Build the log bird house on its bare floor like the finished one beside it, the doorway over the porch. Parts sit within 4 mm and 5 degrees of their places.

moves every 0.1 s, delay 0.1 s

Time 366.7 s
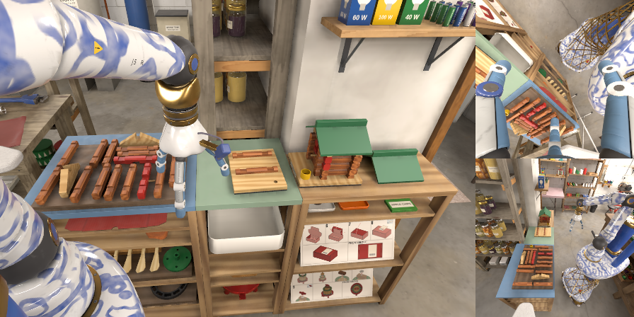C537 R478599365501600500411501455142t500418647i571541647m429541647e442514295

hold
B502498495
B505493483
B510487466
B515481451
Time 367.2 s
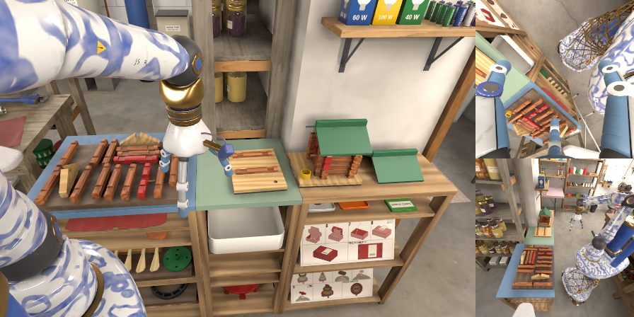C537 R481599365501600500409501458142t500418647i571541647m429541647e443514296

B518476440
B520473435
B520473433
B519475436
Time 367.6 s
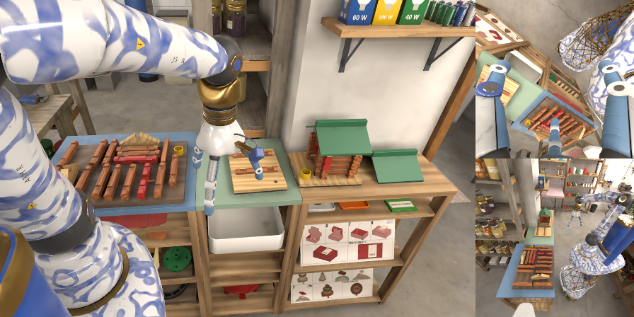C537 R500599366500600500402500478142t500418647i571541647m429541647e448514306

B517478444
B513483456
B508489472
B504495488
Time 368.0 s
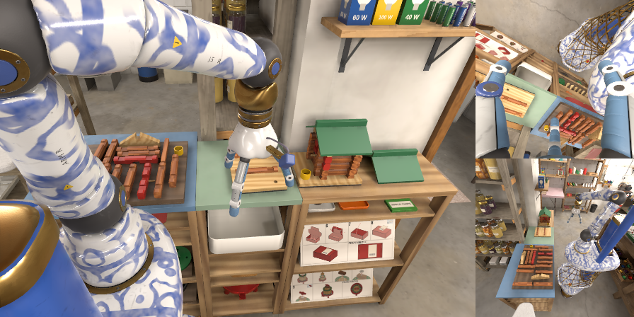C537 R512599364500600500400500491142t500418647i571541647m429541647e452514312

hold
hold
hold
hold
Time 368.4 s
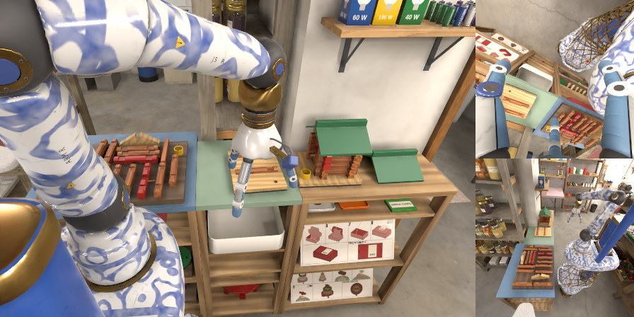C537 R512599364501600500400501492142t500418647i571541647m429541647e453514312

hold
R495503510t500505500i495497500m505497500
R489507520t500511500i491495500m509495500
R483510532500501500500t500511500i490494500m510494500
R478512540t500510499i491495499m509495499
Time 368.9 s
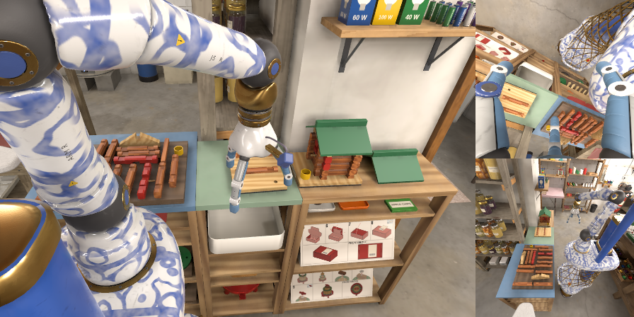C537 R509600368501600500400501492136t500424647i566538647m434538647e453513315

R476514545500502500500t500507500i491495500m509495500
R475515546t500505500i490495500m510495500
R475515547501502500500t500505500i490494500m510494500
R474514547501503500500t500506500i490494500m510494500
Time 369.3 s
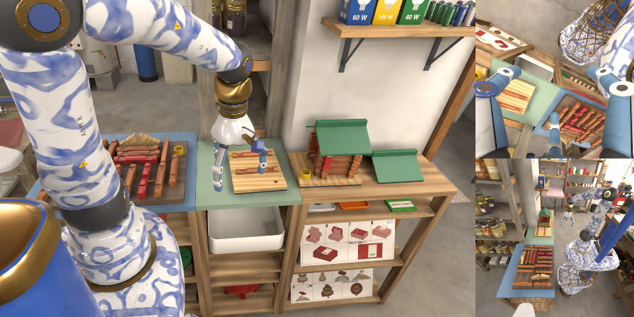C537 R499606386501600499400501494111t500435647i554531647m446531647e453509329

R474514547501503501500t500508500i490494500m510494500
R475515546501502501500t500508500i490494500m510494500
R476515547501502500500t500509500i490494500m510494500
R476515547501503500500t500509500i490494500m510494500
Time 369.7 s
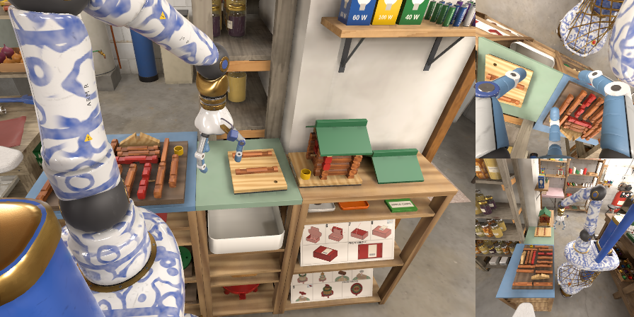C537 R485614409500600499400500498084t500444647i541523647m459523647e441508358

R475515547t500509500i489494500m511494500
R475514547501502500500t500510500i489494500m511494500
R475514547501502500500t500512500i489494500m511494500
R475515547502502501500t500512500i495497500m505497500
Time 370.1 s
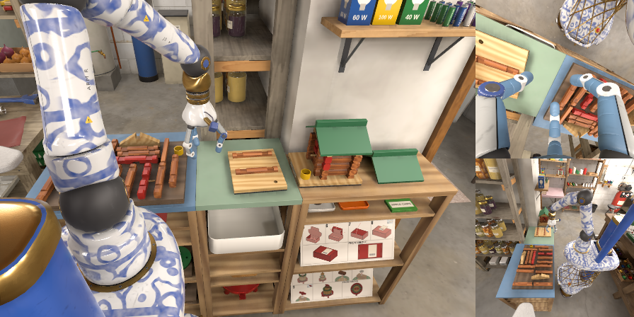C537 R475619426501600499400501501061t500455647i530517647m470517647e434512373

R475515547502503501500t500512500i496497500m504497500e484520535
R475514548501503501500t500509500i499499500m501499500e483523535
R475514548501502500500t500506498i489493496m511493496
R476515547501502500500t500502500i499500500m501500500
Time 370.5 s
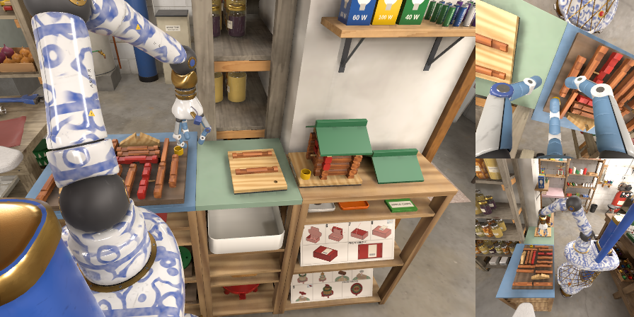C537 R462627449500600499400500505040t500470647i523513647m477513647e424524392

R476516547501502501500t500503499i497498499m503498499
R476517546t500510497i491495496m509495496
R479517540t500502501i503502501m497502501e491528525
R483516531
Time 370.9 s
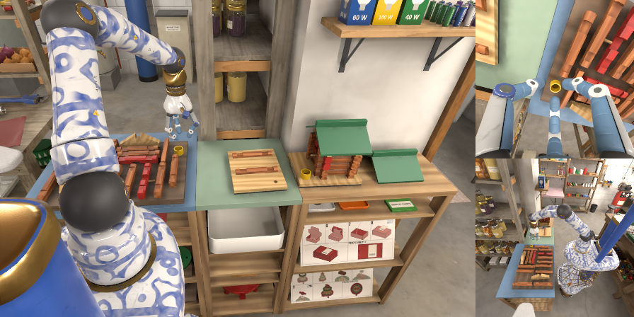C537 R451634468500600499400500507023t500477644i515509644m485509644e420536405

R490514519
R497510508t500499500
R500505502
hold
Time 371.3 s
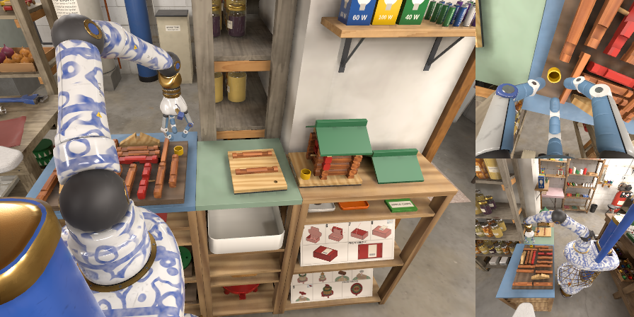C537 R447639475500600499400500507036t500474647i522513647m478513647e419541408

R500500500
hold
hold
R499508502
R499518503
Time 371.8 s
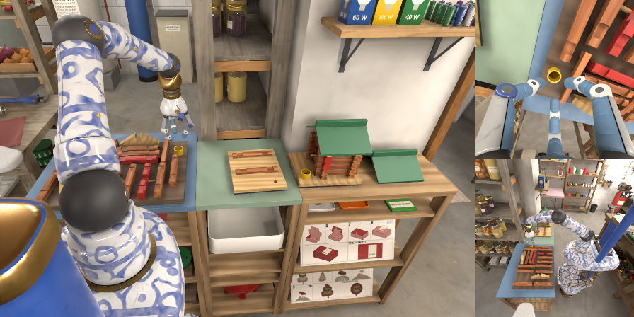C537 R447640475500600500400500507036t500474646i523513647m477513647e419541408

R499526503
R499529502500499500500
R500526501
R500520501
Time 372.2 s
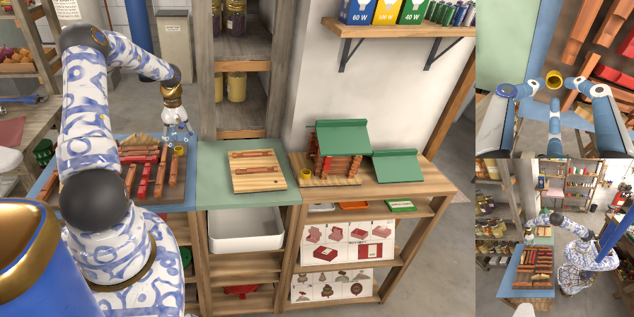C537 R447651477500600499400500506036t500474646i523513647m477513647e420548413

R500514500
R500511499
hold
R500501500
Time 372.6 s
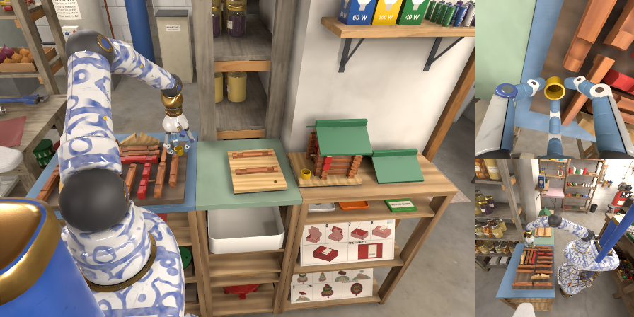C537 R447657477500600499400500506036t500474646i523513647m477513647e420550414

hold
R500500500t500504500i495497500m505497500
hold
Rt500504500i495497500m505497500
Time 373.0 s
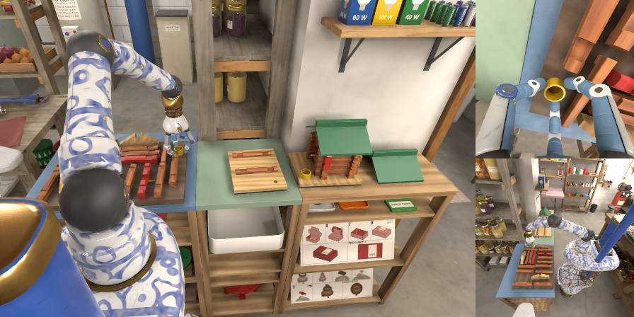C537 R447658477500600500400500506032t500476646i521512647m479512647e420550415

Rt500501500i498499499m502499499
Rt500504498i494496497m506496497
Rt500505498i492495496m508495496
hold
Rt500505498i493497497m507496497
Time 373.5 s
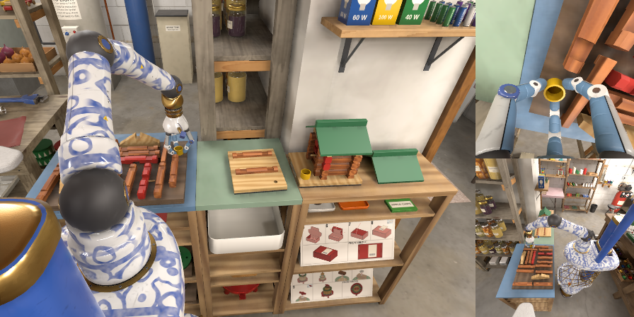C537 R447658477500600500400500506029t500477646i519511647m481511647e420550415

hold
hold
R500490500e496497497
R503480499
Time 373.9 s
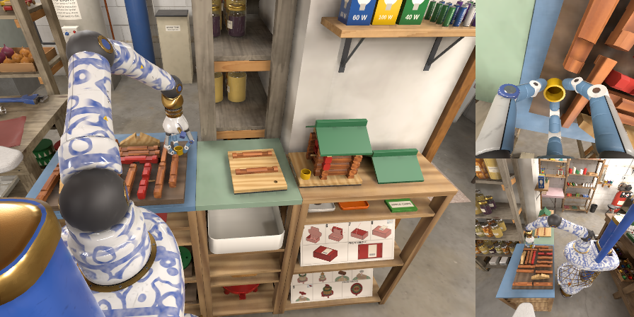C537 R447658477500600500400500506029t500477646i519511647m481511647e420550415

R516476493500501500500
R530478485500503500500
R540485480500508500500
R545492478500513500500
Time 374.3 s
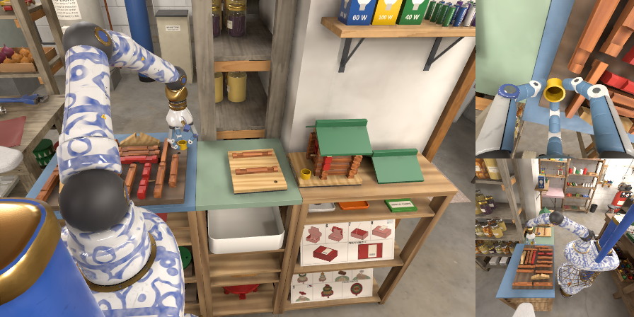C537 R453649474500600500400500509029t500477646i519511647m481511647e422544411

R547496478500515500500e517495499
R548498478500516500500
R548499477499517499500
R548500477499517499500
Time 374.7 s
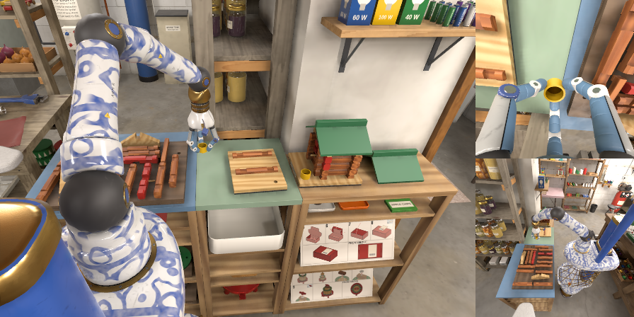C537 R474646465499600501404499529029t500477646i519511647m481511647e431541411

R547500477500516500500
R547500477500516500500e523504503
R548499477500516499500
R547500478500516499500
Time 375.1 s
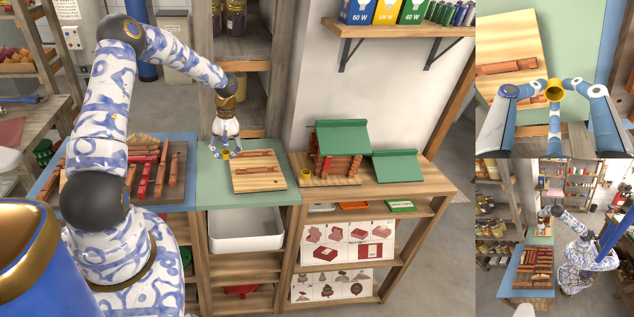C537 R495646455499600500415499553029t500477646i519511647m481511647e441541411

R547500478500517500500
R547500478500517500500e528510502
R547501477500514500500e528512502
R546502477500511499500
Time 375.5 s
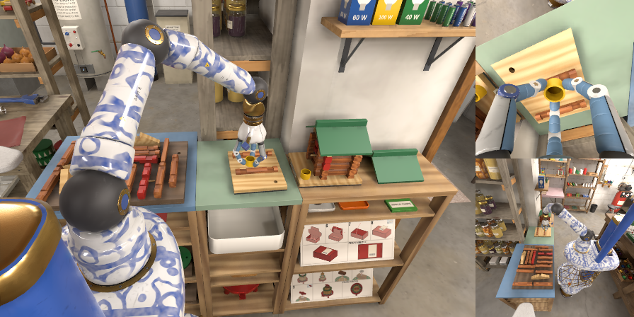C537 R519646445500600500433500574029t500477646i519511647m481511647e457546413

R540505481500506499500
R532507485
R518508491
R507508496i494496497
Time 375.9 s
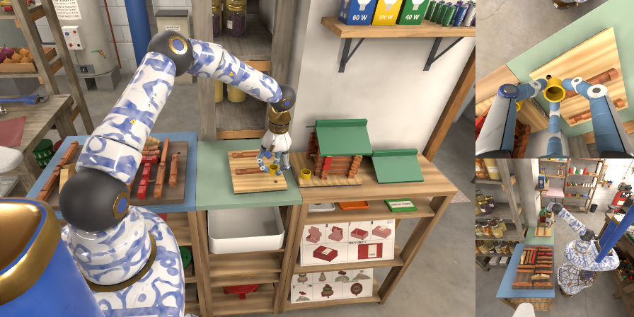C537 R534648438500600500439500579029t500477646i519511647m481511647e466550412

R501505499
hold
R500500500500501500500
hold
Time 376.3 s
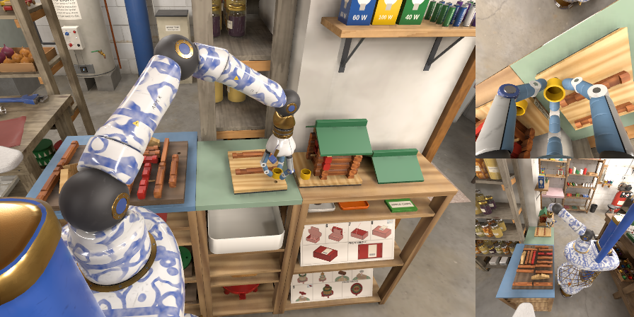C537 R536651437500600500438500579029t500477646i519511646m481511647e468551412

R500500500500500500500
hold
hold
R499504502
R499509504499500500500
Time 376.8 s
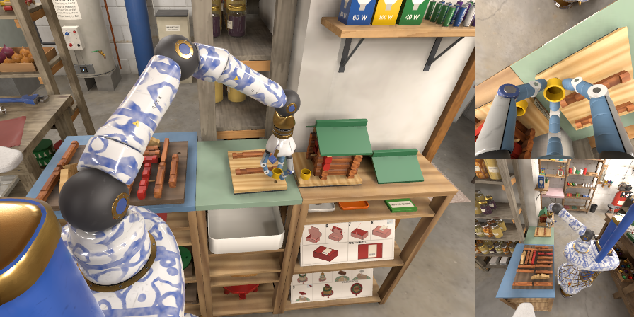C537 R536651437500600500439500579029t500477646i519511646m481511647e468551412

R499510503
R500508501
R500506500
R500504500
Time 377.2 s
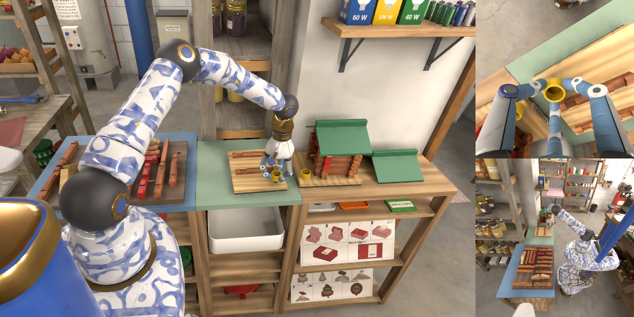C537 R536654438500600499439501579029t500477646i519511646m481511647e468554413

R500502500
hold
hold
R500500500
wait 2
R500503500
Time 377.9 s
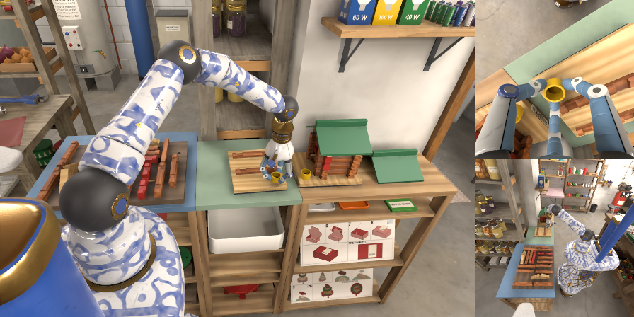C537 R536656438500600499439501579029t500477646i519511646m481511647e469554414

R500507500t500504498i495497498m505497498
Rt500501499i498499499m502499499
Rt500499500i501500500m499500500
Rt500499500i501501500m499501500
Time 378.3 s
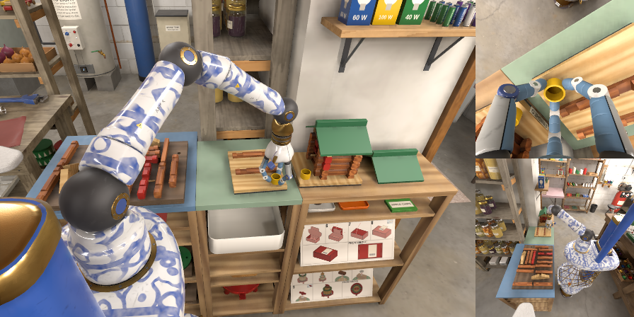C537 R536658438500600499439501579030t500477646i520511646m481511647e469555414

Rt500498500i502501500m498501500
Rt500498500i502501500m498501500
Rt500497500i502501500m498501500
Rt500498500i502501500m498502500
Ri501501500m498501500
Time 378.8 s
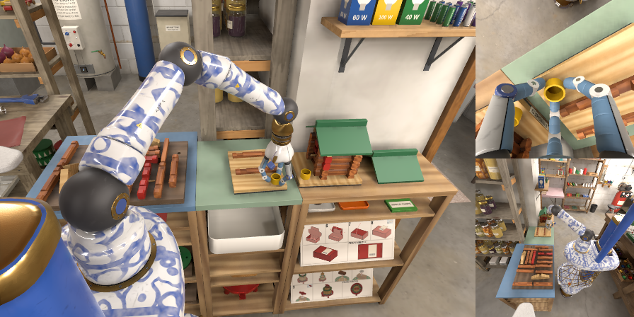C537 R536658438500600499439501579036t500473646i523512647m478513647e469555414

Ri501501500
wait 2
R499489500
R496478500e490489498
R481474499500499500500
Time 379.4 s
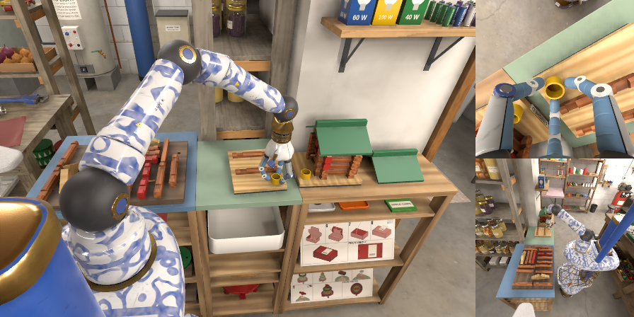C537 R535655438500600499439501579039t500473646i524513647m476513647e469554414

R465476499500497500500i499500500m501500500
R454481499500493500500t500503499i495497498m505497498
R449487499500488500500t500501500i499500500m501500500e462473490
R446492499499485500500e462476489
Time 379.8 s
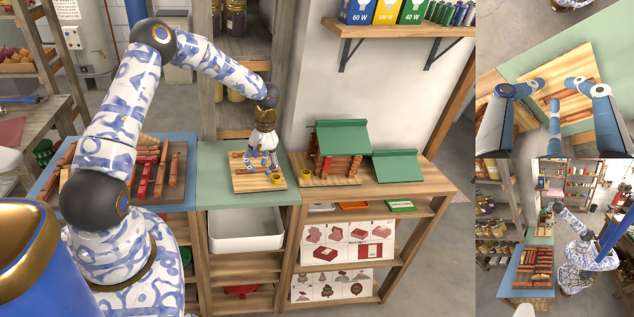C537 R520645437501600500433500574035t500474646i521512646m478512646e457543410

R445493499499485501500e465477486
R446494498499485501500e468478484
R447495498499484501500e470480482
R446494499500484501500e472481480
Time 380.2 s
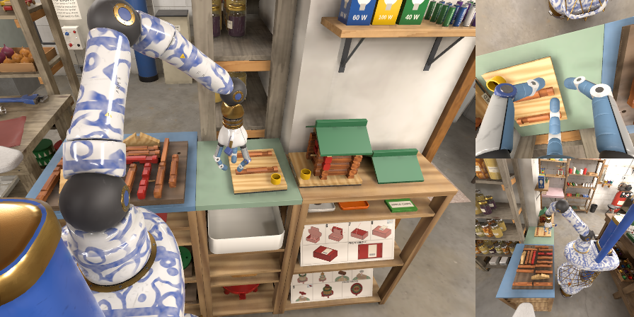C537 R496643436501600500418501557037t500474646i522513647m477513647e441532404

R447494499500484501500
R447494498499484500500
R447495498499484500500
R447495499500484501500e478488478
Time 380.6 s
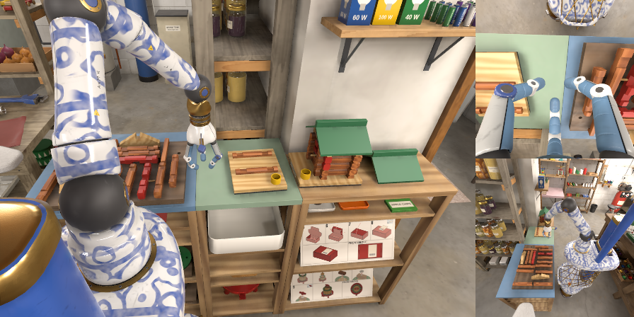C537 R470640434501600500405501533037t500474646i522513647m477513647e428522391

R447495499500485501500
R447494498499485501500
R447494498499484501500
R447495499500484501500
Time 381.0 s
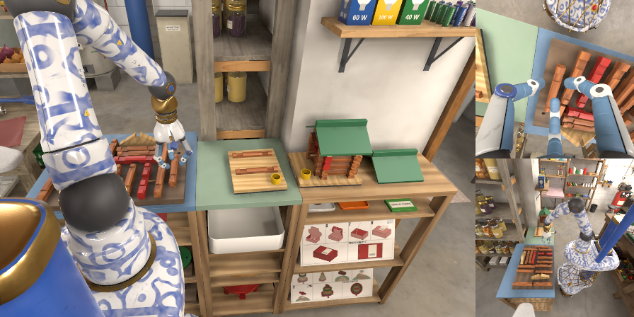C537 R449638433501600500401501512037t500474646i522513647m477513647e421519383

R448495499500485500500e484496482
R448496498500487500500e483498485
R448497498500490501500e484500488
R455500499
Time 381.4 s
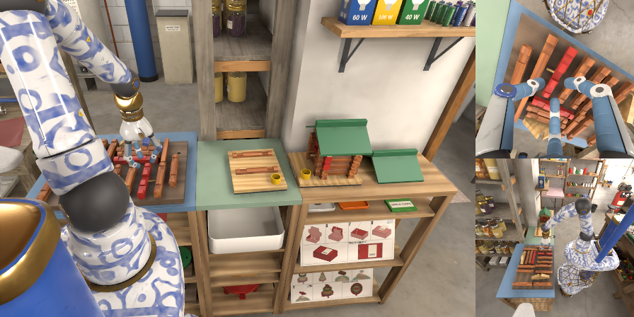C537 R426636432501600500400501491037t500474646i522513647m477513647e415517375

R464503499
R478506500
R491508500
hold
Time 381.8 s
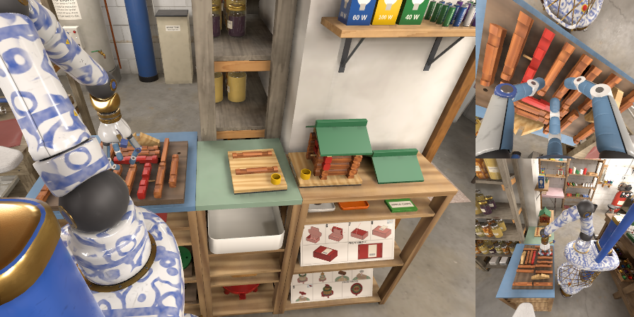C537 R413638431500600500401500489037t500474646i522513647m477513647e409518373

hold
R501500500
hold
R500500500
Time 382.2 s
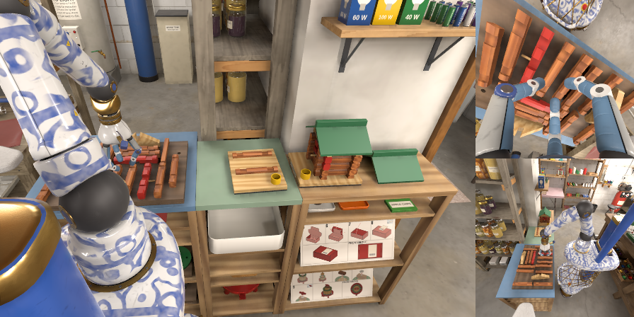C537 R413639432500600500401500489037t500474646i522513647m477513647e409519374

hold
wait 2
R499513501
R497526501
R497532502
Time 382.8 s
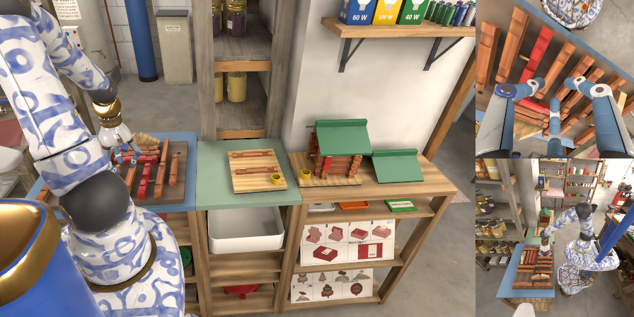C537 R412644432500600500401500489037t500474646i522513647m477513647e407521378

R499531500
R500524500500500500500
R500516500e495510510
R500508500
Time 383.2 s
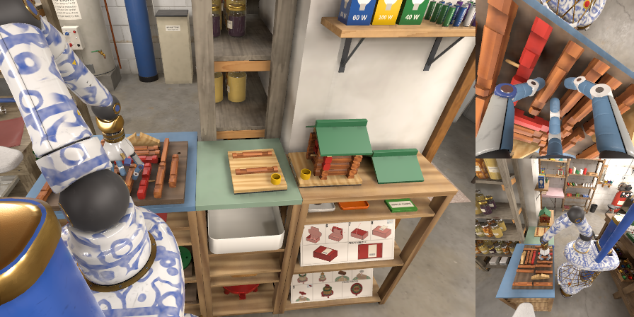C537 R412655432500600500401500489037t500474646i522513647m477513647e404526384

hold
hold
Rt500502500i498499500m503498500
Rt500507500i496497500m505497500
Rt500509500
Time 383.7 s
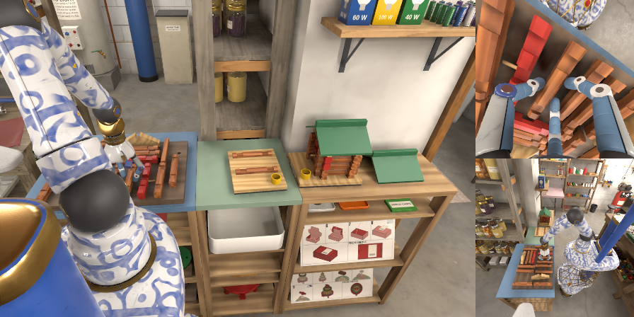C537 R412656432500600500401500489036t500474646i522513647m478513647e403527385

Rt500499500i496497500m505497500
Ri495497500m500499500
Ri495496499m499499499
Rt500508498i498498498m504497498
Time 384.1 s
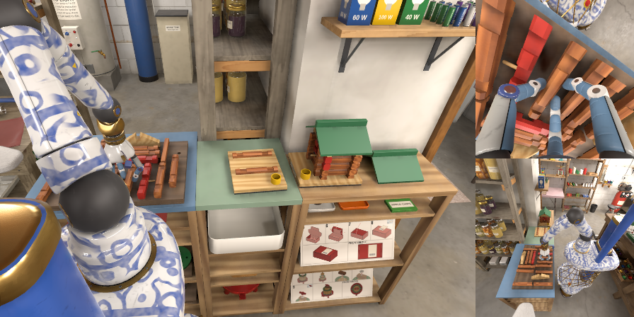C537 R412656432500600500401500489029t500475647i518511647m482511647e403527385

Rt500512497i497497497m508495496
hold
Rt500507498i497496498m505494497
Ri498495499m502493499
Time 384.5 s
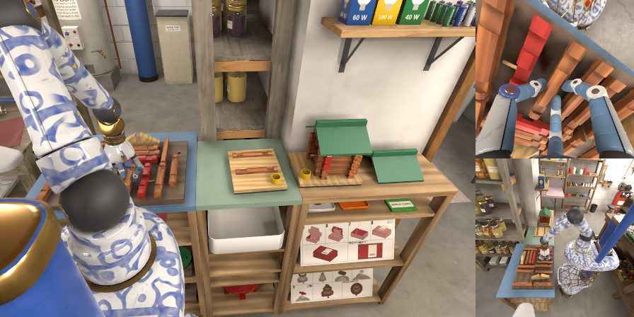C537 R412656432500600500401500489025t500478647i516511646m485512646e404527385

hold
hold
R500491500i496496497m504496497
R503481501
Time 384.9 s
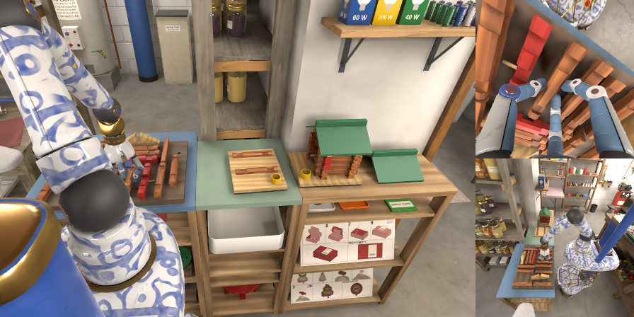C537 R412656432500600500401500489024t500477647i516511646m485510646e404527385

R517477504
R532479509
R543486513e517496507
R548493514500499499500
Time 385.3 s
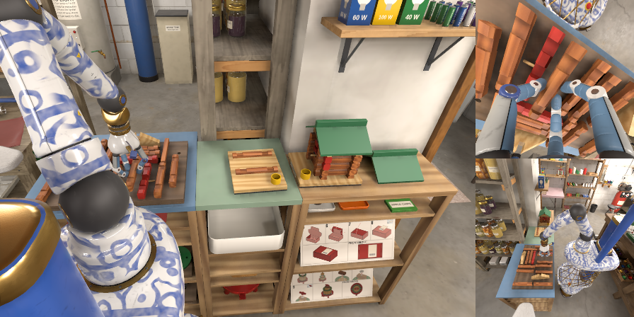C537 R419647434500600500401500489022t500477647i514511644m487511645e409523382

R550498514
R551500514500499498500
R550501514
R550501514501500498500t500508497i499496499m502495499e518509519
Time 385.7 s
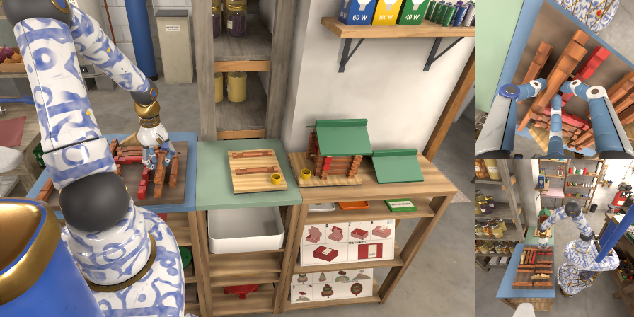C537 R440646441501600500401501488022t500477647i514511644m487511645e417524389

R551501514e518511519
R550501514
R550502514500499498500
R550502514
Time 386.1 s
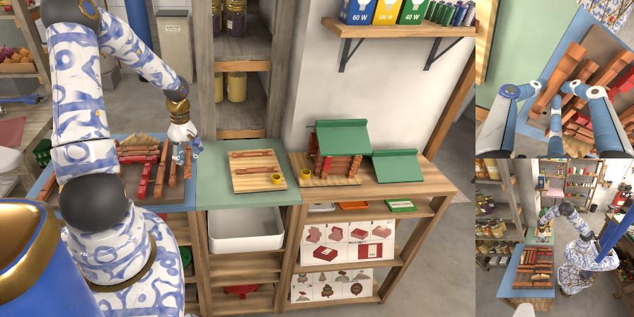C537 R462646448503600500401503487022t500477647i514511644m487511645e426529398

R550501515501499498500
R550501514e525516517
R550502514e525519517
R548504514501500499500
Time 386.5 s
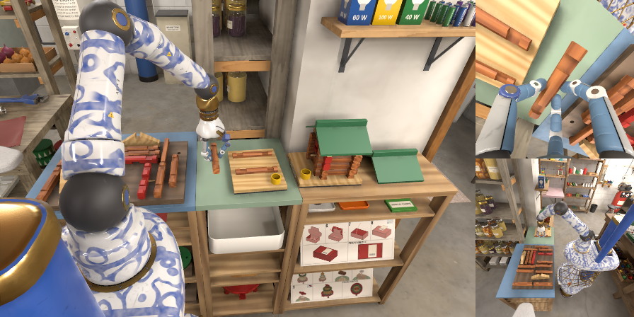C537 R484647454505600500401505486022t500477647i514511644m487511645e438535407

R543506512
R534508509501500499500
R519509505
R507508502
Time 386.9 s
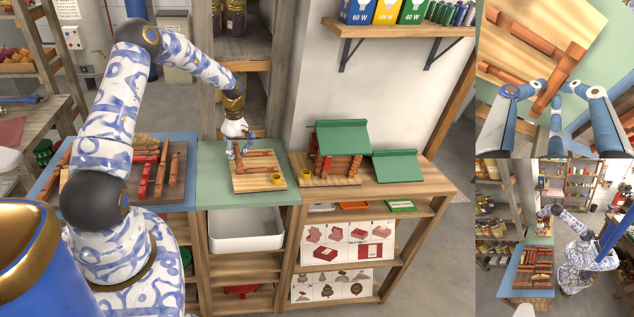C537 R503650460505600500401505486022t500477647i514511644m487511645e449544413

R501505501
hold
hold
hold
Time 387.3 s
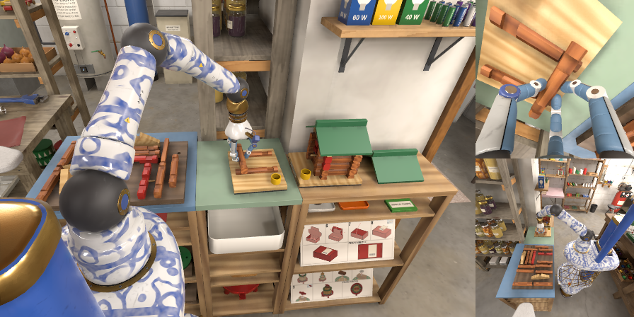C537 R505652461506600501401506486022t500477647i514511644m487511645e451546414

hold
Ri500495499m501494498
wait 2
R500501500501500499500
R501504500502501498500
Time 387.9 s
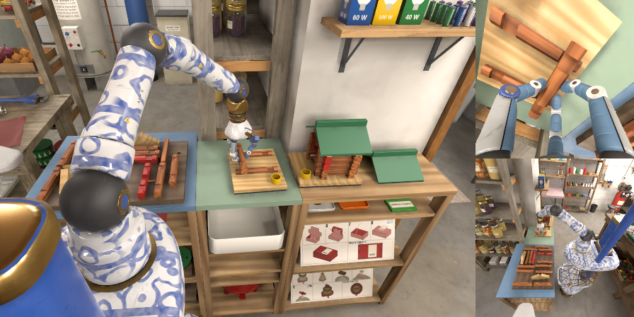C537 R505652461506600501401506486022t500477647i514510645m487510645e451546414

R500505500
R500505500
R500504500
R500503500
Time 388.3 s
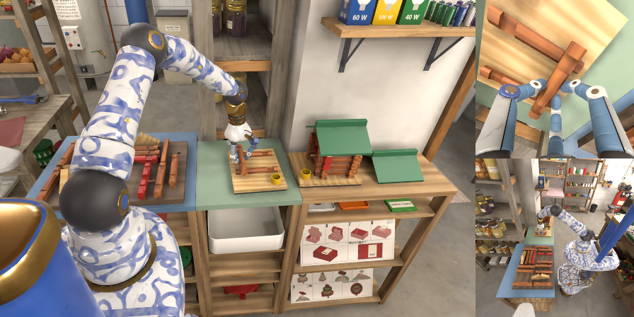C537 R505654461508600503401508487022t500477647i514510645m487510645e451546414

R500502500
hold
hold
hold
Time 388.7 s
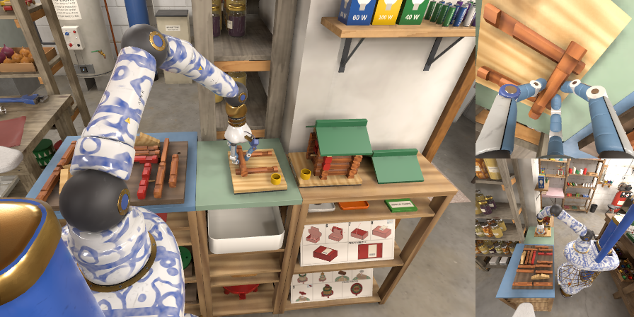C537 R505655461508600503401508487022t500477647i514510645m487510645e451546414

hold
R500502500t500504499i500498500m500497500
R500503500t500499500i499500500m501500500
R500502500i501500500m499500500
Rt500499500i502501500m498501500
Rt500498500i503501500m497501500
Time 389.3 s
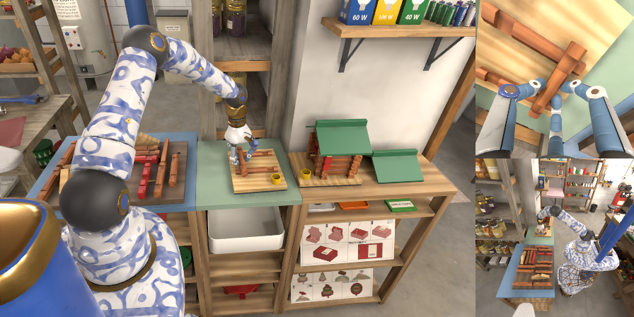C537 R505656461508600503401508487024t500475648i514511645m487511645e451547414

Rt500498500i503501500m497501500
Rt500496499i504502500m496502500
Rt500498500i504501501m494502501
Rt500499499i505501501m494501501
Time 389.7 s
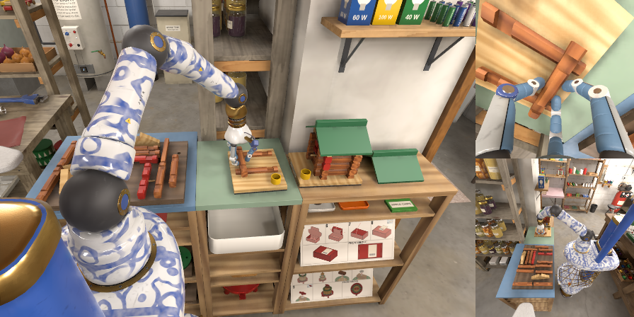C537 R505656461508600503401508487030t500473647i517512645m484512645e451547414

R500492500i504501501m495501501
R499481499t500501500i503501501m497500501
R487475495t500501500i502501501e484482490
R471473490t500502500i501499501m500499500e474476486
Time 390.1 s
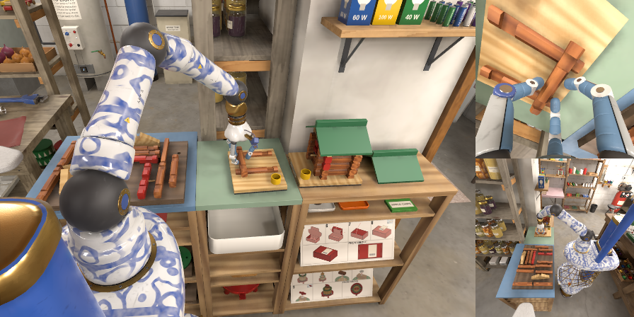C537 R504651461508600503401508487038t500472647i522514646m477514646e448542412

R460477486t500503499i499498499m502498499e471473482
R455483484499500502500t500506498i494496498m507496498e472475480
R452488483499501503500t500501500i499500500m501500500
R451491483t500503499i496498499m503498499
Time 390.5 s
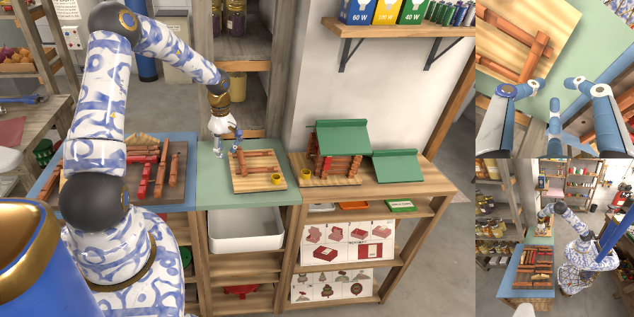C537 R489642455507600503401507487033t500475646i521512646m479512646e439533405

R451491483498501502500t500498501i502501501m497502501
R451491483498501503500i502501501
R451492483498500503500e478485476
R451492482498500503500e479487476
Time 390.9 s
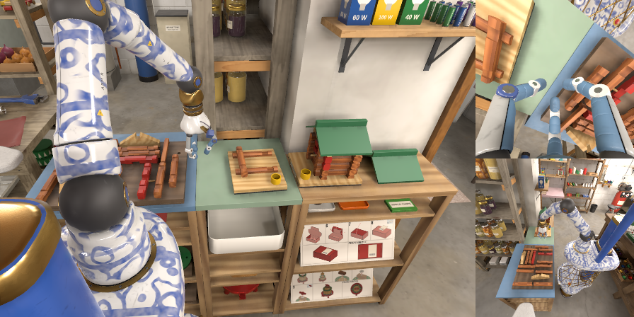C537 R468639447504600502401504489032t500476646i520512646m479512646e429525394

R451493482e482487475
R451494483499501502500e485488475
R457497485e487492479
R465501488
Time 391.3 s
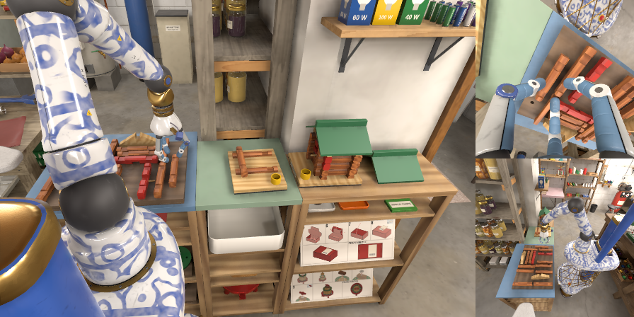C537 R447636439501600501401501489034t500475646i522513646m478513646e421519383

R478505492
R490507496
R498506499
hold
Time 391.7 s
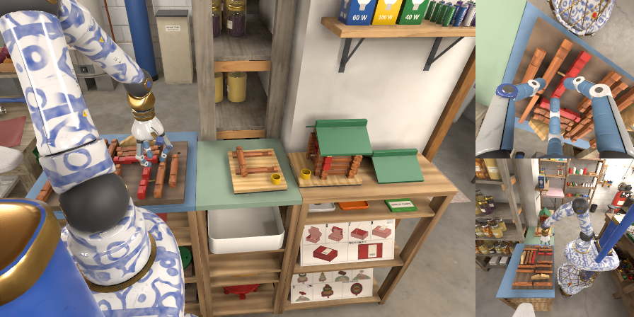C537 R436637435501600500401501489034t500475646i522513646m478513646e418518379

hold
hold
hold
R501513500
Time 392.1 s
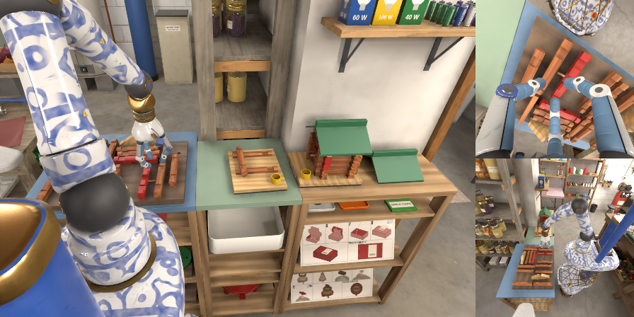C537 R436638435500600500401500489034t500475646i522513646m478513646e418518379

R501526500
R501532500
R501531499
R501525499
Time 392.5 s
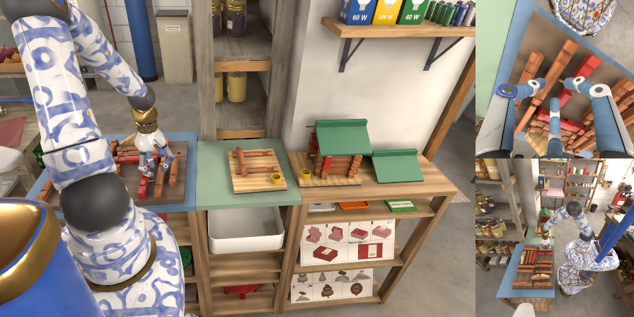C537 R437649435500600500401500489035t500475646i522513646m478513646e417522386

R500517500
R500508500
hold
hold
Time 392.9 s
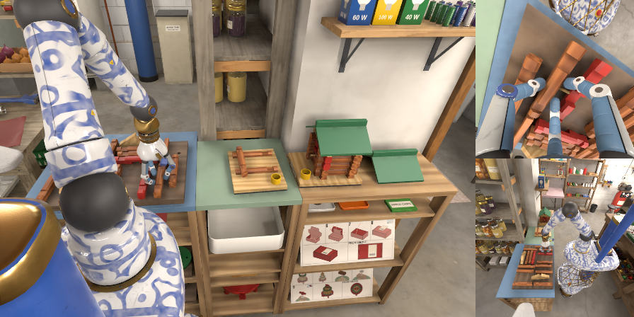C537 R437655435500600500401500489035t500475646i522513646m478513646e417526392

Rt500503500i498499500m502499500
R500500500t500505500i496498500m504498500
hold
Rt500499500i500499500m504497500
Ri501500500m504496500
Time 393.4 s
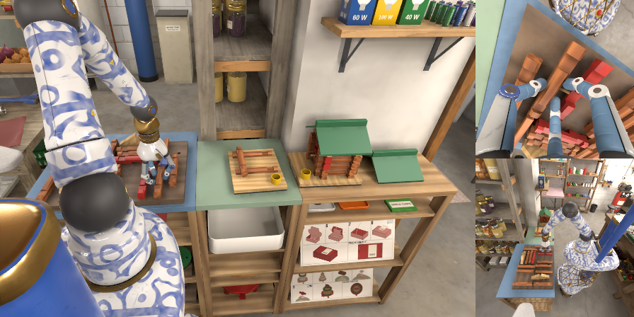C537 R437655435500600500401500489030t500477647i519512647m481513647e417526392

Rm504496500
Rt500506498i495497498m503498498
Rt500509497i492495497m505497497
Rm504497497
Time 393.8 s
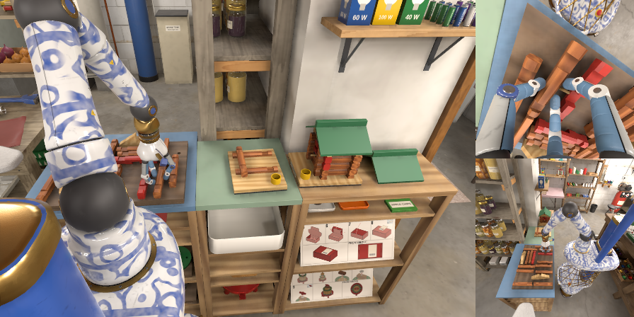C537 R437655435500600500401500489029t500475647i519512647m484510647e417526392

Ri496496498m503495498
Ri498496499
Ri497496498m503496498
hold
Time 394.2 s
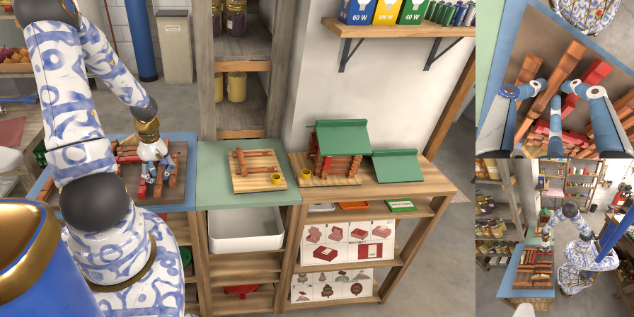C537 R437655435500600500401500489024t500477647i515511645m485511646e417526392

R500498500
R500490500e496496493
R502480500e497492487
R512473503e504489486
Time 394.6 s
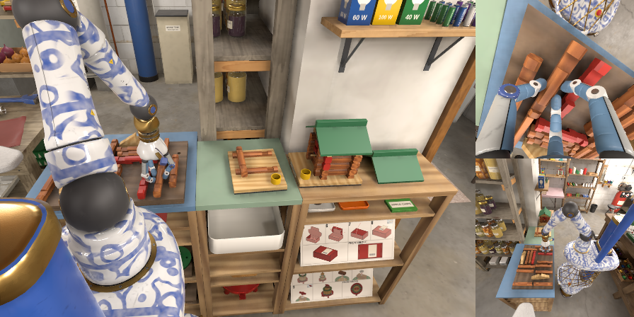C537 R437654435500600500401500489024t500477647i515511645m486511645e417525391

R525471508e511490490
R538479512e515497502
R547490514500499499500
R550498515
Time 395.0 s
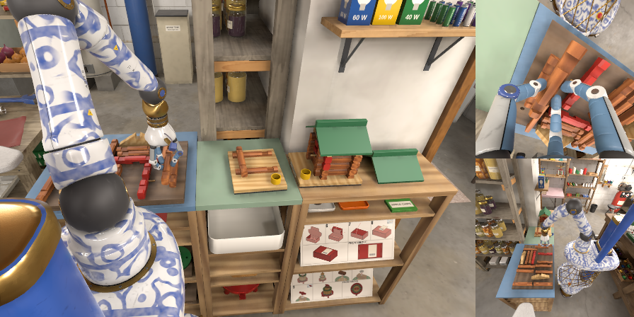C537 R447643438500600500401500489023t500477647i514511645m486511645e421522387

R551501515500499499500
R551503515500500498500
R551503516e520516522
R551503516501499498500e522517521
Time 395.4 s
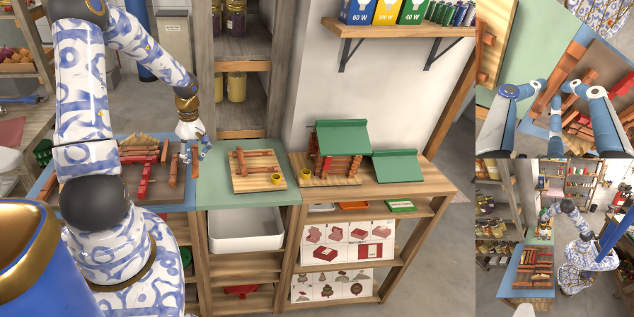C537 R472643446502600500401502488023t500477647i514511645m486511645e433528399

R551504515e525518519
R551504515e527519518
R550503515501500498500
R551503515
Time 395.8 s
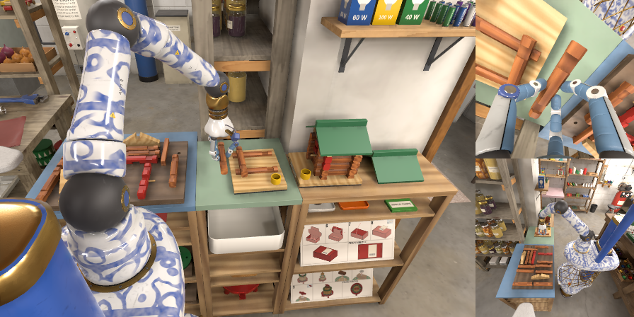C537 R494644453503600500401503487023t500477647i514511645m486511645e445537408

R551504515501499498500
R551505515
R549506515e532530511
R543508513501500499500
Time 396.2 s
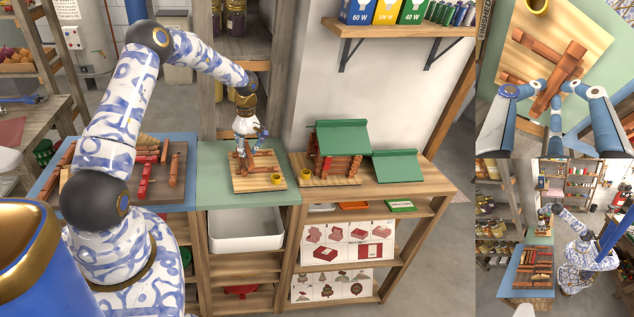C537 R513646460505600500401505486023t500477647i514511645m486511645e456545412

R534509510
R520509506
R507509503
R501505501
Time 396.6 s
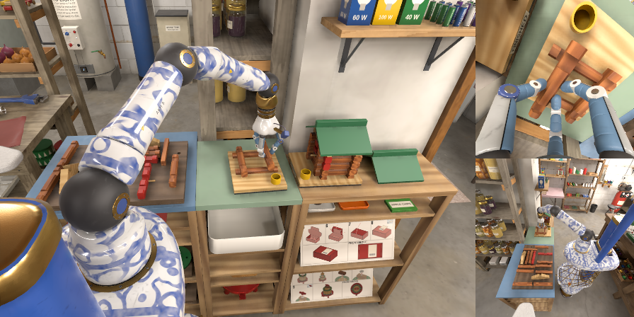C537 R528650464505600500401505486023t500477647i514511645m486511645e467557415

R500501500501500499500
hold
hold
hold
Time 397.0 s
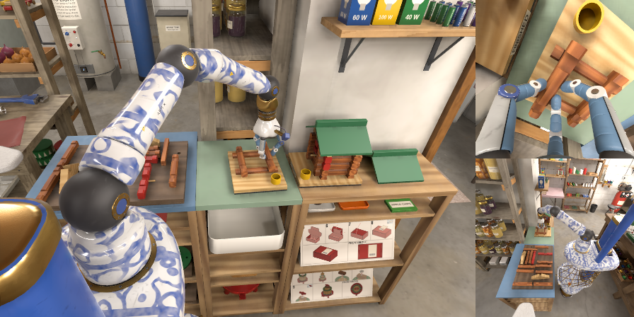C537 R528651464506600501401506486023t500477647i514511645m486511645e467557416

hold
hold
R500503500499500501500
R501507500499501502500
R501508500
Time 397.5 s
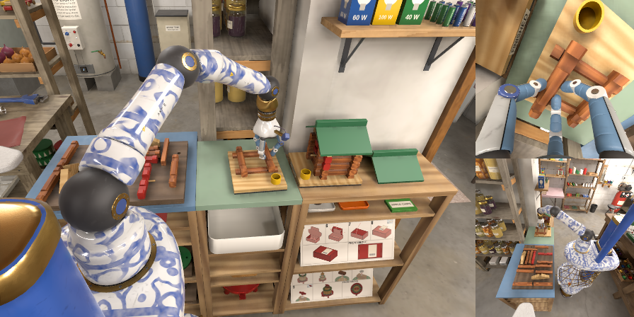C537 R528652464505600500401505486023t500477647i514511645m486511645e467558416

R500506500
hold
hold
R500500500
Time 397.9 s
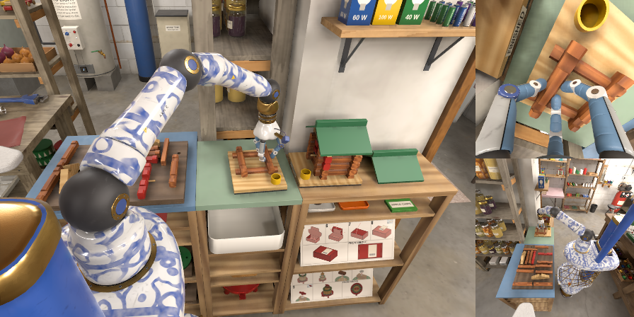C537 R528654465505600500401505487023t500477647i514511645m486511645e469560416

hold
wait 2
R500502500t500503499i499498499m501498499
R500503500t500500499i500500501m501500500
R500502500t500499500i501500500m499500500
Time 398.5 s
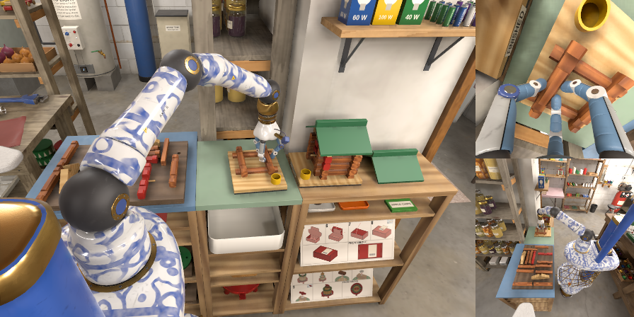C537 R528655465505600500401505487024t500476647i514511645m486511645e469560416

Rt500499500i502501500m498501500
Rt500498500i503501500m497501500
Rt500497500m497501500
Rt500497500i503501500m497501500
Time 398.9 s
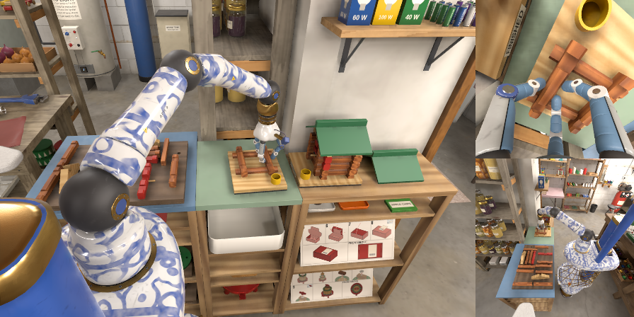C537 R528655465505600500401505487028t500474647i517512645m484512645e469560416

Rt500499500i504502500m495502501
R500494500i505501501m494501501
R500484500
R490477500i503500501
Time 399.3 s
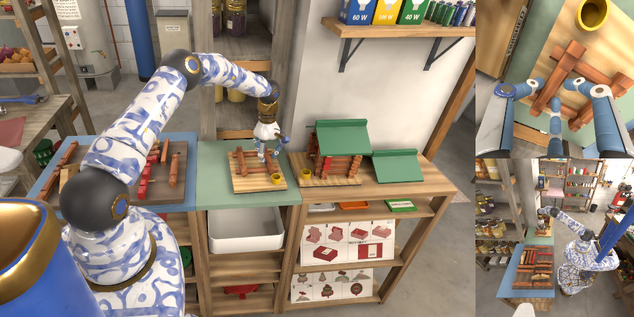C537 R528654465505600500401505487036t500472647i521514646m479514646e469560416

R472476500m498500501
R457479501t500501500e465474498
R450486502e461477498
R447492502
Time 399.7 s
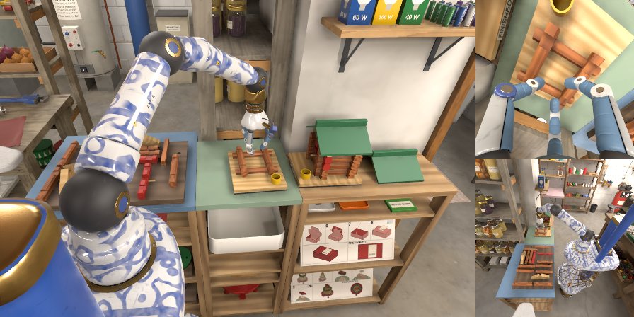C537 R515644465505600501401505487038t500473647i523513646m477514647e459550414

R446495502499500501500
R446496502
R446497502e466487494
R447497501e467489493
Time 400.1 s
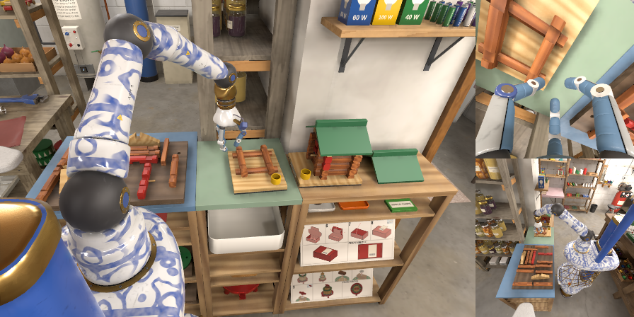C537 R492642465505600501401505487038t500473647i523513646m476514647e444541411

R447497501499501501500e470490491
R447496502e471492490
R447497502e472493490
R447497502e473494490
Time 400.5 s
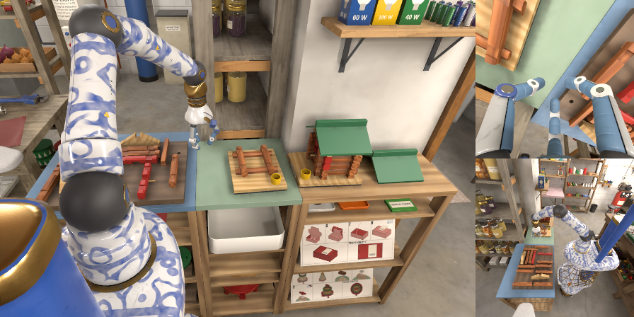C537 R468641465504600500401504488038t500473647i523514646m476514647e430536407

R447497502e474495490
R447497502500500501500e475496490
R447497501e476498490
R447497502e477500490
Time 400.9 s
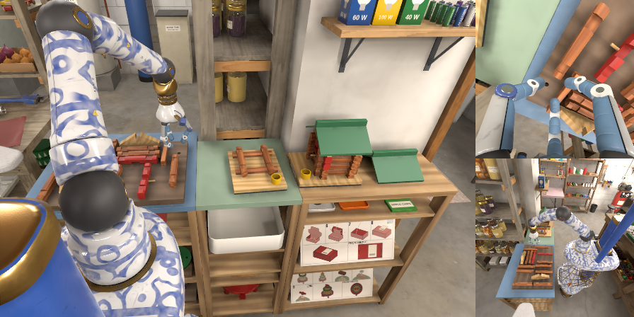C537 R445640465503600500401503488038t500473647i523513646m476514647e418534402

R447497502500500501500e478501491
R446497502e478502491
R447497502499500501500e478503492
R447497502e479505493
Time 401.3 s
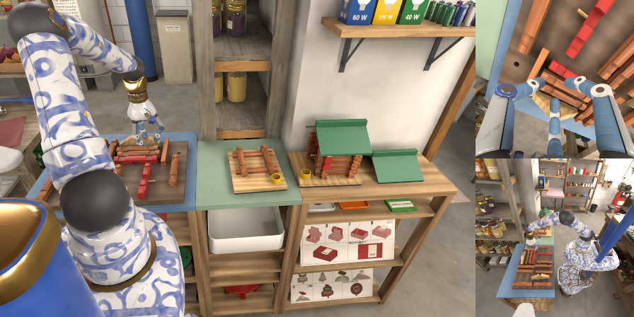C537 R421638465503600500401503488038t500473647i523513646m476514647e408534397

R447497501500500502500e480506492
R447496501
R447496502
R447497503
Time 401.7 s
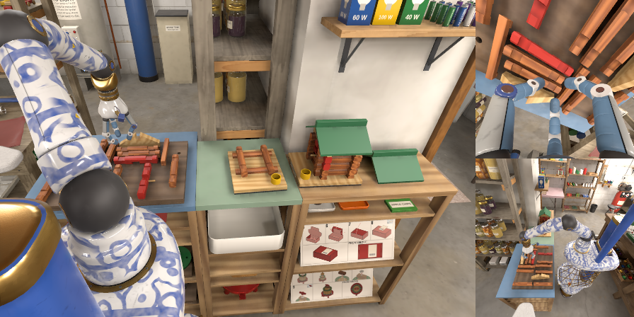C537 R394637465501600500401501488038t500473647i523513646m476514647e397538393

R447497502500501501500
R447497502e480515498
R447498502e480518499
R447498502e483520501
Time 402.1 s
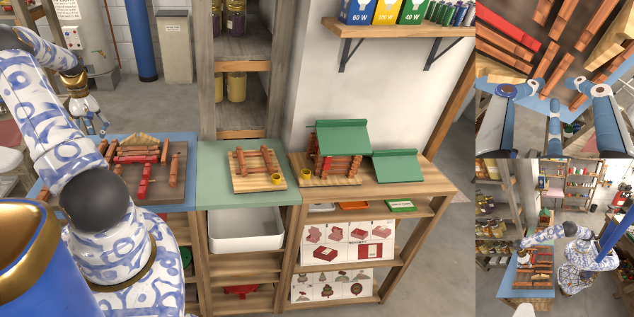C537 R374635465501600500401501489038t500473647i523513646m476514647e391542392

R448499502500500501500e484522503
R452501502e487523505
R458504502e489524506
R471506501
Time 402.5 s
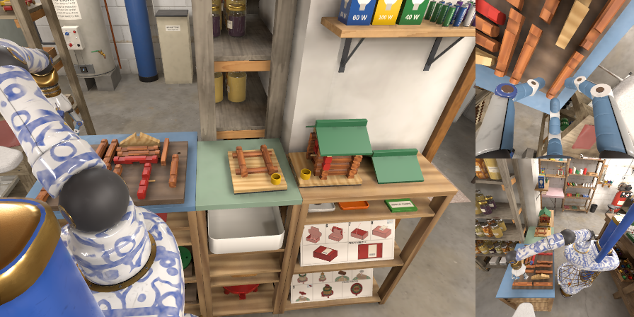C537 R350636466501600500401501489038t500473647i523513646m476514647e382555394

R486508500
R496507500
hold
hold
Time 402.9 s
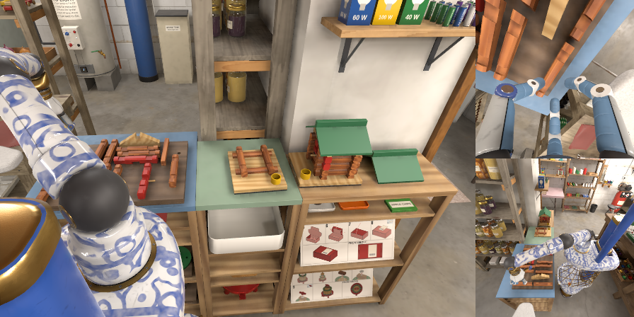C537 R346639465501600500401500489038t500473647i523513646m476514647e381558394

hold
hold
hold
R499513501
R498526502
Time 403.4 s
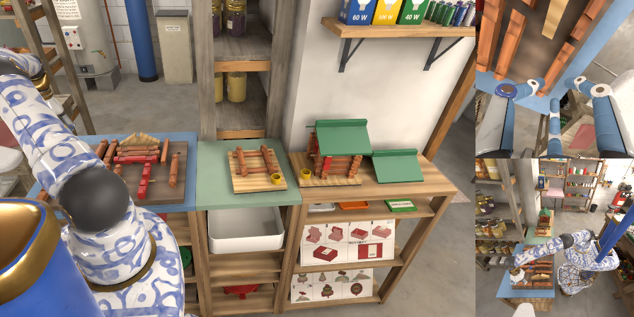C537 R346639465500600500401500489038t500473647i523513646m476514647e381558394

R499532502
R500531501
R500525500
R500517500
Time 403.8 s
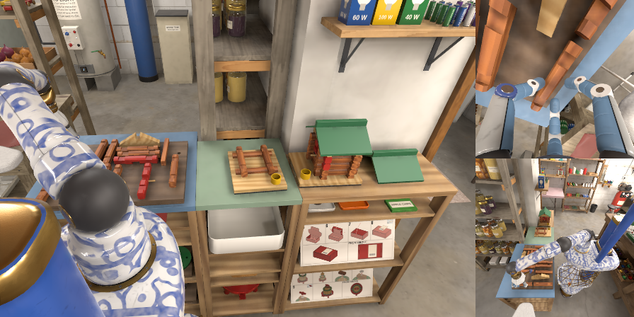C537 R345653466501600500401500489038t500473647i523513646m476514647e380565397

R500508500
hold
R500500500
Rt500503500i498499500m503498500
Rt500505500i496497500m505497500
Rt500505500
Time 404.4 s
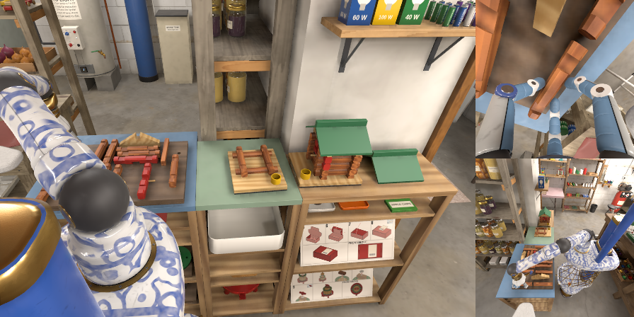C537 R345656466500600500401500489037t500474647i523513646m477513647e379567397

Rt500501500i496497500m505497500
Ri496497500m500499500
Rt500502499i499499499m502498499
Rt500507498i497498498m505497497
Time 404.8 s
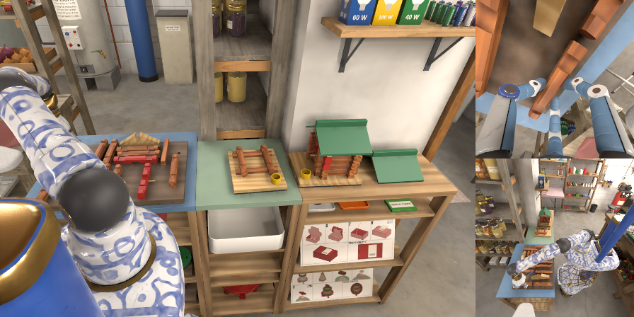C537 R345656466500600500401500489030t500476647i519511647m481511647e379567397

Rt500509497i495496497m508495496
hold
Ri496495498m504495498
Rt500506498i496496498m504495498
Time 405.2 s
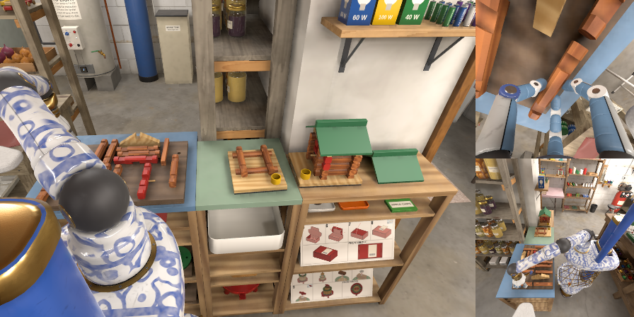C537 R345656466500600500401500489025t500477647i517511646m485511645e379567397

hold
hold
R500490500
R501478499
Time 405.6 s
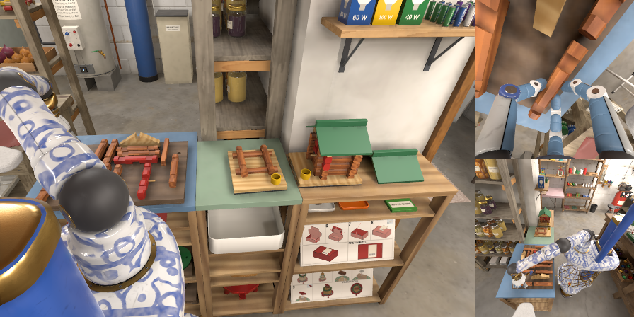C537 R345656466500600500401500489024t500477647i515511645m486511645e379567397

R507467498e503480492
R515461499e505474490
R530467497500502500500
R544478495500504500500
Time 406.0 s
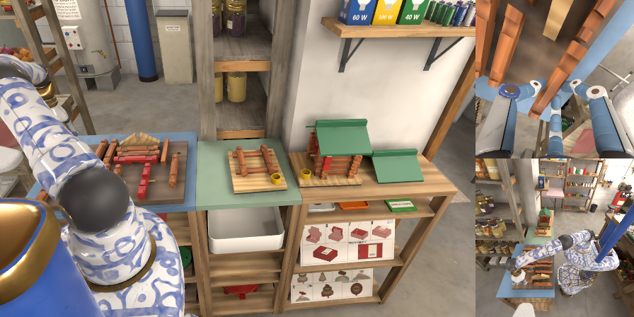C537 R348643466500600500401500489024t500477647i515511645m486511645e381559395

R551489494500508499500
R553496494499512499500
R553500494499514499500e512482496
R553501495500516498500e511486497
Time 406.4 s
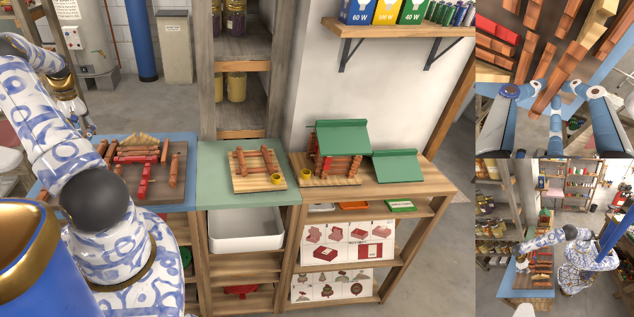C537 R369637464500600500400500501023t500477647i515511645m486511645e388544391

R553502495500516498500e512488499
R553502494499516499500e513490501
R553502494499516499500e513491503
R553502495500517498500e514493504
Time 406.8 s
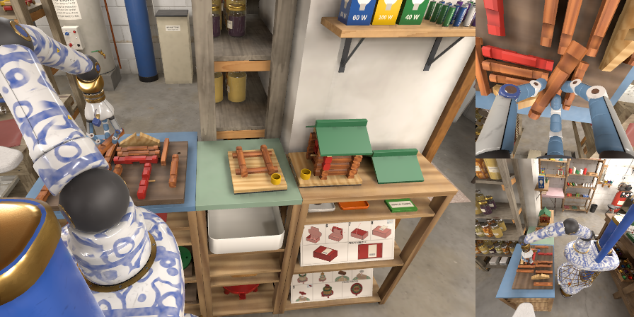C537 R393638462501600500403501524023t500477647i515511645m486511645e393538390

R553502494499517498500e514494506
R552502494499516499500e514496507
R553502495500516499500t500507497i499495499m502495499e515497509
R553502495500516499500e516499510
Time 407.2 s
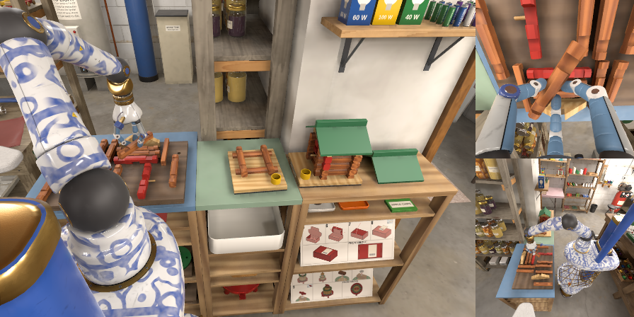C537 R416639461502600499412502548023t500477647i515511645m486511645e400535393

R553502495499516499500e517501511
R553502494499516499500i497497498m502496498e518503513
R553502495499516499500e518503513
R553502495500516499500e520505515
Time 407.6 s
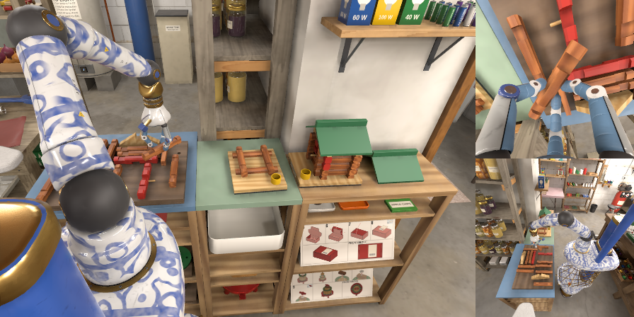C537 R439640459502600498427503568023t500477647i515510645m487511645e407536398

R553502495500516499500e521506515
R553502494499516499500e523507515
R553502494499516499500e525509516
R553502495500516499500e526511516
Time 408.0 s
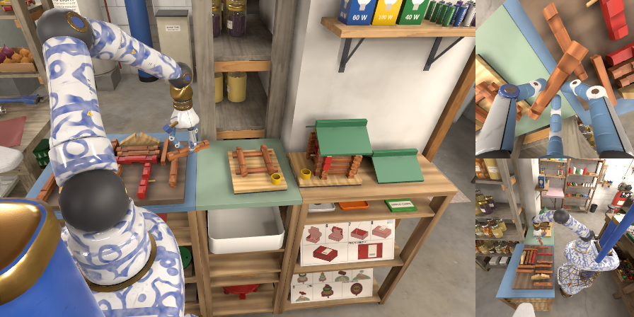C537 R463641457502600496445504584023t500477647i514511645m487511645e417538405

R553502495500516499500e528512516
R552502494499516500500e530514515
R553503494499516500500e532515514
R553503495500515499500e534516512
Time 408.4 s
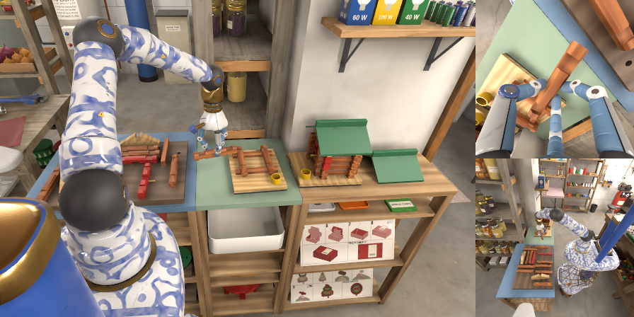C537 R489642455501600494470506595023t500477647i514511645m487511645e433545414

R553503495500511499500e536516510
R551505494500507499500e537517508
R545507495501504499500e533516505
R536508496
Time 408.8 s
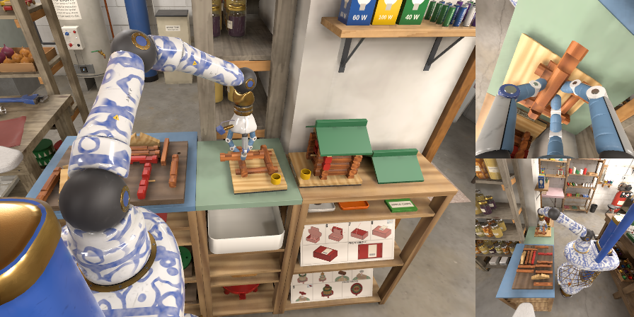C537 R509644454501600493484507599023t500477647i514511645m487511645e445551417

R520509498i499496499
R508509499500500500500
R501505500
hold
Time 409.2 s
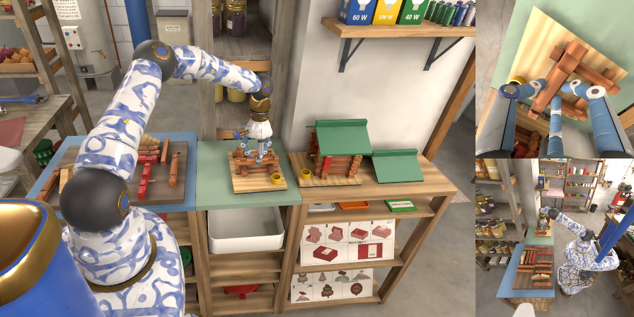C537 R520648453501600494486506599023t500477647i514511645m487511645e454556419

hold
hold
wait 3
R501503500
R502507499
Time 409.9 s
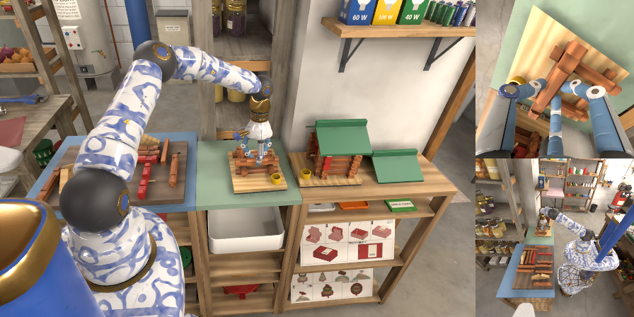C537 R520648453501600494486506599023t500477647i514511645m487511645e454556419

R502508499
R500506500
R499503500
R499502500
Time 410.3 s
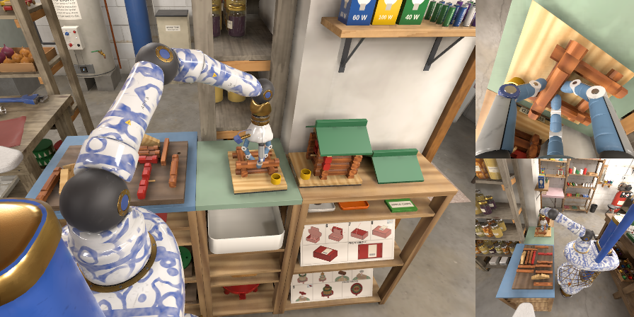C537 R520651453501600494486506599023t500477647i514511645m487511645e455557419

hold
hold
hold
R499501500
R498500500
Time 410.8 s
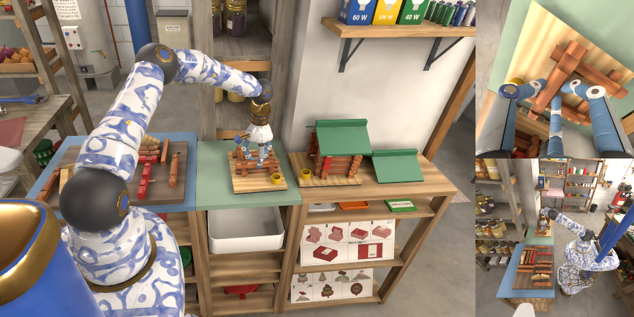C537 R520651453501600494486506599023t500477647i514511645m487511645e455557419

hold
R499501501
R500502500
R500502500
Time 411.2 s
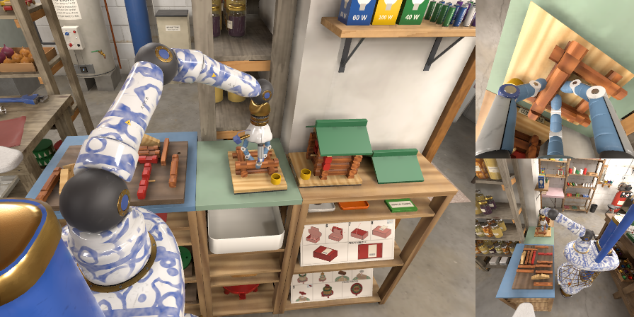C537 R520652453501600494486506599023t500477647i514511645m487511645e454557419

R500501500
hold
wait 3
R501501500t500503499i499498500m501498500
R501502499t500501500i499500500m501500500
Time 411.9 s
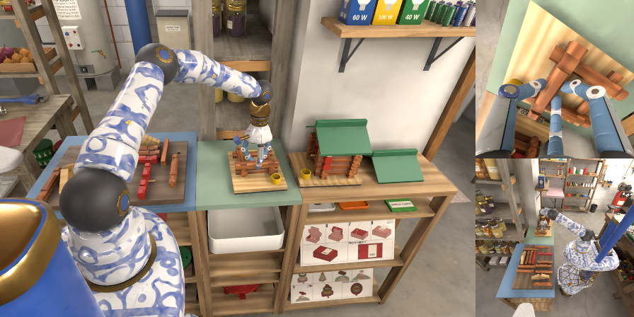C537 R520652453501600494486506599023t500477647i514511645m487511645e455558419

Rt500499500i501500500m499500500
Rt500498500i502501500m498501500
Rt500498500i503501500m497501500
Rt500497500i503501500m497501500
Ri503501500m497501500
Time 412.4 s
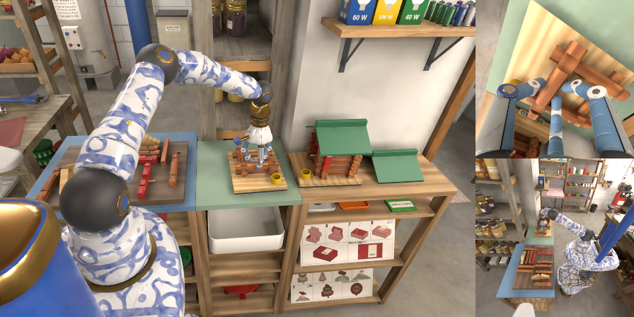C537 R520653453501600494486506599027t500474647i515512645m486512645e455558419

Ri504501501m495501501
R500499500i505501501m494501501
R499490500i505501501m494501501
R497480500
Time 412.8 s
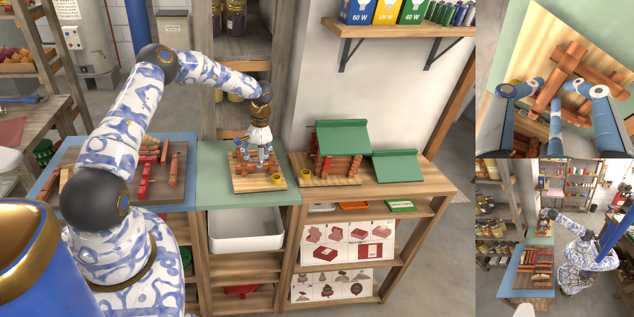C537 R520653452501600494486506599034t500472647i520513646m481513646e455558419

R483476498500501500500e481483496
R467477496500502500500t500501500i501500501m499500501e468478494
R454483494500506500500e461476491
R450489492500510500500e459478489
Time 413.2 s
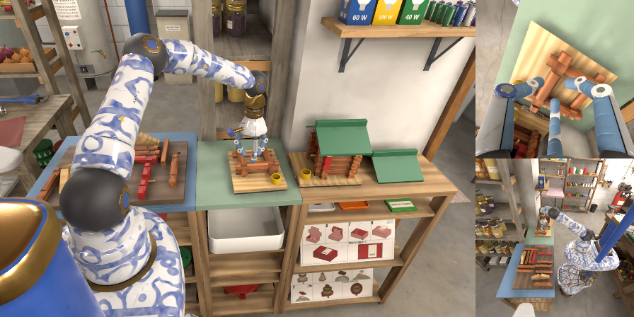C537 R513643452501600494487506599039t500472647i523514646m477514646e447550417

R448494493501513500500i500499500e458481487
R447496493501516500500e459484486
R447497493501518500500e459486484
R447497493501518501500e460488482
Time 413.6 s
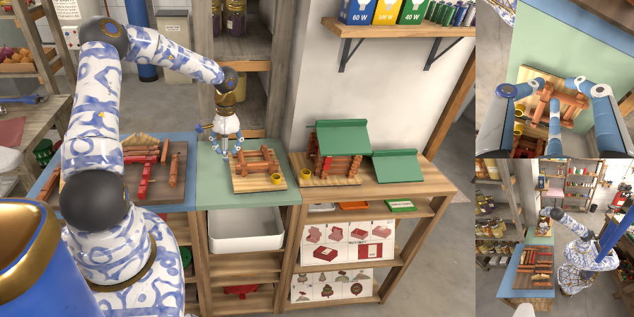C537 R490640448501600497506503600038t500473647i523513647m477514647e429541411

R447497492501517501500e461490480
R448497493501517500500
R448498493501517499500
R447498493501517500500e462496474
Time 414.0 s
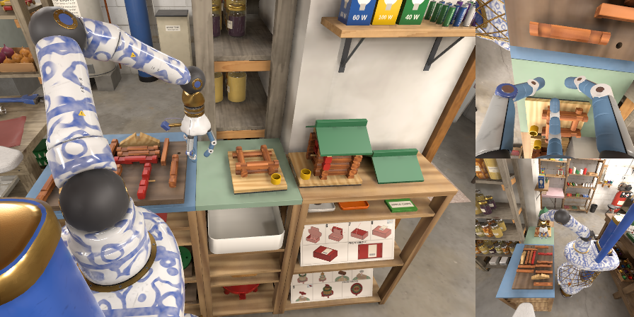C537 R467639444500600499532501595038t500473647i523513647m477514647e411536401

R447497493501517500500
R448497493500517500500
R448498492500518499500e465503470
R448498493501518499500e465506468
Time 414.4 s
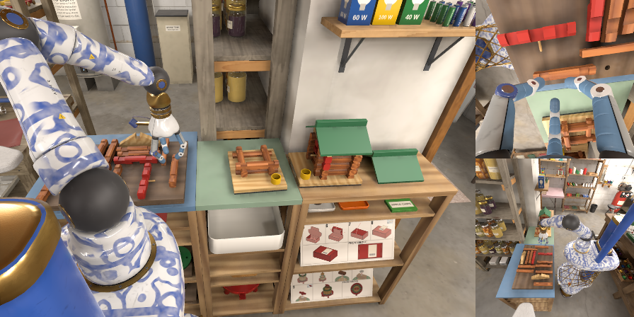C537 R444638441501600501556498583038t500473647i523513647m477514647e395535388

R447498493501517499500e467508467
R448497493501517499500e470510467
R448498493501517499500e472512467
R448498494501518499500e474514468
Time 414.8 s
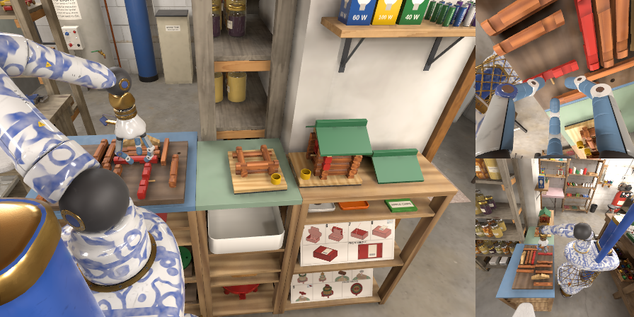C537 R421637437504600503576495565038t500473647i523513647m477514647e381538373

R447497494501518499500e477516470
R448497493501517499500e479517471
R448498493501517499500e482518474
R448498494500518499500e484518478
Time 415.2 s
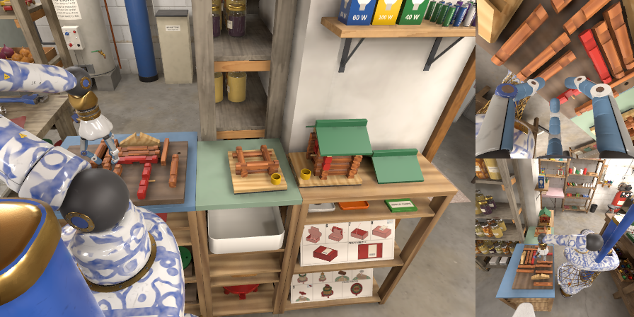C537 R398635433507600503590492543038t500473647i523513647m477514647e370545358

R448498494500517499500e487518482
R447498494500516499500e489517485
R447499493500513500500e490517487
R449500494500509500500
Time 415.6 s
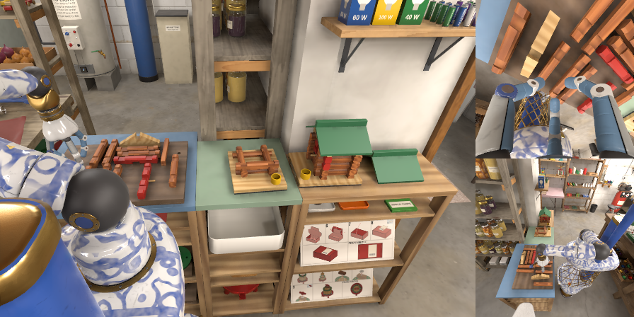C537 R372634429511599502598489517038t500473647i523513647m477514647e363556348

R455503495
R464505496
R479507498500501501500
R491508499
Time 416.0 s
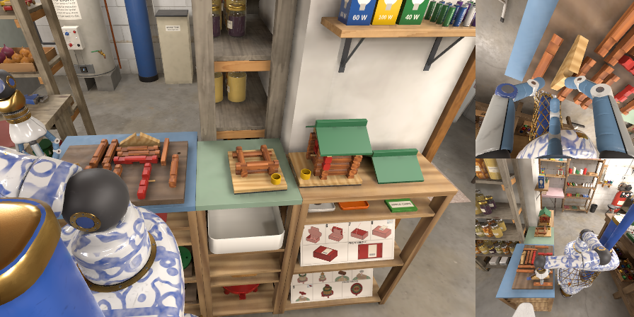C537 R355636426511599501599489511038t500473647i523513647m477514647e361559347

R498505500
hold
hold
hold
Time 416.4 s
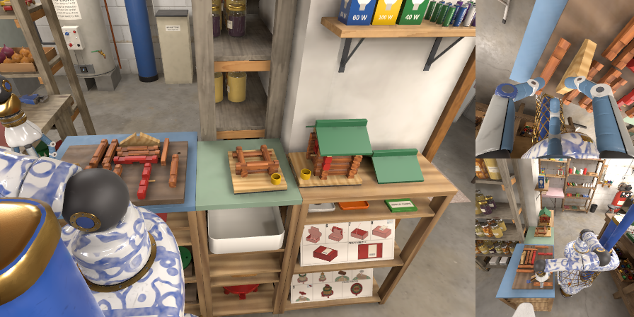C537 R353638426511599501599489510038t500473647i523513647m477514647e361560347

hold
R500514499e497508500
R500527499500499500500e495514500
R500533499e494517501
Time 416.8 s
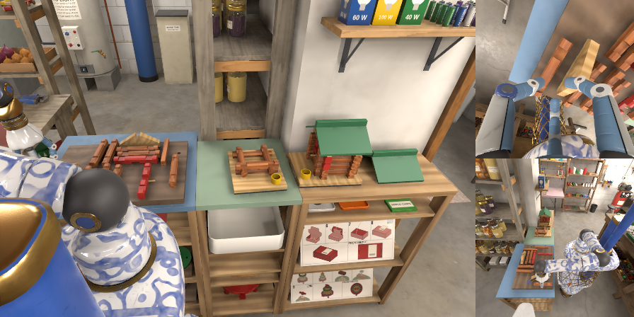C537 R353642425511599501599489511038t500473647i523513647m477514647e361562347

R501531499e495516502
R501525500e496514502
R500517500e498508501
R500508500e499504500
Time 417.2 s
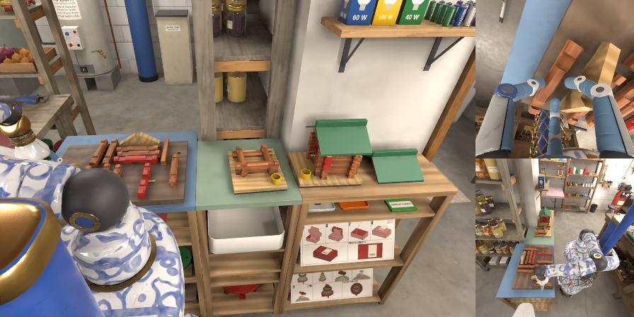C537 R353654425511599501599489511038t500473647i523513647m477514647e358569348

R500502500e500501500
hold
Rt500504500i497499500m503498500
Rt500506500i495498500m505497500
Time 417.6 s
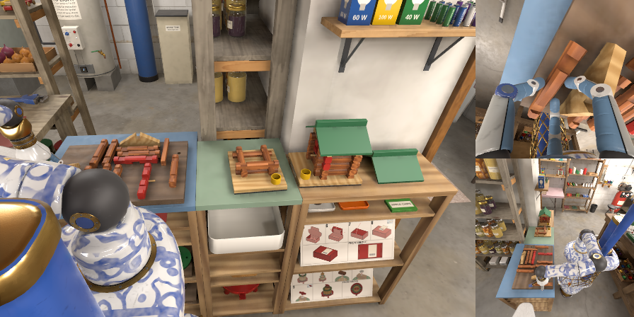C537 R353656425510599501599490511037t500474647i523513647m477513647e358570348

Rt500506500i495497500
Rt500501500i495497500
Rt500500499i495496499m500499499
Rt500505498i497497498m504497498
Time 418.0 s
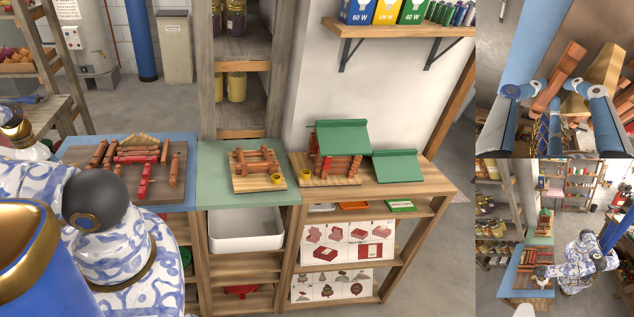C537 R353656425510599501599490511030t500476648i519512647m481512647e358570348

Rt500510497i495496497m508495497
Rt500510497
Ri496496498m505495498
Ri497495498m502494498
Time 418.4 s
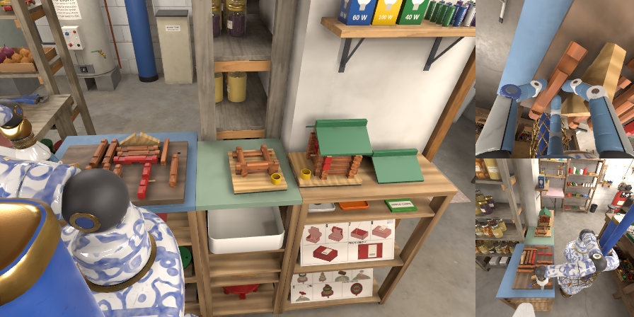C537 R353656425510599501599490511025t500478647i516512646m485512646e358570348

Ri497494498
hold
hold
R500490500
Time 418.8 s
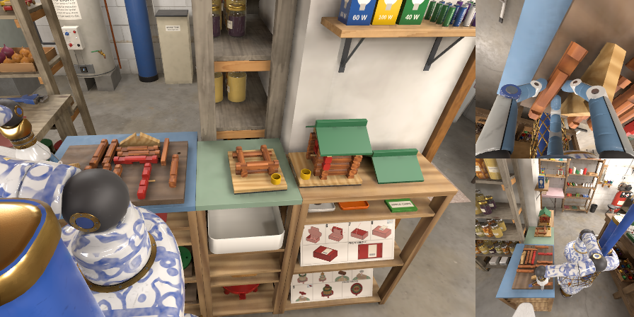C537 R353656425510599501599490511024t500478647i516511646m485511646e358570348

R501478500i499494499m501494499
R503465500
R506456501e507478496
R519458506e508479500
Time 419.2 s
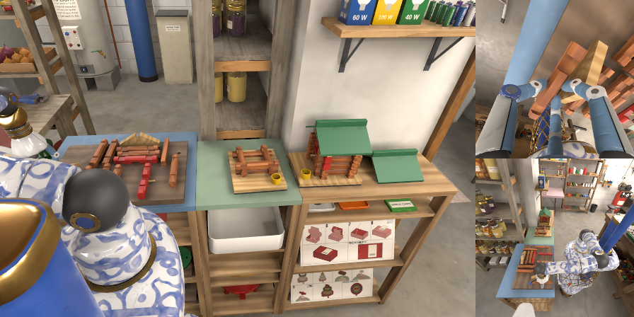C537 R354642426510599501599490511025t500478647i516511646m485511646e360562347

R533466510500498500500i496496498m504495498e509479505
R545479513500495500500e509481510
R550490514500491500500e509484514
R551498514500487500500e510485517
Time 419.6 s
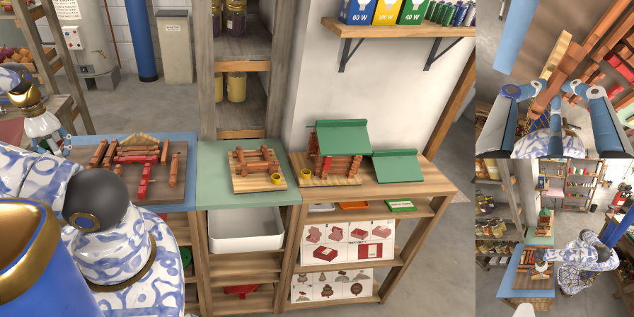C537 R369632430509600502598490517024t500478647i515512646m485511646e363555349

R552501514500484500500e511486520
R552503514500483500500e513486523
R552504514500482500500e515486526
R552504514500482500500i498494498e516487528
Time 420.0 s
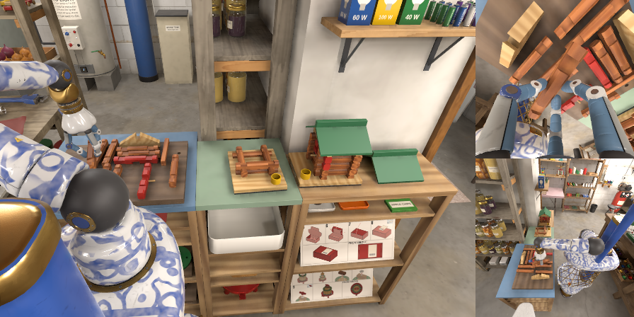C537 R391633437508600504591491540024t500478647i515511646m486511646e368548358

R552504514500483500500
R551504514500483500500
R551504515500482500500
R551504515500482500500e526493533
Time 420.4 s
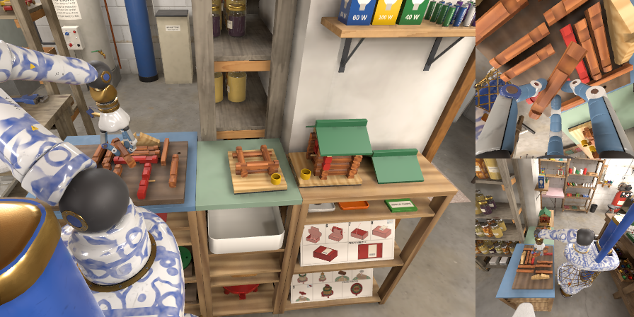C537 R414635444506600505578492562024t500478647i515511646m486511646e377542371

R552503514500482500500e527495533
R552503514500483500500e530496533
R552504515500483500500e533497533
R551504515500482500500m502494498e535500531
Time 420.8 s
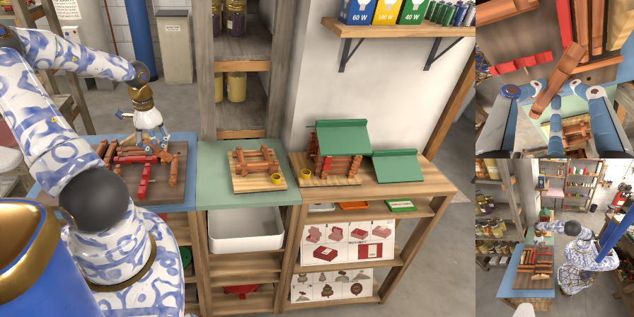C537 R436637452504600505559493581024t500478647i515511646m486511646e389539387

R551504514500482500500e536502530
R551504514500483500500e537504529
R552504515500483500500e539506527
R552504515500482500500e540508525
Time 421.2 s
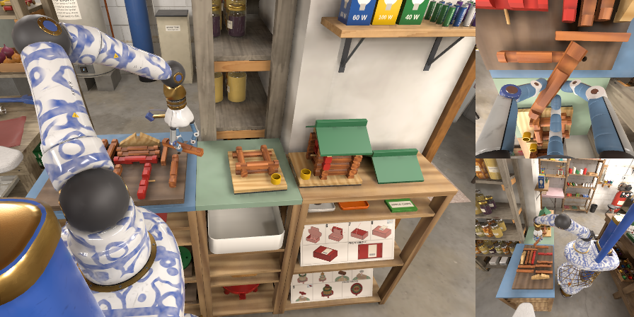C537 R459639459502600505536494593024t500477647i515511646m486511646e405540401

R552503514500482500500e541510523
R551503514500483500500e542513521
R551504514500483500500e543515518
R552505514501483500500e544517516
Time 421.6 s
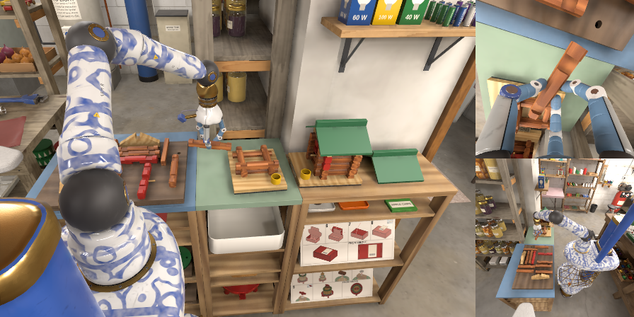C537 R481640466500600504509496599024t500477647i515511646m486511646e423545412

R552504515501484500500e545519514
R551505515501488500500e546523512
R550507514501492500500i499494498m501494498
R544508512501496499500
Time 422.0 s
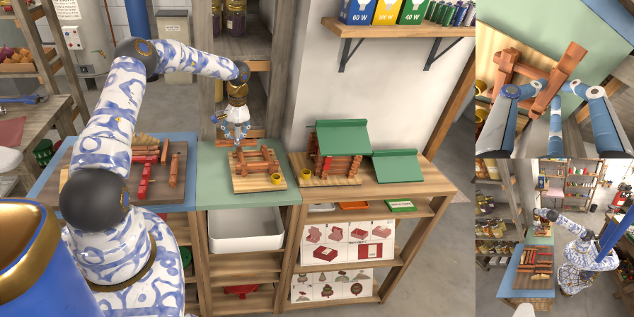C537 R504643473499600504488496599023t500477647i515511646m486511646e443554419

R535509510
R519510507
R507509503
R501505501
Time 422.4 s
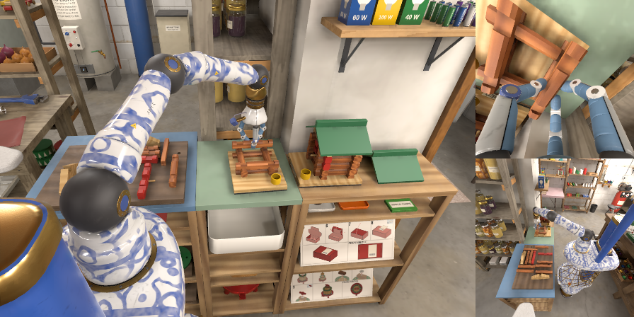C537 R516647476499600504486496599024t500477647i515511645m486511645e458564421

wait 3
Ri500495499
hold
hold
R500501499498500500500
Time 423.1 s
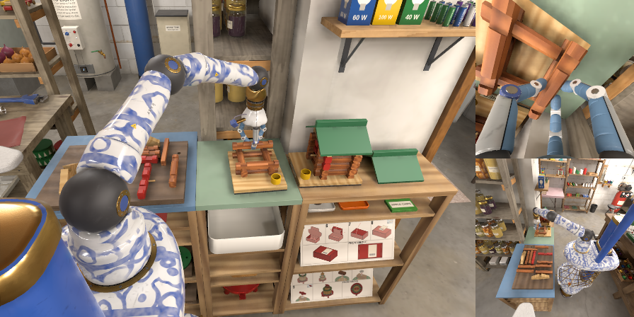C537 R516648477500600505486495599024t500477647i515511645m486511645e458565421

R500502499496500499500
R500503500495500499500
R499503501495501499500
R500504500496501499500
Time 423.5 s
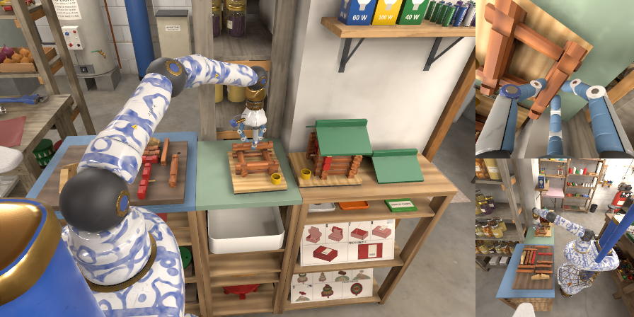C537 R516649476501600500486500599024t500477647i515511645m486511645e458567422

R500504500
R500505500
R500505500t500509496m500494499
hold
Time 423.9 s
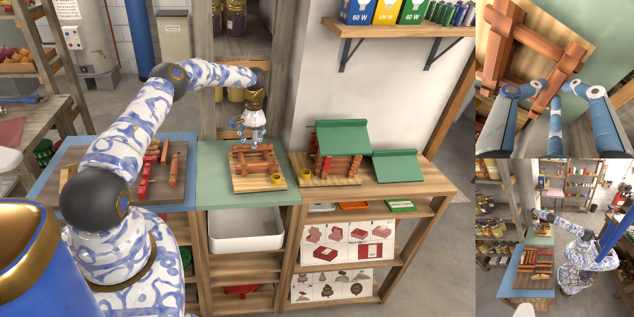C537 R516651476502600496487504599024t500477647i515511645m486511645e459570423

hold
hold
Rt500508497i497496498m503496498
hold
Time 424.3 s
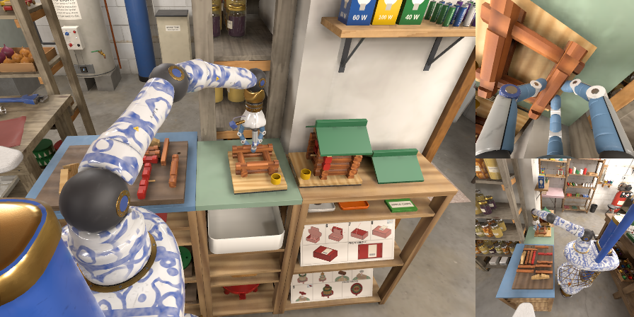C537 R516651476502600496487504599024t500477647i515511645m485511645e459570423

hold
R500502500t500504498i499498499m501498499
R500504500t500499500i501500500m499500500
hold
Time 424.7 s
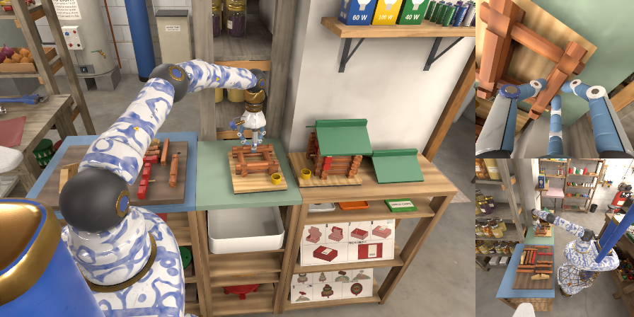C537 R516652476502600496487504599024t500477647i515511645m486511645e459570423

Rt500499500i502501500m498500500
Rt500498500i503501500m497501500
Rt500497499i503501500m496501500
Rt500496500i506502501m494502501
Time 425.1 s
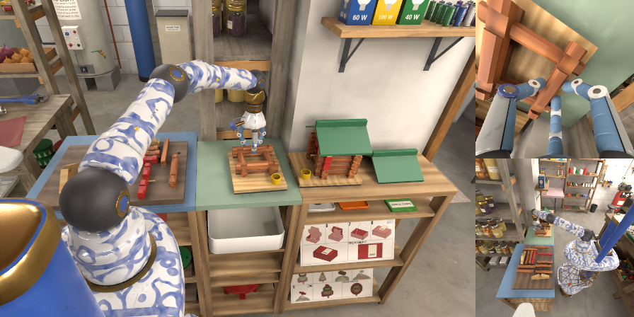C537 R516653476502600496487504599030t500474647i517512645m483512645e459571423

Rt500498499m494502501
Ri505501501m495501501
R500493500
R500483499
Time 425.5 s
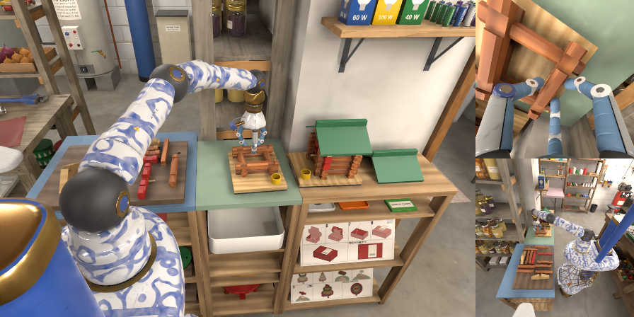C537 R516652476502600496487504599038t500472646i522514646m478514646e459571423

R490477496500498500500
R476476491500495500500e471473498
R469480489500490500500t500501500i499499500m502499500e466472497
R472487489500485500500t500504499i494497498m506496498e472477496
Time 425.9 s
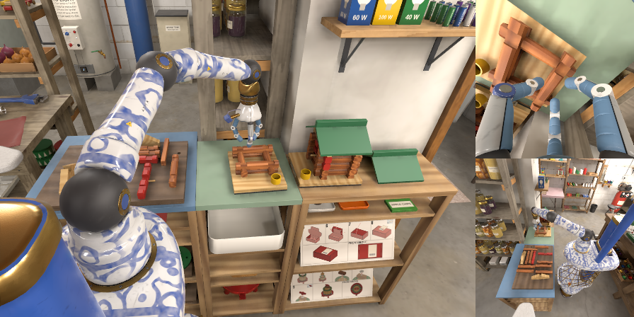C537 R510643474502600497481503598039t500472646i523514646m477514646e453563422

R476493490500483501500t500501500i499499500m501499500
R477496491500482501500t500504499i495497498m504497498
R477496491499482500500t500499501i503501501m497502501
R477496491499482500500
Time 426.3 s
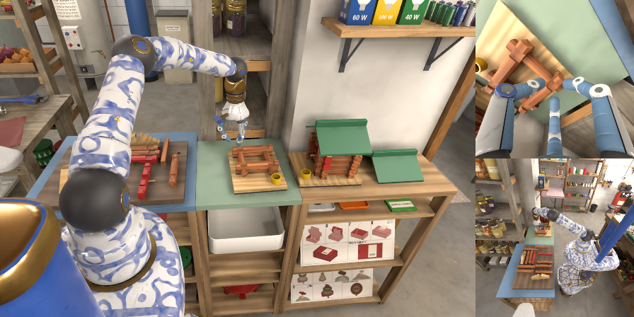C537 R499640469502600498457502590031t500475646i520511645m481511645e442553419

R478497492500482501500
R478497492500482501500
R478497491500483500500
R477497491500482500500
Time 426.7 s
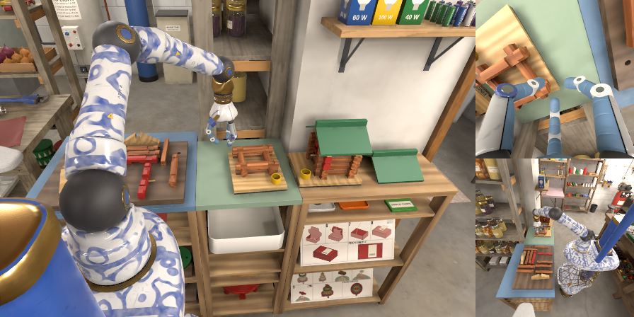C537 R490639465502600499434502575037t500473647i523513646m478513646e436545414

R477497491500482501500e486487490
R478497492500482501500
R477497492500482500500
R478497491500483500500
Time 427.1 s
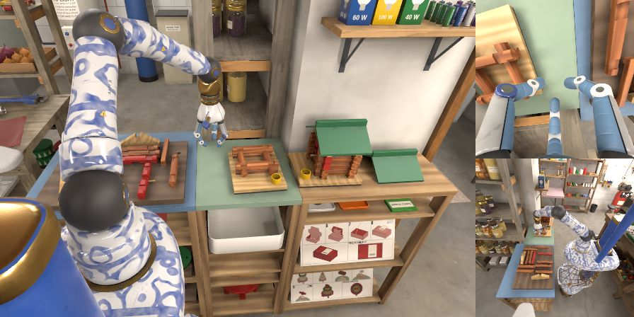C537 R479637461502600500414502551037t500473647i523513646m478513646e429537407

R478497491500483501500
R478498491499482501500
R477498492499482501500
R477497491500482501500
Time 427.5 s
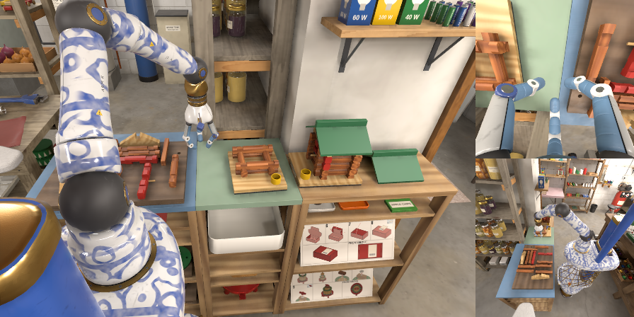C537 R469636457501600500404501526037t500473647i523513646m478513646e426531401

R478497491500482500500
R478498491500482500500e492492488
R474498491499483501500
R470498489499484501500
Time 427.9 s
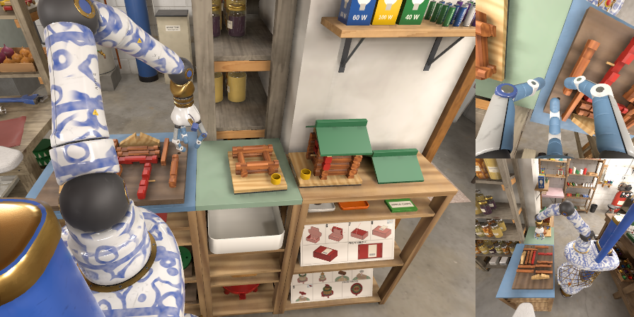C537 R460636453501600500400501503037t500473647i523513646m478513646e424528397

R469500488500488501500
R469503488500494500500
R477505491
R489507495
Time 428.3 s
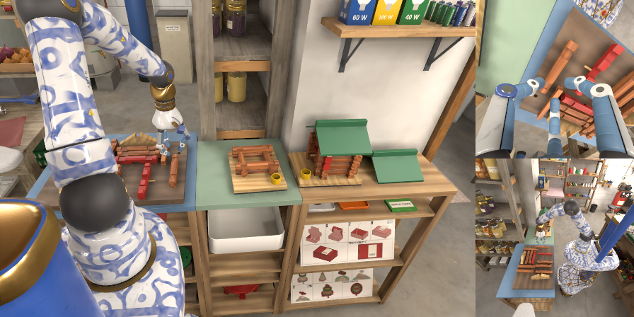C537 R447636448500600500401500488037t500473647i523513646m478513646e421523390

R497506499
R500503500
hold
hold
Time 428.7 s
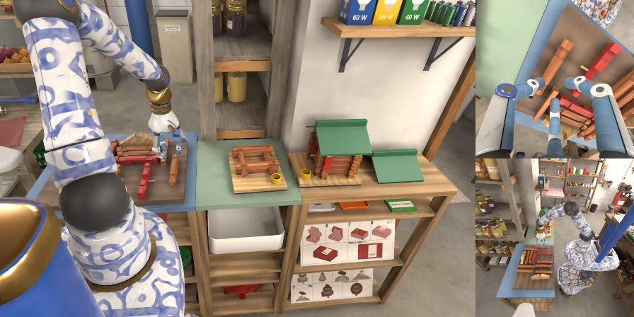C537 R445638447500600500401500488037t500473647i523513646m478513646e419524390

hold
R502513500e498507508
R503526499e498513516
R502533500e500515519
R502533499e502515519
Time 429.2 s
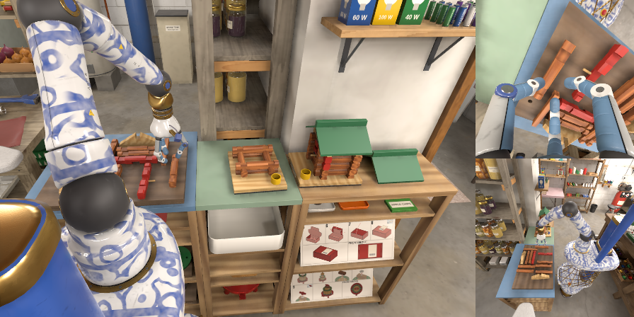C537 R446644447500600500401500488037t500473647i523513646m477513646e419527393

R501526499
R500517499
R500508499
R500502500
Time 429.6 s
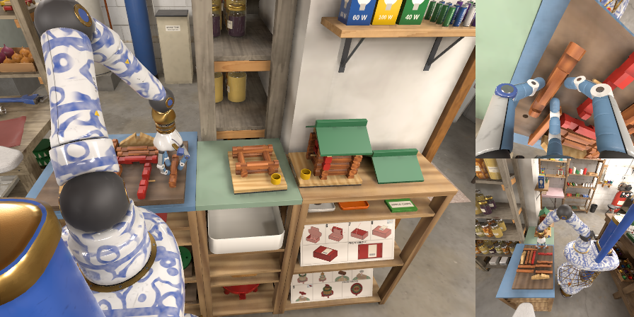C537 R446656447500600500401500488037t500473647i523513646m477513646e419532400

hold
Rt500503500i498499500m502499500
Rt500505500i493497500m504498500
Rt500505500i496498500
Rt500501500i496498500m504498500
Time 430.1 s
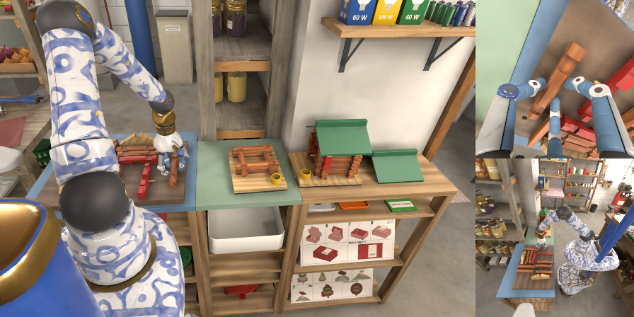C537 R446656447500600500401500488031t500476647i519512647m480512647e420532400

Rt500503499i499498499m501498499
Rt500506497i495496497m505496497
Rt500507497i494496497m505496497
Rt500507497i495496498
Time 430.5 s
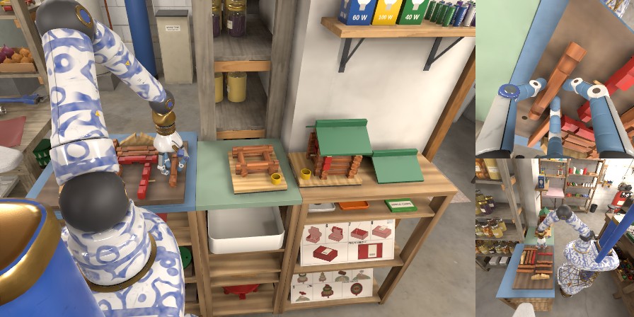C537 R446656447500600500401500488027t500477647i517511646m482511646e420532400

Rt500507498m503496499
Ri498495499m502495499
Ri499495499
R500498500
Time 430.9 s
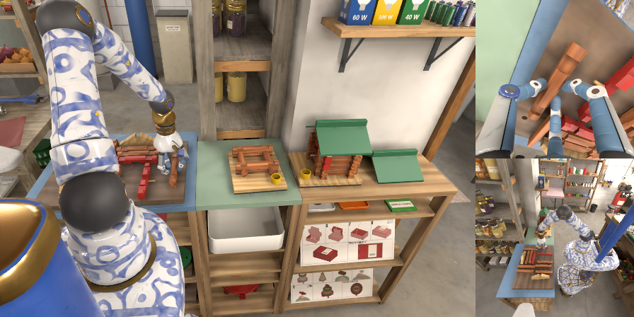C537 R446656447500600500401500488025t500477647i516511645m484511645e420532400

R500490500
R503482500
R515477503i499495499m500495499
R529476507
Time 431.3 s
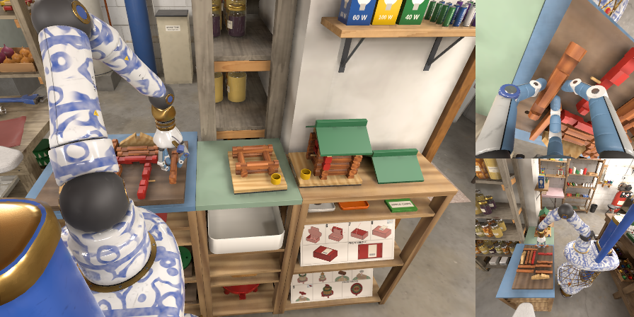C537 R447651447500600500401500488025t500477647i516511645m484511645e420530398

R541481510500500499500e515500504
R547488510500499498500i496496498m504497498e517505510
R549493510e520508513
R550495511500499498500
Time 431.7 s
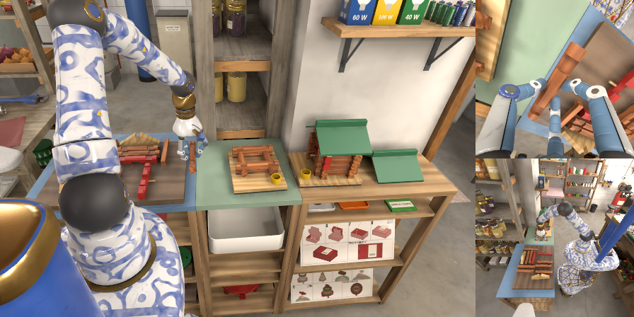C537 R466644451502600500401502487025t500477647i515511645m484511645e426529399

R550496511501499498500
R550496511501499498500
R550497511501499498500i498496498m501496499
R548499511501499498500e523516514
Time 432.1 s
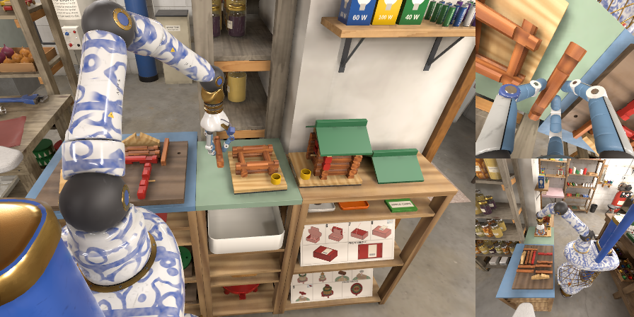C537 R490642457504600500401504486024t500477647i515511645m485511645e441536407

R541502509e521517513
R532505507
R519507504
R507507501
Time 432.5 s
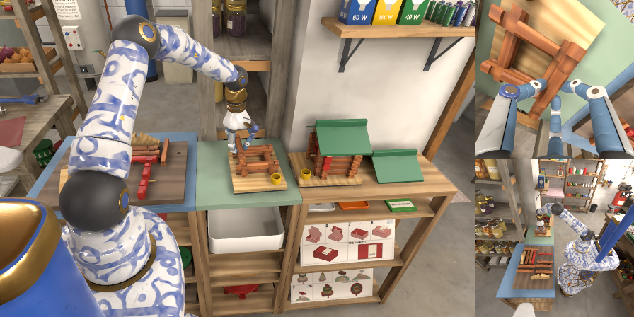C537 R504643461505600500401505485024t500477647i515511645m485511645e448541411

R501504500500500499500
R500501500
hold
Ri499495499m501495499
hold
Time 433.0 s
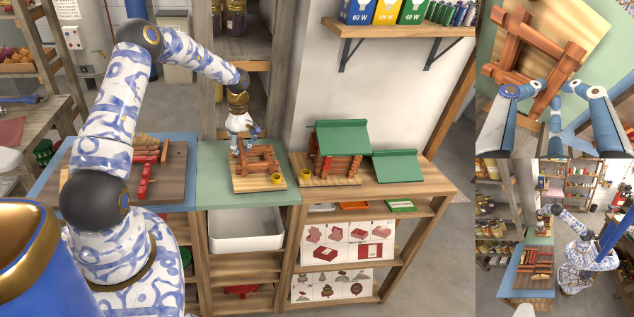C537 R505645461506600500401506485024t500477647i515511645m485511645e449543412

hold
hold
R500503499501501500500
R501507499
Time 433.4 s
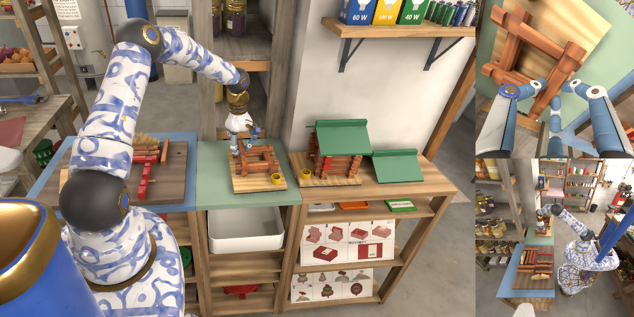C537 R505645461506600501401506485024t500477647i515511645m485511645e449543412

R501508499
R500506500500501500500
R500503500
R500501500
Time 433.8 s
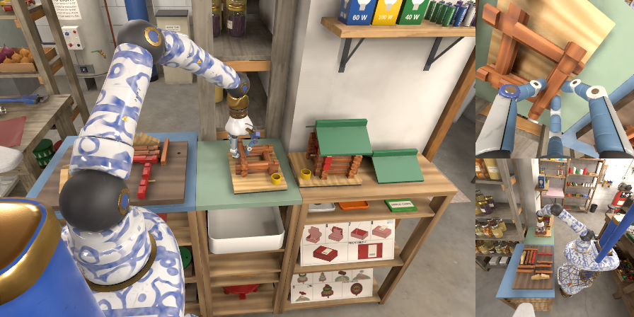C537 R505648461506600501401506487024t500477647i515511645m485511645e449544413

hold
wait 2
R500502500t500504499i500498500m500497500
R500503500t500501500i499500500m501500500
R500502500t500499500i501500500m499500500
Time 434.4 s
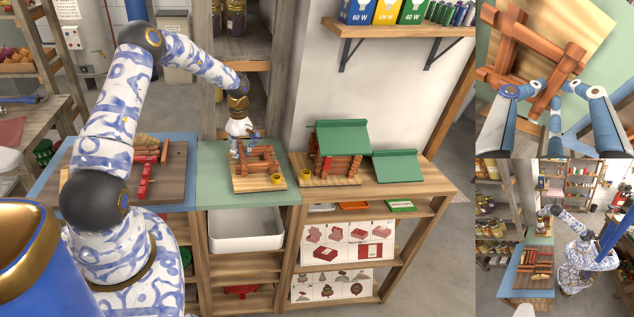C537 R505649461506600501401506487025t500476647i515511645m485511645e450544413

Rt500498500i502501500m498501500
Rt500498500i503501500m497501500
Rt500497500i503501500m497501500
Ri503501500m497501500
Rt500498499i504501500m496501500
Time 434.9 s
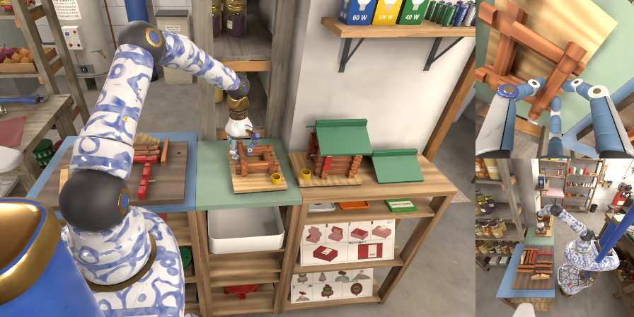C537 R505649461506600501401506487030t500474648i517512645m482512645e450545413

Ri504501501m496501501
R500493500t500500499i504501501m496501501
R499483500
R488477500i502500501
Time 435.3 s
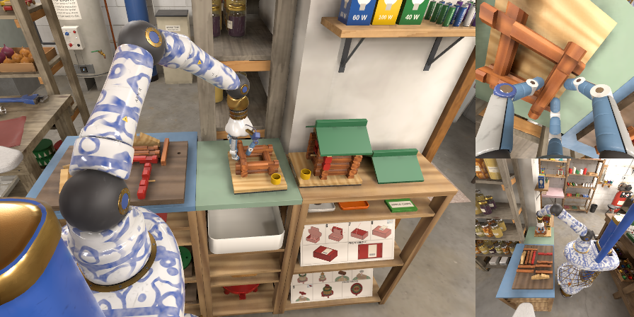C537 R505648461506600501401506487037t500472647i521513646m478513646e450544413

R471477502
R458482504500500499500t500502500i498498500m502499500e468484490
R451488505t500505498i493496497m506496498e464488491
R448494505499500499500t500501500i498499499m501499500
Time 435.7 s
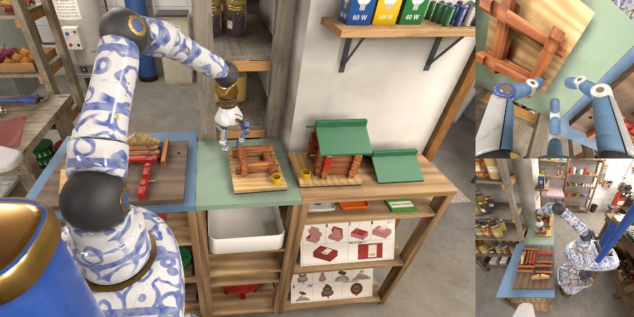C537 R494639461507600502401507487038t500473646i523513647m477514646e441537408

R447497504499501498500t500504499i495497498m504497498
R448498504t500499501i503502501m497501501
R447498505500500499500
R448499505500500498500i504502502e468499491
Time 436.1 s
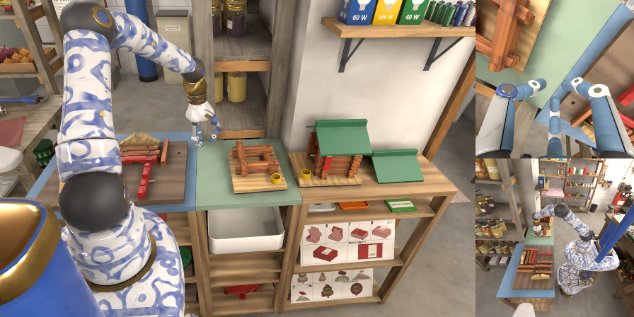C537 R468637463509600502401509488031t500476646i519511645m480511645e424533402

R448499505500501498500i502501501e467502491
R447499505e470503491
R448499504499501499500
R448499504499501498500
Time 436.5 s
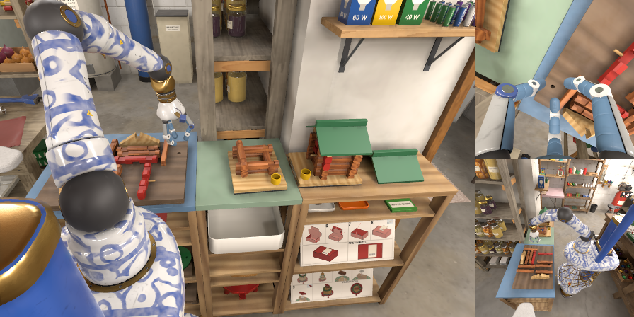C537 R448636464512599502401512489035t500475646i522513647m478512646e413533399

R448499505500500498500
R448498505500500499500
R448498505500501499500e474510493
R448499505500501499500e473513493
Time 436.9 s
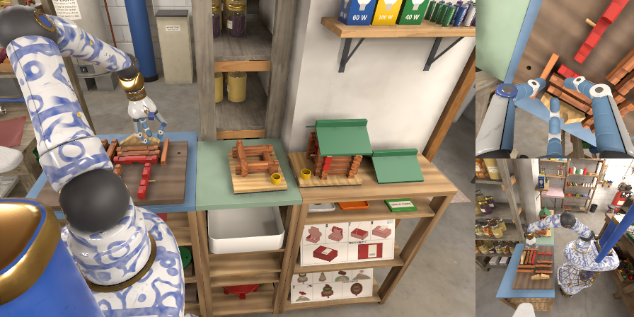C537 R425636466515599502402515490035t500475646i522513647m478513646e402535394

R447499505500500498500
R448499505500500498500
R448500505
R448501505500501499500
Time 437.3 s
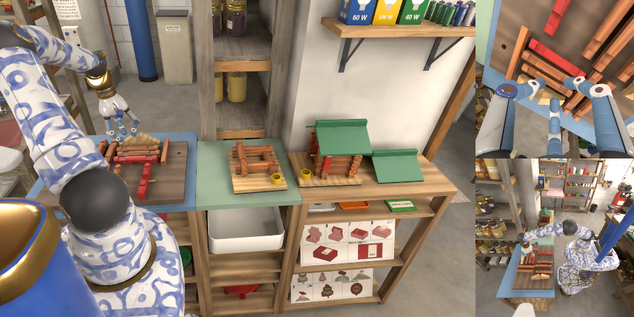C537 R402635467518598502402518491035t500475646i522513647m478513646e391542392

R449501505e482521501
R454503504e484521502
R461505504
R474507503
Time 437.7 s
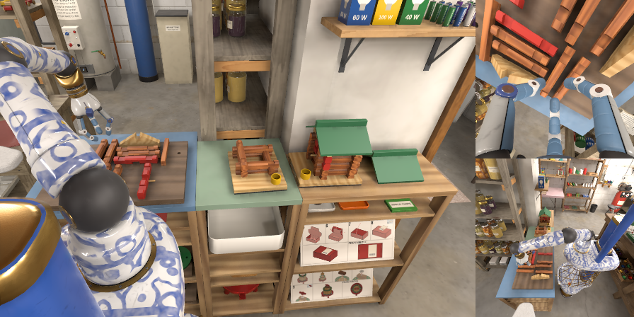C537 R379636468520598501402520492035t500475646i522513647m478513646e384550392

R488509501
R497506500
R500502501
hold
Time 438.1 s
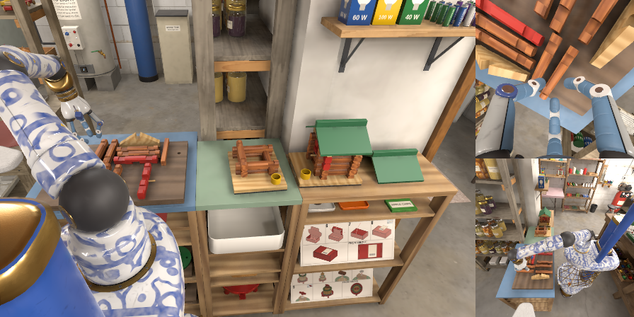C537 R372639469519598502402519492035t500475646i522513647m478513646e382555393

hold
hold
R499513501
R498526502
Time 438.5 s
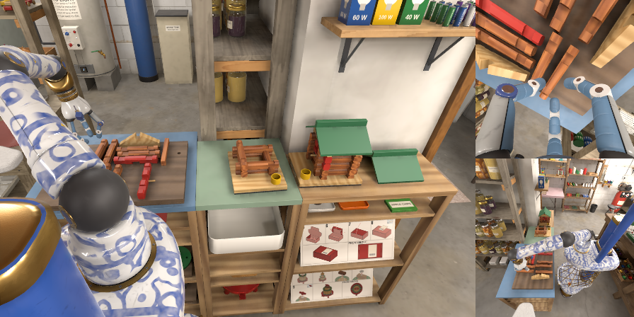C537 R372640469519598502402519491035t500475646i522513647m478513646e382555393

R499532502
R499531501
R500525500
R500517500
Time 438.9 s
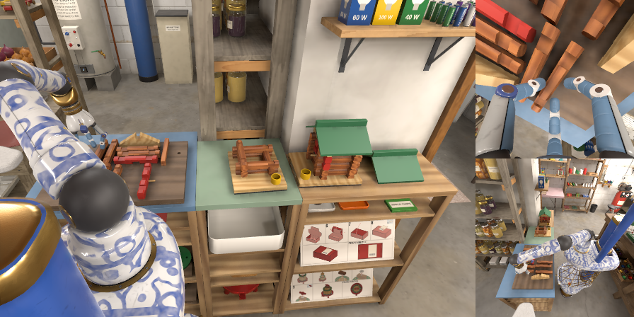C537 R371653470519598501402519491035t500475646i522513647m478513646e381562396

R501508500
hold
hold
Rt500502500i498499500m502499500
Rt500504500i496498500m504498500
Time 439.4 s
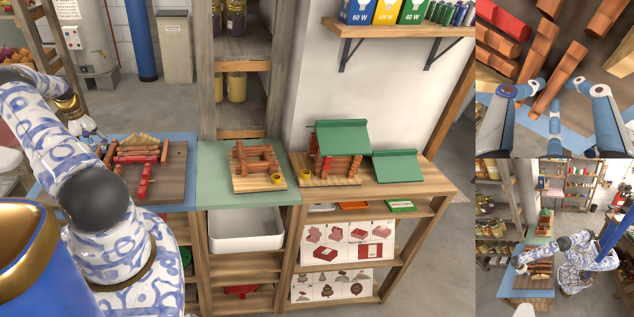C537 R371657470519598502402519491035t500475646i522513647m478512646e380564397

Rt500505500
Rt500499500i496497500m504498500
Ri496496500m504497500
Ri496497500m504497500
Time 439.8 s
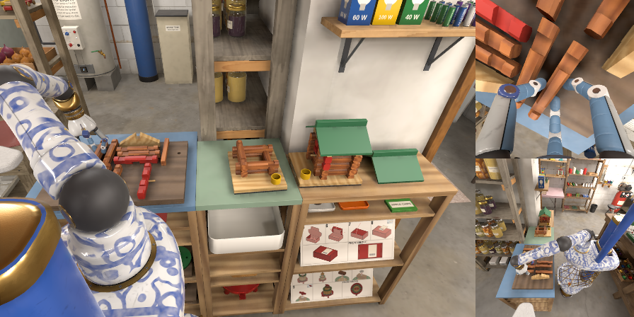C537 R371656470519598502402519491030t500475647i519512647m481512647e380564397

Rt500506498i497498498m503498498
Rt500509497i494496496m505497496
Rm504497497
Rt500508498
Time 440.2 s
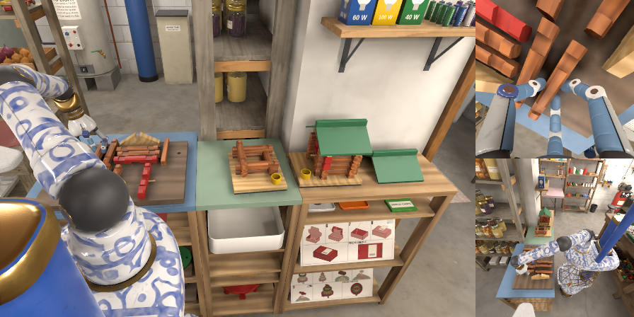C537 R371656470519598502402519491024t500476646i514510645m485511645e380564397

Ri498496498
Ri498496499
Rm502496499
R500498500
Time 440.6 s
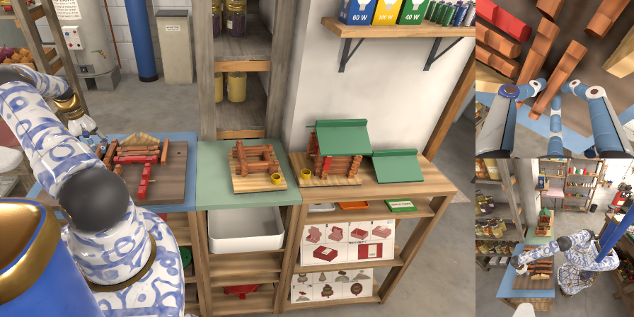C537 R371656470519598502402519491023t500477647i514511645m486511645e380564397

R500490500e498497496
R501479499
R507466499
R517459499
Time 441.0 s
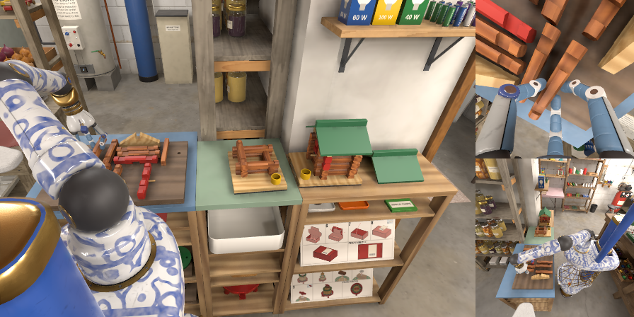C537 R372650470519598502402519491023t500477647i514511645m486511645e380562395

R533466498
R546478497i499495498m501495499e514474494
R553488496500499499500e513479496
R554494496
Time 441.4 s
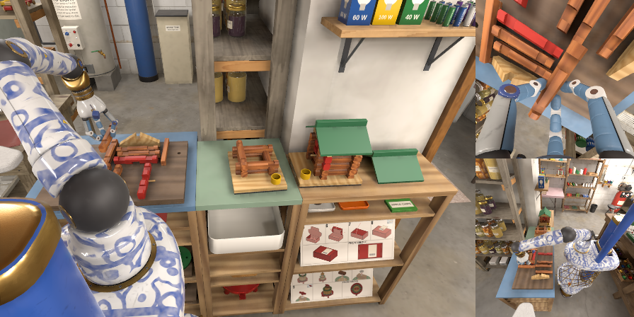C537 R391637469519598502402519491023t500477647i514510645m486511645e387547392

R555497496i497496498m502496498
R556499496500499498500
R556500496
R555500496e518492506
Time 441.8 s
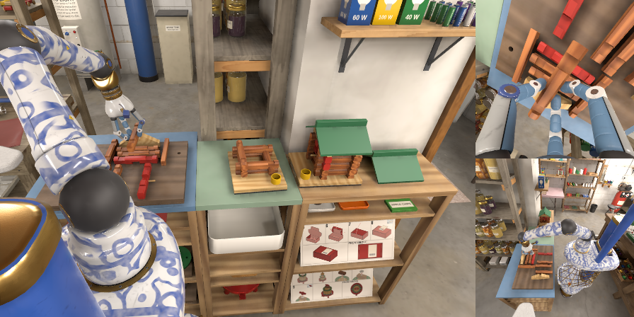C537 R412637468520598503403520490023t500477647i513511645m486511645e393541393

R555499497500500499500e517494507
R555499497
R555499497500499499500
R555500496500499498500
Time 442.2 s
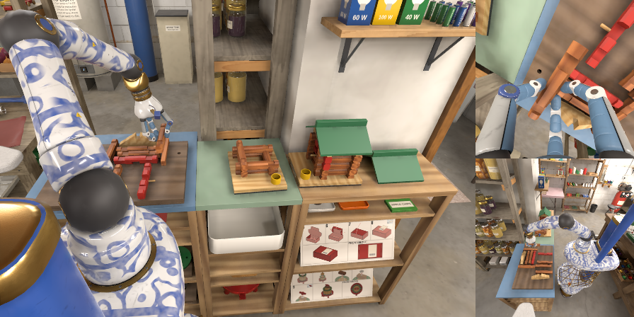C537 R437636468521598502403521489023t500477647i513511645m486511645e402537397

R555500496e522498510
R555500496500499499500e523499510
R555500496e526500510
R555499497e527501510
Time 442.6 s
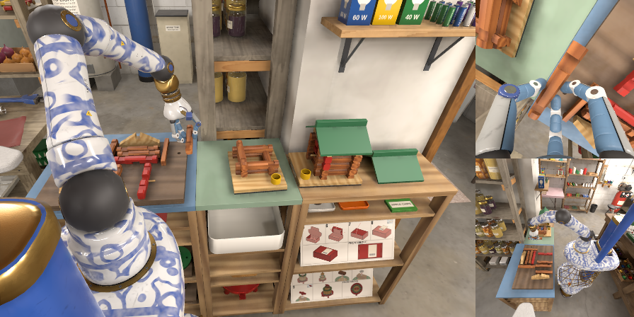C537 R464637466522598502403522488023t500477647i513511645m486511645e416536403

R555499497501500499500
R555500497501499498500
R555500496
R555499496
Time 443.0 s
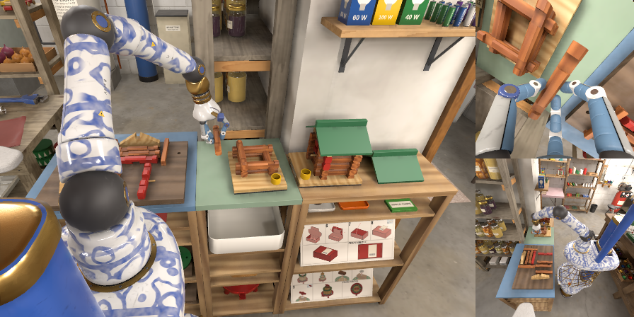C537 R486637466523597503404523487023t500477647i513511645m486511645e426537406

R555500496500499499500e531509509
R555501497e531512509
R555503497e534513508
R553507496501500499500e535515507
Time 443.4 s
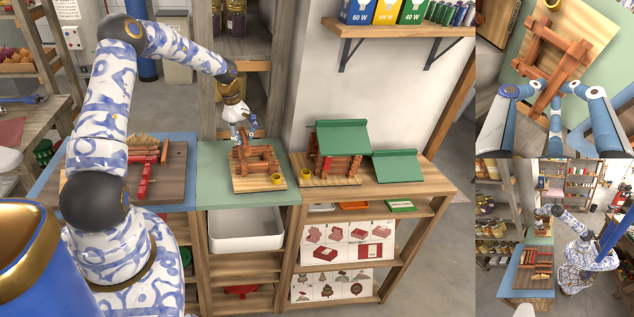C537 R510637465524597503404524486023t500477647i513511645m486511645e441541411

R545513497
R534516498
R518515499
R506512499
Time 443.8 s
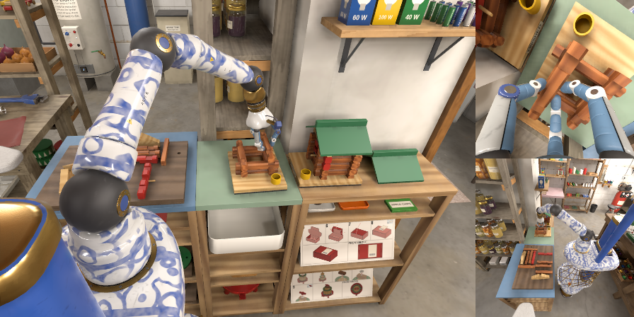C537 R528643464524597503404524486023t500477647i513511645m486511645e455548414

R500506500
R500502500
hold
hold
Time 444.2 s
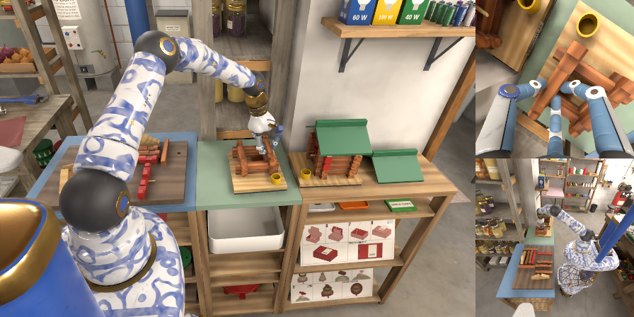C537 R528645464525597504404525486023t500477647i513511645m486511645e457550415

hold
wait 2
R500500500500500502500
R501501501499500505500
R502502501499500506500
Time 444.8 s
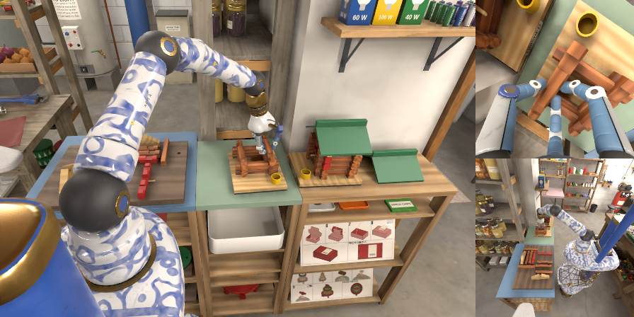C537 R528645464523597503404523486023t500477647i513511645m486511645e457550415

R501502501500500505500
R500502500500500504500
R500502499
R501504500500500501500
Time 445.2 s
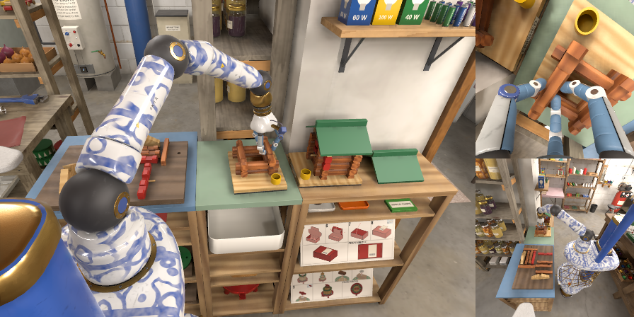C537 R528647464516599502402516486023t500477647i513511645m486511645e462552415

R500505500
hold
hold
R500501500
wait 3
R500500499
hold
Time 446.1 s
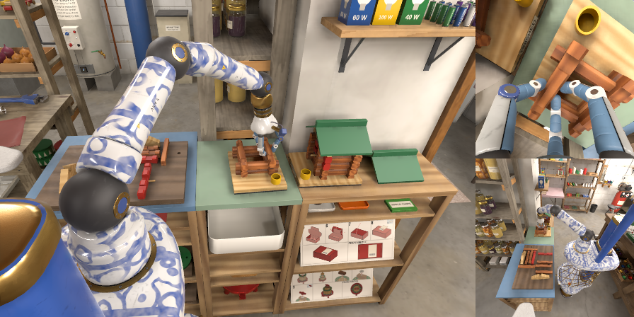C537 R528648464515599502402515486022t500477647i513511644m486510644e463553415

hold
R500501500
R500502500
hold
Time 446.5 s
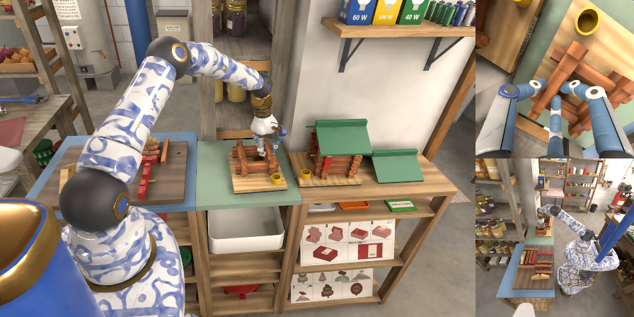C537 R528648464515599502402515486022t500477647i513511644m486510644e463553415

hold
hold
R500500501
hold
Ri499496499m501496499
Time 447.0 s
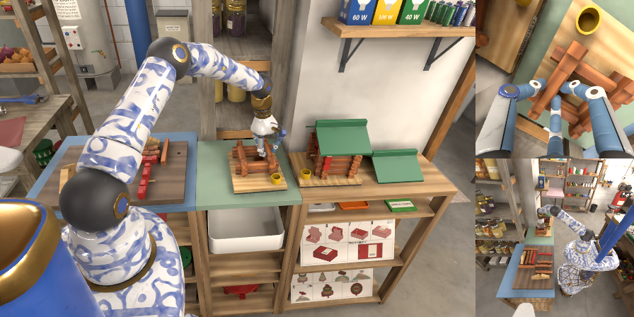C537 R528649465515599502402515486022t500477647i513511644m486510644e463553415

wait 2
R500501500t500504499i499498500m501498500
R499503500t500499500i499500500m501500500
Ri501500500m499500500
Rt500498500i502501500m498501500
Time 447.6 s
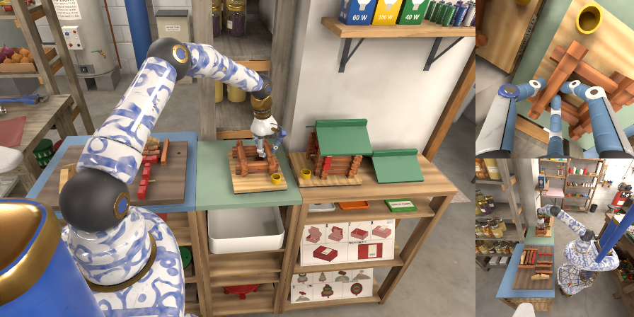C537 R528649465515599502402515486024t500475647i513511645m486511645e463553415

Rt500498500i503501500m497501500
Rt500498500i503502500m497502500
Rt500497499i504502500m496502500
Rt500499499i506502501m495502501
Ri507501501m494501501
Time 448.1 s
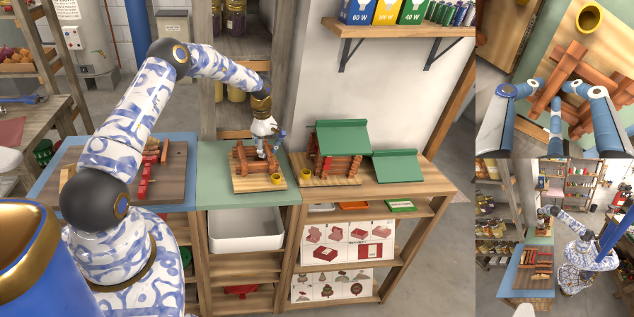C537 R528650465515599502402515486032t500472647i517513645m482513645e463553415

R500494500i506501501m495501501
R500484500
R490477497i502500501m498500501
R474476492500502500500m499500501e474476493
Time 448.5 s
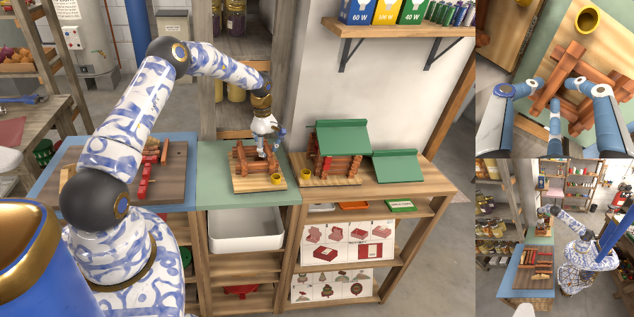C537 R528646465515599502402515486039t500472646i523514646m477514646e462552414

R460480489499507501500t500501500i499499500m501499500e465474493
R453487488499512502500t500505499i494496498m506497498e464477492
R452493487499516502500t500501500i499499500m501499500e465481491
R452496487500518503500t500504499i495497499m505497499e467484491
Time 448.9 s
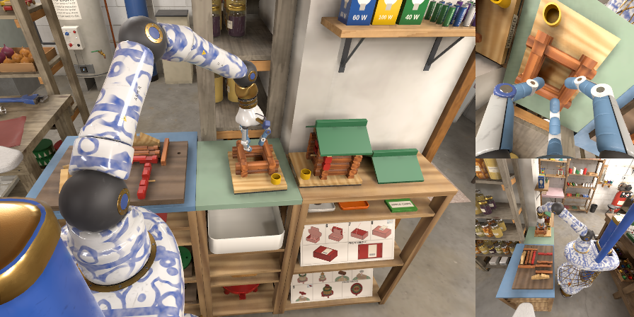C537 R513638460514599501401514495036t500473646i522513646m478513646e449541411

R452497487500518503500t500499501i502501501m498501501
R452498487499519503500m498501501
R452498487500519503500i503502501
R452498487500518503500t500499500e470489485
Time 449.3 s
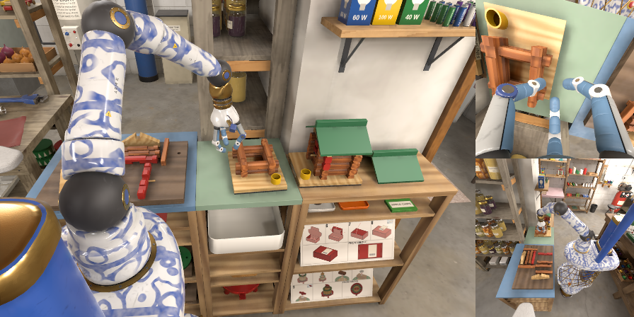C537 R492637454511599499403511522034t500474647i521512646m479512646e435534405

R452498486500518503500e469490484
R452498487500519502500
R452498487501519502500
R452498487501518502500
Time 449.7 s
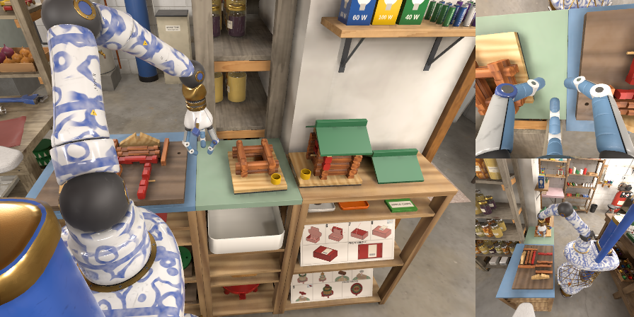C537 R471636447507600498413507549036t500474647i522513647m478513647e423529397

R453497487501518502500e475492479
R453498487501518503500e475493478
R452499486501516502500e477494476
R451499486501514501500e478494474
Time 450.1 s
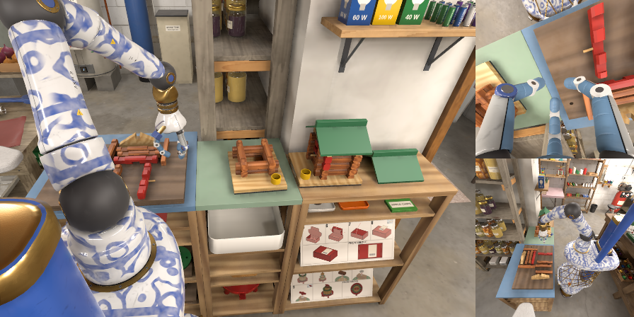C537 R450635441503600499429503571036t500473647i522513647m478513647e412524387

R454501488501510501500e481496478
R461504490e485499484
R473507493499501501500
R487508496
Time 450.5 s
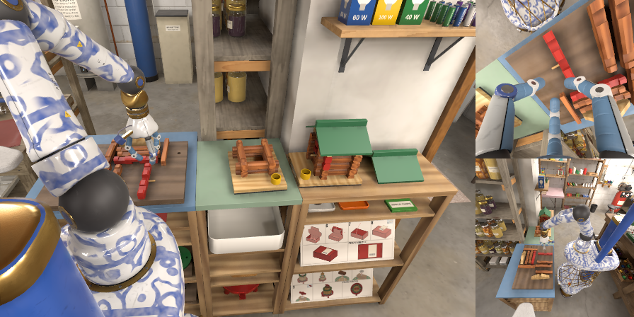C537 R431636435502600501441501580036t500473647i522513647m478513647e403523377

R496507499
hold
hold
hold
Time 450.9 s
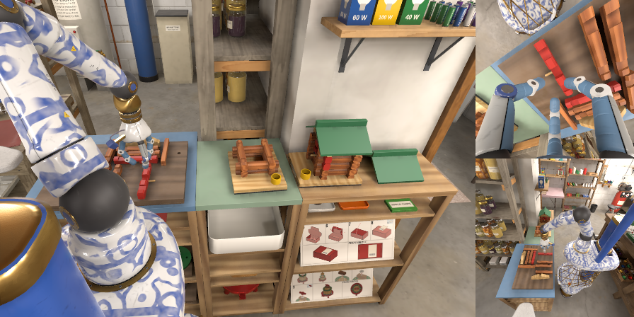C537 R427639434502600500441501581036t500473647i522513647m478513647e402524377

hold
hold
R501510499
R502520498
R502528499
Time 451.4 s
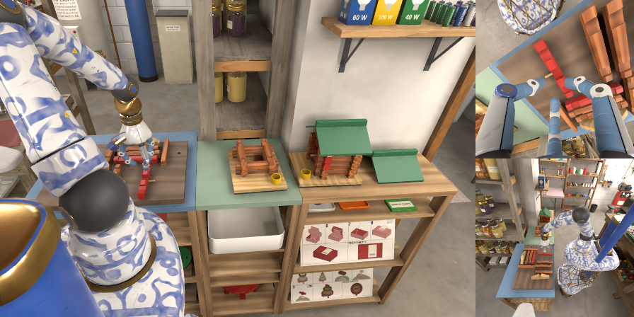C537 R427642434502600500441501580036t500473647i522513647m478513647e402524378

R501531499
R500527499
R500521500e497511513
R500516500
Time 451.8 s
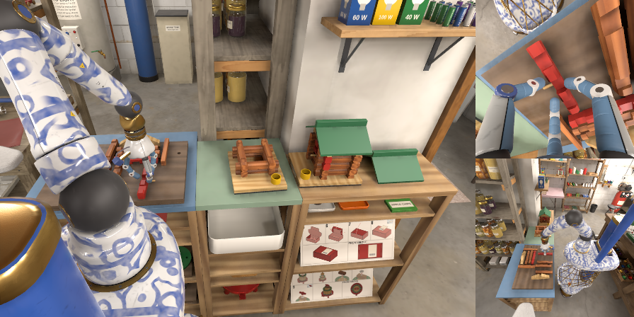C537 R428654434502600500441501581036t500473647i522513647m478513647e401529386

R500512500
hold
hold
R500500500
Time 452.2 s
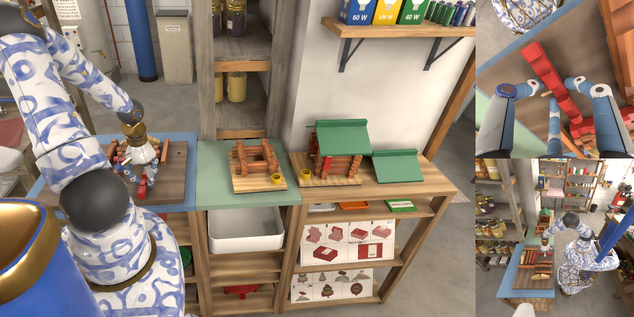C537 R428658433501600500441501580036t500473647i522513647m478513647e400532389

Rt500505500i496498500m504497500
hold
Rt500505500i496497500m505497500
Rt500500499i500500499m505498500
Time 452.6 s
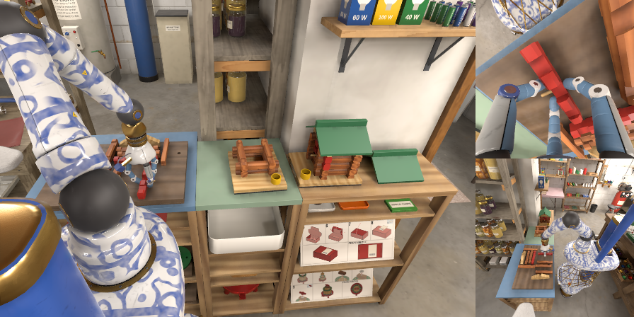C537 R428658434501600500441501580031t500477647i521512647m480511647e400533390

Rt500502499i497498499m503499499
Rt500505498i492495497m506498497
Rt500506498m507497496
hold
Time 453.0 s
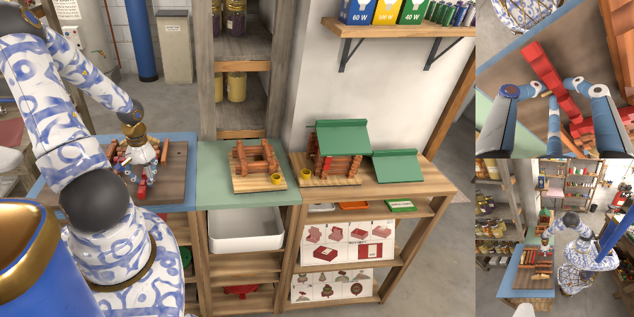C537 R428658434501600500441501580027t500479646i521512647m483509646e400533390

Ri491495496m505499498
hold
Rm504501499
R500494500
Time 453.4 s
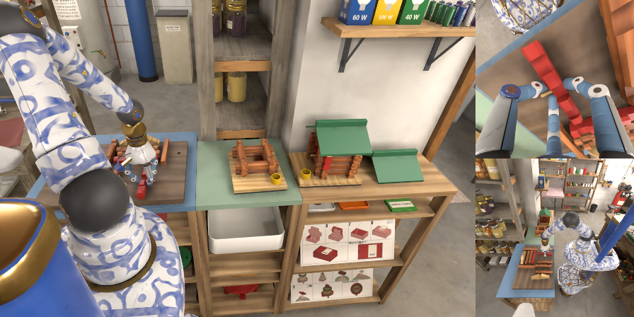C537 R428658434501600500441501580025t500481645i521512647m484507645e400533390

R501485500
R509478501500501500500
R523476503500503500500m505502499
R533479505500508500500e512493501
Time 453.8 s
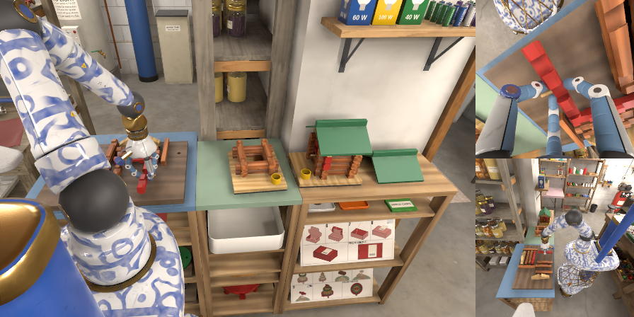C537 R430651434501600500442501581025t500481645i521512647m484507645e402529386

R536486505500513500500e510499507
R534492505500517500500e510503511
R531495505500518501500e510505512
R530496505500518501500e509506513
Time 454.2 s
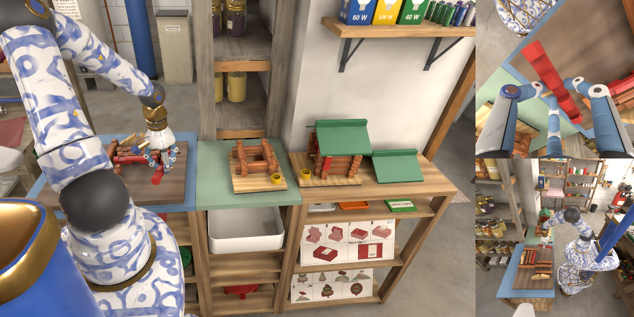C537 R445646437501600500460500592025t500481645i521512647m484507645e407528389

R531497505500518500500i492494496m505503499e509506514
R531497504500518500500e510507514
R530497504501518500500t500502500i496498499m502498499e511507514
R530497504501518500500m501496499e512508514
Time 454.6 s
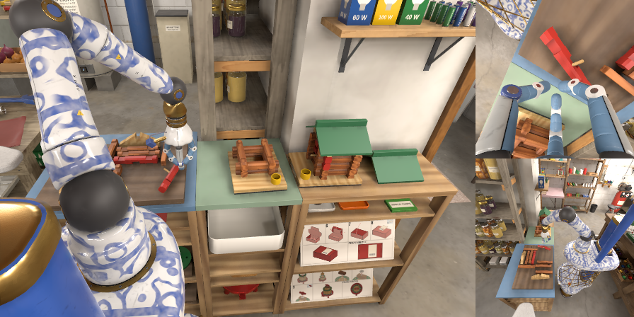C537 R459644439500600500486500599016t500483644i513507643m488510644e411531395

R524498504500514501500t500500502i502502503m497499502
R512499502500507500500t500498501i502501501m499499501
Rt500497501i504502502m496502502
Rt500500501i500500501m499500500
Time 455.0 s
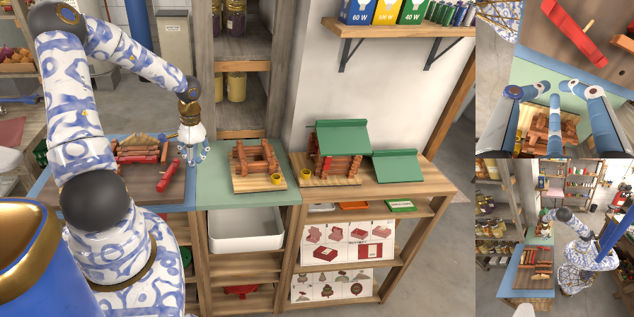C537 R467643440499600500503500600017t500483646i514508645m487508645e415533400

R500500500500500500500t500504499i496498499m504498499
R500500500500499500500i494497498m505497498
R497499500500495500500t500497499i501501499m499501499
R494498500500491500500t500487501i512507501m488507501
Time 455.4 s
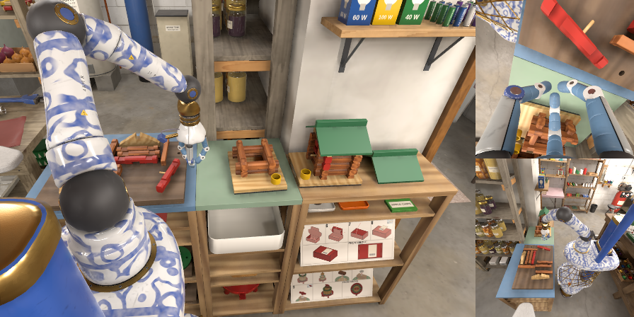C537 R466643440499600500500500600011t500485645i511507644m489506644e415533399

R493498500500487500500t500482501i517510502m482510502
R493499500500484500500t500487501
R494499500500483500500
R494499500500482500500
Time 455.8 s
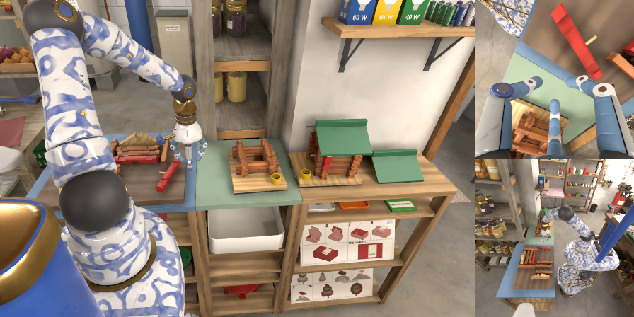C537 R464643440499600500481500598046t500468646i527516646m473515646e415531398

R493499500500482500500
R494498500500482500500e500497496
R494498500500482500500
R494499500500482500500
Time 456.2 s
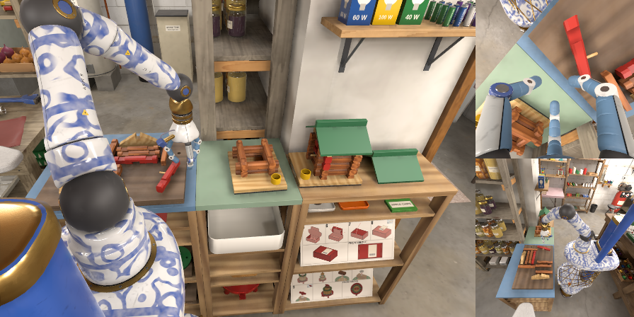C537 R461642440499600500455500589050t500467646i528517646m471516646e416529396

R494499500500482500500
R494499500500482500500
R493499500500482500500
R494499500500482500500
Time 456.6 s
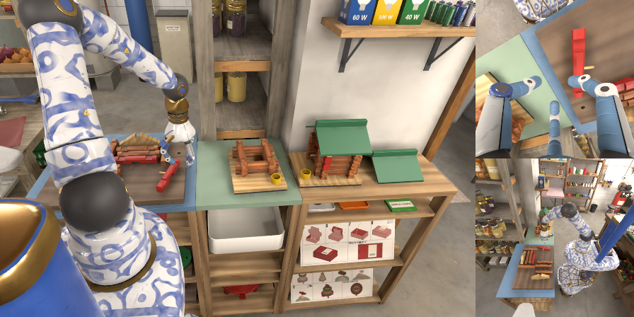C537 R458642440500600500432500573050t500467646i528517646m471516646e418527394

R494499500500482500500e501497497
R494499499500482500500e500497497
R493500500500482500500
R494500500500482500500
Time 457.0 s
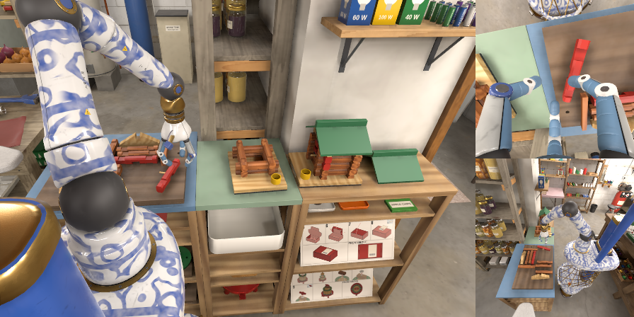C537 R455642440500600500414500552050t500467646i528517646m471516646e419525392

R494499500501482500500
R493500500501483500500
R490501500500486500500
R489503500500490500500
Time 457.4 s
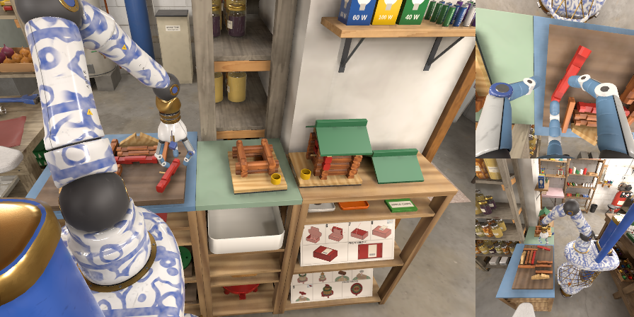C537 R452642440500600500404500528050t500467646i528517646m471516646e420524390

R492506500500495500500
R497507500
R500505500
hold
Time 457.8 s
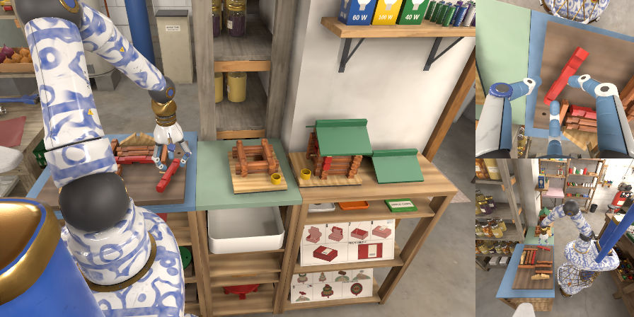C537 R450644440500600500402500521050t500467646i528517646m471516646e420524391

hold
hold
hold
R499507499
R499514499
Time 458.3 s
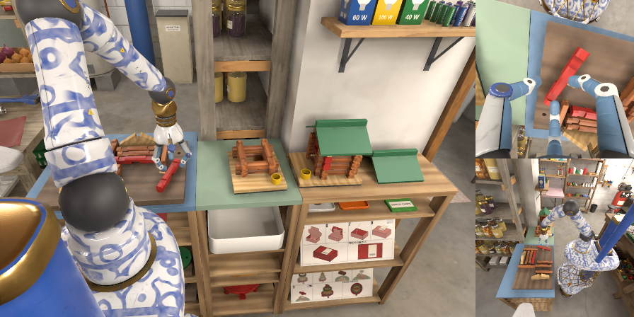C537 R450645440500600500402500521050t500467646i528517646m471516646e420524391

R500515499500499500500e498508509
R500512499
R499509500
R500506500
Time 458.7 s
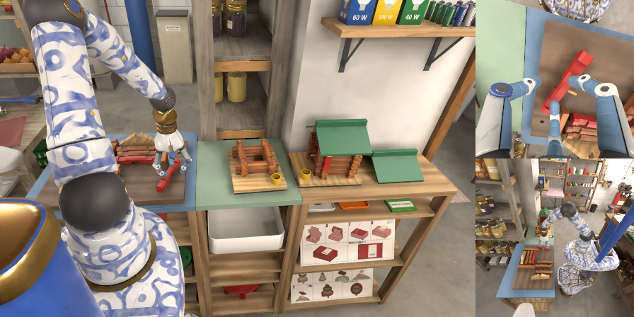C537 R449651439500600500402500520050t500467646i528517646m471516646e419527394

R503502500
R505500499
R507501499
R507501498m500500501
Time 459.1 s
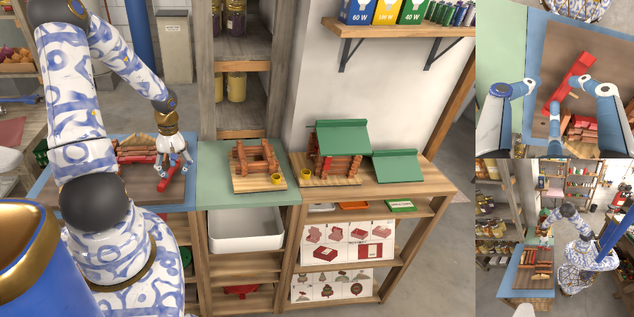C537 R451652439500600500402500520050t500467646i529517646m472517646e421528396

R506502498
R506503499
R505503499i500500501
R505504499
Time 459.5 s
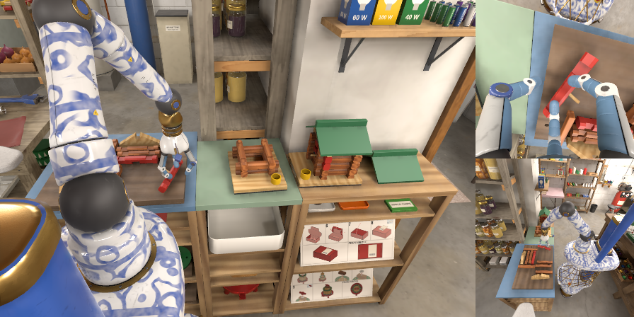C537 R454652439500600500402500520049t500467646i529516646m472515646e422528396

R505503498
R505501498
R503496499
R501491500
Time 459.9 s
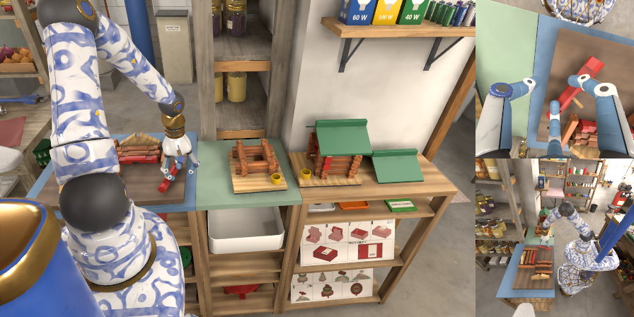C537 R455653438500600500402500520050t500467646i529516647m472516647e423528397

R500487500
R500485500
R500487500
R500490501
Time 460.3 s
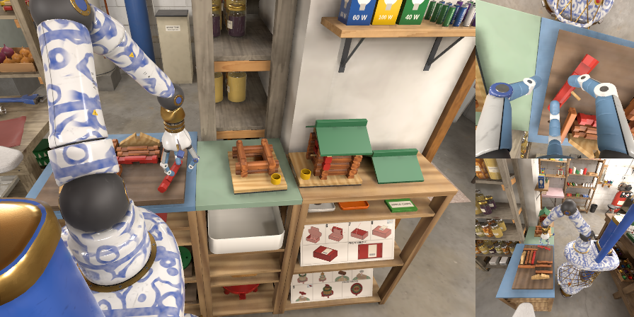C537 R456647438500600500402500520050t500467646i529516647m472516647e423525393

R500494500
hold
hold
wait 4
R492502502
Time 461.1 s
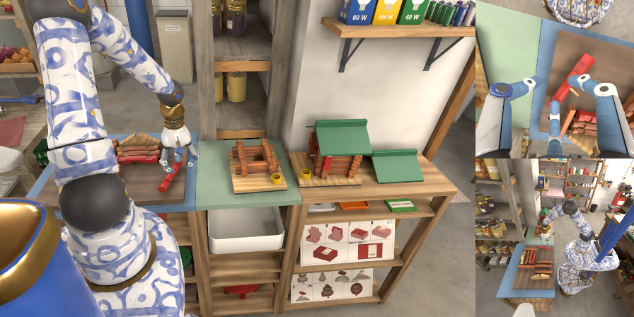C537 R455645438500600500402500520050t500467646i529516647m472516647e423524392

R484505504e489504502
R486510504
R492514502500499500500
R497512501
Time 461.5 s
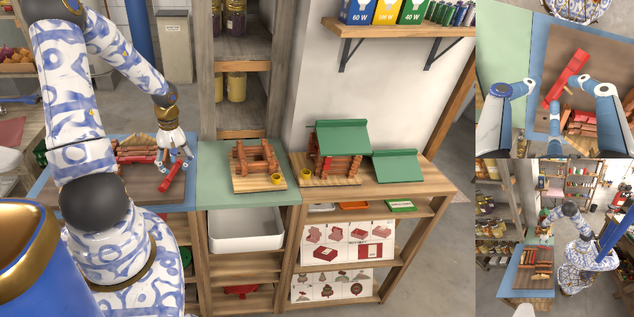C537 R451648439500600500402500520050t500467646i529516647m472516647e420526393

R499508500
R502504500
R504501499
R504501499
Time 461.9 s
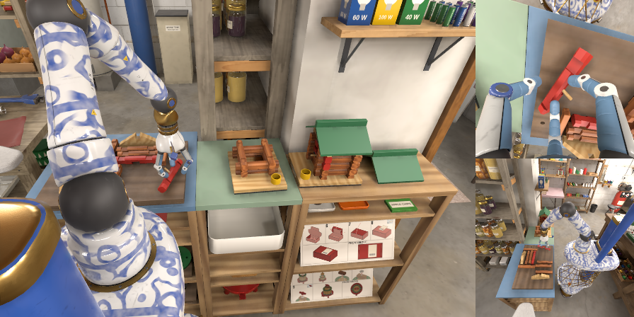C537 R450651440500600500402500519050t500467646i529516647m472516647e420527395

R504502499i500501499
R504502499
R504502499m499501500
R504501498
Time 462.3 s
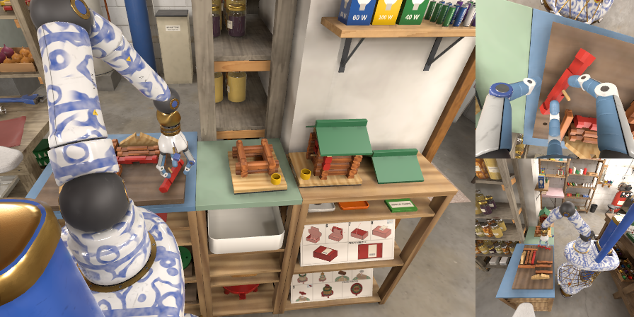C537 R452652439500600500402500519049t500467646i529516646m472515646e422527396

R504501499
R503496500i500500501
R501490500
R500487499
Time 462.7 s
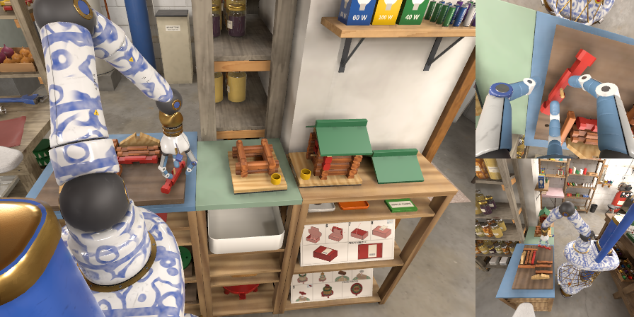C537 R454652439500600500402500519050t500467646i529517646m471517647e423527396

R500486499
R500487500
R500489500
hold
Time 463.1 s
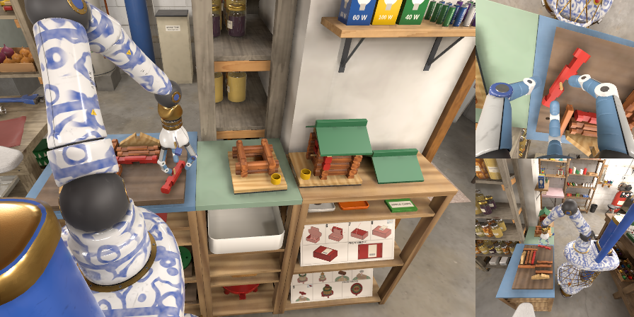C537 R454646439500600500402500519051t500467646i529517647m471517647e422524392

hold
R500500500
hold
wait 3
R501508500e498505506
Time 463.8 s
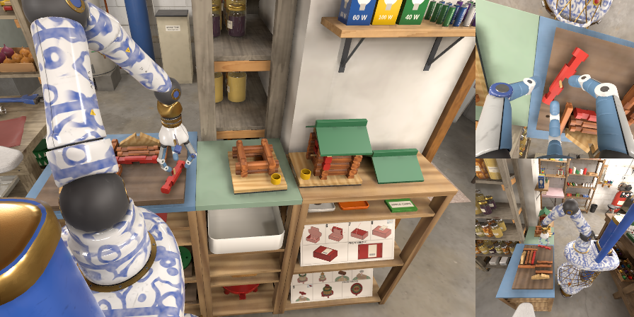C537 R454644439500600500402500519050t500467646i529517647m471517647e422524391

R502516500e499509512
R501518500
R501515500
R501511499
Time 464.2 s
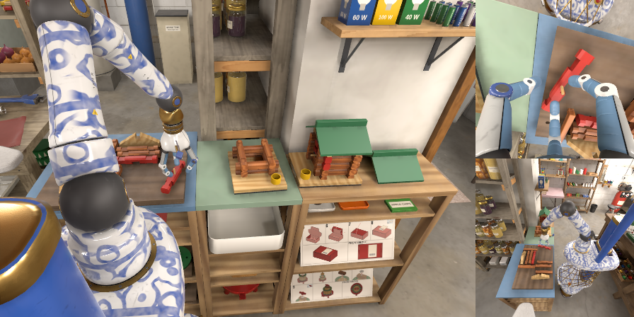C537 R454651439500600500402500519050t500467646i529517647m471517647e422527395

R500507500
R502503499
R504501499
R505501499i500499500
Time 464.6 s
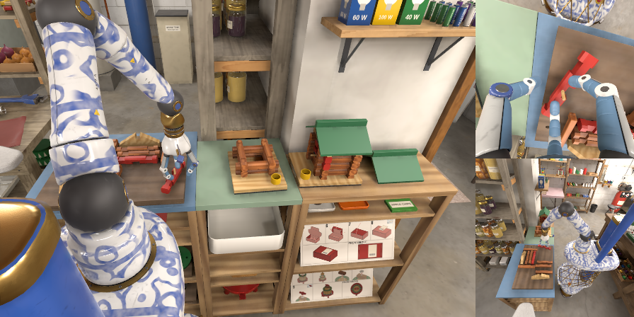C537 R455653439500600500402500519051t500467646i529518647m471517646e423528397

R506501499m501499500
R506502499
R505503499i500498500
R504504499
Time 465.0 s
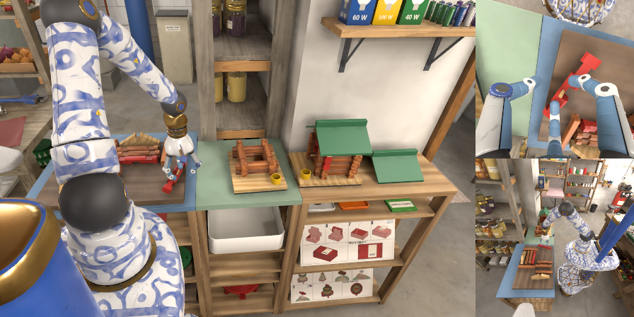C537 R457653438500600500402500519050t500467646i529516646m472516646e425528397

R504503499
R502498499i499501500m500501501
R501491500i500501500
R500486500
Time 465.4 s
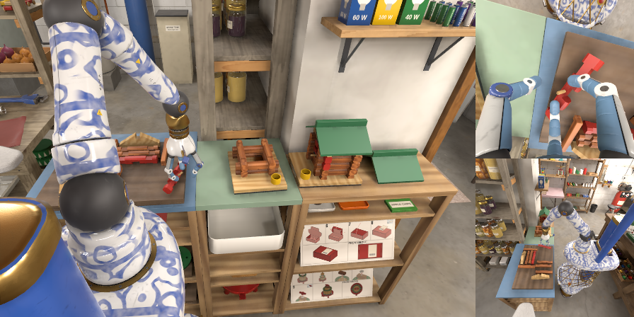C537 R458653438500600500402500519049t500467646i529516647m472516647e425528398

R500485500
R500487500
R500490500
R500494500
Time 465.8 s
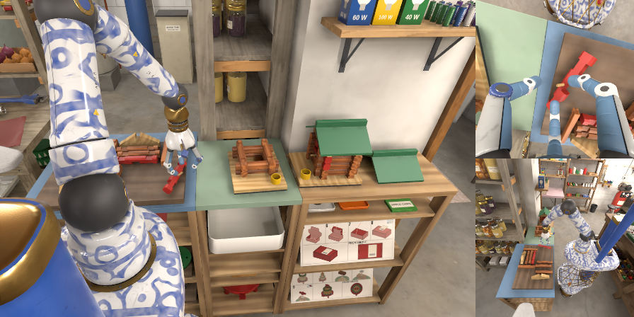C537 R458647438500600500402500519050t500467646i529516647m472516647e425525394

hold
hold
hold
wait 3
R494503501e494503502
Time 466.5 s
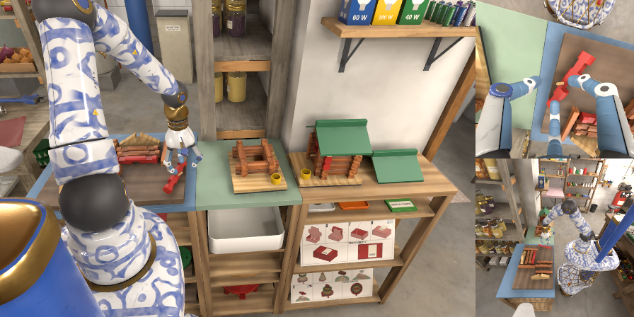C537 R458646438500600500402500519050t500467646i529516647m472516647e425524393

R489506503500499500500
R491509502
R496511501
R499510500
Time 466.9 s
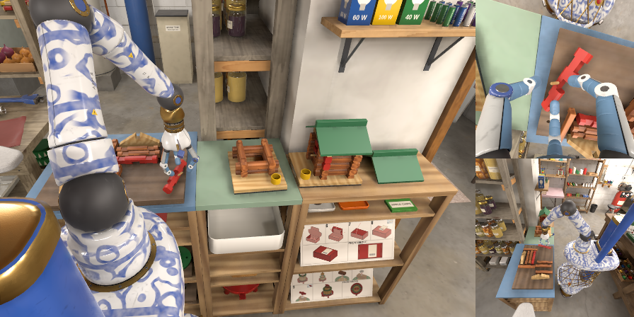C537 R455649439500600500402500518050t500467646i529516647m472516647e423526394

R501506500500499500500
R502502499
R504501499m499500500
R504501499
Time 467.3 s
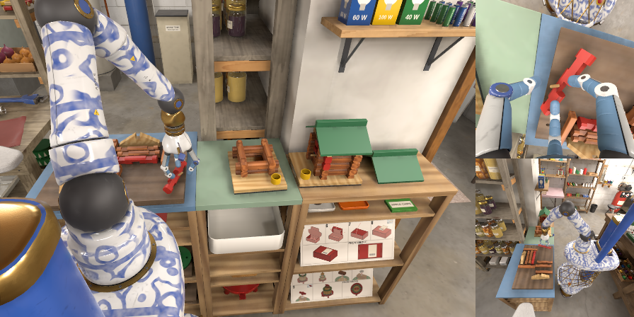C537 R455651439500600500402500518050t500467646i529516647m472517647e423527396

R504501499
R505502498
R505502498i500501500
R504503499
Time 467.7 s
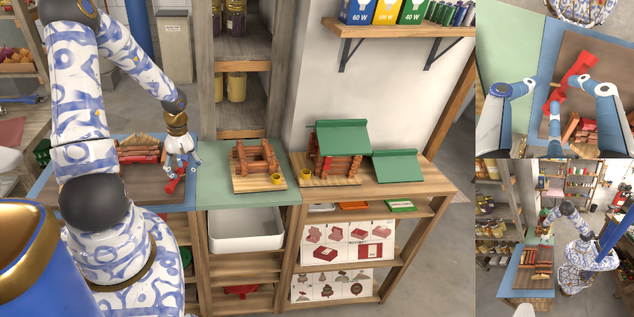C537 R458651438500600501402500518049t500467646i529516646m472516646e425527396

R504501499
R502494499
R501486500500501500500
R500484500500506500500
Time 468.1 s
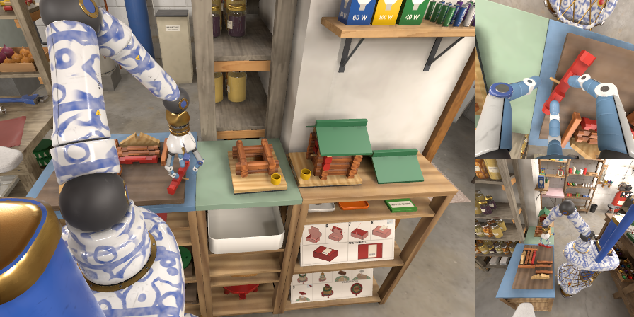C537 R459649438500600500402500518050t500467646i528517646m471516647e425526395

R500487500500511500500
R499491500500514500500e490499496
R500494500500516499500t500502500i498499500m503499500e489501498
R499495500499517499500t500505500i496497500m505498500
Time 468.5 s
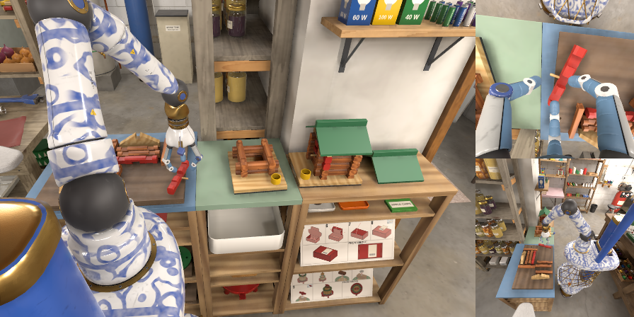C537 R459644438500600501407500538049t500468646i528517646m471516647e422525392

R499495500499518500500
R499495501500517500500t500504500i496498500m504498500
R498495501500517500500t500503499i496498499m504497498
R498496500500517500500t500501500i499499500m501499500
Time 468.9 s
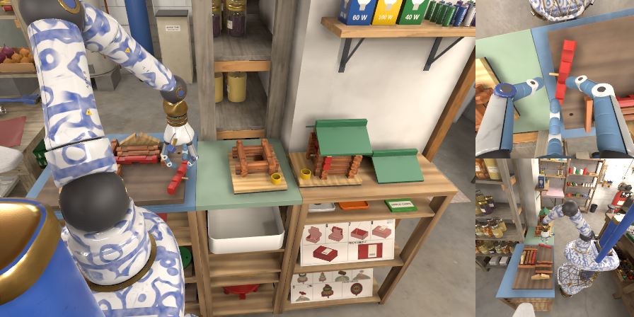C537 R458642438501600500421500561038t500473646i524514646m477514646e419525392

R498496500500517500500t500502499i497498499m503498499
R498496500500517499500t500505499i494497498m506496498e489503499
R497496501500517499500t500501500i499500500m501499500e488504499
R496496501500517500500t500498501i502501501m498502501e490503499
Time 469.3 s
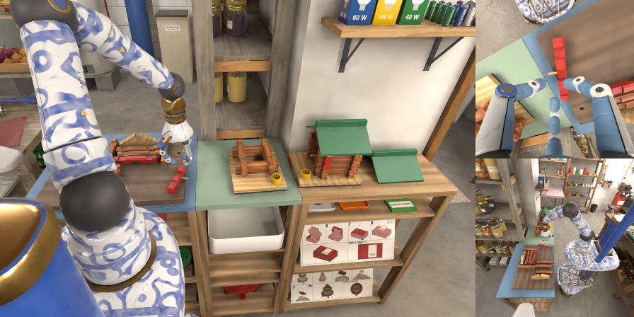C537 R457641438501600500436501577030t500476645i520512645m481511645e416525391

R497496501500517500500
R498497500500516500500
R497498500500514500500
R497498501500511500500m499500500
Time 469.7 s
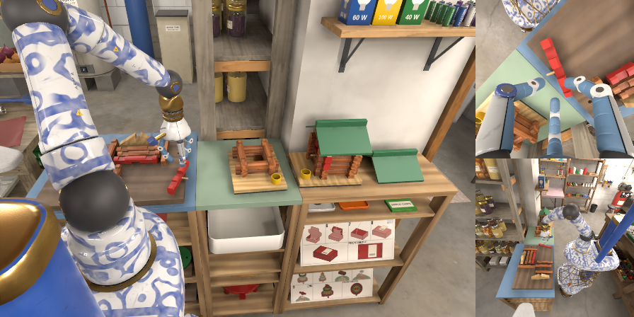C537 R456639438501600500458500591036t500474646i523513646m478513646e413527391

R496498501500507500500
R498498500500504500500
R500499500
hold
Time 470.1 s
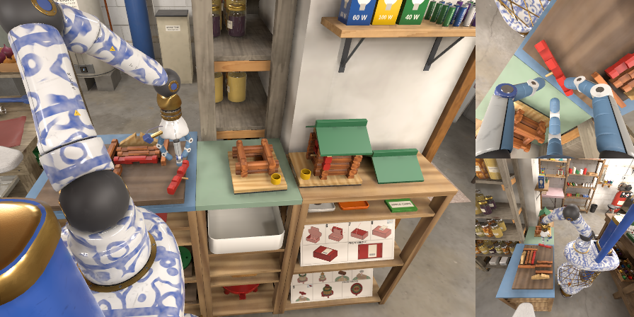C537 R455638439501600500467500594037t500474646i523513646m477513646e411527390

hold
hold
R501510500
R501521500
R501528500e499514517
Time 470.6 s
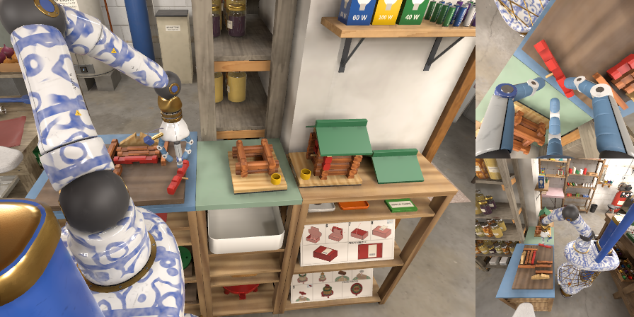C537 R455642439501600500466501594037t500474646i523513646m477513646e411528391

R501531500
R500528500
R500522500
R500516500
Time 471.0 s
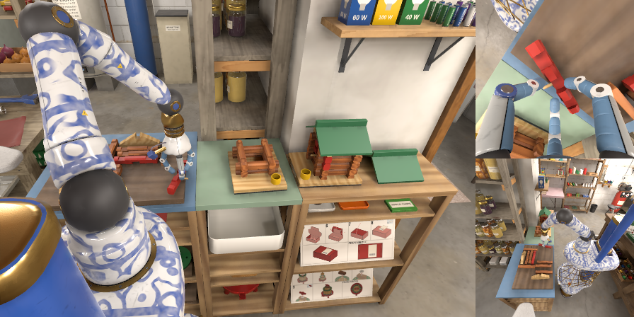C537 R455654439501600500467501594037t500474646i523513646m477513646e412534399

R500511500
R500506500
hold
hold
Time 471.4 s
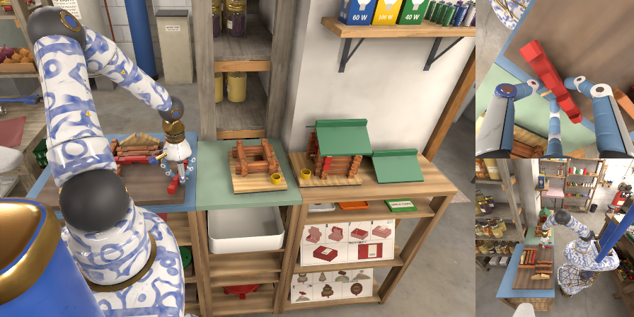C537 R455658439501600500466501594037t500474646i523513646m477513646e413537402

Rt500502500i498499500m502499500
Rt500505500i496498500m504498500
hold
Rt500505500i496498500m504498500
Rt500499500i501500500m504497500
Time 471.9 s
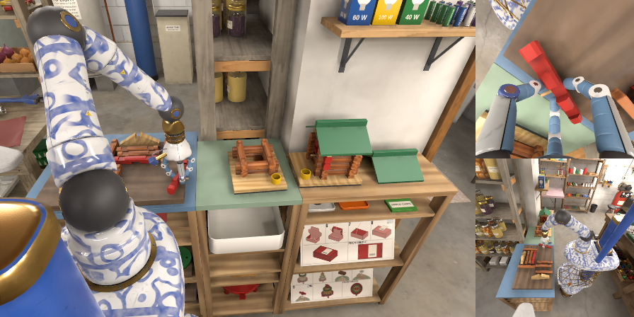C537 R455658439501600500466500594031t500477647i521512647m480512647e413537402

Rm505497500
Rt500502499i497499499m502500499
Rt500506498i492496497m505498497
Rt500508498i490495497m506497497
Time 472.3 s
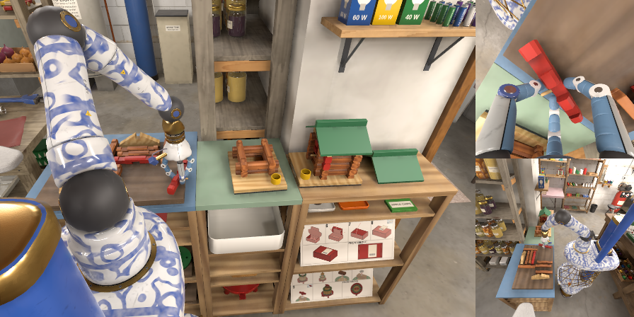C537 R455658439501600500466500594029t500478646i522512647m482509647e413537402

hold
Rt500504499m506499498
Rm505501499
hold
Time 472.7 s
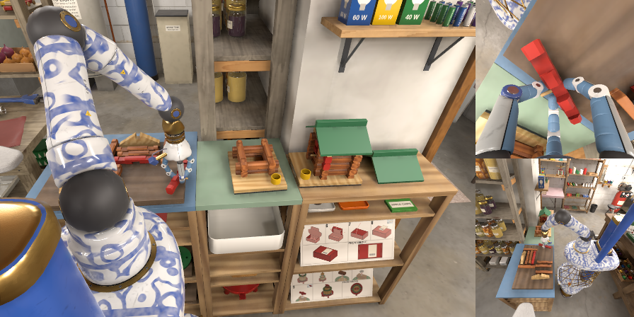C537 R455658439501600500466500594024t500481646i521512647m484507645e413537402

R500498500m505502499
R500490500
R502481500
R511472501
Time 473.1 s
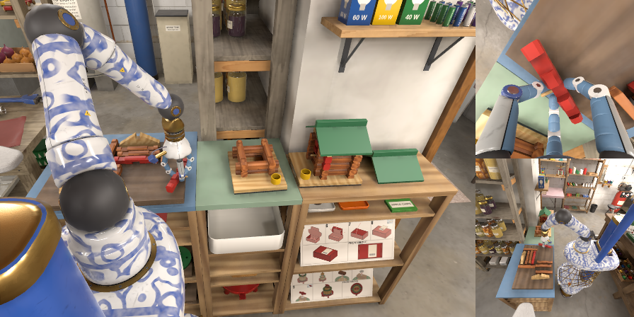C537 R455655439501600500466500594024t500482646i521513647m484508645e413535401

R521469503500502500500e504491492
R527476504500509500500t500502499i491494496m505502499e507498501
R529486504499515500500e510503508
R528492504500518501500e511506511
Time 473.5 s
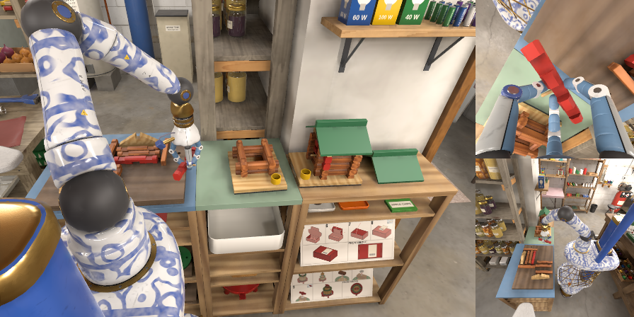C537 R464644440501600500475500597024t500482646i521512647m485508646e415532398

R526495504500518501500
R525496503500518500500
R525497503501518500500
R525497503501518500500
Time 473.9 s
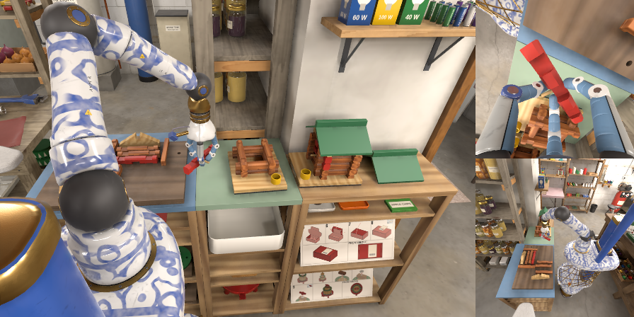C537 R476642442500600500502500600024t500482646i521512647m485508646e419535403

R525498503501518501500m504503498
R525498503501518501500
R525498503501518500500e512511511
R525498503501518500500t500503499i491495496m504499499e511512511
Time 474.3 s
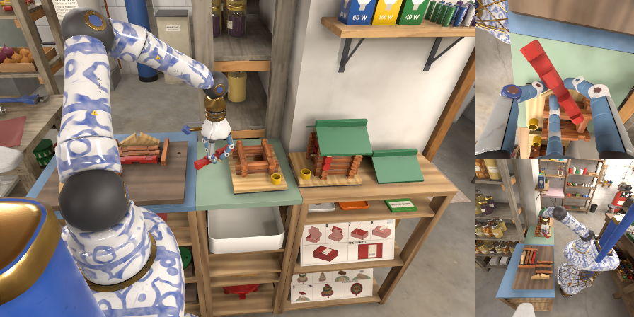C537 R487641444499600501530499595024t500482646i521512647m485508645e425538407

R524498504501517500500
R525498503501517500500
R525499503501518500500
R525499503501518500500
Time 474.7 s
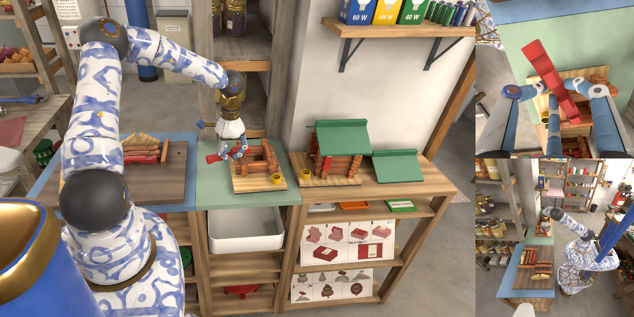C537 R499640446499600503557498582024t500482646i521513647m484507645e433544413

R526499503501518500500
R529499503501518500500e519514509
R532500504501516500500e522515509
R532502505501510500500e526514507
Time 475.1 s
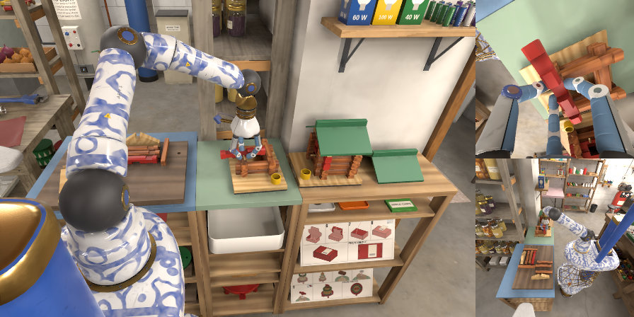C537 R509640448499600504575498566024t500482646i521513647m484507645e439548416

R531504504e526514505
R520507502i492494497m505501498
R508508501
hold
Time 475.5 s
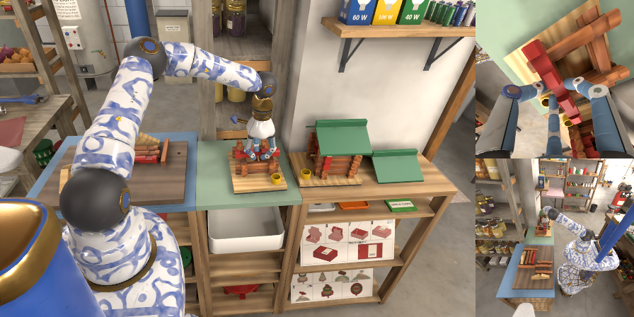C537 R520643449499600504579498562024t500482646i521512647m485507645e449554419

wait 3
R500500500
hold
hold
R501502498501500502500
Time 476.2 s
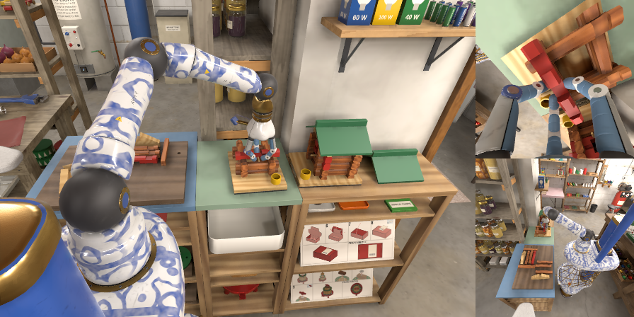C537 R520643449500600505578497562024t500482646i521512647m485507645e449554419

R502504497502499503500
R502505498502499502500
R500505500
R499506500m505502499
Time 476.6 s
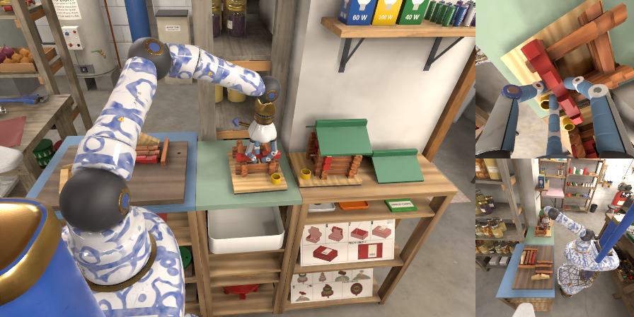C537 R521645449497600507578498563024t500482646i521512647m485507645e451554418

R500505500
hold
hold
R500500499
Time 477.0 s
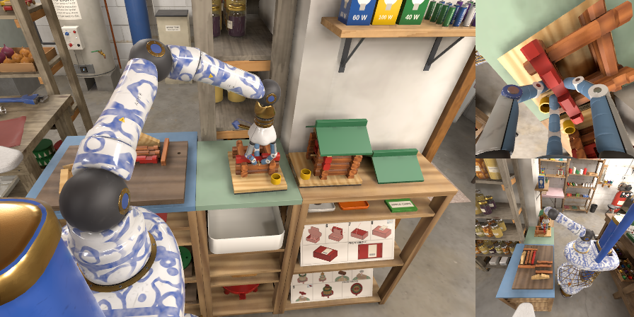C537 R521647449497600507578498563024t500482646i522512647m485508645e452555419

hold
R500500500
hold
hold
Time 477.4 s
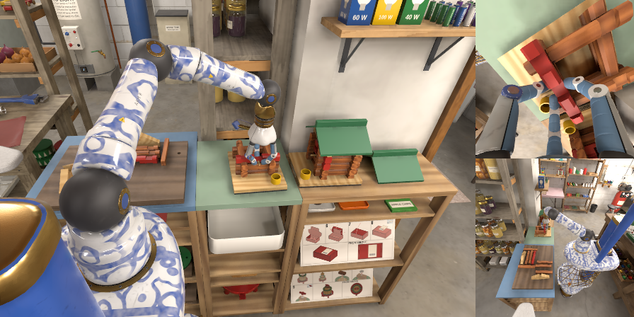C537 R521647449497600507578498563024t500482646i522512647m485508645e452555419

R499501500t500502499i493496497m504501499
R499503500t500501500i498498499m501500500
Rt500499500i501500500m499500500
Rt500498500i501500500m499501500
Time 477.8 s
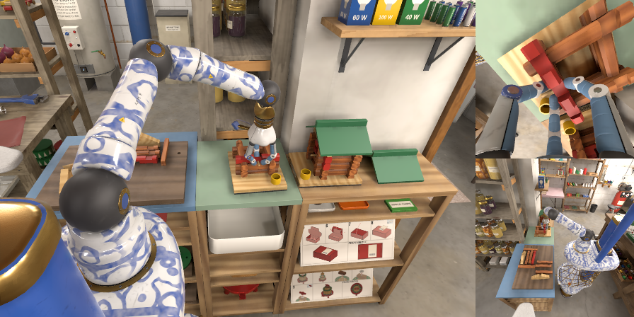C537 R520648449497600507578498563024t500482646i522513648m485508645e452555419

Rt500498500i501501500m498502500
Rt500497500i502501500m498502500
Rt500494500i504502499m494504500
Rt500494500i502501499m494504501
Ri499500499
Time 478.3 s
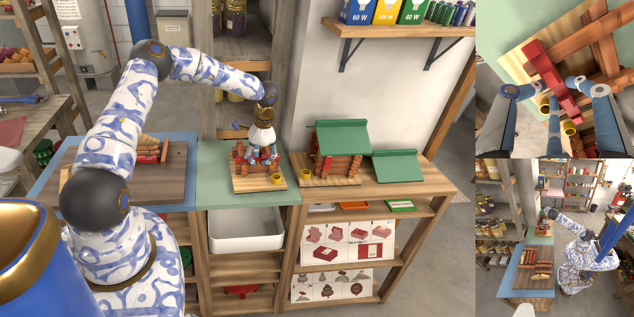C537 R520648449497600507578498563032t500478646i525514648m482510645e452555419

R500497500t500498501m497502501
R499487500t500499501
R494478499
R477476497t500499500m499501500
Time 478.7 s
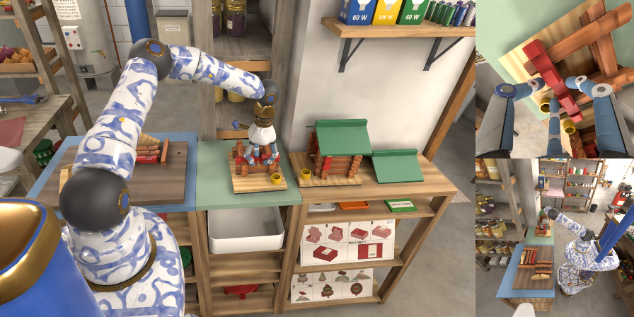C537 R520645449497600507578498563038t500473647i524514647m477513646e451554418

R461479496500502500500t500501500m500501500e462479492
R450486495500505499500t500504499i495497499m504498499e453481490
R446492495499507499500t500501500i499500500m500501500e451482487
R445496494499508499500t500503499i495497499m504498499e451485485
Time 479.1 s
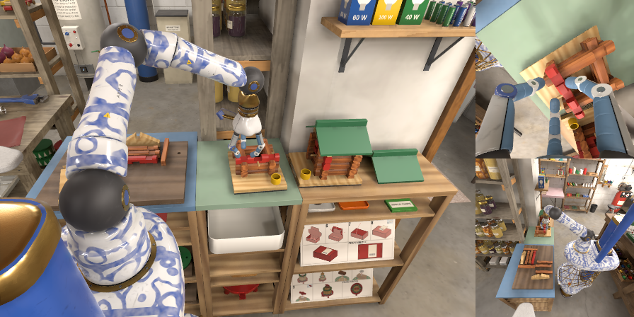C537 R503637446498600508581497559035t500475646i522513646m478513646e431543412

R445498494499508499500t500499500i501500500m499500500e451489483
R444499494499508499500e451492480
R444499494499509499500m498501501
R445499495499509499500
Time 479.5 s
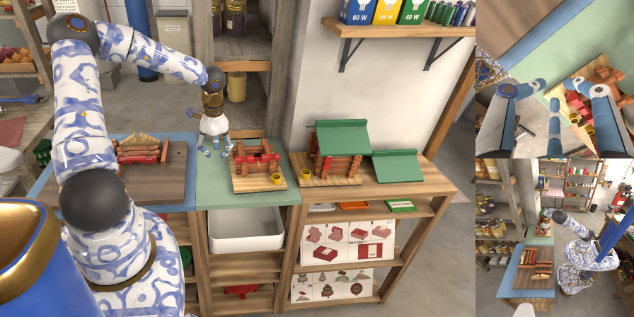C537 R482636444501600508587495550034t500475646i522512646m478512646e415539405

R445499494498508499500e455500473
R445499494498508498500e456504472
R445499495499509498500e458505469
R446499495499509499500e462507468
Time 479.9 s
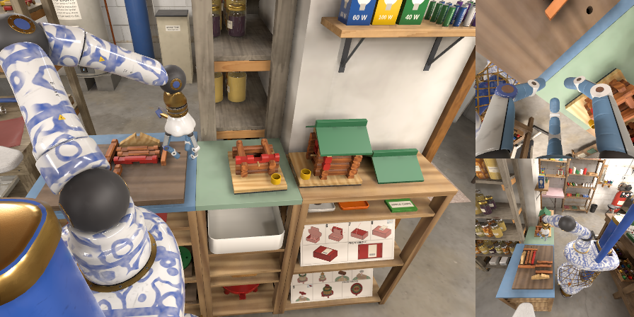C537 R457635440505600506592493538036t500474646i523513646m477513647e395539392

R446499494499508499500e465509467
R445499494499508499500e467511467
R445499494499509499500e470512467
R446499495498509499500e474513469
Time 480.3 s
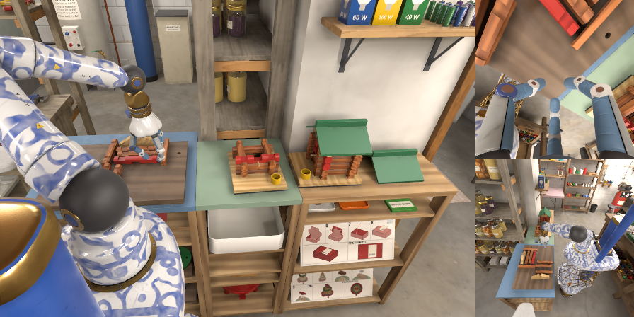C537 R433635437508600505596491526036t500474646i523513646m477513647e379542377

R446499495498508500500e478514470
R445500495499507500500e481514471
R447502495500505500500e485512474
R454504495499503500500e488510480
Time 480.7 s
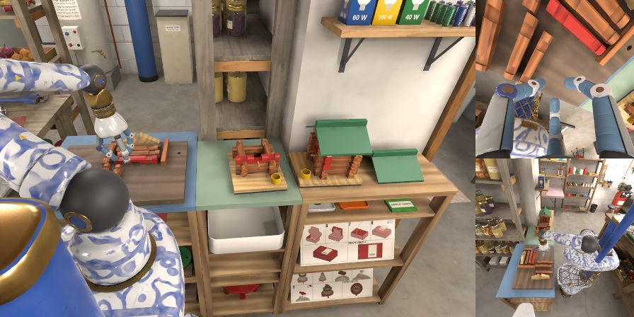C537 R409634434510599502598490514036t500474646i523513646m477513647e369549363

R464506496e492508486
R479508498500500501500e495507493
R492509500
hold
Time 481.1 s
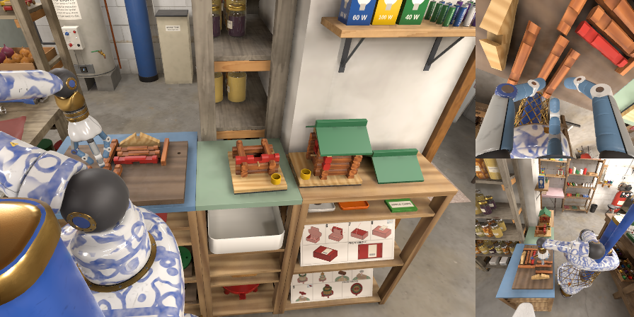C537 R393637432511599501599489511036t500474646i523513646m477513647e365554356

R500501500
hold
hold
hold
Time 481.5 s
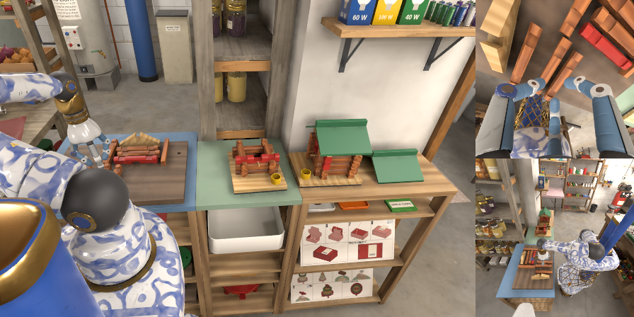C537 R393638432510599501599490511036t500474646i523513646m477513647e365554356

R499513500
R498526500
R498531500
R499530500
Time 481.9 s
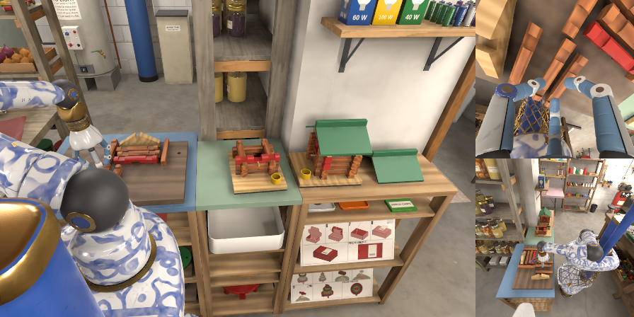C537 R392646432510599501599490511036t500474646i523513646m477513647e364556357

R500524500e495514505
R500516500
R500508500
hold
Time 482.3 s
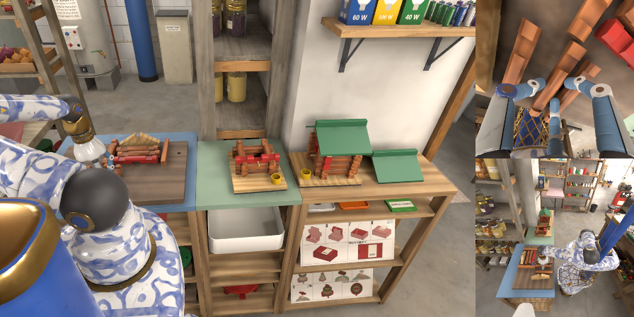C537 R392655432510599501599490512036t500474646i523513646m477513647e362562360

hold
Rt500502500i498499500m502499500
Rt500504500i496498500m504498500
Rm504497500
Rt500499500i499499500m504497500
Ri501500500m505497500
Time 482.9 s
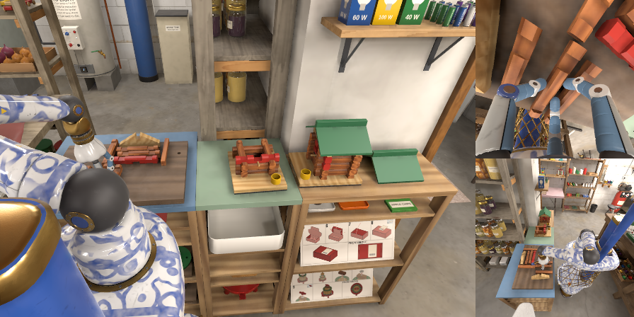C537 R392655432510599501599490511032t500476647i520512647m479512647e362562360

Rm505497500
Rt500505498i496497498m503498498
Rt500509498i492495497m504497497
Rt500508498
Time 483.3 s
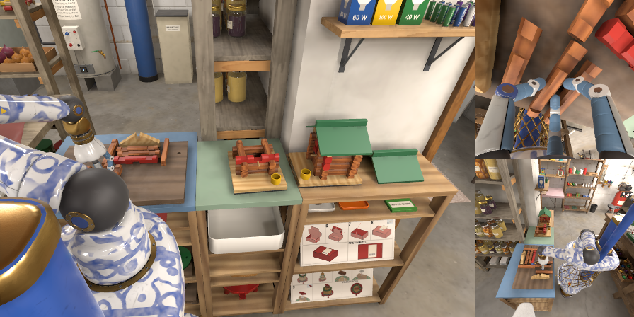C537 R392655432510599501599490512030t500475646i520512646m484510647e362562360

Ri496497498m502496498
Ri499496499
Rm501495499
Ri500496500
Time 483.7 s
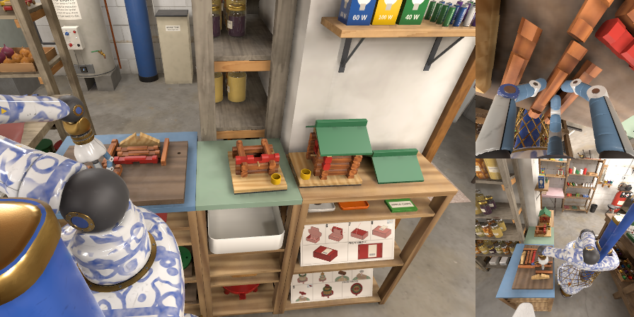C537 R392655432510599501599490511025t500477647i516511645m485511645e362562360

R500498500
R501490500
R503481500i500496499m500494499
R516477505500499500500
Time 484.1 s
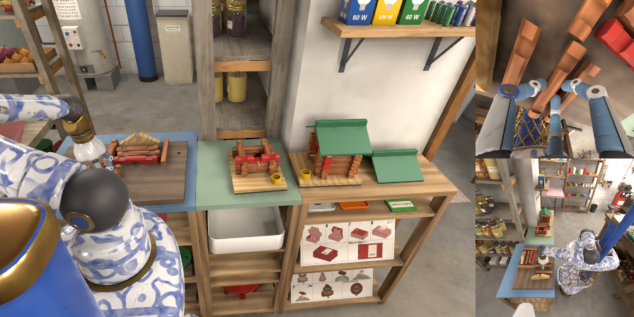C537 R392653432510599501599490512025t500476647i516511646m485510646e363561360

R530477510500497500500
R540482513500492500500e513487522
R544489514500487500500i501495500e515489527
R544494514500483500500e518488529
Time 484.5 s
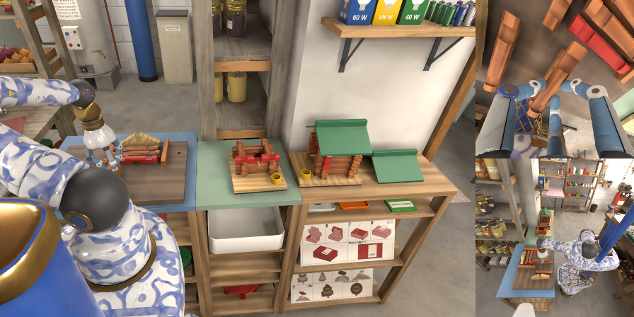C537 R403644436510600502598490517025t500476647i516511645m484509646e367554365

R542496514500482500500e520488528
R541496513500482501500e521489528
R540497512500482501500
R540497513500482500500
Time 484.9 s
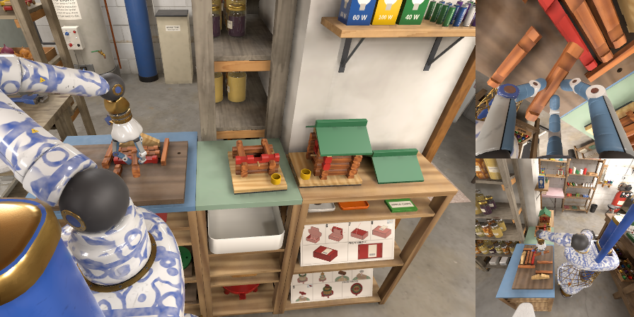C537 R422642442508600504590492542025t500476647i517509646m484509646e375549378

R540497513500482500500
R540497513500482500500t500507498i495497498m506497498e528494526
R541497513500482500500e528497526
R540497513500482500500e530497525
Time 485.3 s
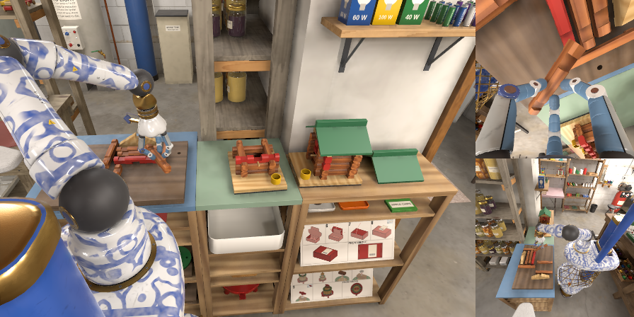C537 R439641449506600505575492565024t500477646i517509646m484509646e387545390

R540497513500482500500e532497524
R540497513500482501500i497497498e533498522
R541497513500482500500e534500521
R541497513500482500500e534502519
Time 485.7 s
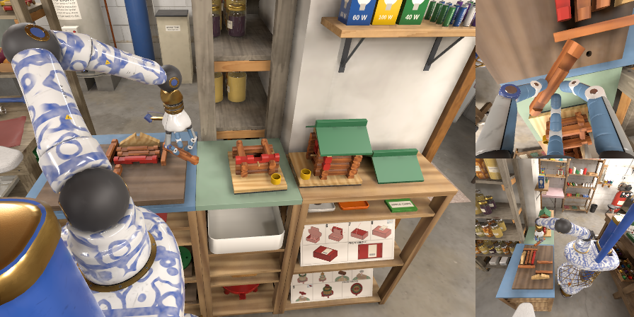C537 R457640455503600505555494583021t500478646i514510645m488510645e401544401

R540497513500482500500e535503518
R540497513500482500500e536504517
R540498513500482500500e536506516
R540498513500482500500e536508515
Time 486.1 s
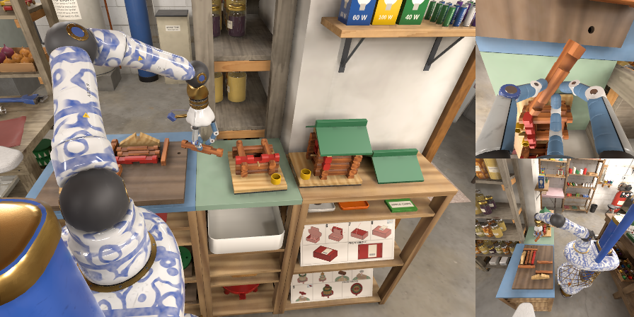C537 R475639461502600505530495595020t500478646i513510645m488510645e416545410

R541497514500482500500e537510513
R541497514500482500500e538511511
R541498513501482500500e539513510
R544498514501485500500
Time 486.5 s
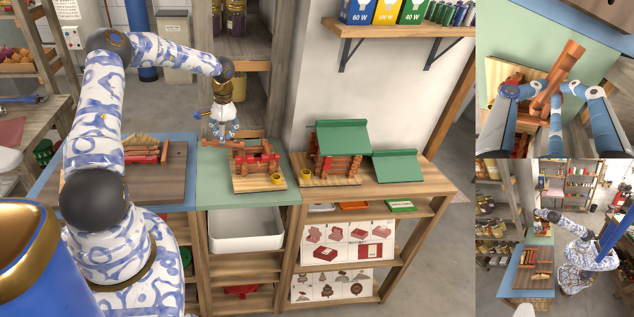C537 R492638468500600504503496600020t500478646i513510645m488510645e432550417

R547499515500489500500
R543502514500494500500
R534505511501498500500
R519507506
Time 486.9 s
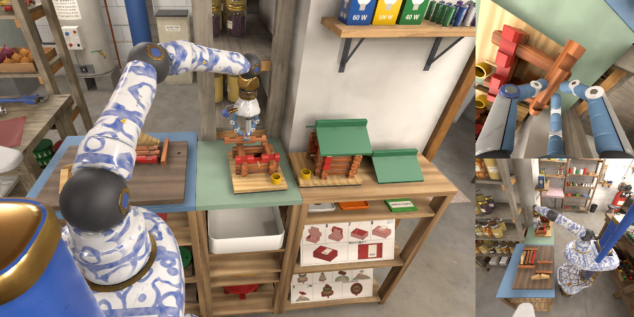C537 R511638474499600503485497599020t500478646i513510645m488510645e452559420

R507508503
R501505501
hold
hold
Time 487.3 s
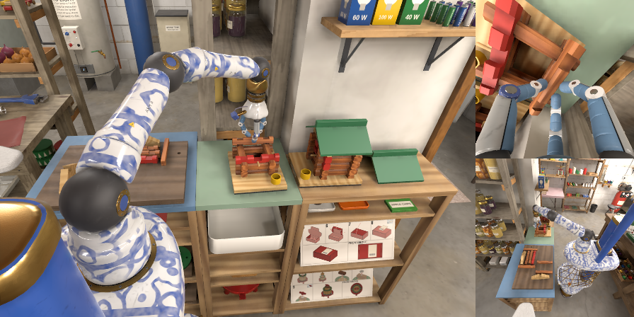C537 R516641476499600504485496599020t500478646i513510645m488510645e458563421

hold
hold
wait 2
R500500499503500500500
R500500498505500500500
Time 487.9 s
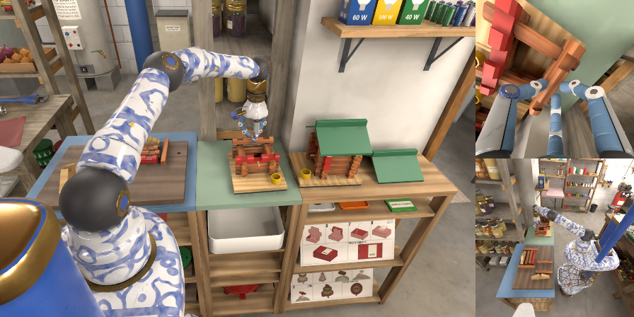C537 R516641476499600504485496599020t500478646i513510645m488510645e457563421

R500500498505500500500
R500500499504500500500
R500500499503500500500
R501499499502500500500
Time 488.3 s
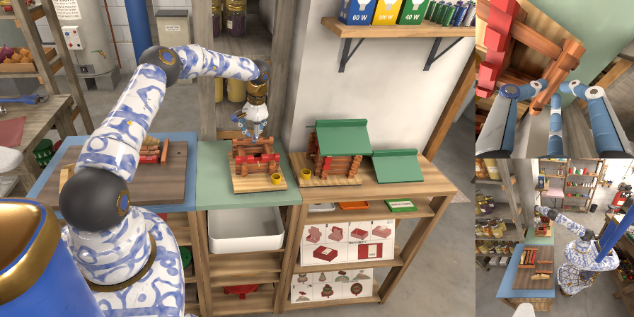C537 R516641476499599511485489598020t500478646i513510645m488510645e456559420

R500499499502500501500e498500500
R500500500502500501500
R500500499502500500500
R500500499503500500500
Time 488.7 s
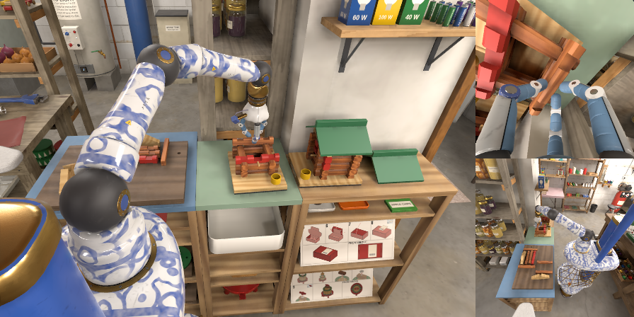C537 R517641476498599514485486598020t500478646i513510645m488510645e455558420

R500500499503500500500
R500500499502500500500
R500499500502500500500
R500499500502500500500
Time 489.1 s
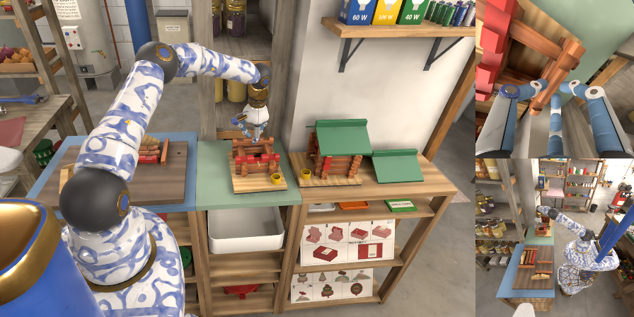C537 R517641475498598518485482597020t500478646i513510645m488510645e455556419

R500500499502500500500
R500500499502500500500
R500500499502500500500
R500500499503500501500
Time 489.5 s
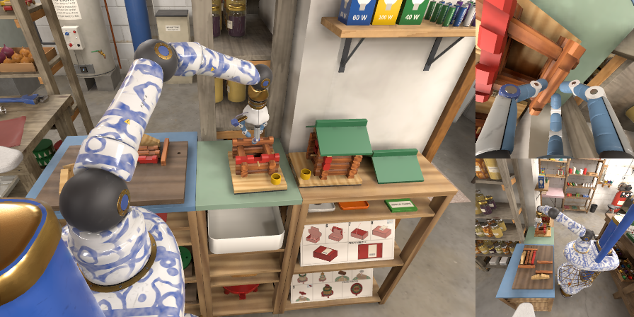C537 R517641475498598521485479597020t500478646i513510645m488510645e455555418

hold
R500500499502500500500
R500500499502500500500
R500499500503500500500
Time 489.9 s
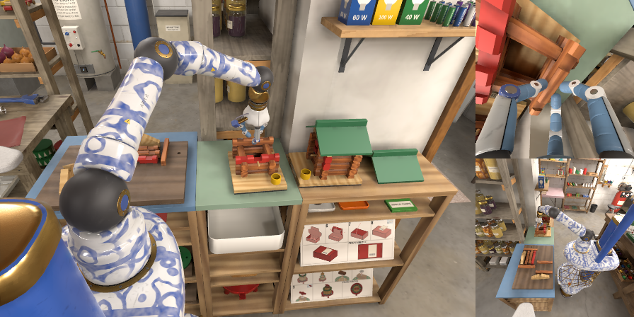C537 R517641475497597525485475596020t500478646i513510645m488510645e455554417

R501500500
R500500499502500500500
R500500499502500500500
R500500500502500500500
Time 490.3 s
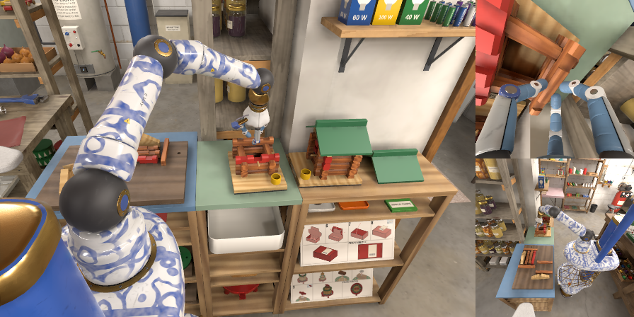C537 R517641475497596528485472595020t500478646i513510645m488510645e455552417

R500502500502500500500
R500503500
R500502499501500500500
hold
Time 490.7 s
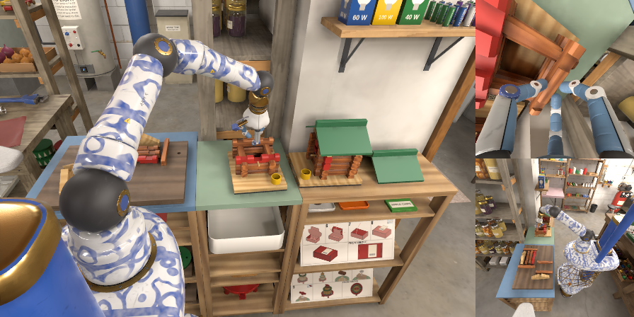C537 R517642475496595530485469594020t500478646i513510645m488510645e455552416

hold
hold
hold
R500501500t500504498i500497499m500497499
R500503500t500500499i504500500m495500500
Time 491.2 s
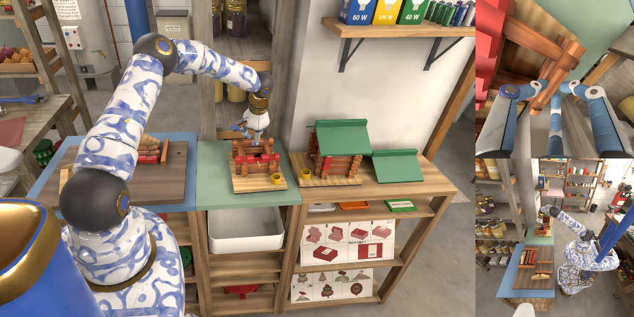C537 R517642475496595531485469594020t500478646i513510645m488510645e455551416

Rt500496500i509503501m490503501
Rt500495501i510504502m489504502
Rt500495500i508503501m491504501
Rt500497500i504502501m496502501
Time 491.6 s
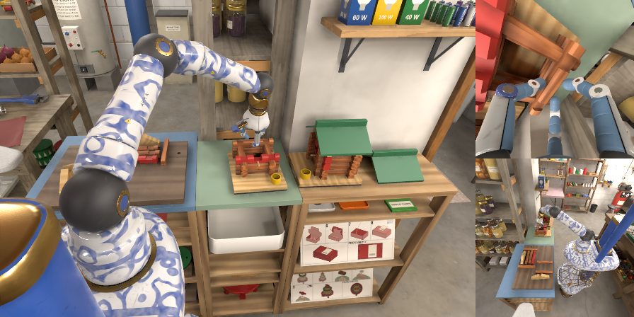C537 R517643475496595531485469594036t500473647i522513646m478513647e455552416

R500498500t500499500
R500489499
R496479498
R481476493499498500500
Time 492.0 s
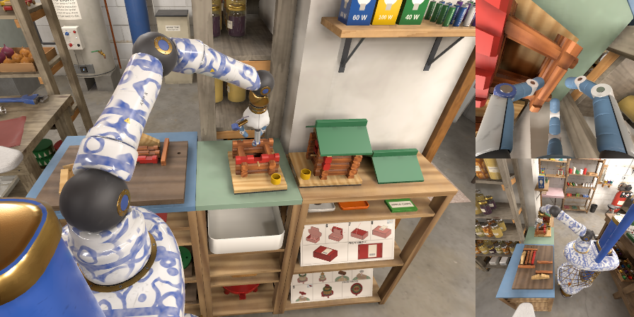C537 R517640475496595531485469594040t500472647i524514647m476514647e455551416

R465480488499496500500t500501500i499499500m502499500e472475489
R456487486498490500500m501499500e470476488
R455493485497485500500e474480488
R457497485496482500500
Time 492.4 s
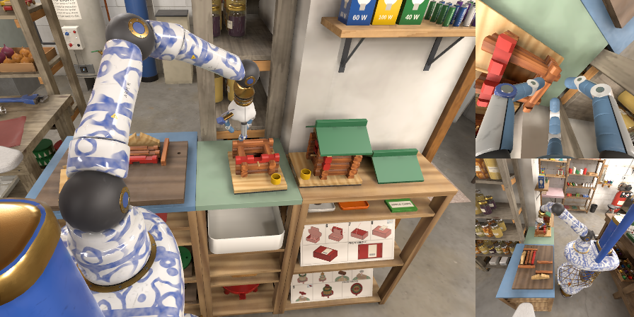C537 R502633469494595529475470592038t500473647i523513647m477513647e445541411

R458499486495481499500
R458501486495481499500
R458501486496481499500
R459500486496481498500e479489488
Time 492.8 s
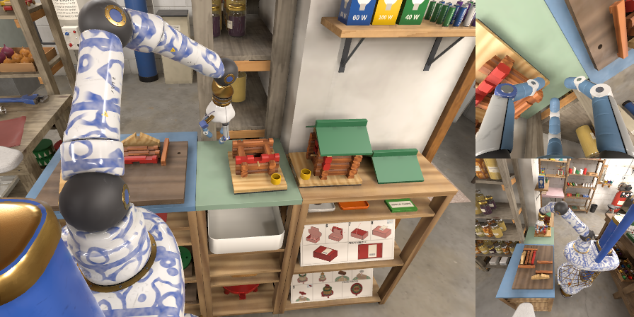C537 R484632462489597521450476583037t500473647i523513647m477513647e436533405

R459500486496481498500e478490488
R459501486496482498500e480490487
R460500486497482498500e482490485
R460500487497481498500e482491484
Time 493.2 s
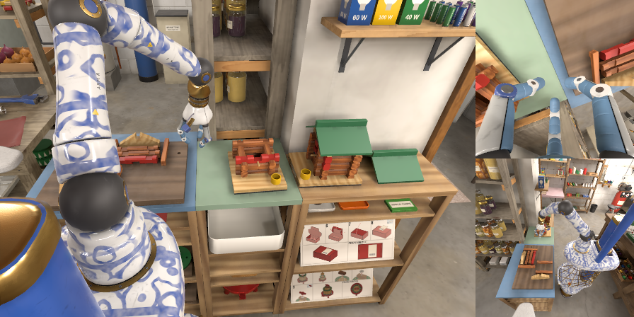C537 R464633455488598512426483565037t500473647i523513647m477513647e425527396

R460500487497481497500
R459500486497482497500
R459500485497482497500
R460501486498482497500
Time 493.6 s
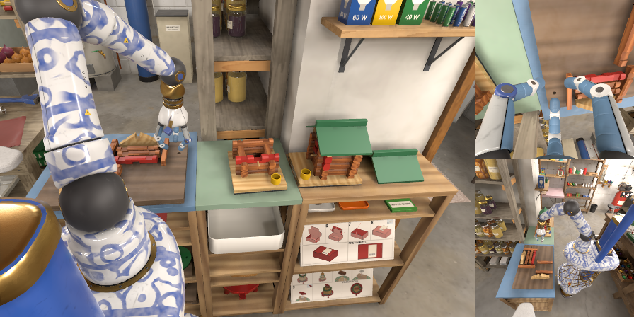C537 R448633449490599506412488545037t500473647i523513647m477513647e420524390

R460501487498482497500e483494483
R459500486498481497500e483495483
R459500486498481497500e485495482
R459500486499482497500e487496482
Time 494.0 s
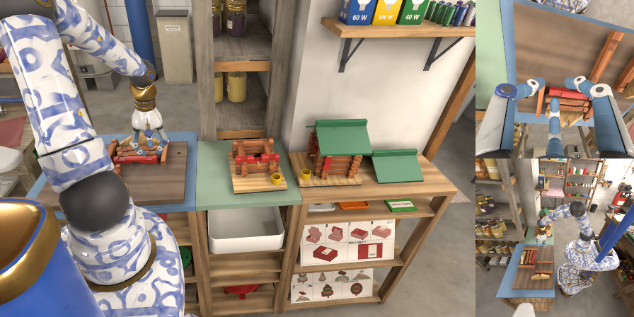C537 R431633442494600502402494518037t500473647i523513647m477513647e413521382

R459501486499483497500e487496482
R456502484499484497500e486498482
R454503484500486497500e485499482
R457505485500492499500e486500486
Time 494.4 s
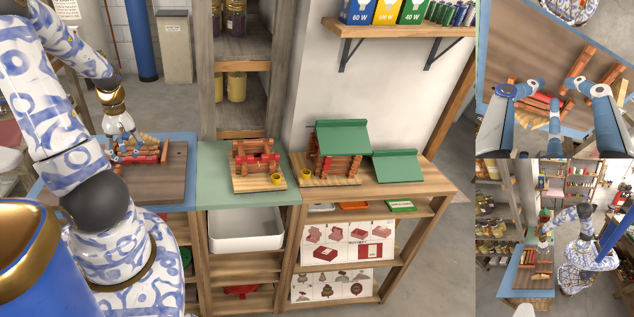C537 R412634435499600500400499493037t500473647i523513647m477513647e408519374

R465507487
R479509493
R492509497500500500500
hold
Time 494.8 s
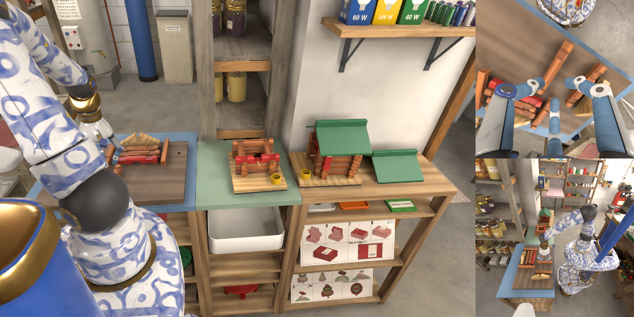C537 R399637430500600500401500489037t500473647i523513647m477513647e402520370

R500501500
hold
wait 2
R501508501
R501518501
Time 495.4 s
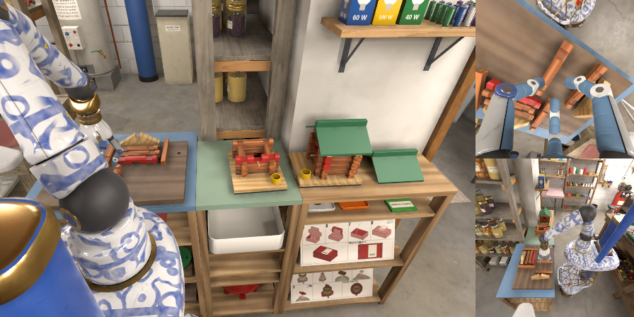C537 R399638430500600500401500489037t500473647i523513647m477513647e402521370

R500526501
R500528501
R500525500
R500519500e493510511
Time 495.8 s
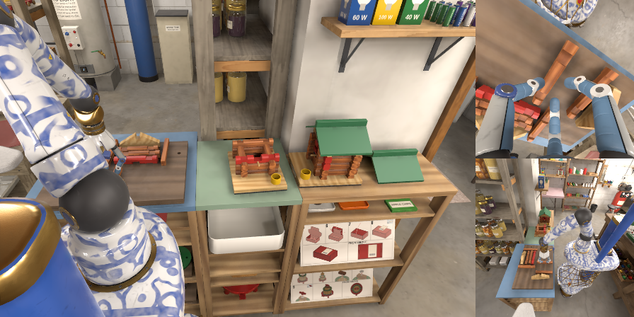C537 R399648431500600500401500489037t500473647i523513647m477513647e398525376

R500514500e494508507
R500510500
R501506500
hold
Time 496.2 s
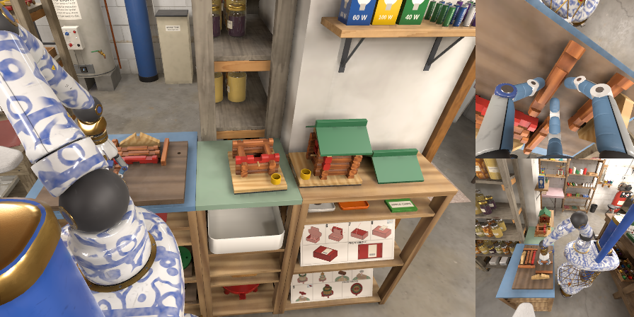C537 R399655431500600500401500489037t500473647i523513647m477513647e396529380

hold
Rt500503500i497499500m503498500
Rt500505500i495498500m505497500
Rt500505500i495497500m505497500
Rt500501500i495497500m505497500
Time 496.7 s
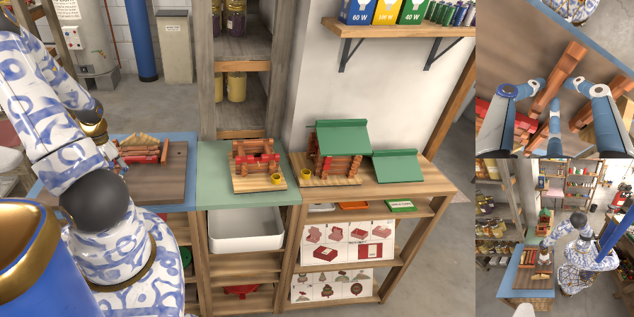C537 R399656431500600500401500489033t500475647i521512647m479512647e396529381

Rt500499500i495496500m500500499
Rt500505498i497497498m504497497
Rt500509497i495496497m507495497
Rt500508497i495496496m507495497
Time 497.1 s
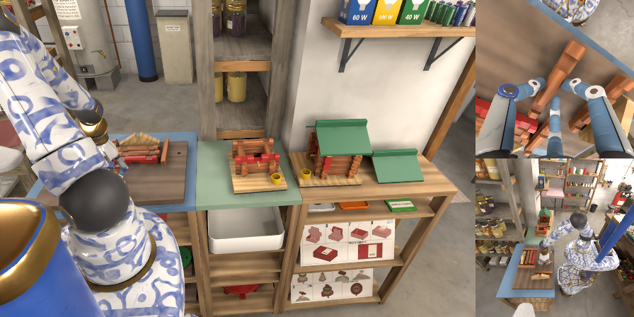C537 R399656431500600500401500489028t500475647i516510647m482511646e396529381

hold
Rm503496499
Rm503496498
hold
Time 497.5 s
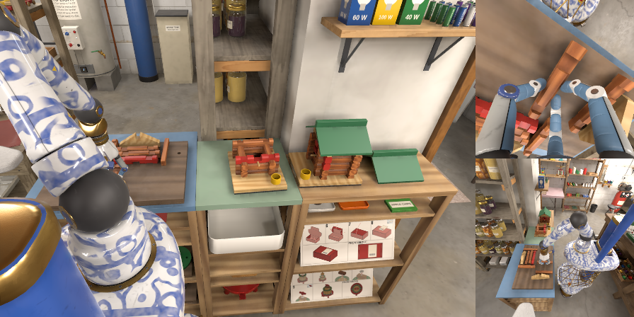C537 R399656431500600500401500489023t500476647i514510645m486510645e396529381

hold
R500490500
R502480500
R516475503
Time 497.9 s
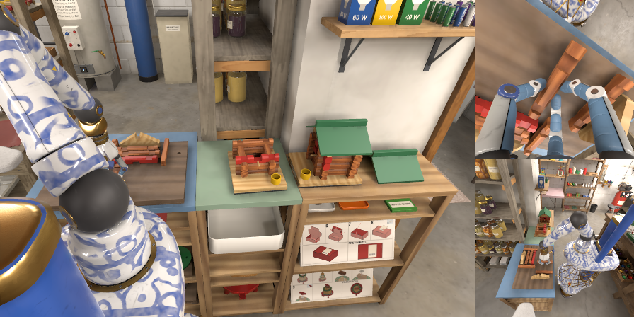C537 R399654431500600500401500489023t500476647i514510645m487510645e397528380

R532475508
R543480512e519491503
R548486513500500499500
R550491513i499496499m501495499
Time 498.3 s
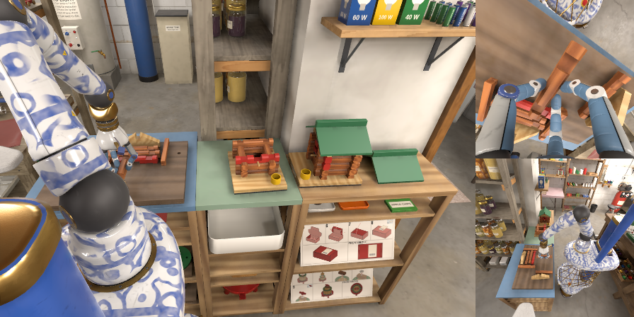C537 R411644434500600500401500489023t500476647i514510645m487510645e404523378

R551494513500500499500
R551494513500499498500e517502516
R551494513i498496499m503496498e515504516
R551494513
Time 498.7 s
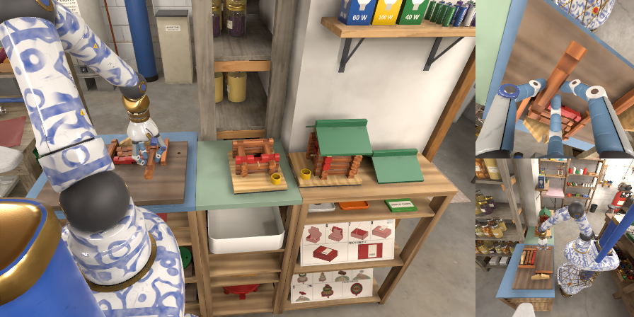C537 R433641441501600500401501488023t500476647i514510645m487510645e413523384

R551495513500500498500
R551495513
R551495514501499498500e520508518
R551494514e520509518
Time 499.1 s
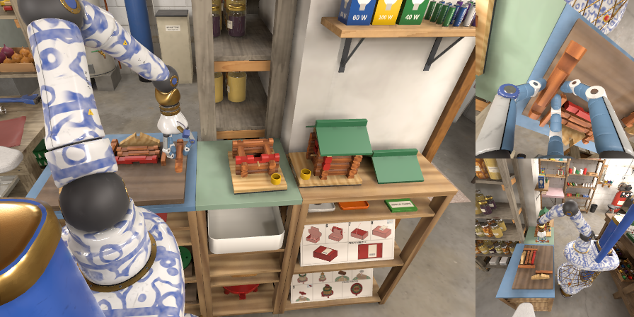C537 R456638447503600500401503488023t500476647i514510645m487510645e421525392

R550494513e522510517
R551495513501500499500e524512517
R551495513501499498500
R551496513
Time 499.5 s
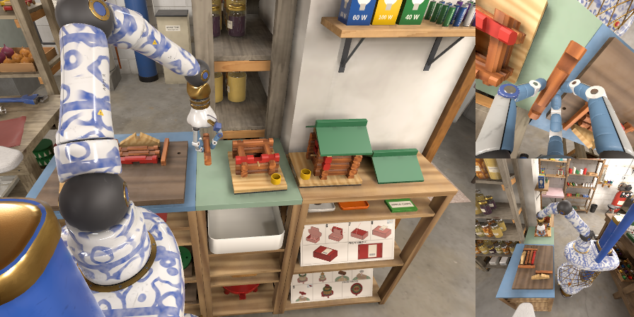C537 R478636453504600500401504487023t500476647i514510645m487510645e431530401

R550497512
R544500511
R535503509e521517512
R521506505
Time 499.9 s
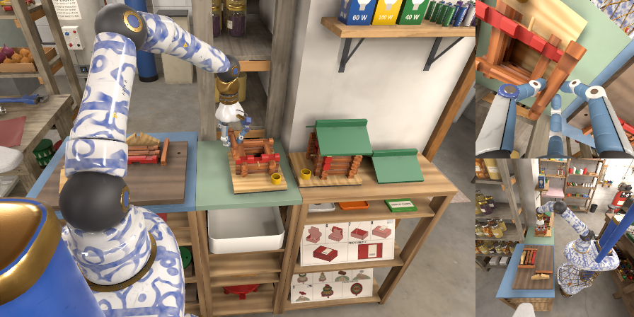C537 R501635460505600500401505486023t500476647i514510645m487510645e446539409

R508507502
R501505501
R500501500
Rm501495499
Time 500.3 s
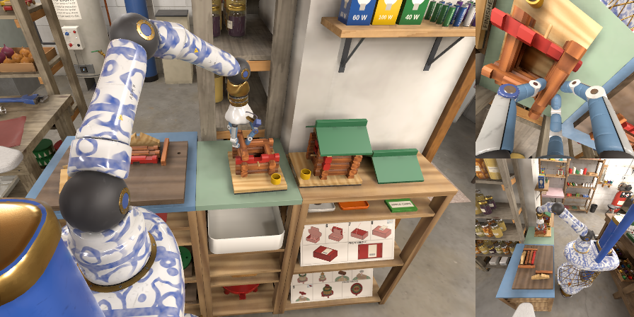C537 R505638461506600501401506486023t500476647i514510645m487510645e447541410

hold
hold
R500500500m503496498
hold
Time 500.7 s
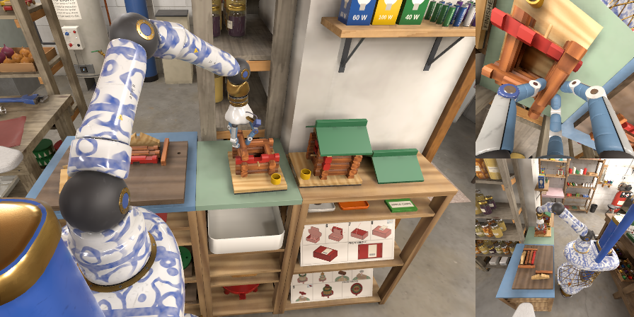C537 R505638461506600501401506486023t500476647i514510645m487510645e447540410

hold
R500504500
R500507501
R500507501500501501500
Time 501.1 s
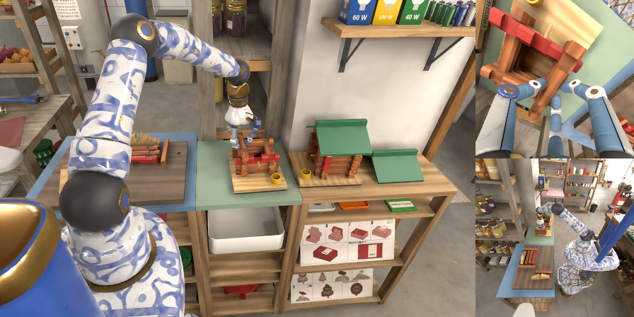C537 R505639461506600501401506486022t500476647i514510645m487510645e448541411

R500506500
R500503500500500500500
R499501500
hold
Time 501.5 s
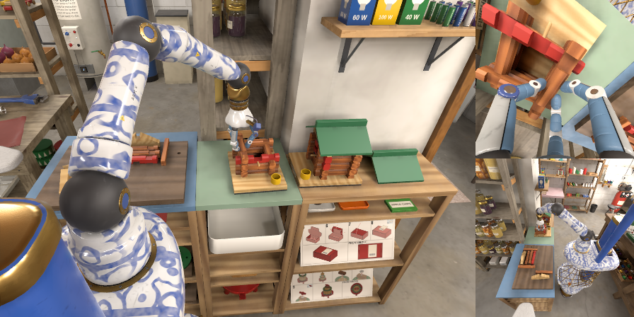C537 R505641461505600501401505487022t500476647i514510645m487510645e448542411

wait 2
R500501499t500504499i499498499m501498499
R500503499t500499500i499500500m501500500
Ri501500500m499500500
Rt500498500i502501500m498501500
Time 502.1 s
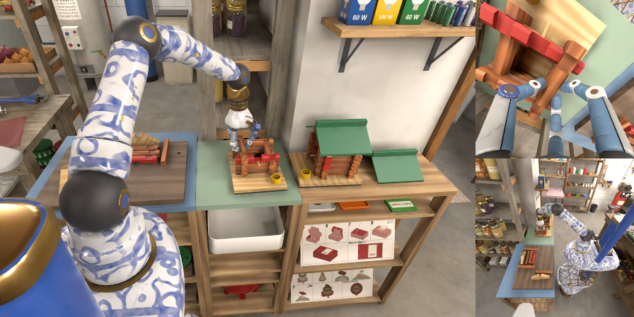C537 R505642461505600501401505487023t500476647i514511645m487511645e448542412

Rt500498500i503501500m497501500
Rt500497500i503501500m497501500
R500500500i504502500m496502500
Rt500499500i505502501m494502501
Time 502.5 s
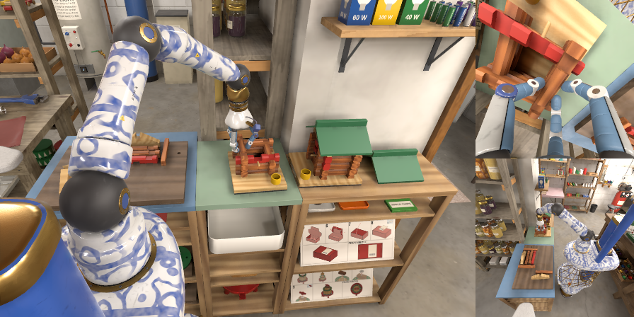C537 R505642461505600501401505487028t500473647i516512645m485512645e448542412

R500499500i506502501m494502501
R500491500i505501501m495501501
R498481499t500501500m496500501
R485477496
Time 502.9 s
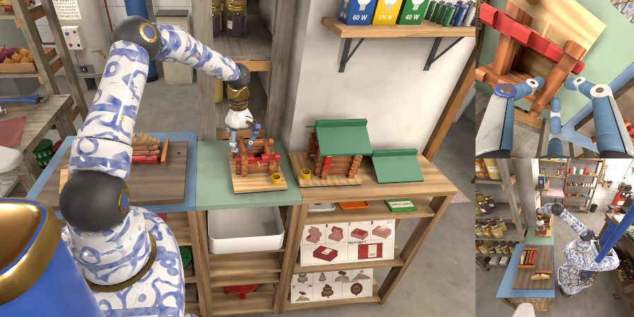C537 R505640461505600501401505487037t500472647i522514646m479514646e448541411

R468479492t500502500i500499501m499499501e475480486
R455485490499500501500
R450492488499500502500
R450497487499500503500
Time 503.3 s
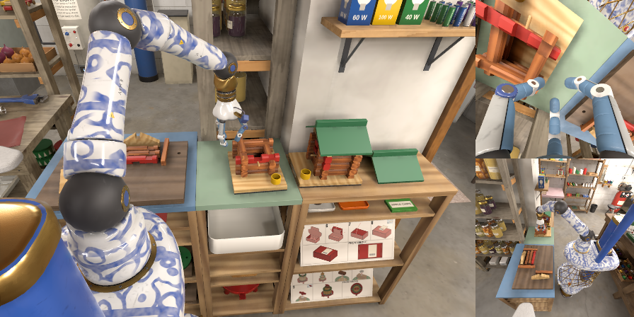C537 R492632458505600501401505487037t500473647i523513647m477513647e439533405

R449499487499500504500e476485483
R448501488499501504500
R448502488499501504500
R449501487499500503500
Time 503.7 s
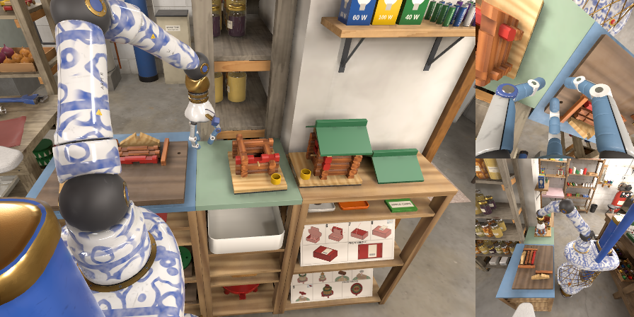C537 R470631452500600500401500487037t500474647i523513647m477513647e429526396

R449500487499500503500
R449501488499500504500e484492482
R449501488499500504500e484494483
R449501487499500504500e486494482
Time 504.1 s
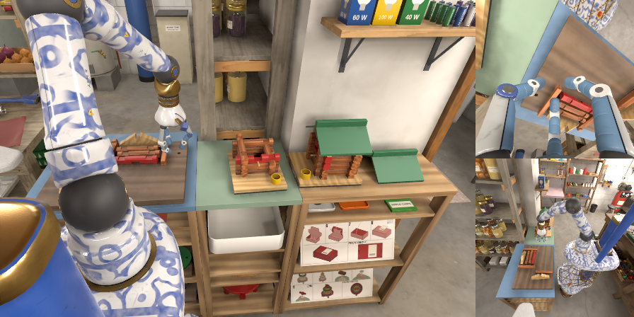C537 R448632445496600500401496488037t500474647i523513647m477513647e422521387

R449501487499500504500
R449501487499500504500
R450501488500501503500
R450501488500501503500
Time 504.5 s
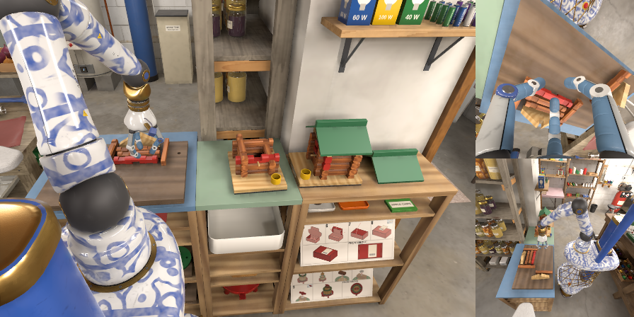C537 R425633439491600499401491488037t500474647i523513647m477513647e417518379

R449500488499500504500e488498488
R449501487499500504500e487499489
R449502487500500504500e487500490
R450502488500500503500
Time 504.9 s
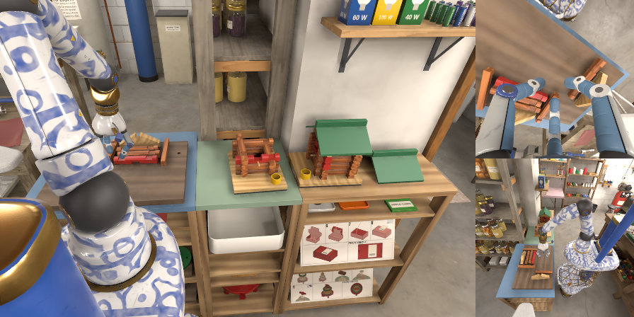C537 R403633433486599498402486489037t500474647i523513647m477513647e412517373

R451503488500500502500
R456505489500500502500
R463507491
R477508495
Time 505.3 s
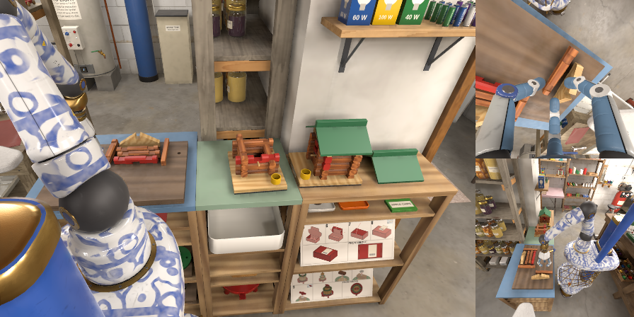C537 R379635427483599498402483489037t500474647i523513647m477513647e404519369

R491509498
R499506500
hold
hold
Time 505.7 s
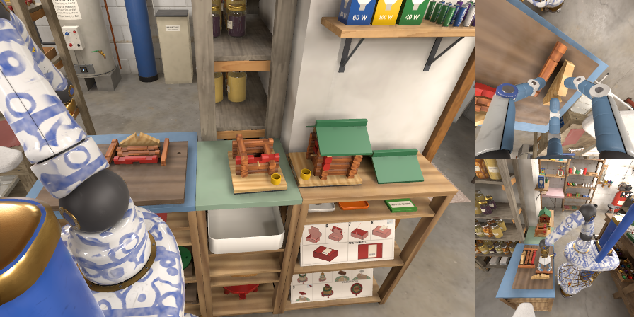C537 R375638426483598498402483489037t500474647i523513647m477513647e402520370

hold
hold
R500513500e492507505
R500526500
R499532500
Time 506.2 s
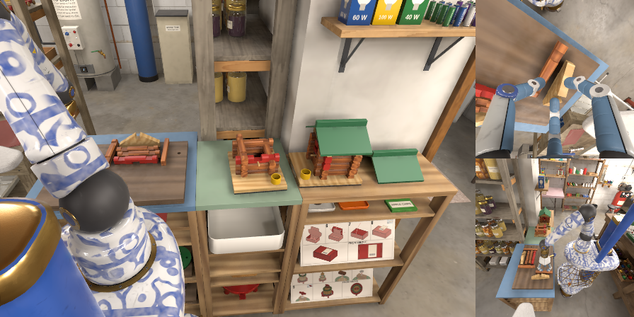C537 R375642426483598498402483489037t500474647i523513647m477513647e399523373

R500531500
R501525499
R501517500
R501508500500501500500
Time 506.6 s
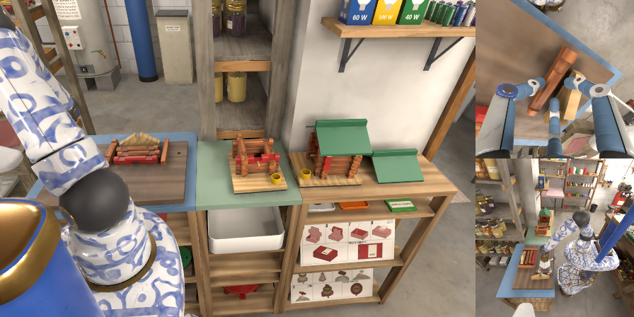C537 R375654426483598498402483489037t500474647i523513647m477513647e397527378

hold
hold
Rt500504500i497498500m503498500
Rt500506500i495497500m505497500
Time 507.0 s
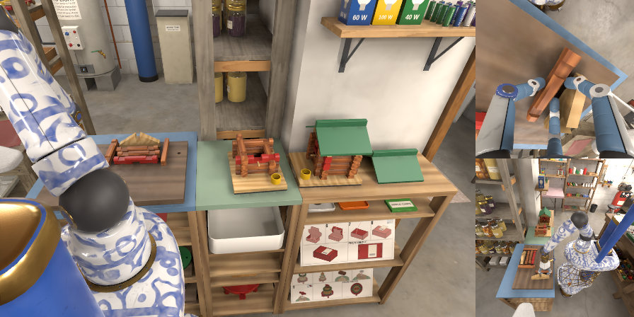C537 R375656426483598498402483489037t500474647i523513647m477513647e396529379

Rt500506500i495497500m506497500
Rt500501499i494497499m506497499
Rt500505498i496497498m504497498
Rt500508496i493495496m507495496
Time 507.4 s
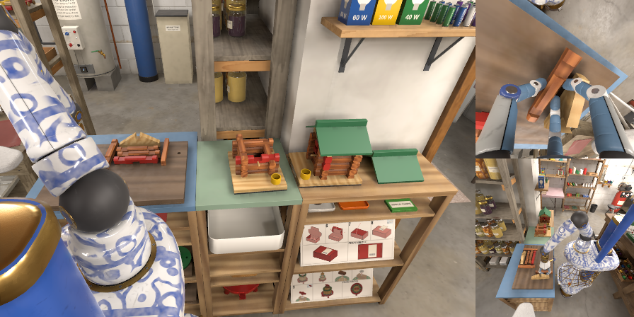C537 R375656426483598498402483489028t500476648i518511647m482511647e396529379

Rt500509497
hold
Ri497495498m502496498
hold
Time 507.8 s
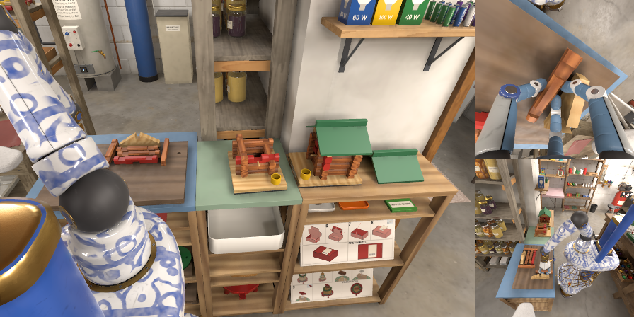C537 R375656426483598498402483489024t500477647i514511645m486511645e396529379

hold
R500490500
R503479501
R517474503i499495499m501495499e512486489
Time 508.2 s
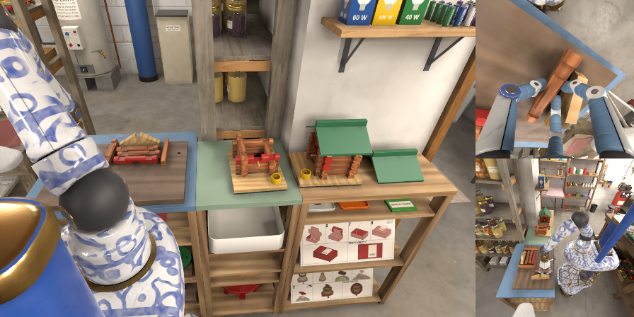C537 R376651426483598498402483490024t500477647i514511645m485511645e398526377

R533475507e518486493
R544481510e522488500
R550487510e523492505
R552492511500499499500e521495508
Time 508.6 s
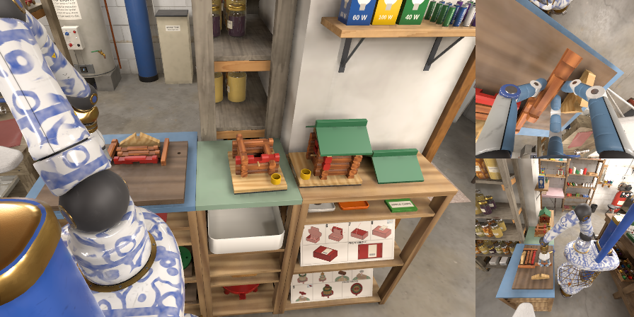C537 R390643429482598498402482490024t500477647i515511645m485511645e404522376

R552494511e519497509
R552494511e518498511
R552494511500500499500e517500511
R553495511
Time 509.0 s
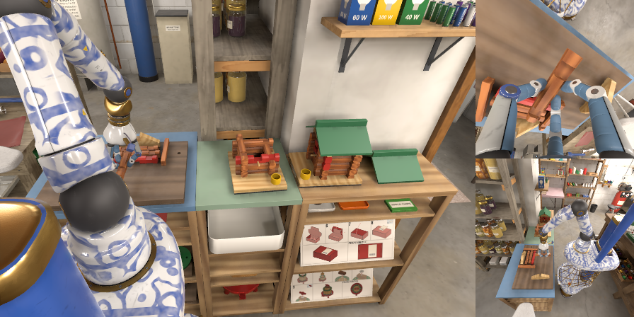C537 R416640435483599498402483489024t500477647i515511645m485511645e415520381

R552495511500499498500t500509497i499494499m500495500
R552495511
R553495511
R553495512e516507517
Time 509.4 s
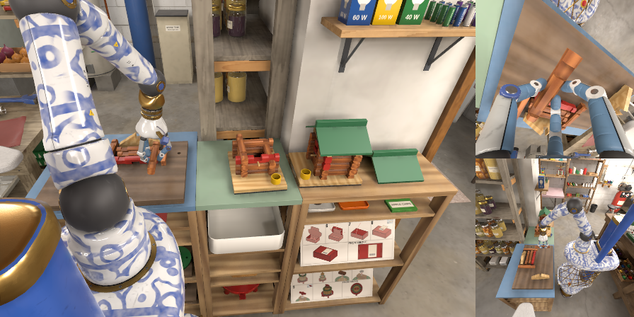C537 R436638440485599498402484488024t500477647i515511646m485511646e421521386

R552494512e515508517
R552495511500500498500e518509517
R553495511e520510517
R553495511501500499500e522512517
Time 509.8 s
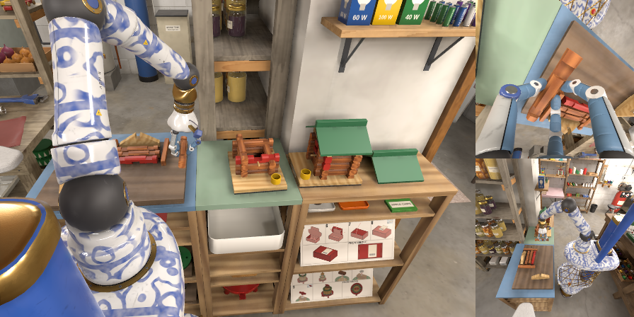C537 R460636446486599498402486488024t500477647i515511646m485511646e429524394

R552495511t500509496i500494499e523513516
R552494511501500499500e525514516
R553494511e527516516
R553495511500499498500
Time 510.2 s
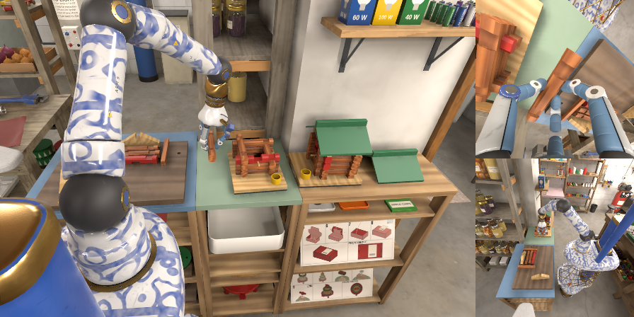C537 R483633451486599498402486488024t500477647i515511646m485511646e440530402

R553495511
R552495511501500499500
R552496511
R553499511501500499500e537529510
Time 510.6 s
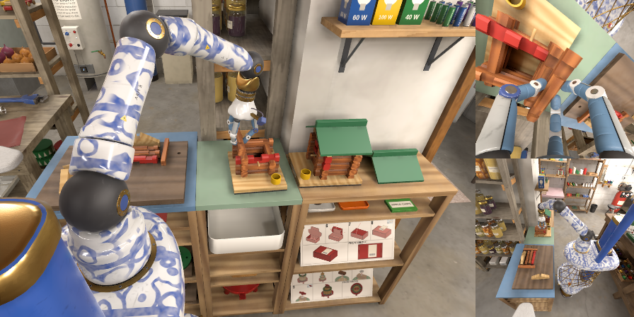C537 R506631457488599498402487487024t500477647i515511646m485511646e454539408

R551503511e538533509
R543509509e535532505
R533514507e529529503
R517514504
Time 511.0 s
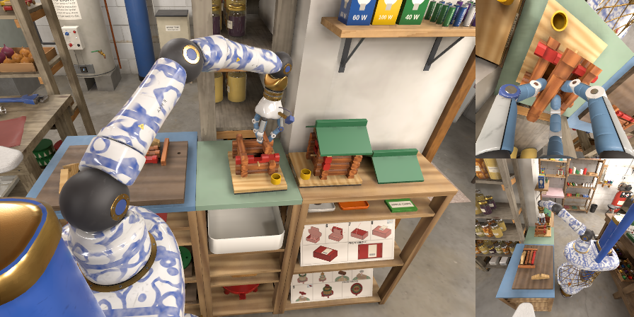C537 R526634461488599497402488486024t500477647i515511646m485511646e470553412

R505511502
R500506501
R500502500
hold
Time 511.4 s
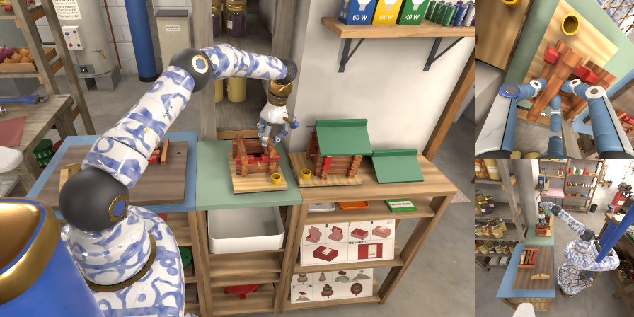C537 R529638462488599498402488486024t500477647i515511646m485511646e475558413

hold
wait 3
R500501499501500498500
R500502499502500495500
R500502499502500494500
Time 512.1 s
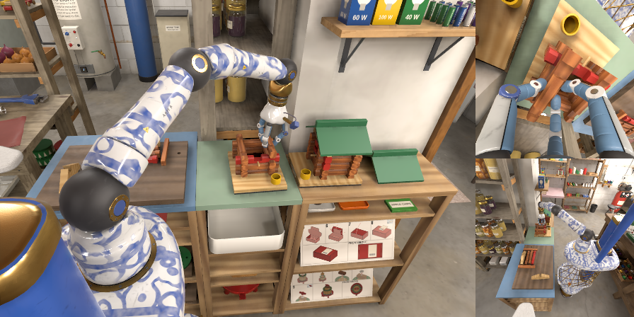C537 R529638462490599499401489486024t500477647i515511646m485511646e474557413

R500502499501501495500
R499503499501501496500
R499504500501500497500
R499505500
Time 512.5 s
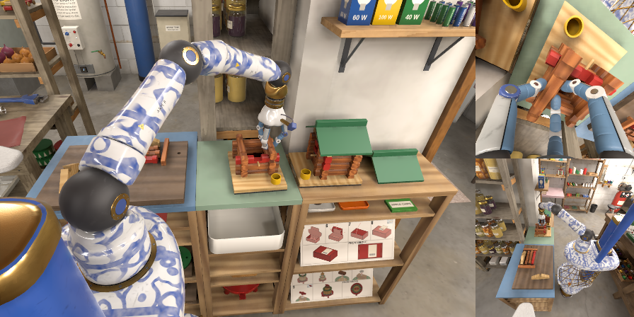C537 R529639462497600501401497487024t500477647i515511646m485511646e469554413

R500505500i500495499m500494499
R500503500
hold
Rt500508497i497496497m503496497
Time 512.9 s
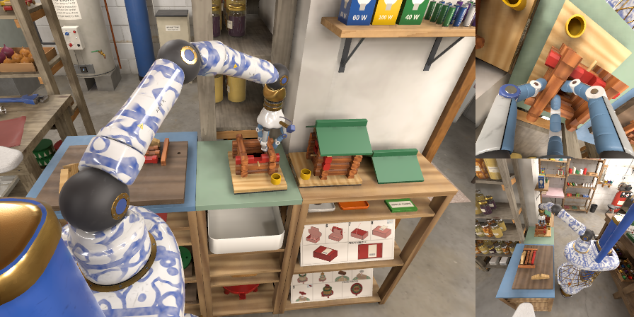C537 R529641462498600502401498487024t500477647i515511646m485511646e469554414

hold
hold
hold
R500501499t500506498i498497499m501497499
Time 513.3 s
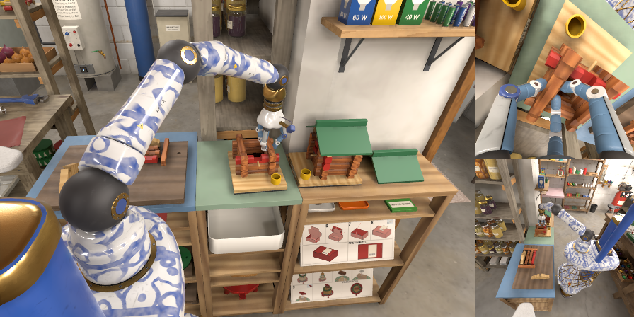C537 R529641462498600502401498487023t500477647i514511645m486511645e469554414

R500503499t500502499i500499500m500499500
Rt500499500i501500500m499500500
Rt500499500i502501500m499501500
Rt500498500i502501500m498501500
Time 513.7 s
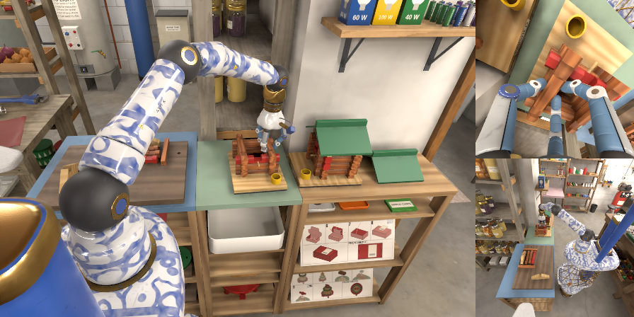C537 R529642462498600502401498487025t500476647i514511645m485511645e469554414

Rt500498500i503501500m497501500
Rt500496500i505502501m495502501
Rt500497499i506502501m494502501
Rt500499499i506501501m495501501
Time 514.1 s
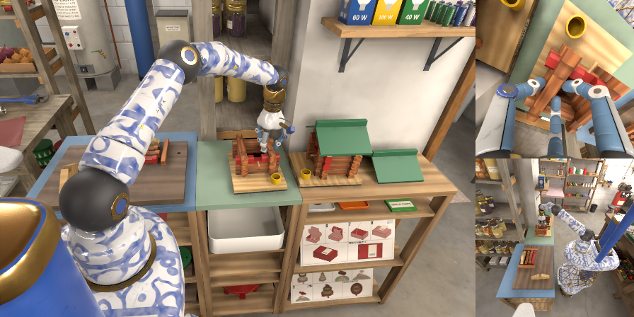C537 R529642462498600502401498487031t500473647i517513645m482513645e469554414

R500498500m496501501
R500489500i503500501m497500501
R496479500
R480477501
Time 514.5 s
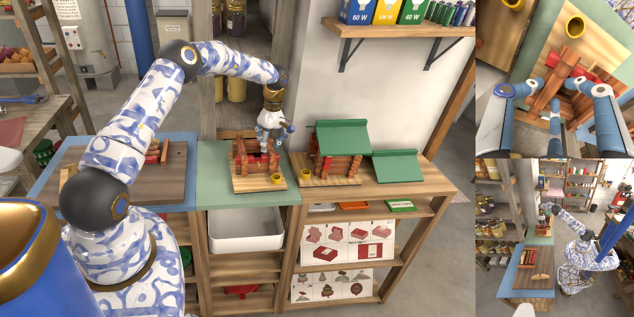C537 R529640462498600502401498487038t500472646i523513646m477514646e469553413

R463480503t500502500i498499500m501499500e469478498
R452486504499500499500t500502499i497498499m504498499
R448493503t500505498i493496497m508496497
R447498503499500499500t500501500i499500500m501499500
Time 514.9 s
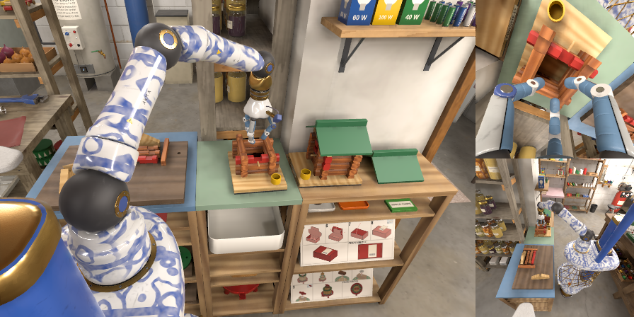C537 R515632462499600502401499487037t500473646i522513646m477513647e457544411

R447500504t500503500i497498499m503498499e462485494
R447501504499500499500t500499502i503502502m497502502e462488493
R446501503499500498500t500499501e464489491
R447500503m497502501e466490490
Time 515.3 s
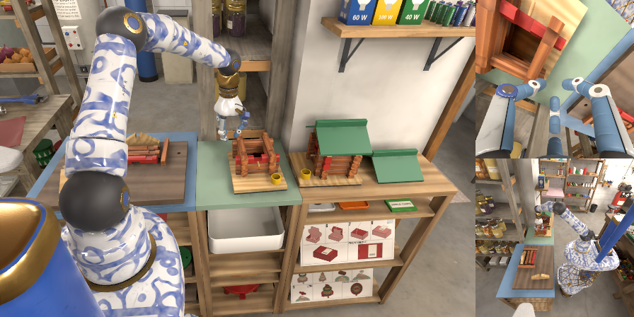C537 R492632463501600502401501487030t500476646i519511645m481511646e440536408

R447501504500501499500e468492490
R447501504500501499500e469494490
R447501503499500499500e470496490
R447501503499500499500e471498490
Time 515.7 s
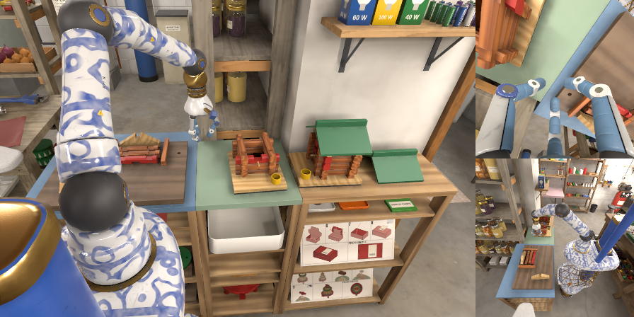C537 R468632464504600502401504488035t500475647i522513647m478513647e426533403

R447501504e472500490
R446501504500500499500
R447501504500500498500
R447501504
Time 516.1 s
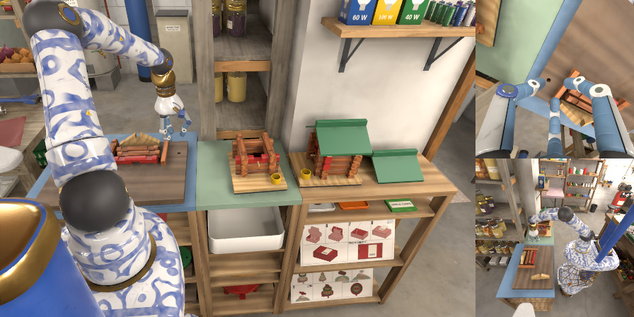C537 R445633465506600502401506488035t500474647i522513647m478513647e413532398

R447501503499500499500e474507492
R447501503499500499500e473509493
R447501504500501499500e476510494
R448501504500501499500e478511494
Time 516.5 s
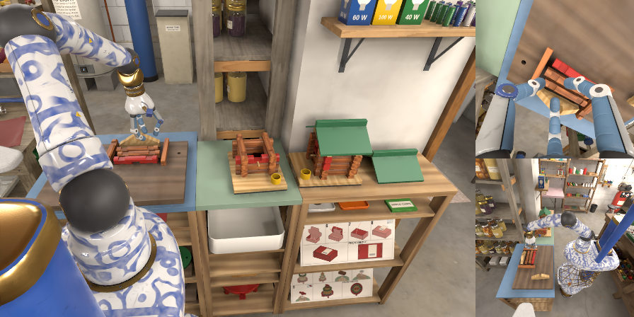C537 R421633466508600501401508488035t500474647i522513647m478513647e402535394

R447502504500500499500e478513495
R447503504e479514497
R449503504500500500500e481515499
R456506503e484516500
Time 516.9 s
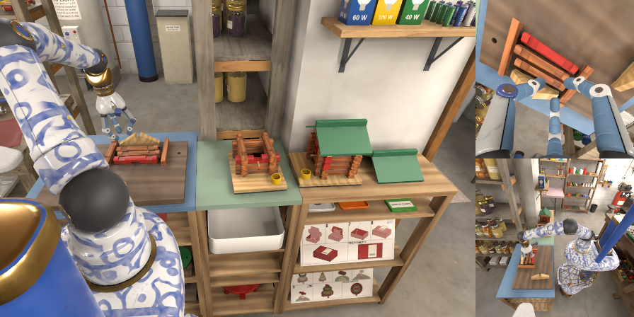C537 R398634467510599501401510489035t500474647i522513647m478513647e392540391

R464508502
R479509501
R492508500
R499505500
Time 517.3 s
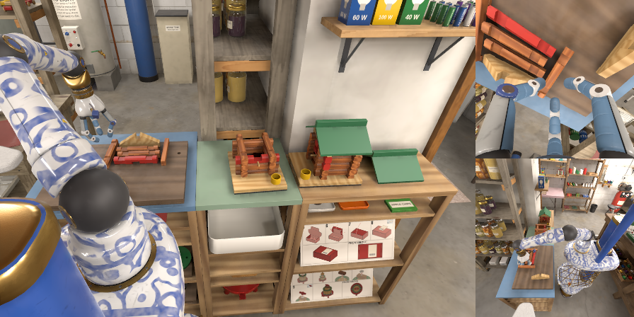C537 R382637467511599501401511489035t500474647i522513647m478513647e386547391

R501502500500500500500
hold
hold
R500499500
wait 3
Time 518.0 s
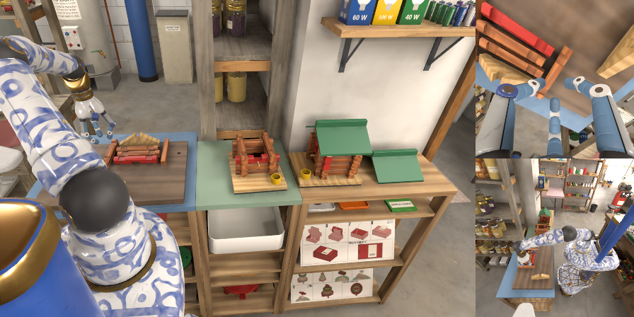C537 R382638467510599501401510489035t500474647i522513647m478513647e386547391

R501513500
R501526500
R500532501
R500531500
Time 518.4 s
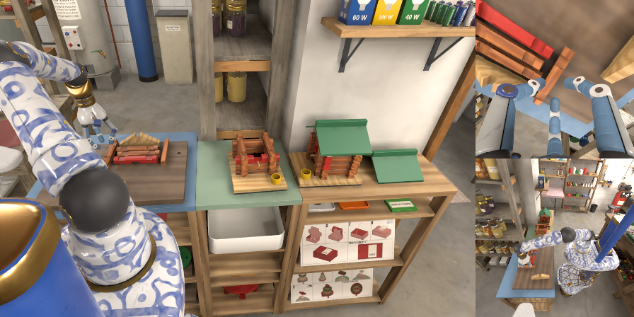C537 R382647468511599501401511489035t500474647i522513647m478513647e385551394

R501525499
R501516500
R500508500
hold
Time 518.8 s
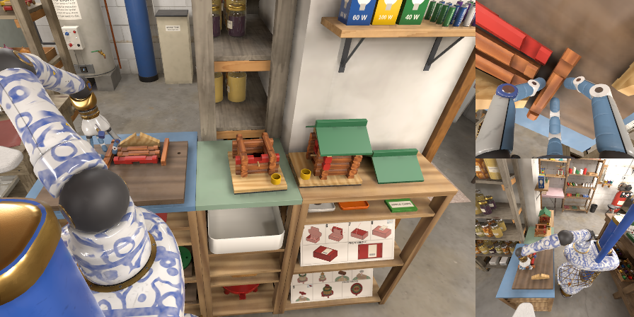C537 R382655468510599501401510489035t500474647i522513647m478513647e384555396

hold
Rt500503500i498498500m502498500
Rt500505500i496497500m504497500
R500500500t500505500
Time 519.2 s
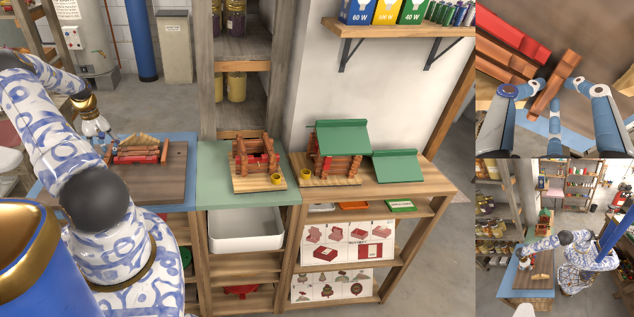C537 R382656468510599501401510489033t500476647i521512647m479512647e384555396

Rt500500499i495497500m501500500
Rt500503499i498499499m502499499
Rt500507497i495496497m505496497
Rt500509497i493495496m507495496
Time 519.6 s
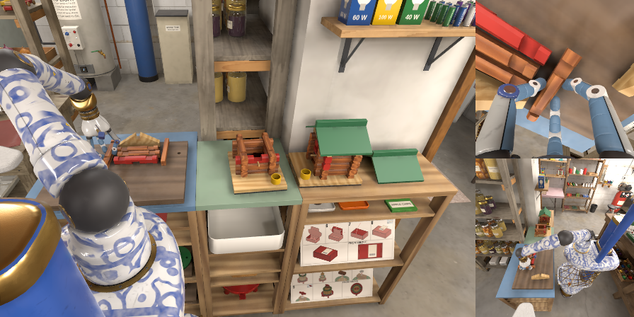C537 R382656468510599501401510489029t500476647i518511647m481512647e384555396

Ri494495497m507495497
hold
Rm503496499
hold
R500498500e497501498
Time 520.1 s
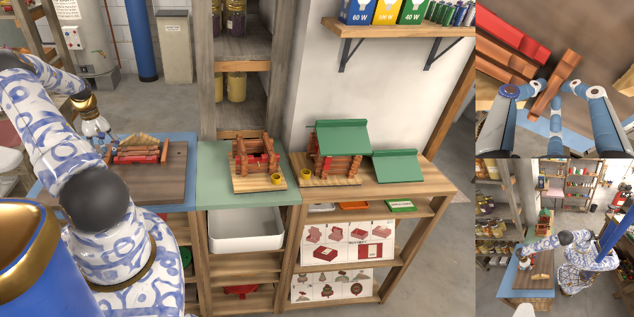C537 R382656468510599501401510489024t500477647i514511645m486511645e384555396

R500490500
R501480500
R507467500
R514460500
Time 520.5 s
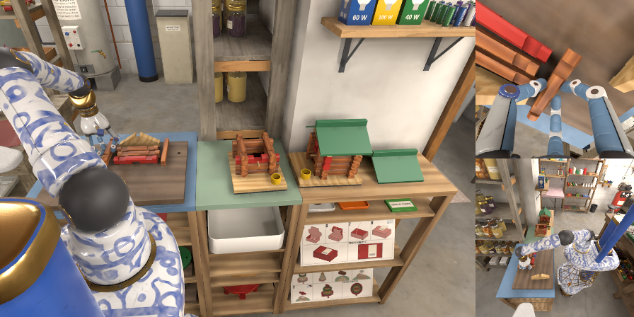C537 R382651468510599501401510489024t500477647i514511645m486511645e384553394

R528465501500503500500e513480495
R542475502500506500500e514485500
R547485502499511499500
R546491502499516499500
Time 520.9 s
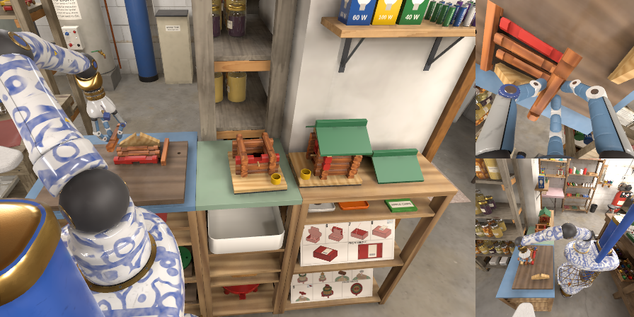C537 R397636469510599501401510496024t500477647i514511645m486511645e392543393

R545495502500518499500
R545497501500519499500
R545498501500519499500e511502511
R545498502499518499500
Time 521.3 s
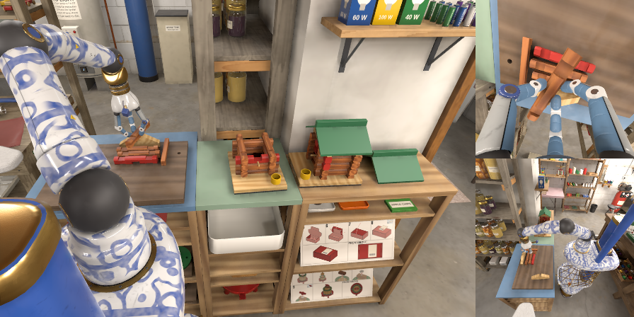C537 R414634470511599498402511519024t500477647i514511645m486511645e396542396

R544498502499518498500
R544498502500518498500
R544498502500518499500
R545497502499518499500e518508516
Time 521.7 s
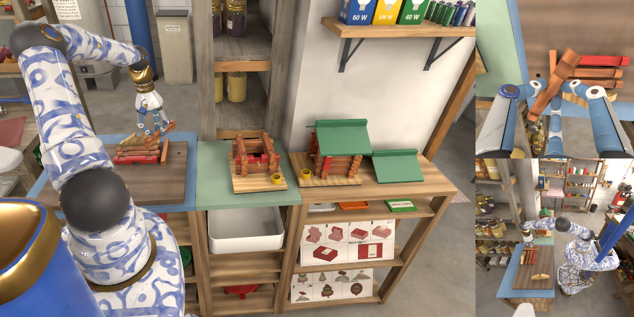C537 R434633471511599494412513545024t500477647i514511645m486511645e403543402

R545498502499518499500e518510516
R544498502500518499500e521509516
R544498502500518499500e523509515
R545497502500518499500e525510515
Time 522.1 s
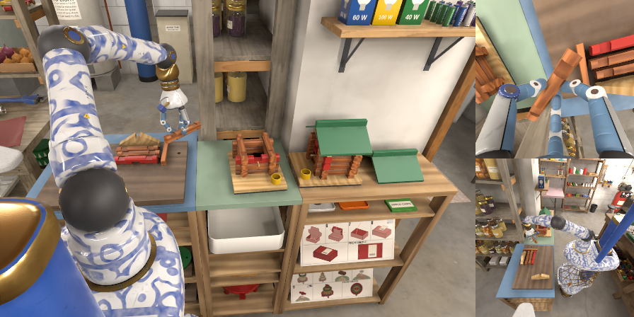C537 R453633472510599490428514568024t500477647i514511645m486511645e411547409

R545498502500518500500e528512515
R545498501500518500500e530513515
R545498501499518499500
R545498502499519499500
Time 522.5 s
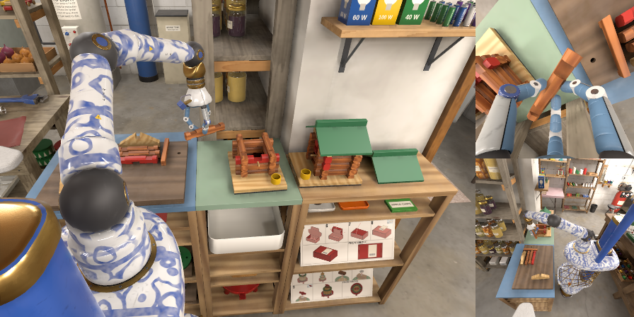C537 R473632473507599487449515585024t500477647i514511645m486511645e423552416

R545498502500519500500
R546498502500517500500
R548499502500515499500
R550500502500512499500
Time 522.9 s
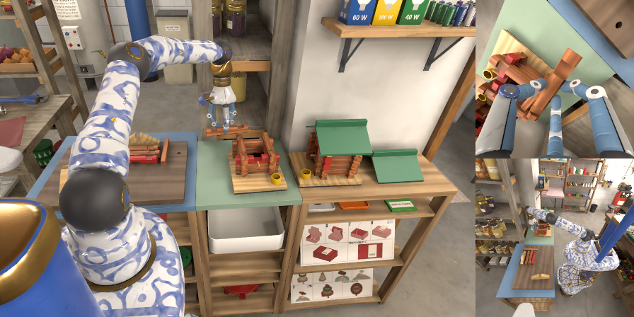C537 R493631475504599484474516595024t500477647i514511645m486511645e440559421

R545503501501506500500
R537505501501502500500
R521507501
R508508500
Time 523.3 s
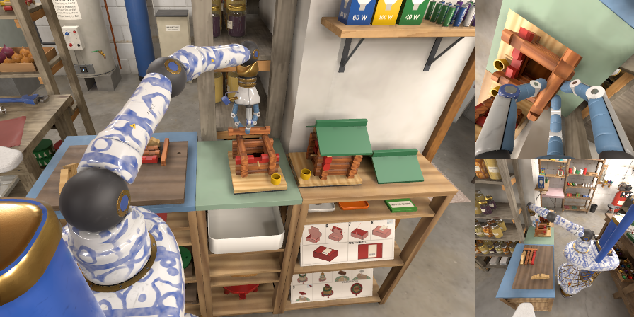C537 R512632476503599484486516598024t500477647i514511645m486511645e460567422

R502505500
hold
R500500500
hold
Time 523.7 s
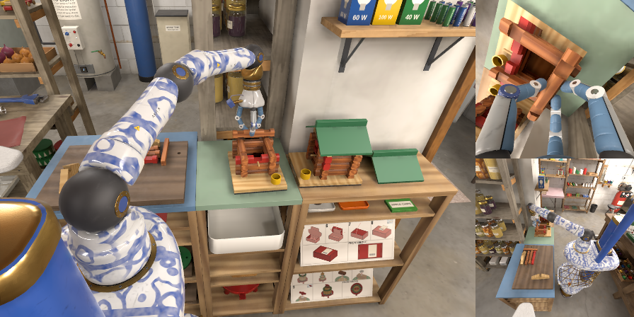C537 R514634476503599484486516598024t500477647i514511645m486511645e463569422

hold
hold
hold
R500501500502500500500e494499502
R500502499504500500500
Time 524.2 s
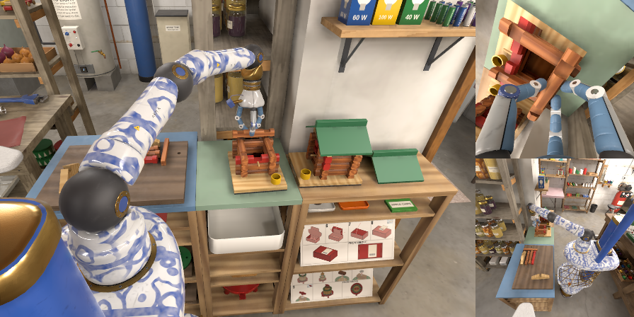C537 R514634476503599484486516598024t500477647i514511645m486511645e462569422

R499502499505500500500
R499501499504500500500
R500501499503500499500
R500502500
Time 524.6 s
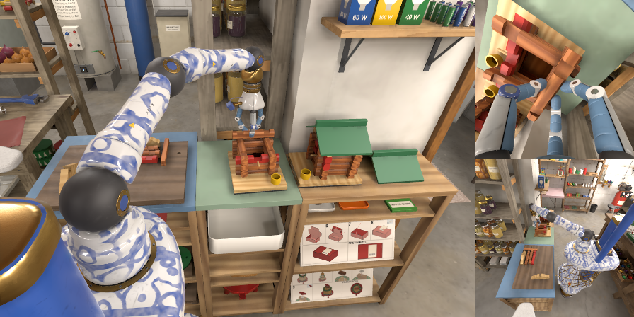C537 R514635476503600491485509599024t500477647i514511645m486511645e457565422

R500504500
R500505500
hold
hold
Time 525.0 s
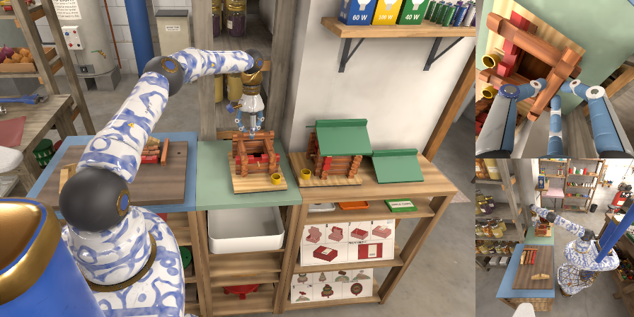C537 R514637476503600492486509599024t500477647i514511645m486511645e457566422

R500500500
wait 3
R500502500t500504499i499498499m501498499
R500503500t500499500i499500500m501500500
R500502500i501500500m499500500
Rt500499500i502501500m498501500
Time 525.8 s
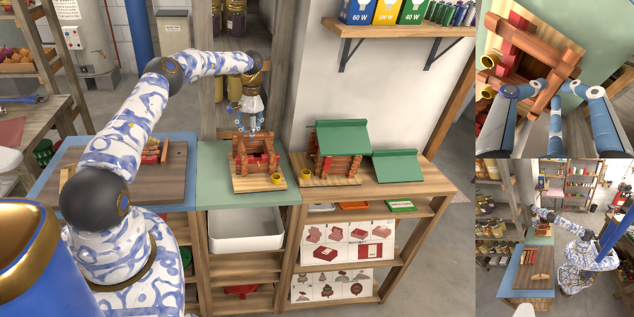C537 R514638476503600492486509599024t500476647i514511645m486511645e457566422

Rt500498500i503501500m497501500
Rt500497500i503501500m497501500
Rt500496499i504502500m496502500
Rt500498500i505502501m495502501
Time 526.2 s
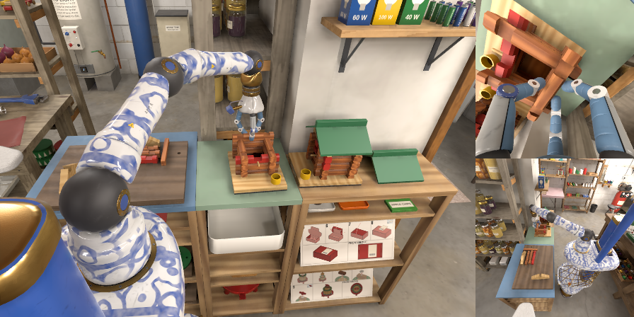C537 R514638476503600492486509599029t500474647i516512645m483512645e457566422

Ri505501501m495501501
R500491500t500501500i504500501m496500501
R498480499i503500501
R483477498m498500500
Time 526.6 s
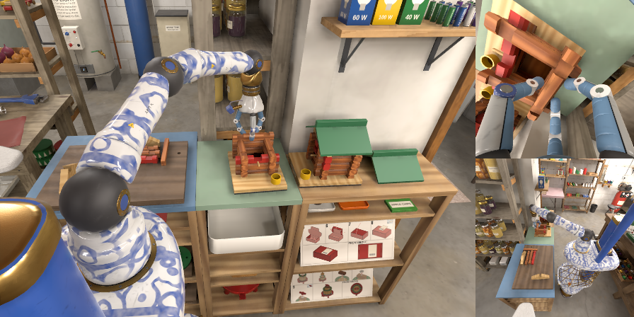C537 R514637476503600492486509599037t500472647i522514646m478514646e457566422

R463480497501501500500t500502500i499499500m500499500
R450487495t500508500i494496500m506496500e453474496
R447494494500501501500t500512500i490494500m510494500e451480493
R446500494501501501500t500504500i498498500m503499500e454482491
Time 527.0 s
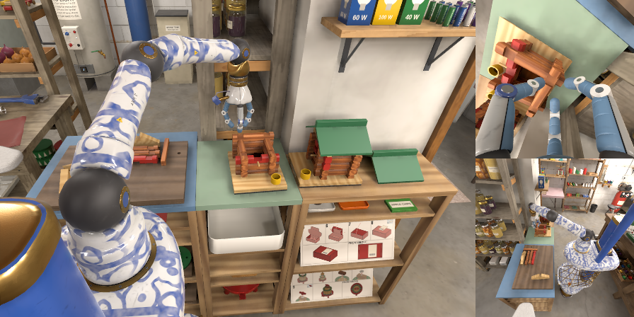C537 R500629474503600493486507599034t500475647i521513647m478513646e443556420

R445502494501501501500t500505498i494496497m506497498e456483488
R444502494t500503500i497498500m503498500e459486486
R445503495501501501500t500503499i497498499m502498499e461488485
R445503494t500504499i495497498m505497498e463489483
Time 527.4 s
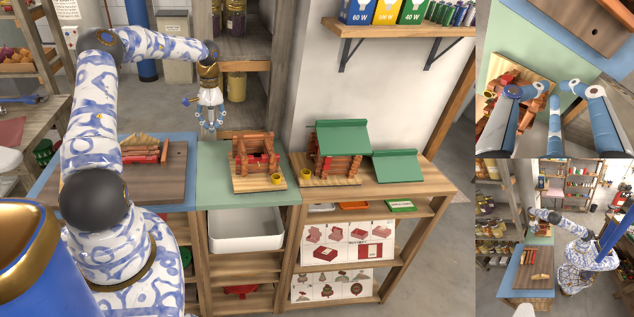C537 R476629471502600495488505599018t500483646i514508645m485509646e424548414

R446502494501501501500t500501501i499500501m501499501e465490481
R446503494501501501500t500502500i498499500m502499500e467492481
R446503494501502501500t500499501i502501502m498501502e469494481
R445503495m499500501
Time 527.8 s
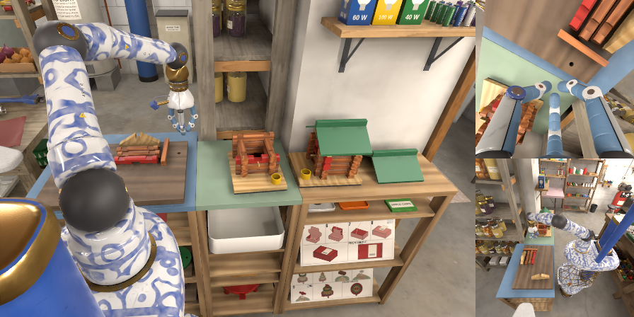C537 R449631467501600498490502599012t500486646i512507646m488507646e405543403

R445503495501501500500
R446504494
R447505494501501501500e475502481
R452507495e477505484
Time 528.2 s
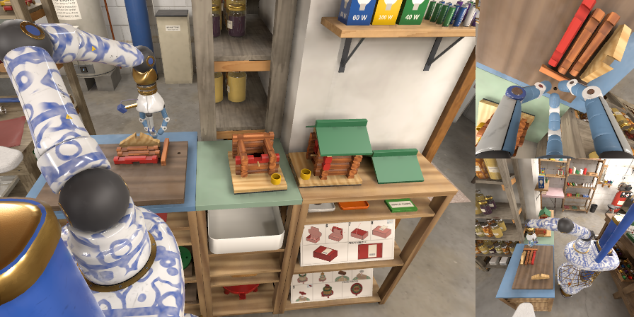C537 R428632465501600500491501600015t500485647i513508647m486507647e396542396

R460509496e482506489
R475509498
R489509499
R497507499
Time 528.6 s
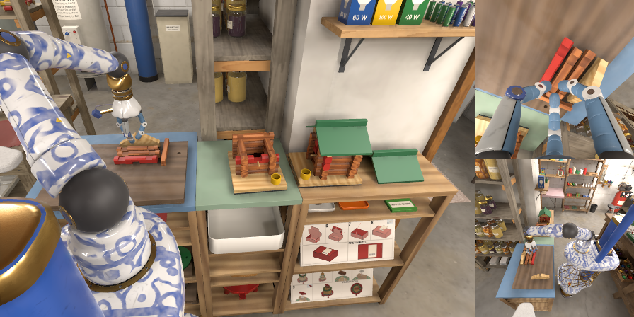C537 R411636463500600500492500600015t500485647i513508647m486507647e388544390

hold
hold
hold
hold
R501511500
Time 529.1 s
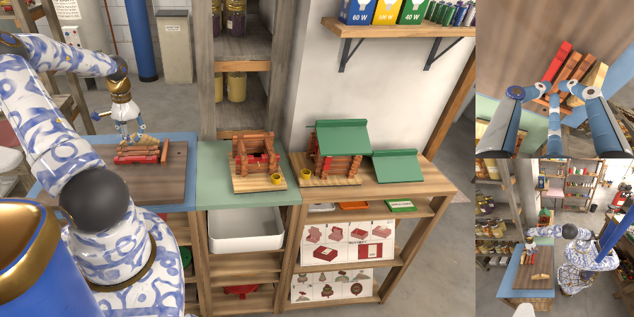C537 R410638462500600500492500600015t500485647i513508647m486507647e388544391

R502523500
R502528500
R500526499
R500521499
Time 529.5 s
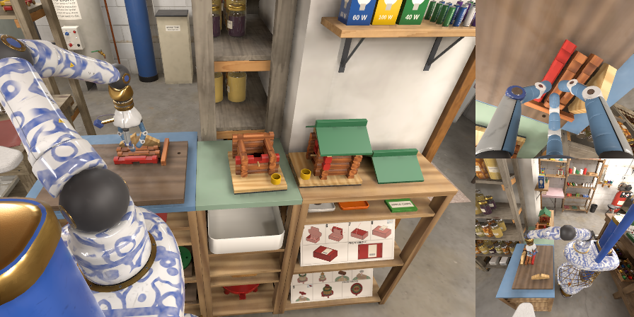C537 R411646463500600500492500600015t500485647i513508647m486507647e387548393

R501514499e497509504
R500507496
R500502492
R500501489
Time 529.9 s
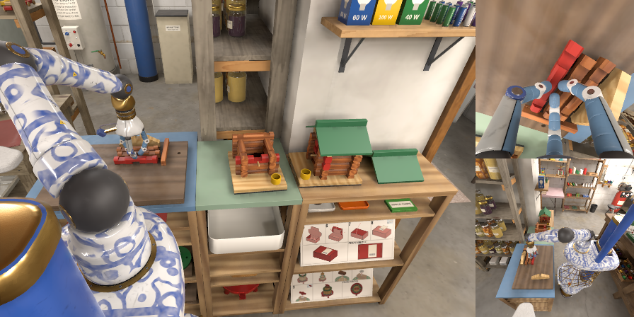C537 R411652461500600500492500600014t500486646i513508647m487508647e386550394

R500501489t500496501i502501500m498501500
R500499493t500489501i508504500m492504500
R500497498t500485500i512506499m488506499
R500496502t500490500i509505500m491505500
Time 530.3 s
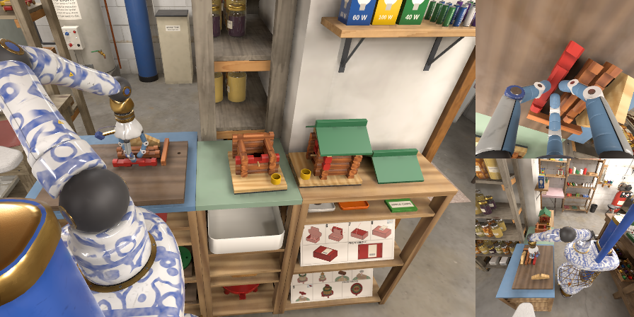C537 R411652458500600500492500600020t500482647i515509647m485509647e386549392

R500496504t500497500i504502500m496502500
R500497503t500501500
Rt500502500m501500500
R500499499
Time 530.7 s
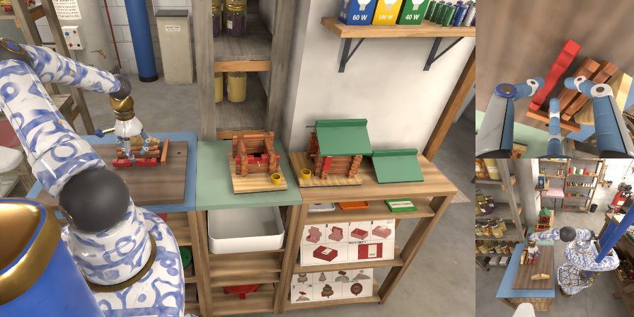C537 R411651459500600500492500600038t500473647i523513646m477513646e386548393

hold
hold
hold
hold
R500505500
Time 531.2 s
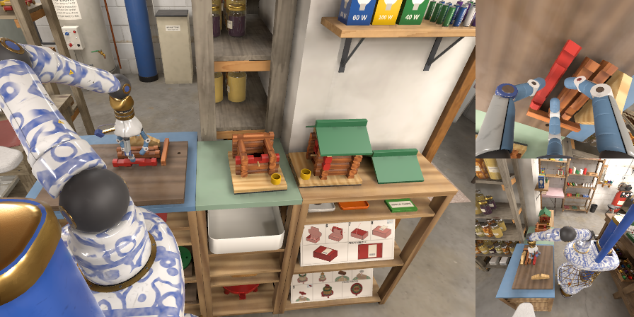C537 R411651459500600500492500600037t500474647i523513646m478513646e386548393

R500511499500501500500
R500512499
R500510500
R500505500
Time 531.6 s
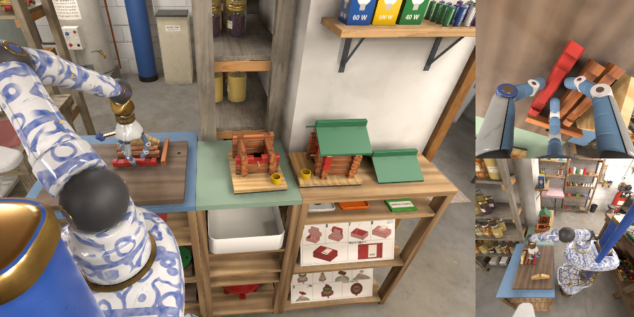C537 R411655459500600500493500600037t500474647i523513646m478513646e386550394

hold
Rt500503500i498499500m502499500
R500500500t500505500i496498500m504497500
Rt500505500i496498500
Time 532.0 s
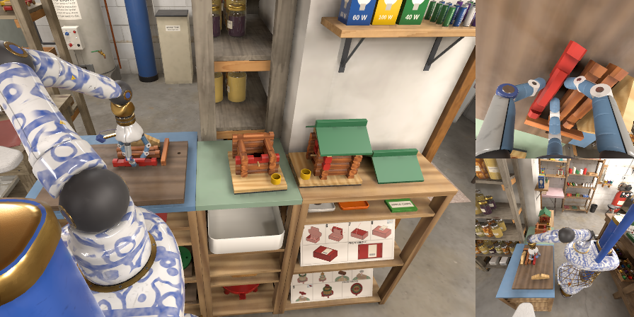C537 R411656459500600500493500600034t500475647i522513646m478513646e386551394

Rt500500499i496498500m501499500
Rt500500499i496497500m499500500
Ri496497500
Rt500502499i499498499m502498499
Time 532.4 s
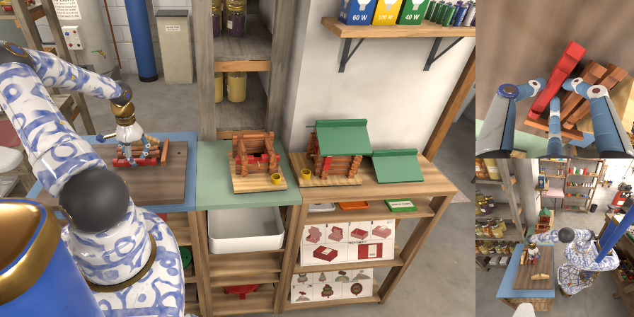C537 R411656459500600500493500600031t500475647i518511647m479512647e386551394

Rt500506498i496496497m507496497
Rt500507498i495496497m508495497
Rm505496498
Rm502497499
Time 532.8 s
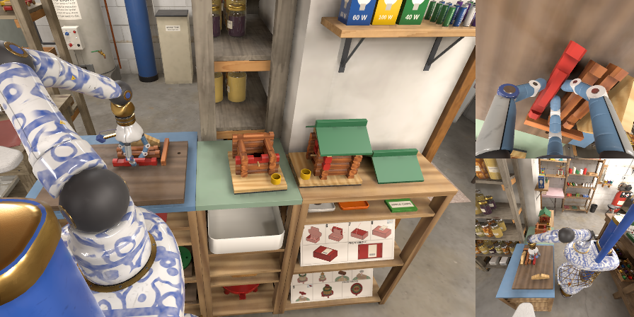C537 R411656459500600500493500600025t500476646i516511646m484511645e386551394

Rm500497500
Ri498495499m500496500
R500498500
R500489500i497496498m504497498
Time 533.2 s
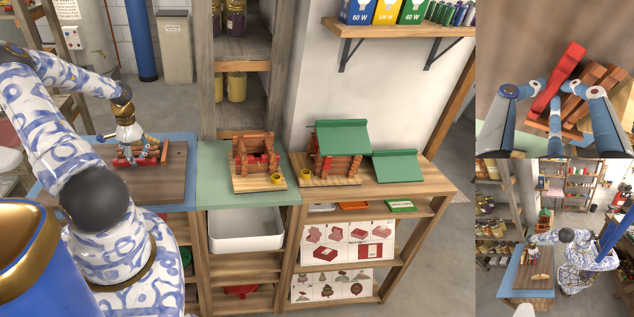C537 R411656459500600500493500600025t500476647i515511646m484511646e386551394

R501478500e500491493
R508467499e503485491
R516460499e509480491
R531465497m501496499e516481497
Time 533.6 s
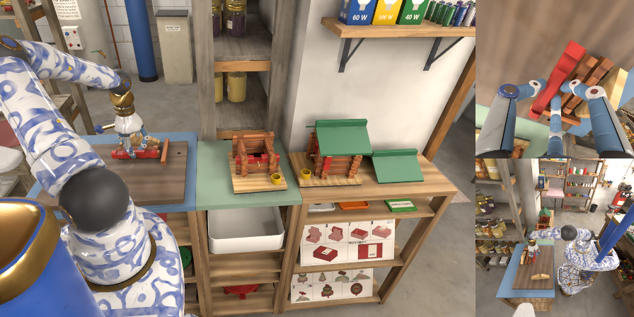C537 R413645459500600500493500600023t500476647i514510645m486511645e387546391

R545475496499499500500e520485505
R552485496e523490511
R554491496499499500500e525494514
R555495496499499499500e526497516
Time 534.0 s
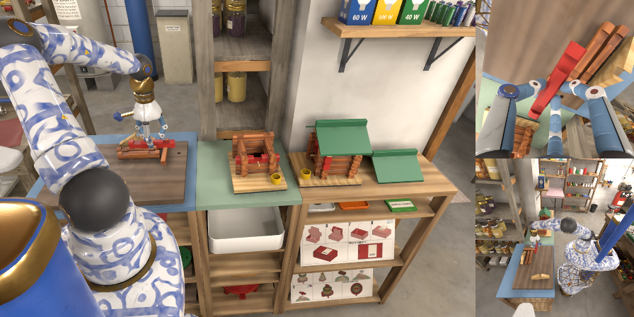C537 R436634457499600499491501600023t500476647i514510645m486510645e398539394

R555496496499499499500e527499517
R554497496498498499500e527501518
R554497495e529502518
R555497495499499500500e531503517
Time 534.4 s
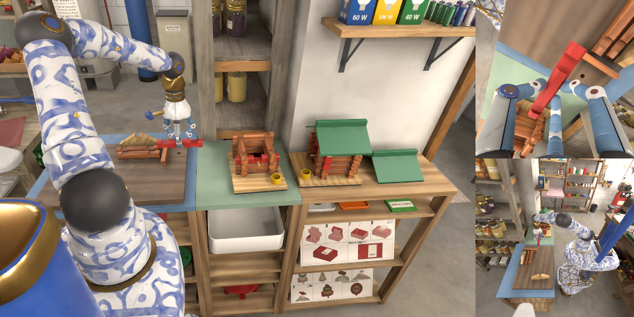C537 R457633456500600497489503599023t500476647i514510645m486510645e407538400

R555497496i499496499m500496499e532505517
R555497496499499499500e533506516
R555497496499499499500e534508514
R555497495499499500500i498497499m502497499e536509513
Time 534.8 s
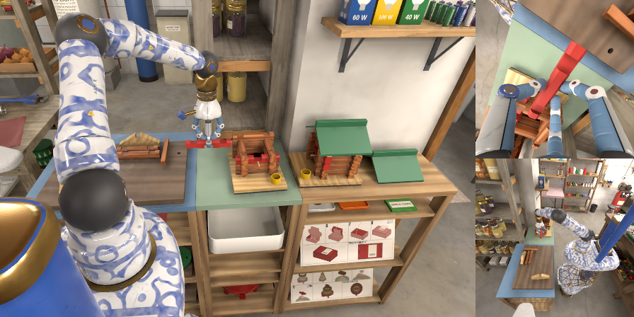C537 R481632455500600495488505599023t500476647i514510645m485510645e421540408

R555497496500498499500e538510512
R555498496500498499500e539512510
R553499496e540513508
R547502496e536513506
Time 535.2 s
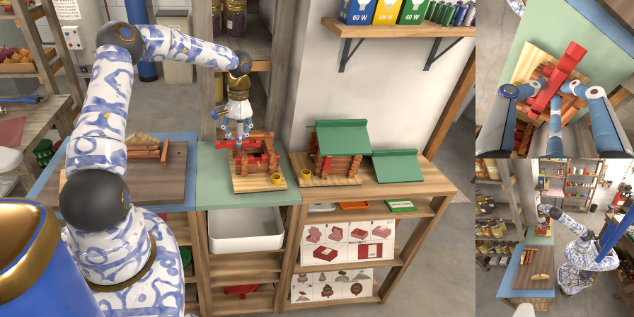C537 R506631454500600494486506599023t500476647i513511645m485510645e438545414

R538505496e530513505
R523507498500500499500
R509508499
R502505500
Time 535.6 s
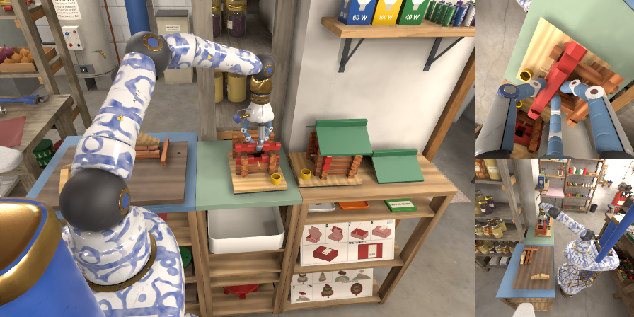C537 R519633453501600494485506599023t500476647i513511645m485510645e451551417

hold
hold
hold
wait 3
R500503499501500500500i499496499
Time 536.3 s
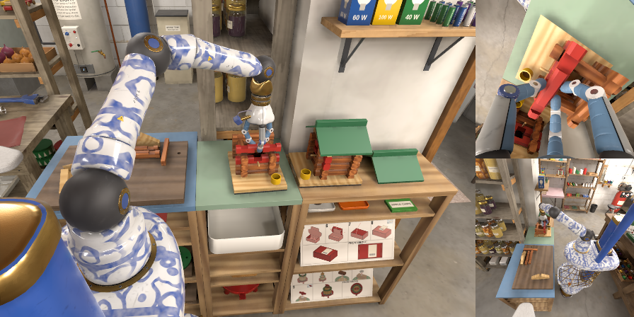C537 R520634453501600494486506599023t500476647i513511645m485510645e451551417

R499507498
R499507499501500499500
R500506500
R500503500500500500500
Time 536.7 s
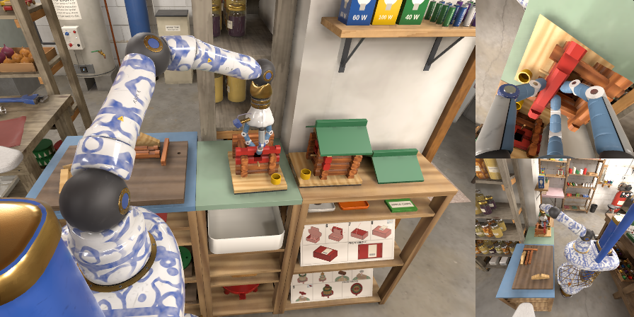C537 R520637452501600495486505599023t500476647i514510645m485510645e451551417

hold
hold
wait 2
R500501500t500505498i499497499m501497499
R500503500t500502499i504500500m497500500
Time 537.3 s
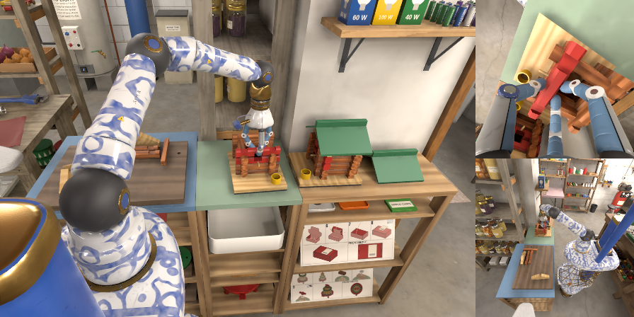C537 R520637452501600495486505599023t500476647i514510645m485510645e451552417

Rt500498499i508502501m492502501
Rt500497500i510503502m491503502
Rt500497500i509503502m492503502
Ri505502501m496502501
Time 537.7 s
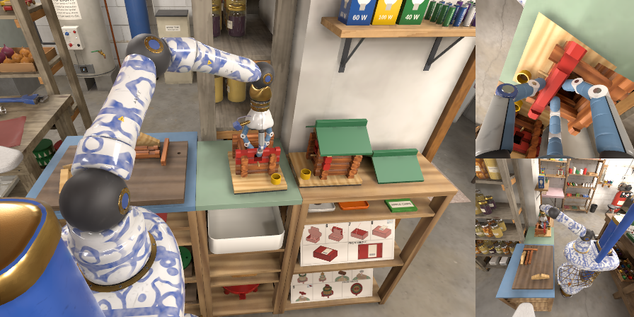C537 R520638452501600495486505599035t500474646i521513646m478513646e451552417

R500498500i501501500
R500489500
R496480501
R481478503
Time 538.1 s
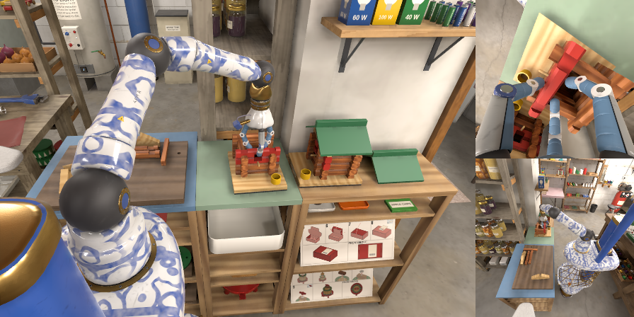C537 R520636453502600495486505599040t500473647i524514647m476514647e451551417

R465481507t500503500i497498500m503498500e471485494
R454488509t500508500i492495500m508495500e464487495
R450495509t500512500i490494500m511494500e463489494
R449500509501501501500t500504499i495497498m505497498e464491492
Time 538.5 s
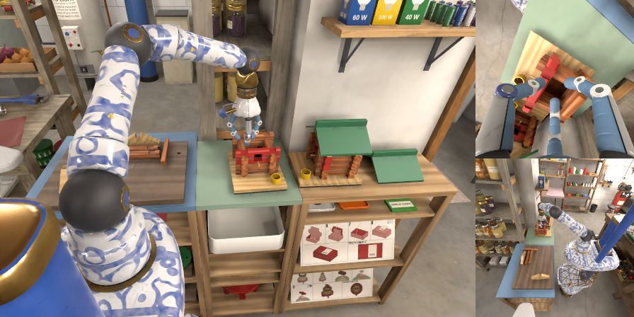C537 R506629455502600496486504599034t500476647i521513647m478512647e440545414

R449502510t500501500i498499500m502499500e466493492
R448502510t500501500i499499500m501500500e467494491
R448503510t500505499i496497499m505497499e469496490
R449503510t500501500i499499500m502499500e470497490
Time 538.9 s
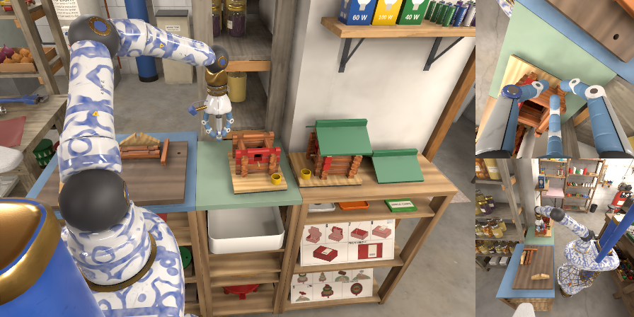C537 R481629459501600497486503599020t500482646i515509647m484509647e421541408

R449503510501501501500t500501500i498499499m502499499e471498490
R449503510t500503499i495497498m505497498e472499489
R449503509t500499500i499500500m500499500e474501489
R449503509501500501500t500503499i496498499m504498499e475502489
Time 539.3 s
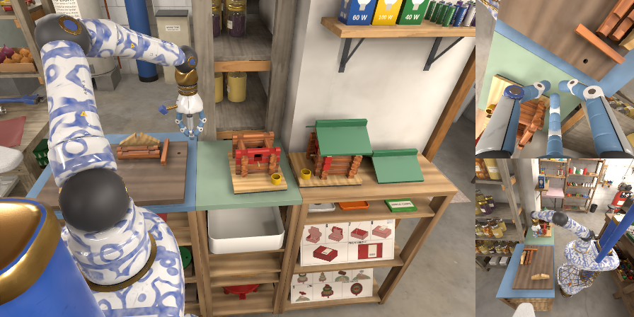C537 R461631462501600498487502599014t500484646i513507646m488507646e411540405

R449503510t500500501i502501502m498501502
R449503510t500501500i499499500m501499500
R449503510501501500500t500499501i502501501m498501501
R449504510e478509492
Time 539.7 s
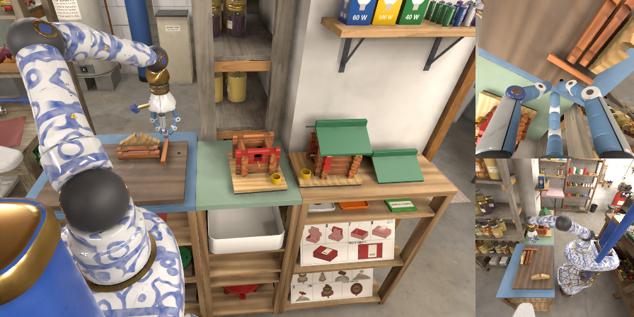C537 R438632466500600499487501599011t500485646i511507646m489506646e401542400

R451506509e479511494
R458508508500500501500e484511496
R467509507m499501500e488510499
R480509504
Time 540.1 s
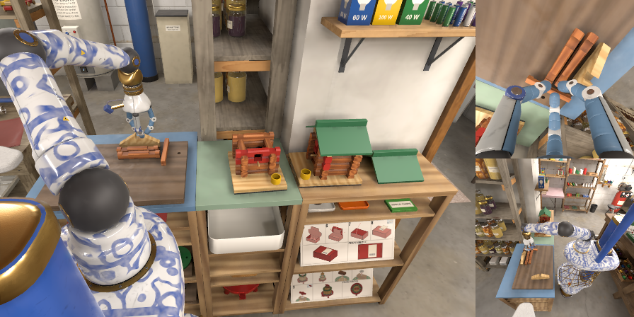C537 R415635470500600500488500599013t500485647i512507646m488507646e391547396

R493509501
R499505500
hold
hold
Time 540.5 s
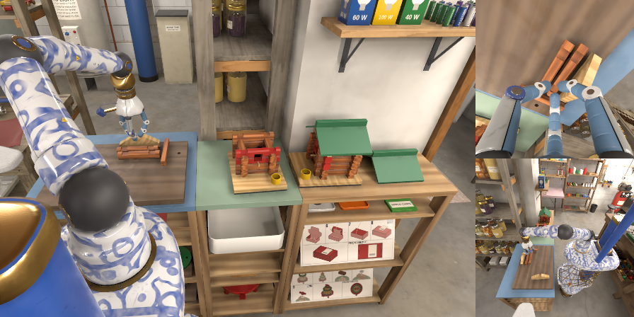C537 R411638470500600500488500599014t500485647i512507646m487508646e390548397

R501500500
hold
hold
hold
R500511500
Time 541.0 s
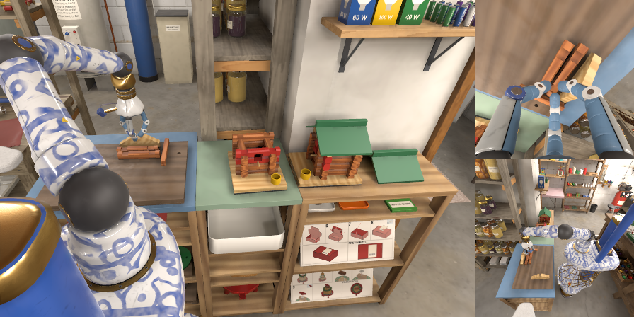C537 R412638470500600500488500599014t500485647i512507646m487508646e390548397

R500522500
R501526500500501500500
R500525500
R500520500
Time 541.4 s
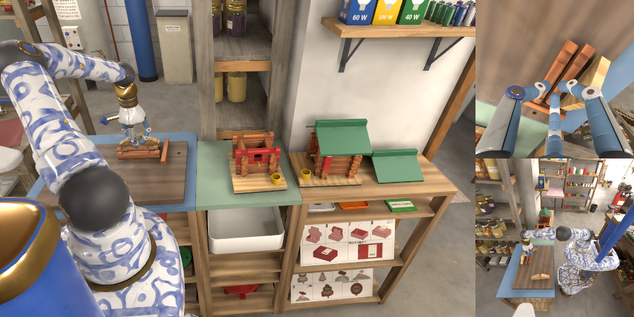C537 R412647470500600500489500599014t500485647i512507646m487508646e390551399

R500514499e497508502
R501507495
R501502492
R501501489
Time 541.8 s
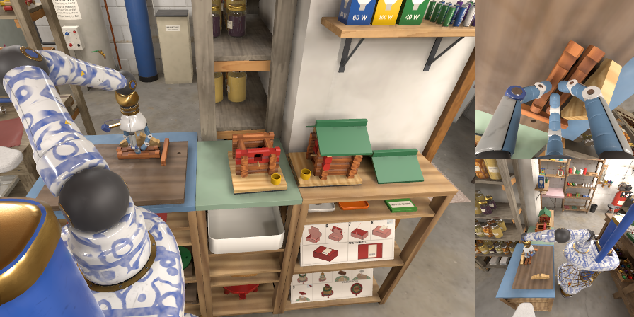C537 R412652469500600500489500599014t500485646i512508646m487508646e389555400

R500500490t500496500i504502500m497501500
R500498493t500489500i510505500m491504500
R501497498t500486500i513506500m488506500
R500496502t500492500i508504500m492504500
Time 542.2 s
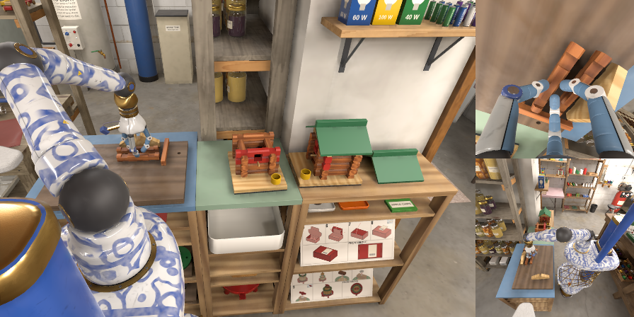C537 R412652466500600500489500599026t500478646i518510646m482510646e388552398

R500497504t500498500i503502500m497502500
R500498502
R500498501
hold
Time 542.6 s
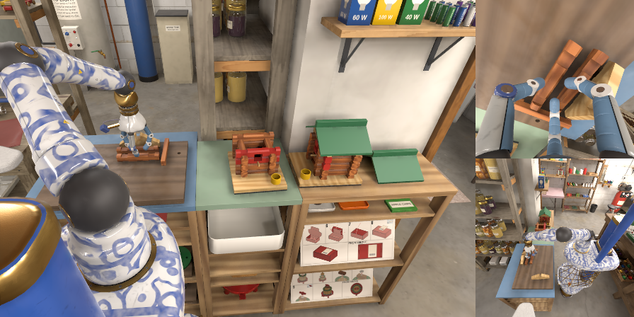C537 R412651467500600500489500599037t500474646i523513646m477513646e389552398

hold
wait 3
R500506499
R500511499500501500500
R500512500
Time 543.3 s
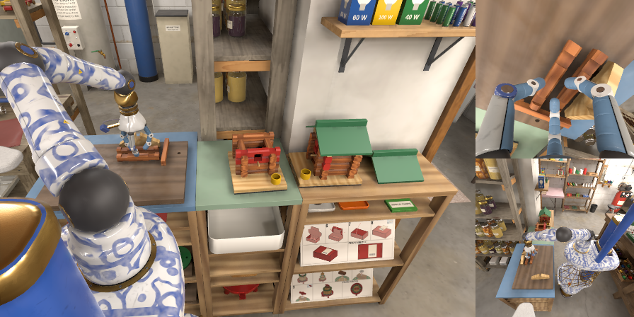C537 R412652467500600500489500599037t500474646i523513646m477513646e388552398

R500510500
R500506499
hold
hold
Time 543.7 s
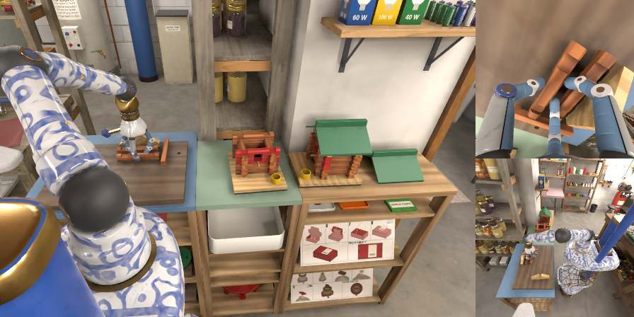C537 R412656467500600500490500600037t500474646i523513646m477513646e388554400

Rt500502500i498499500m502499500
Rt500504500i494496500m507496500
Rt500504500i492495500m504498500
Rt500502500i496498500m504498500
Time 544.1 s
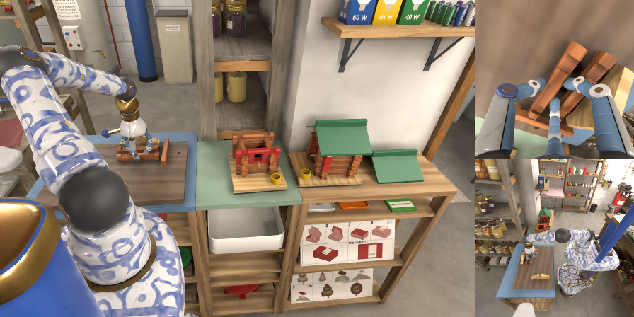C537 R412656467500600500490500599031t500476647i520512646m480512647e388554399

Rt500499500i496497500m499500500
Rt500504498i498498498m504497498
Rt500507498i495496497m507495497
hold
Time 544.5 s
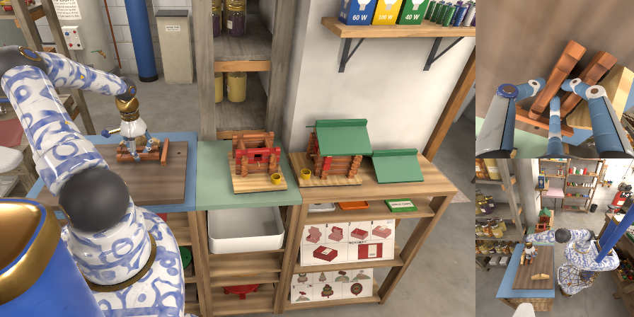C537 R412656467500600500490500599027t500476647i516510646m482511646e388554399

Rt500507498i497496498m504496498
Rt500506498i496496498m503496498
hold
hold
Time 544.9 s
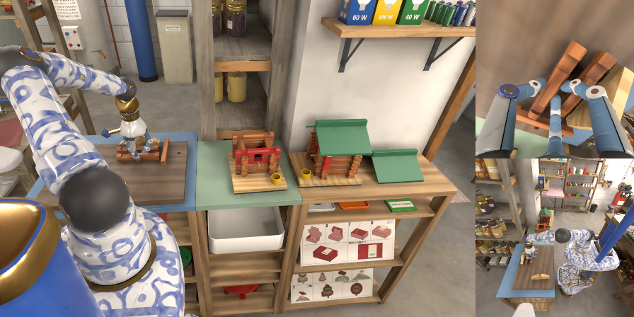C537 R412656467500600500490500599024t500476647i515510645m486510645e388554399

R500490500e498497496
R500478500e499491493
R502465500e502484490
R507456500e506479489
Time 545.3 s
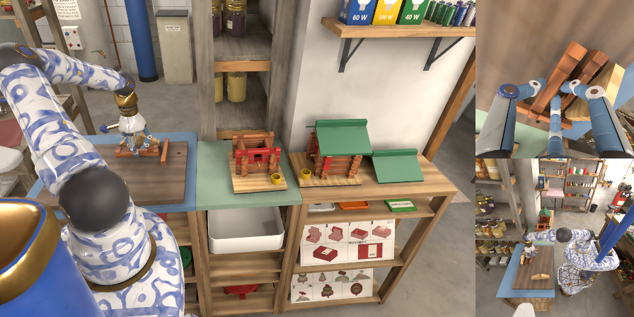C537 R412649467500600500490500599023t500476647i514510645m486510645e388553398

R519457499500501500500e511479493
R532463499500503500500e516482499
R541474499499508500500e517489505
R544485498499514500500
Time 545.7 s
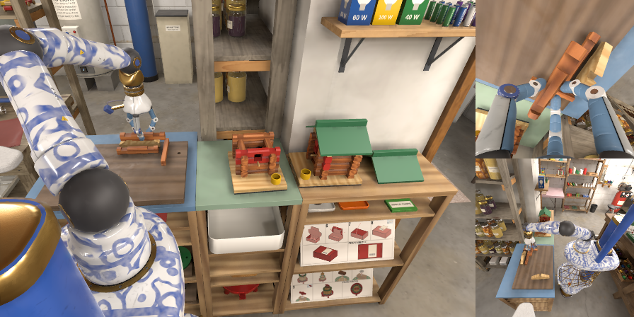C537 R422632467500600500494499600023t500476647i514510645m486510645e393544395

R543492498499518500500
R542495498499519500500
R541497499499518500500e515505514
R541499499499518499500e515507515
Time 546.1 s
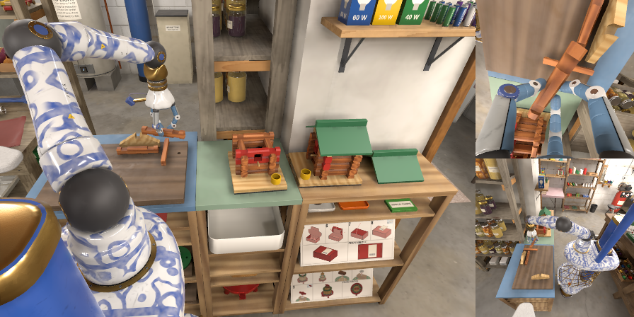C537 R441629466499600499520501598023t500476647i514510645m486510645e400542400

R541499498499518499500e517507515
R541499498499519500500e519507515
R540499498499519500500e521507515
R541499498500518500500e523507514
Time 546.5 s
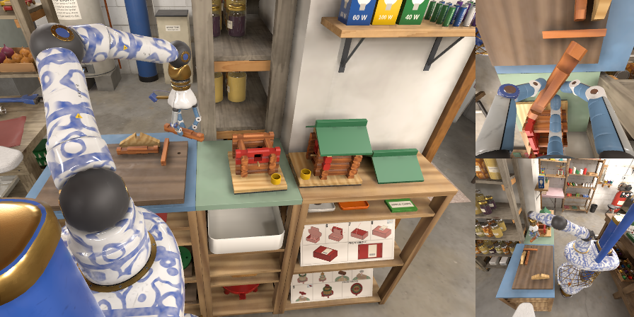C537 R459628466499600498547503588023t500476647i514510645m486510645e408545407

R541498498500518500500e524508514
R541498498500518500500e526508514
R540499498500518500500e527508513
R541499498500519500500e529510513
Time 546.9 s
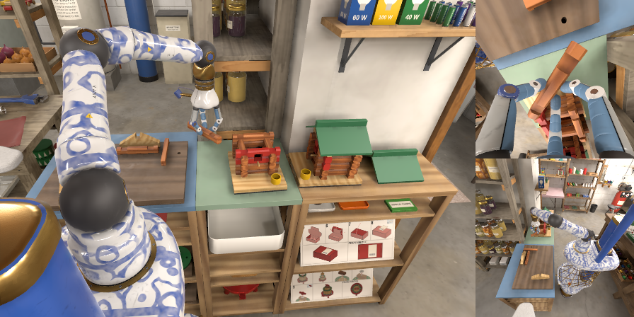C537 R477628466498600498569503572023t500476647i514510645m486510645e418548413

R541498498500519501500e531510511
R541499498500518501500e532510510
R541499498500518500500e533511509
R541499498500519500500
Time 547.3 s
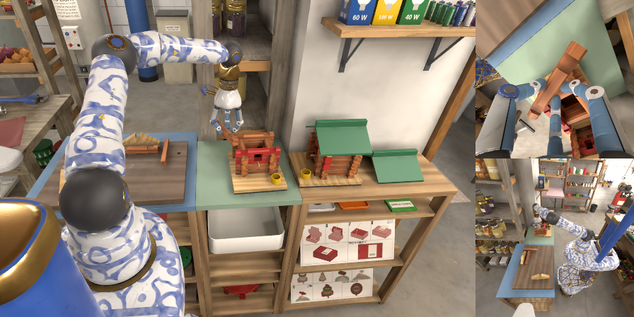C537 R495627465496600498587505550023t500476647i514510645m486510645e431553418

R541499498500518500500i499495499
R541499498500518501500
R545499498500516501500
R549501497500514500500i497497499e547518498
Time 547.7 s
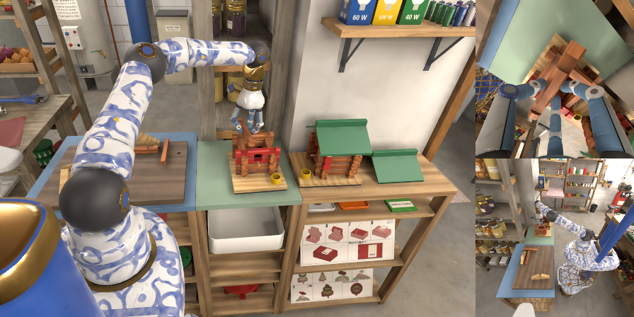C537 R513627465494600498597506524023t500476647i514510645m486510645e447558421

R545503497501508500500e544519496
R536506498
R522508499501500499500
R509508500
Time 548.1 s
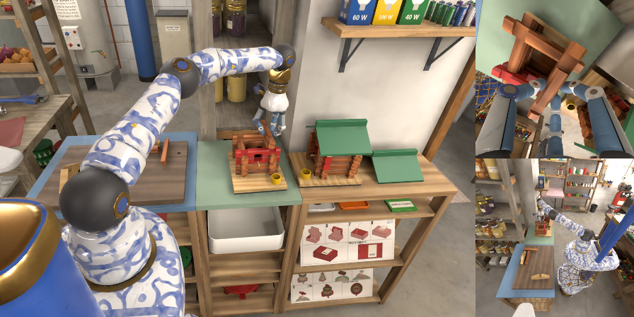C537 R531629464493600499599507514023t500476647i513510645m486510645e467565419

R501504501
hold
hold
hold
hold
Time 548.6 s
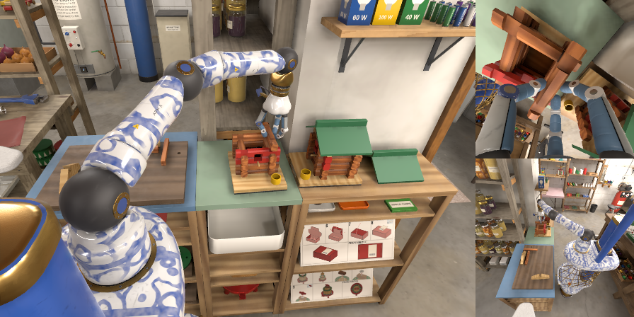C537 R532631465494600499599506514023t500476647i513510645m486510645e469567419

R500500500i499496499
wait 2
R500502499501500501500
R500505498502500501500
R500505499
R500504500
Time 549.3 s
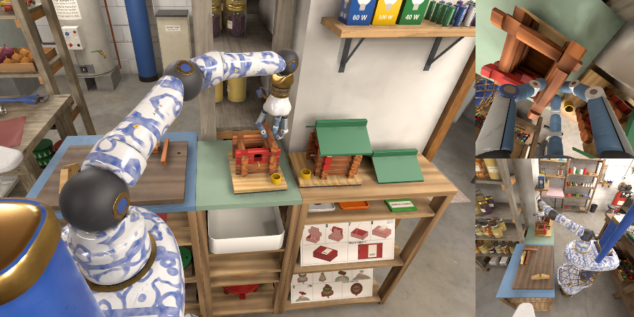C537 R532632464493600501599506515023t500476647i513510645m486510645e468567419

R500504500
R500504499
hold
hold
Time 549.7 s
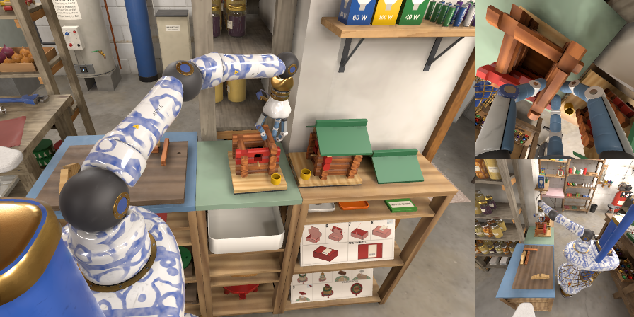C537 R532634464493600501599506515023t500476647i513510645m486510645e468567419

hold
R500500500
hold
hold
R500501500
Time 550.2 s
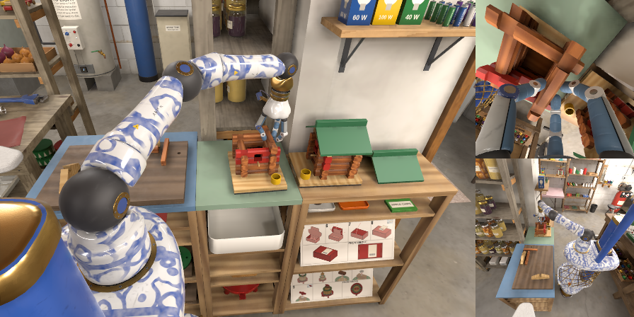C537 R532634464493600501599506515023t500476647i513510645m487510644e468567419

R499501500
hold
R499500500
R500500500
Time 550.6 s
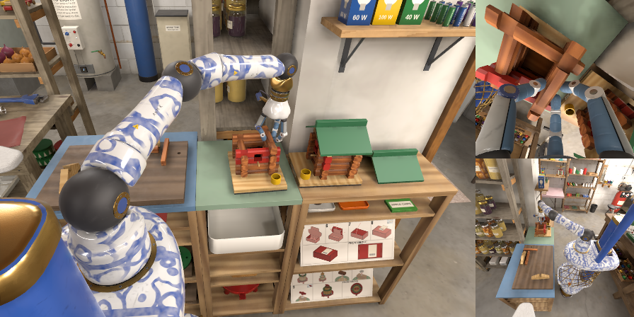C537 R531634464493600501599506515022t500476647i513510645m487510644e468567419

R501500500
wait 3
R500500500
hold
hold
R500501499i498497498m501497499
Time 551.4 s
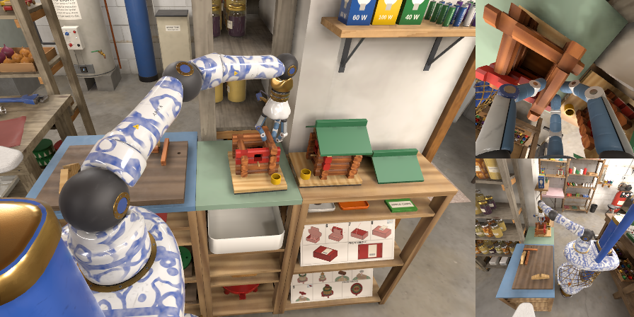C537 R532635465493600501599506515022t500476647i513510645m487510644e468568419

R501502499t500504498i501498499m499498500
Rt500500499i507501500m494501501
Rt500497500i510503502m490503502
Rt500497500i510503502m490503502
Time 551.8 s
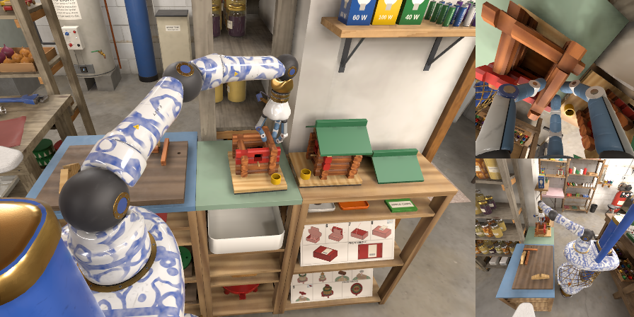C537 R532635464493600501599506515024t500476647i514511645m485511645e468568419

Rt500497500i507503501m493503501
R500498500t500499500m497502501
R499489500i501500500
R496479501
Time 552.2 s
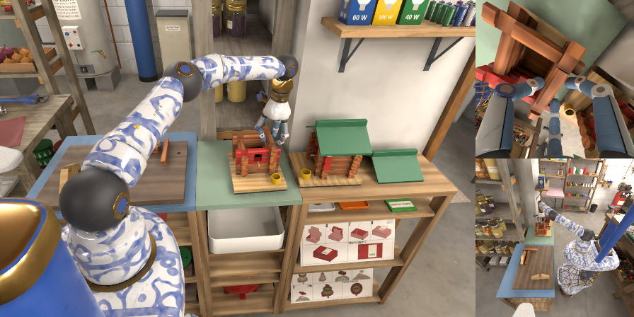C537 R532635464493600501599506515040t500472647i524514646m476514647e468568419

R480477504500498500500m501500500
R463481508500495500500m501499500
R453488510500490500500t500501500i499500500e457485506
R453495510500485499500m501499500e457488505
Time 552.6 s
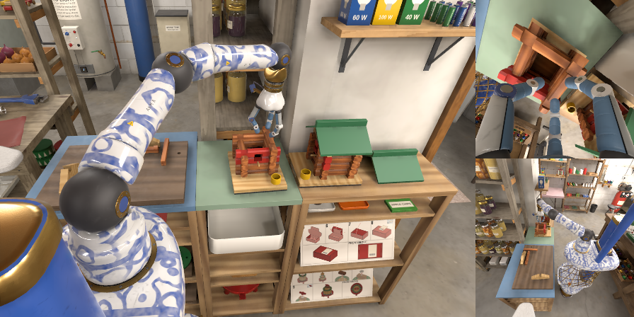C537 R524626466494600501598506518040t500472647i524514647m476514647e460561419

R455499510500482499500e461491503
R456500509499481500500
R457502509499481500500
R458502510500482499500
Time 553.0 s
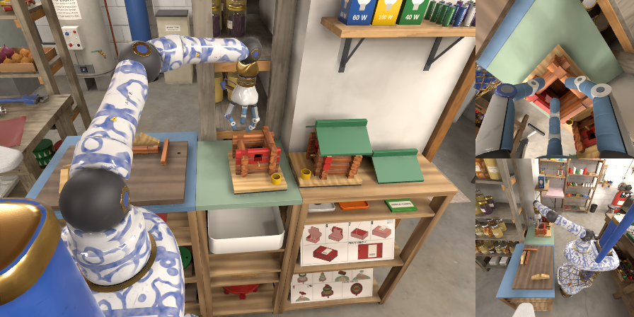C537 R503625469495600500591505542038t500473647i523514646m477513647e443556420

R458501509500482499500
R457502509500481500500e471496496
R458502509500481500500e471497495
R458502509500481499500e473496494
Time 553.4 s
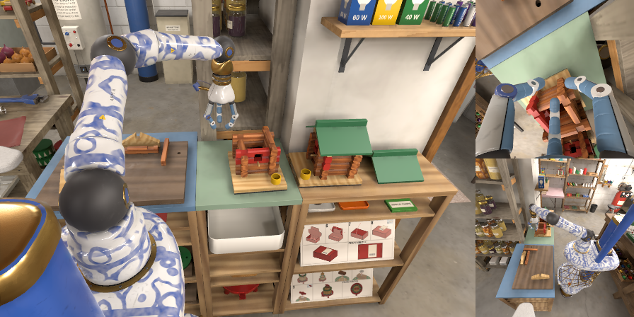C537 R485626473496600499575504566038t500473647i523514646m477513647e429553418

R458501509500481499500e475496493
R458502509500482500500e477497493
R458502509500482500500e478497492
R458501509501481500500e479498492
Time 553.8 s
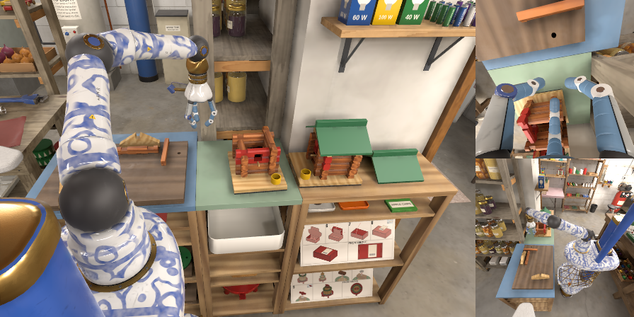C537 R466627476498600498553503585038t500473647i523514646m477513647e418552415

R457501509501481500500
R457502509501482500500
R458502509501482500500
R458502509501481500500
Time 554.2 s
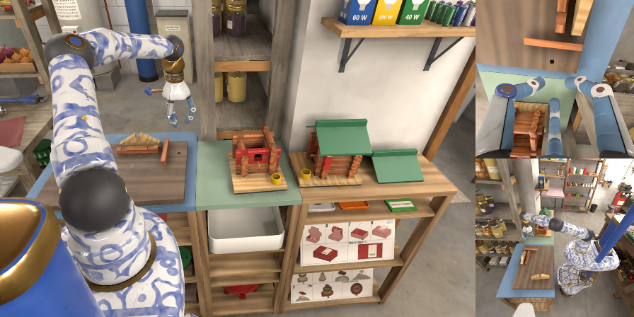C537 R445628480499600499524501597038t500473647i523514646m477513647e407551410

R458502509501481500500e484504495
R457502509501482500500e484506496
R454503510500484500500e486507496
R452504510500487500500e487509497
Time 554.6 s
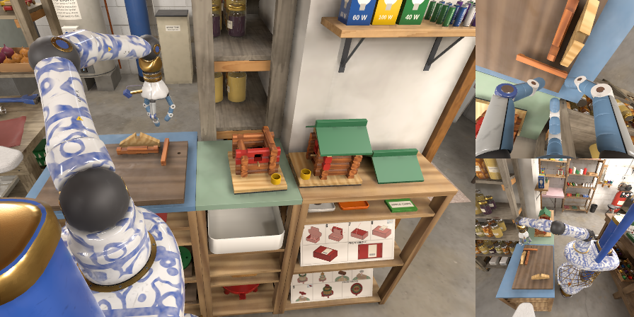C537 R428629483500600500499500600038t500473647i523514646m477513647e402552408

R456507509501492500500e487511499
R465509507
R479509504
R492509502
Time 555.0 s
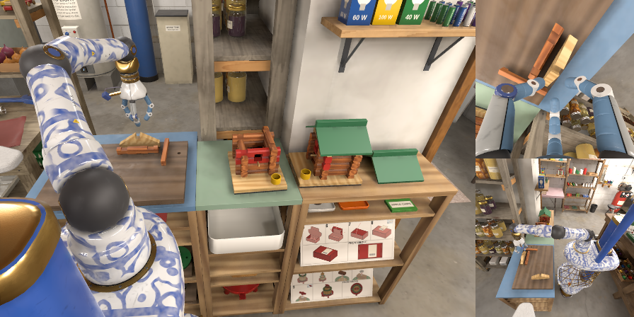C537 R409632487500600500486500599038t500473647i523514646m477513647e397557407

R498505501
hold
hold
hold
hold
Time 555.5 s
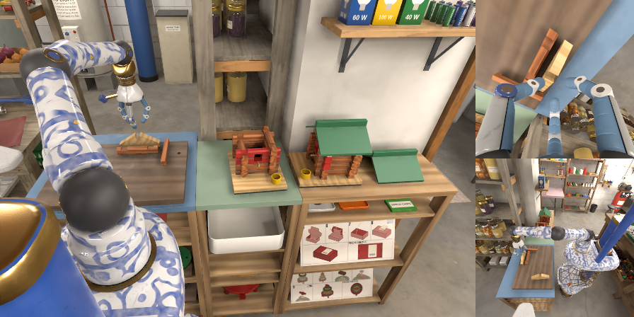C537 R407634487500600500486500599038t500473647i523514646m477513647e396558408

R501513500
R501527500
R500533500
R500531500500501500500
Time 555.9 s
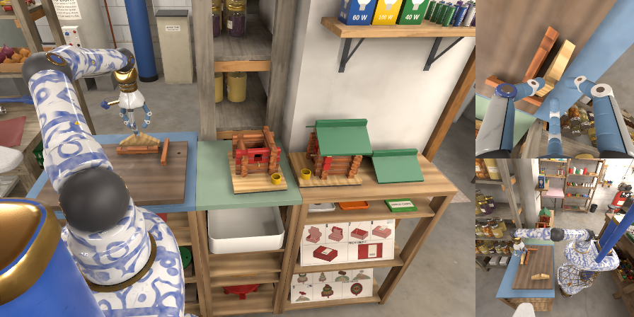C537 R407644487500600500486500599038t500473647i523514646m477513647e396562409

R500525499e497513504
R500517500e497510502
R500508500e498506501
hold
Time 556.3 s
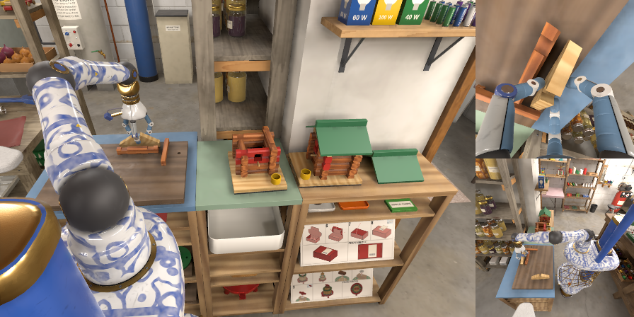C537 R407652487500600500487500599038t500473647i523514646m477513647e395566410

hold
Rt500503500i498499500m503498500
Rt500505500i493496500m505497500
Rt500505500i494497500m505497500
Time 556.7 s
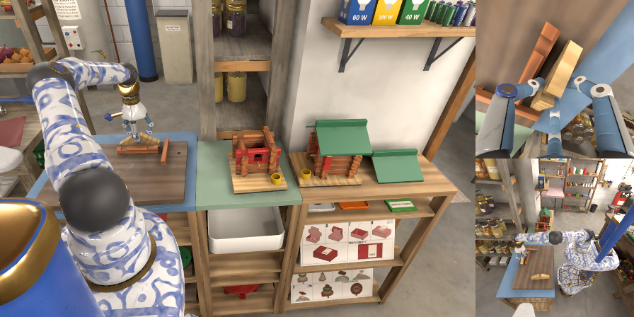C537 R407652487500600500487500599035t500475647i522513647m478512647e395566410

Rt500501500m505497500
Ri496497500m500500499
Rt500505498i497497498m504497497
Rt500509497i493495497m508495496
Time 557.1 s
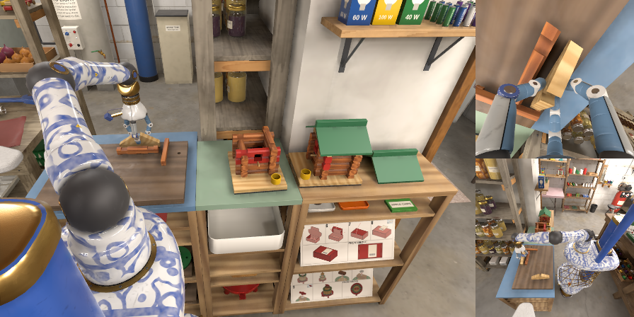C537 R407652487500600500487500599029t500475647i517511647m482511647e395566410

Rt500510496i494495496
Rt500508497i494495497m507495497
Ri496495497m504495498
Rm502494498
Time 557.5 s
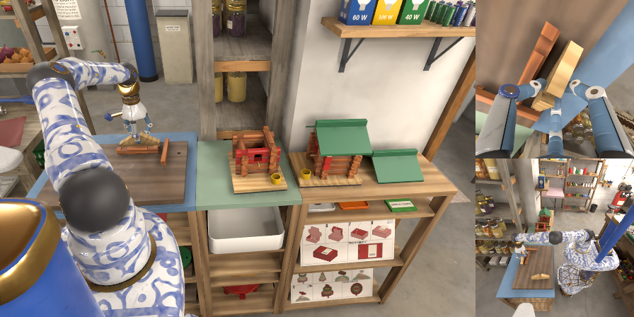C537 R407652487500600500487500599022t500477647i514511645m487511645e395566410

Ri498495498
hold
R500498500i497495498m503495498
R500490499
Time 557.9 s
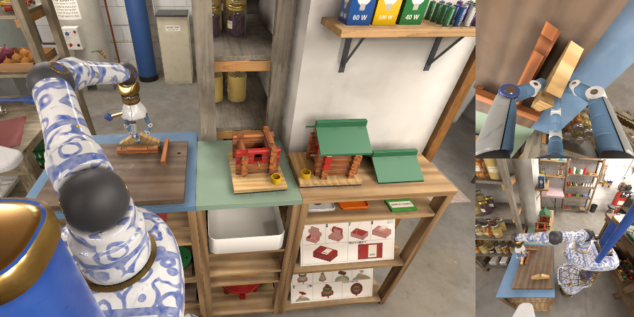C537 R407651487500600500487500599022t500477647i513510645m487510645e395566410

R500481497
R502476484
R504478468
R503487455e482469469
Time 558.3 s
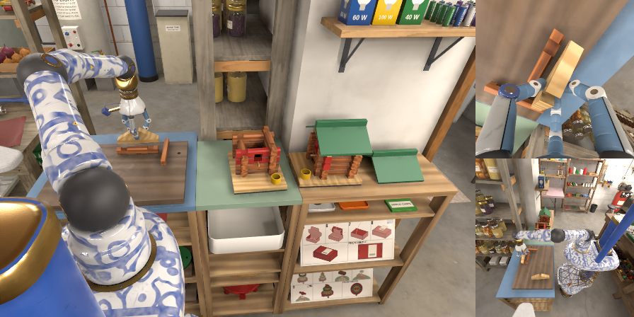C537 R408644483500600501487499599022t500477647i513510645m487510645e394560407

R504498450e482473468
R504507455e487480474
R504511464
R502511479
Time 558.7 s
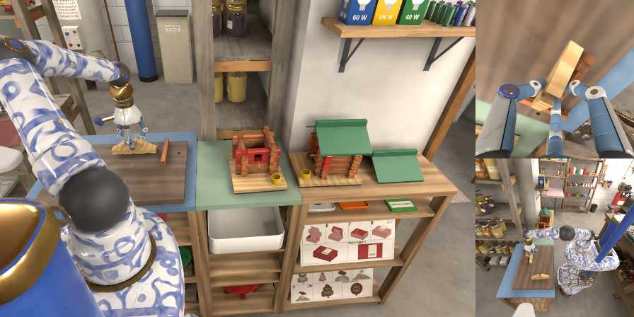C537 R411645462499600501487499599022t500477647i513510645m487510645e387547392

R501509492
R500506498
hold
R500500500
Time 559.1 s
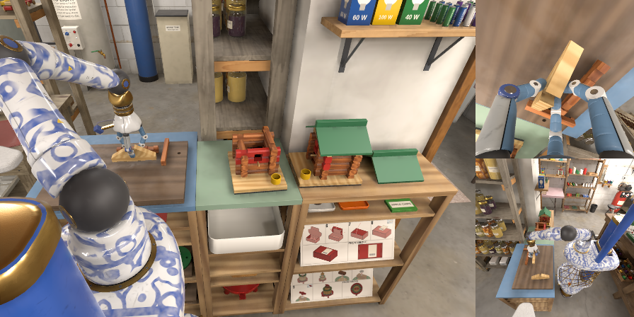C537 R411647460500600500487500599022t500477647i513510645m487510645e386547392

hold
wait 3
R500503500497500499500
R501506500496500499500
R501507501497500500500
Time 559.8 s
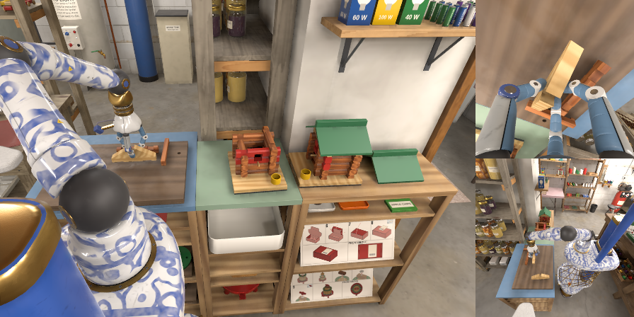C537 R411648460500600499487501599022t500477647i513510645m487510645e386548393

R500506501498500500500
R500506500
R500505500
R500503500
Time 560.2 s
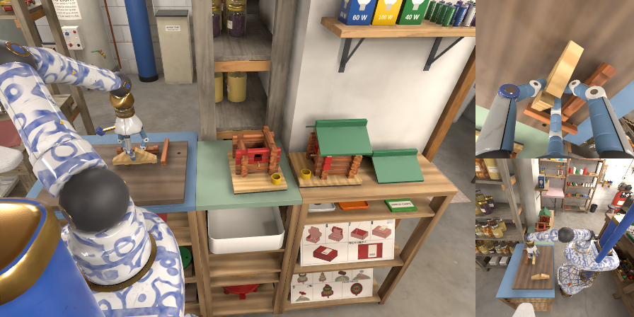C537 R411651460501600495487505599022t500477647i513510645m487510645e386551395

hold
hold
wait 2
Rt500504499i499498499m502498499
Rt500499500i499500500m501500500
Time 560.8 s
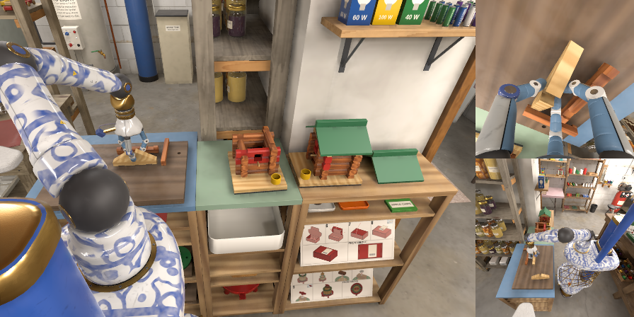C537 R411652460501600495487505599022t500477647i513510645m487510645e386551395

Ri501500500m499500500
Rt500499500i502501500m498500500
Rt500499500i503501500m497501500
Rt500498499i503501500m497501500
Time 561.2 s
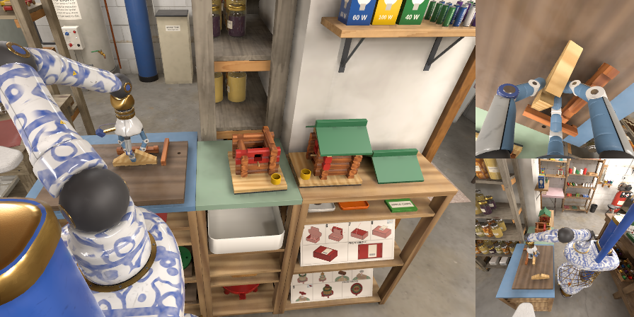C537 R411652460501600495487505599024t500475647i514511645m487511645e386551395

Rt500496499i504502500m496502500
Rt500497499i505502500m495502500
Rt500499500i505502501m494502501
Rt500501500i505501501m495501501
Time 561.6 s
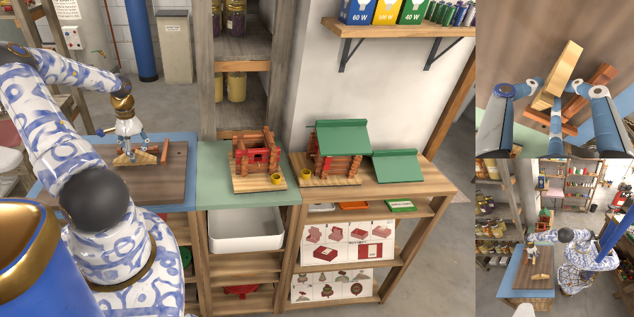C537 R411652460501600495487505599033t500471646i518513645m483513645e386551395

Ri504500501m496500501
Ri503500501
Rm498500501
hold
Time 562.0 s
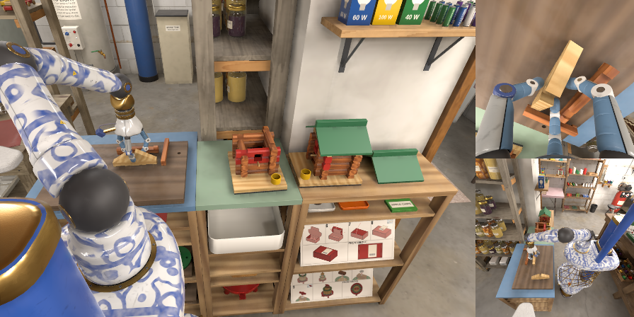C537 R411652460501600495487505599039t500472646i523514646m477514646e386551395

hold
R500491499
R500482501
R499473507e502493496
R499469516501500500500t500501500i500499500m501499500e503496500
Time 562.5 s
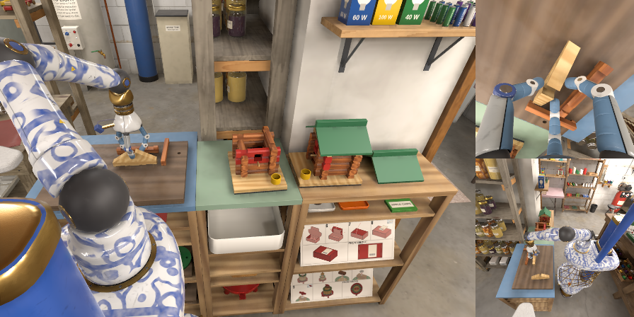C537 R411645461501600495487505599039t500472646i523514646m476514647e387549394

R497473527502501500500t500503499i496498499m505497498
R496481534503502501500t500501500i499500500m501500500
R496492532503501501500
R497500524m498501501
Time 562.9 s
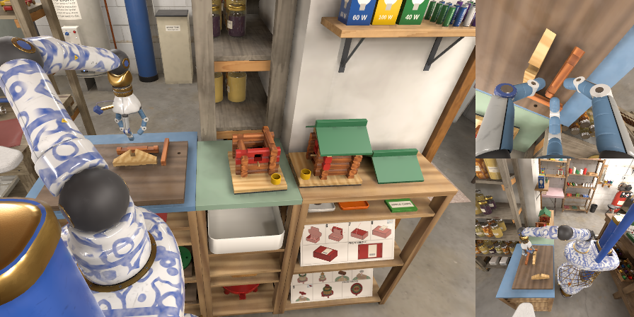C537 R409636472500600498489502599035t500474646i522513646m479512646e390549397

R499505513
R500507504i501500500
hold
R500501500
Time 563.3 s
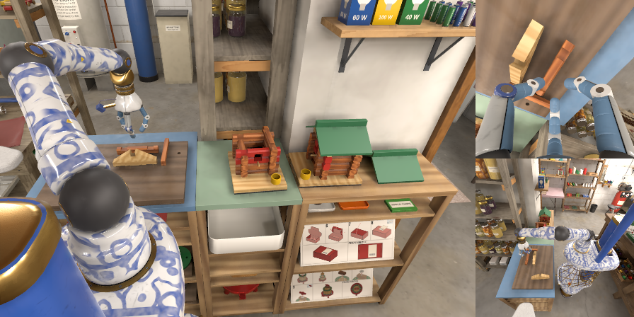C537 R408638477500600499489501599037t500473646i522513646m477513647e392553401

hold
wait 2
R500508500
R500518500e496510503
R501526501e496514505
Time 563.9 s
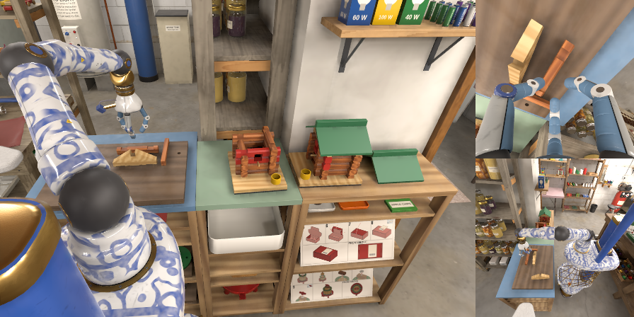C537 R408640477500600500489500599037t500473646i523513646m477513647e391554402

R501528501e497514505
R501525500
R500519500
R500514500
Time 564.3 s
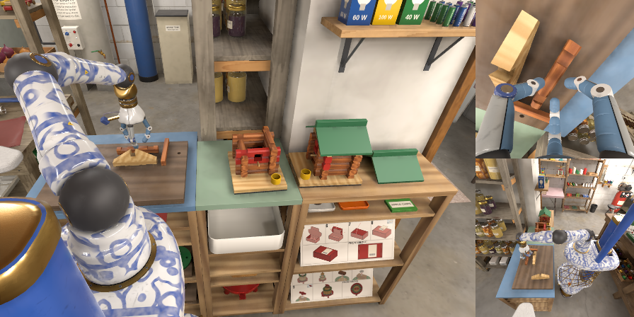C537 R408651478500600499489501599037t500473646i523513646m477513647e390560404

R500510500501500500500
R500506499
hold
hold
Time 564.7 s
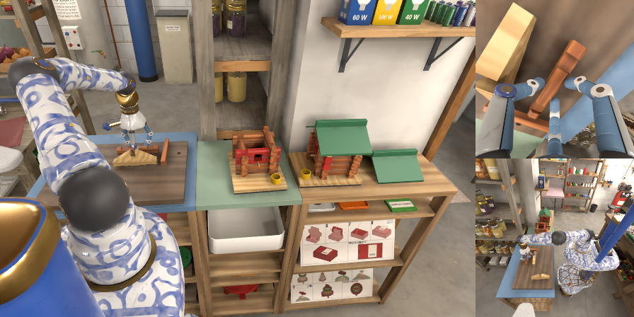C537 R408656478500600500489500599037t500473646i523513646m477513647e390562405

Rt500502500i498499500m503499500
Rt500508500i494496500m505497500
Rt500509500i492495500
Rt500499500i496498500m505497500
Rt500502499i499498499m502498499
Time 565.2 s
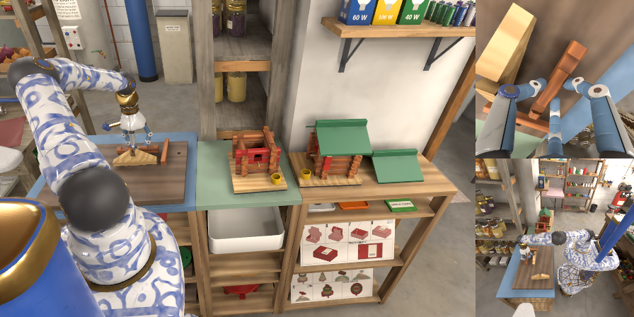C537 R408656477500600500489500599030t500477647i519512647m480512647e390562405

Rt500506497i497496497m506495497
Rt500509497i496496497
Ri496496498
Ri495496498m505496497
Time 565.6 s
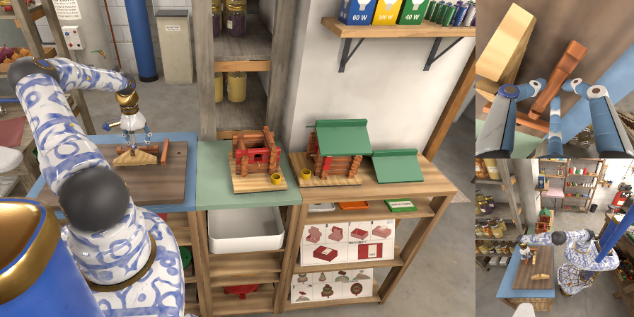C537 R408656477500600500489500599026t500477647i517511645m484511646e390562405

Ri496496498
Rm504495498
R500498500
R500490500i498495499m501495499
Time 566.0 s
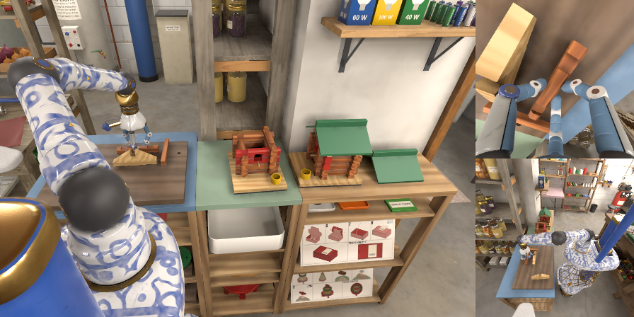C537 R408656477500600500489500599024t500477647i515511645m486511645e390561405

R503481500
R516475497500502500500
R529473494500505500500i497496498m503496498e509483497
R536478493499510500500e510488500
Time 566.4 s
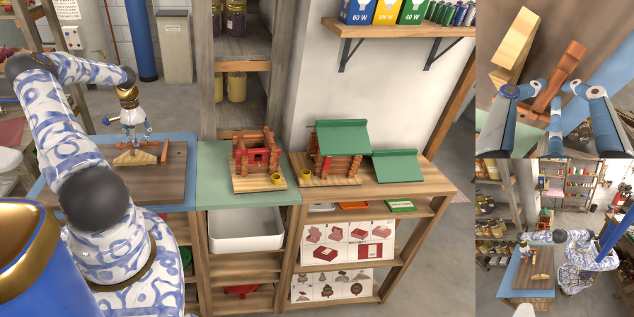C537 R411649477500600500490500599024t500477647i515511645m486511645e391557404

R537485493499515500500e511492503
R535490493499518500500e511494504
R534491493499518500500e511497505
R533492493498518500500
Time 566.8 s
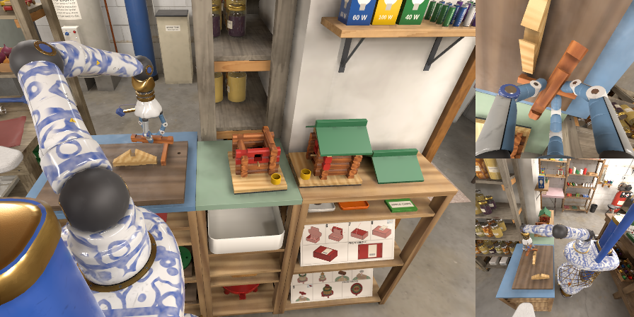C537 R429641474499600500514501599023t500477647i514511645m486511645e397552405

R533493494499518500500
R533494494499518500500
R533494493499518500500
R533494494499518499500e512502508
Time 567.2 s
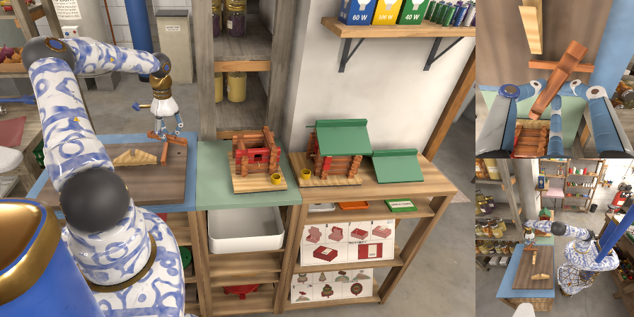C537 R441638472499600498537502593023t500477647i514511645m486511645e402551407

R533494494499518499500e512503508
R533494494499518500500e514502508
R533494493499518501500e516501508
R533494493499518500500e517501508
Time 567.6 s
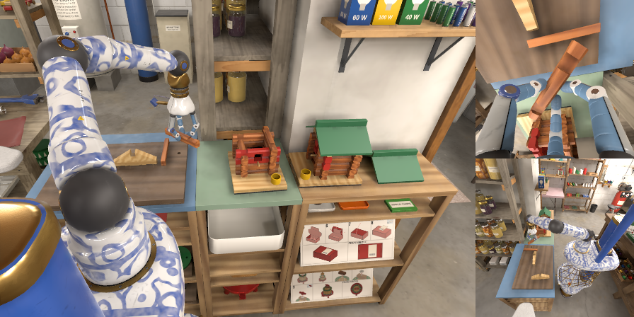C537 R456636470498600497561503579023t500477647i514511645m486511645e407552411

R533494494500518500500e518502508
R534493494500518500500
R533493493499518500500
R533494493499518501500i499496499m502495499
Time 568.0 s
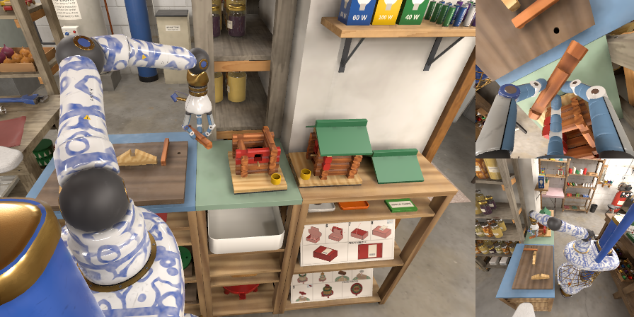C537 R471633467497600498580504559023t500477647i514511645m486511645e415552414

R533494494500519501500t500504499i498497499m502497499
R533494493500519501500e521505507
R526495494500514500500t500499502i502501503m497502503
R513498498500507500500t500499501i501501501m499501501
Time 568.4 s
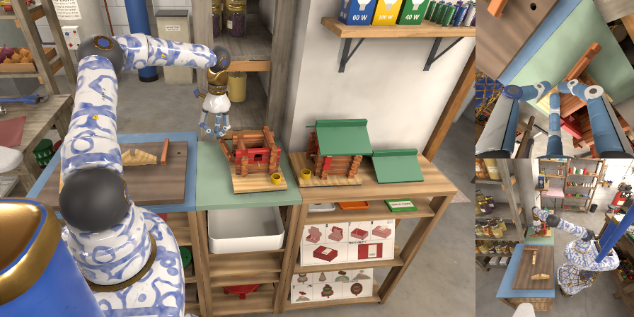C537 R487630464494600498595506532012t500485645i512507644m489507644e427554418

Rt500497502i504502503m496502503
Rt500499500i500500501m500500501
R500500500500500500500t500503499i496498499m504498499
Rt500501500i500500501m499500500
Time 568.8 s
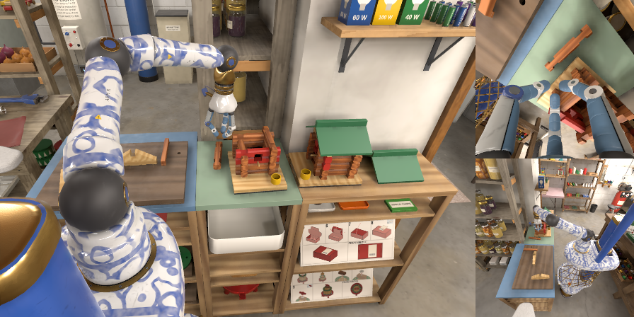C537 R488630464494600498596506528018t500482646i515508646m486508646e427554418

Rt500500501i501501501
Rt500498501i503502501
R498503502500501500500t500493501i507504500m493504501
R495509506500503499500t500488500i511506500m490506500
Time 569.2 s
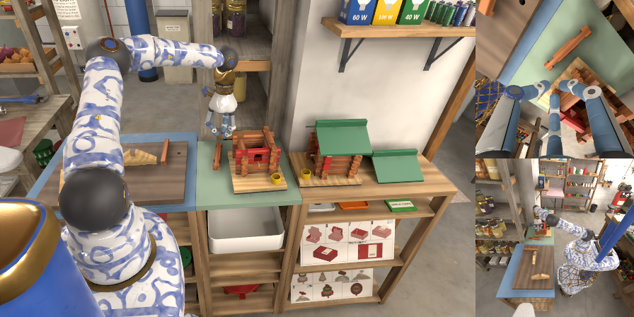C537 R489630464494600498596506528018t500483647i515509647m485508646e427555419

R490516511500507498500t500485500i513507500m487508500
R487522515501511498500
R486526516501514497500
R486527517500515497500
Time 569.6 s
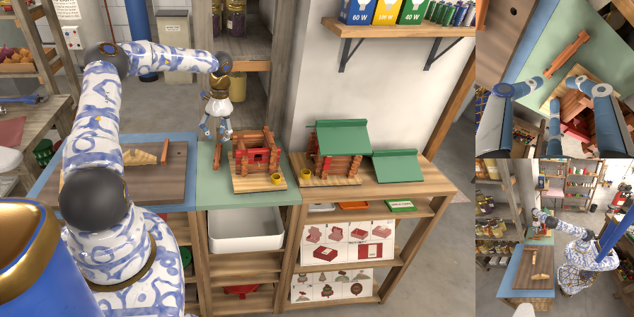C537 R485637468496600499598504518046t500468647i526515647m474515646e425558420

R487526514500512497500i501501500e490521506
R490524512501507498500e492519505
R493518507501503499500
R498512502
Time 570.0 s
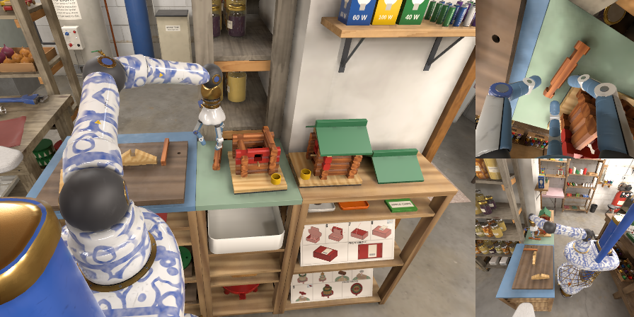C537 R479648475500600500600500501050t500467647i529516647m471517646e421567422

R500506500
hold
hold
hold
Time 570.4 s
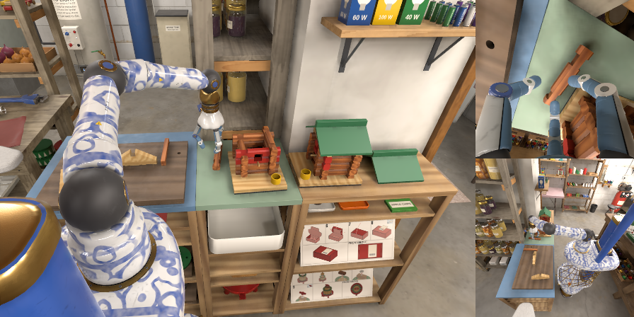C537 R478652475500600500600500500051t500467647i529517647m471517646e420569423

hold
R500507501
R499513501500501500500
R499514501
R500511500
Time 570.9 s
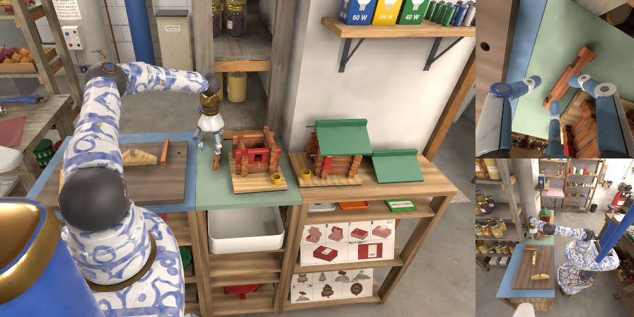C537 R478655476500600500600500499051t500467647i529517647m471517646e420570423

R500508500
R500506500
R498503500
R496501500
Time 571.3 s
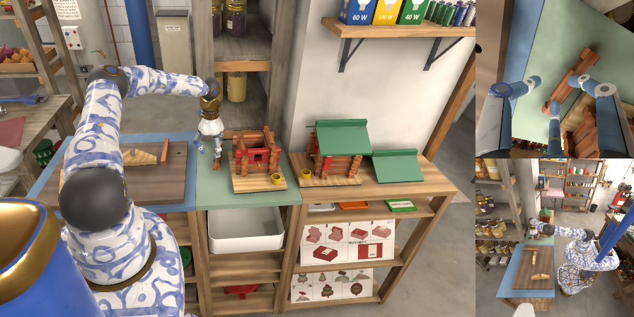C537 R478658476500600500600500499050t500467647i529516647m471517646e421572424

R494501500
R494502500
R494502500
R494503500i500499500m500499501
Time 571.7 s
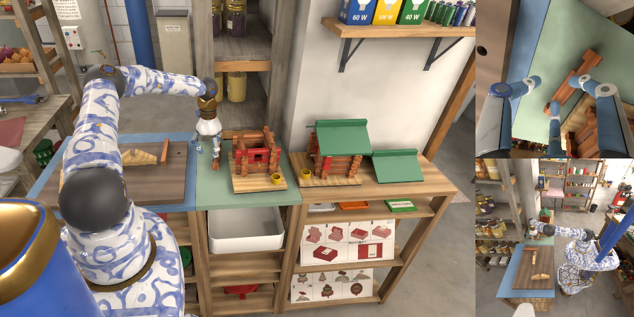C537 R476658476501600501600499499051t500467647i528517646m472517646e419572423

R495504500
R496504500
R497499500e497503500
R499492500
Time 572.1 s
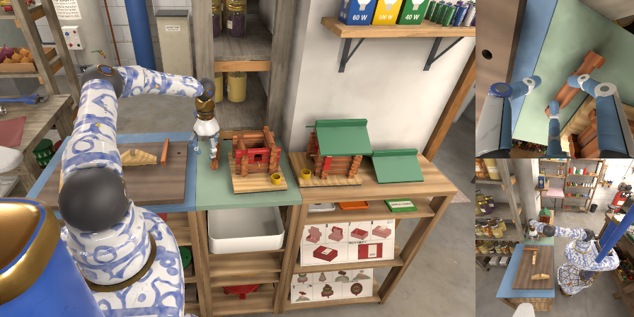C537 R474659476500600500600500499050t500467647i528516646m472516647e417572423

R500487500
R500486500
R500487500
R500489499
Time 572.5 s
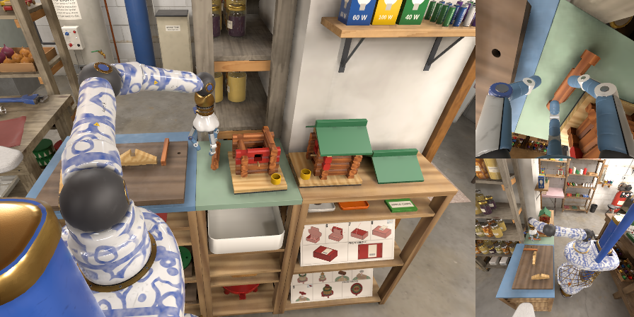C537 R474654476500600500600500499050t500467647i528516646m471516647e417570422

hold
R500498500
hold
hold
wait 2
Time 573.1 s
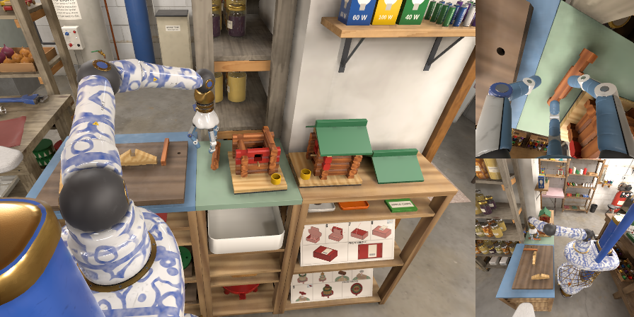C537 R474652476500600500600500499050t500467647i528516646m471516647e417568422

hold
R507502500
R512506500
R509510500
R503511500500499500500
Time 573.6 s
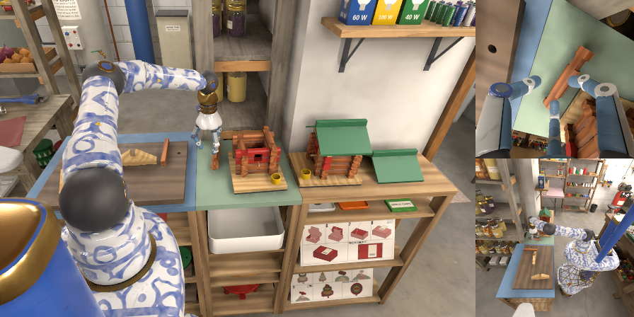C537 R477653476500600500600500499050t500467647i528516646m471516647e419569422

R501509499
R500506499
R498503500
R496501501m500501500
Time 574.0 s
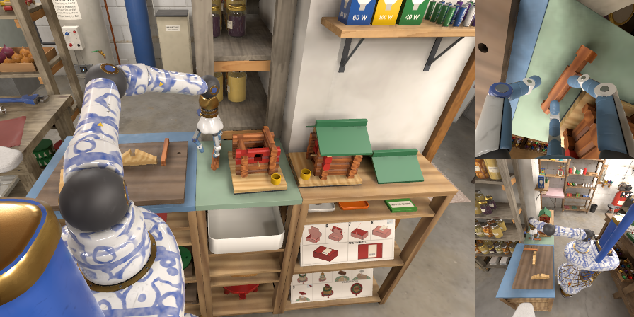C537 R477657476500600500600500500050t500467647i528516646m472516647e420571423

R495501501
R495502500
R495502500m500498500
R495503501
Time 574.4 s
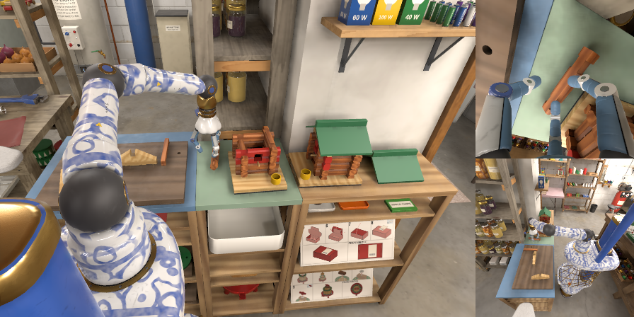C537 R476657476501600500600499500050t500467647i528516646m472518646e419571423

R495503501m499498500
R495502500e496503500
R497495500i501501501e496500499
R501487500
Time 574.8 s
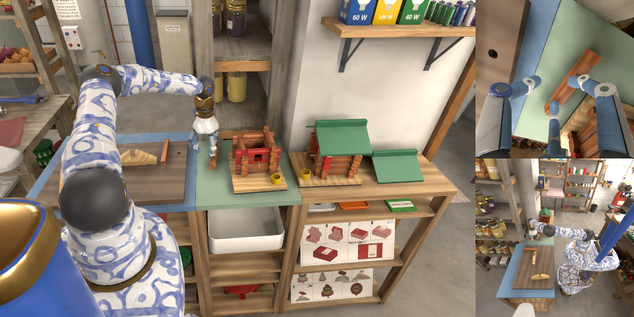C537 R474656476501600500600499500050t500467647i528516646m471515646e417571422

R507483500m500501500
R513484501t500503500i497498500m502500500
R517489502t500505500i495497500m504499500
R515494502t500505500
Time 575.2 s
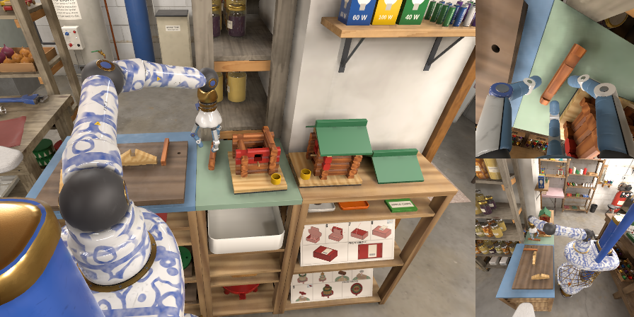C537 R477650477500600500600500500048t500468647i527516647m472516646e419568422

R509498501t500504500i497498500m504498500
Ri497498499
R501500500t500505498i492496497m506496498
Rt500501500i499499500m501500500
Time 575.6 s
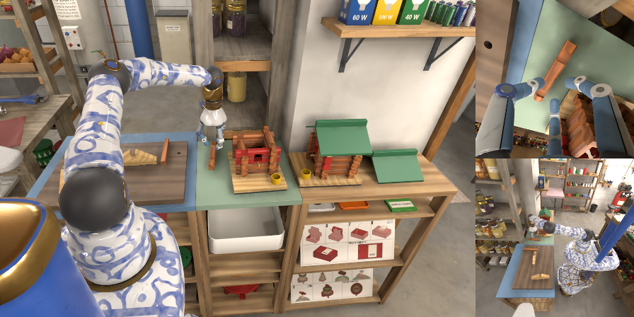C537 R481649477500600500600500500038t500473647i523513646m476514646e423568423

Ri501501501m500500501
hold
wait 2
R500509500
R499519499
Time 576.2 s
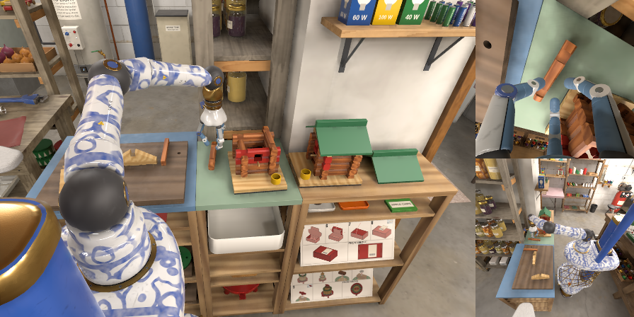C537 R481650477500600500600500500037t500474647i522513647m477513647e423568423

R499522499
R500521500e499514503
R500516500
R500512500
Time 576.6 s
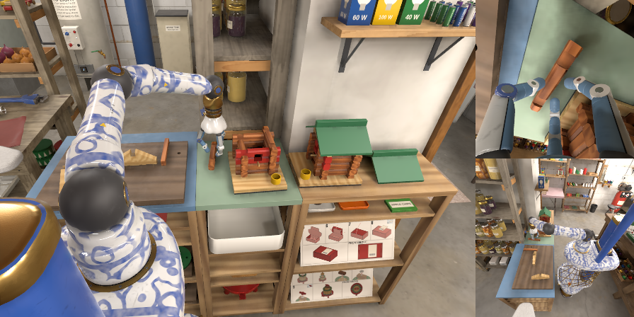C537 R481658477500600500600500500037t500474647i522513647m477513647e423573424

R500506500
hold
hold
Rt500503500i497498500m503498500
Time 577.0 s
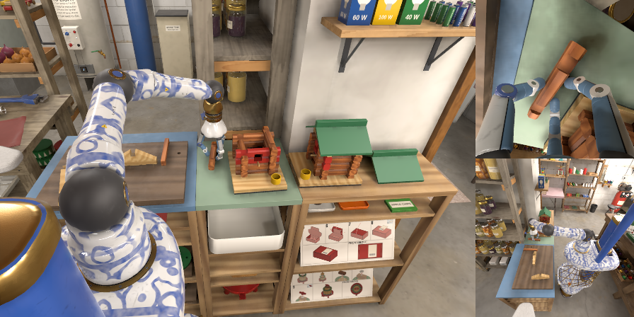C537 R481661477500600500600500500037t500474647i522513647m477513647e423575425

Rt500505500i495497500m505497500
Rt500505500
Rt500500499i495497500
Rt500503498i497497498m503497498
Rt500507497i494495496m507495496
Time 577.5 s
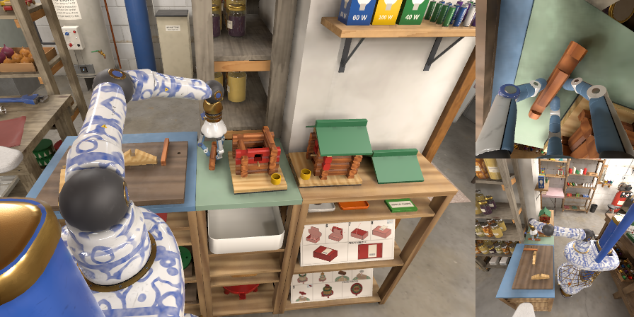C537 R481661477500600500600500500030t500476647i518512647m481512647e423575425

Ri496496497m506495497
Rm504496498
Rt500506498i499496499m501496499
hold
Ri496496498m503497498
R500498500
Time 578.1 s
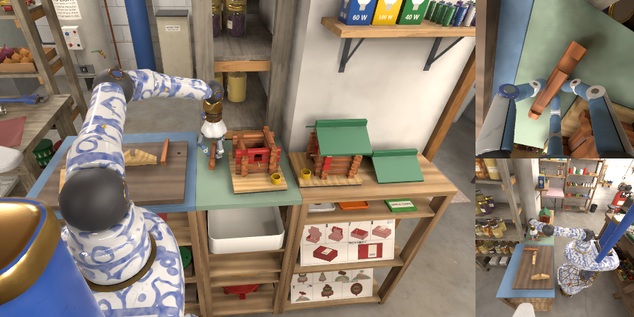C537 R481661477500600500600500500025t500476646i515511645m484511645e423575425

R500490500
R500479500
R500466500
R501455499e499478494
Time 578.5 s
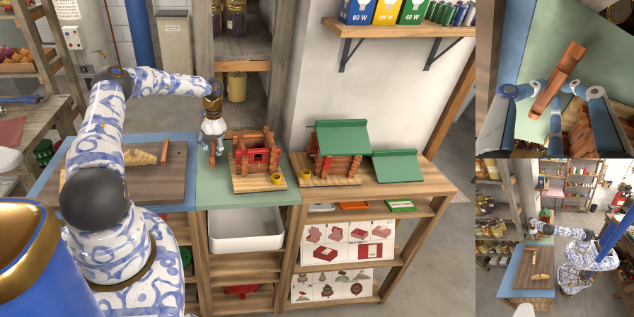C537 R481657477500600500600500500024t500476646i514510645m485511645e423572424

R505450497e502478494
R511450494i499496499m501496499e506478494
R522457487e513479495
R532467480500499501500e519483496
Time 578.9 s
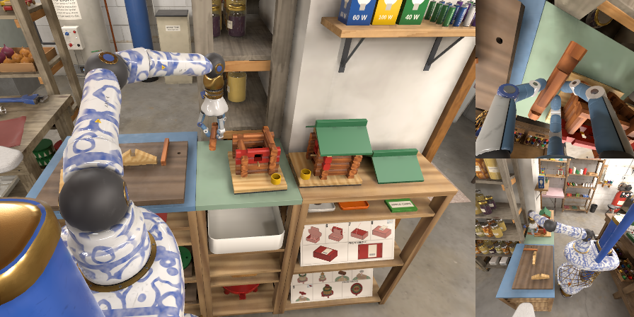C537 R483636476500600500600500500024t500476646i514510645m485511645e423562421

R540481475500494503500
R543493474499490504500
R539502477499491504500
R530507481500493503500
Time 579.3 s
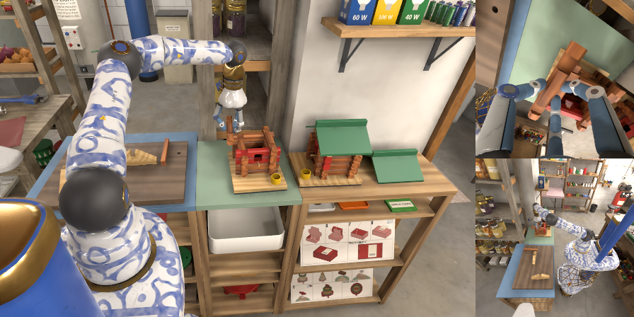C537 R499627466497600500600503508024t500476646i514510645m485511645e435556420

R518508488
R507508495
R501506500
hold
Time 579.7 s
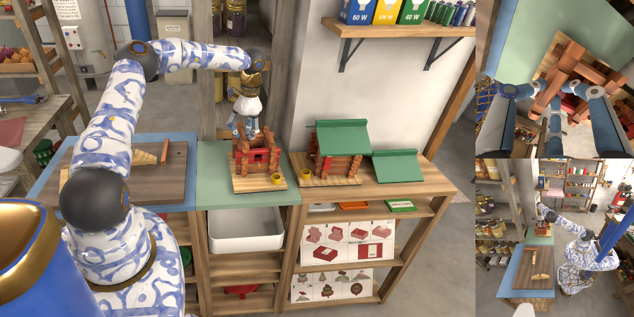C537 R508630461494600499599506515024t500476646i514510645m485511645e443557420

R500500500
hold
Ri499495499m500495500
hold
Ri498496499m503497499
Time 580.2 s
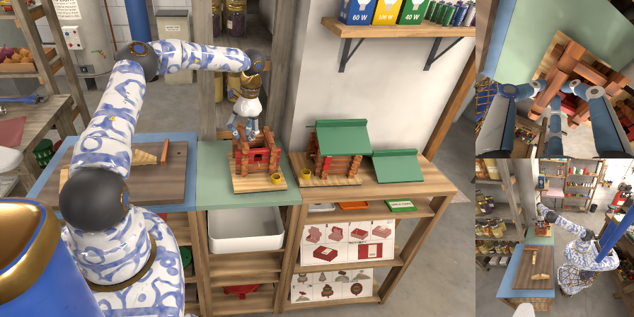C537 R508631461494600499599506514024t500476646i514510645m485510645e443557421

hold
hold
R500503500499500499500
R499507500
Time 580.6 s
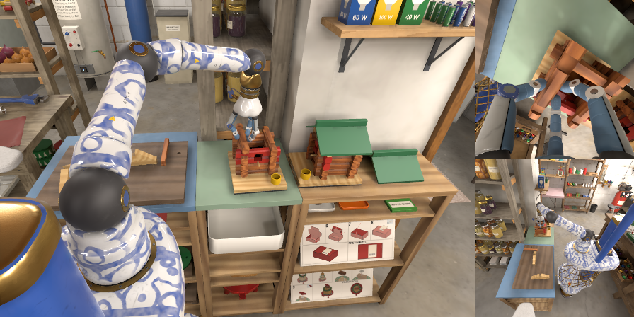C537 R508631461494600499599506514024t500476646i514510645m486511645e442557421

R499508501
R500506500
R500503500
Ri498496498m501496499
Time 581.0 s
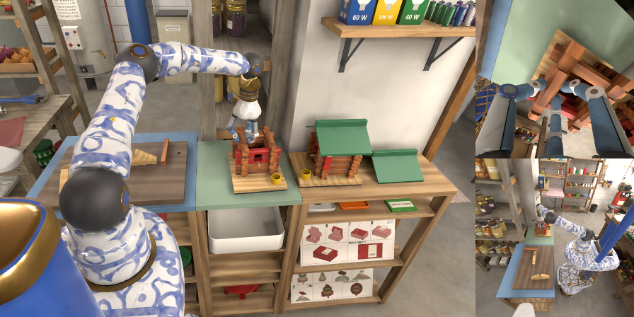C537 R508634461495600498599505514023t500476646i514510645m486510645e442558421

hold
hold
hold
R499500500e496503501
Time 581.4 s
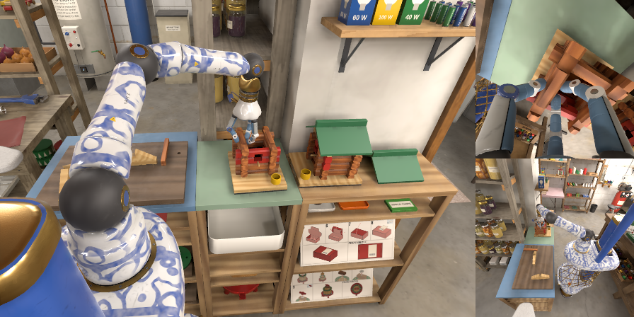C537 R508634461495600498599505514023t500476646i514510645m487510645e442559421

R498500501
hold
R500500500
hold
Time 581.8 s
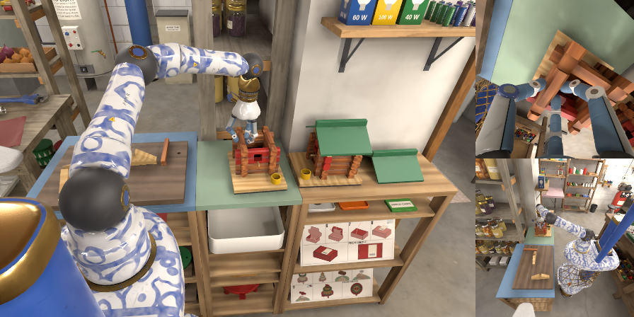C537 R508634461495600499599505514023t500476647i514510645m486510645e441559422

R501501499
hold
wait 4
R500501500t500503499i499498499m501498499
R500502500t500499500i499500500m501500500
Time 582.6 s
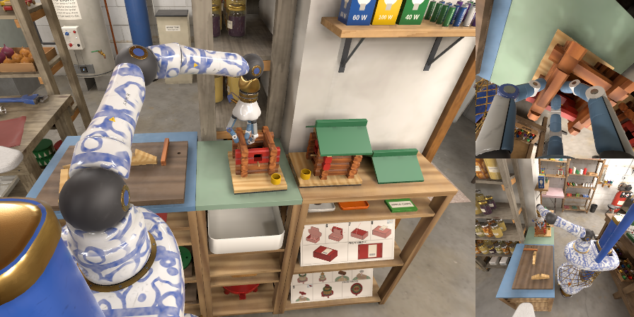C537 R508635461495600499599505514023t500476647i514510645m486510645e442560422

Ri501500500m499500500
Rt500499500i502501500m498501500
Rt500498500i503501500m497501500
Rt500497500i504501500m497501500
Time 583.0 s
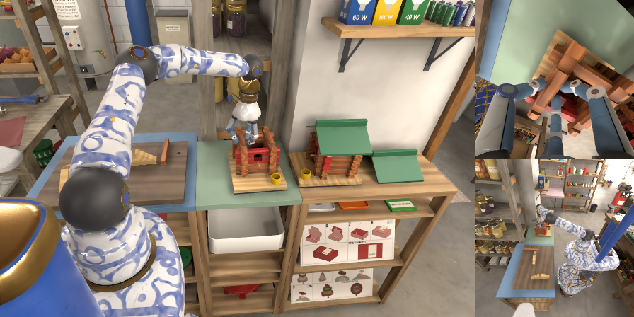C537 R508635461495600499599505514026t500474647i514511645m486511645e442560422

Rt500497500i503501500m497501500
R500498500t500499500i505502501m494502501
R500489500t500501500i505502501m494502501
R496480500i505501501m495501501
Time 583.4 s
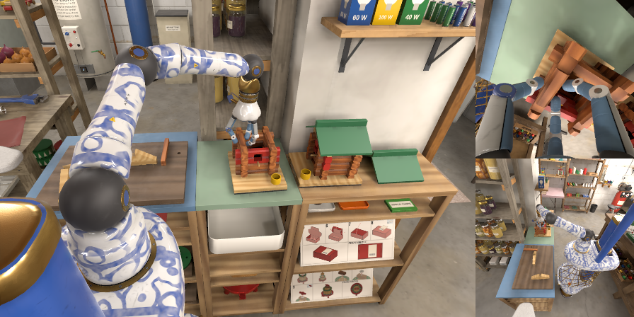C537 R508635461495600499599505514034t500472647i519513645m481513645e442560422

R481478497
R465480494t500501499i501499500m500499500e465482491
R454487492500500499500t500501500i501500501m499500501e456484489
R449494492e453487487
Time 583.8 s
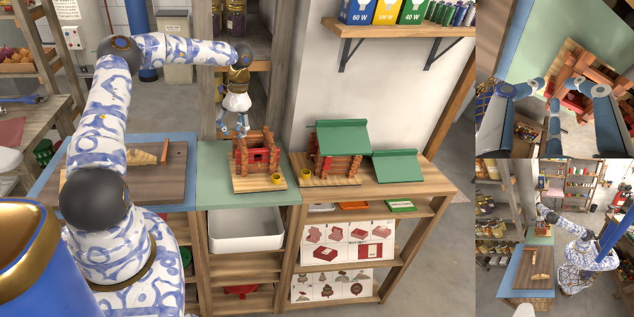C537 R495625459496600499599504514037t500473646i522513646m478513646e429551417

R448499491499499500500e454489484
R448501491499499500500e456490482
R448502491e458492480
R448502492e459494478
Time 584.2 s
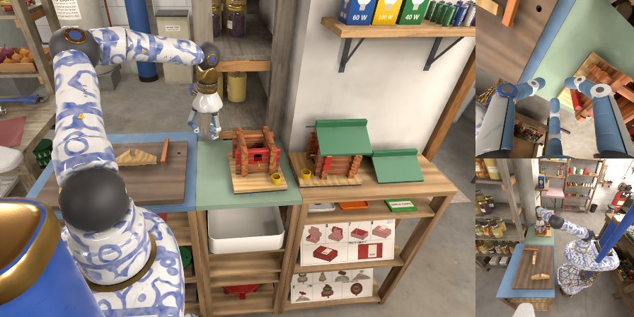C537 R475625455497600499599503515038t500474647i523513647m477514647e414548411

R448502491499499500500e461495476
R448502491500499499500e462496473
R448502491e465498472
R448502492499499500500e468499472
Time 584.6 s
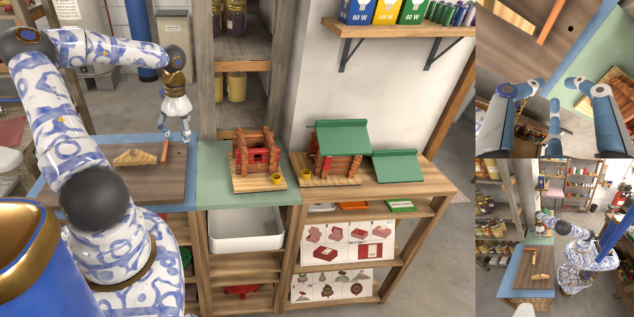C537 R452627450498600500599502516038t500474647i523513647m477514647e396545400

R449502492499499500500e470500472
R449502491e471502470
R449502491500499500500e474503469
R449502492e476504469
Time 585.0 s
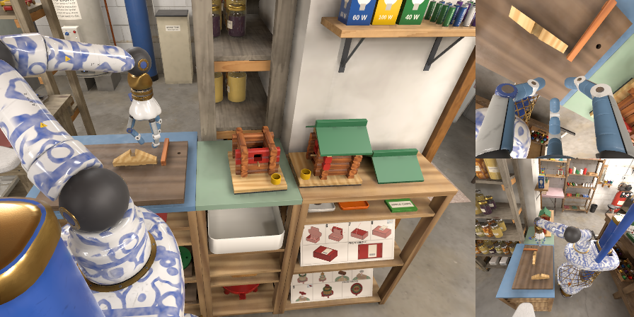C537 R429627446498600500599502517038t500474647i523513647m477514647e383545386

R449502492e478505470
R448502491500500500500
R449502491
R449502492500499500500e484507474
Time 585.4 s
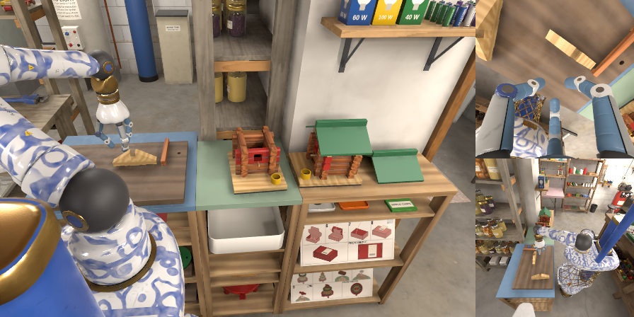C537 R404628441499600500598501518038t500474647i523513647m477514647e372548369

R449502492e485510475
R448503491500499500500
R449504491
R451504492e491510483
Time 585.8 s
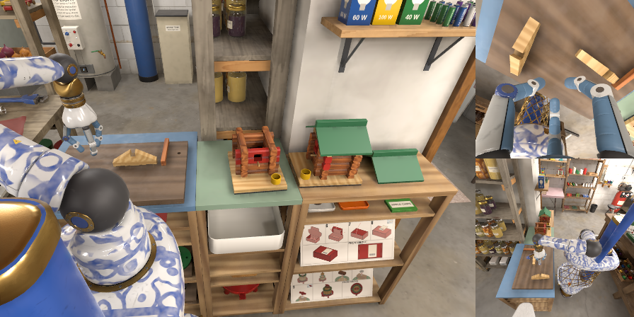C537 R384630437500600500598500519038t500474647i523513647m477514647e367551360

R457506493e491512487
R466508495
R481509497
R493509499
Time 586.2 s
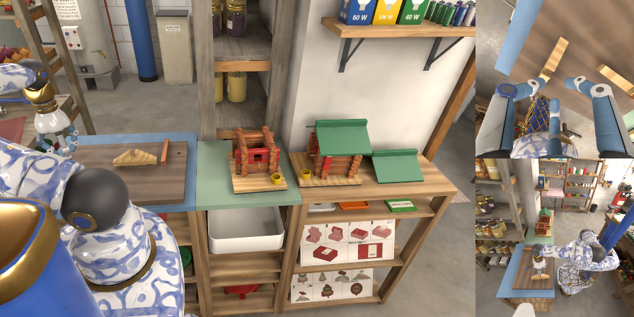C537 R367633434500600500598500519038t500474647i523513647m477514647e363557354

R498505500
R500502500500500500500
R501500500
hold
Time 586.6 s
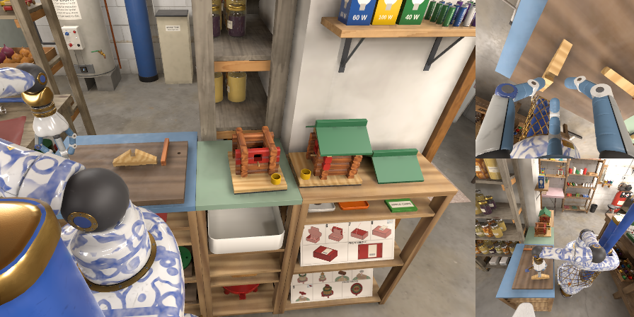C537 R366635434500600500598500519038t500474647i523513647m477514647e363557354

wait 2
R500509499
R500518499
R500526500
R500529500e495515504
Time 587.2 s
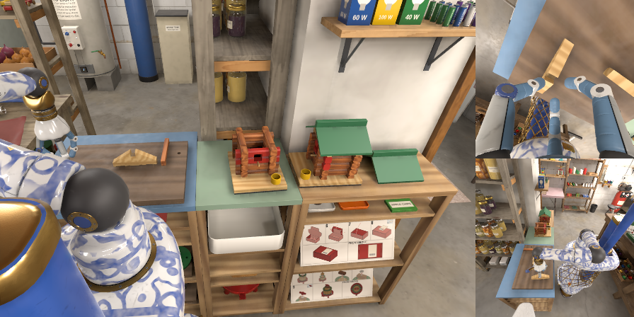C537 R366639433500600500598500519038t500474647i523513647m477514647e362559354

R500525500e495515503
R500519499
R500514500
R500511500
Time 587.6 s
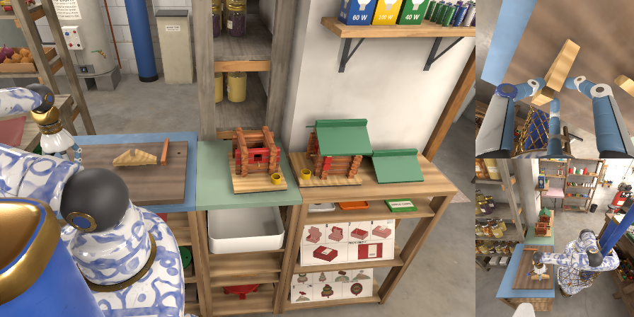C537 R366649433500600500598500519038t500474647i523513647m477514647e360564356

R500506500
hold
hold
Rt500503500i497498500m503498500
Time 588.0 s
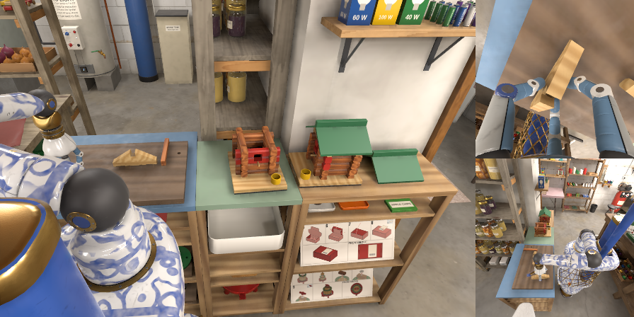C537 R366653433500600500598500519038t500474647i523513647m477514647e360566356

Rt500505500i495497500m505497500
Rt500505500m505497500
Rt500501500i495497500m505497500
R500500500t500500499i495497499m500499499
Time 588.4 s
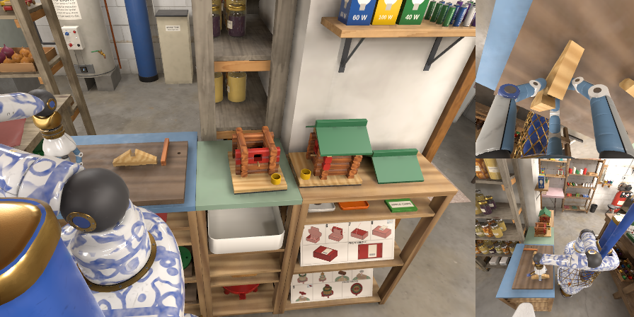C537 R366652433500600500598500519031t500476647i520512647m480512647e360566356

Rt500505498i496497498m504497498
Rt500510496i494496496m507495496
Rt500511497i495495497m508495497
Rm506494497
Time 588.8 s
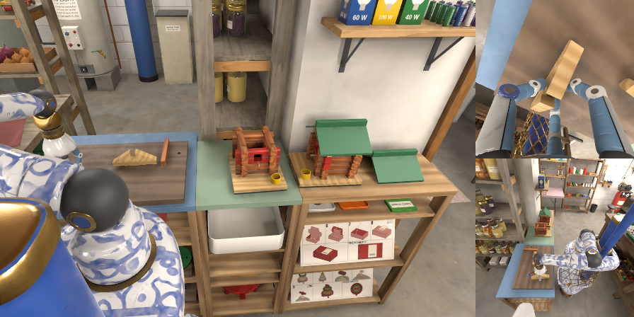C537 R366653433500600500598500519026t500477647i516511646m483511646e360566356

Rt500508497i498494498m503494498
Ri495495497m504495497
hold
hold
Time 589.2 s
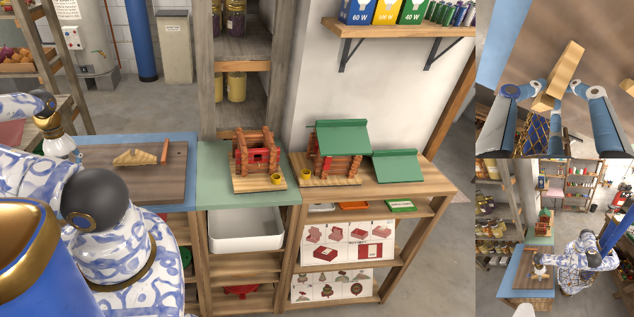C537 R366653433500600500598500519023t500477647i515511645m486511645e360566356

R500489500
R501477500
R507466500e505484496
R515460501i499495499m502495499e507481498
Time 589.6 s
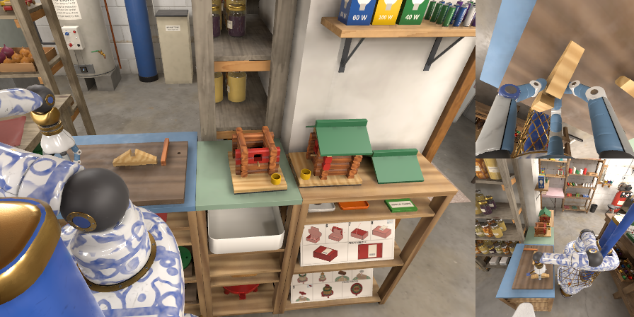C537 R366648433500600501598500519021t500477647i512511644m488511644e361563355

R530464503499497500500e510478503
R544473504499494500500e512479510
R551483505500490500500e513481514
R552489505500485499500e514482517
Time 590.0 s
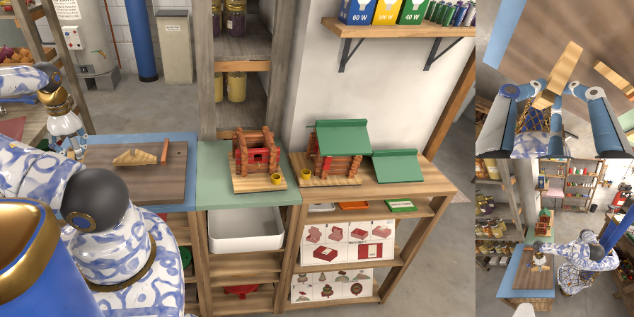C537 R378633435499600500597500523020t500477647i511511644m489510644e365554357

R554492505500482499500i501494499m500494499e516482520
R555494505500482499500e518483523
R554495505500482500500e519485524
R553495505500481500500i499496499m501496499
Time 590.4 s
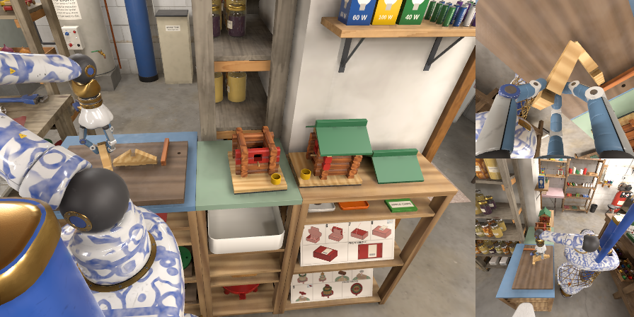C537 R402629438500600500589500546020t500477647i512510644m489510644e372545365

R554495505500481499500
R554495505500481499500e526487526
R554495505500481499500e527489526
R554495505500481499500e530489526
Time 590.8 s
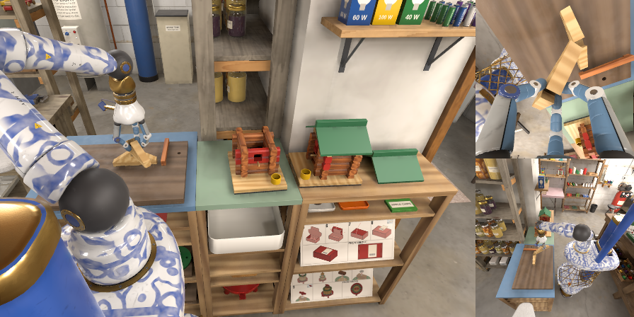C537 R426627441500600500572500570020t500477647i512510644m489510644e383539377

R554494505501481500500e532490525
R554494506501482500500
R554495505500482499500
R554495505500481499500
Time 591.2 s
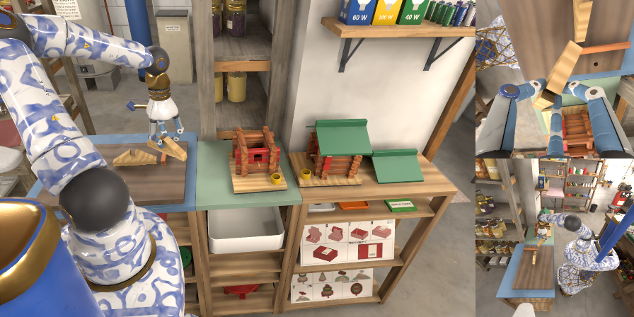C537 R449625443499600500550500587020t500477647i512510644m489510644e397534389

R554494505501481500500e537498521
R554494505501481500500
R554495505500482499500
R554495505500482499500
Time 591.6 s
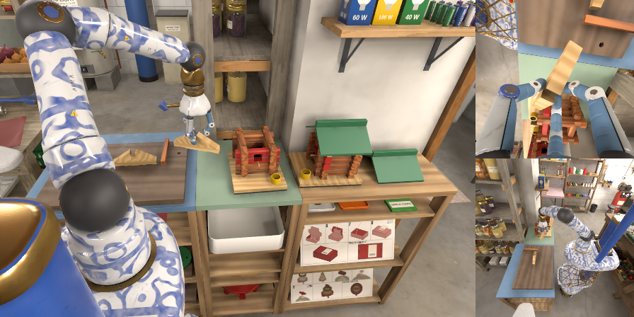C537 R473623446499600500523500597020t500477647i512510644m489510644e414533399

R554495505501481500500e540507516
R554495506501482500500
R554496506501486499500
R552497505501490499500
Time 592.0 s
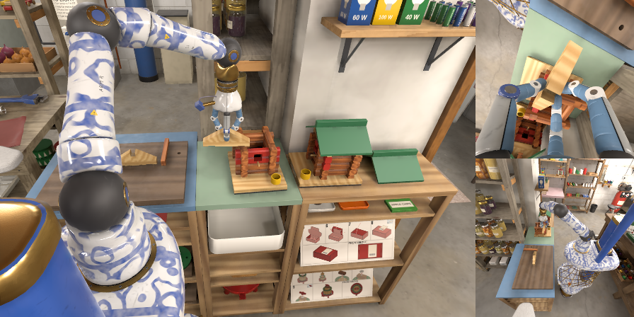C537 R500620450499600499493501600020t500477647i512510644m489510644e437537408

R547500504
R538504503e530516510
R522507502e517513507
R508508501e506507504
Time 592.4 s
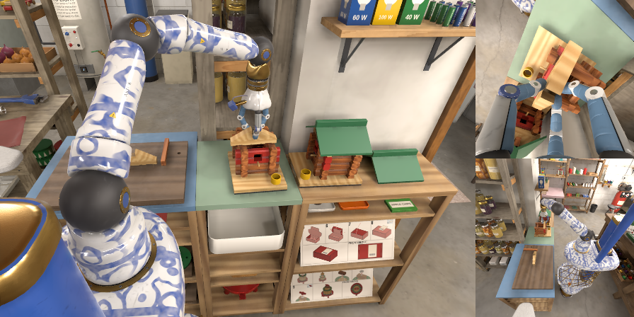C537 R517621452500600499486501599020t500477647i512510644m489510644e449542412

R502504500
hold
R500500500500499500500
hold
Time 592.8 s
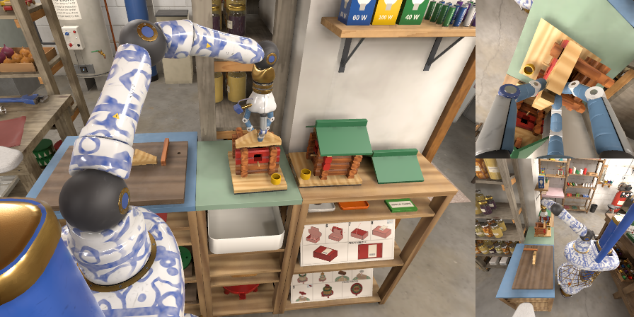C537 R520623452500600500486500599020t500477647i512510644m489510644e451544413

hold
Rm501495499
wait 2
R500500501499501500500
R500501501497501500500
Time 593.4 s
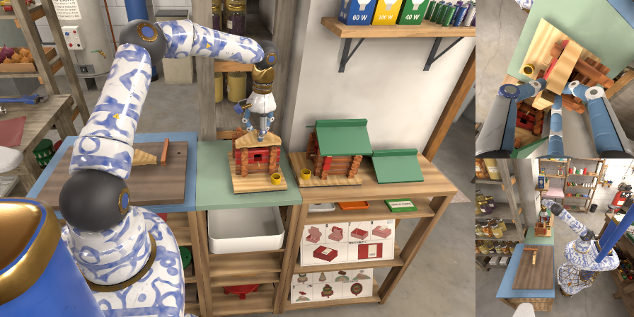C537 R520623452500600500486500599020t500477647i512510644m489510644e451544413

R501501501497501500500
R501501500498501501500
R500500500498500501500
R500500500498500500500
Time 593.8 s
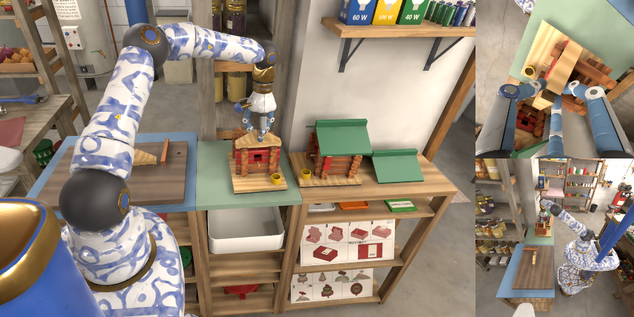C537 R520624452499600496487504599020t500477647i512510644m489510644e452546414

R500501500498501500500
hold
R501503500499500500500
R500504500
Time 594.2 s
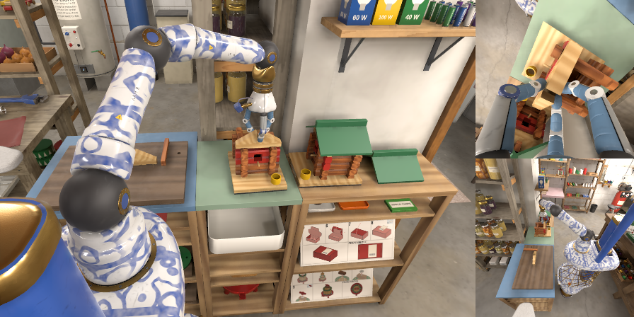C537 R520624452499600493488507599020t500477647i512510644m489510644e452547415

R500503500
hold
hold
hold
hold
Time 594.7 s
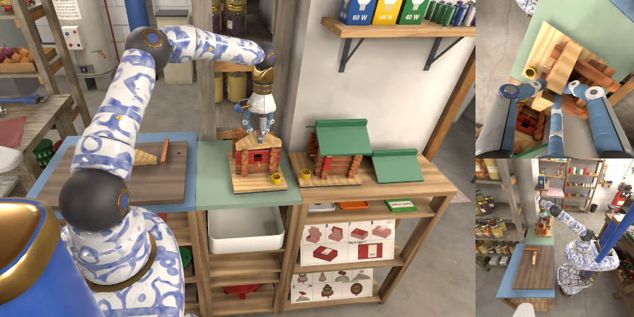C537 R520625452500600493487507599020t500477647i512510644m489510644e452548415

R500500501
hold
R500500501
hold
R500501500
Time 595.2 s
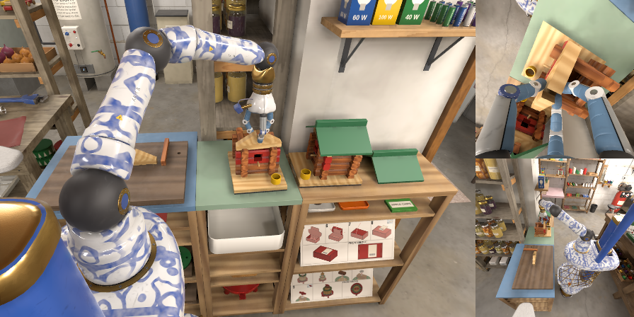C537 R520625453500600493487507599020t500477647i512510644m489510644e452548415

R500502499
Ri498495498m500494498
hold
hold
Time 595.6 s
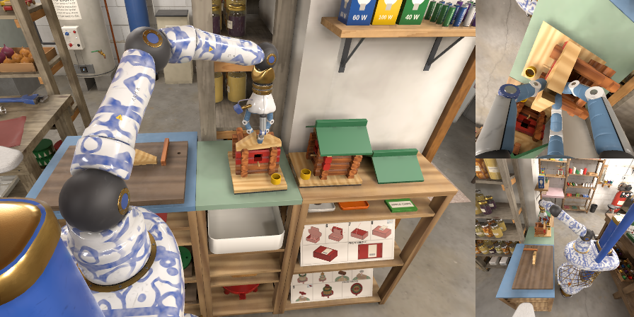C537 R520625452500600493487507599020t500477647i512510644m489510644e452548415

hold
hold
R500500501
hold
R499500501
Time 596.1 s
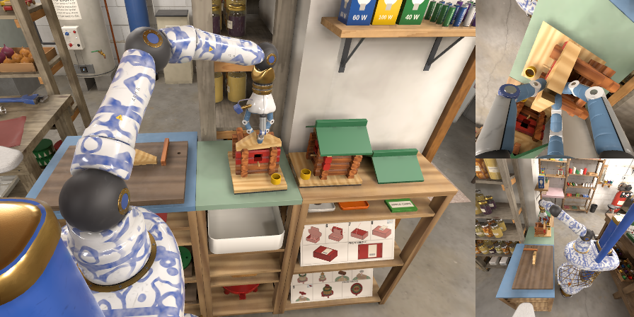C537 R520625453500600493487507599020t500477647i512510644m489510644e452548415

hold
R500501500i499496499m501496499
R501502499
hold
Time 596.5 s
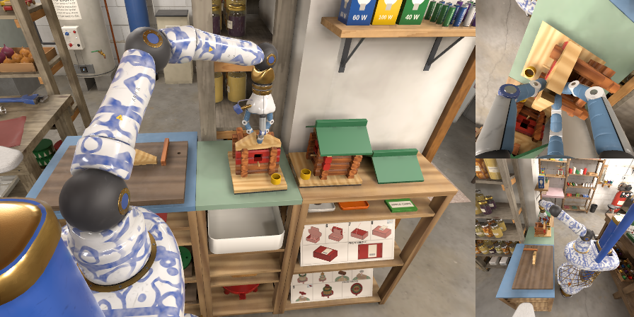C537 R520626453500600493487507599020t500477647i512510644m489510644e452548415

hold
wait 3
R500500500t500504499i499498500m501498500
Rt500501500i499500500m501500500
R501500500t500499500i501500500m499500500
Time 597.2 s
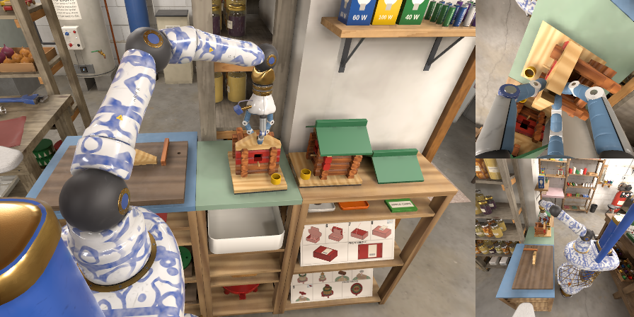C537 R520626453499600493487507599021t500476647i511511644m489511644e452548415

Rt500498500i502501500m498501500
Ri503501500m497501500
Rt500497500i503501500m497501500
Rt500497499i507502501m493502501
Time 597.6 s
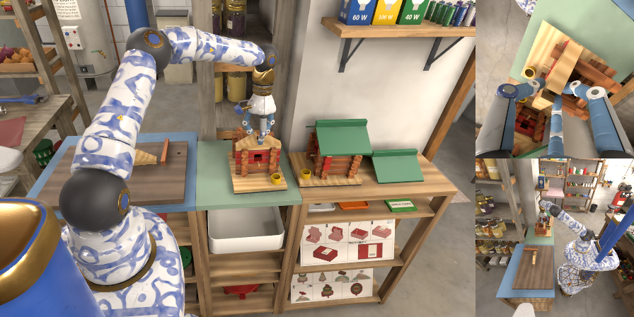C537 R520626453499600493487507599025t500474647i513512644m487512644e453548415

Rt500499499i508502501m492502501
Ri508501502m492501502
hold
Ri503500501m497500501
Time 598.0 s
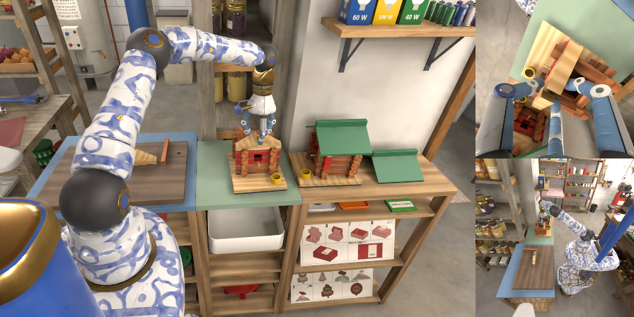C537 R520626453499600493487507599036t500472646i521513646m479513646e452548415

hold
hold
R500489500
R497478500m499500500
R484473501
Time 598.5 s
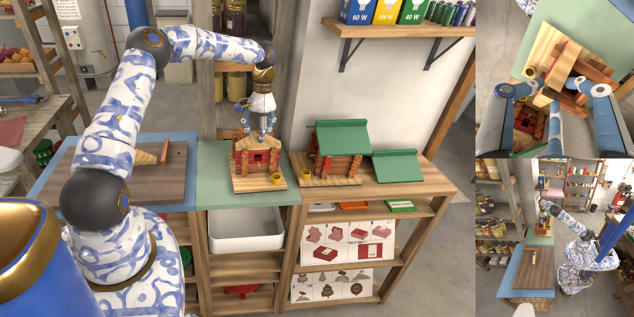C537 R520623453499600493487507599038t500473646i523513646m477513646e453548415

R469475503m500499500e475484493
R457484504t500503499i496497499m505497499e465484493
R450496505500500500500t500501500i500500501m501500500e461485492
R447504505501500501500t500503499i496498499m504498499e460488490
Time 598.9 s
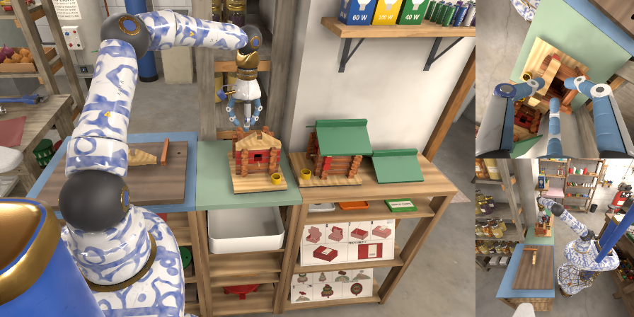C537 R505615454500600494487506599035t500474646i522512646m478512646e443541411

R446507505t500499501i502501501m498501501
R447508505501499500500i501501500
R447509505
R447509504m499501500e466496488
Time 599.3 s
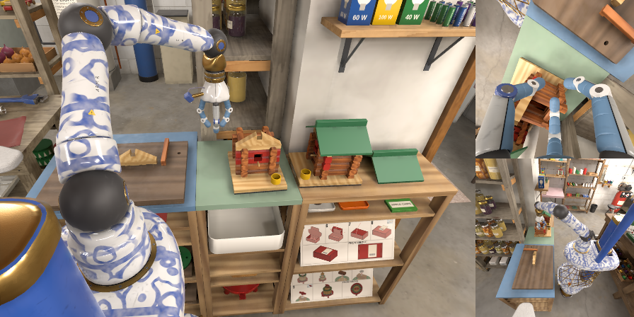C537 R482618455500600496487504599036t500473647i522513647m478513647e426535405

R447509505501500500500e467499488
R447509505e470499486
R447509504501500501500e472499486
R448509505e473501487
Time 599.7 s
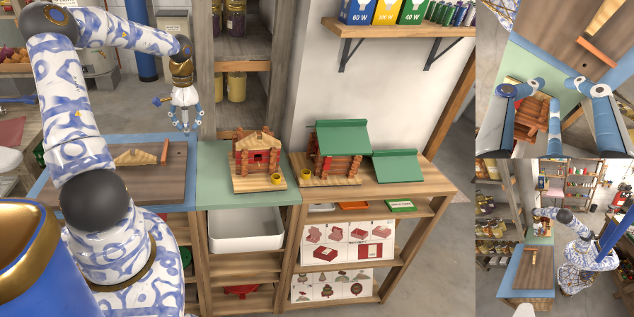C537 R458622457500600497487503599037t500473647i523513647m477513647e412534399

R448509505501500500500e474502487
R448509505e475504486
R447510505501499500500e476505487
R448511505e477507489
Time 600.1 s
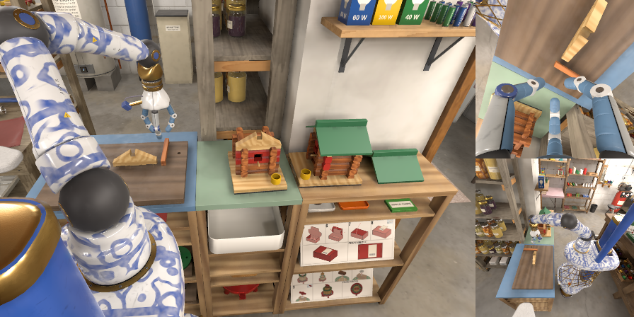C537 R435626458501600499487501599037t500473647i523513647m477513647e400535393

R449511505501500501500e479508490
R456512504e482510493
R466513503
R480512502
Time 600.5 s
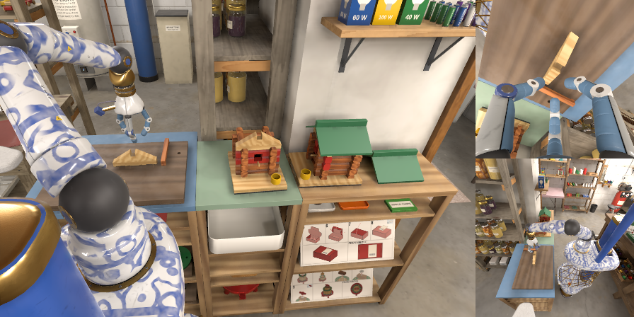C537 R414631460500600500486500599037t500473647i523513647m477513647e390539388

R492510501
hold
hold
hold
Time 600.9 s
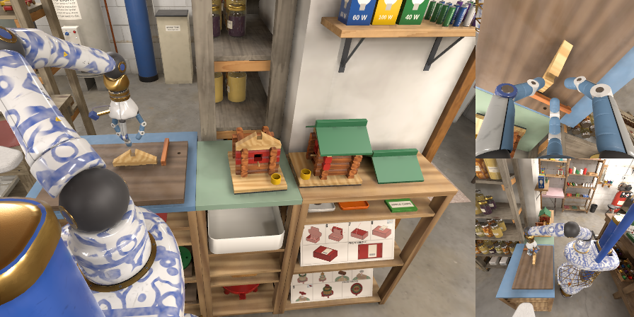C537 R410635460500600500486500599037t500473647i523513647m477513647e388541388

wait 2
R501513500
R501527500
R501532500
R501530500e495516509
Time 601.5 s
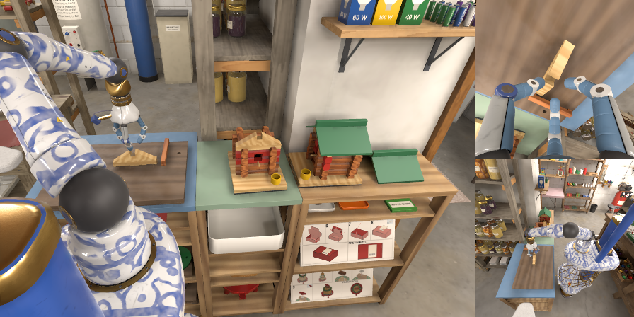C537 R411641460500600500486500599037t500473647i523513647m477513647e388544390

R501524499e495514507
R500517500e497508504
R500508500e499503502
Re500501501
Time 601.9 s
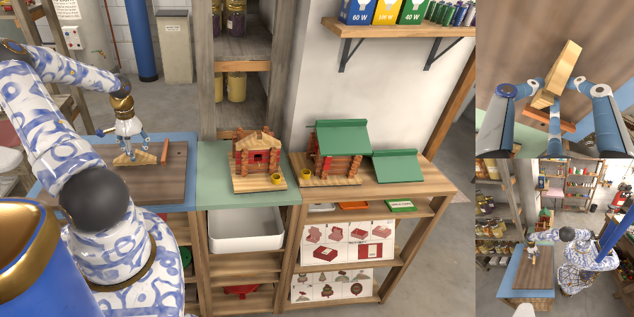C537 R411652460500600500486500599037t500473647i523513647m477513647e386549394

hold
Rt500504500i498498500m503498500
Rt500506500i496497500m504497500
Rt500506500m504497500
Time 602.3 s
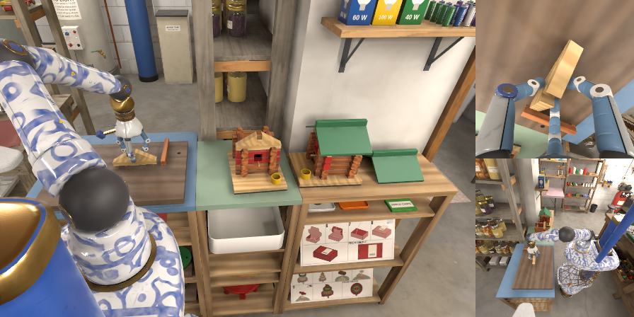C537 R411652460500600500486500599034t500475647i522513647m478513647e386549394

Rt500501500i496497500m505497500
Rt500500499i495497500m500500499
Ri495497500
Rt500508497i497498498m504497498
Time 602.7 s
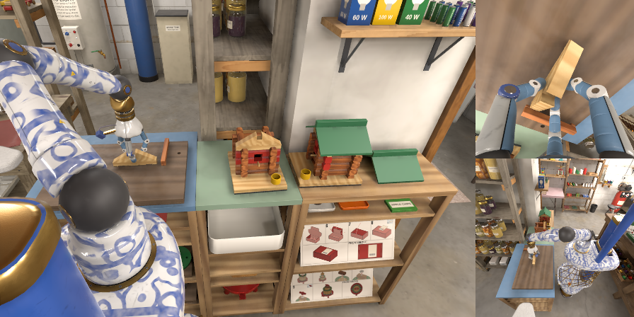C537 R411652460500600500486500599029t500475647i517511647m481511646e386549394

Rt500511497i493495496m509494497
Rm509494497
Ri494494496
Ri496494497m503494498
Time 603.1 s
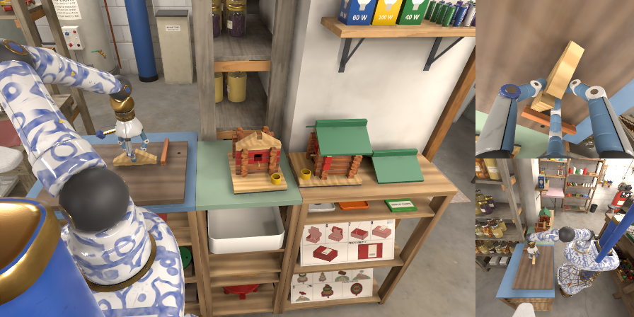C537 R411652460500600500486500599023t500477647i514511646m486511645e386549394

Ri498494497
Ri497495498m504495498
R500498500
R500490500
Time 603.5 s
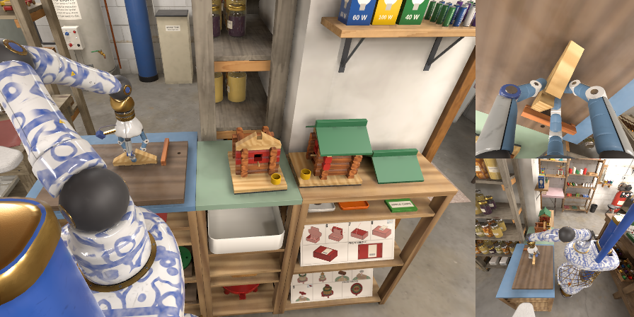C537 R411652460500600500486500599022t500477647i513511645m487511645e386549394

R500480500
R501467500
R505458501
R516457502e510482493
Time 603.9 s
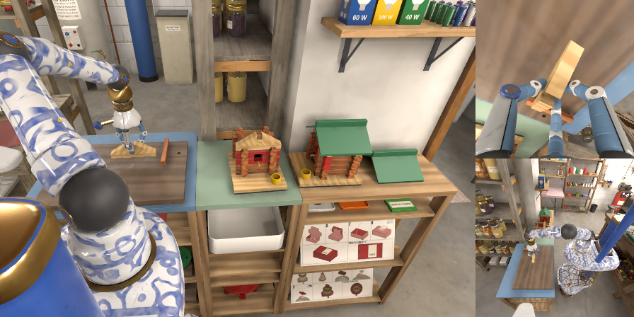C537 R411641460500600500486500599022t500477647i513511645m488511645e388545391

R529462504e514486499
R540471505e519490507
R547480506m500494498
R550488506
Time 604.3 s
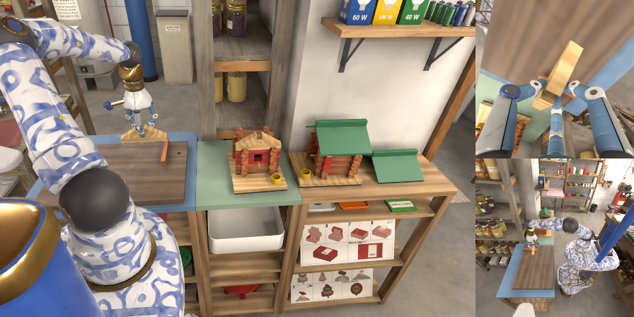C537 R425626462500600500486500599020t500477647i512510644m489511645e394538391

R551493506
R551495507m502495498e524503519
R551496507e524505519
R552497507e527506519
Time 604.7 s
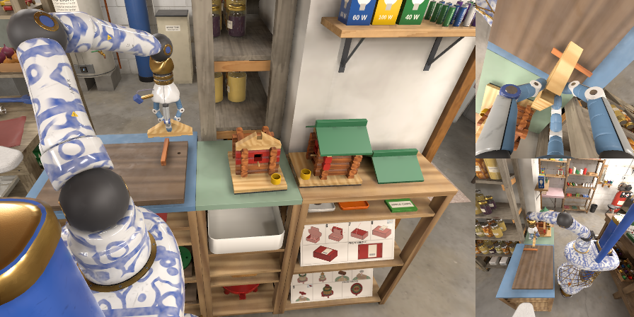C537 R447623466500600500486500599020t500477648i511510644m489510644e405537399

R552496506e529507518
R551496506
R551496506
R552496506501501499500
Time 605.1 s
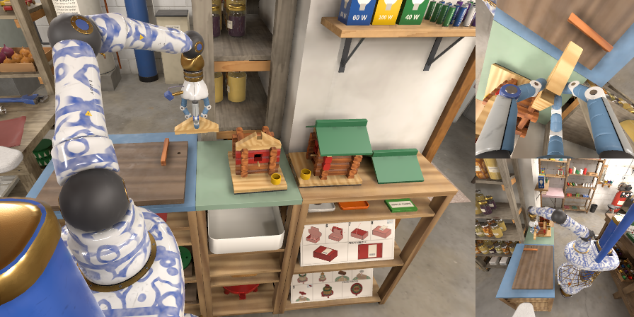C537 R470622469500600499486501599020t500477648i511510644m489510644e418540407

R552496506e535512515
R551496507e537515514
R551497507e541516512
R551498506501500500500e544518510
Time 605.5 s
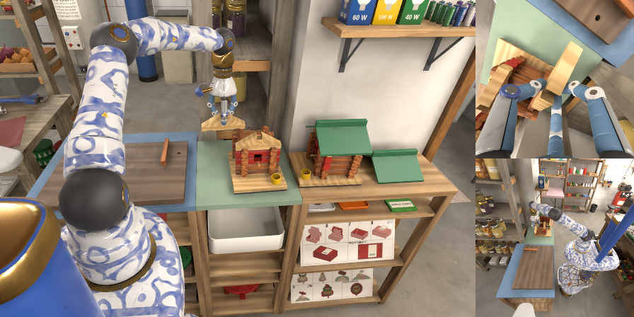C537 R493620473500600499487501599020t500477648i511510644m489510644e434546415

R550499506m501496499
R544502505
R535505504
R520507502
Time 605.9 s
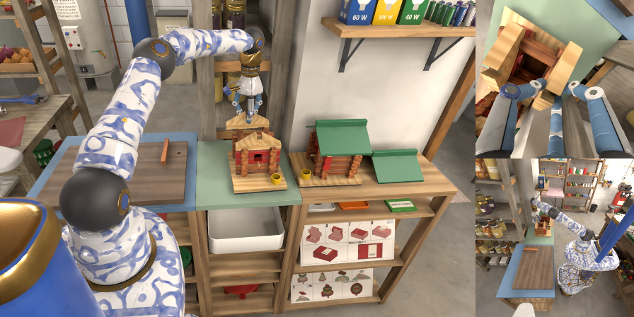C537 R513621476500600499487501599020t500477647i511510644m489510644e454554418

R507507501
R501504501
R500501500
hold
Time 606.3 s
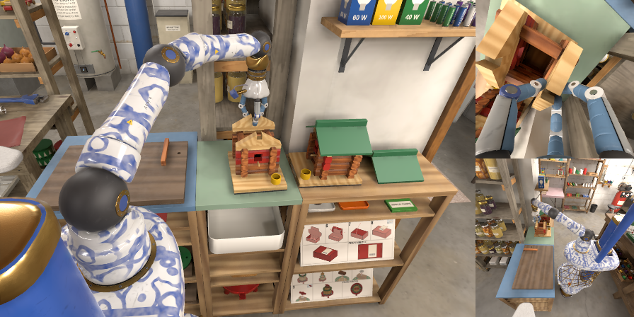C537 R516623476500600500487500599020t500477647i511510644m489510644e459558419

hold
hold
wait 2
R501500501498500501500
R501501501496500501500
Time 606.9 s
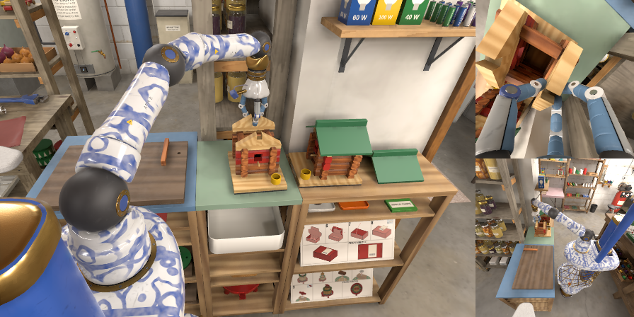C537 R516623476500600500487500599020t500477647i511510644m489510644e459558419

R501502501496500501500
R500502500497500501500
R500501500497500501500
R500501500498500500500
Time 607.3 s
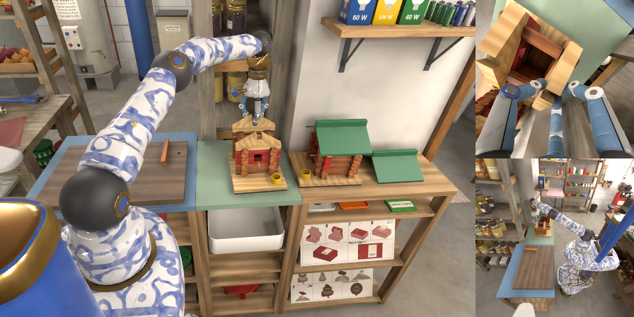C537 R517624476499600494487506599020t500477647i511510644m489510644e464563419

R501501500498500500500
R500502500
R500504500
R499504500
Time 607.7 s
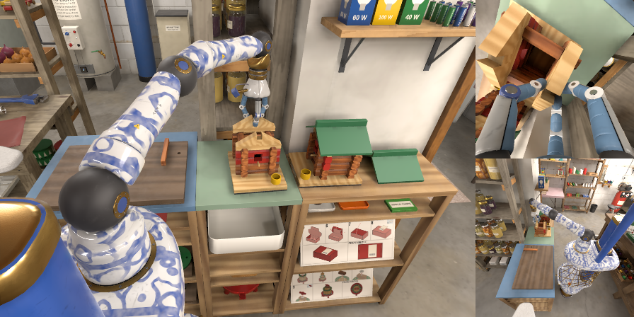C537 R517624476499600492487508599020t500477647i511510644m489510644e465564419

hold
hold
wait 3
R499501500
R499500500
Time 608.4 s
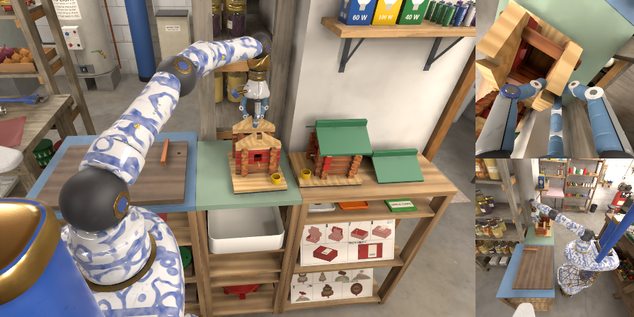C537 R517625476499600492487508599020t500477647i511510644m489510644e465565419

R499500500
hold
R500501500
R501502500
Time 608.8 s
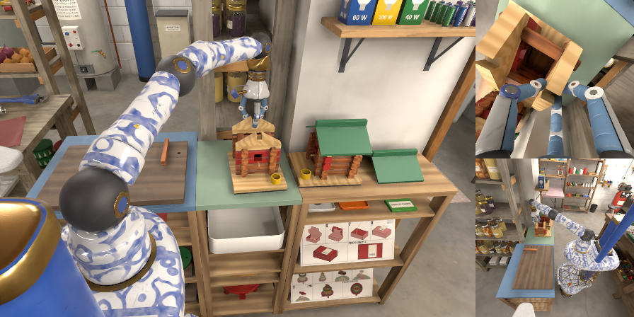C537 R516626476499600492487508599020t500477647i511510644m489511644e465564419

R501502500
hold
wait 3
R500501500t500508497i500496499m500496499
R500502500t500503498i505499501m495499501
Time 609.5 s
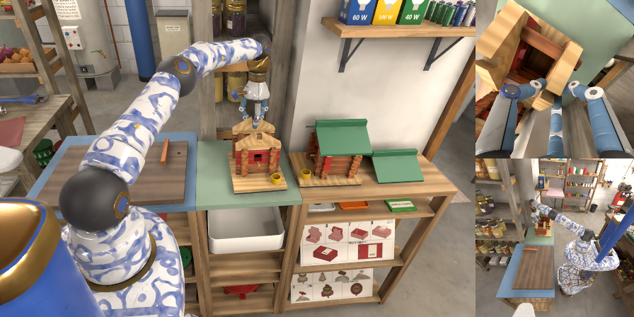C537 R517626476499600492487508599020t500477647i511510644m489511644e465565420

Rt500498499i510502502m490502502
Rt500496499i512503502m488503502
R500500499t500496500i511503502m489503502
Rt500497500i506502501
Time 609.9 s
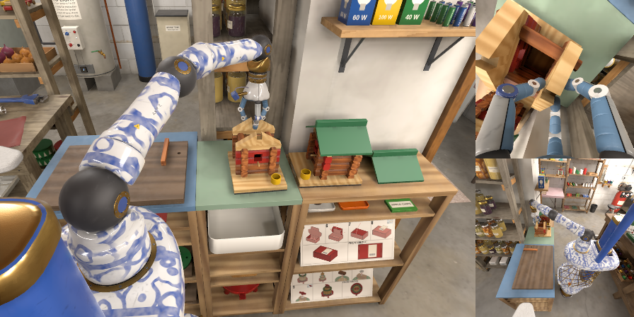C537 R517627476499600492487508599036t500473647i522513646m478513646e465565420

Rt500499500i502501500m498501500
R500498500
R500489500i499500500
R497479500
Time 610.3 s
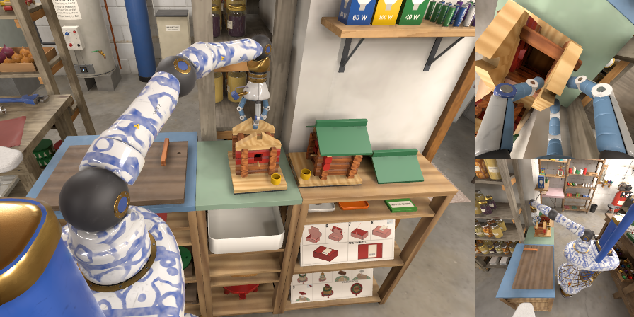C537 R516626476499600492487508599040t500472647i524514647m476514646e465565420

R484475500500501500500
R469477501500504500500t500503500i498499500m502499500
R464487501500510500500t500505500i496497500m504498500e465483503
R467498500500516500500
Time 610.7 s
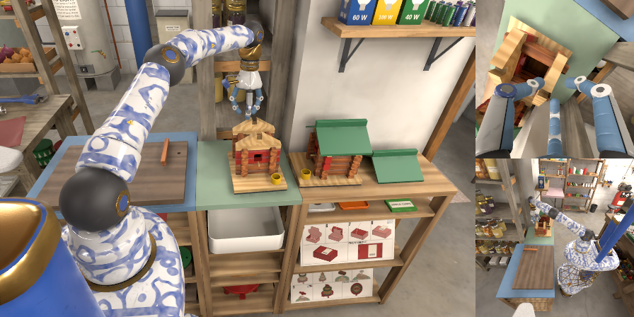C537 R508616476498600492492507599037t500474647i523513647m477514646e459558419

R471504500500518500500t500501500i498499500m501500500
R473505500500518500500t500505498i494497497m505497498
R474506500500519500500t500501500i499500500m501499500
R475507501501519499500t500503499i497498499m502498499
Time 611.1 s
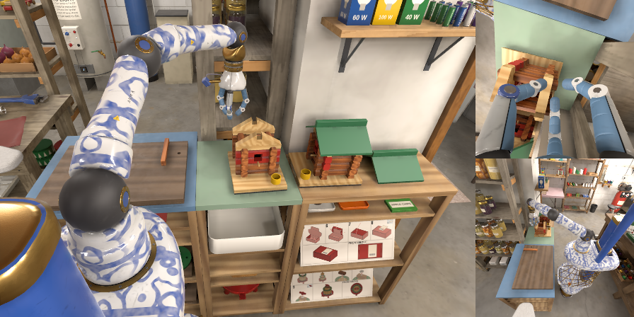C537 R495618476497600494519507598027t500479646i518511645m481511645e445553419

R475507501501518499500t500504499i494497498m505497498
R475506500500518500500t500499501i501501501m499500501e475499499
R475507500500519500500
R474507501500519499500m497502502
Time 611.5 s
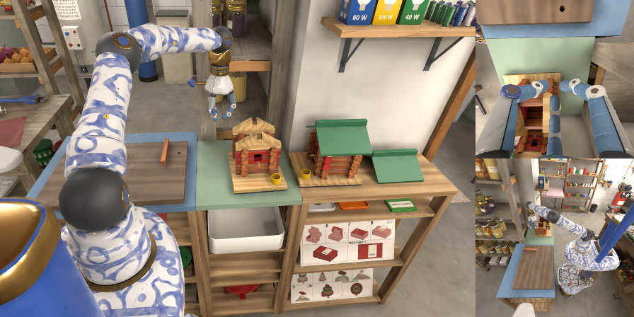C537 R483622476496600496549505587026t500479646i517510646m482510646e432551418

R474506500500518499500
R475506500500518499500i501500500
R475507501500519499500
R475507501500518499500
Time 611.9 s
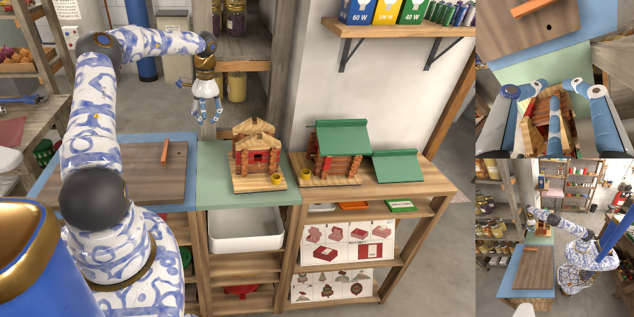C537 R473624476497600498569504572029t500478647i519511647m481511647e424551416

R475507500500518499500e477504496
R475507500501519499500e476505495
R474507500500519499500e478505495
R474507500500518499500e479505495
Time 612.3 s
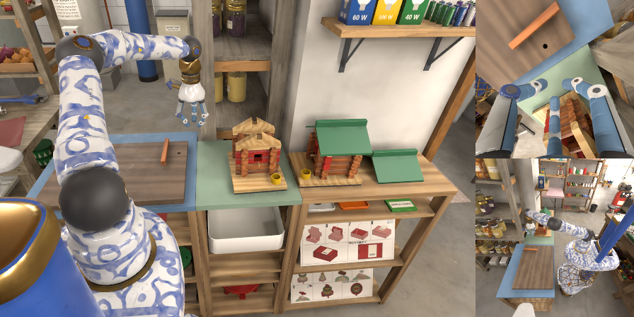C537 R462627476498600500587502550029t500478647i519511647m481511647e414552414

R475508501500518499500e480506495
R474508501500518499500e480507495
R471509500500518499500e479507494
R468511500500517499500e478508493
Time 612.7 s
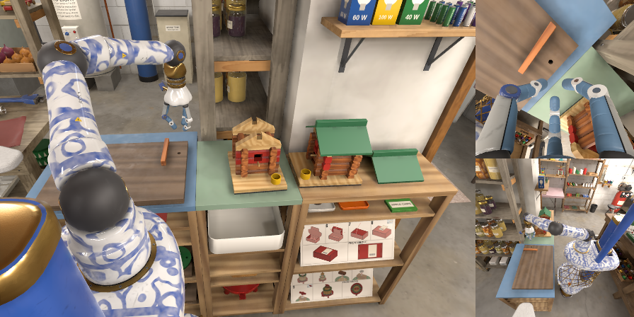C537 R450631476500600500597500524029t500478647i519511647m481511647e405555411

R467514501500511500500e479509493
R469516501
R480514500
R492510500500500500500
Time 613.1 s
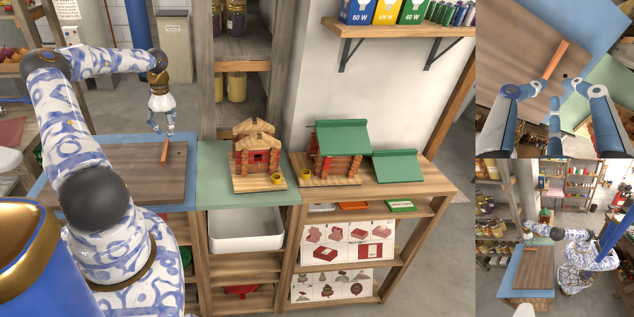C537 R436637476500600500599500511029t500478647i519511647m481511647e396558408

hold
R500502500
hold
hold
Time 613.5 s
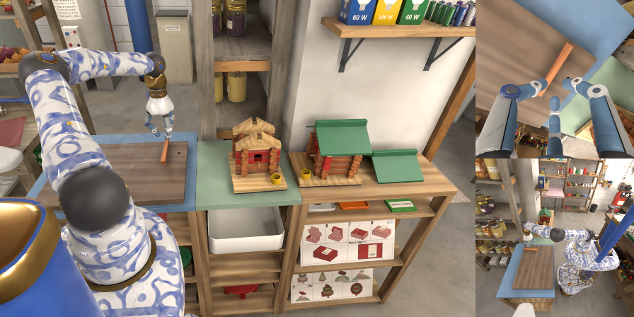C537 R435639476500600500599500511029t500478647i519511647m481511647e395559408

hold
R500508499
R500518498
R501525498
R500528498e498515505
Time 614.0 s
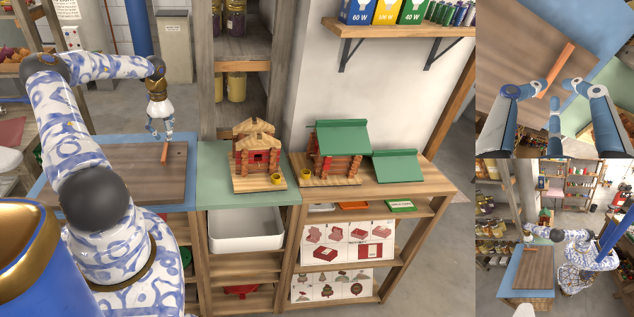C537 R435643476500600500599500511029t500478647i519511647m481511647e395561408

R500525499e497515504
R500519500
R500514500
R500511500
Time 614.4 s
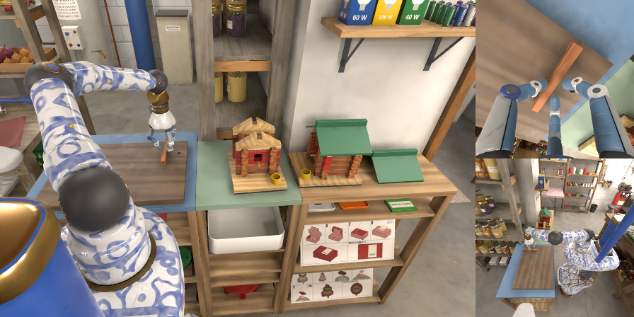C537 R436655475500600500599500511029t500478647i519511647m481511647e394567410

R500506500
hold
hold
Rt500504500i498499500m502499500
Rt500506500i496498500m504498500
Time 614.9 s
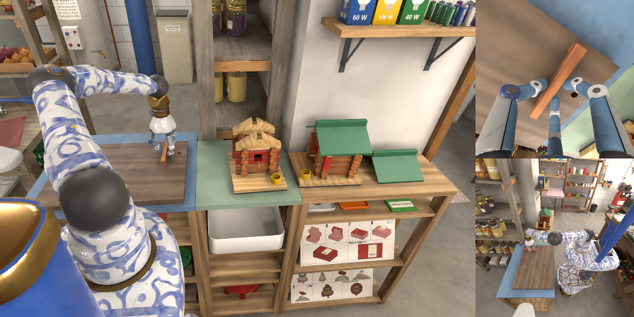C537 R435657475500600500599500511029t500478647i519511647m481511647e394568411

Rt500506500m504497500
Rt500501499i500499500m504497500
Ri501500500m505496500
Rm505496500
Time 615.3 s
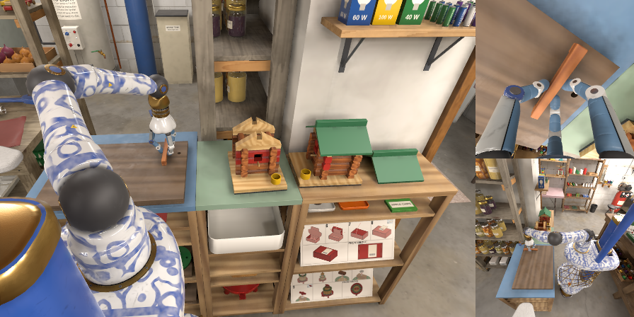C537 R435657475500600500599500511023t500481648i517511647m483510647e394568411

Rt500507498i495496498m503497498
Rt500510497i491494496m505496496
Ri492495497
Rt500508497i496495498m504495497
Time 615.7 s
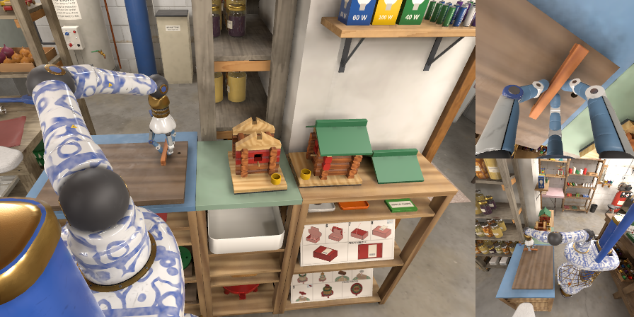C537 R435657475500600500599500511019t500482647i515510646m487509647e394568411

Ri499495498m502494497
Ri500495499m502494498
hold
R500498500
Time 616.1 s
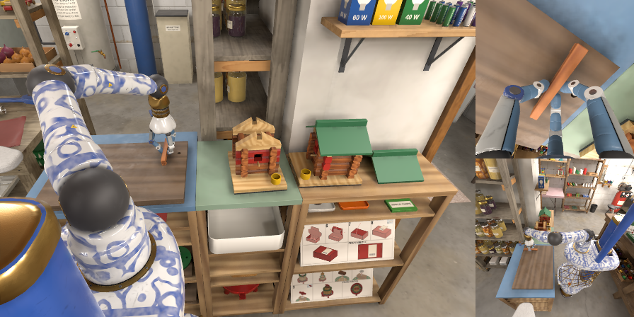C537 R435657475500600500599500511017t500482647i513510645m488509646e394568411

R501489500i500495499m501493498
R503479499
R515471497
R530466495m500494499e514484502
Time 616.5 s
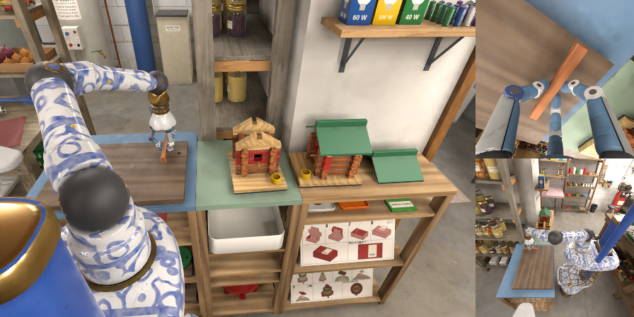C537 R436652475500600500599500511017t500482647i513509646m488509646e394565410

R541468493e519486505
R546473492i501494499e524487507
R549475492e527488508
R550477491500499500500e528490508
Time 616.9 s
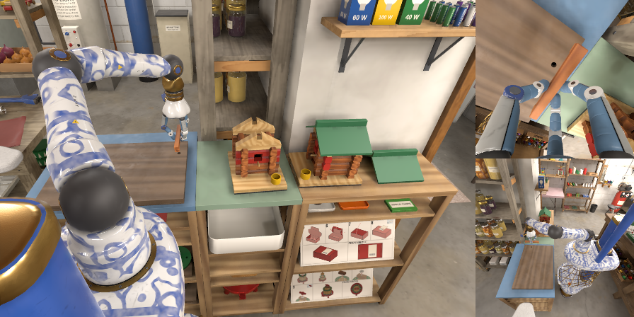C537 R452639473500600500599500511017t500482647i513509646m488509646e402558412

R550478491i496496498m504496498
R551479491
R551479491
R551479491e535496506
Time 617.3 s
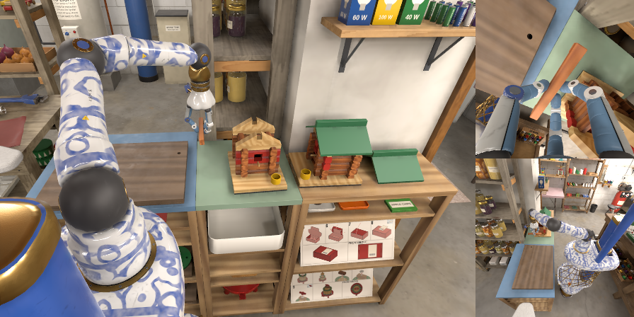C537 R475629470500600500599500512017t500482647i512509645m489509646e416554415

R550479492500499500500e536498505
R550479492e539498504
R551479491e541499502
R551481491e542501500
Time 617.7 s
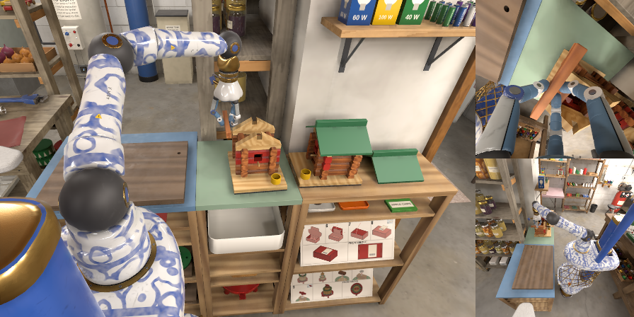C537 R497620466499600500599501513016t500482647i512509645m489509646e432552418

R546485492e539503499
R538491493
R523499496
R509505499
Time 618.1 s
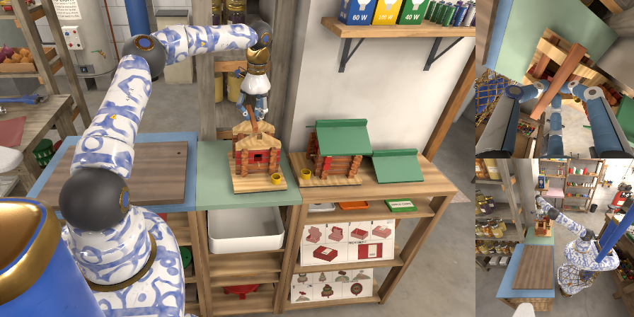C537 R517613463499600500599501513016t500482647i512509645m489509646e450553418

R502505500
hold
hold
hold
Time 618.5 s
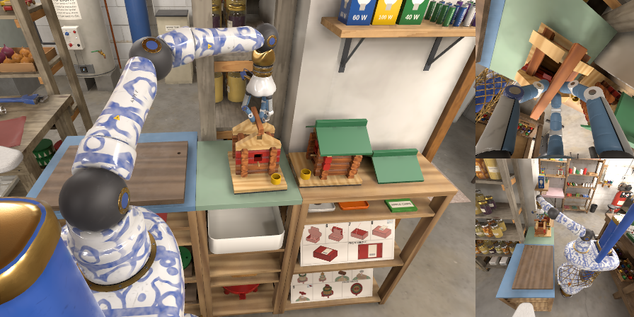C537 R519615463500600500599500513016t500482647i512509645m489509646e452554418

hold
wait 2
R500501500500500502500
R500502499500500504500
R500502499500500506500
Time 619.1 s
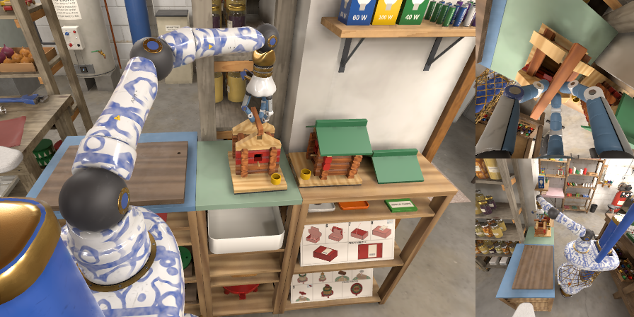C537 R519615463498600500599502513016t500482647i512509645m489509646e453554418

R500502500500500506500
R501503500500500504500
R500504500500500503500
R500504500
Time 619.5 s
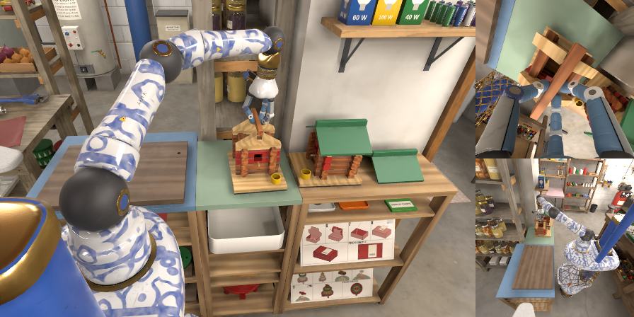C537 R519617463491600499599509513016t500482647i512509645m489509646e457555418

R500504500
R500503500
hold
hold
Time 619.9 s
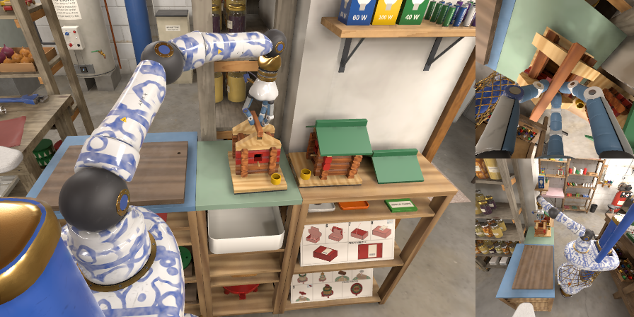C537 R519618463490599499599510513016t500482647i512509645m489509645e458556418

hold
hold
R500504500
R500508500
R500510500
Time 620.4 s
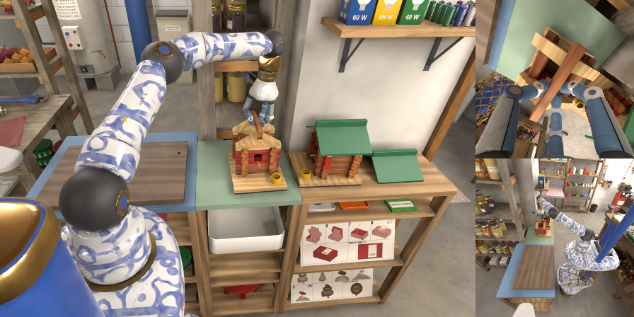C537 R519619463490599499599510513016t500482647i511510645m490510645e458556418

R500511500t500506498i499496499m501496499
Rt500502499i500499500m500499500
Rt500499500i502501501m499500501
Rt500499500m498501501
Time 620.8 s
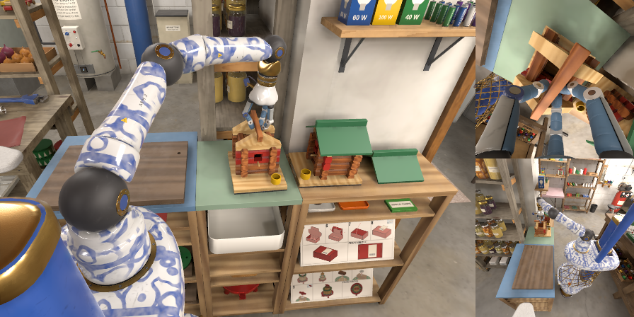C537 R519622463490599499599510513015t500481647i510509645m491510645e458557419

R500501501t500499499i503501500m497501500
Rt500498500i503502500m497501500
Rt500496500i506502500m494502500
Rt500497500i506502501m493502501
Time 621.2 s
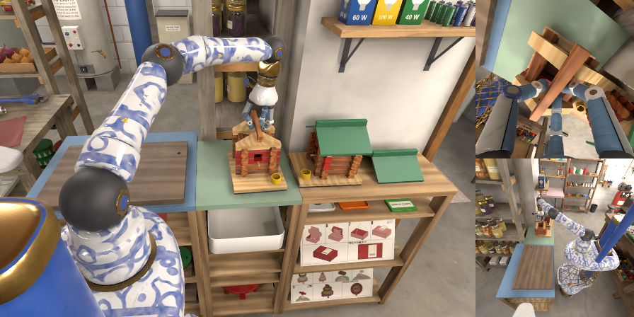C537 R519622463490599499599510513021t500479647i513511645m488511646e458558419

Ri505500501m494501501
Ri503500501
Ri502500501m497500501
Rm498500500
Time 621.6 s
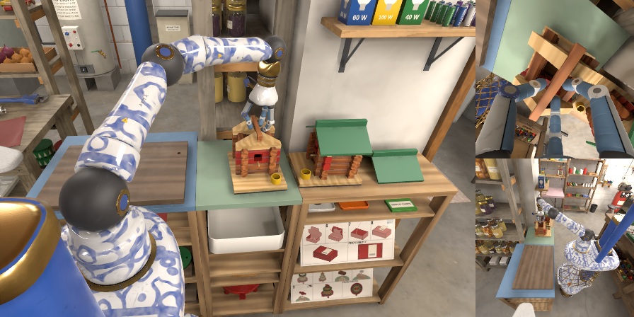C537 R519622463490599499599510513030t500476647i519512646m481512647e458558419

hold
Ri501500500
hold
R500498500
R500490500
R501481497
R501480482500496499500e492487496
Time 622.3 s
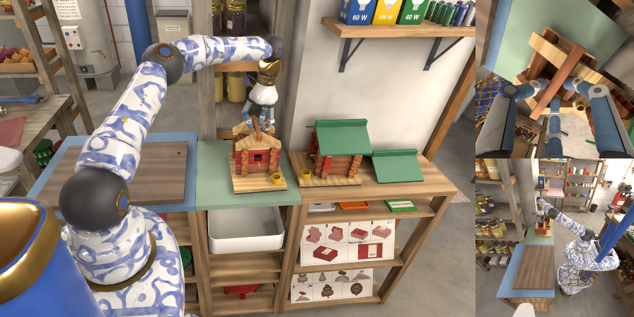C537 R519621463490599499599510513031t500476647i520512647m480512646e458557418

R501484467500491498500t500502499e482481494
R501491458500486497500t500501499i499499500m501499500e480478492
R502496455500484497500t500501500e481478491
R502499454500483497500e483479490
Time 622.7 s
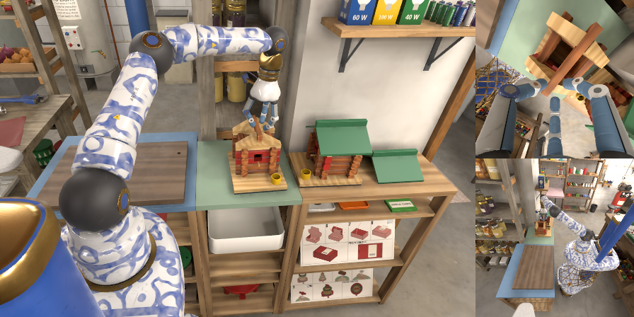C537 R520614451493600499597507525030t500477646i520512647m480512646e452549415

R502499454500482496500e485479488
R501500454500482496500e488479486
R501500455501484497500e491480485
R502500461500488498500
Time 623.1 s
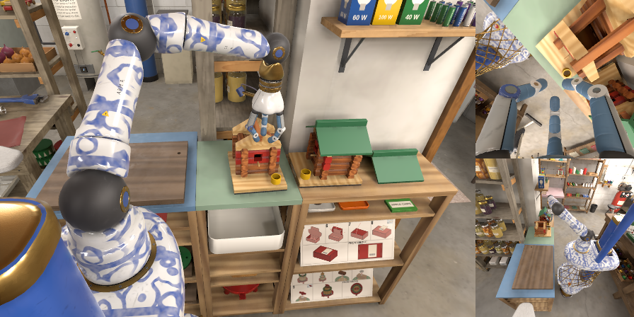C537 R522614431498600500587502549029t500478647i519511647m481511646e446539410

R501499469499492498500
R501500483499495499500
hold
R500500500
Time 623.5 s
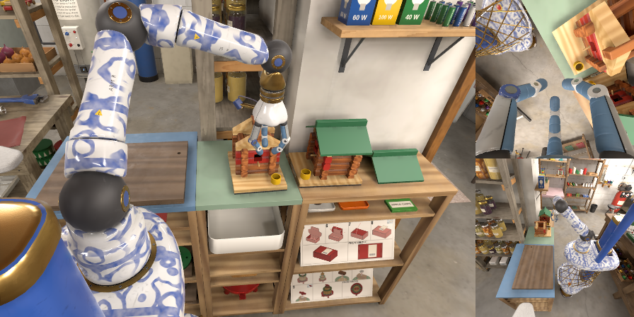C537 R523614418500600500580500561029t500478647i519511647m481511646e445533405

hold
hold
B500496500
B500490500
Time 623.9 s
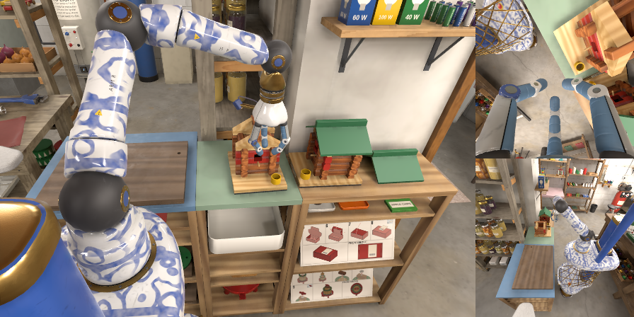C537 R523614418500600500579500561029t500478647i519511647m481511646e445534405

B500482500
B501475500
B501469500
B501463500
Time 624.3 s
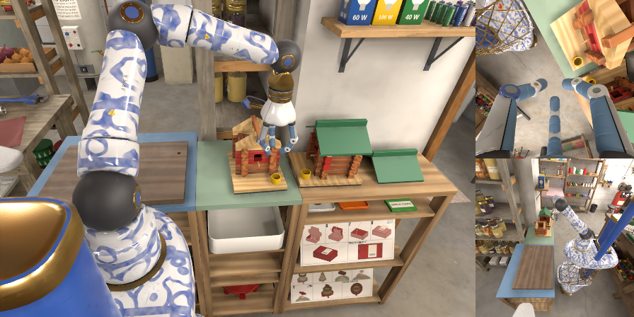C537 R532614419500600500579500561029t500478647i519511647m481511646e455534406

B501457501
B501453501
R501500500 B501449500
B502446500
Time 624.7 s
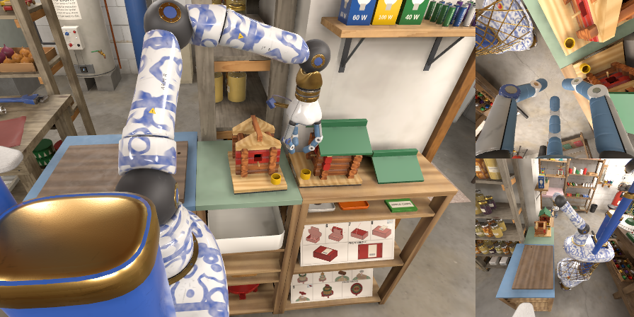C537 R551614421500600500579500561029t500478647i519511647m481511646e475534408

B502444501
B501443501
B501443500
B502444500
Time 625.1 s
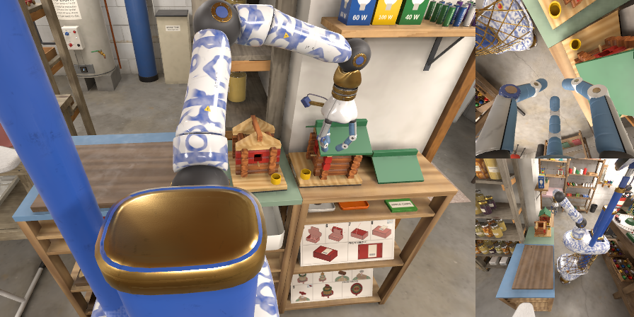C537 R572614424500600500579500561029t500478647i519511647m481511646e494534410

B502446500
B501449500
B501453500
B501457501
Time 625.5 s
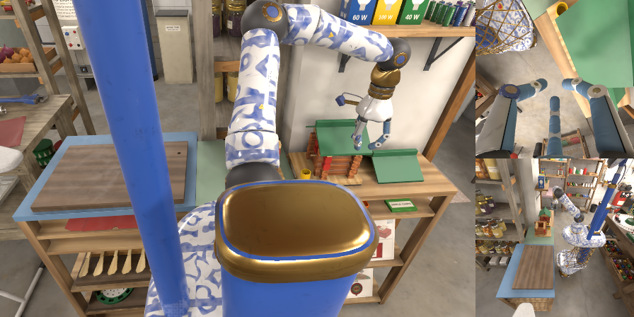C537 R598614427500600500579500561029t500478647i519511647m481511646e522534414

B501462501
B501468500
B501475500
B500482500
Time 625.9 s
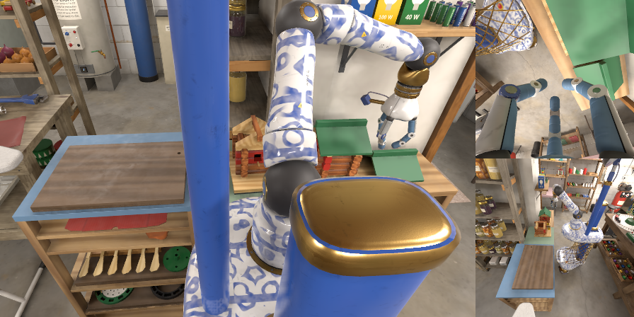C537 R614614429500600500579500561029t500478647i519511647m481511646e537534416

B500489500
hold
hold
hold
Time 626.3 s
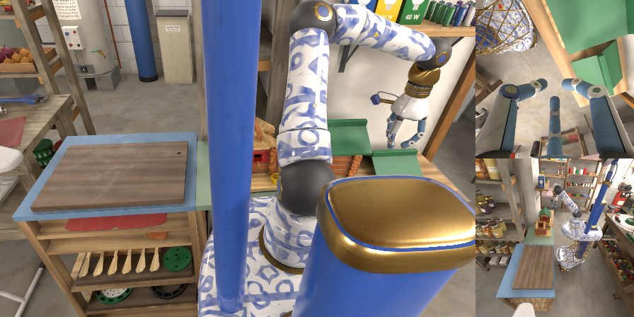C537 R618614429500600500579500561029t500478647i519511647m481511646e540534416

hold
hold
hold
R489497498
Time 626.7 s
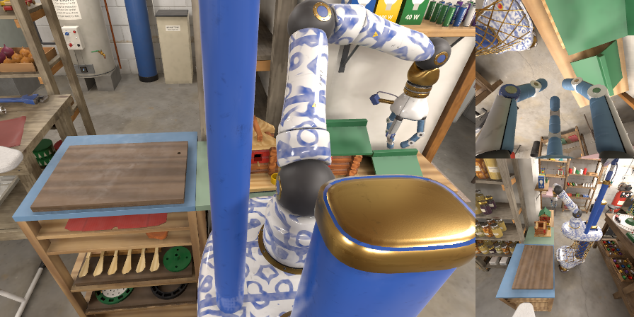C537 R618614429500600500579500561029t500478647i519511647m481511646e539534416

R477493497500501500500
R465488496500503500500
R456487496500505500500e459488485
R450486495499507500500e453491483
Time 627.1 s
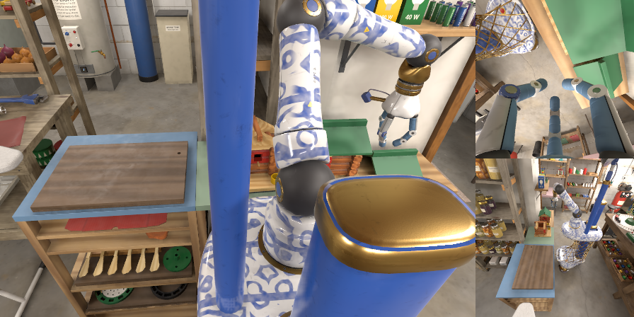C537 R609611428501600500580499559029t500478647i519511647m481511646e531529412

R448484495499508501500e451494480
R448484496499508501500e452498480
R449485497499508501500e451503481
R448485500499508501500e452509482
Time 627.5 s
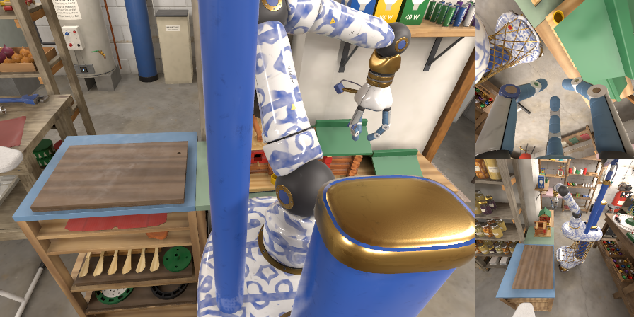C537 R587604425501600500587499550029t500478647i519511647m481511646e510526402

R448485503500508501500e454513482
R449487510500508501500
R451489517499508501500
R453492525499508501500
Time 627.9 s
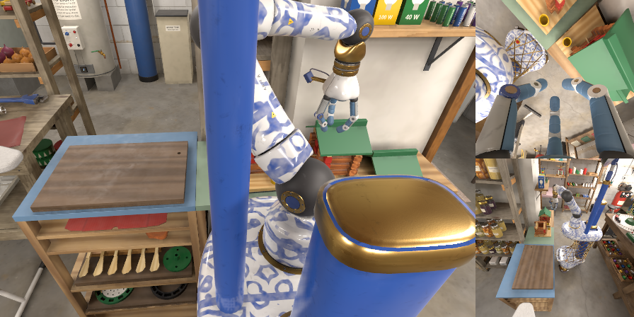C537 R564598426501600501592499539029t500478647i519511647m481511646e489532394

R455494530500508501500
R458495534500508501500e482520502
R461496537500508501500
R463499540500509501500
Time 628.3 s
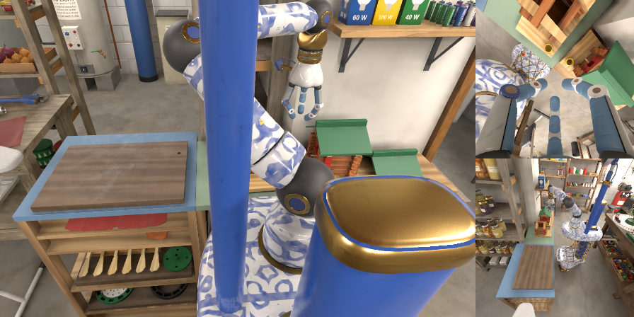C537 R542595440501600500596499526029t500478647i519511647m481511646e477542392

R463502540500508501500
R464508540500506501500e495518512
R467514538501505501500e495519513
R475522529501503501500e495517510
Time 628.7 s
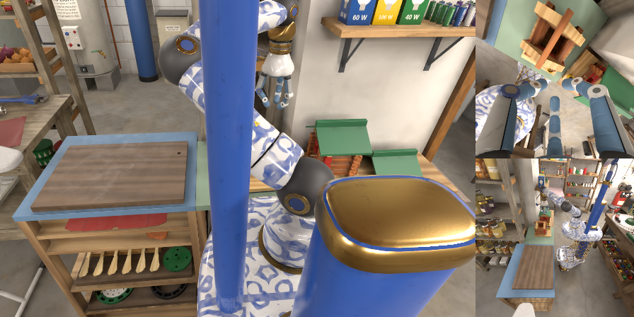C537 R528596454501600499599499517029t500478647i519511647m481511646e475548395

R484526519e495515507
R492522510
R498514503
R500506500
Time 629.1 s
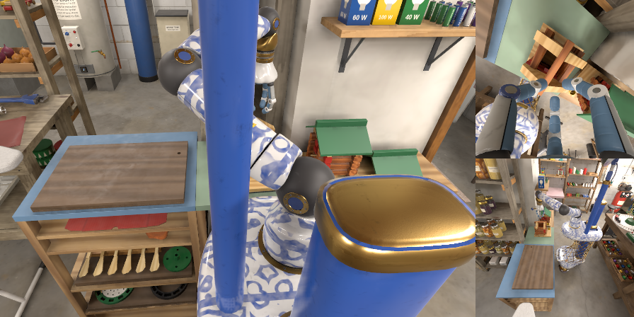C537 R520606463500600499599500514029t500478647i519511647m481511646e473554398

hold
hold
hold
hold
R500512500497500500500
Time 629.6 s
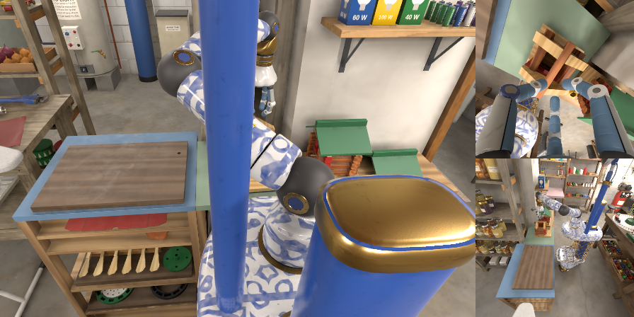C537 R519607463500600500599500514029t500478647i519511647m481511646e472555398

R500524501495500499500
R499527502496500499500e498516508
R499525500e496515505
R500521499
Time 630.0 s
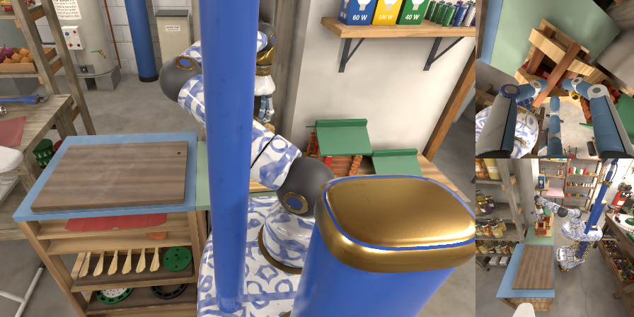C537 R519617463501600494599500514029t500478647i519511647m481511646e472559401

R501515500
R500507500
hold
hold
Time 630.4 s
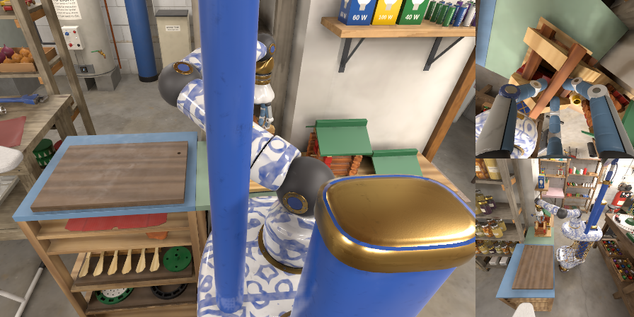C537 R519622463501600495599500514029t500478647i519511647m481511646e471562401

Rt500503500i498499500m502499500
Rt500506500i496498500m504498500
hold
Rt500501500i496497500m504497500
R501500500i495497500m499500500
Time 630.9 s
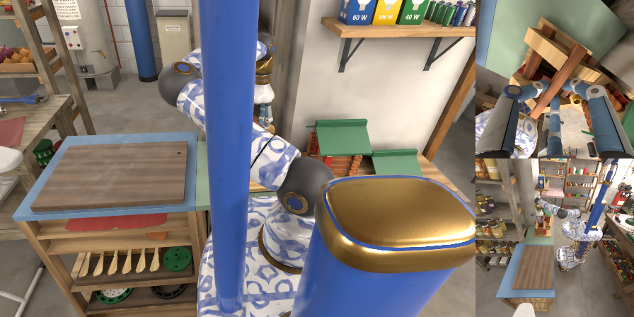C537 R519622463501600495599500514023t500481647i517510647m483510647e471562401

Ri495496500m499500500
Rt500507498i497497498m503497498
Rt500509497i494495496m508495497
Rm508495497
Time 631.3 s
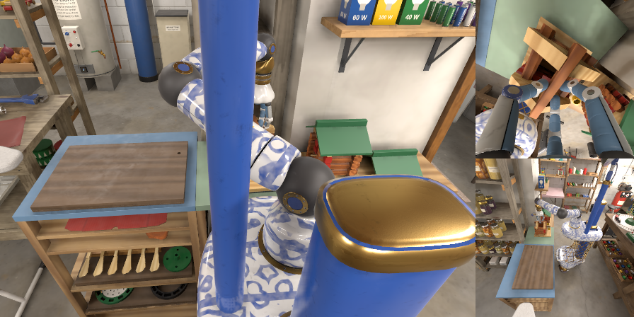C537 R519622463501600495599500514021t500480647i513509648m484510647e471562401

R500500500m505496498
Ri497495498m502496499
Ri498495498m501496499
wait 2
R500500499
R500500498
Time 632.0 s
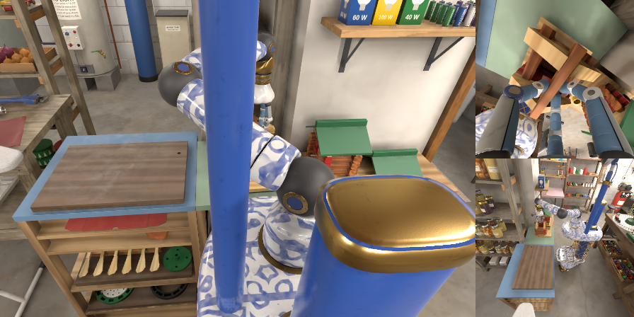C537 R519622463501600495599500514016t500481647i511509646m488509646e471562401

Rt500508496i499494498m500495498
hold
hold
hold
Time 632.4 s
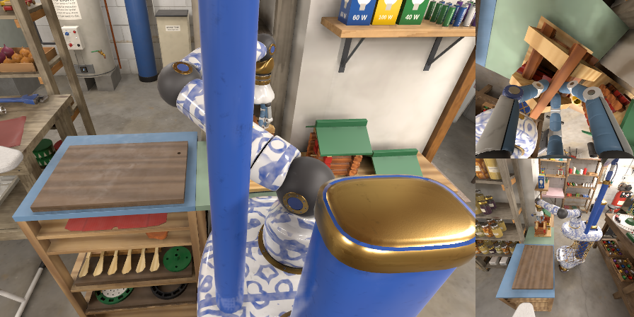C537 R519622463501600495599500514016t500481647i511509645m488509645e471562401

R500500499501500500500
hold
R501500500501500500500i500495499m499495500
hold
R500500500501500500500
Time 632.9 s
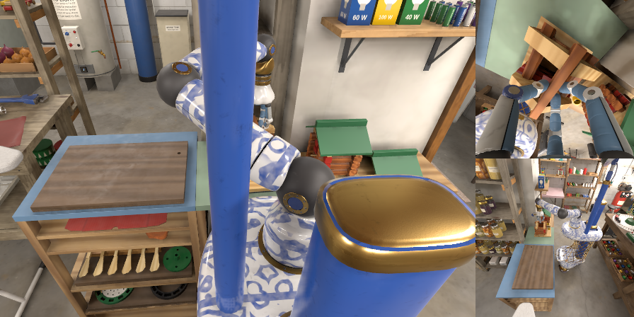C537 R519622463501600496599500514016t500481647i511509645m488508645e470562400

hold
R500500500501500500500
hold
R500500499501500501500
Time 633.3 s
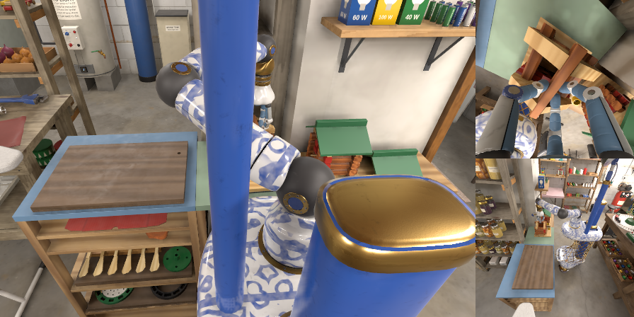C537 R519622463501600497599500514016t500481647i511509645m488508645e470562400

hold
R500500500501500500500
hold
R500501500501500500500
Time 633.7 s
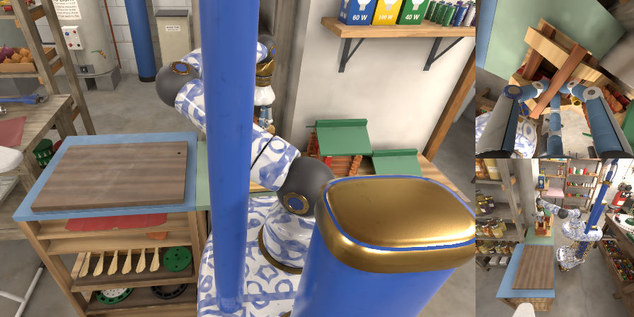C537 R519623463500600499599500514016t500481647i511509645m488508645e470561399

hold
R501500499501500500500
hold
hold
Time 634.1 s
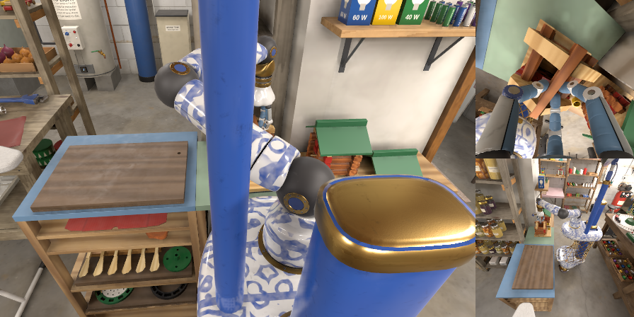C537 R519623463500600500599500514016t500481647i511509645m488508645e469561399

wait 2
Rt500505498i500497499m500497499
Rt500499500i499500500m501500500
Ri501500500m499501500
Rt500499500i502501500m498501500
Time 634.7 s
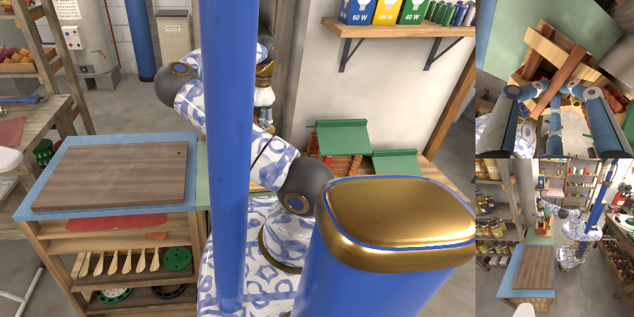C537 R519623463500600500599500514018t500479647i511509646m488509645e469561399

Rt500498500i503501500m497501500
Rt500497500i503501500m496501500
Rt500496499i504502500m496502500
Rt500499500i505502501m496502501
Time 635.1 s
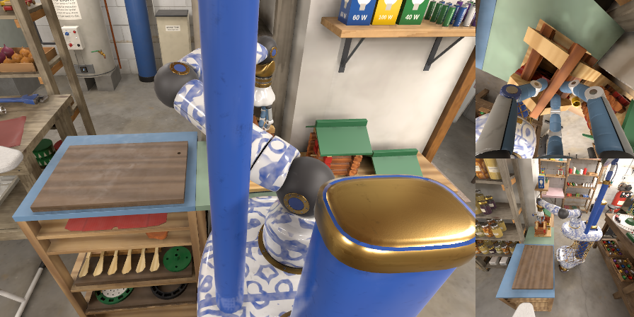C537 R519623463500600500599500514022t500477647i514510646m485510645e469561399

Ri505501501m496501501
Rt500501500
hold
Ri502500500
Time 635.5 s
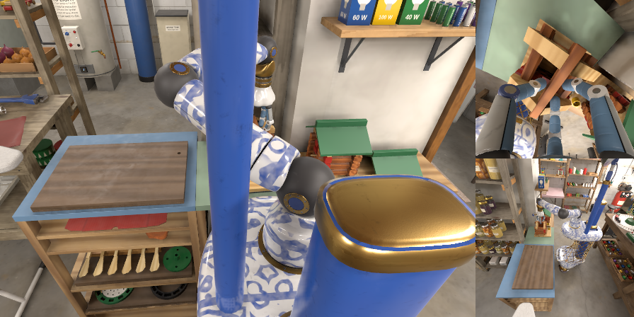C537 R519623463500600500599500514030t500476647i519511646m481511646e469561399

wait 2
R500488500
R501477499e503491498
R508470490e503487495
R516469480500499500500t500501499e504483492
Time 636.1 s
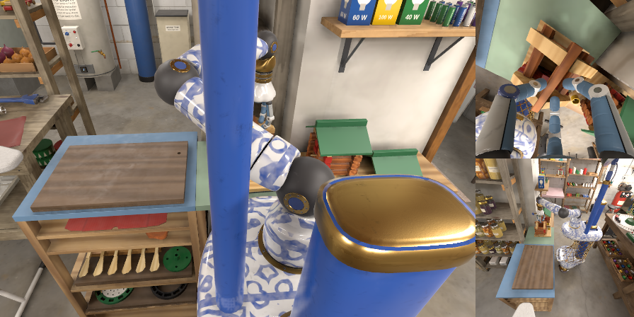C537 R520618462500600500599500514030t500476647i520511646m481511646e470559398

R524478468500495500500i499500500e503482489
R531490460500491500500t500501500e503483489
R534497457499487500500
R534499457499485499500
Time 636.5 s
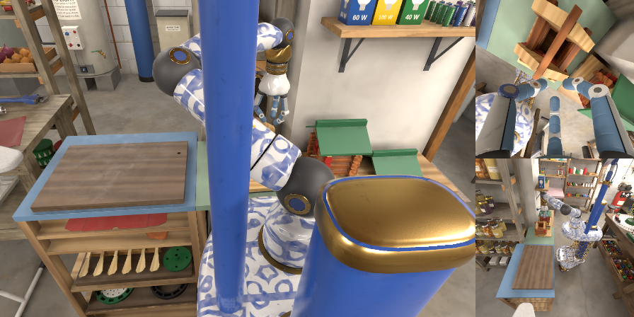C537 R530609450500600501598500521030t500477646i520511646m481511646e471551394

R536501458499484499500
R539502461499483499500e516479499
R543504466499483499500e523479506
R546507471499483499500e530478510
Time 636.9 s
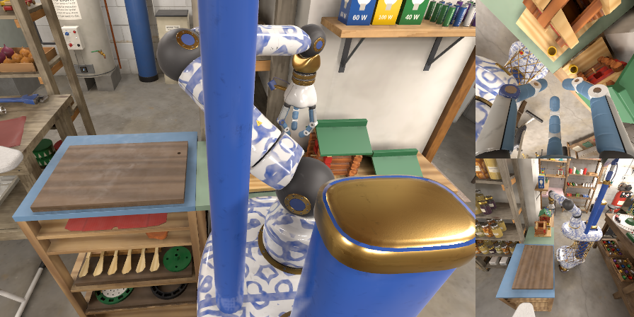C537 R546609432499600501590500544029t500478647i520511646m481511646e477542391

R549508476499483499500e538477514
R552509482500483499500e545477516
R553511488500483499500e551480517
R554513492500483499500e554484517
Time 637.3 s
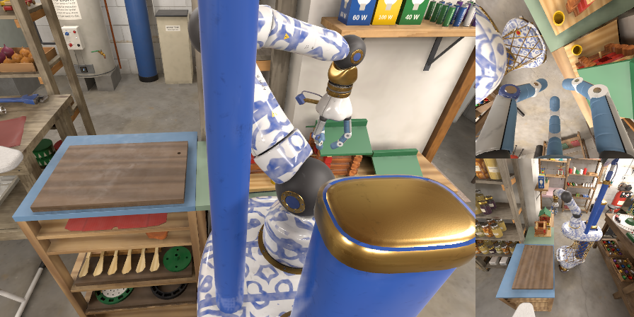C537 R567612423499600501576500565029t500478647i520511646m481511646e493531397

R554513496500483499500e555490518
R554514500500483499500e555496518
R554515503500483499500e554502518
R555514504501484498500e552508518
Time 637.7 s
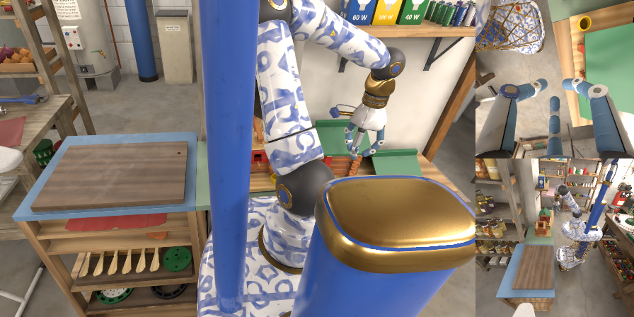C537 R591618421499600500557501582029t500478647i520511646m481511646e517526405

R554515505501484499500e550512518
R553515508501483499500e550517516
R553516513501483499500e548521514
R551516518501483499500e546524513
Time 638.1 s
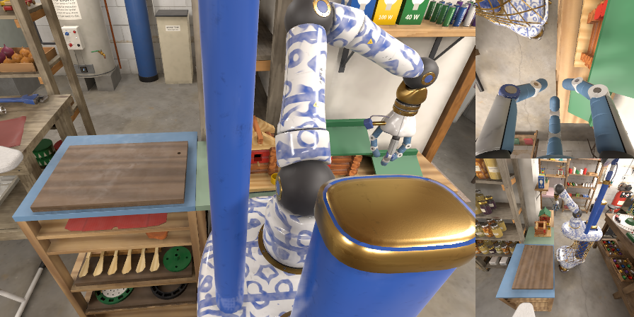C537 R614624424499600500535501594029t500478647i520511646m481511646e540531414

R548515524501483499500e543527512
R544515530501483499500
R538515538501483499500
R532514544501484499500
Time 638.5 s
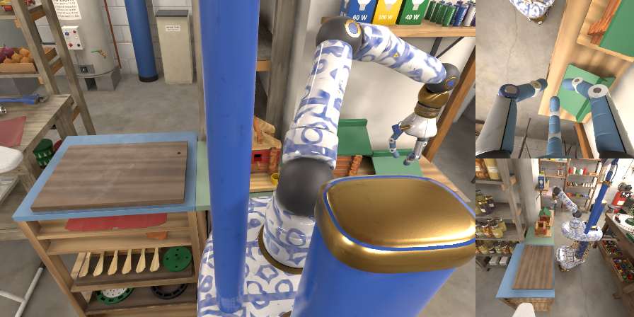C537 R634631434499600499511501599029t500478647i520511646m481511646e559543420

R524512549502487499500
R516510551502491499500
R510508546501495499500
R506506538
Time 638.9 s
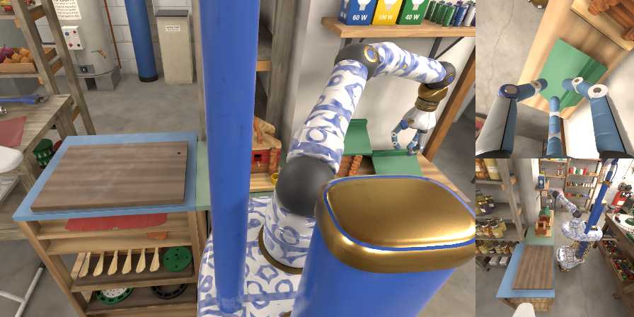C537 R644635455500600499491501600029t500478647i520511646m481511646e572558422

R503504526
R501503516502500500500
hold
hold
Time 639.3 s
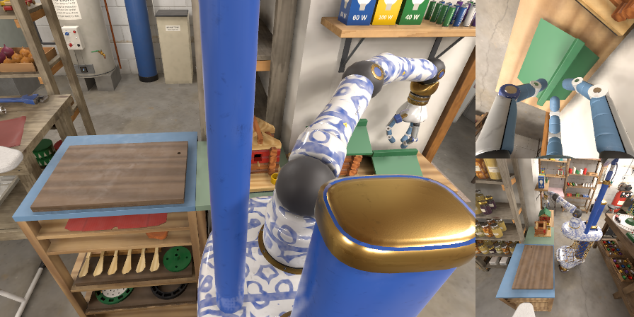C537 R645637467500600499490501599029t500478647i520511646m481511646e578567422

hold
R500500501
hold
hold
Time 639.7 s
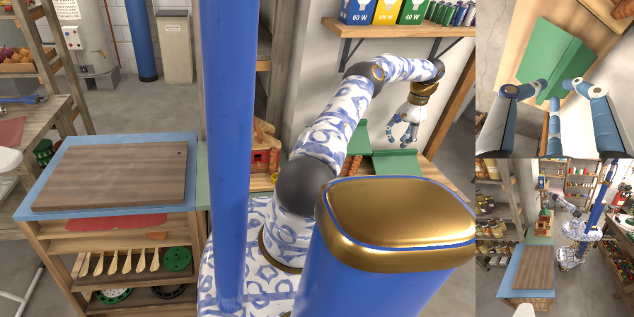C537 R645637467500600500490500599029t500478647i520511646m481511646e578567422

hold
R499509502
R499519504500499500500e500512504
R499522504e500514505
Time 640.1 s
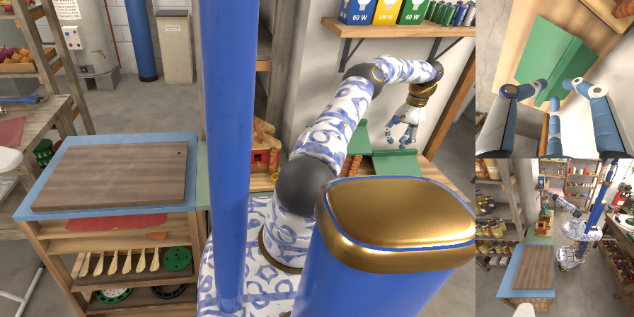C537 R645640468500600500490500599029t500478647i520511646m481511646e578568423

R499520502
R500516500
R500512500
R500506500
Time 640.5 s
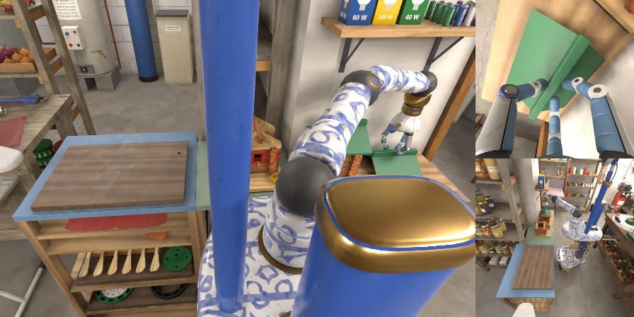C537 R645649469500600500489500599029t500478647i520511646m481511646e578573424

hold
hold
R500500500t500505500i496497500m504498500
Ri492495500m508495500
Rt500501500i496498500m504498500
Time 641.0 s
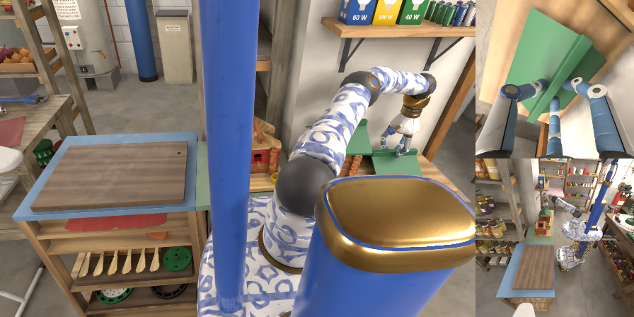C537 R645649469500600500489500599023t500480647i517510647m483510647e578573424

Ri496497500m499500500
Rt500505498i497497498m503498498
Rt500510496i491494495m509494495
Rt500515494i486491491m516491492
Rt500515493i486490491m514490492
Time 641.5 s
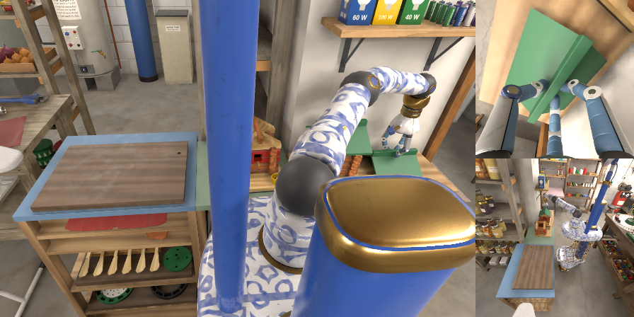C537 R645649469500600500489500599016t500481647i511509645m488509645e578573424

Rt500515493i491490494m508491495
Ri495490496m504491496
Ri496490496
Rm503490496
hold
R500497500i497489496m503489496
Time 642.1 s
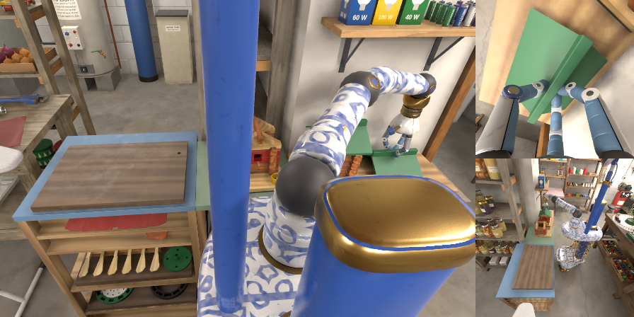C537 R645649469500600500489500599011t500481647i507508644m493508643e578573424

R500492500
R500488500
R500488499i498489497m502490497
R500491499
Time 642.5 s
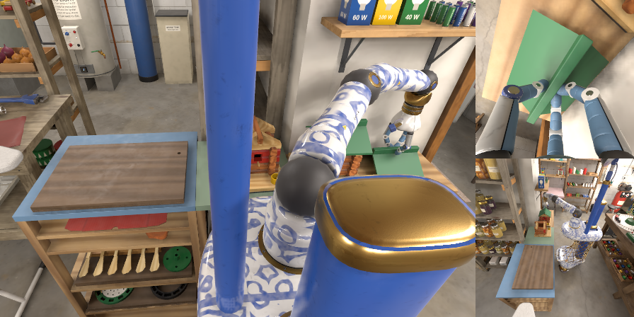C537 R645646469500600500489500599011t500481647i507507644m493507643e578572424

R500495500t500515493i492492494m508492494
hold
hold
hold
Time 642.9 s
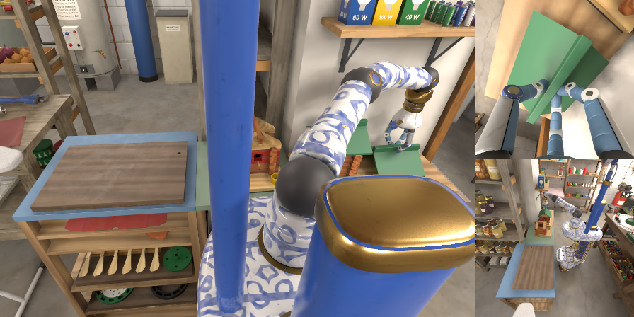C537 R645644469500600500489500599010t500481647i506507643m493507643e578571424

hold
R499495494
R499490488
R499487478
R499488467
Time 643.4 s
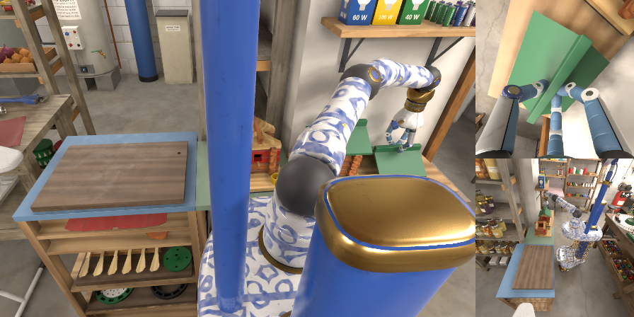C537 R645642466500600500489500599010t500481647i506507643m493507643e577568424

R498487461e486474497
R498487457499502500500e487475496
R497487456499504500500e490476494
R498487456499506500500
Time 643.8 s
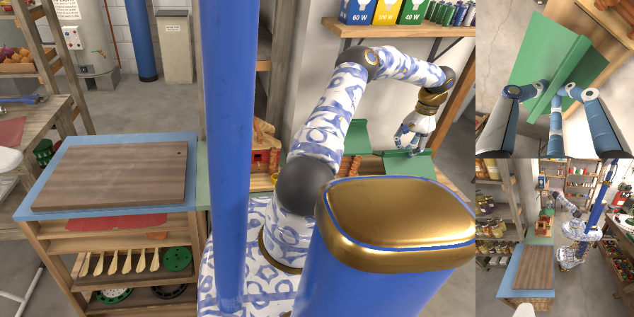C537 R645637450500600500490500599010t500481647i506507643m493507643e571556422

R496487456499508501500
R495486456499510501500
R492484457499511500500i494491495m506491495e490480491
R489483459499512500500e488481492
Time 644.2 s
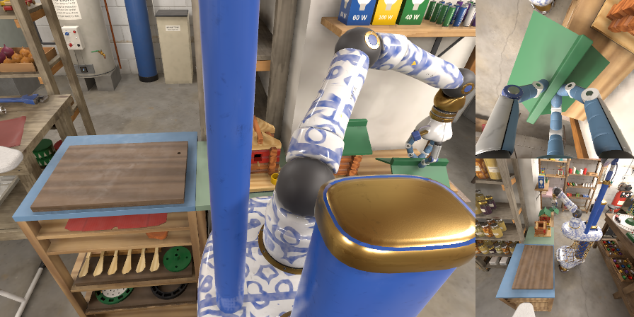C537 R644632431500600500502500600010t500481647i506507643m493507643e568546417

R485481462498512501500
R481480464498512501500
R476478469499512501500
R472476474499512501500e473478489
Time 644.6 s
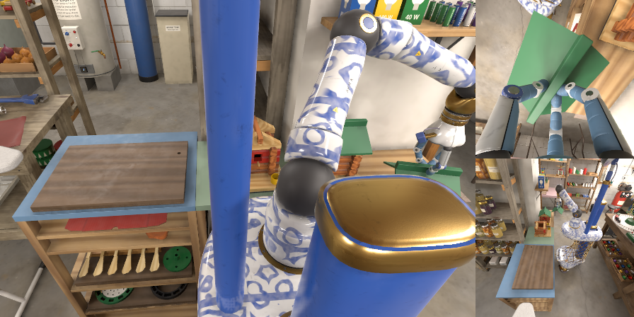C537 R638624413500600500519500598010t500481647i506507643m493507643e561536412

R468476480499512500500e468480491
R464476487499512500500e464481490
R461476494498511501500e462483489
R461476499498511501500e460487490
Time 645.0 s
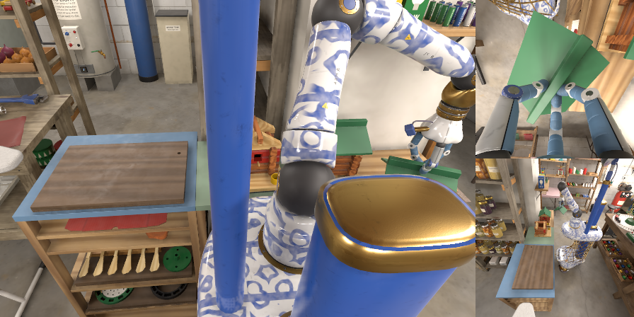C537 R624614404500600500536500593010t500481647i506507643m493507643e547526407

R461477504499512501500e459492492
R460478508499512501500e458496494
R460479512499512501500e458501497
R460480514499512501500e458506500
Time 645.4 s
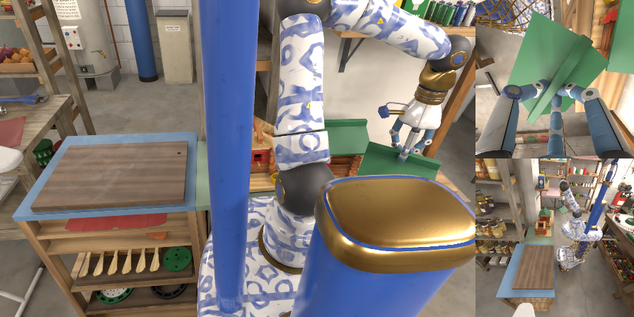C537 R607605404499600499552501586010t500481647i506507643m493507643e529522402

R461481516499512501500e459510501
R461482517499512501500e461512502
R461482518500512501500e462514502
R461483518500512501500e464516501
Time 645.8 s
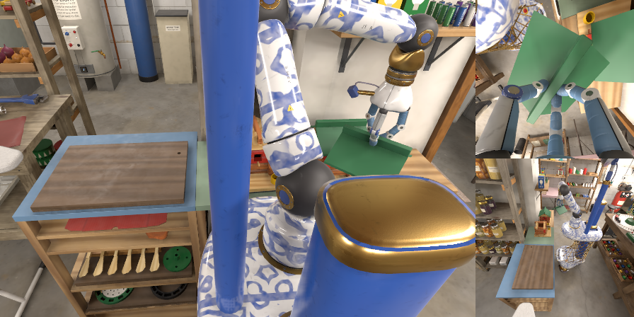C537 R587596411498600499568502573010t500481647i506507643m493507643e506527401

R460484519500512501500i495490495e465518500
R460486521500512501500e468519499
R461487522499512501500e470520499
R461488523499512501500i493492494m507492494e473520499
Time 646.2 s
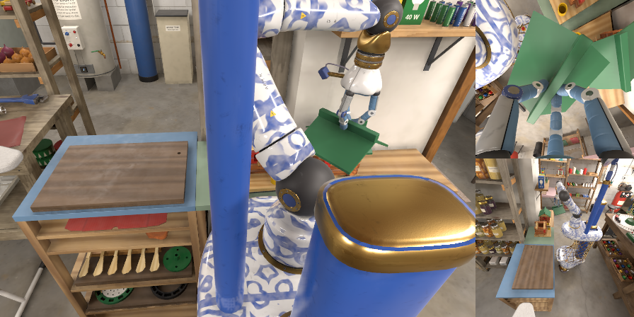C537 R572591418498600499579502562010t500481647i506507643m493507643e494533401

R462491524500512501500e476513492
R462493525500512501500e481500480
R462495527500511501500e484498479
R463498529500511501500e487501484
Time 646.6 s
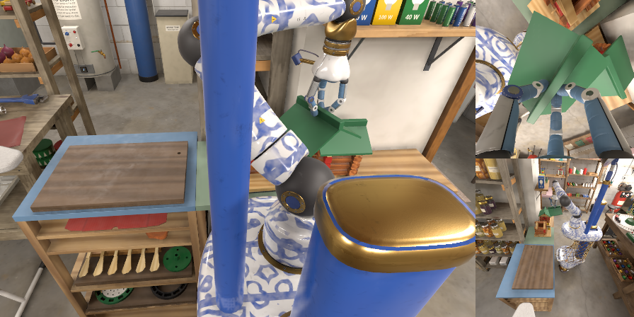C537 R555587427497600499588503547010t500481647i506507643m494507643e484538396

R465502532500512501500e489503490
R467505533501512501500e492502493
R469509534501512501500e494503497
R471512534501511501500
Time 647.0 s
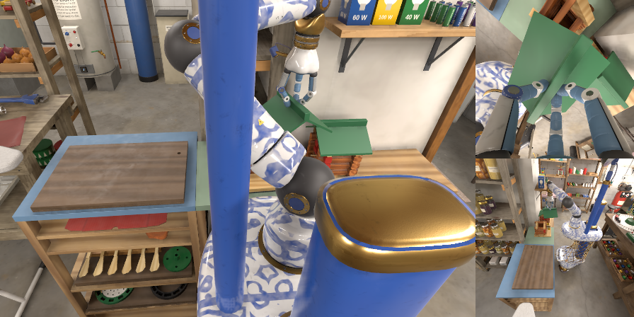C537 R540588440496600500595504531010t500481647i506507643m494507643e479539391

R472515535501510500500
R473518534501508500500
R475522531500505500500
R478525527500503501500
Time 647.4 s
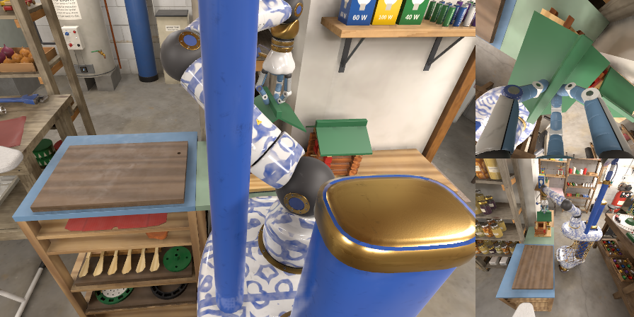C537 R527595454496600501599504517010t500481647i506507643m494507643e476545394

R484525520e494518508
R490523512
R495518506501500500500
R498512502
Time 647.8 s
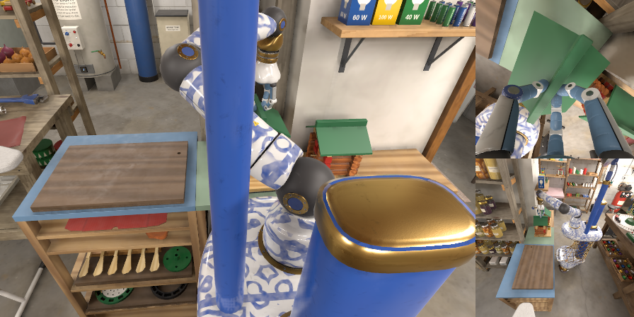C537 R520605462495600500599505514010t500481647i506507643m494507643e474552398

hold
R500501500
hold
hold
hold
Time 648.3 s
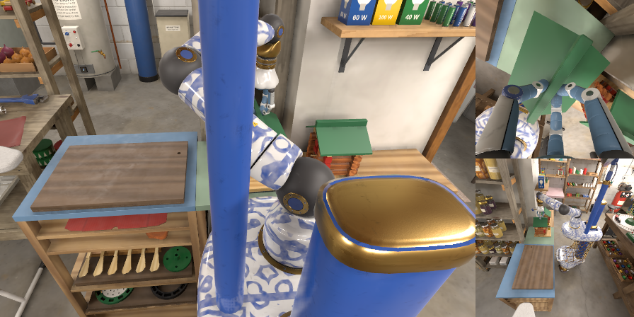C537 R519609463495600501599505514010t500481647i506507643m494507643e473553398

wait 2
R500505499500500501500
R500511499
R501512500
R500510500
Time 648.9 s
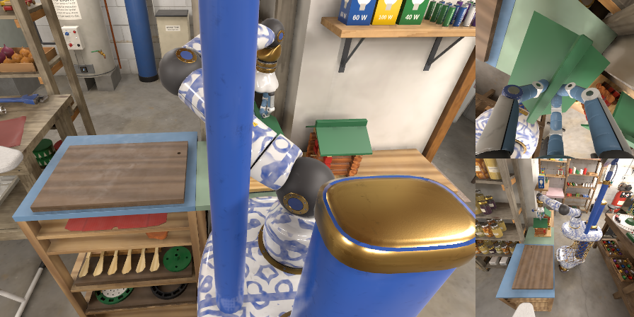C537 R519612462494600501599506514010t500481647i506507643m494507643e473554398

R500508500
R500506500
R501505500
R500504500e499504502
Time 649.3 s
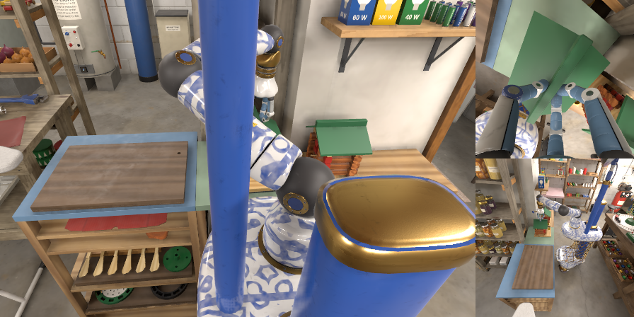C537 R519616463494600501599506514010t500481647i506507643m494507643e473555399

R500502500e499504502
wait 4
Rt500508497i496496498m504496498
Rt500499500i499500500m501500500
Ri501500500m499500500
Rt500498500i502500500m498500500
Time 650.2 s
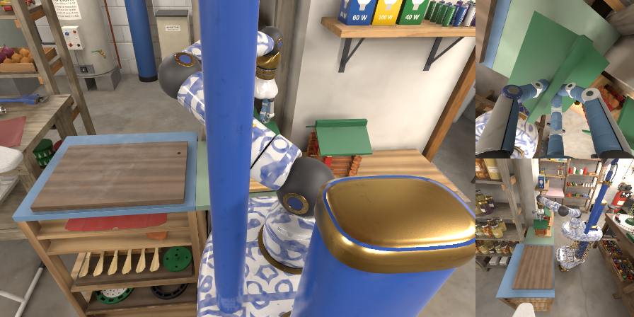C537 R520616463494600501599506514012t500479647i507508644m493508643e472556399

Rt500498500i502501500m498501500
Rt500498500i503501500m497501500
Rt500497500i504502500m496502500
Rt500499500
Ri502501500m498501500
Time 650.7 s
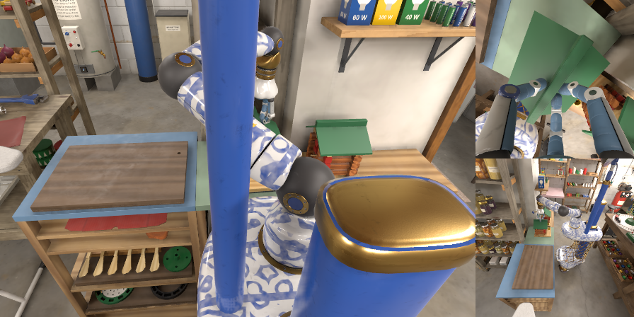C537 R519616463494600501599506514020t500476647i511510643m489510643e472556399

Rt500501499i505501501m495501501
Ri507501502m494501502
Ri507501503m493501503
Ri505501502
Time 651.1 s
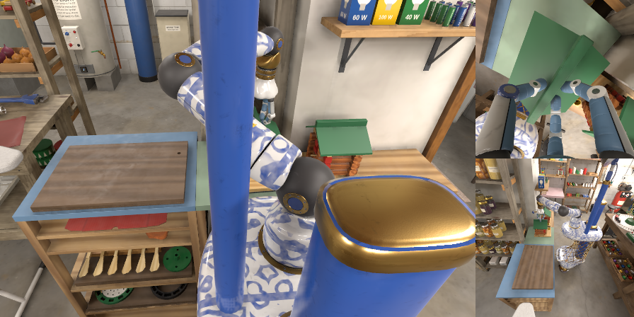C537 R519616463494600501599506514027t500477646i517511645m483511645e472556399

hold
Rm498500500
Ri501500500m499500500
Rm499500500
R500496499
R500488499
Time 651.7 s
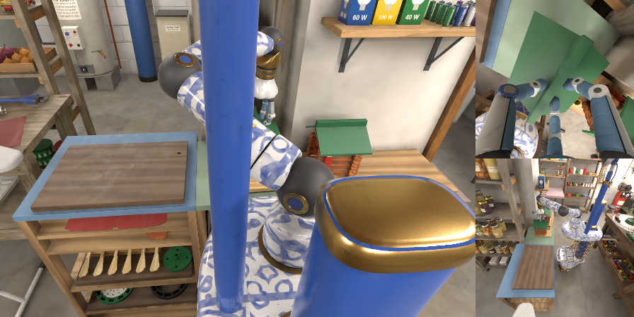C537 R520616463494600501599506514030t500477646i520512646m480511646e472556399

R500479496
R501474488
R502476477t500494500i506503500m494503500e496488484
R502483465t500488500i511506500m489506500e491491478
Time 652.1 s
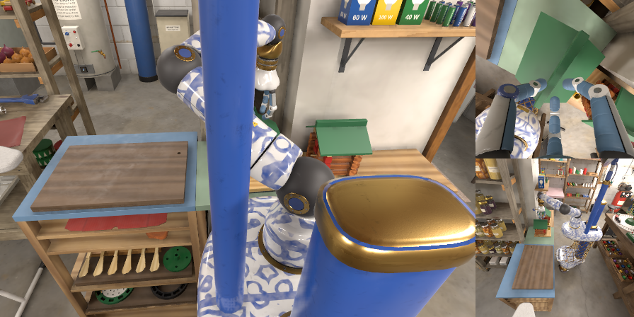C537 R520607459494600501599506514031t500477646i520512646m480511646e473552396

R502490458t500484500i514508500m486508500e489493474
R502495457t500484500i515508500m485509500e489494473
R502497463499500500500e491496477
R502498472e494498483
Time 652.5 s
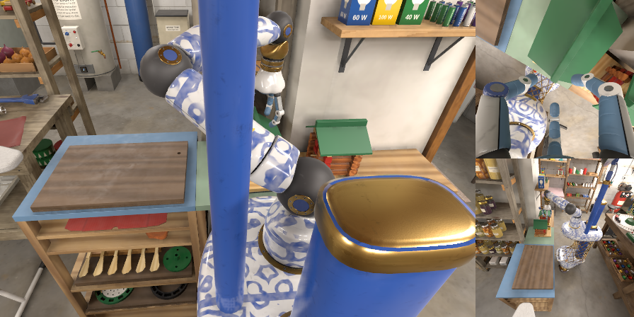C537 R521603441494600502599506514066t500458647i535520646m465520646e468548385

R502499482
R501500492
hold
hold
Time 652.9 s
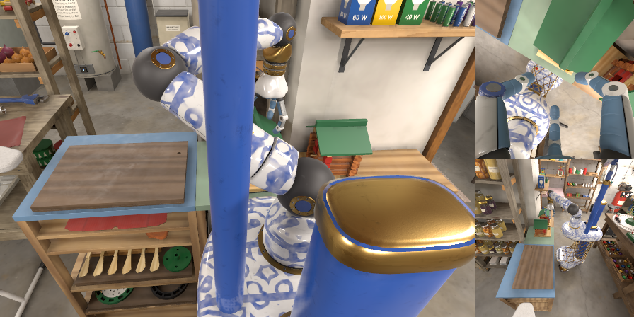C537 R522603435494600501599506514074t500455646i539522646m461522646e467548379

hold
hold
hold
hold
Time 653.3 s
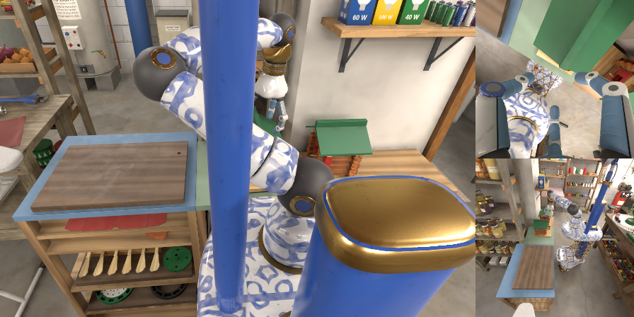C537 R522603435494600501599506514074t500455646i539522646m461522646e467548380

hold
hold
hold
hold
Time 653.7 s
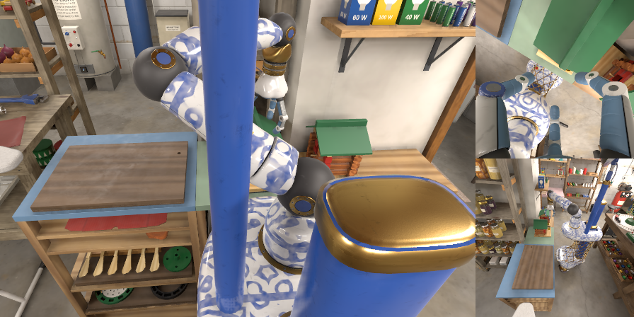C537 R522603435494600501599506514074t500455646i539522646m461522646e467548380

done
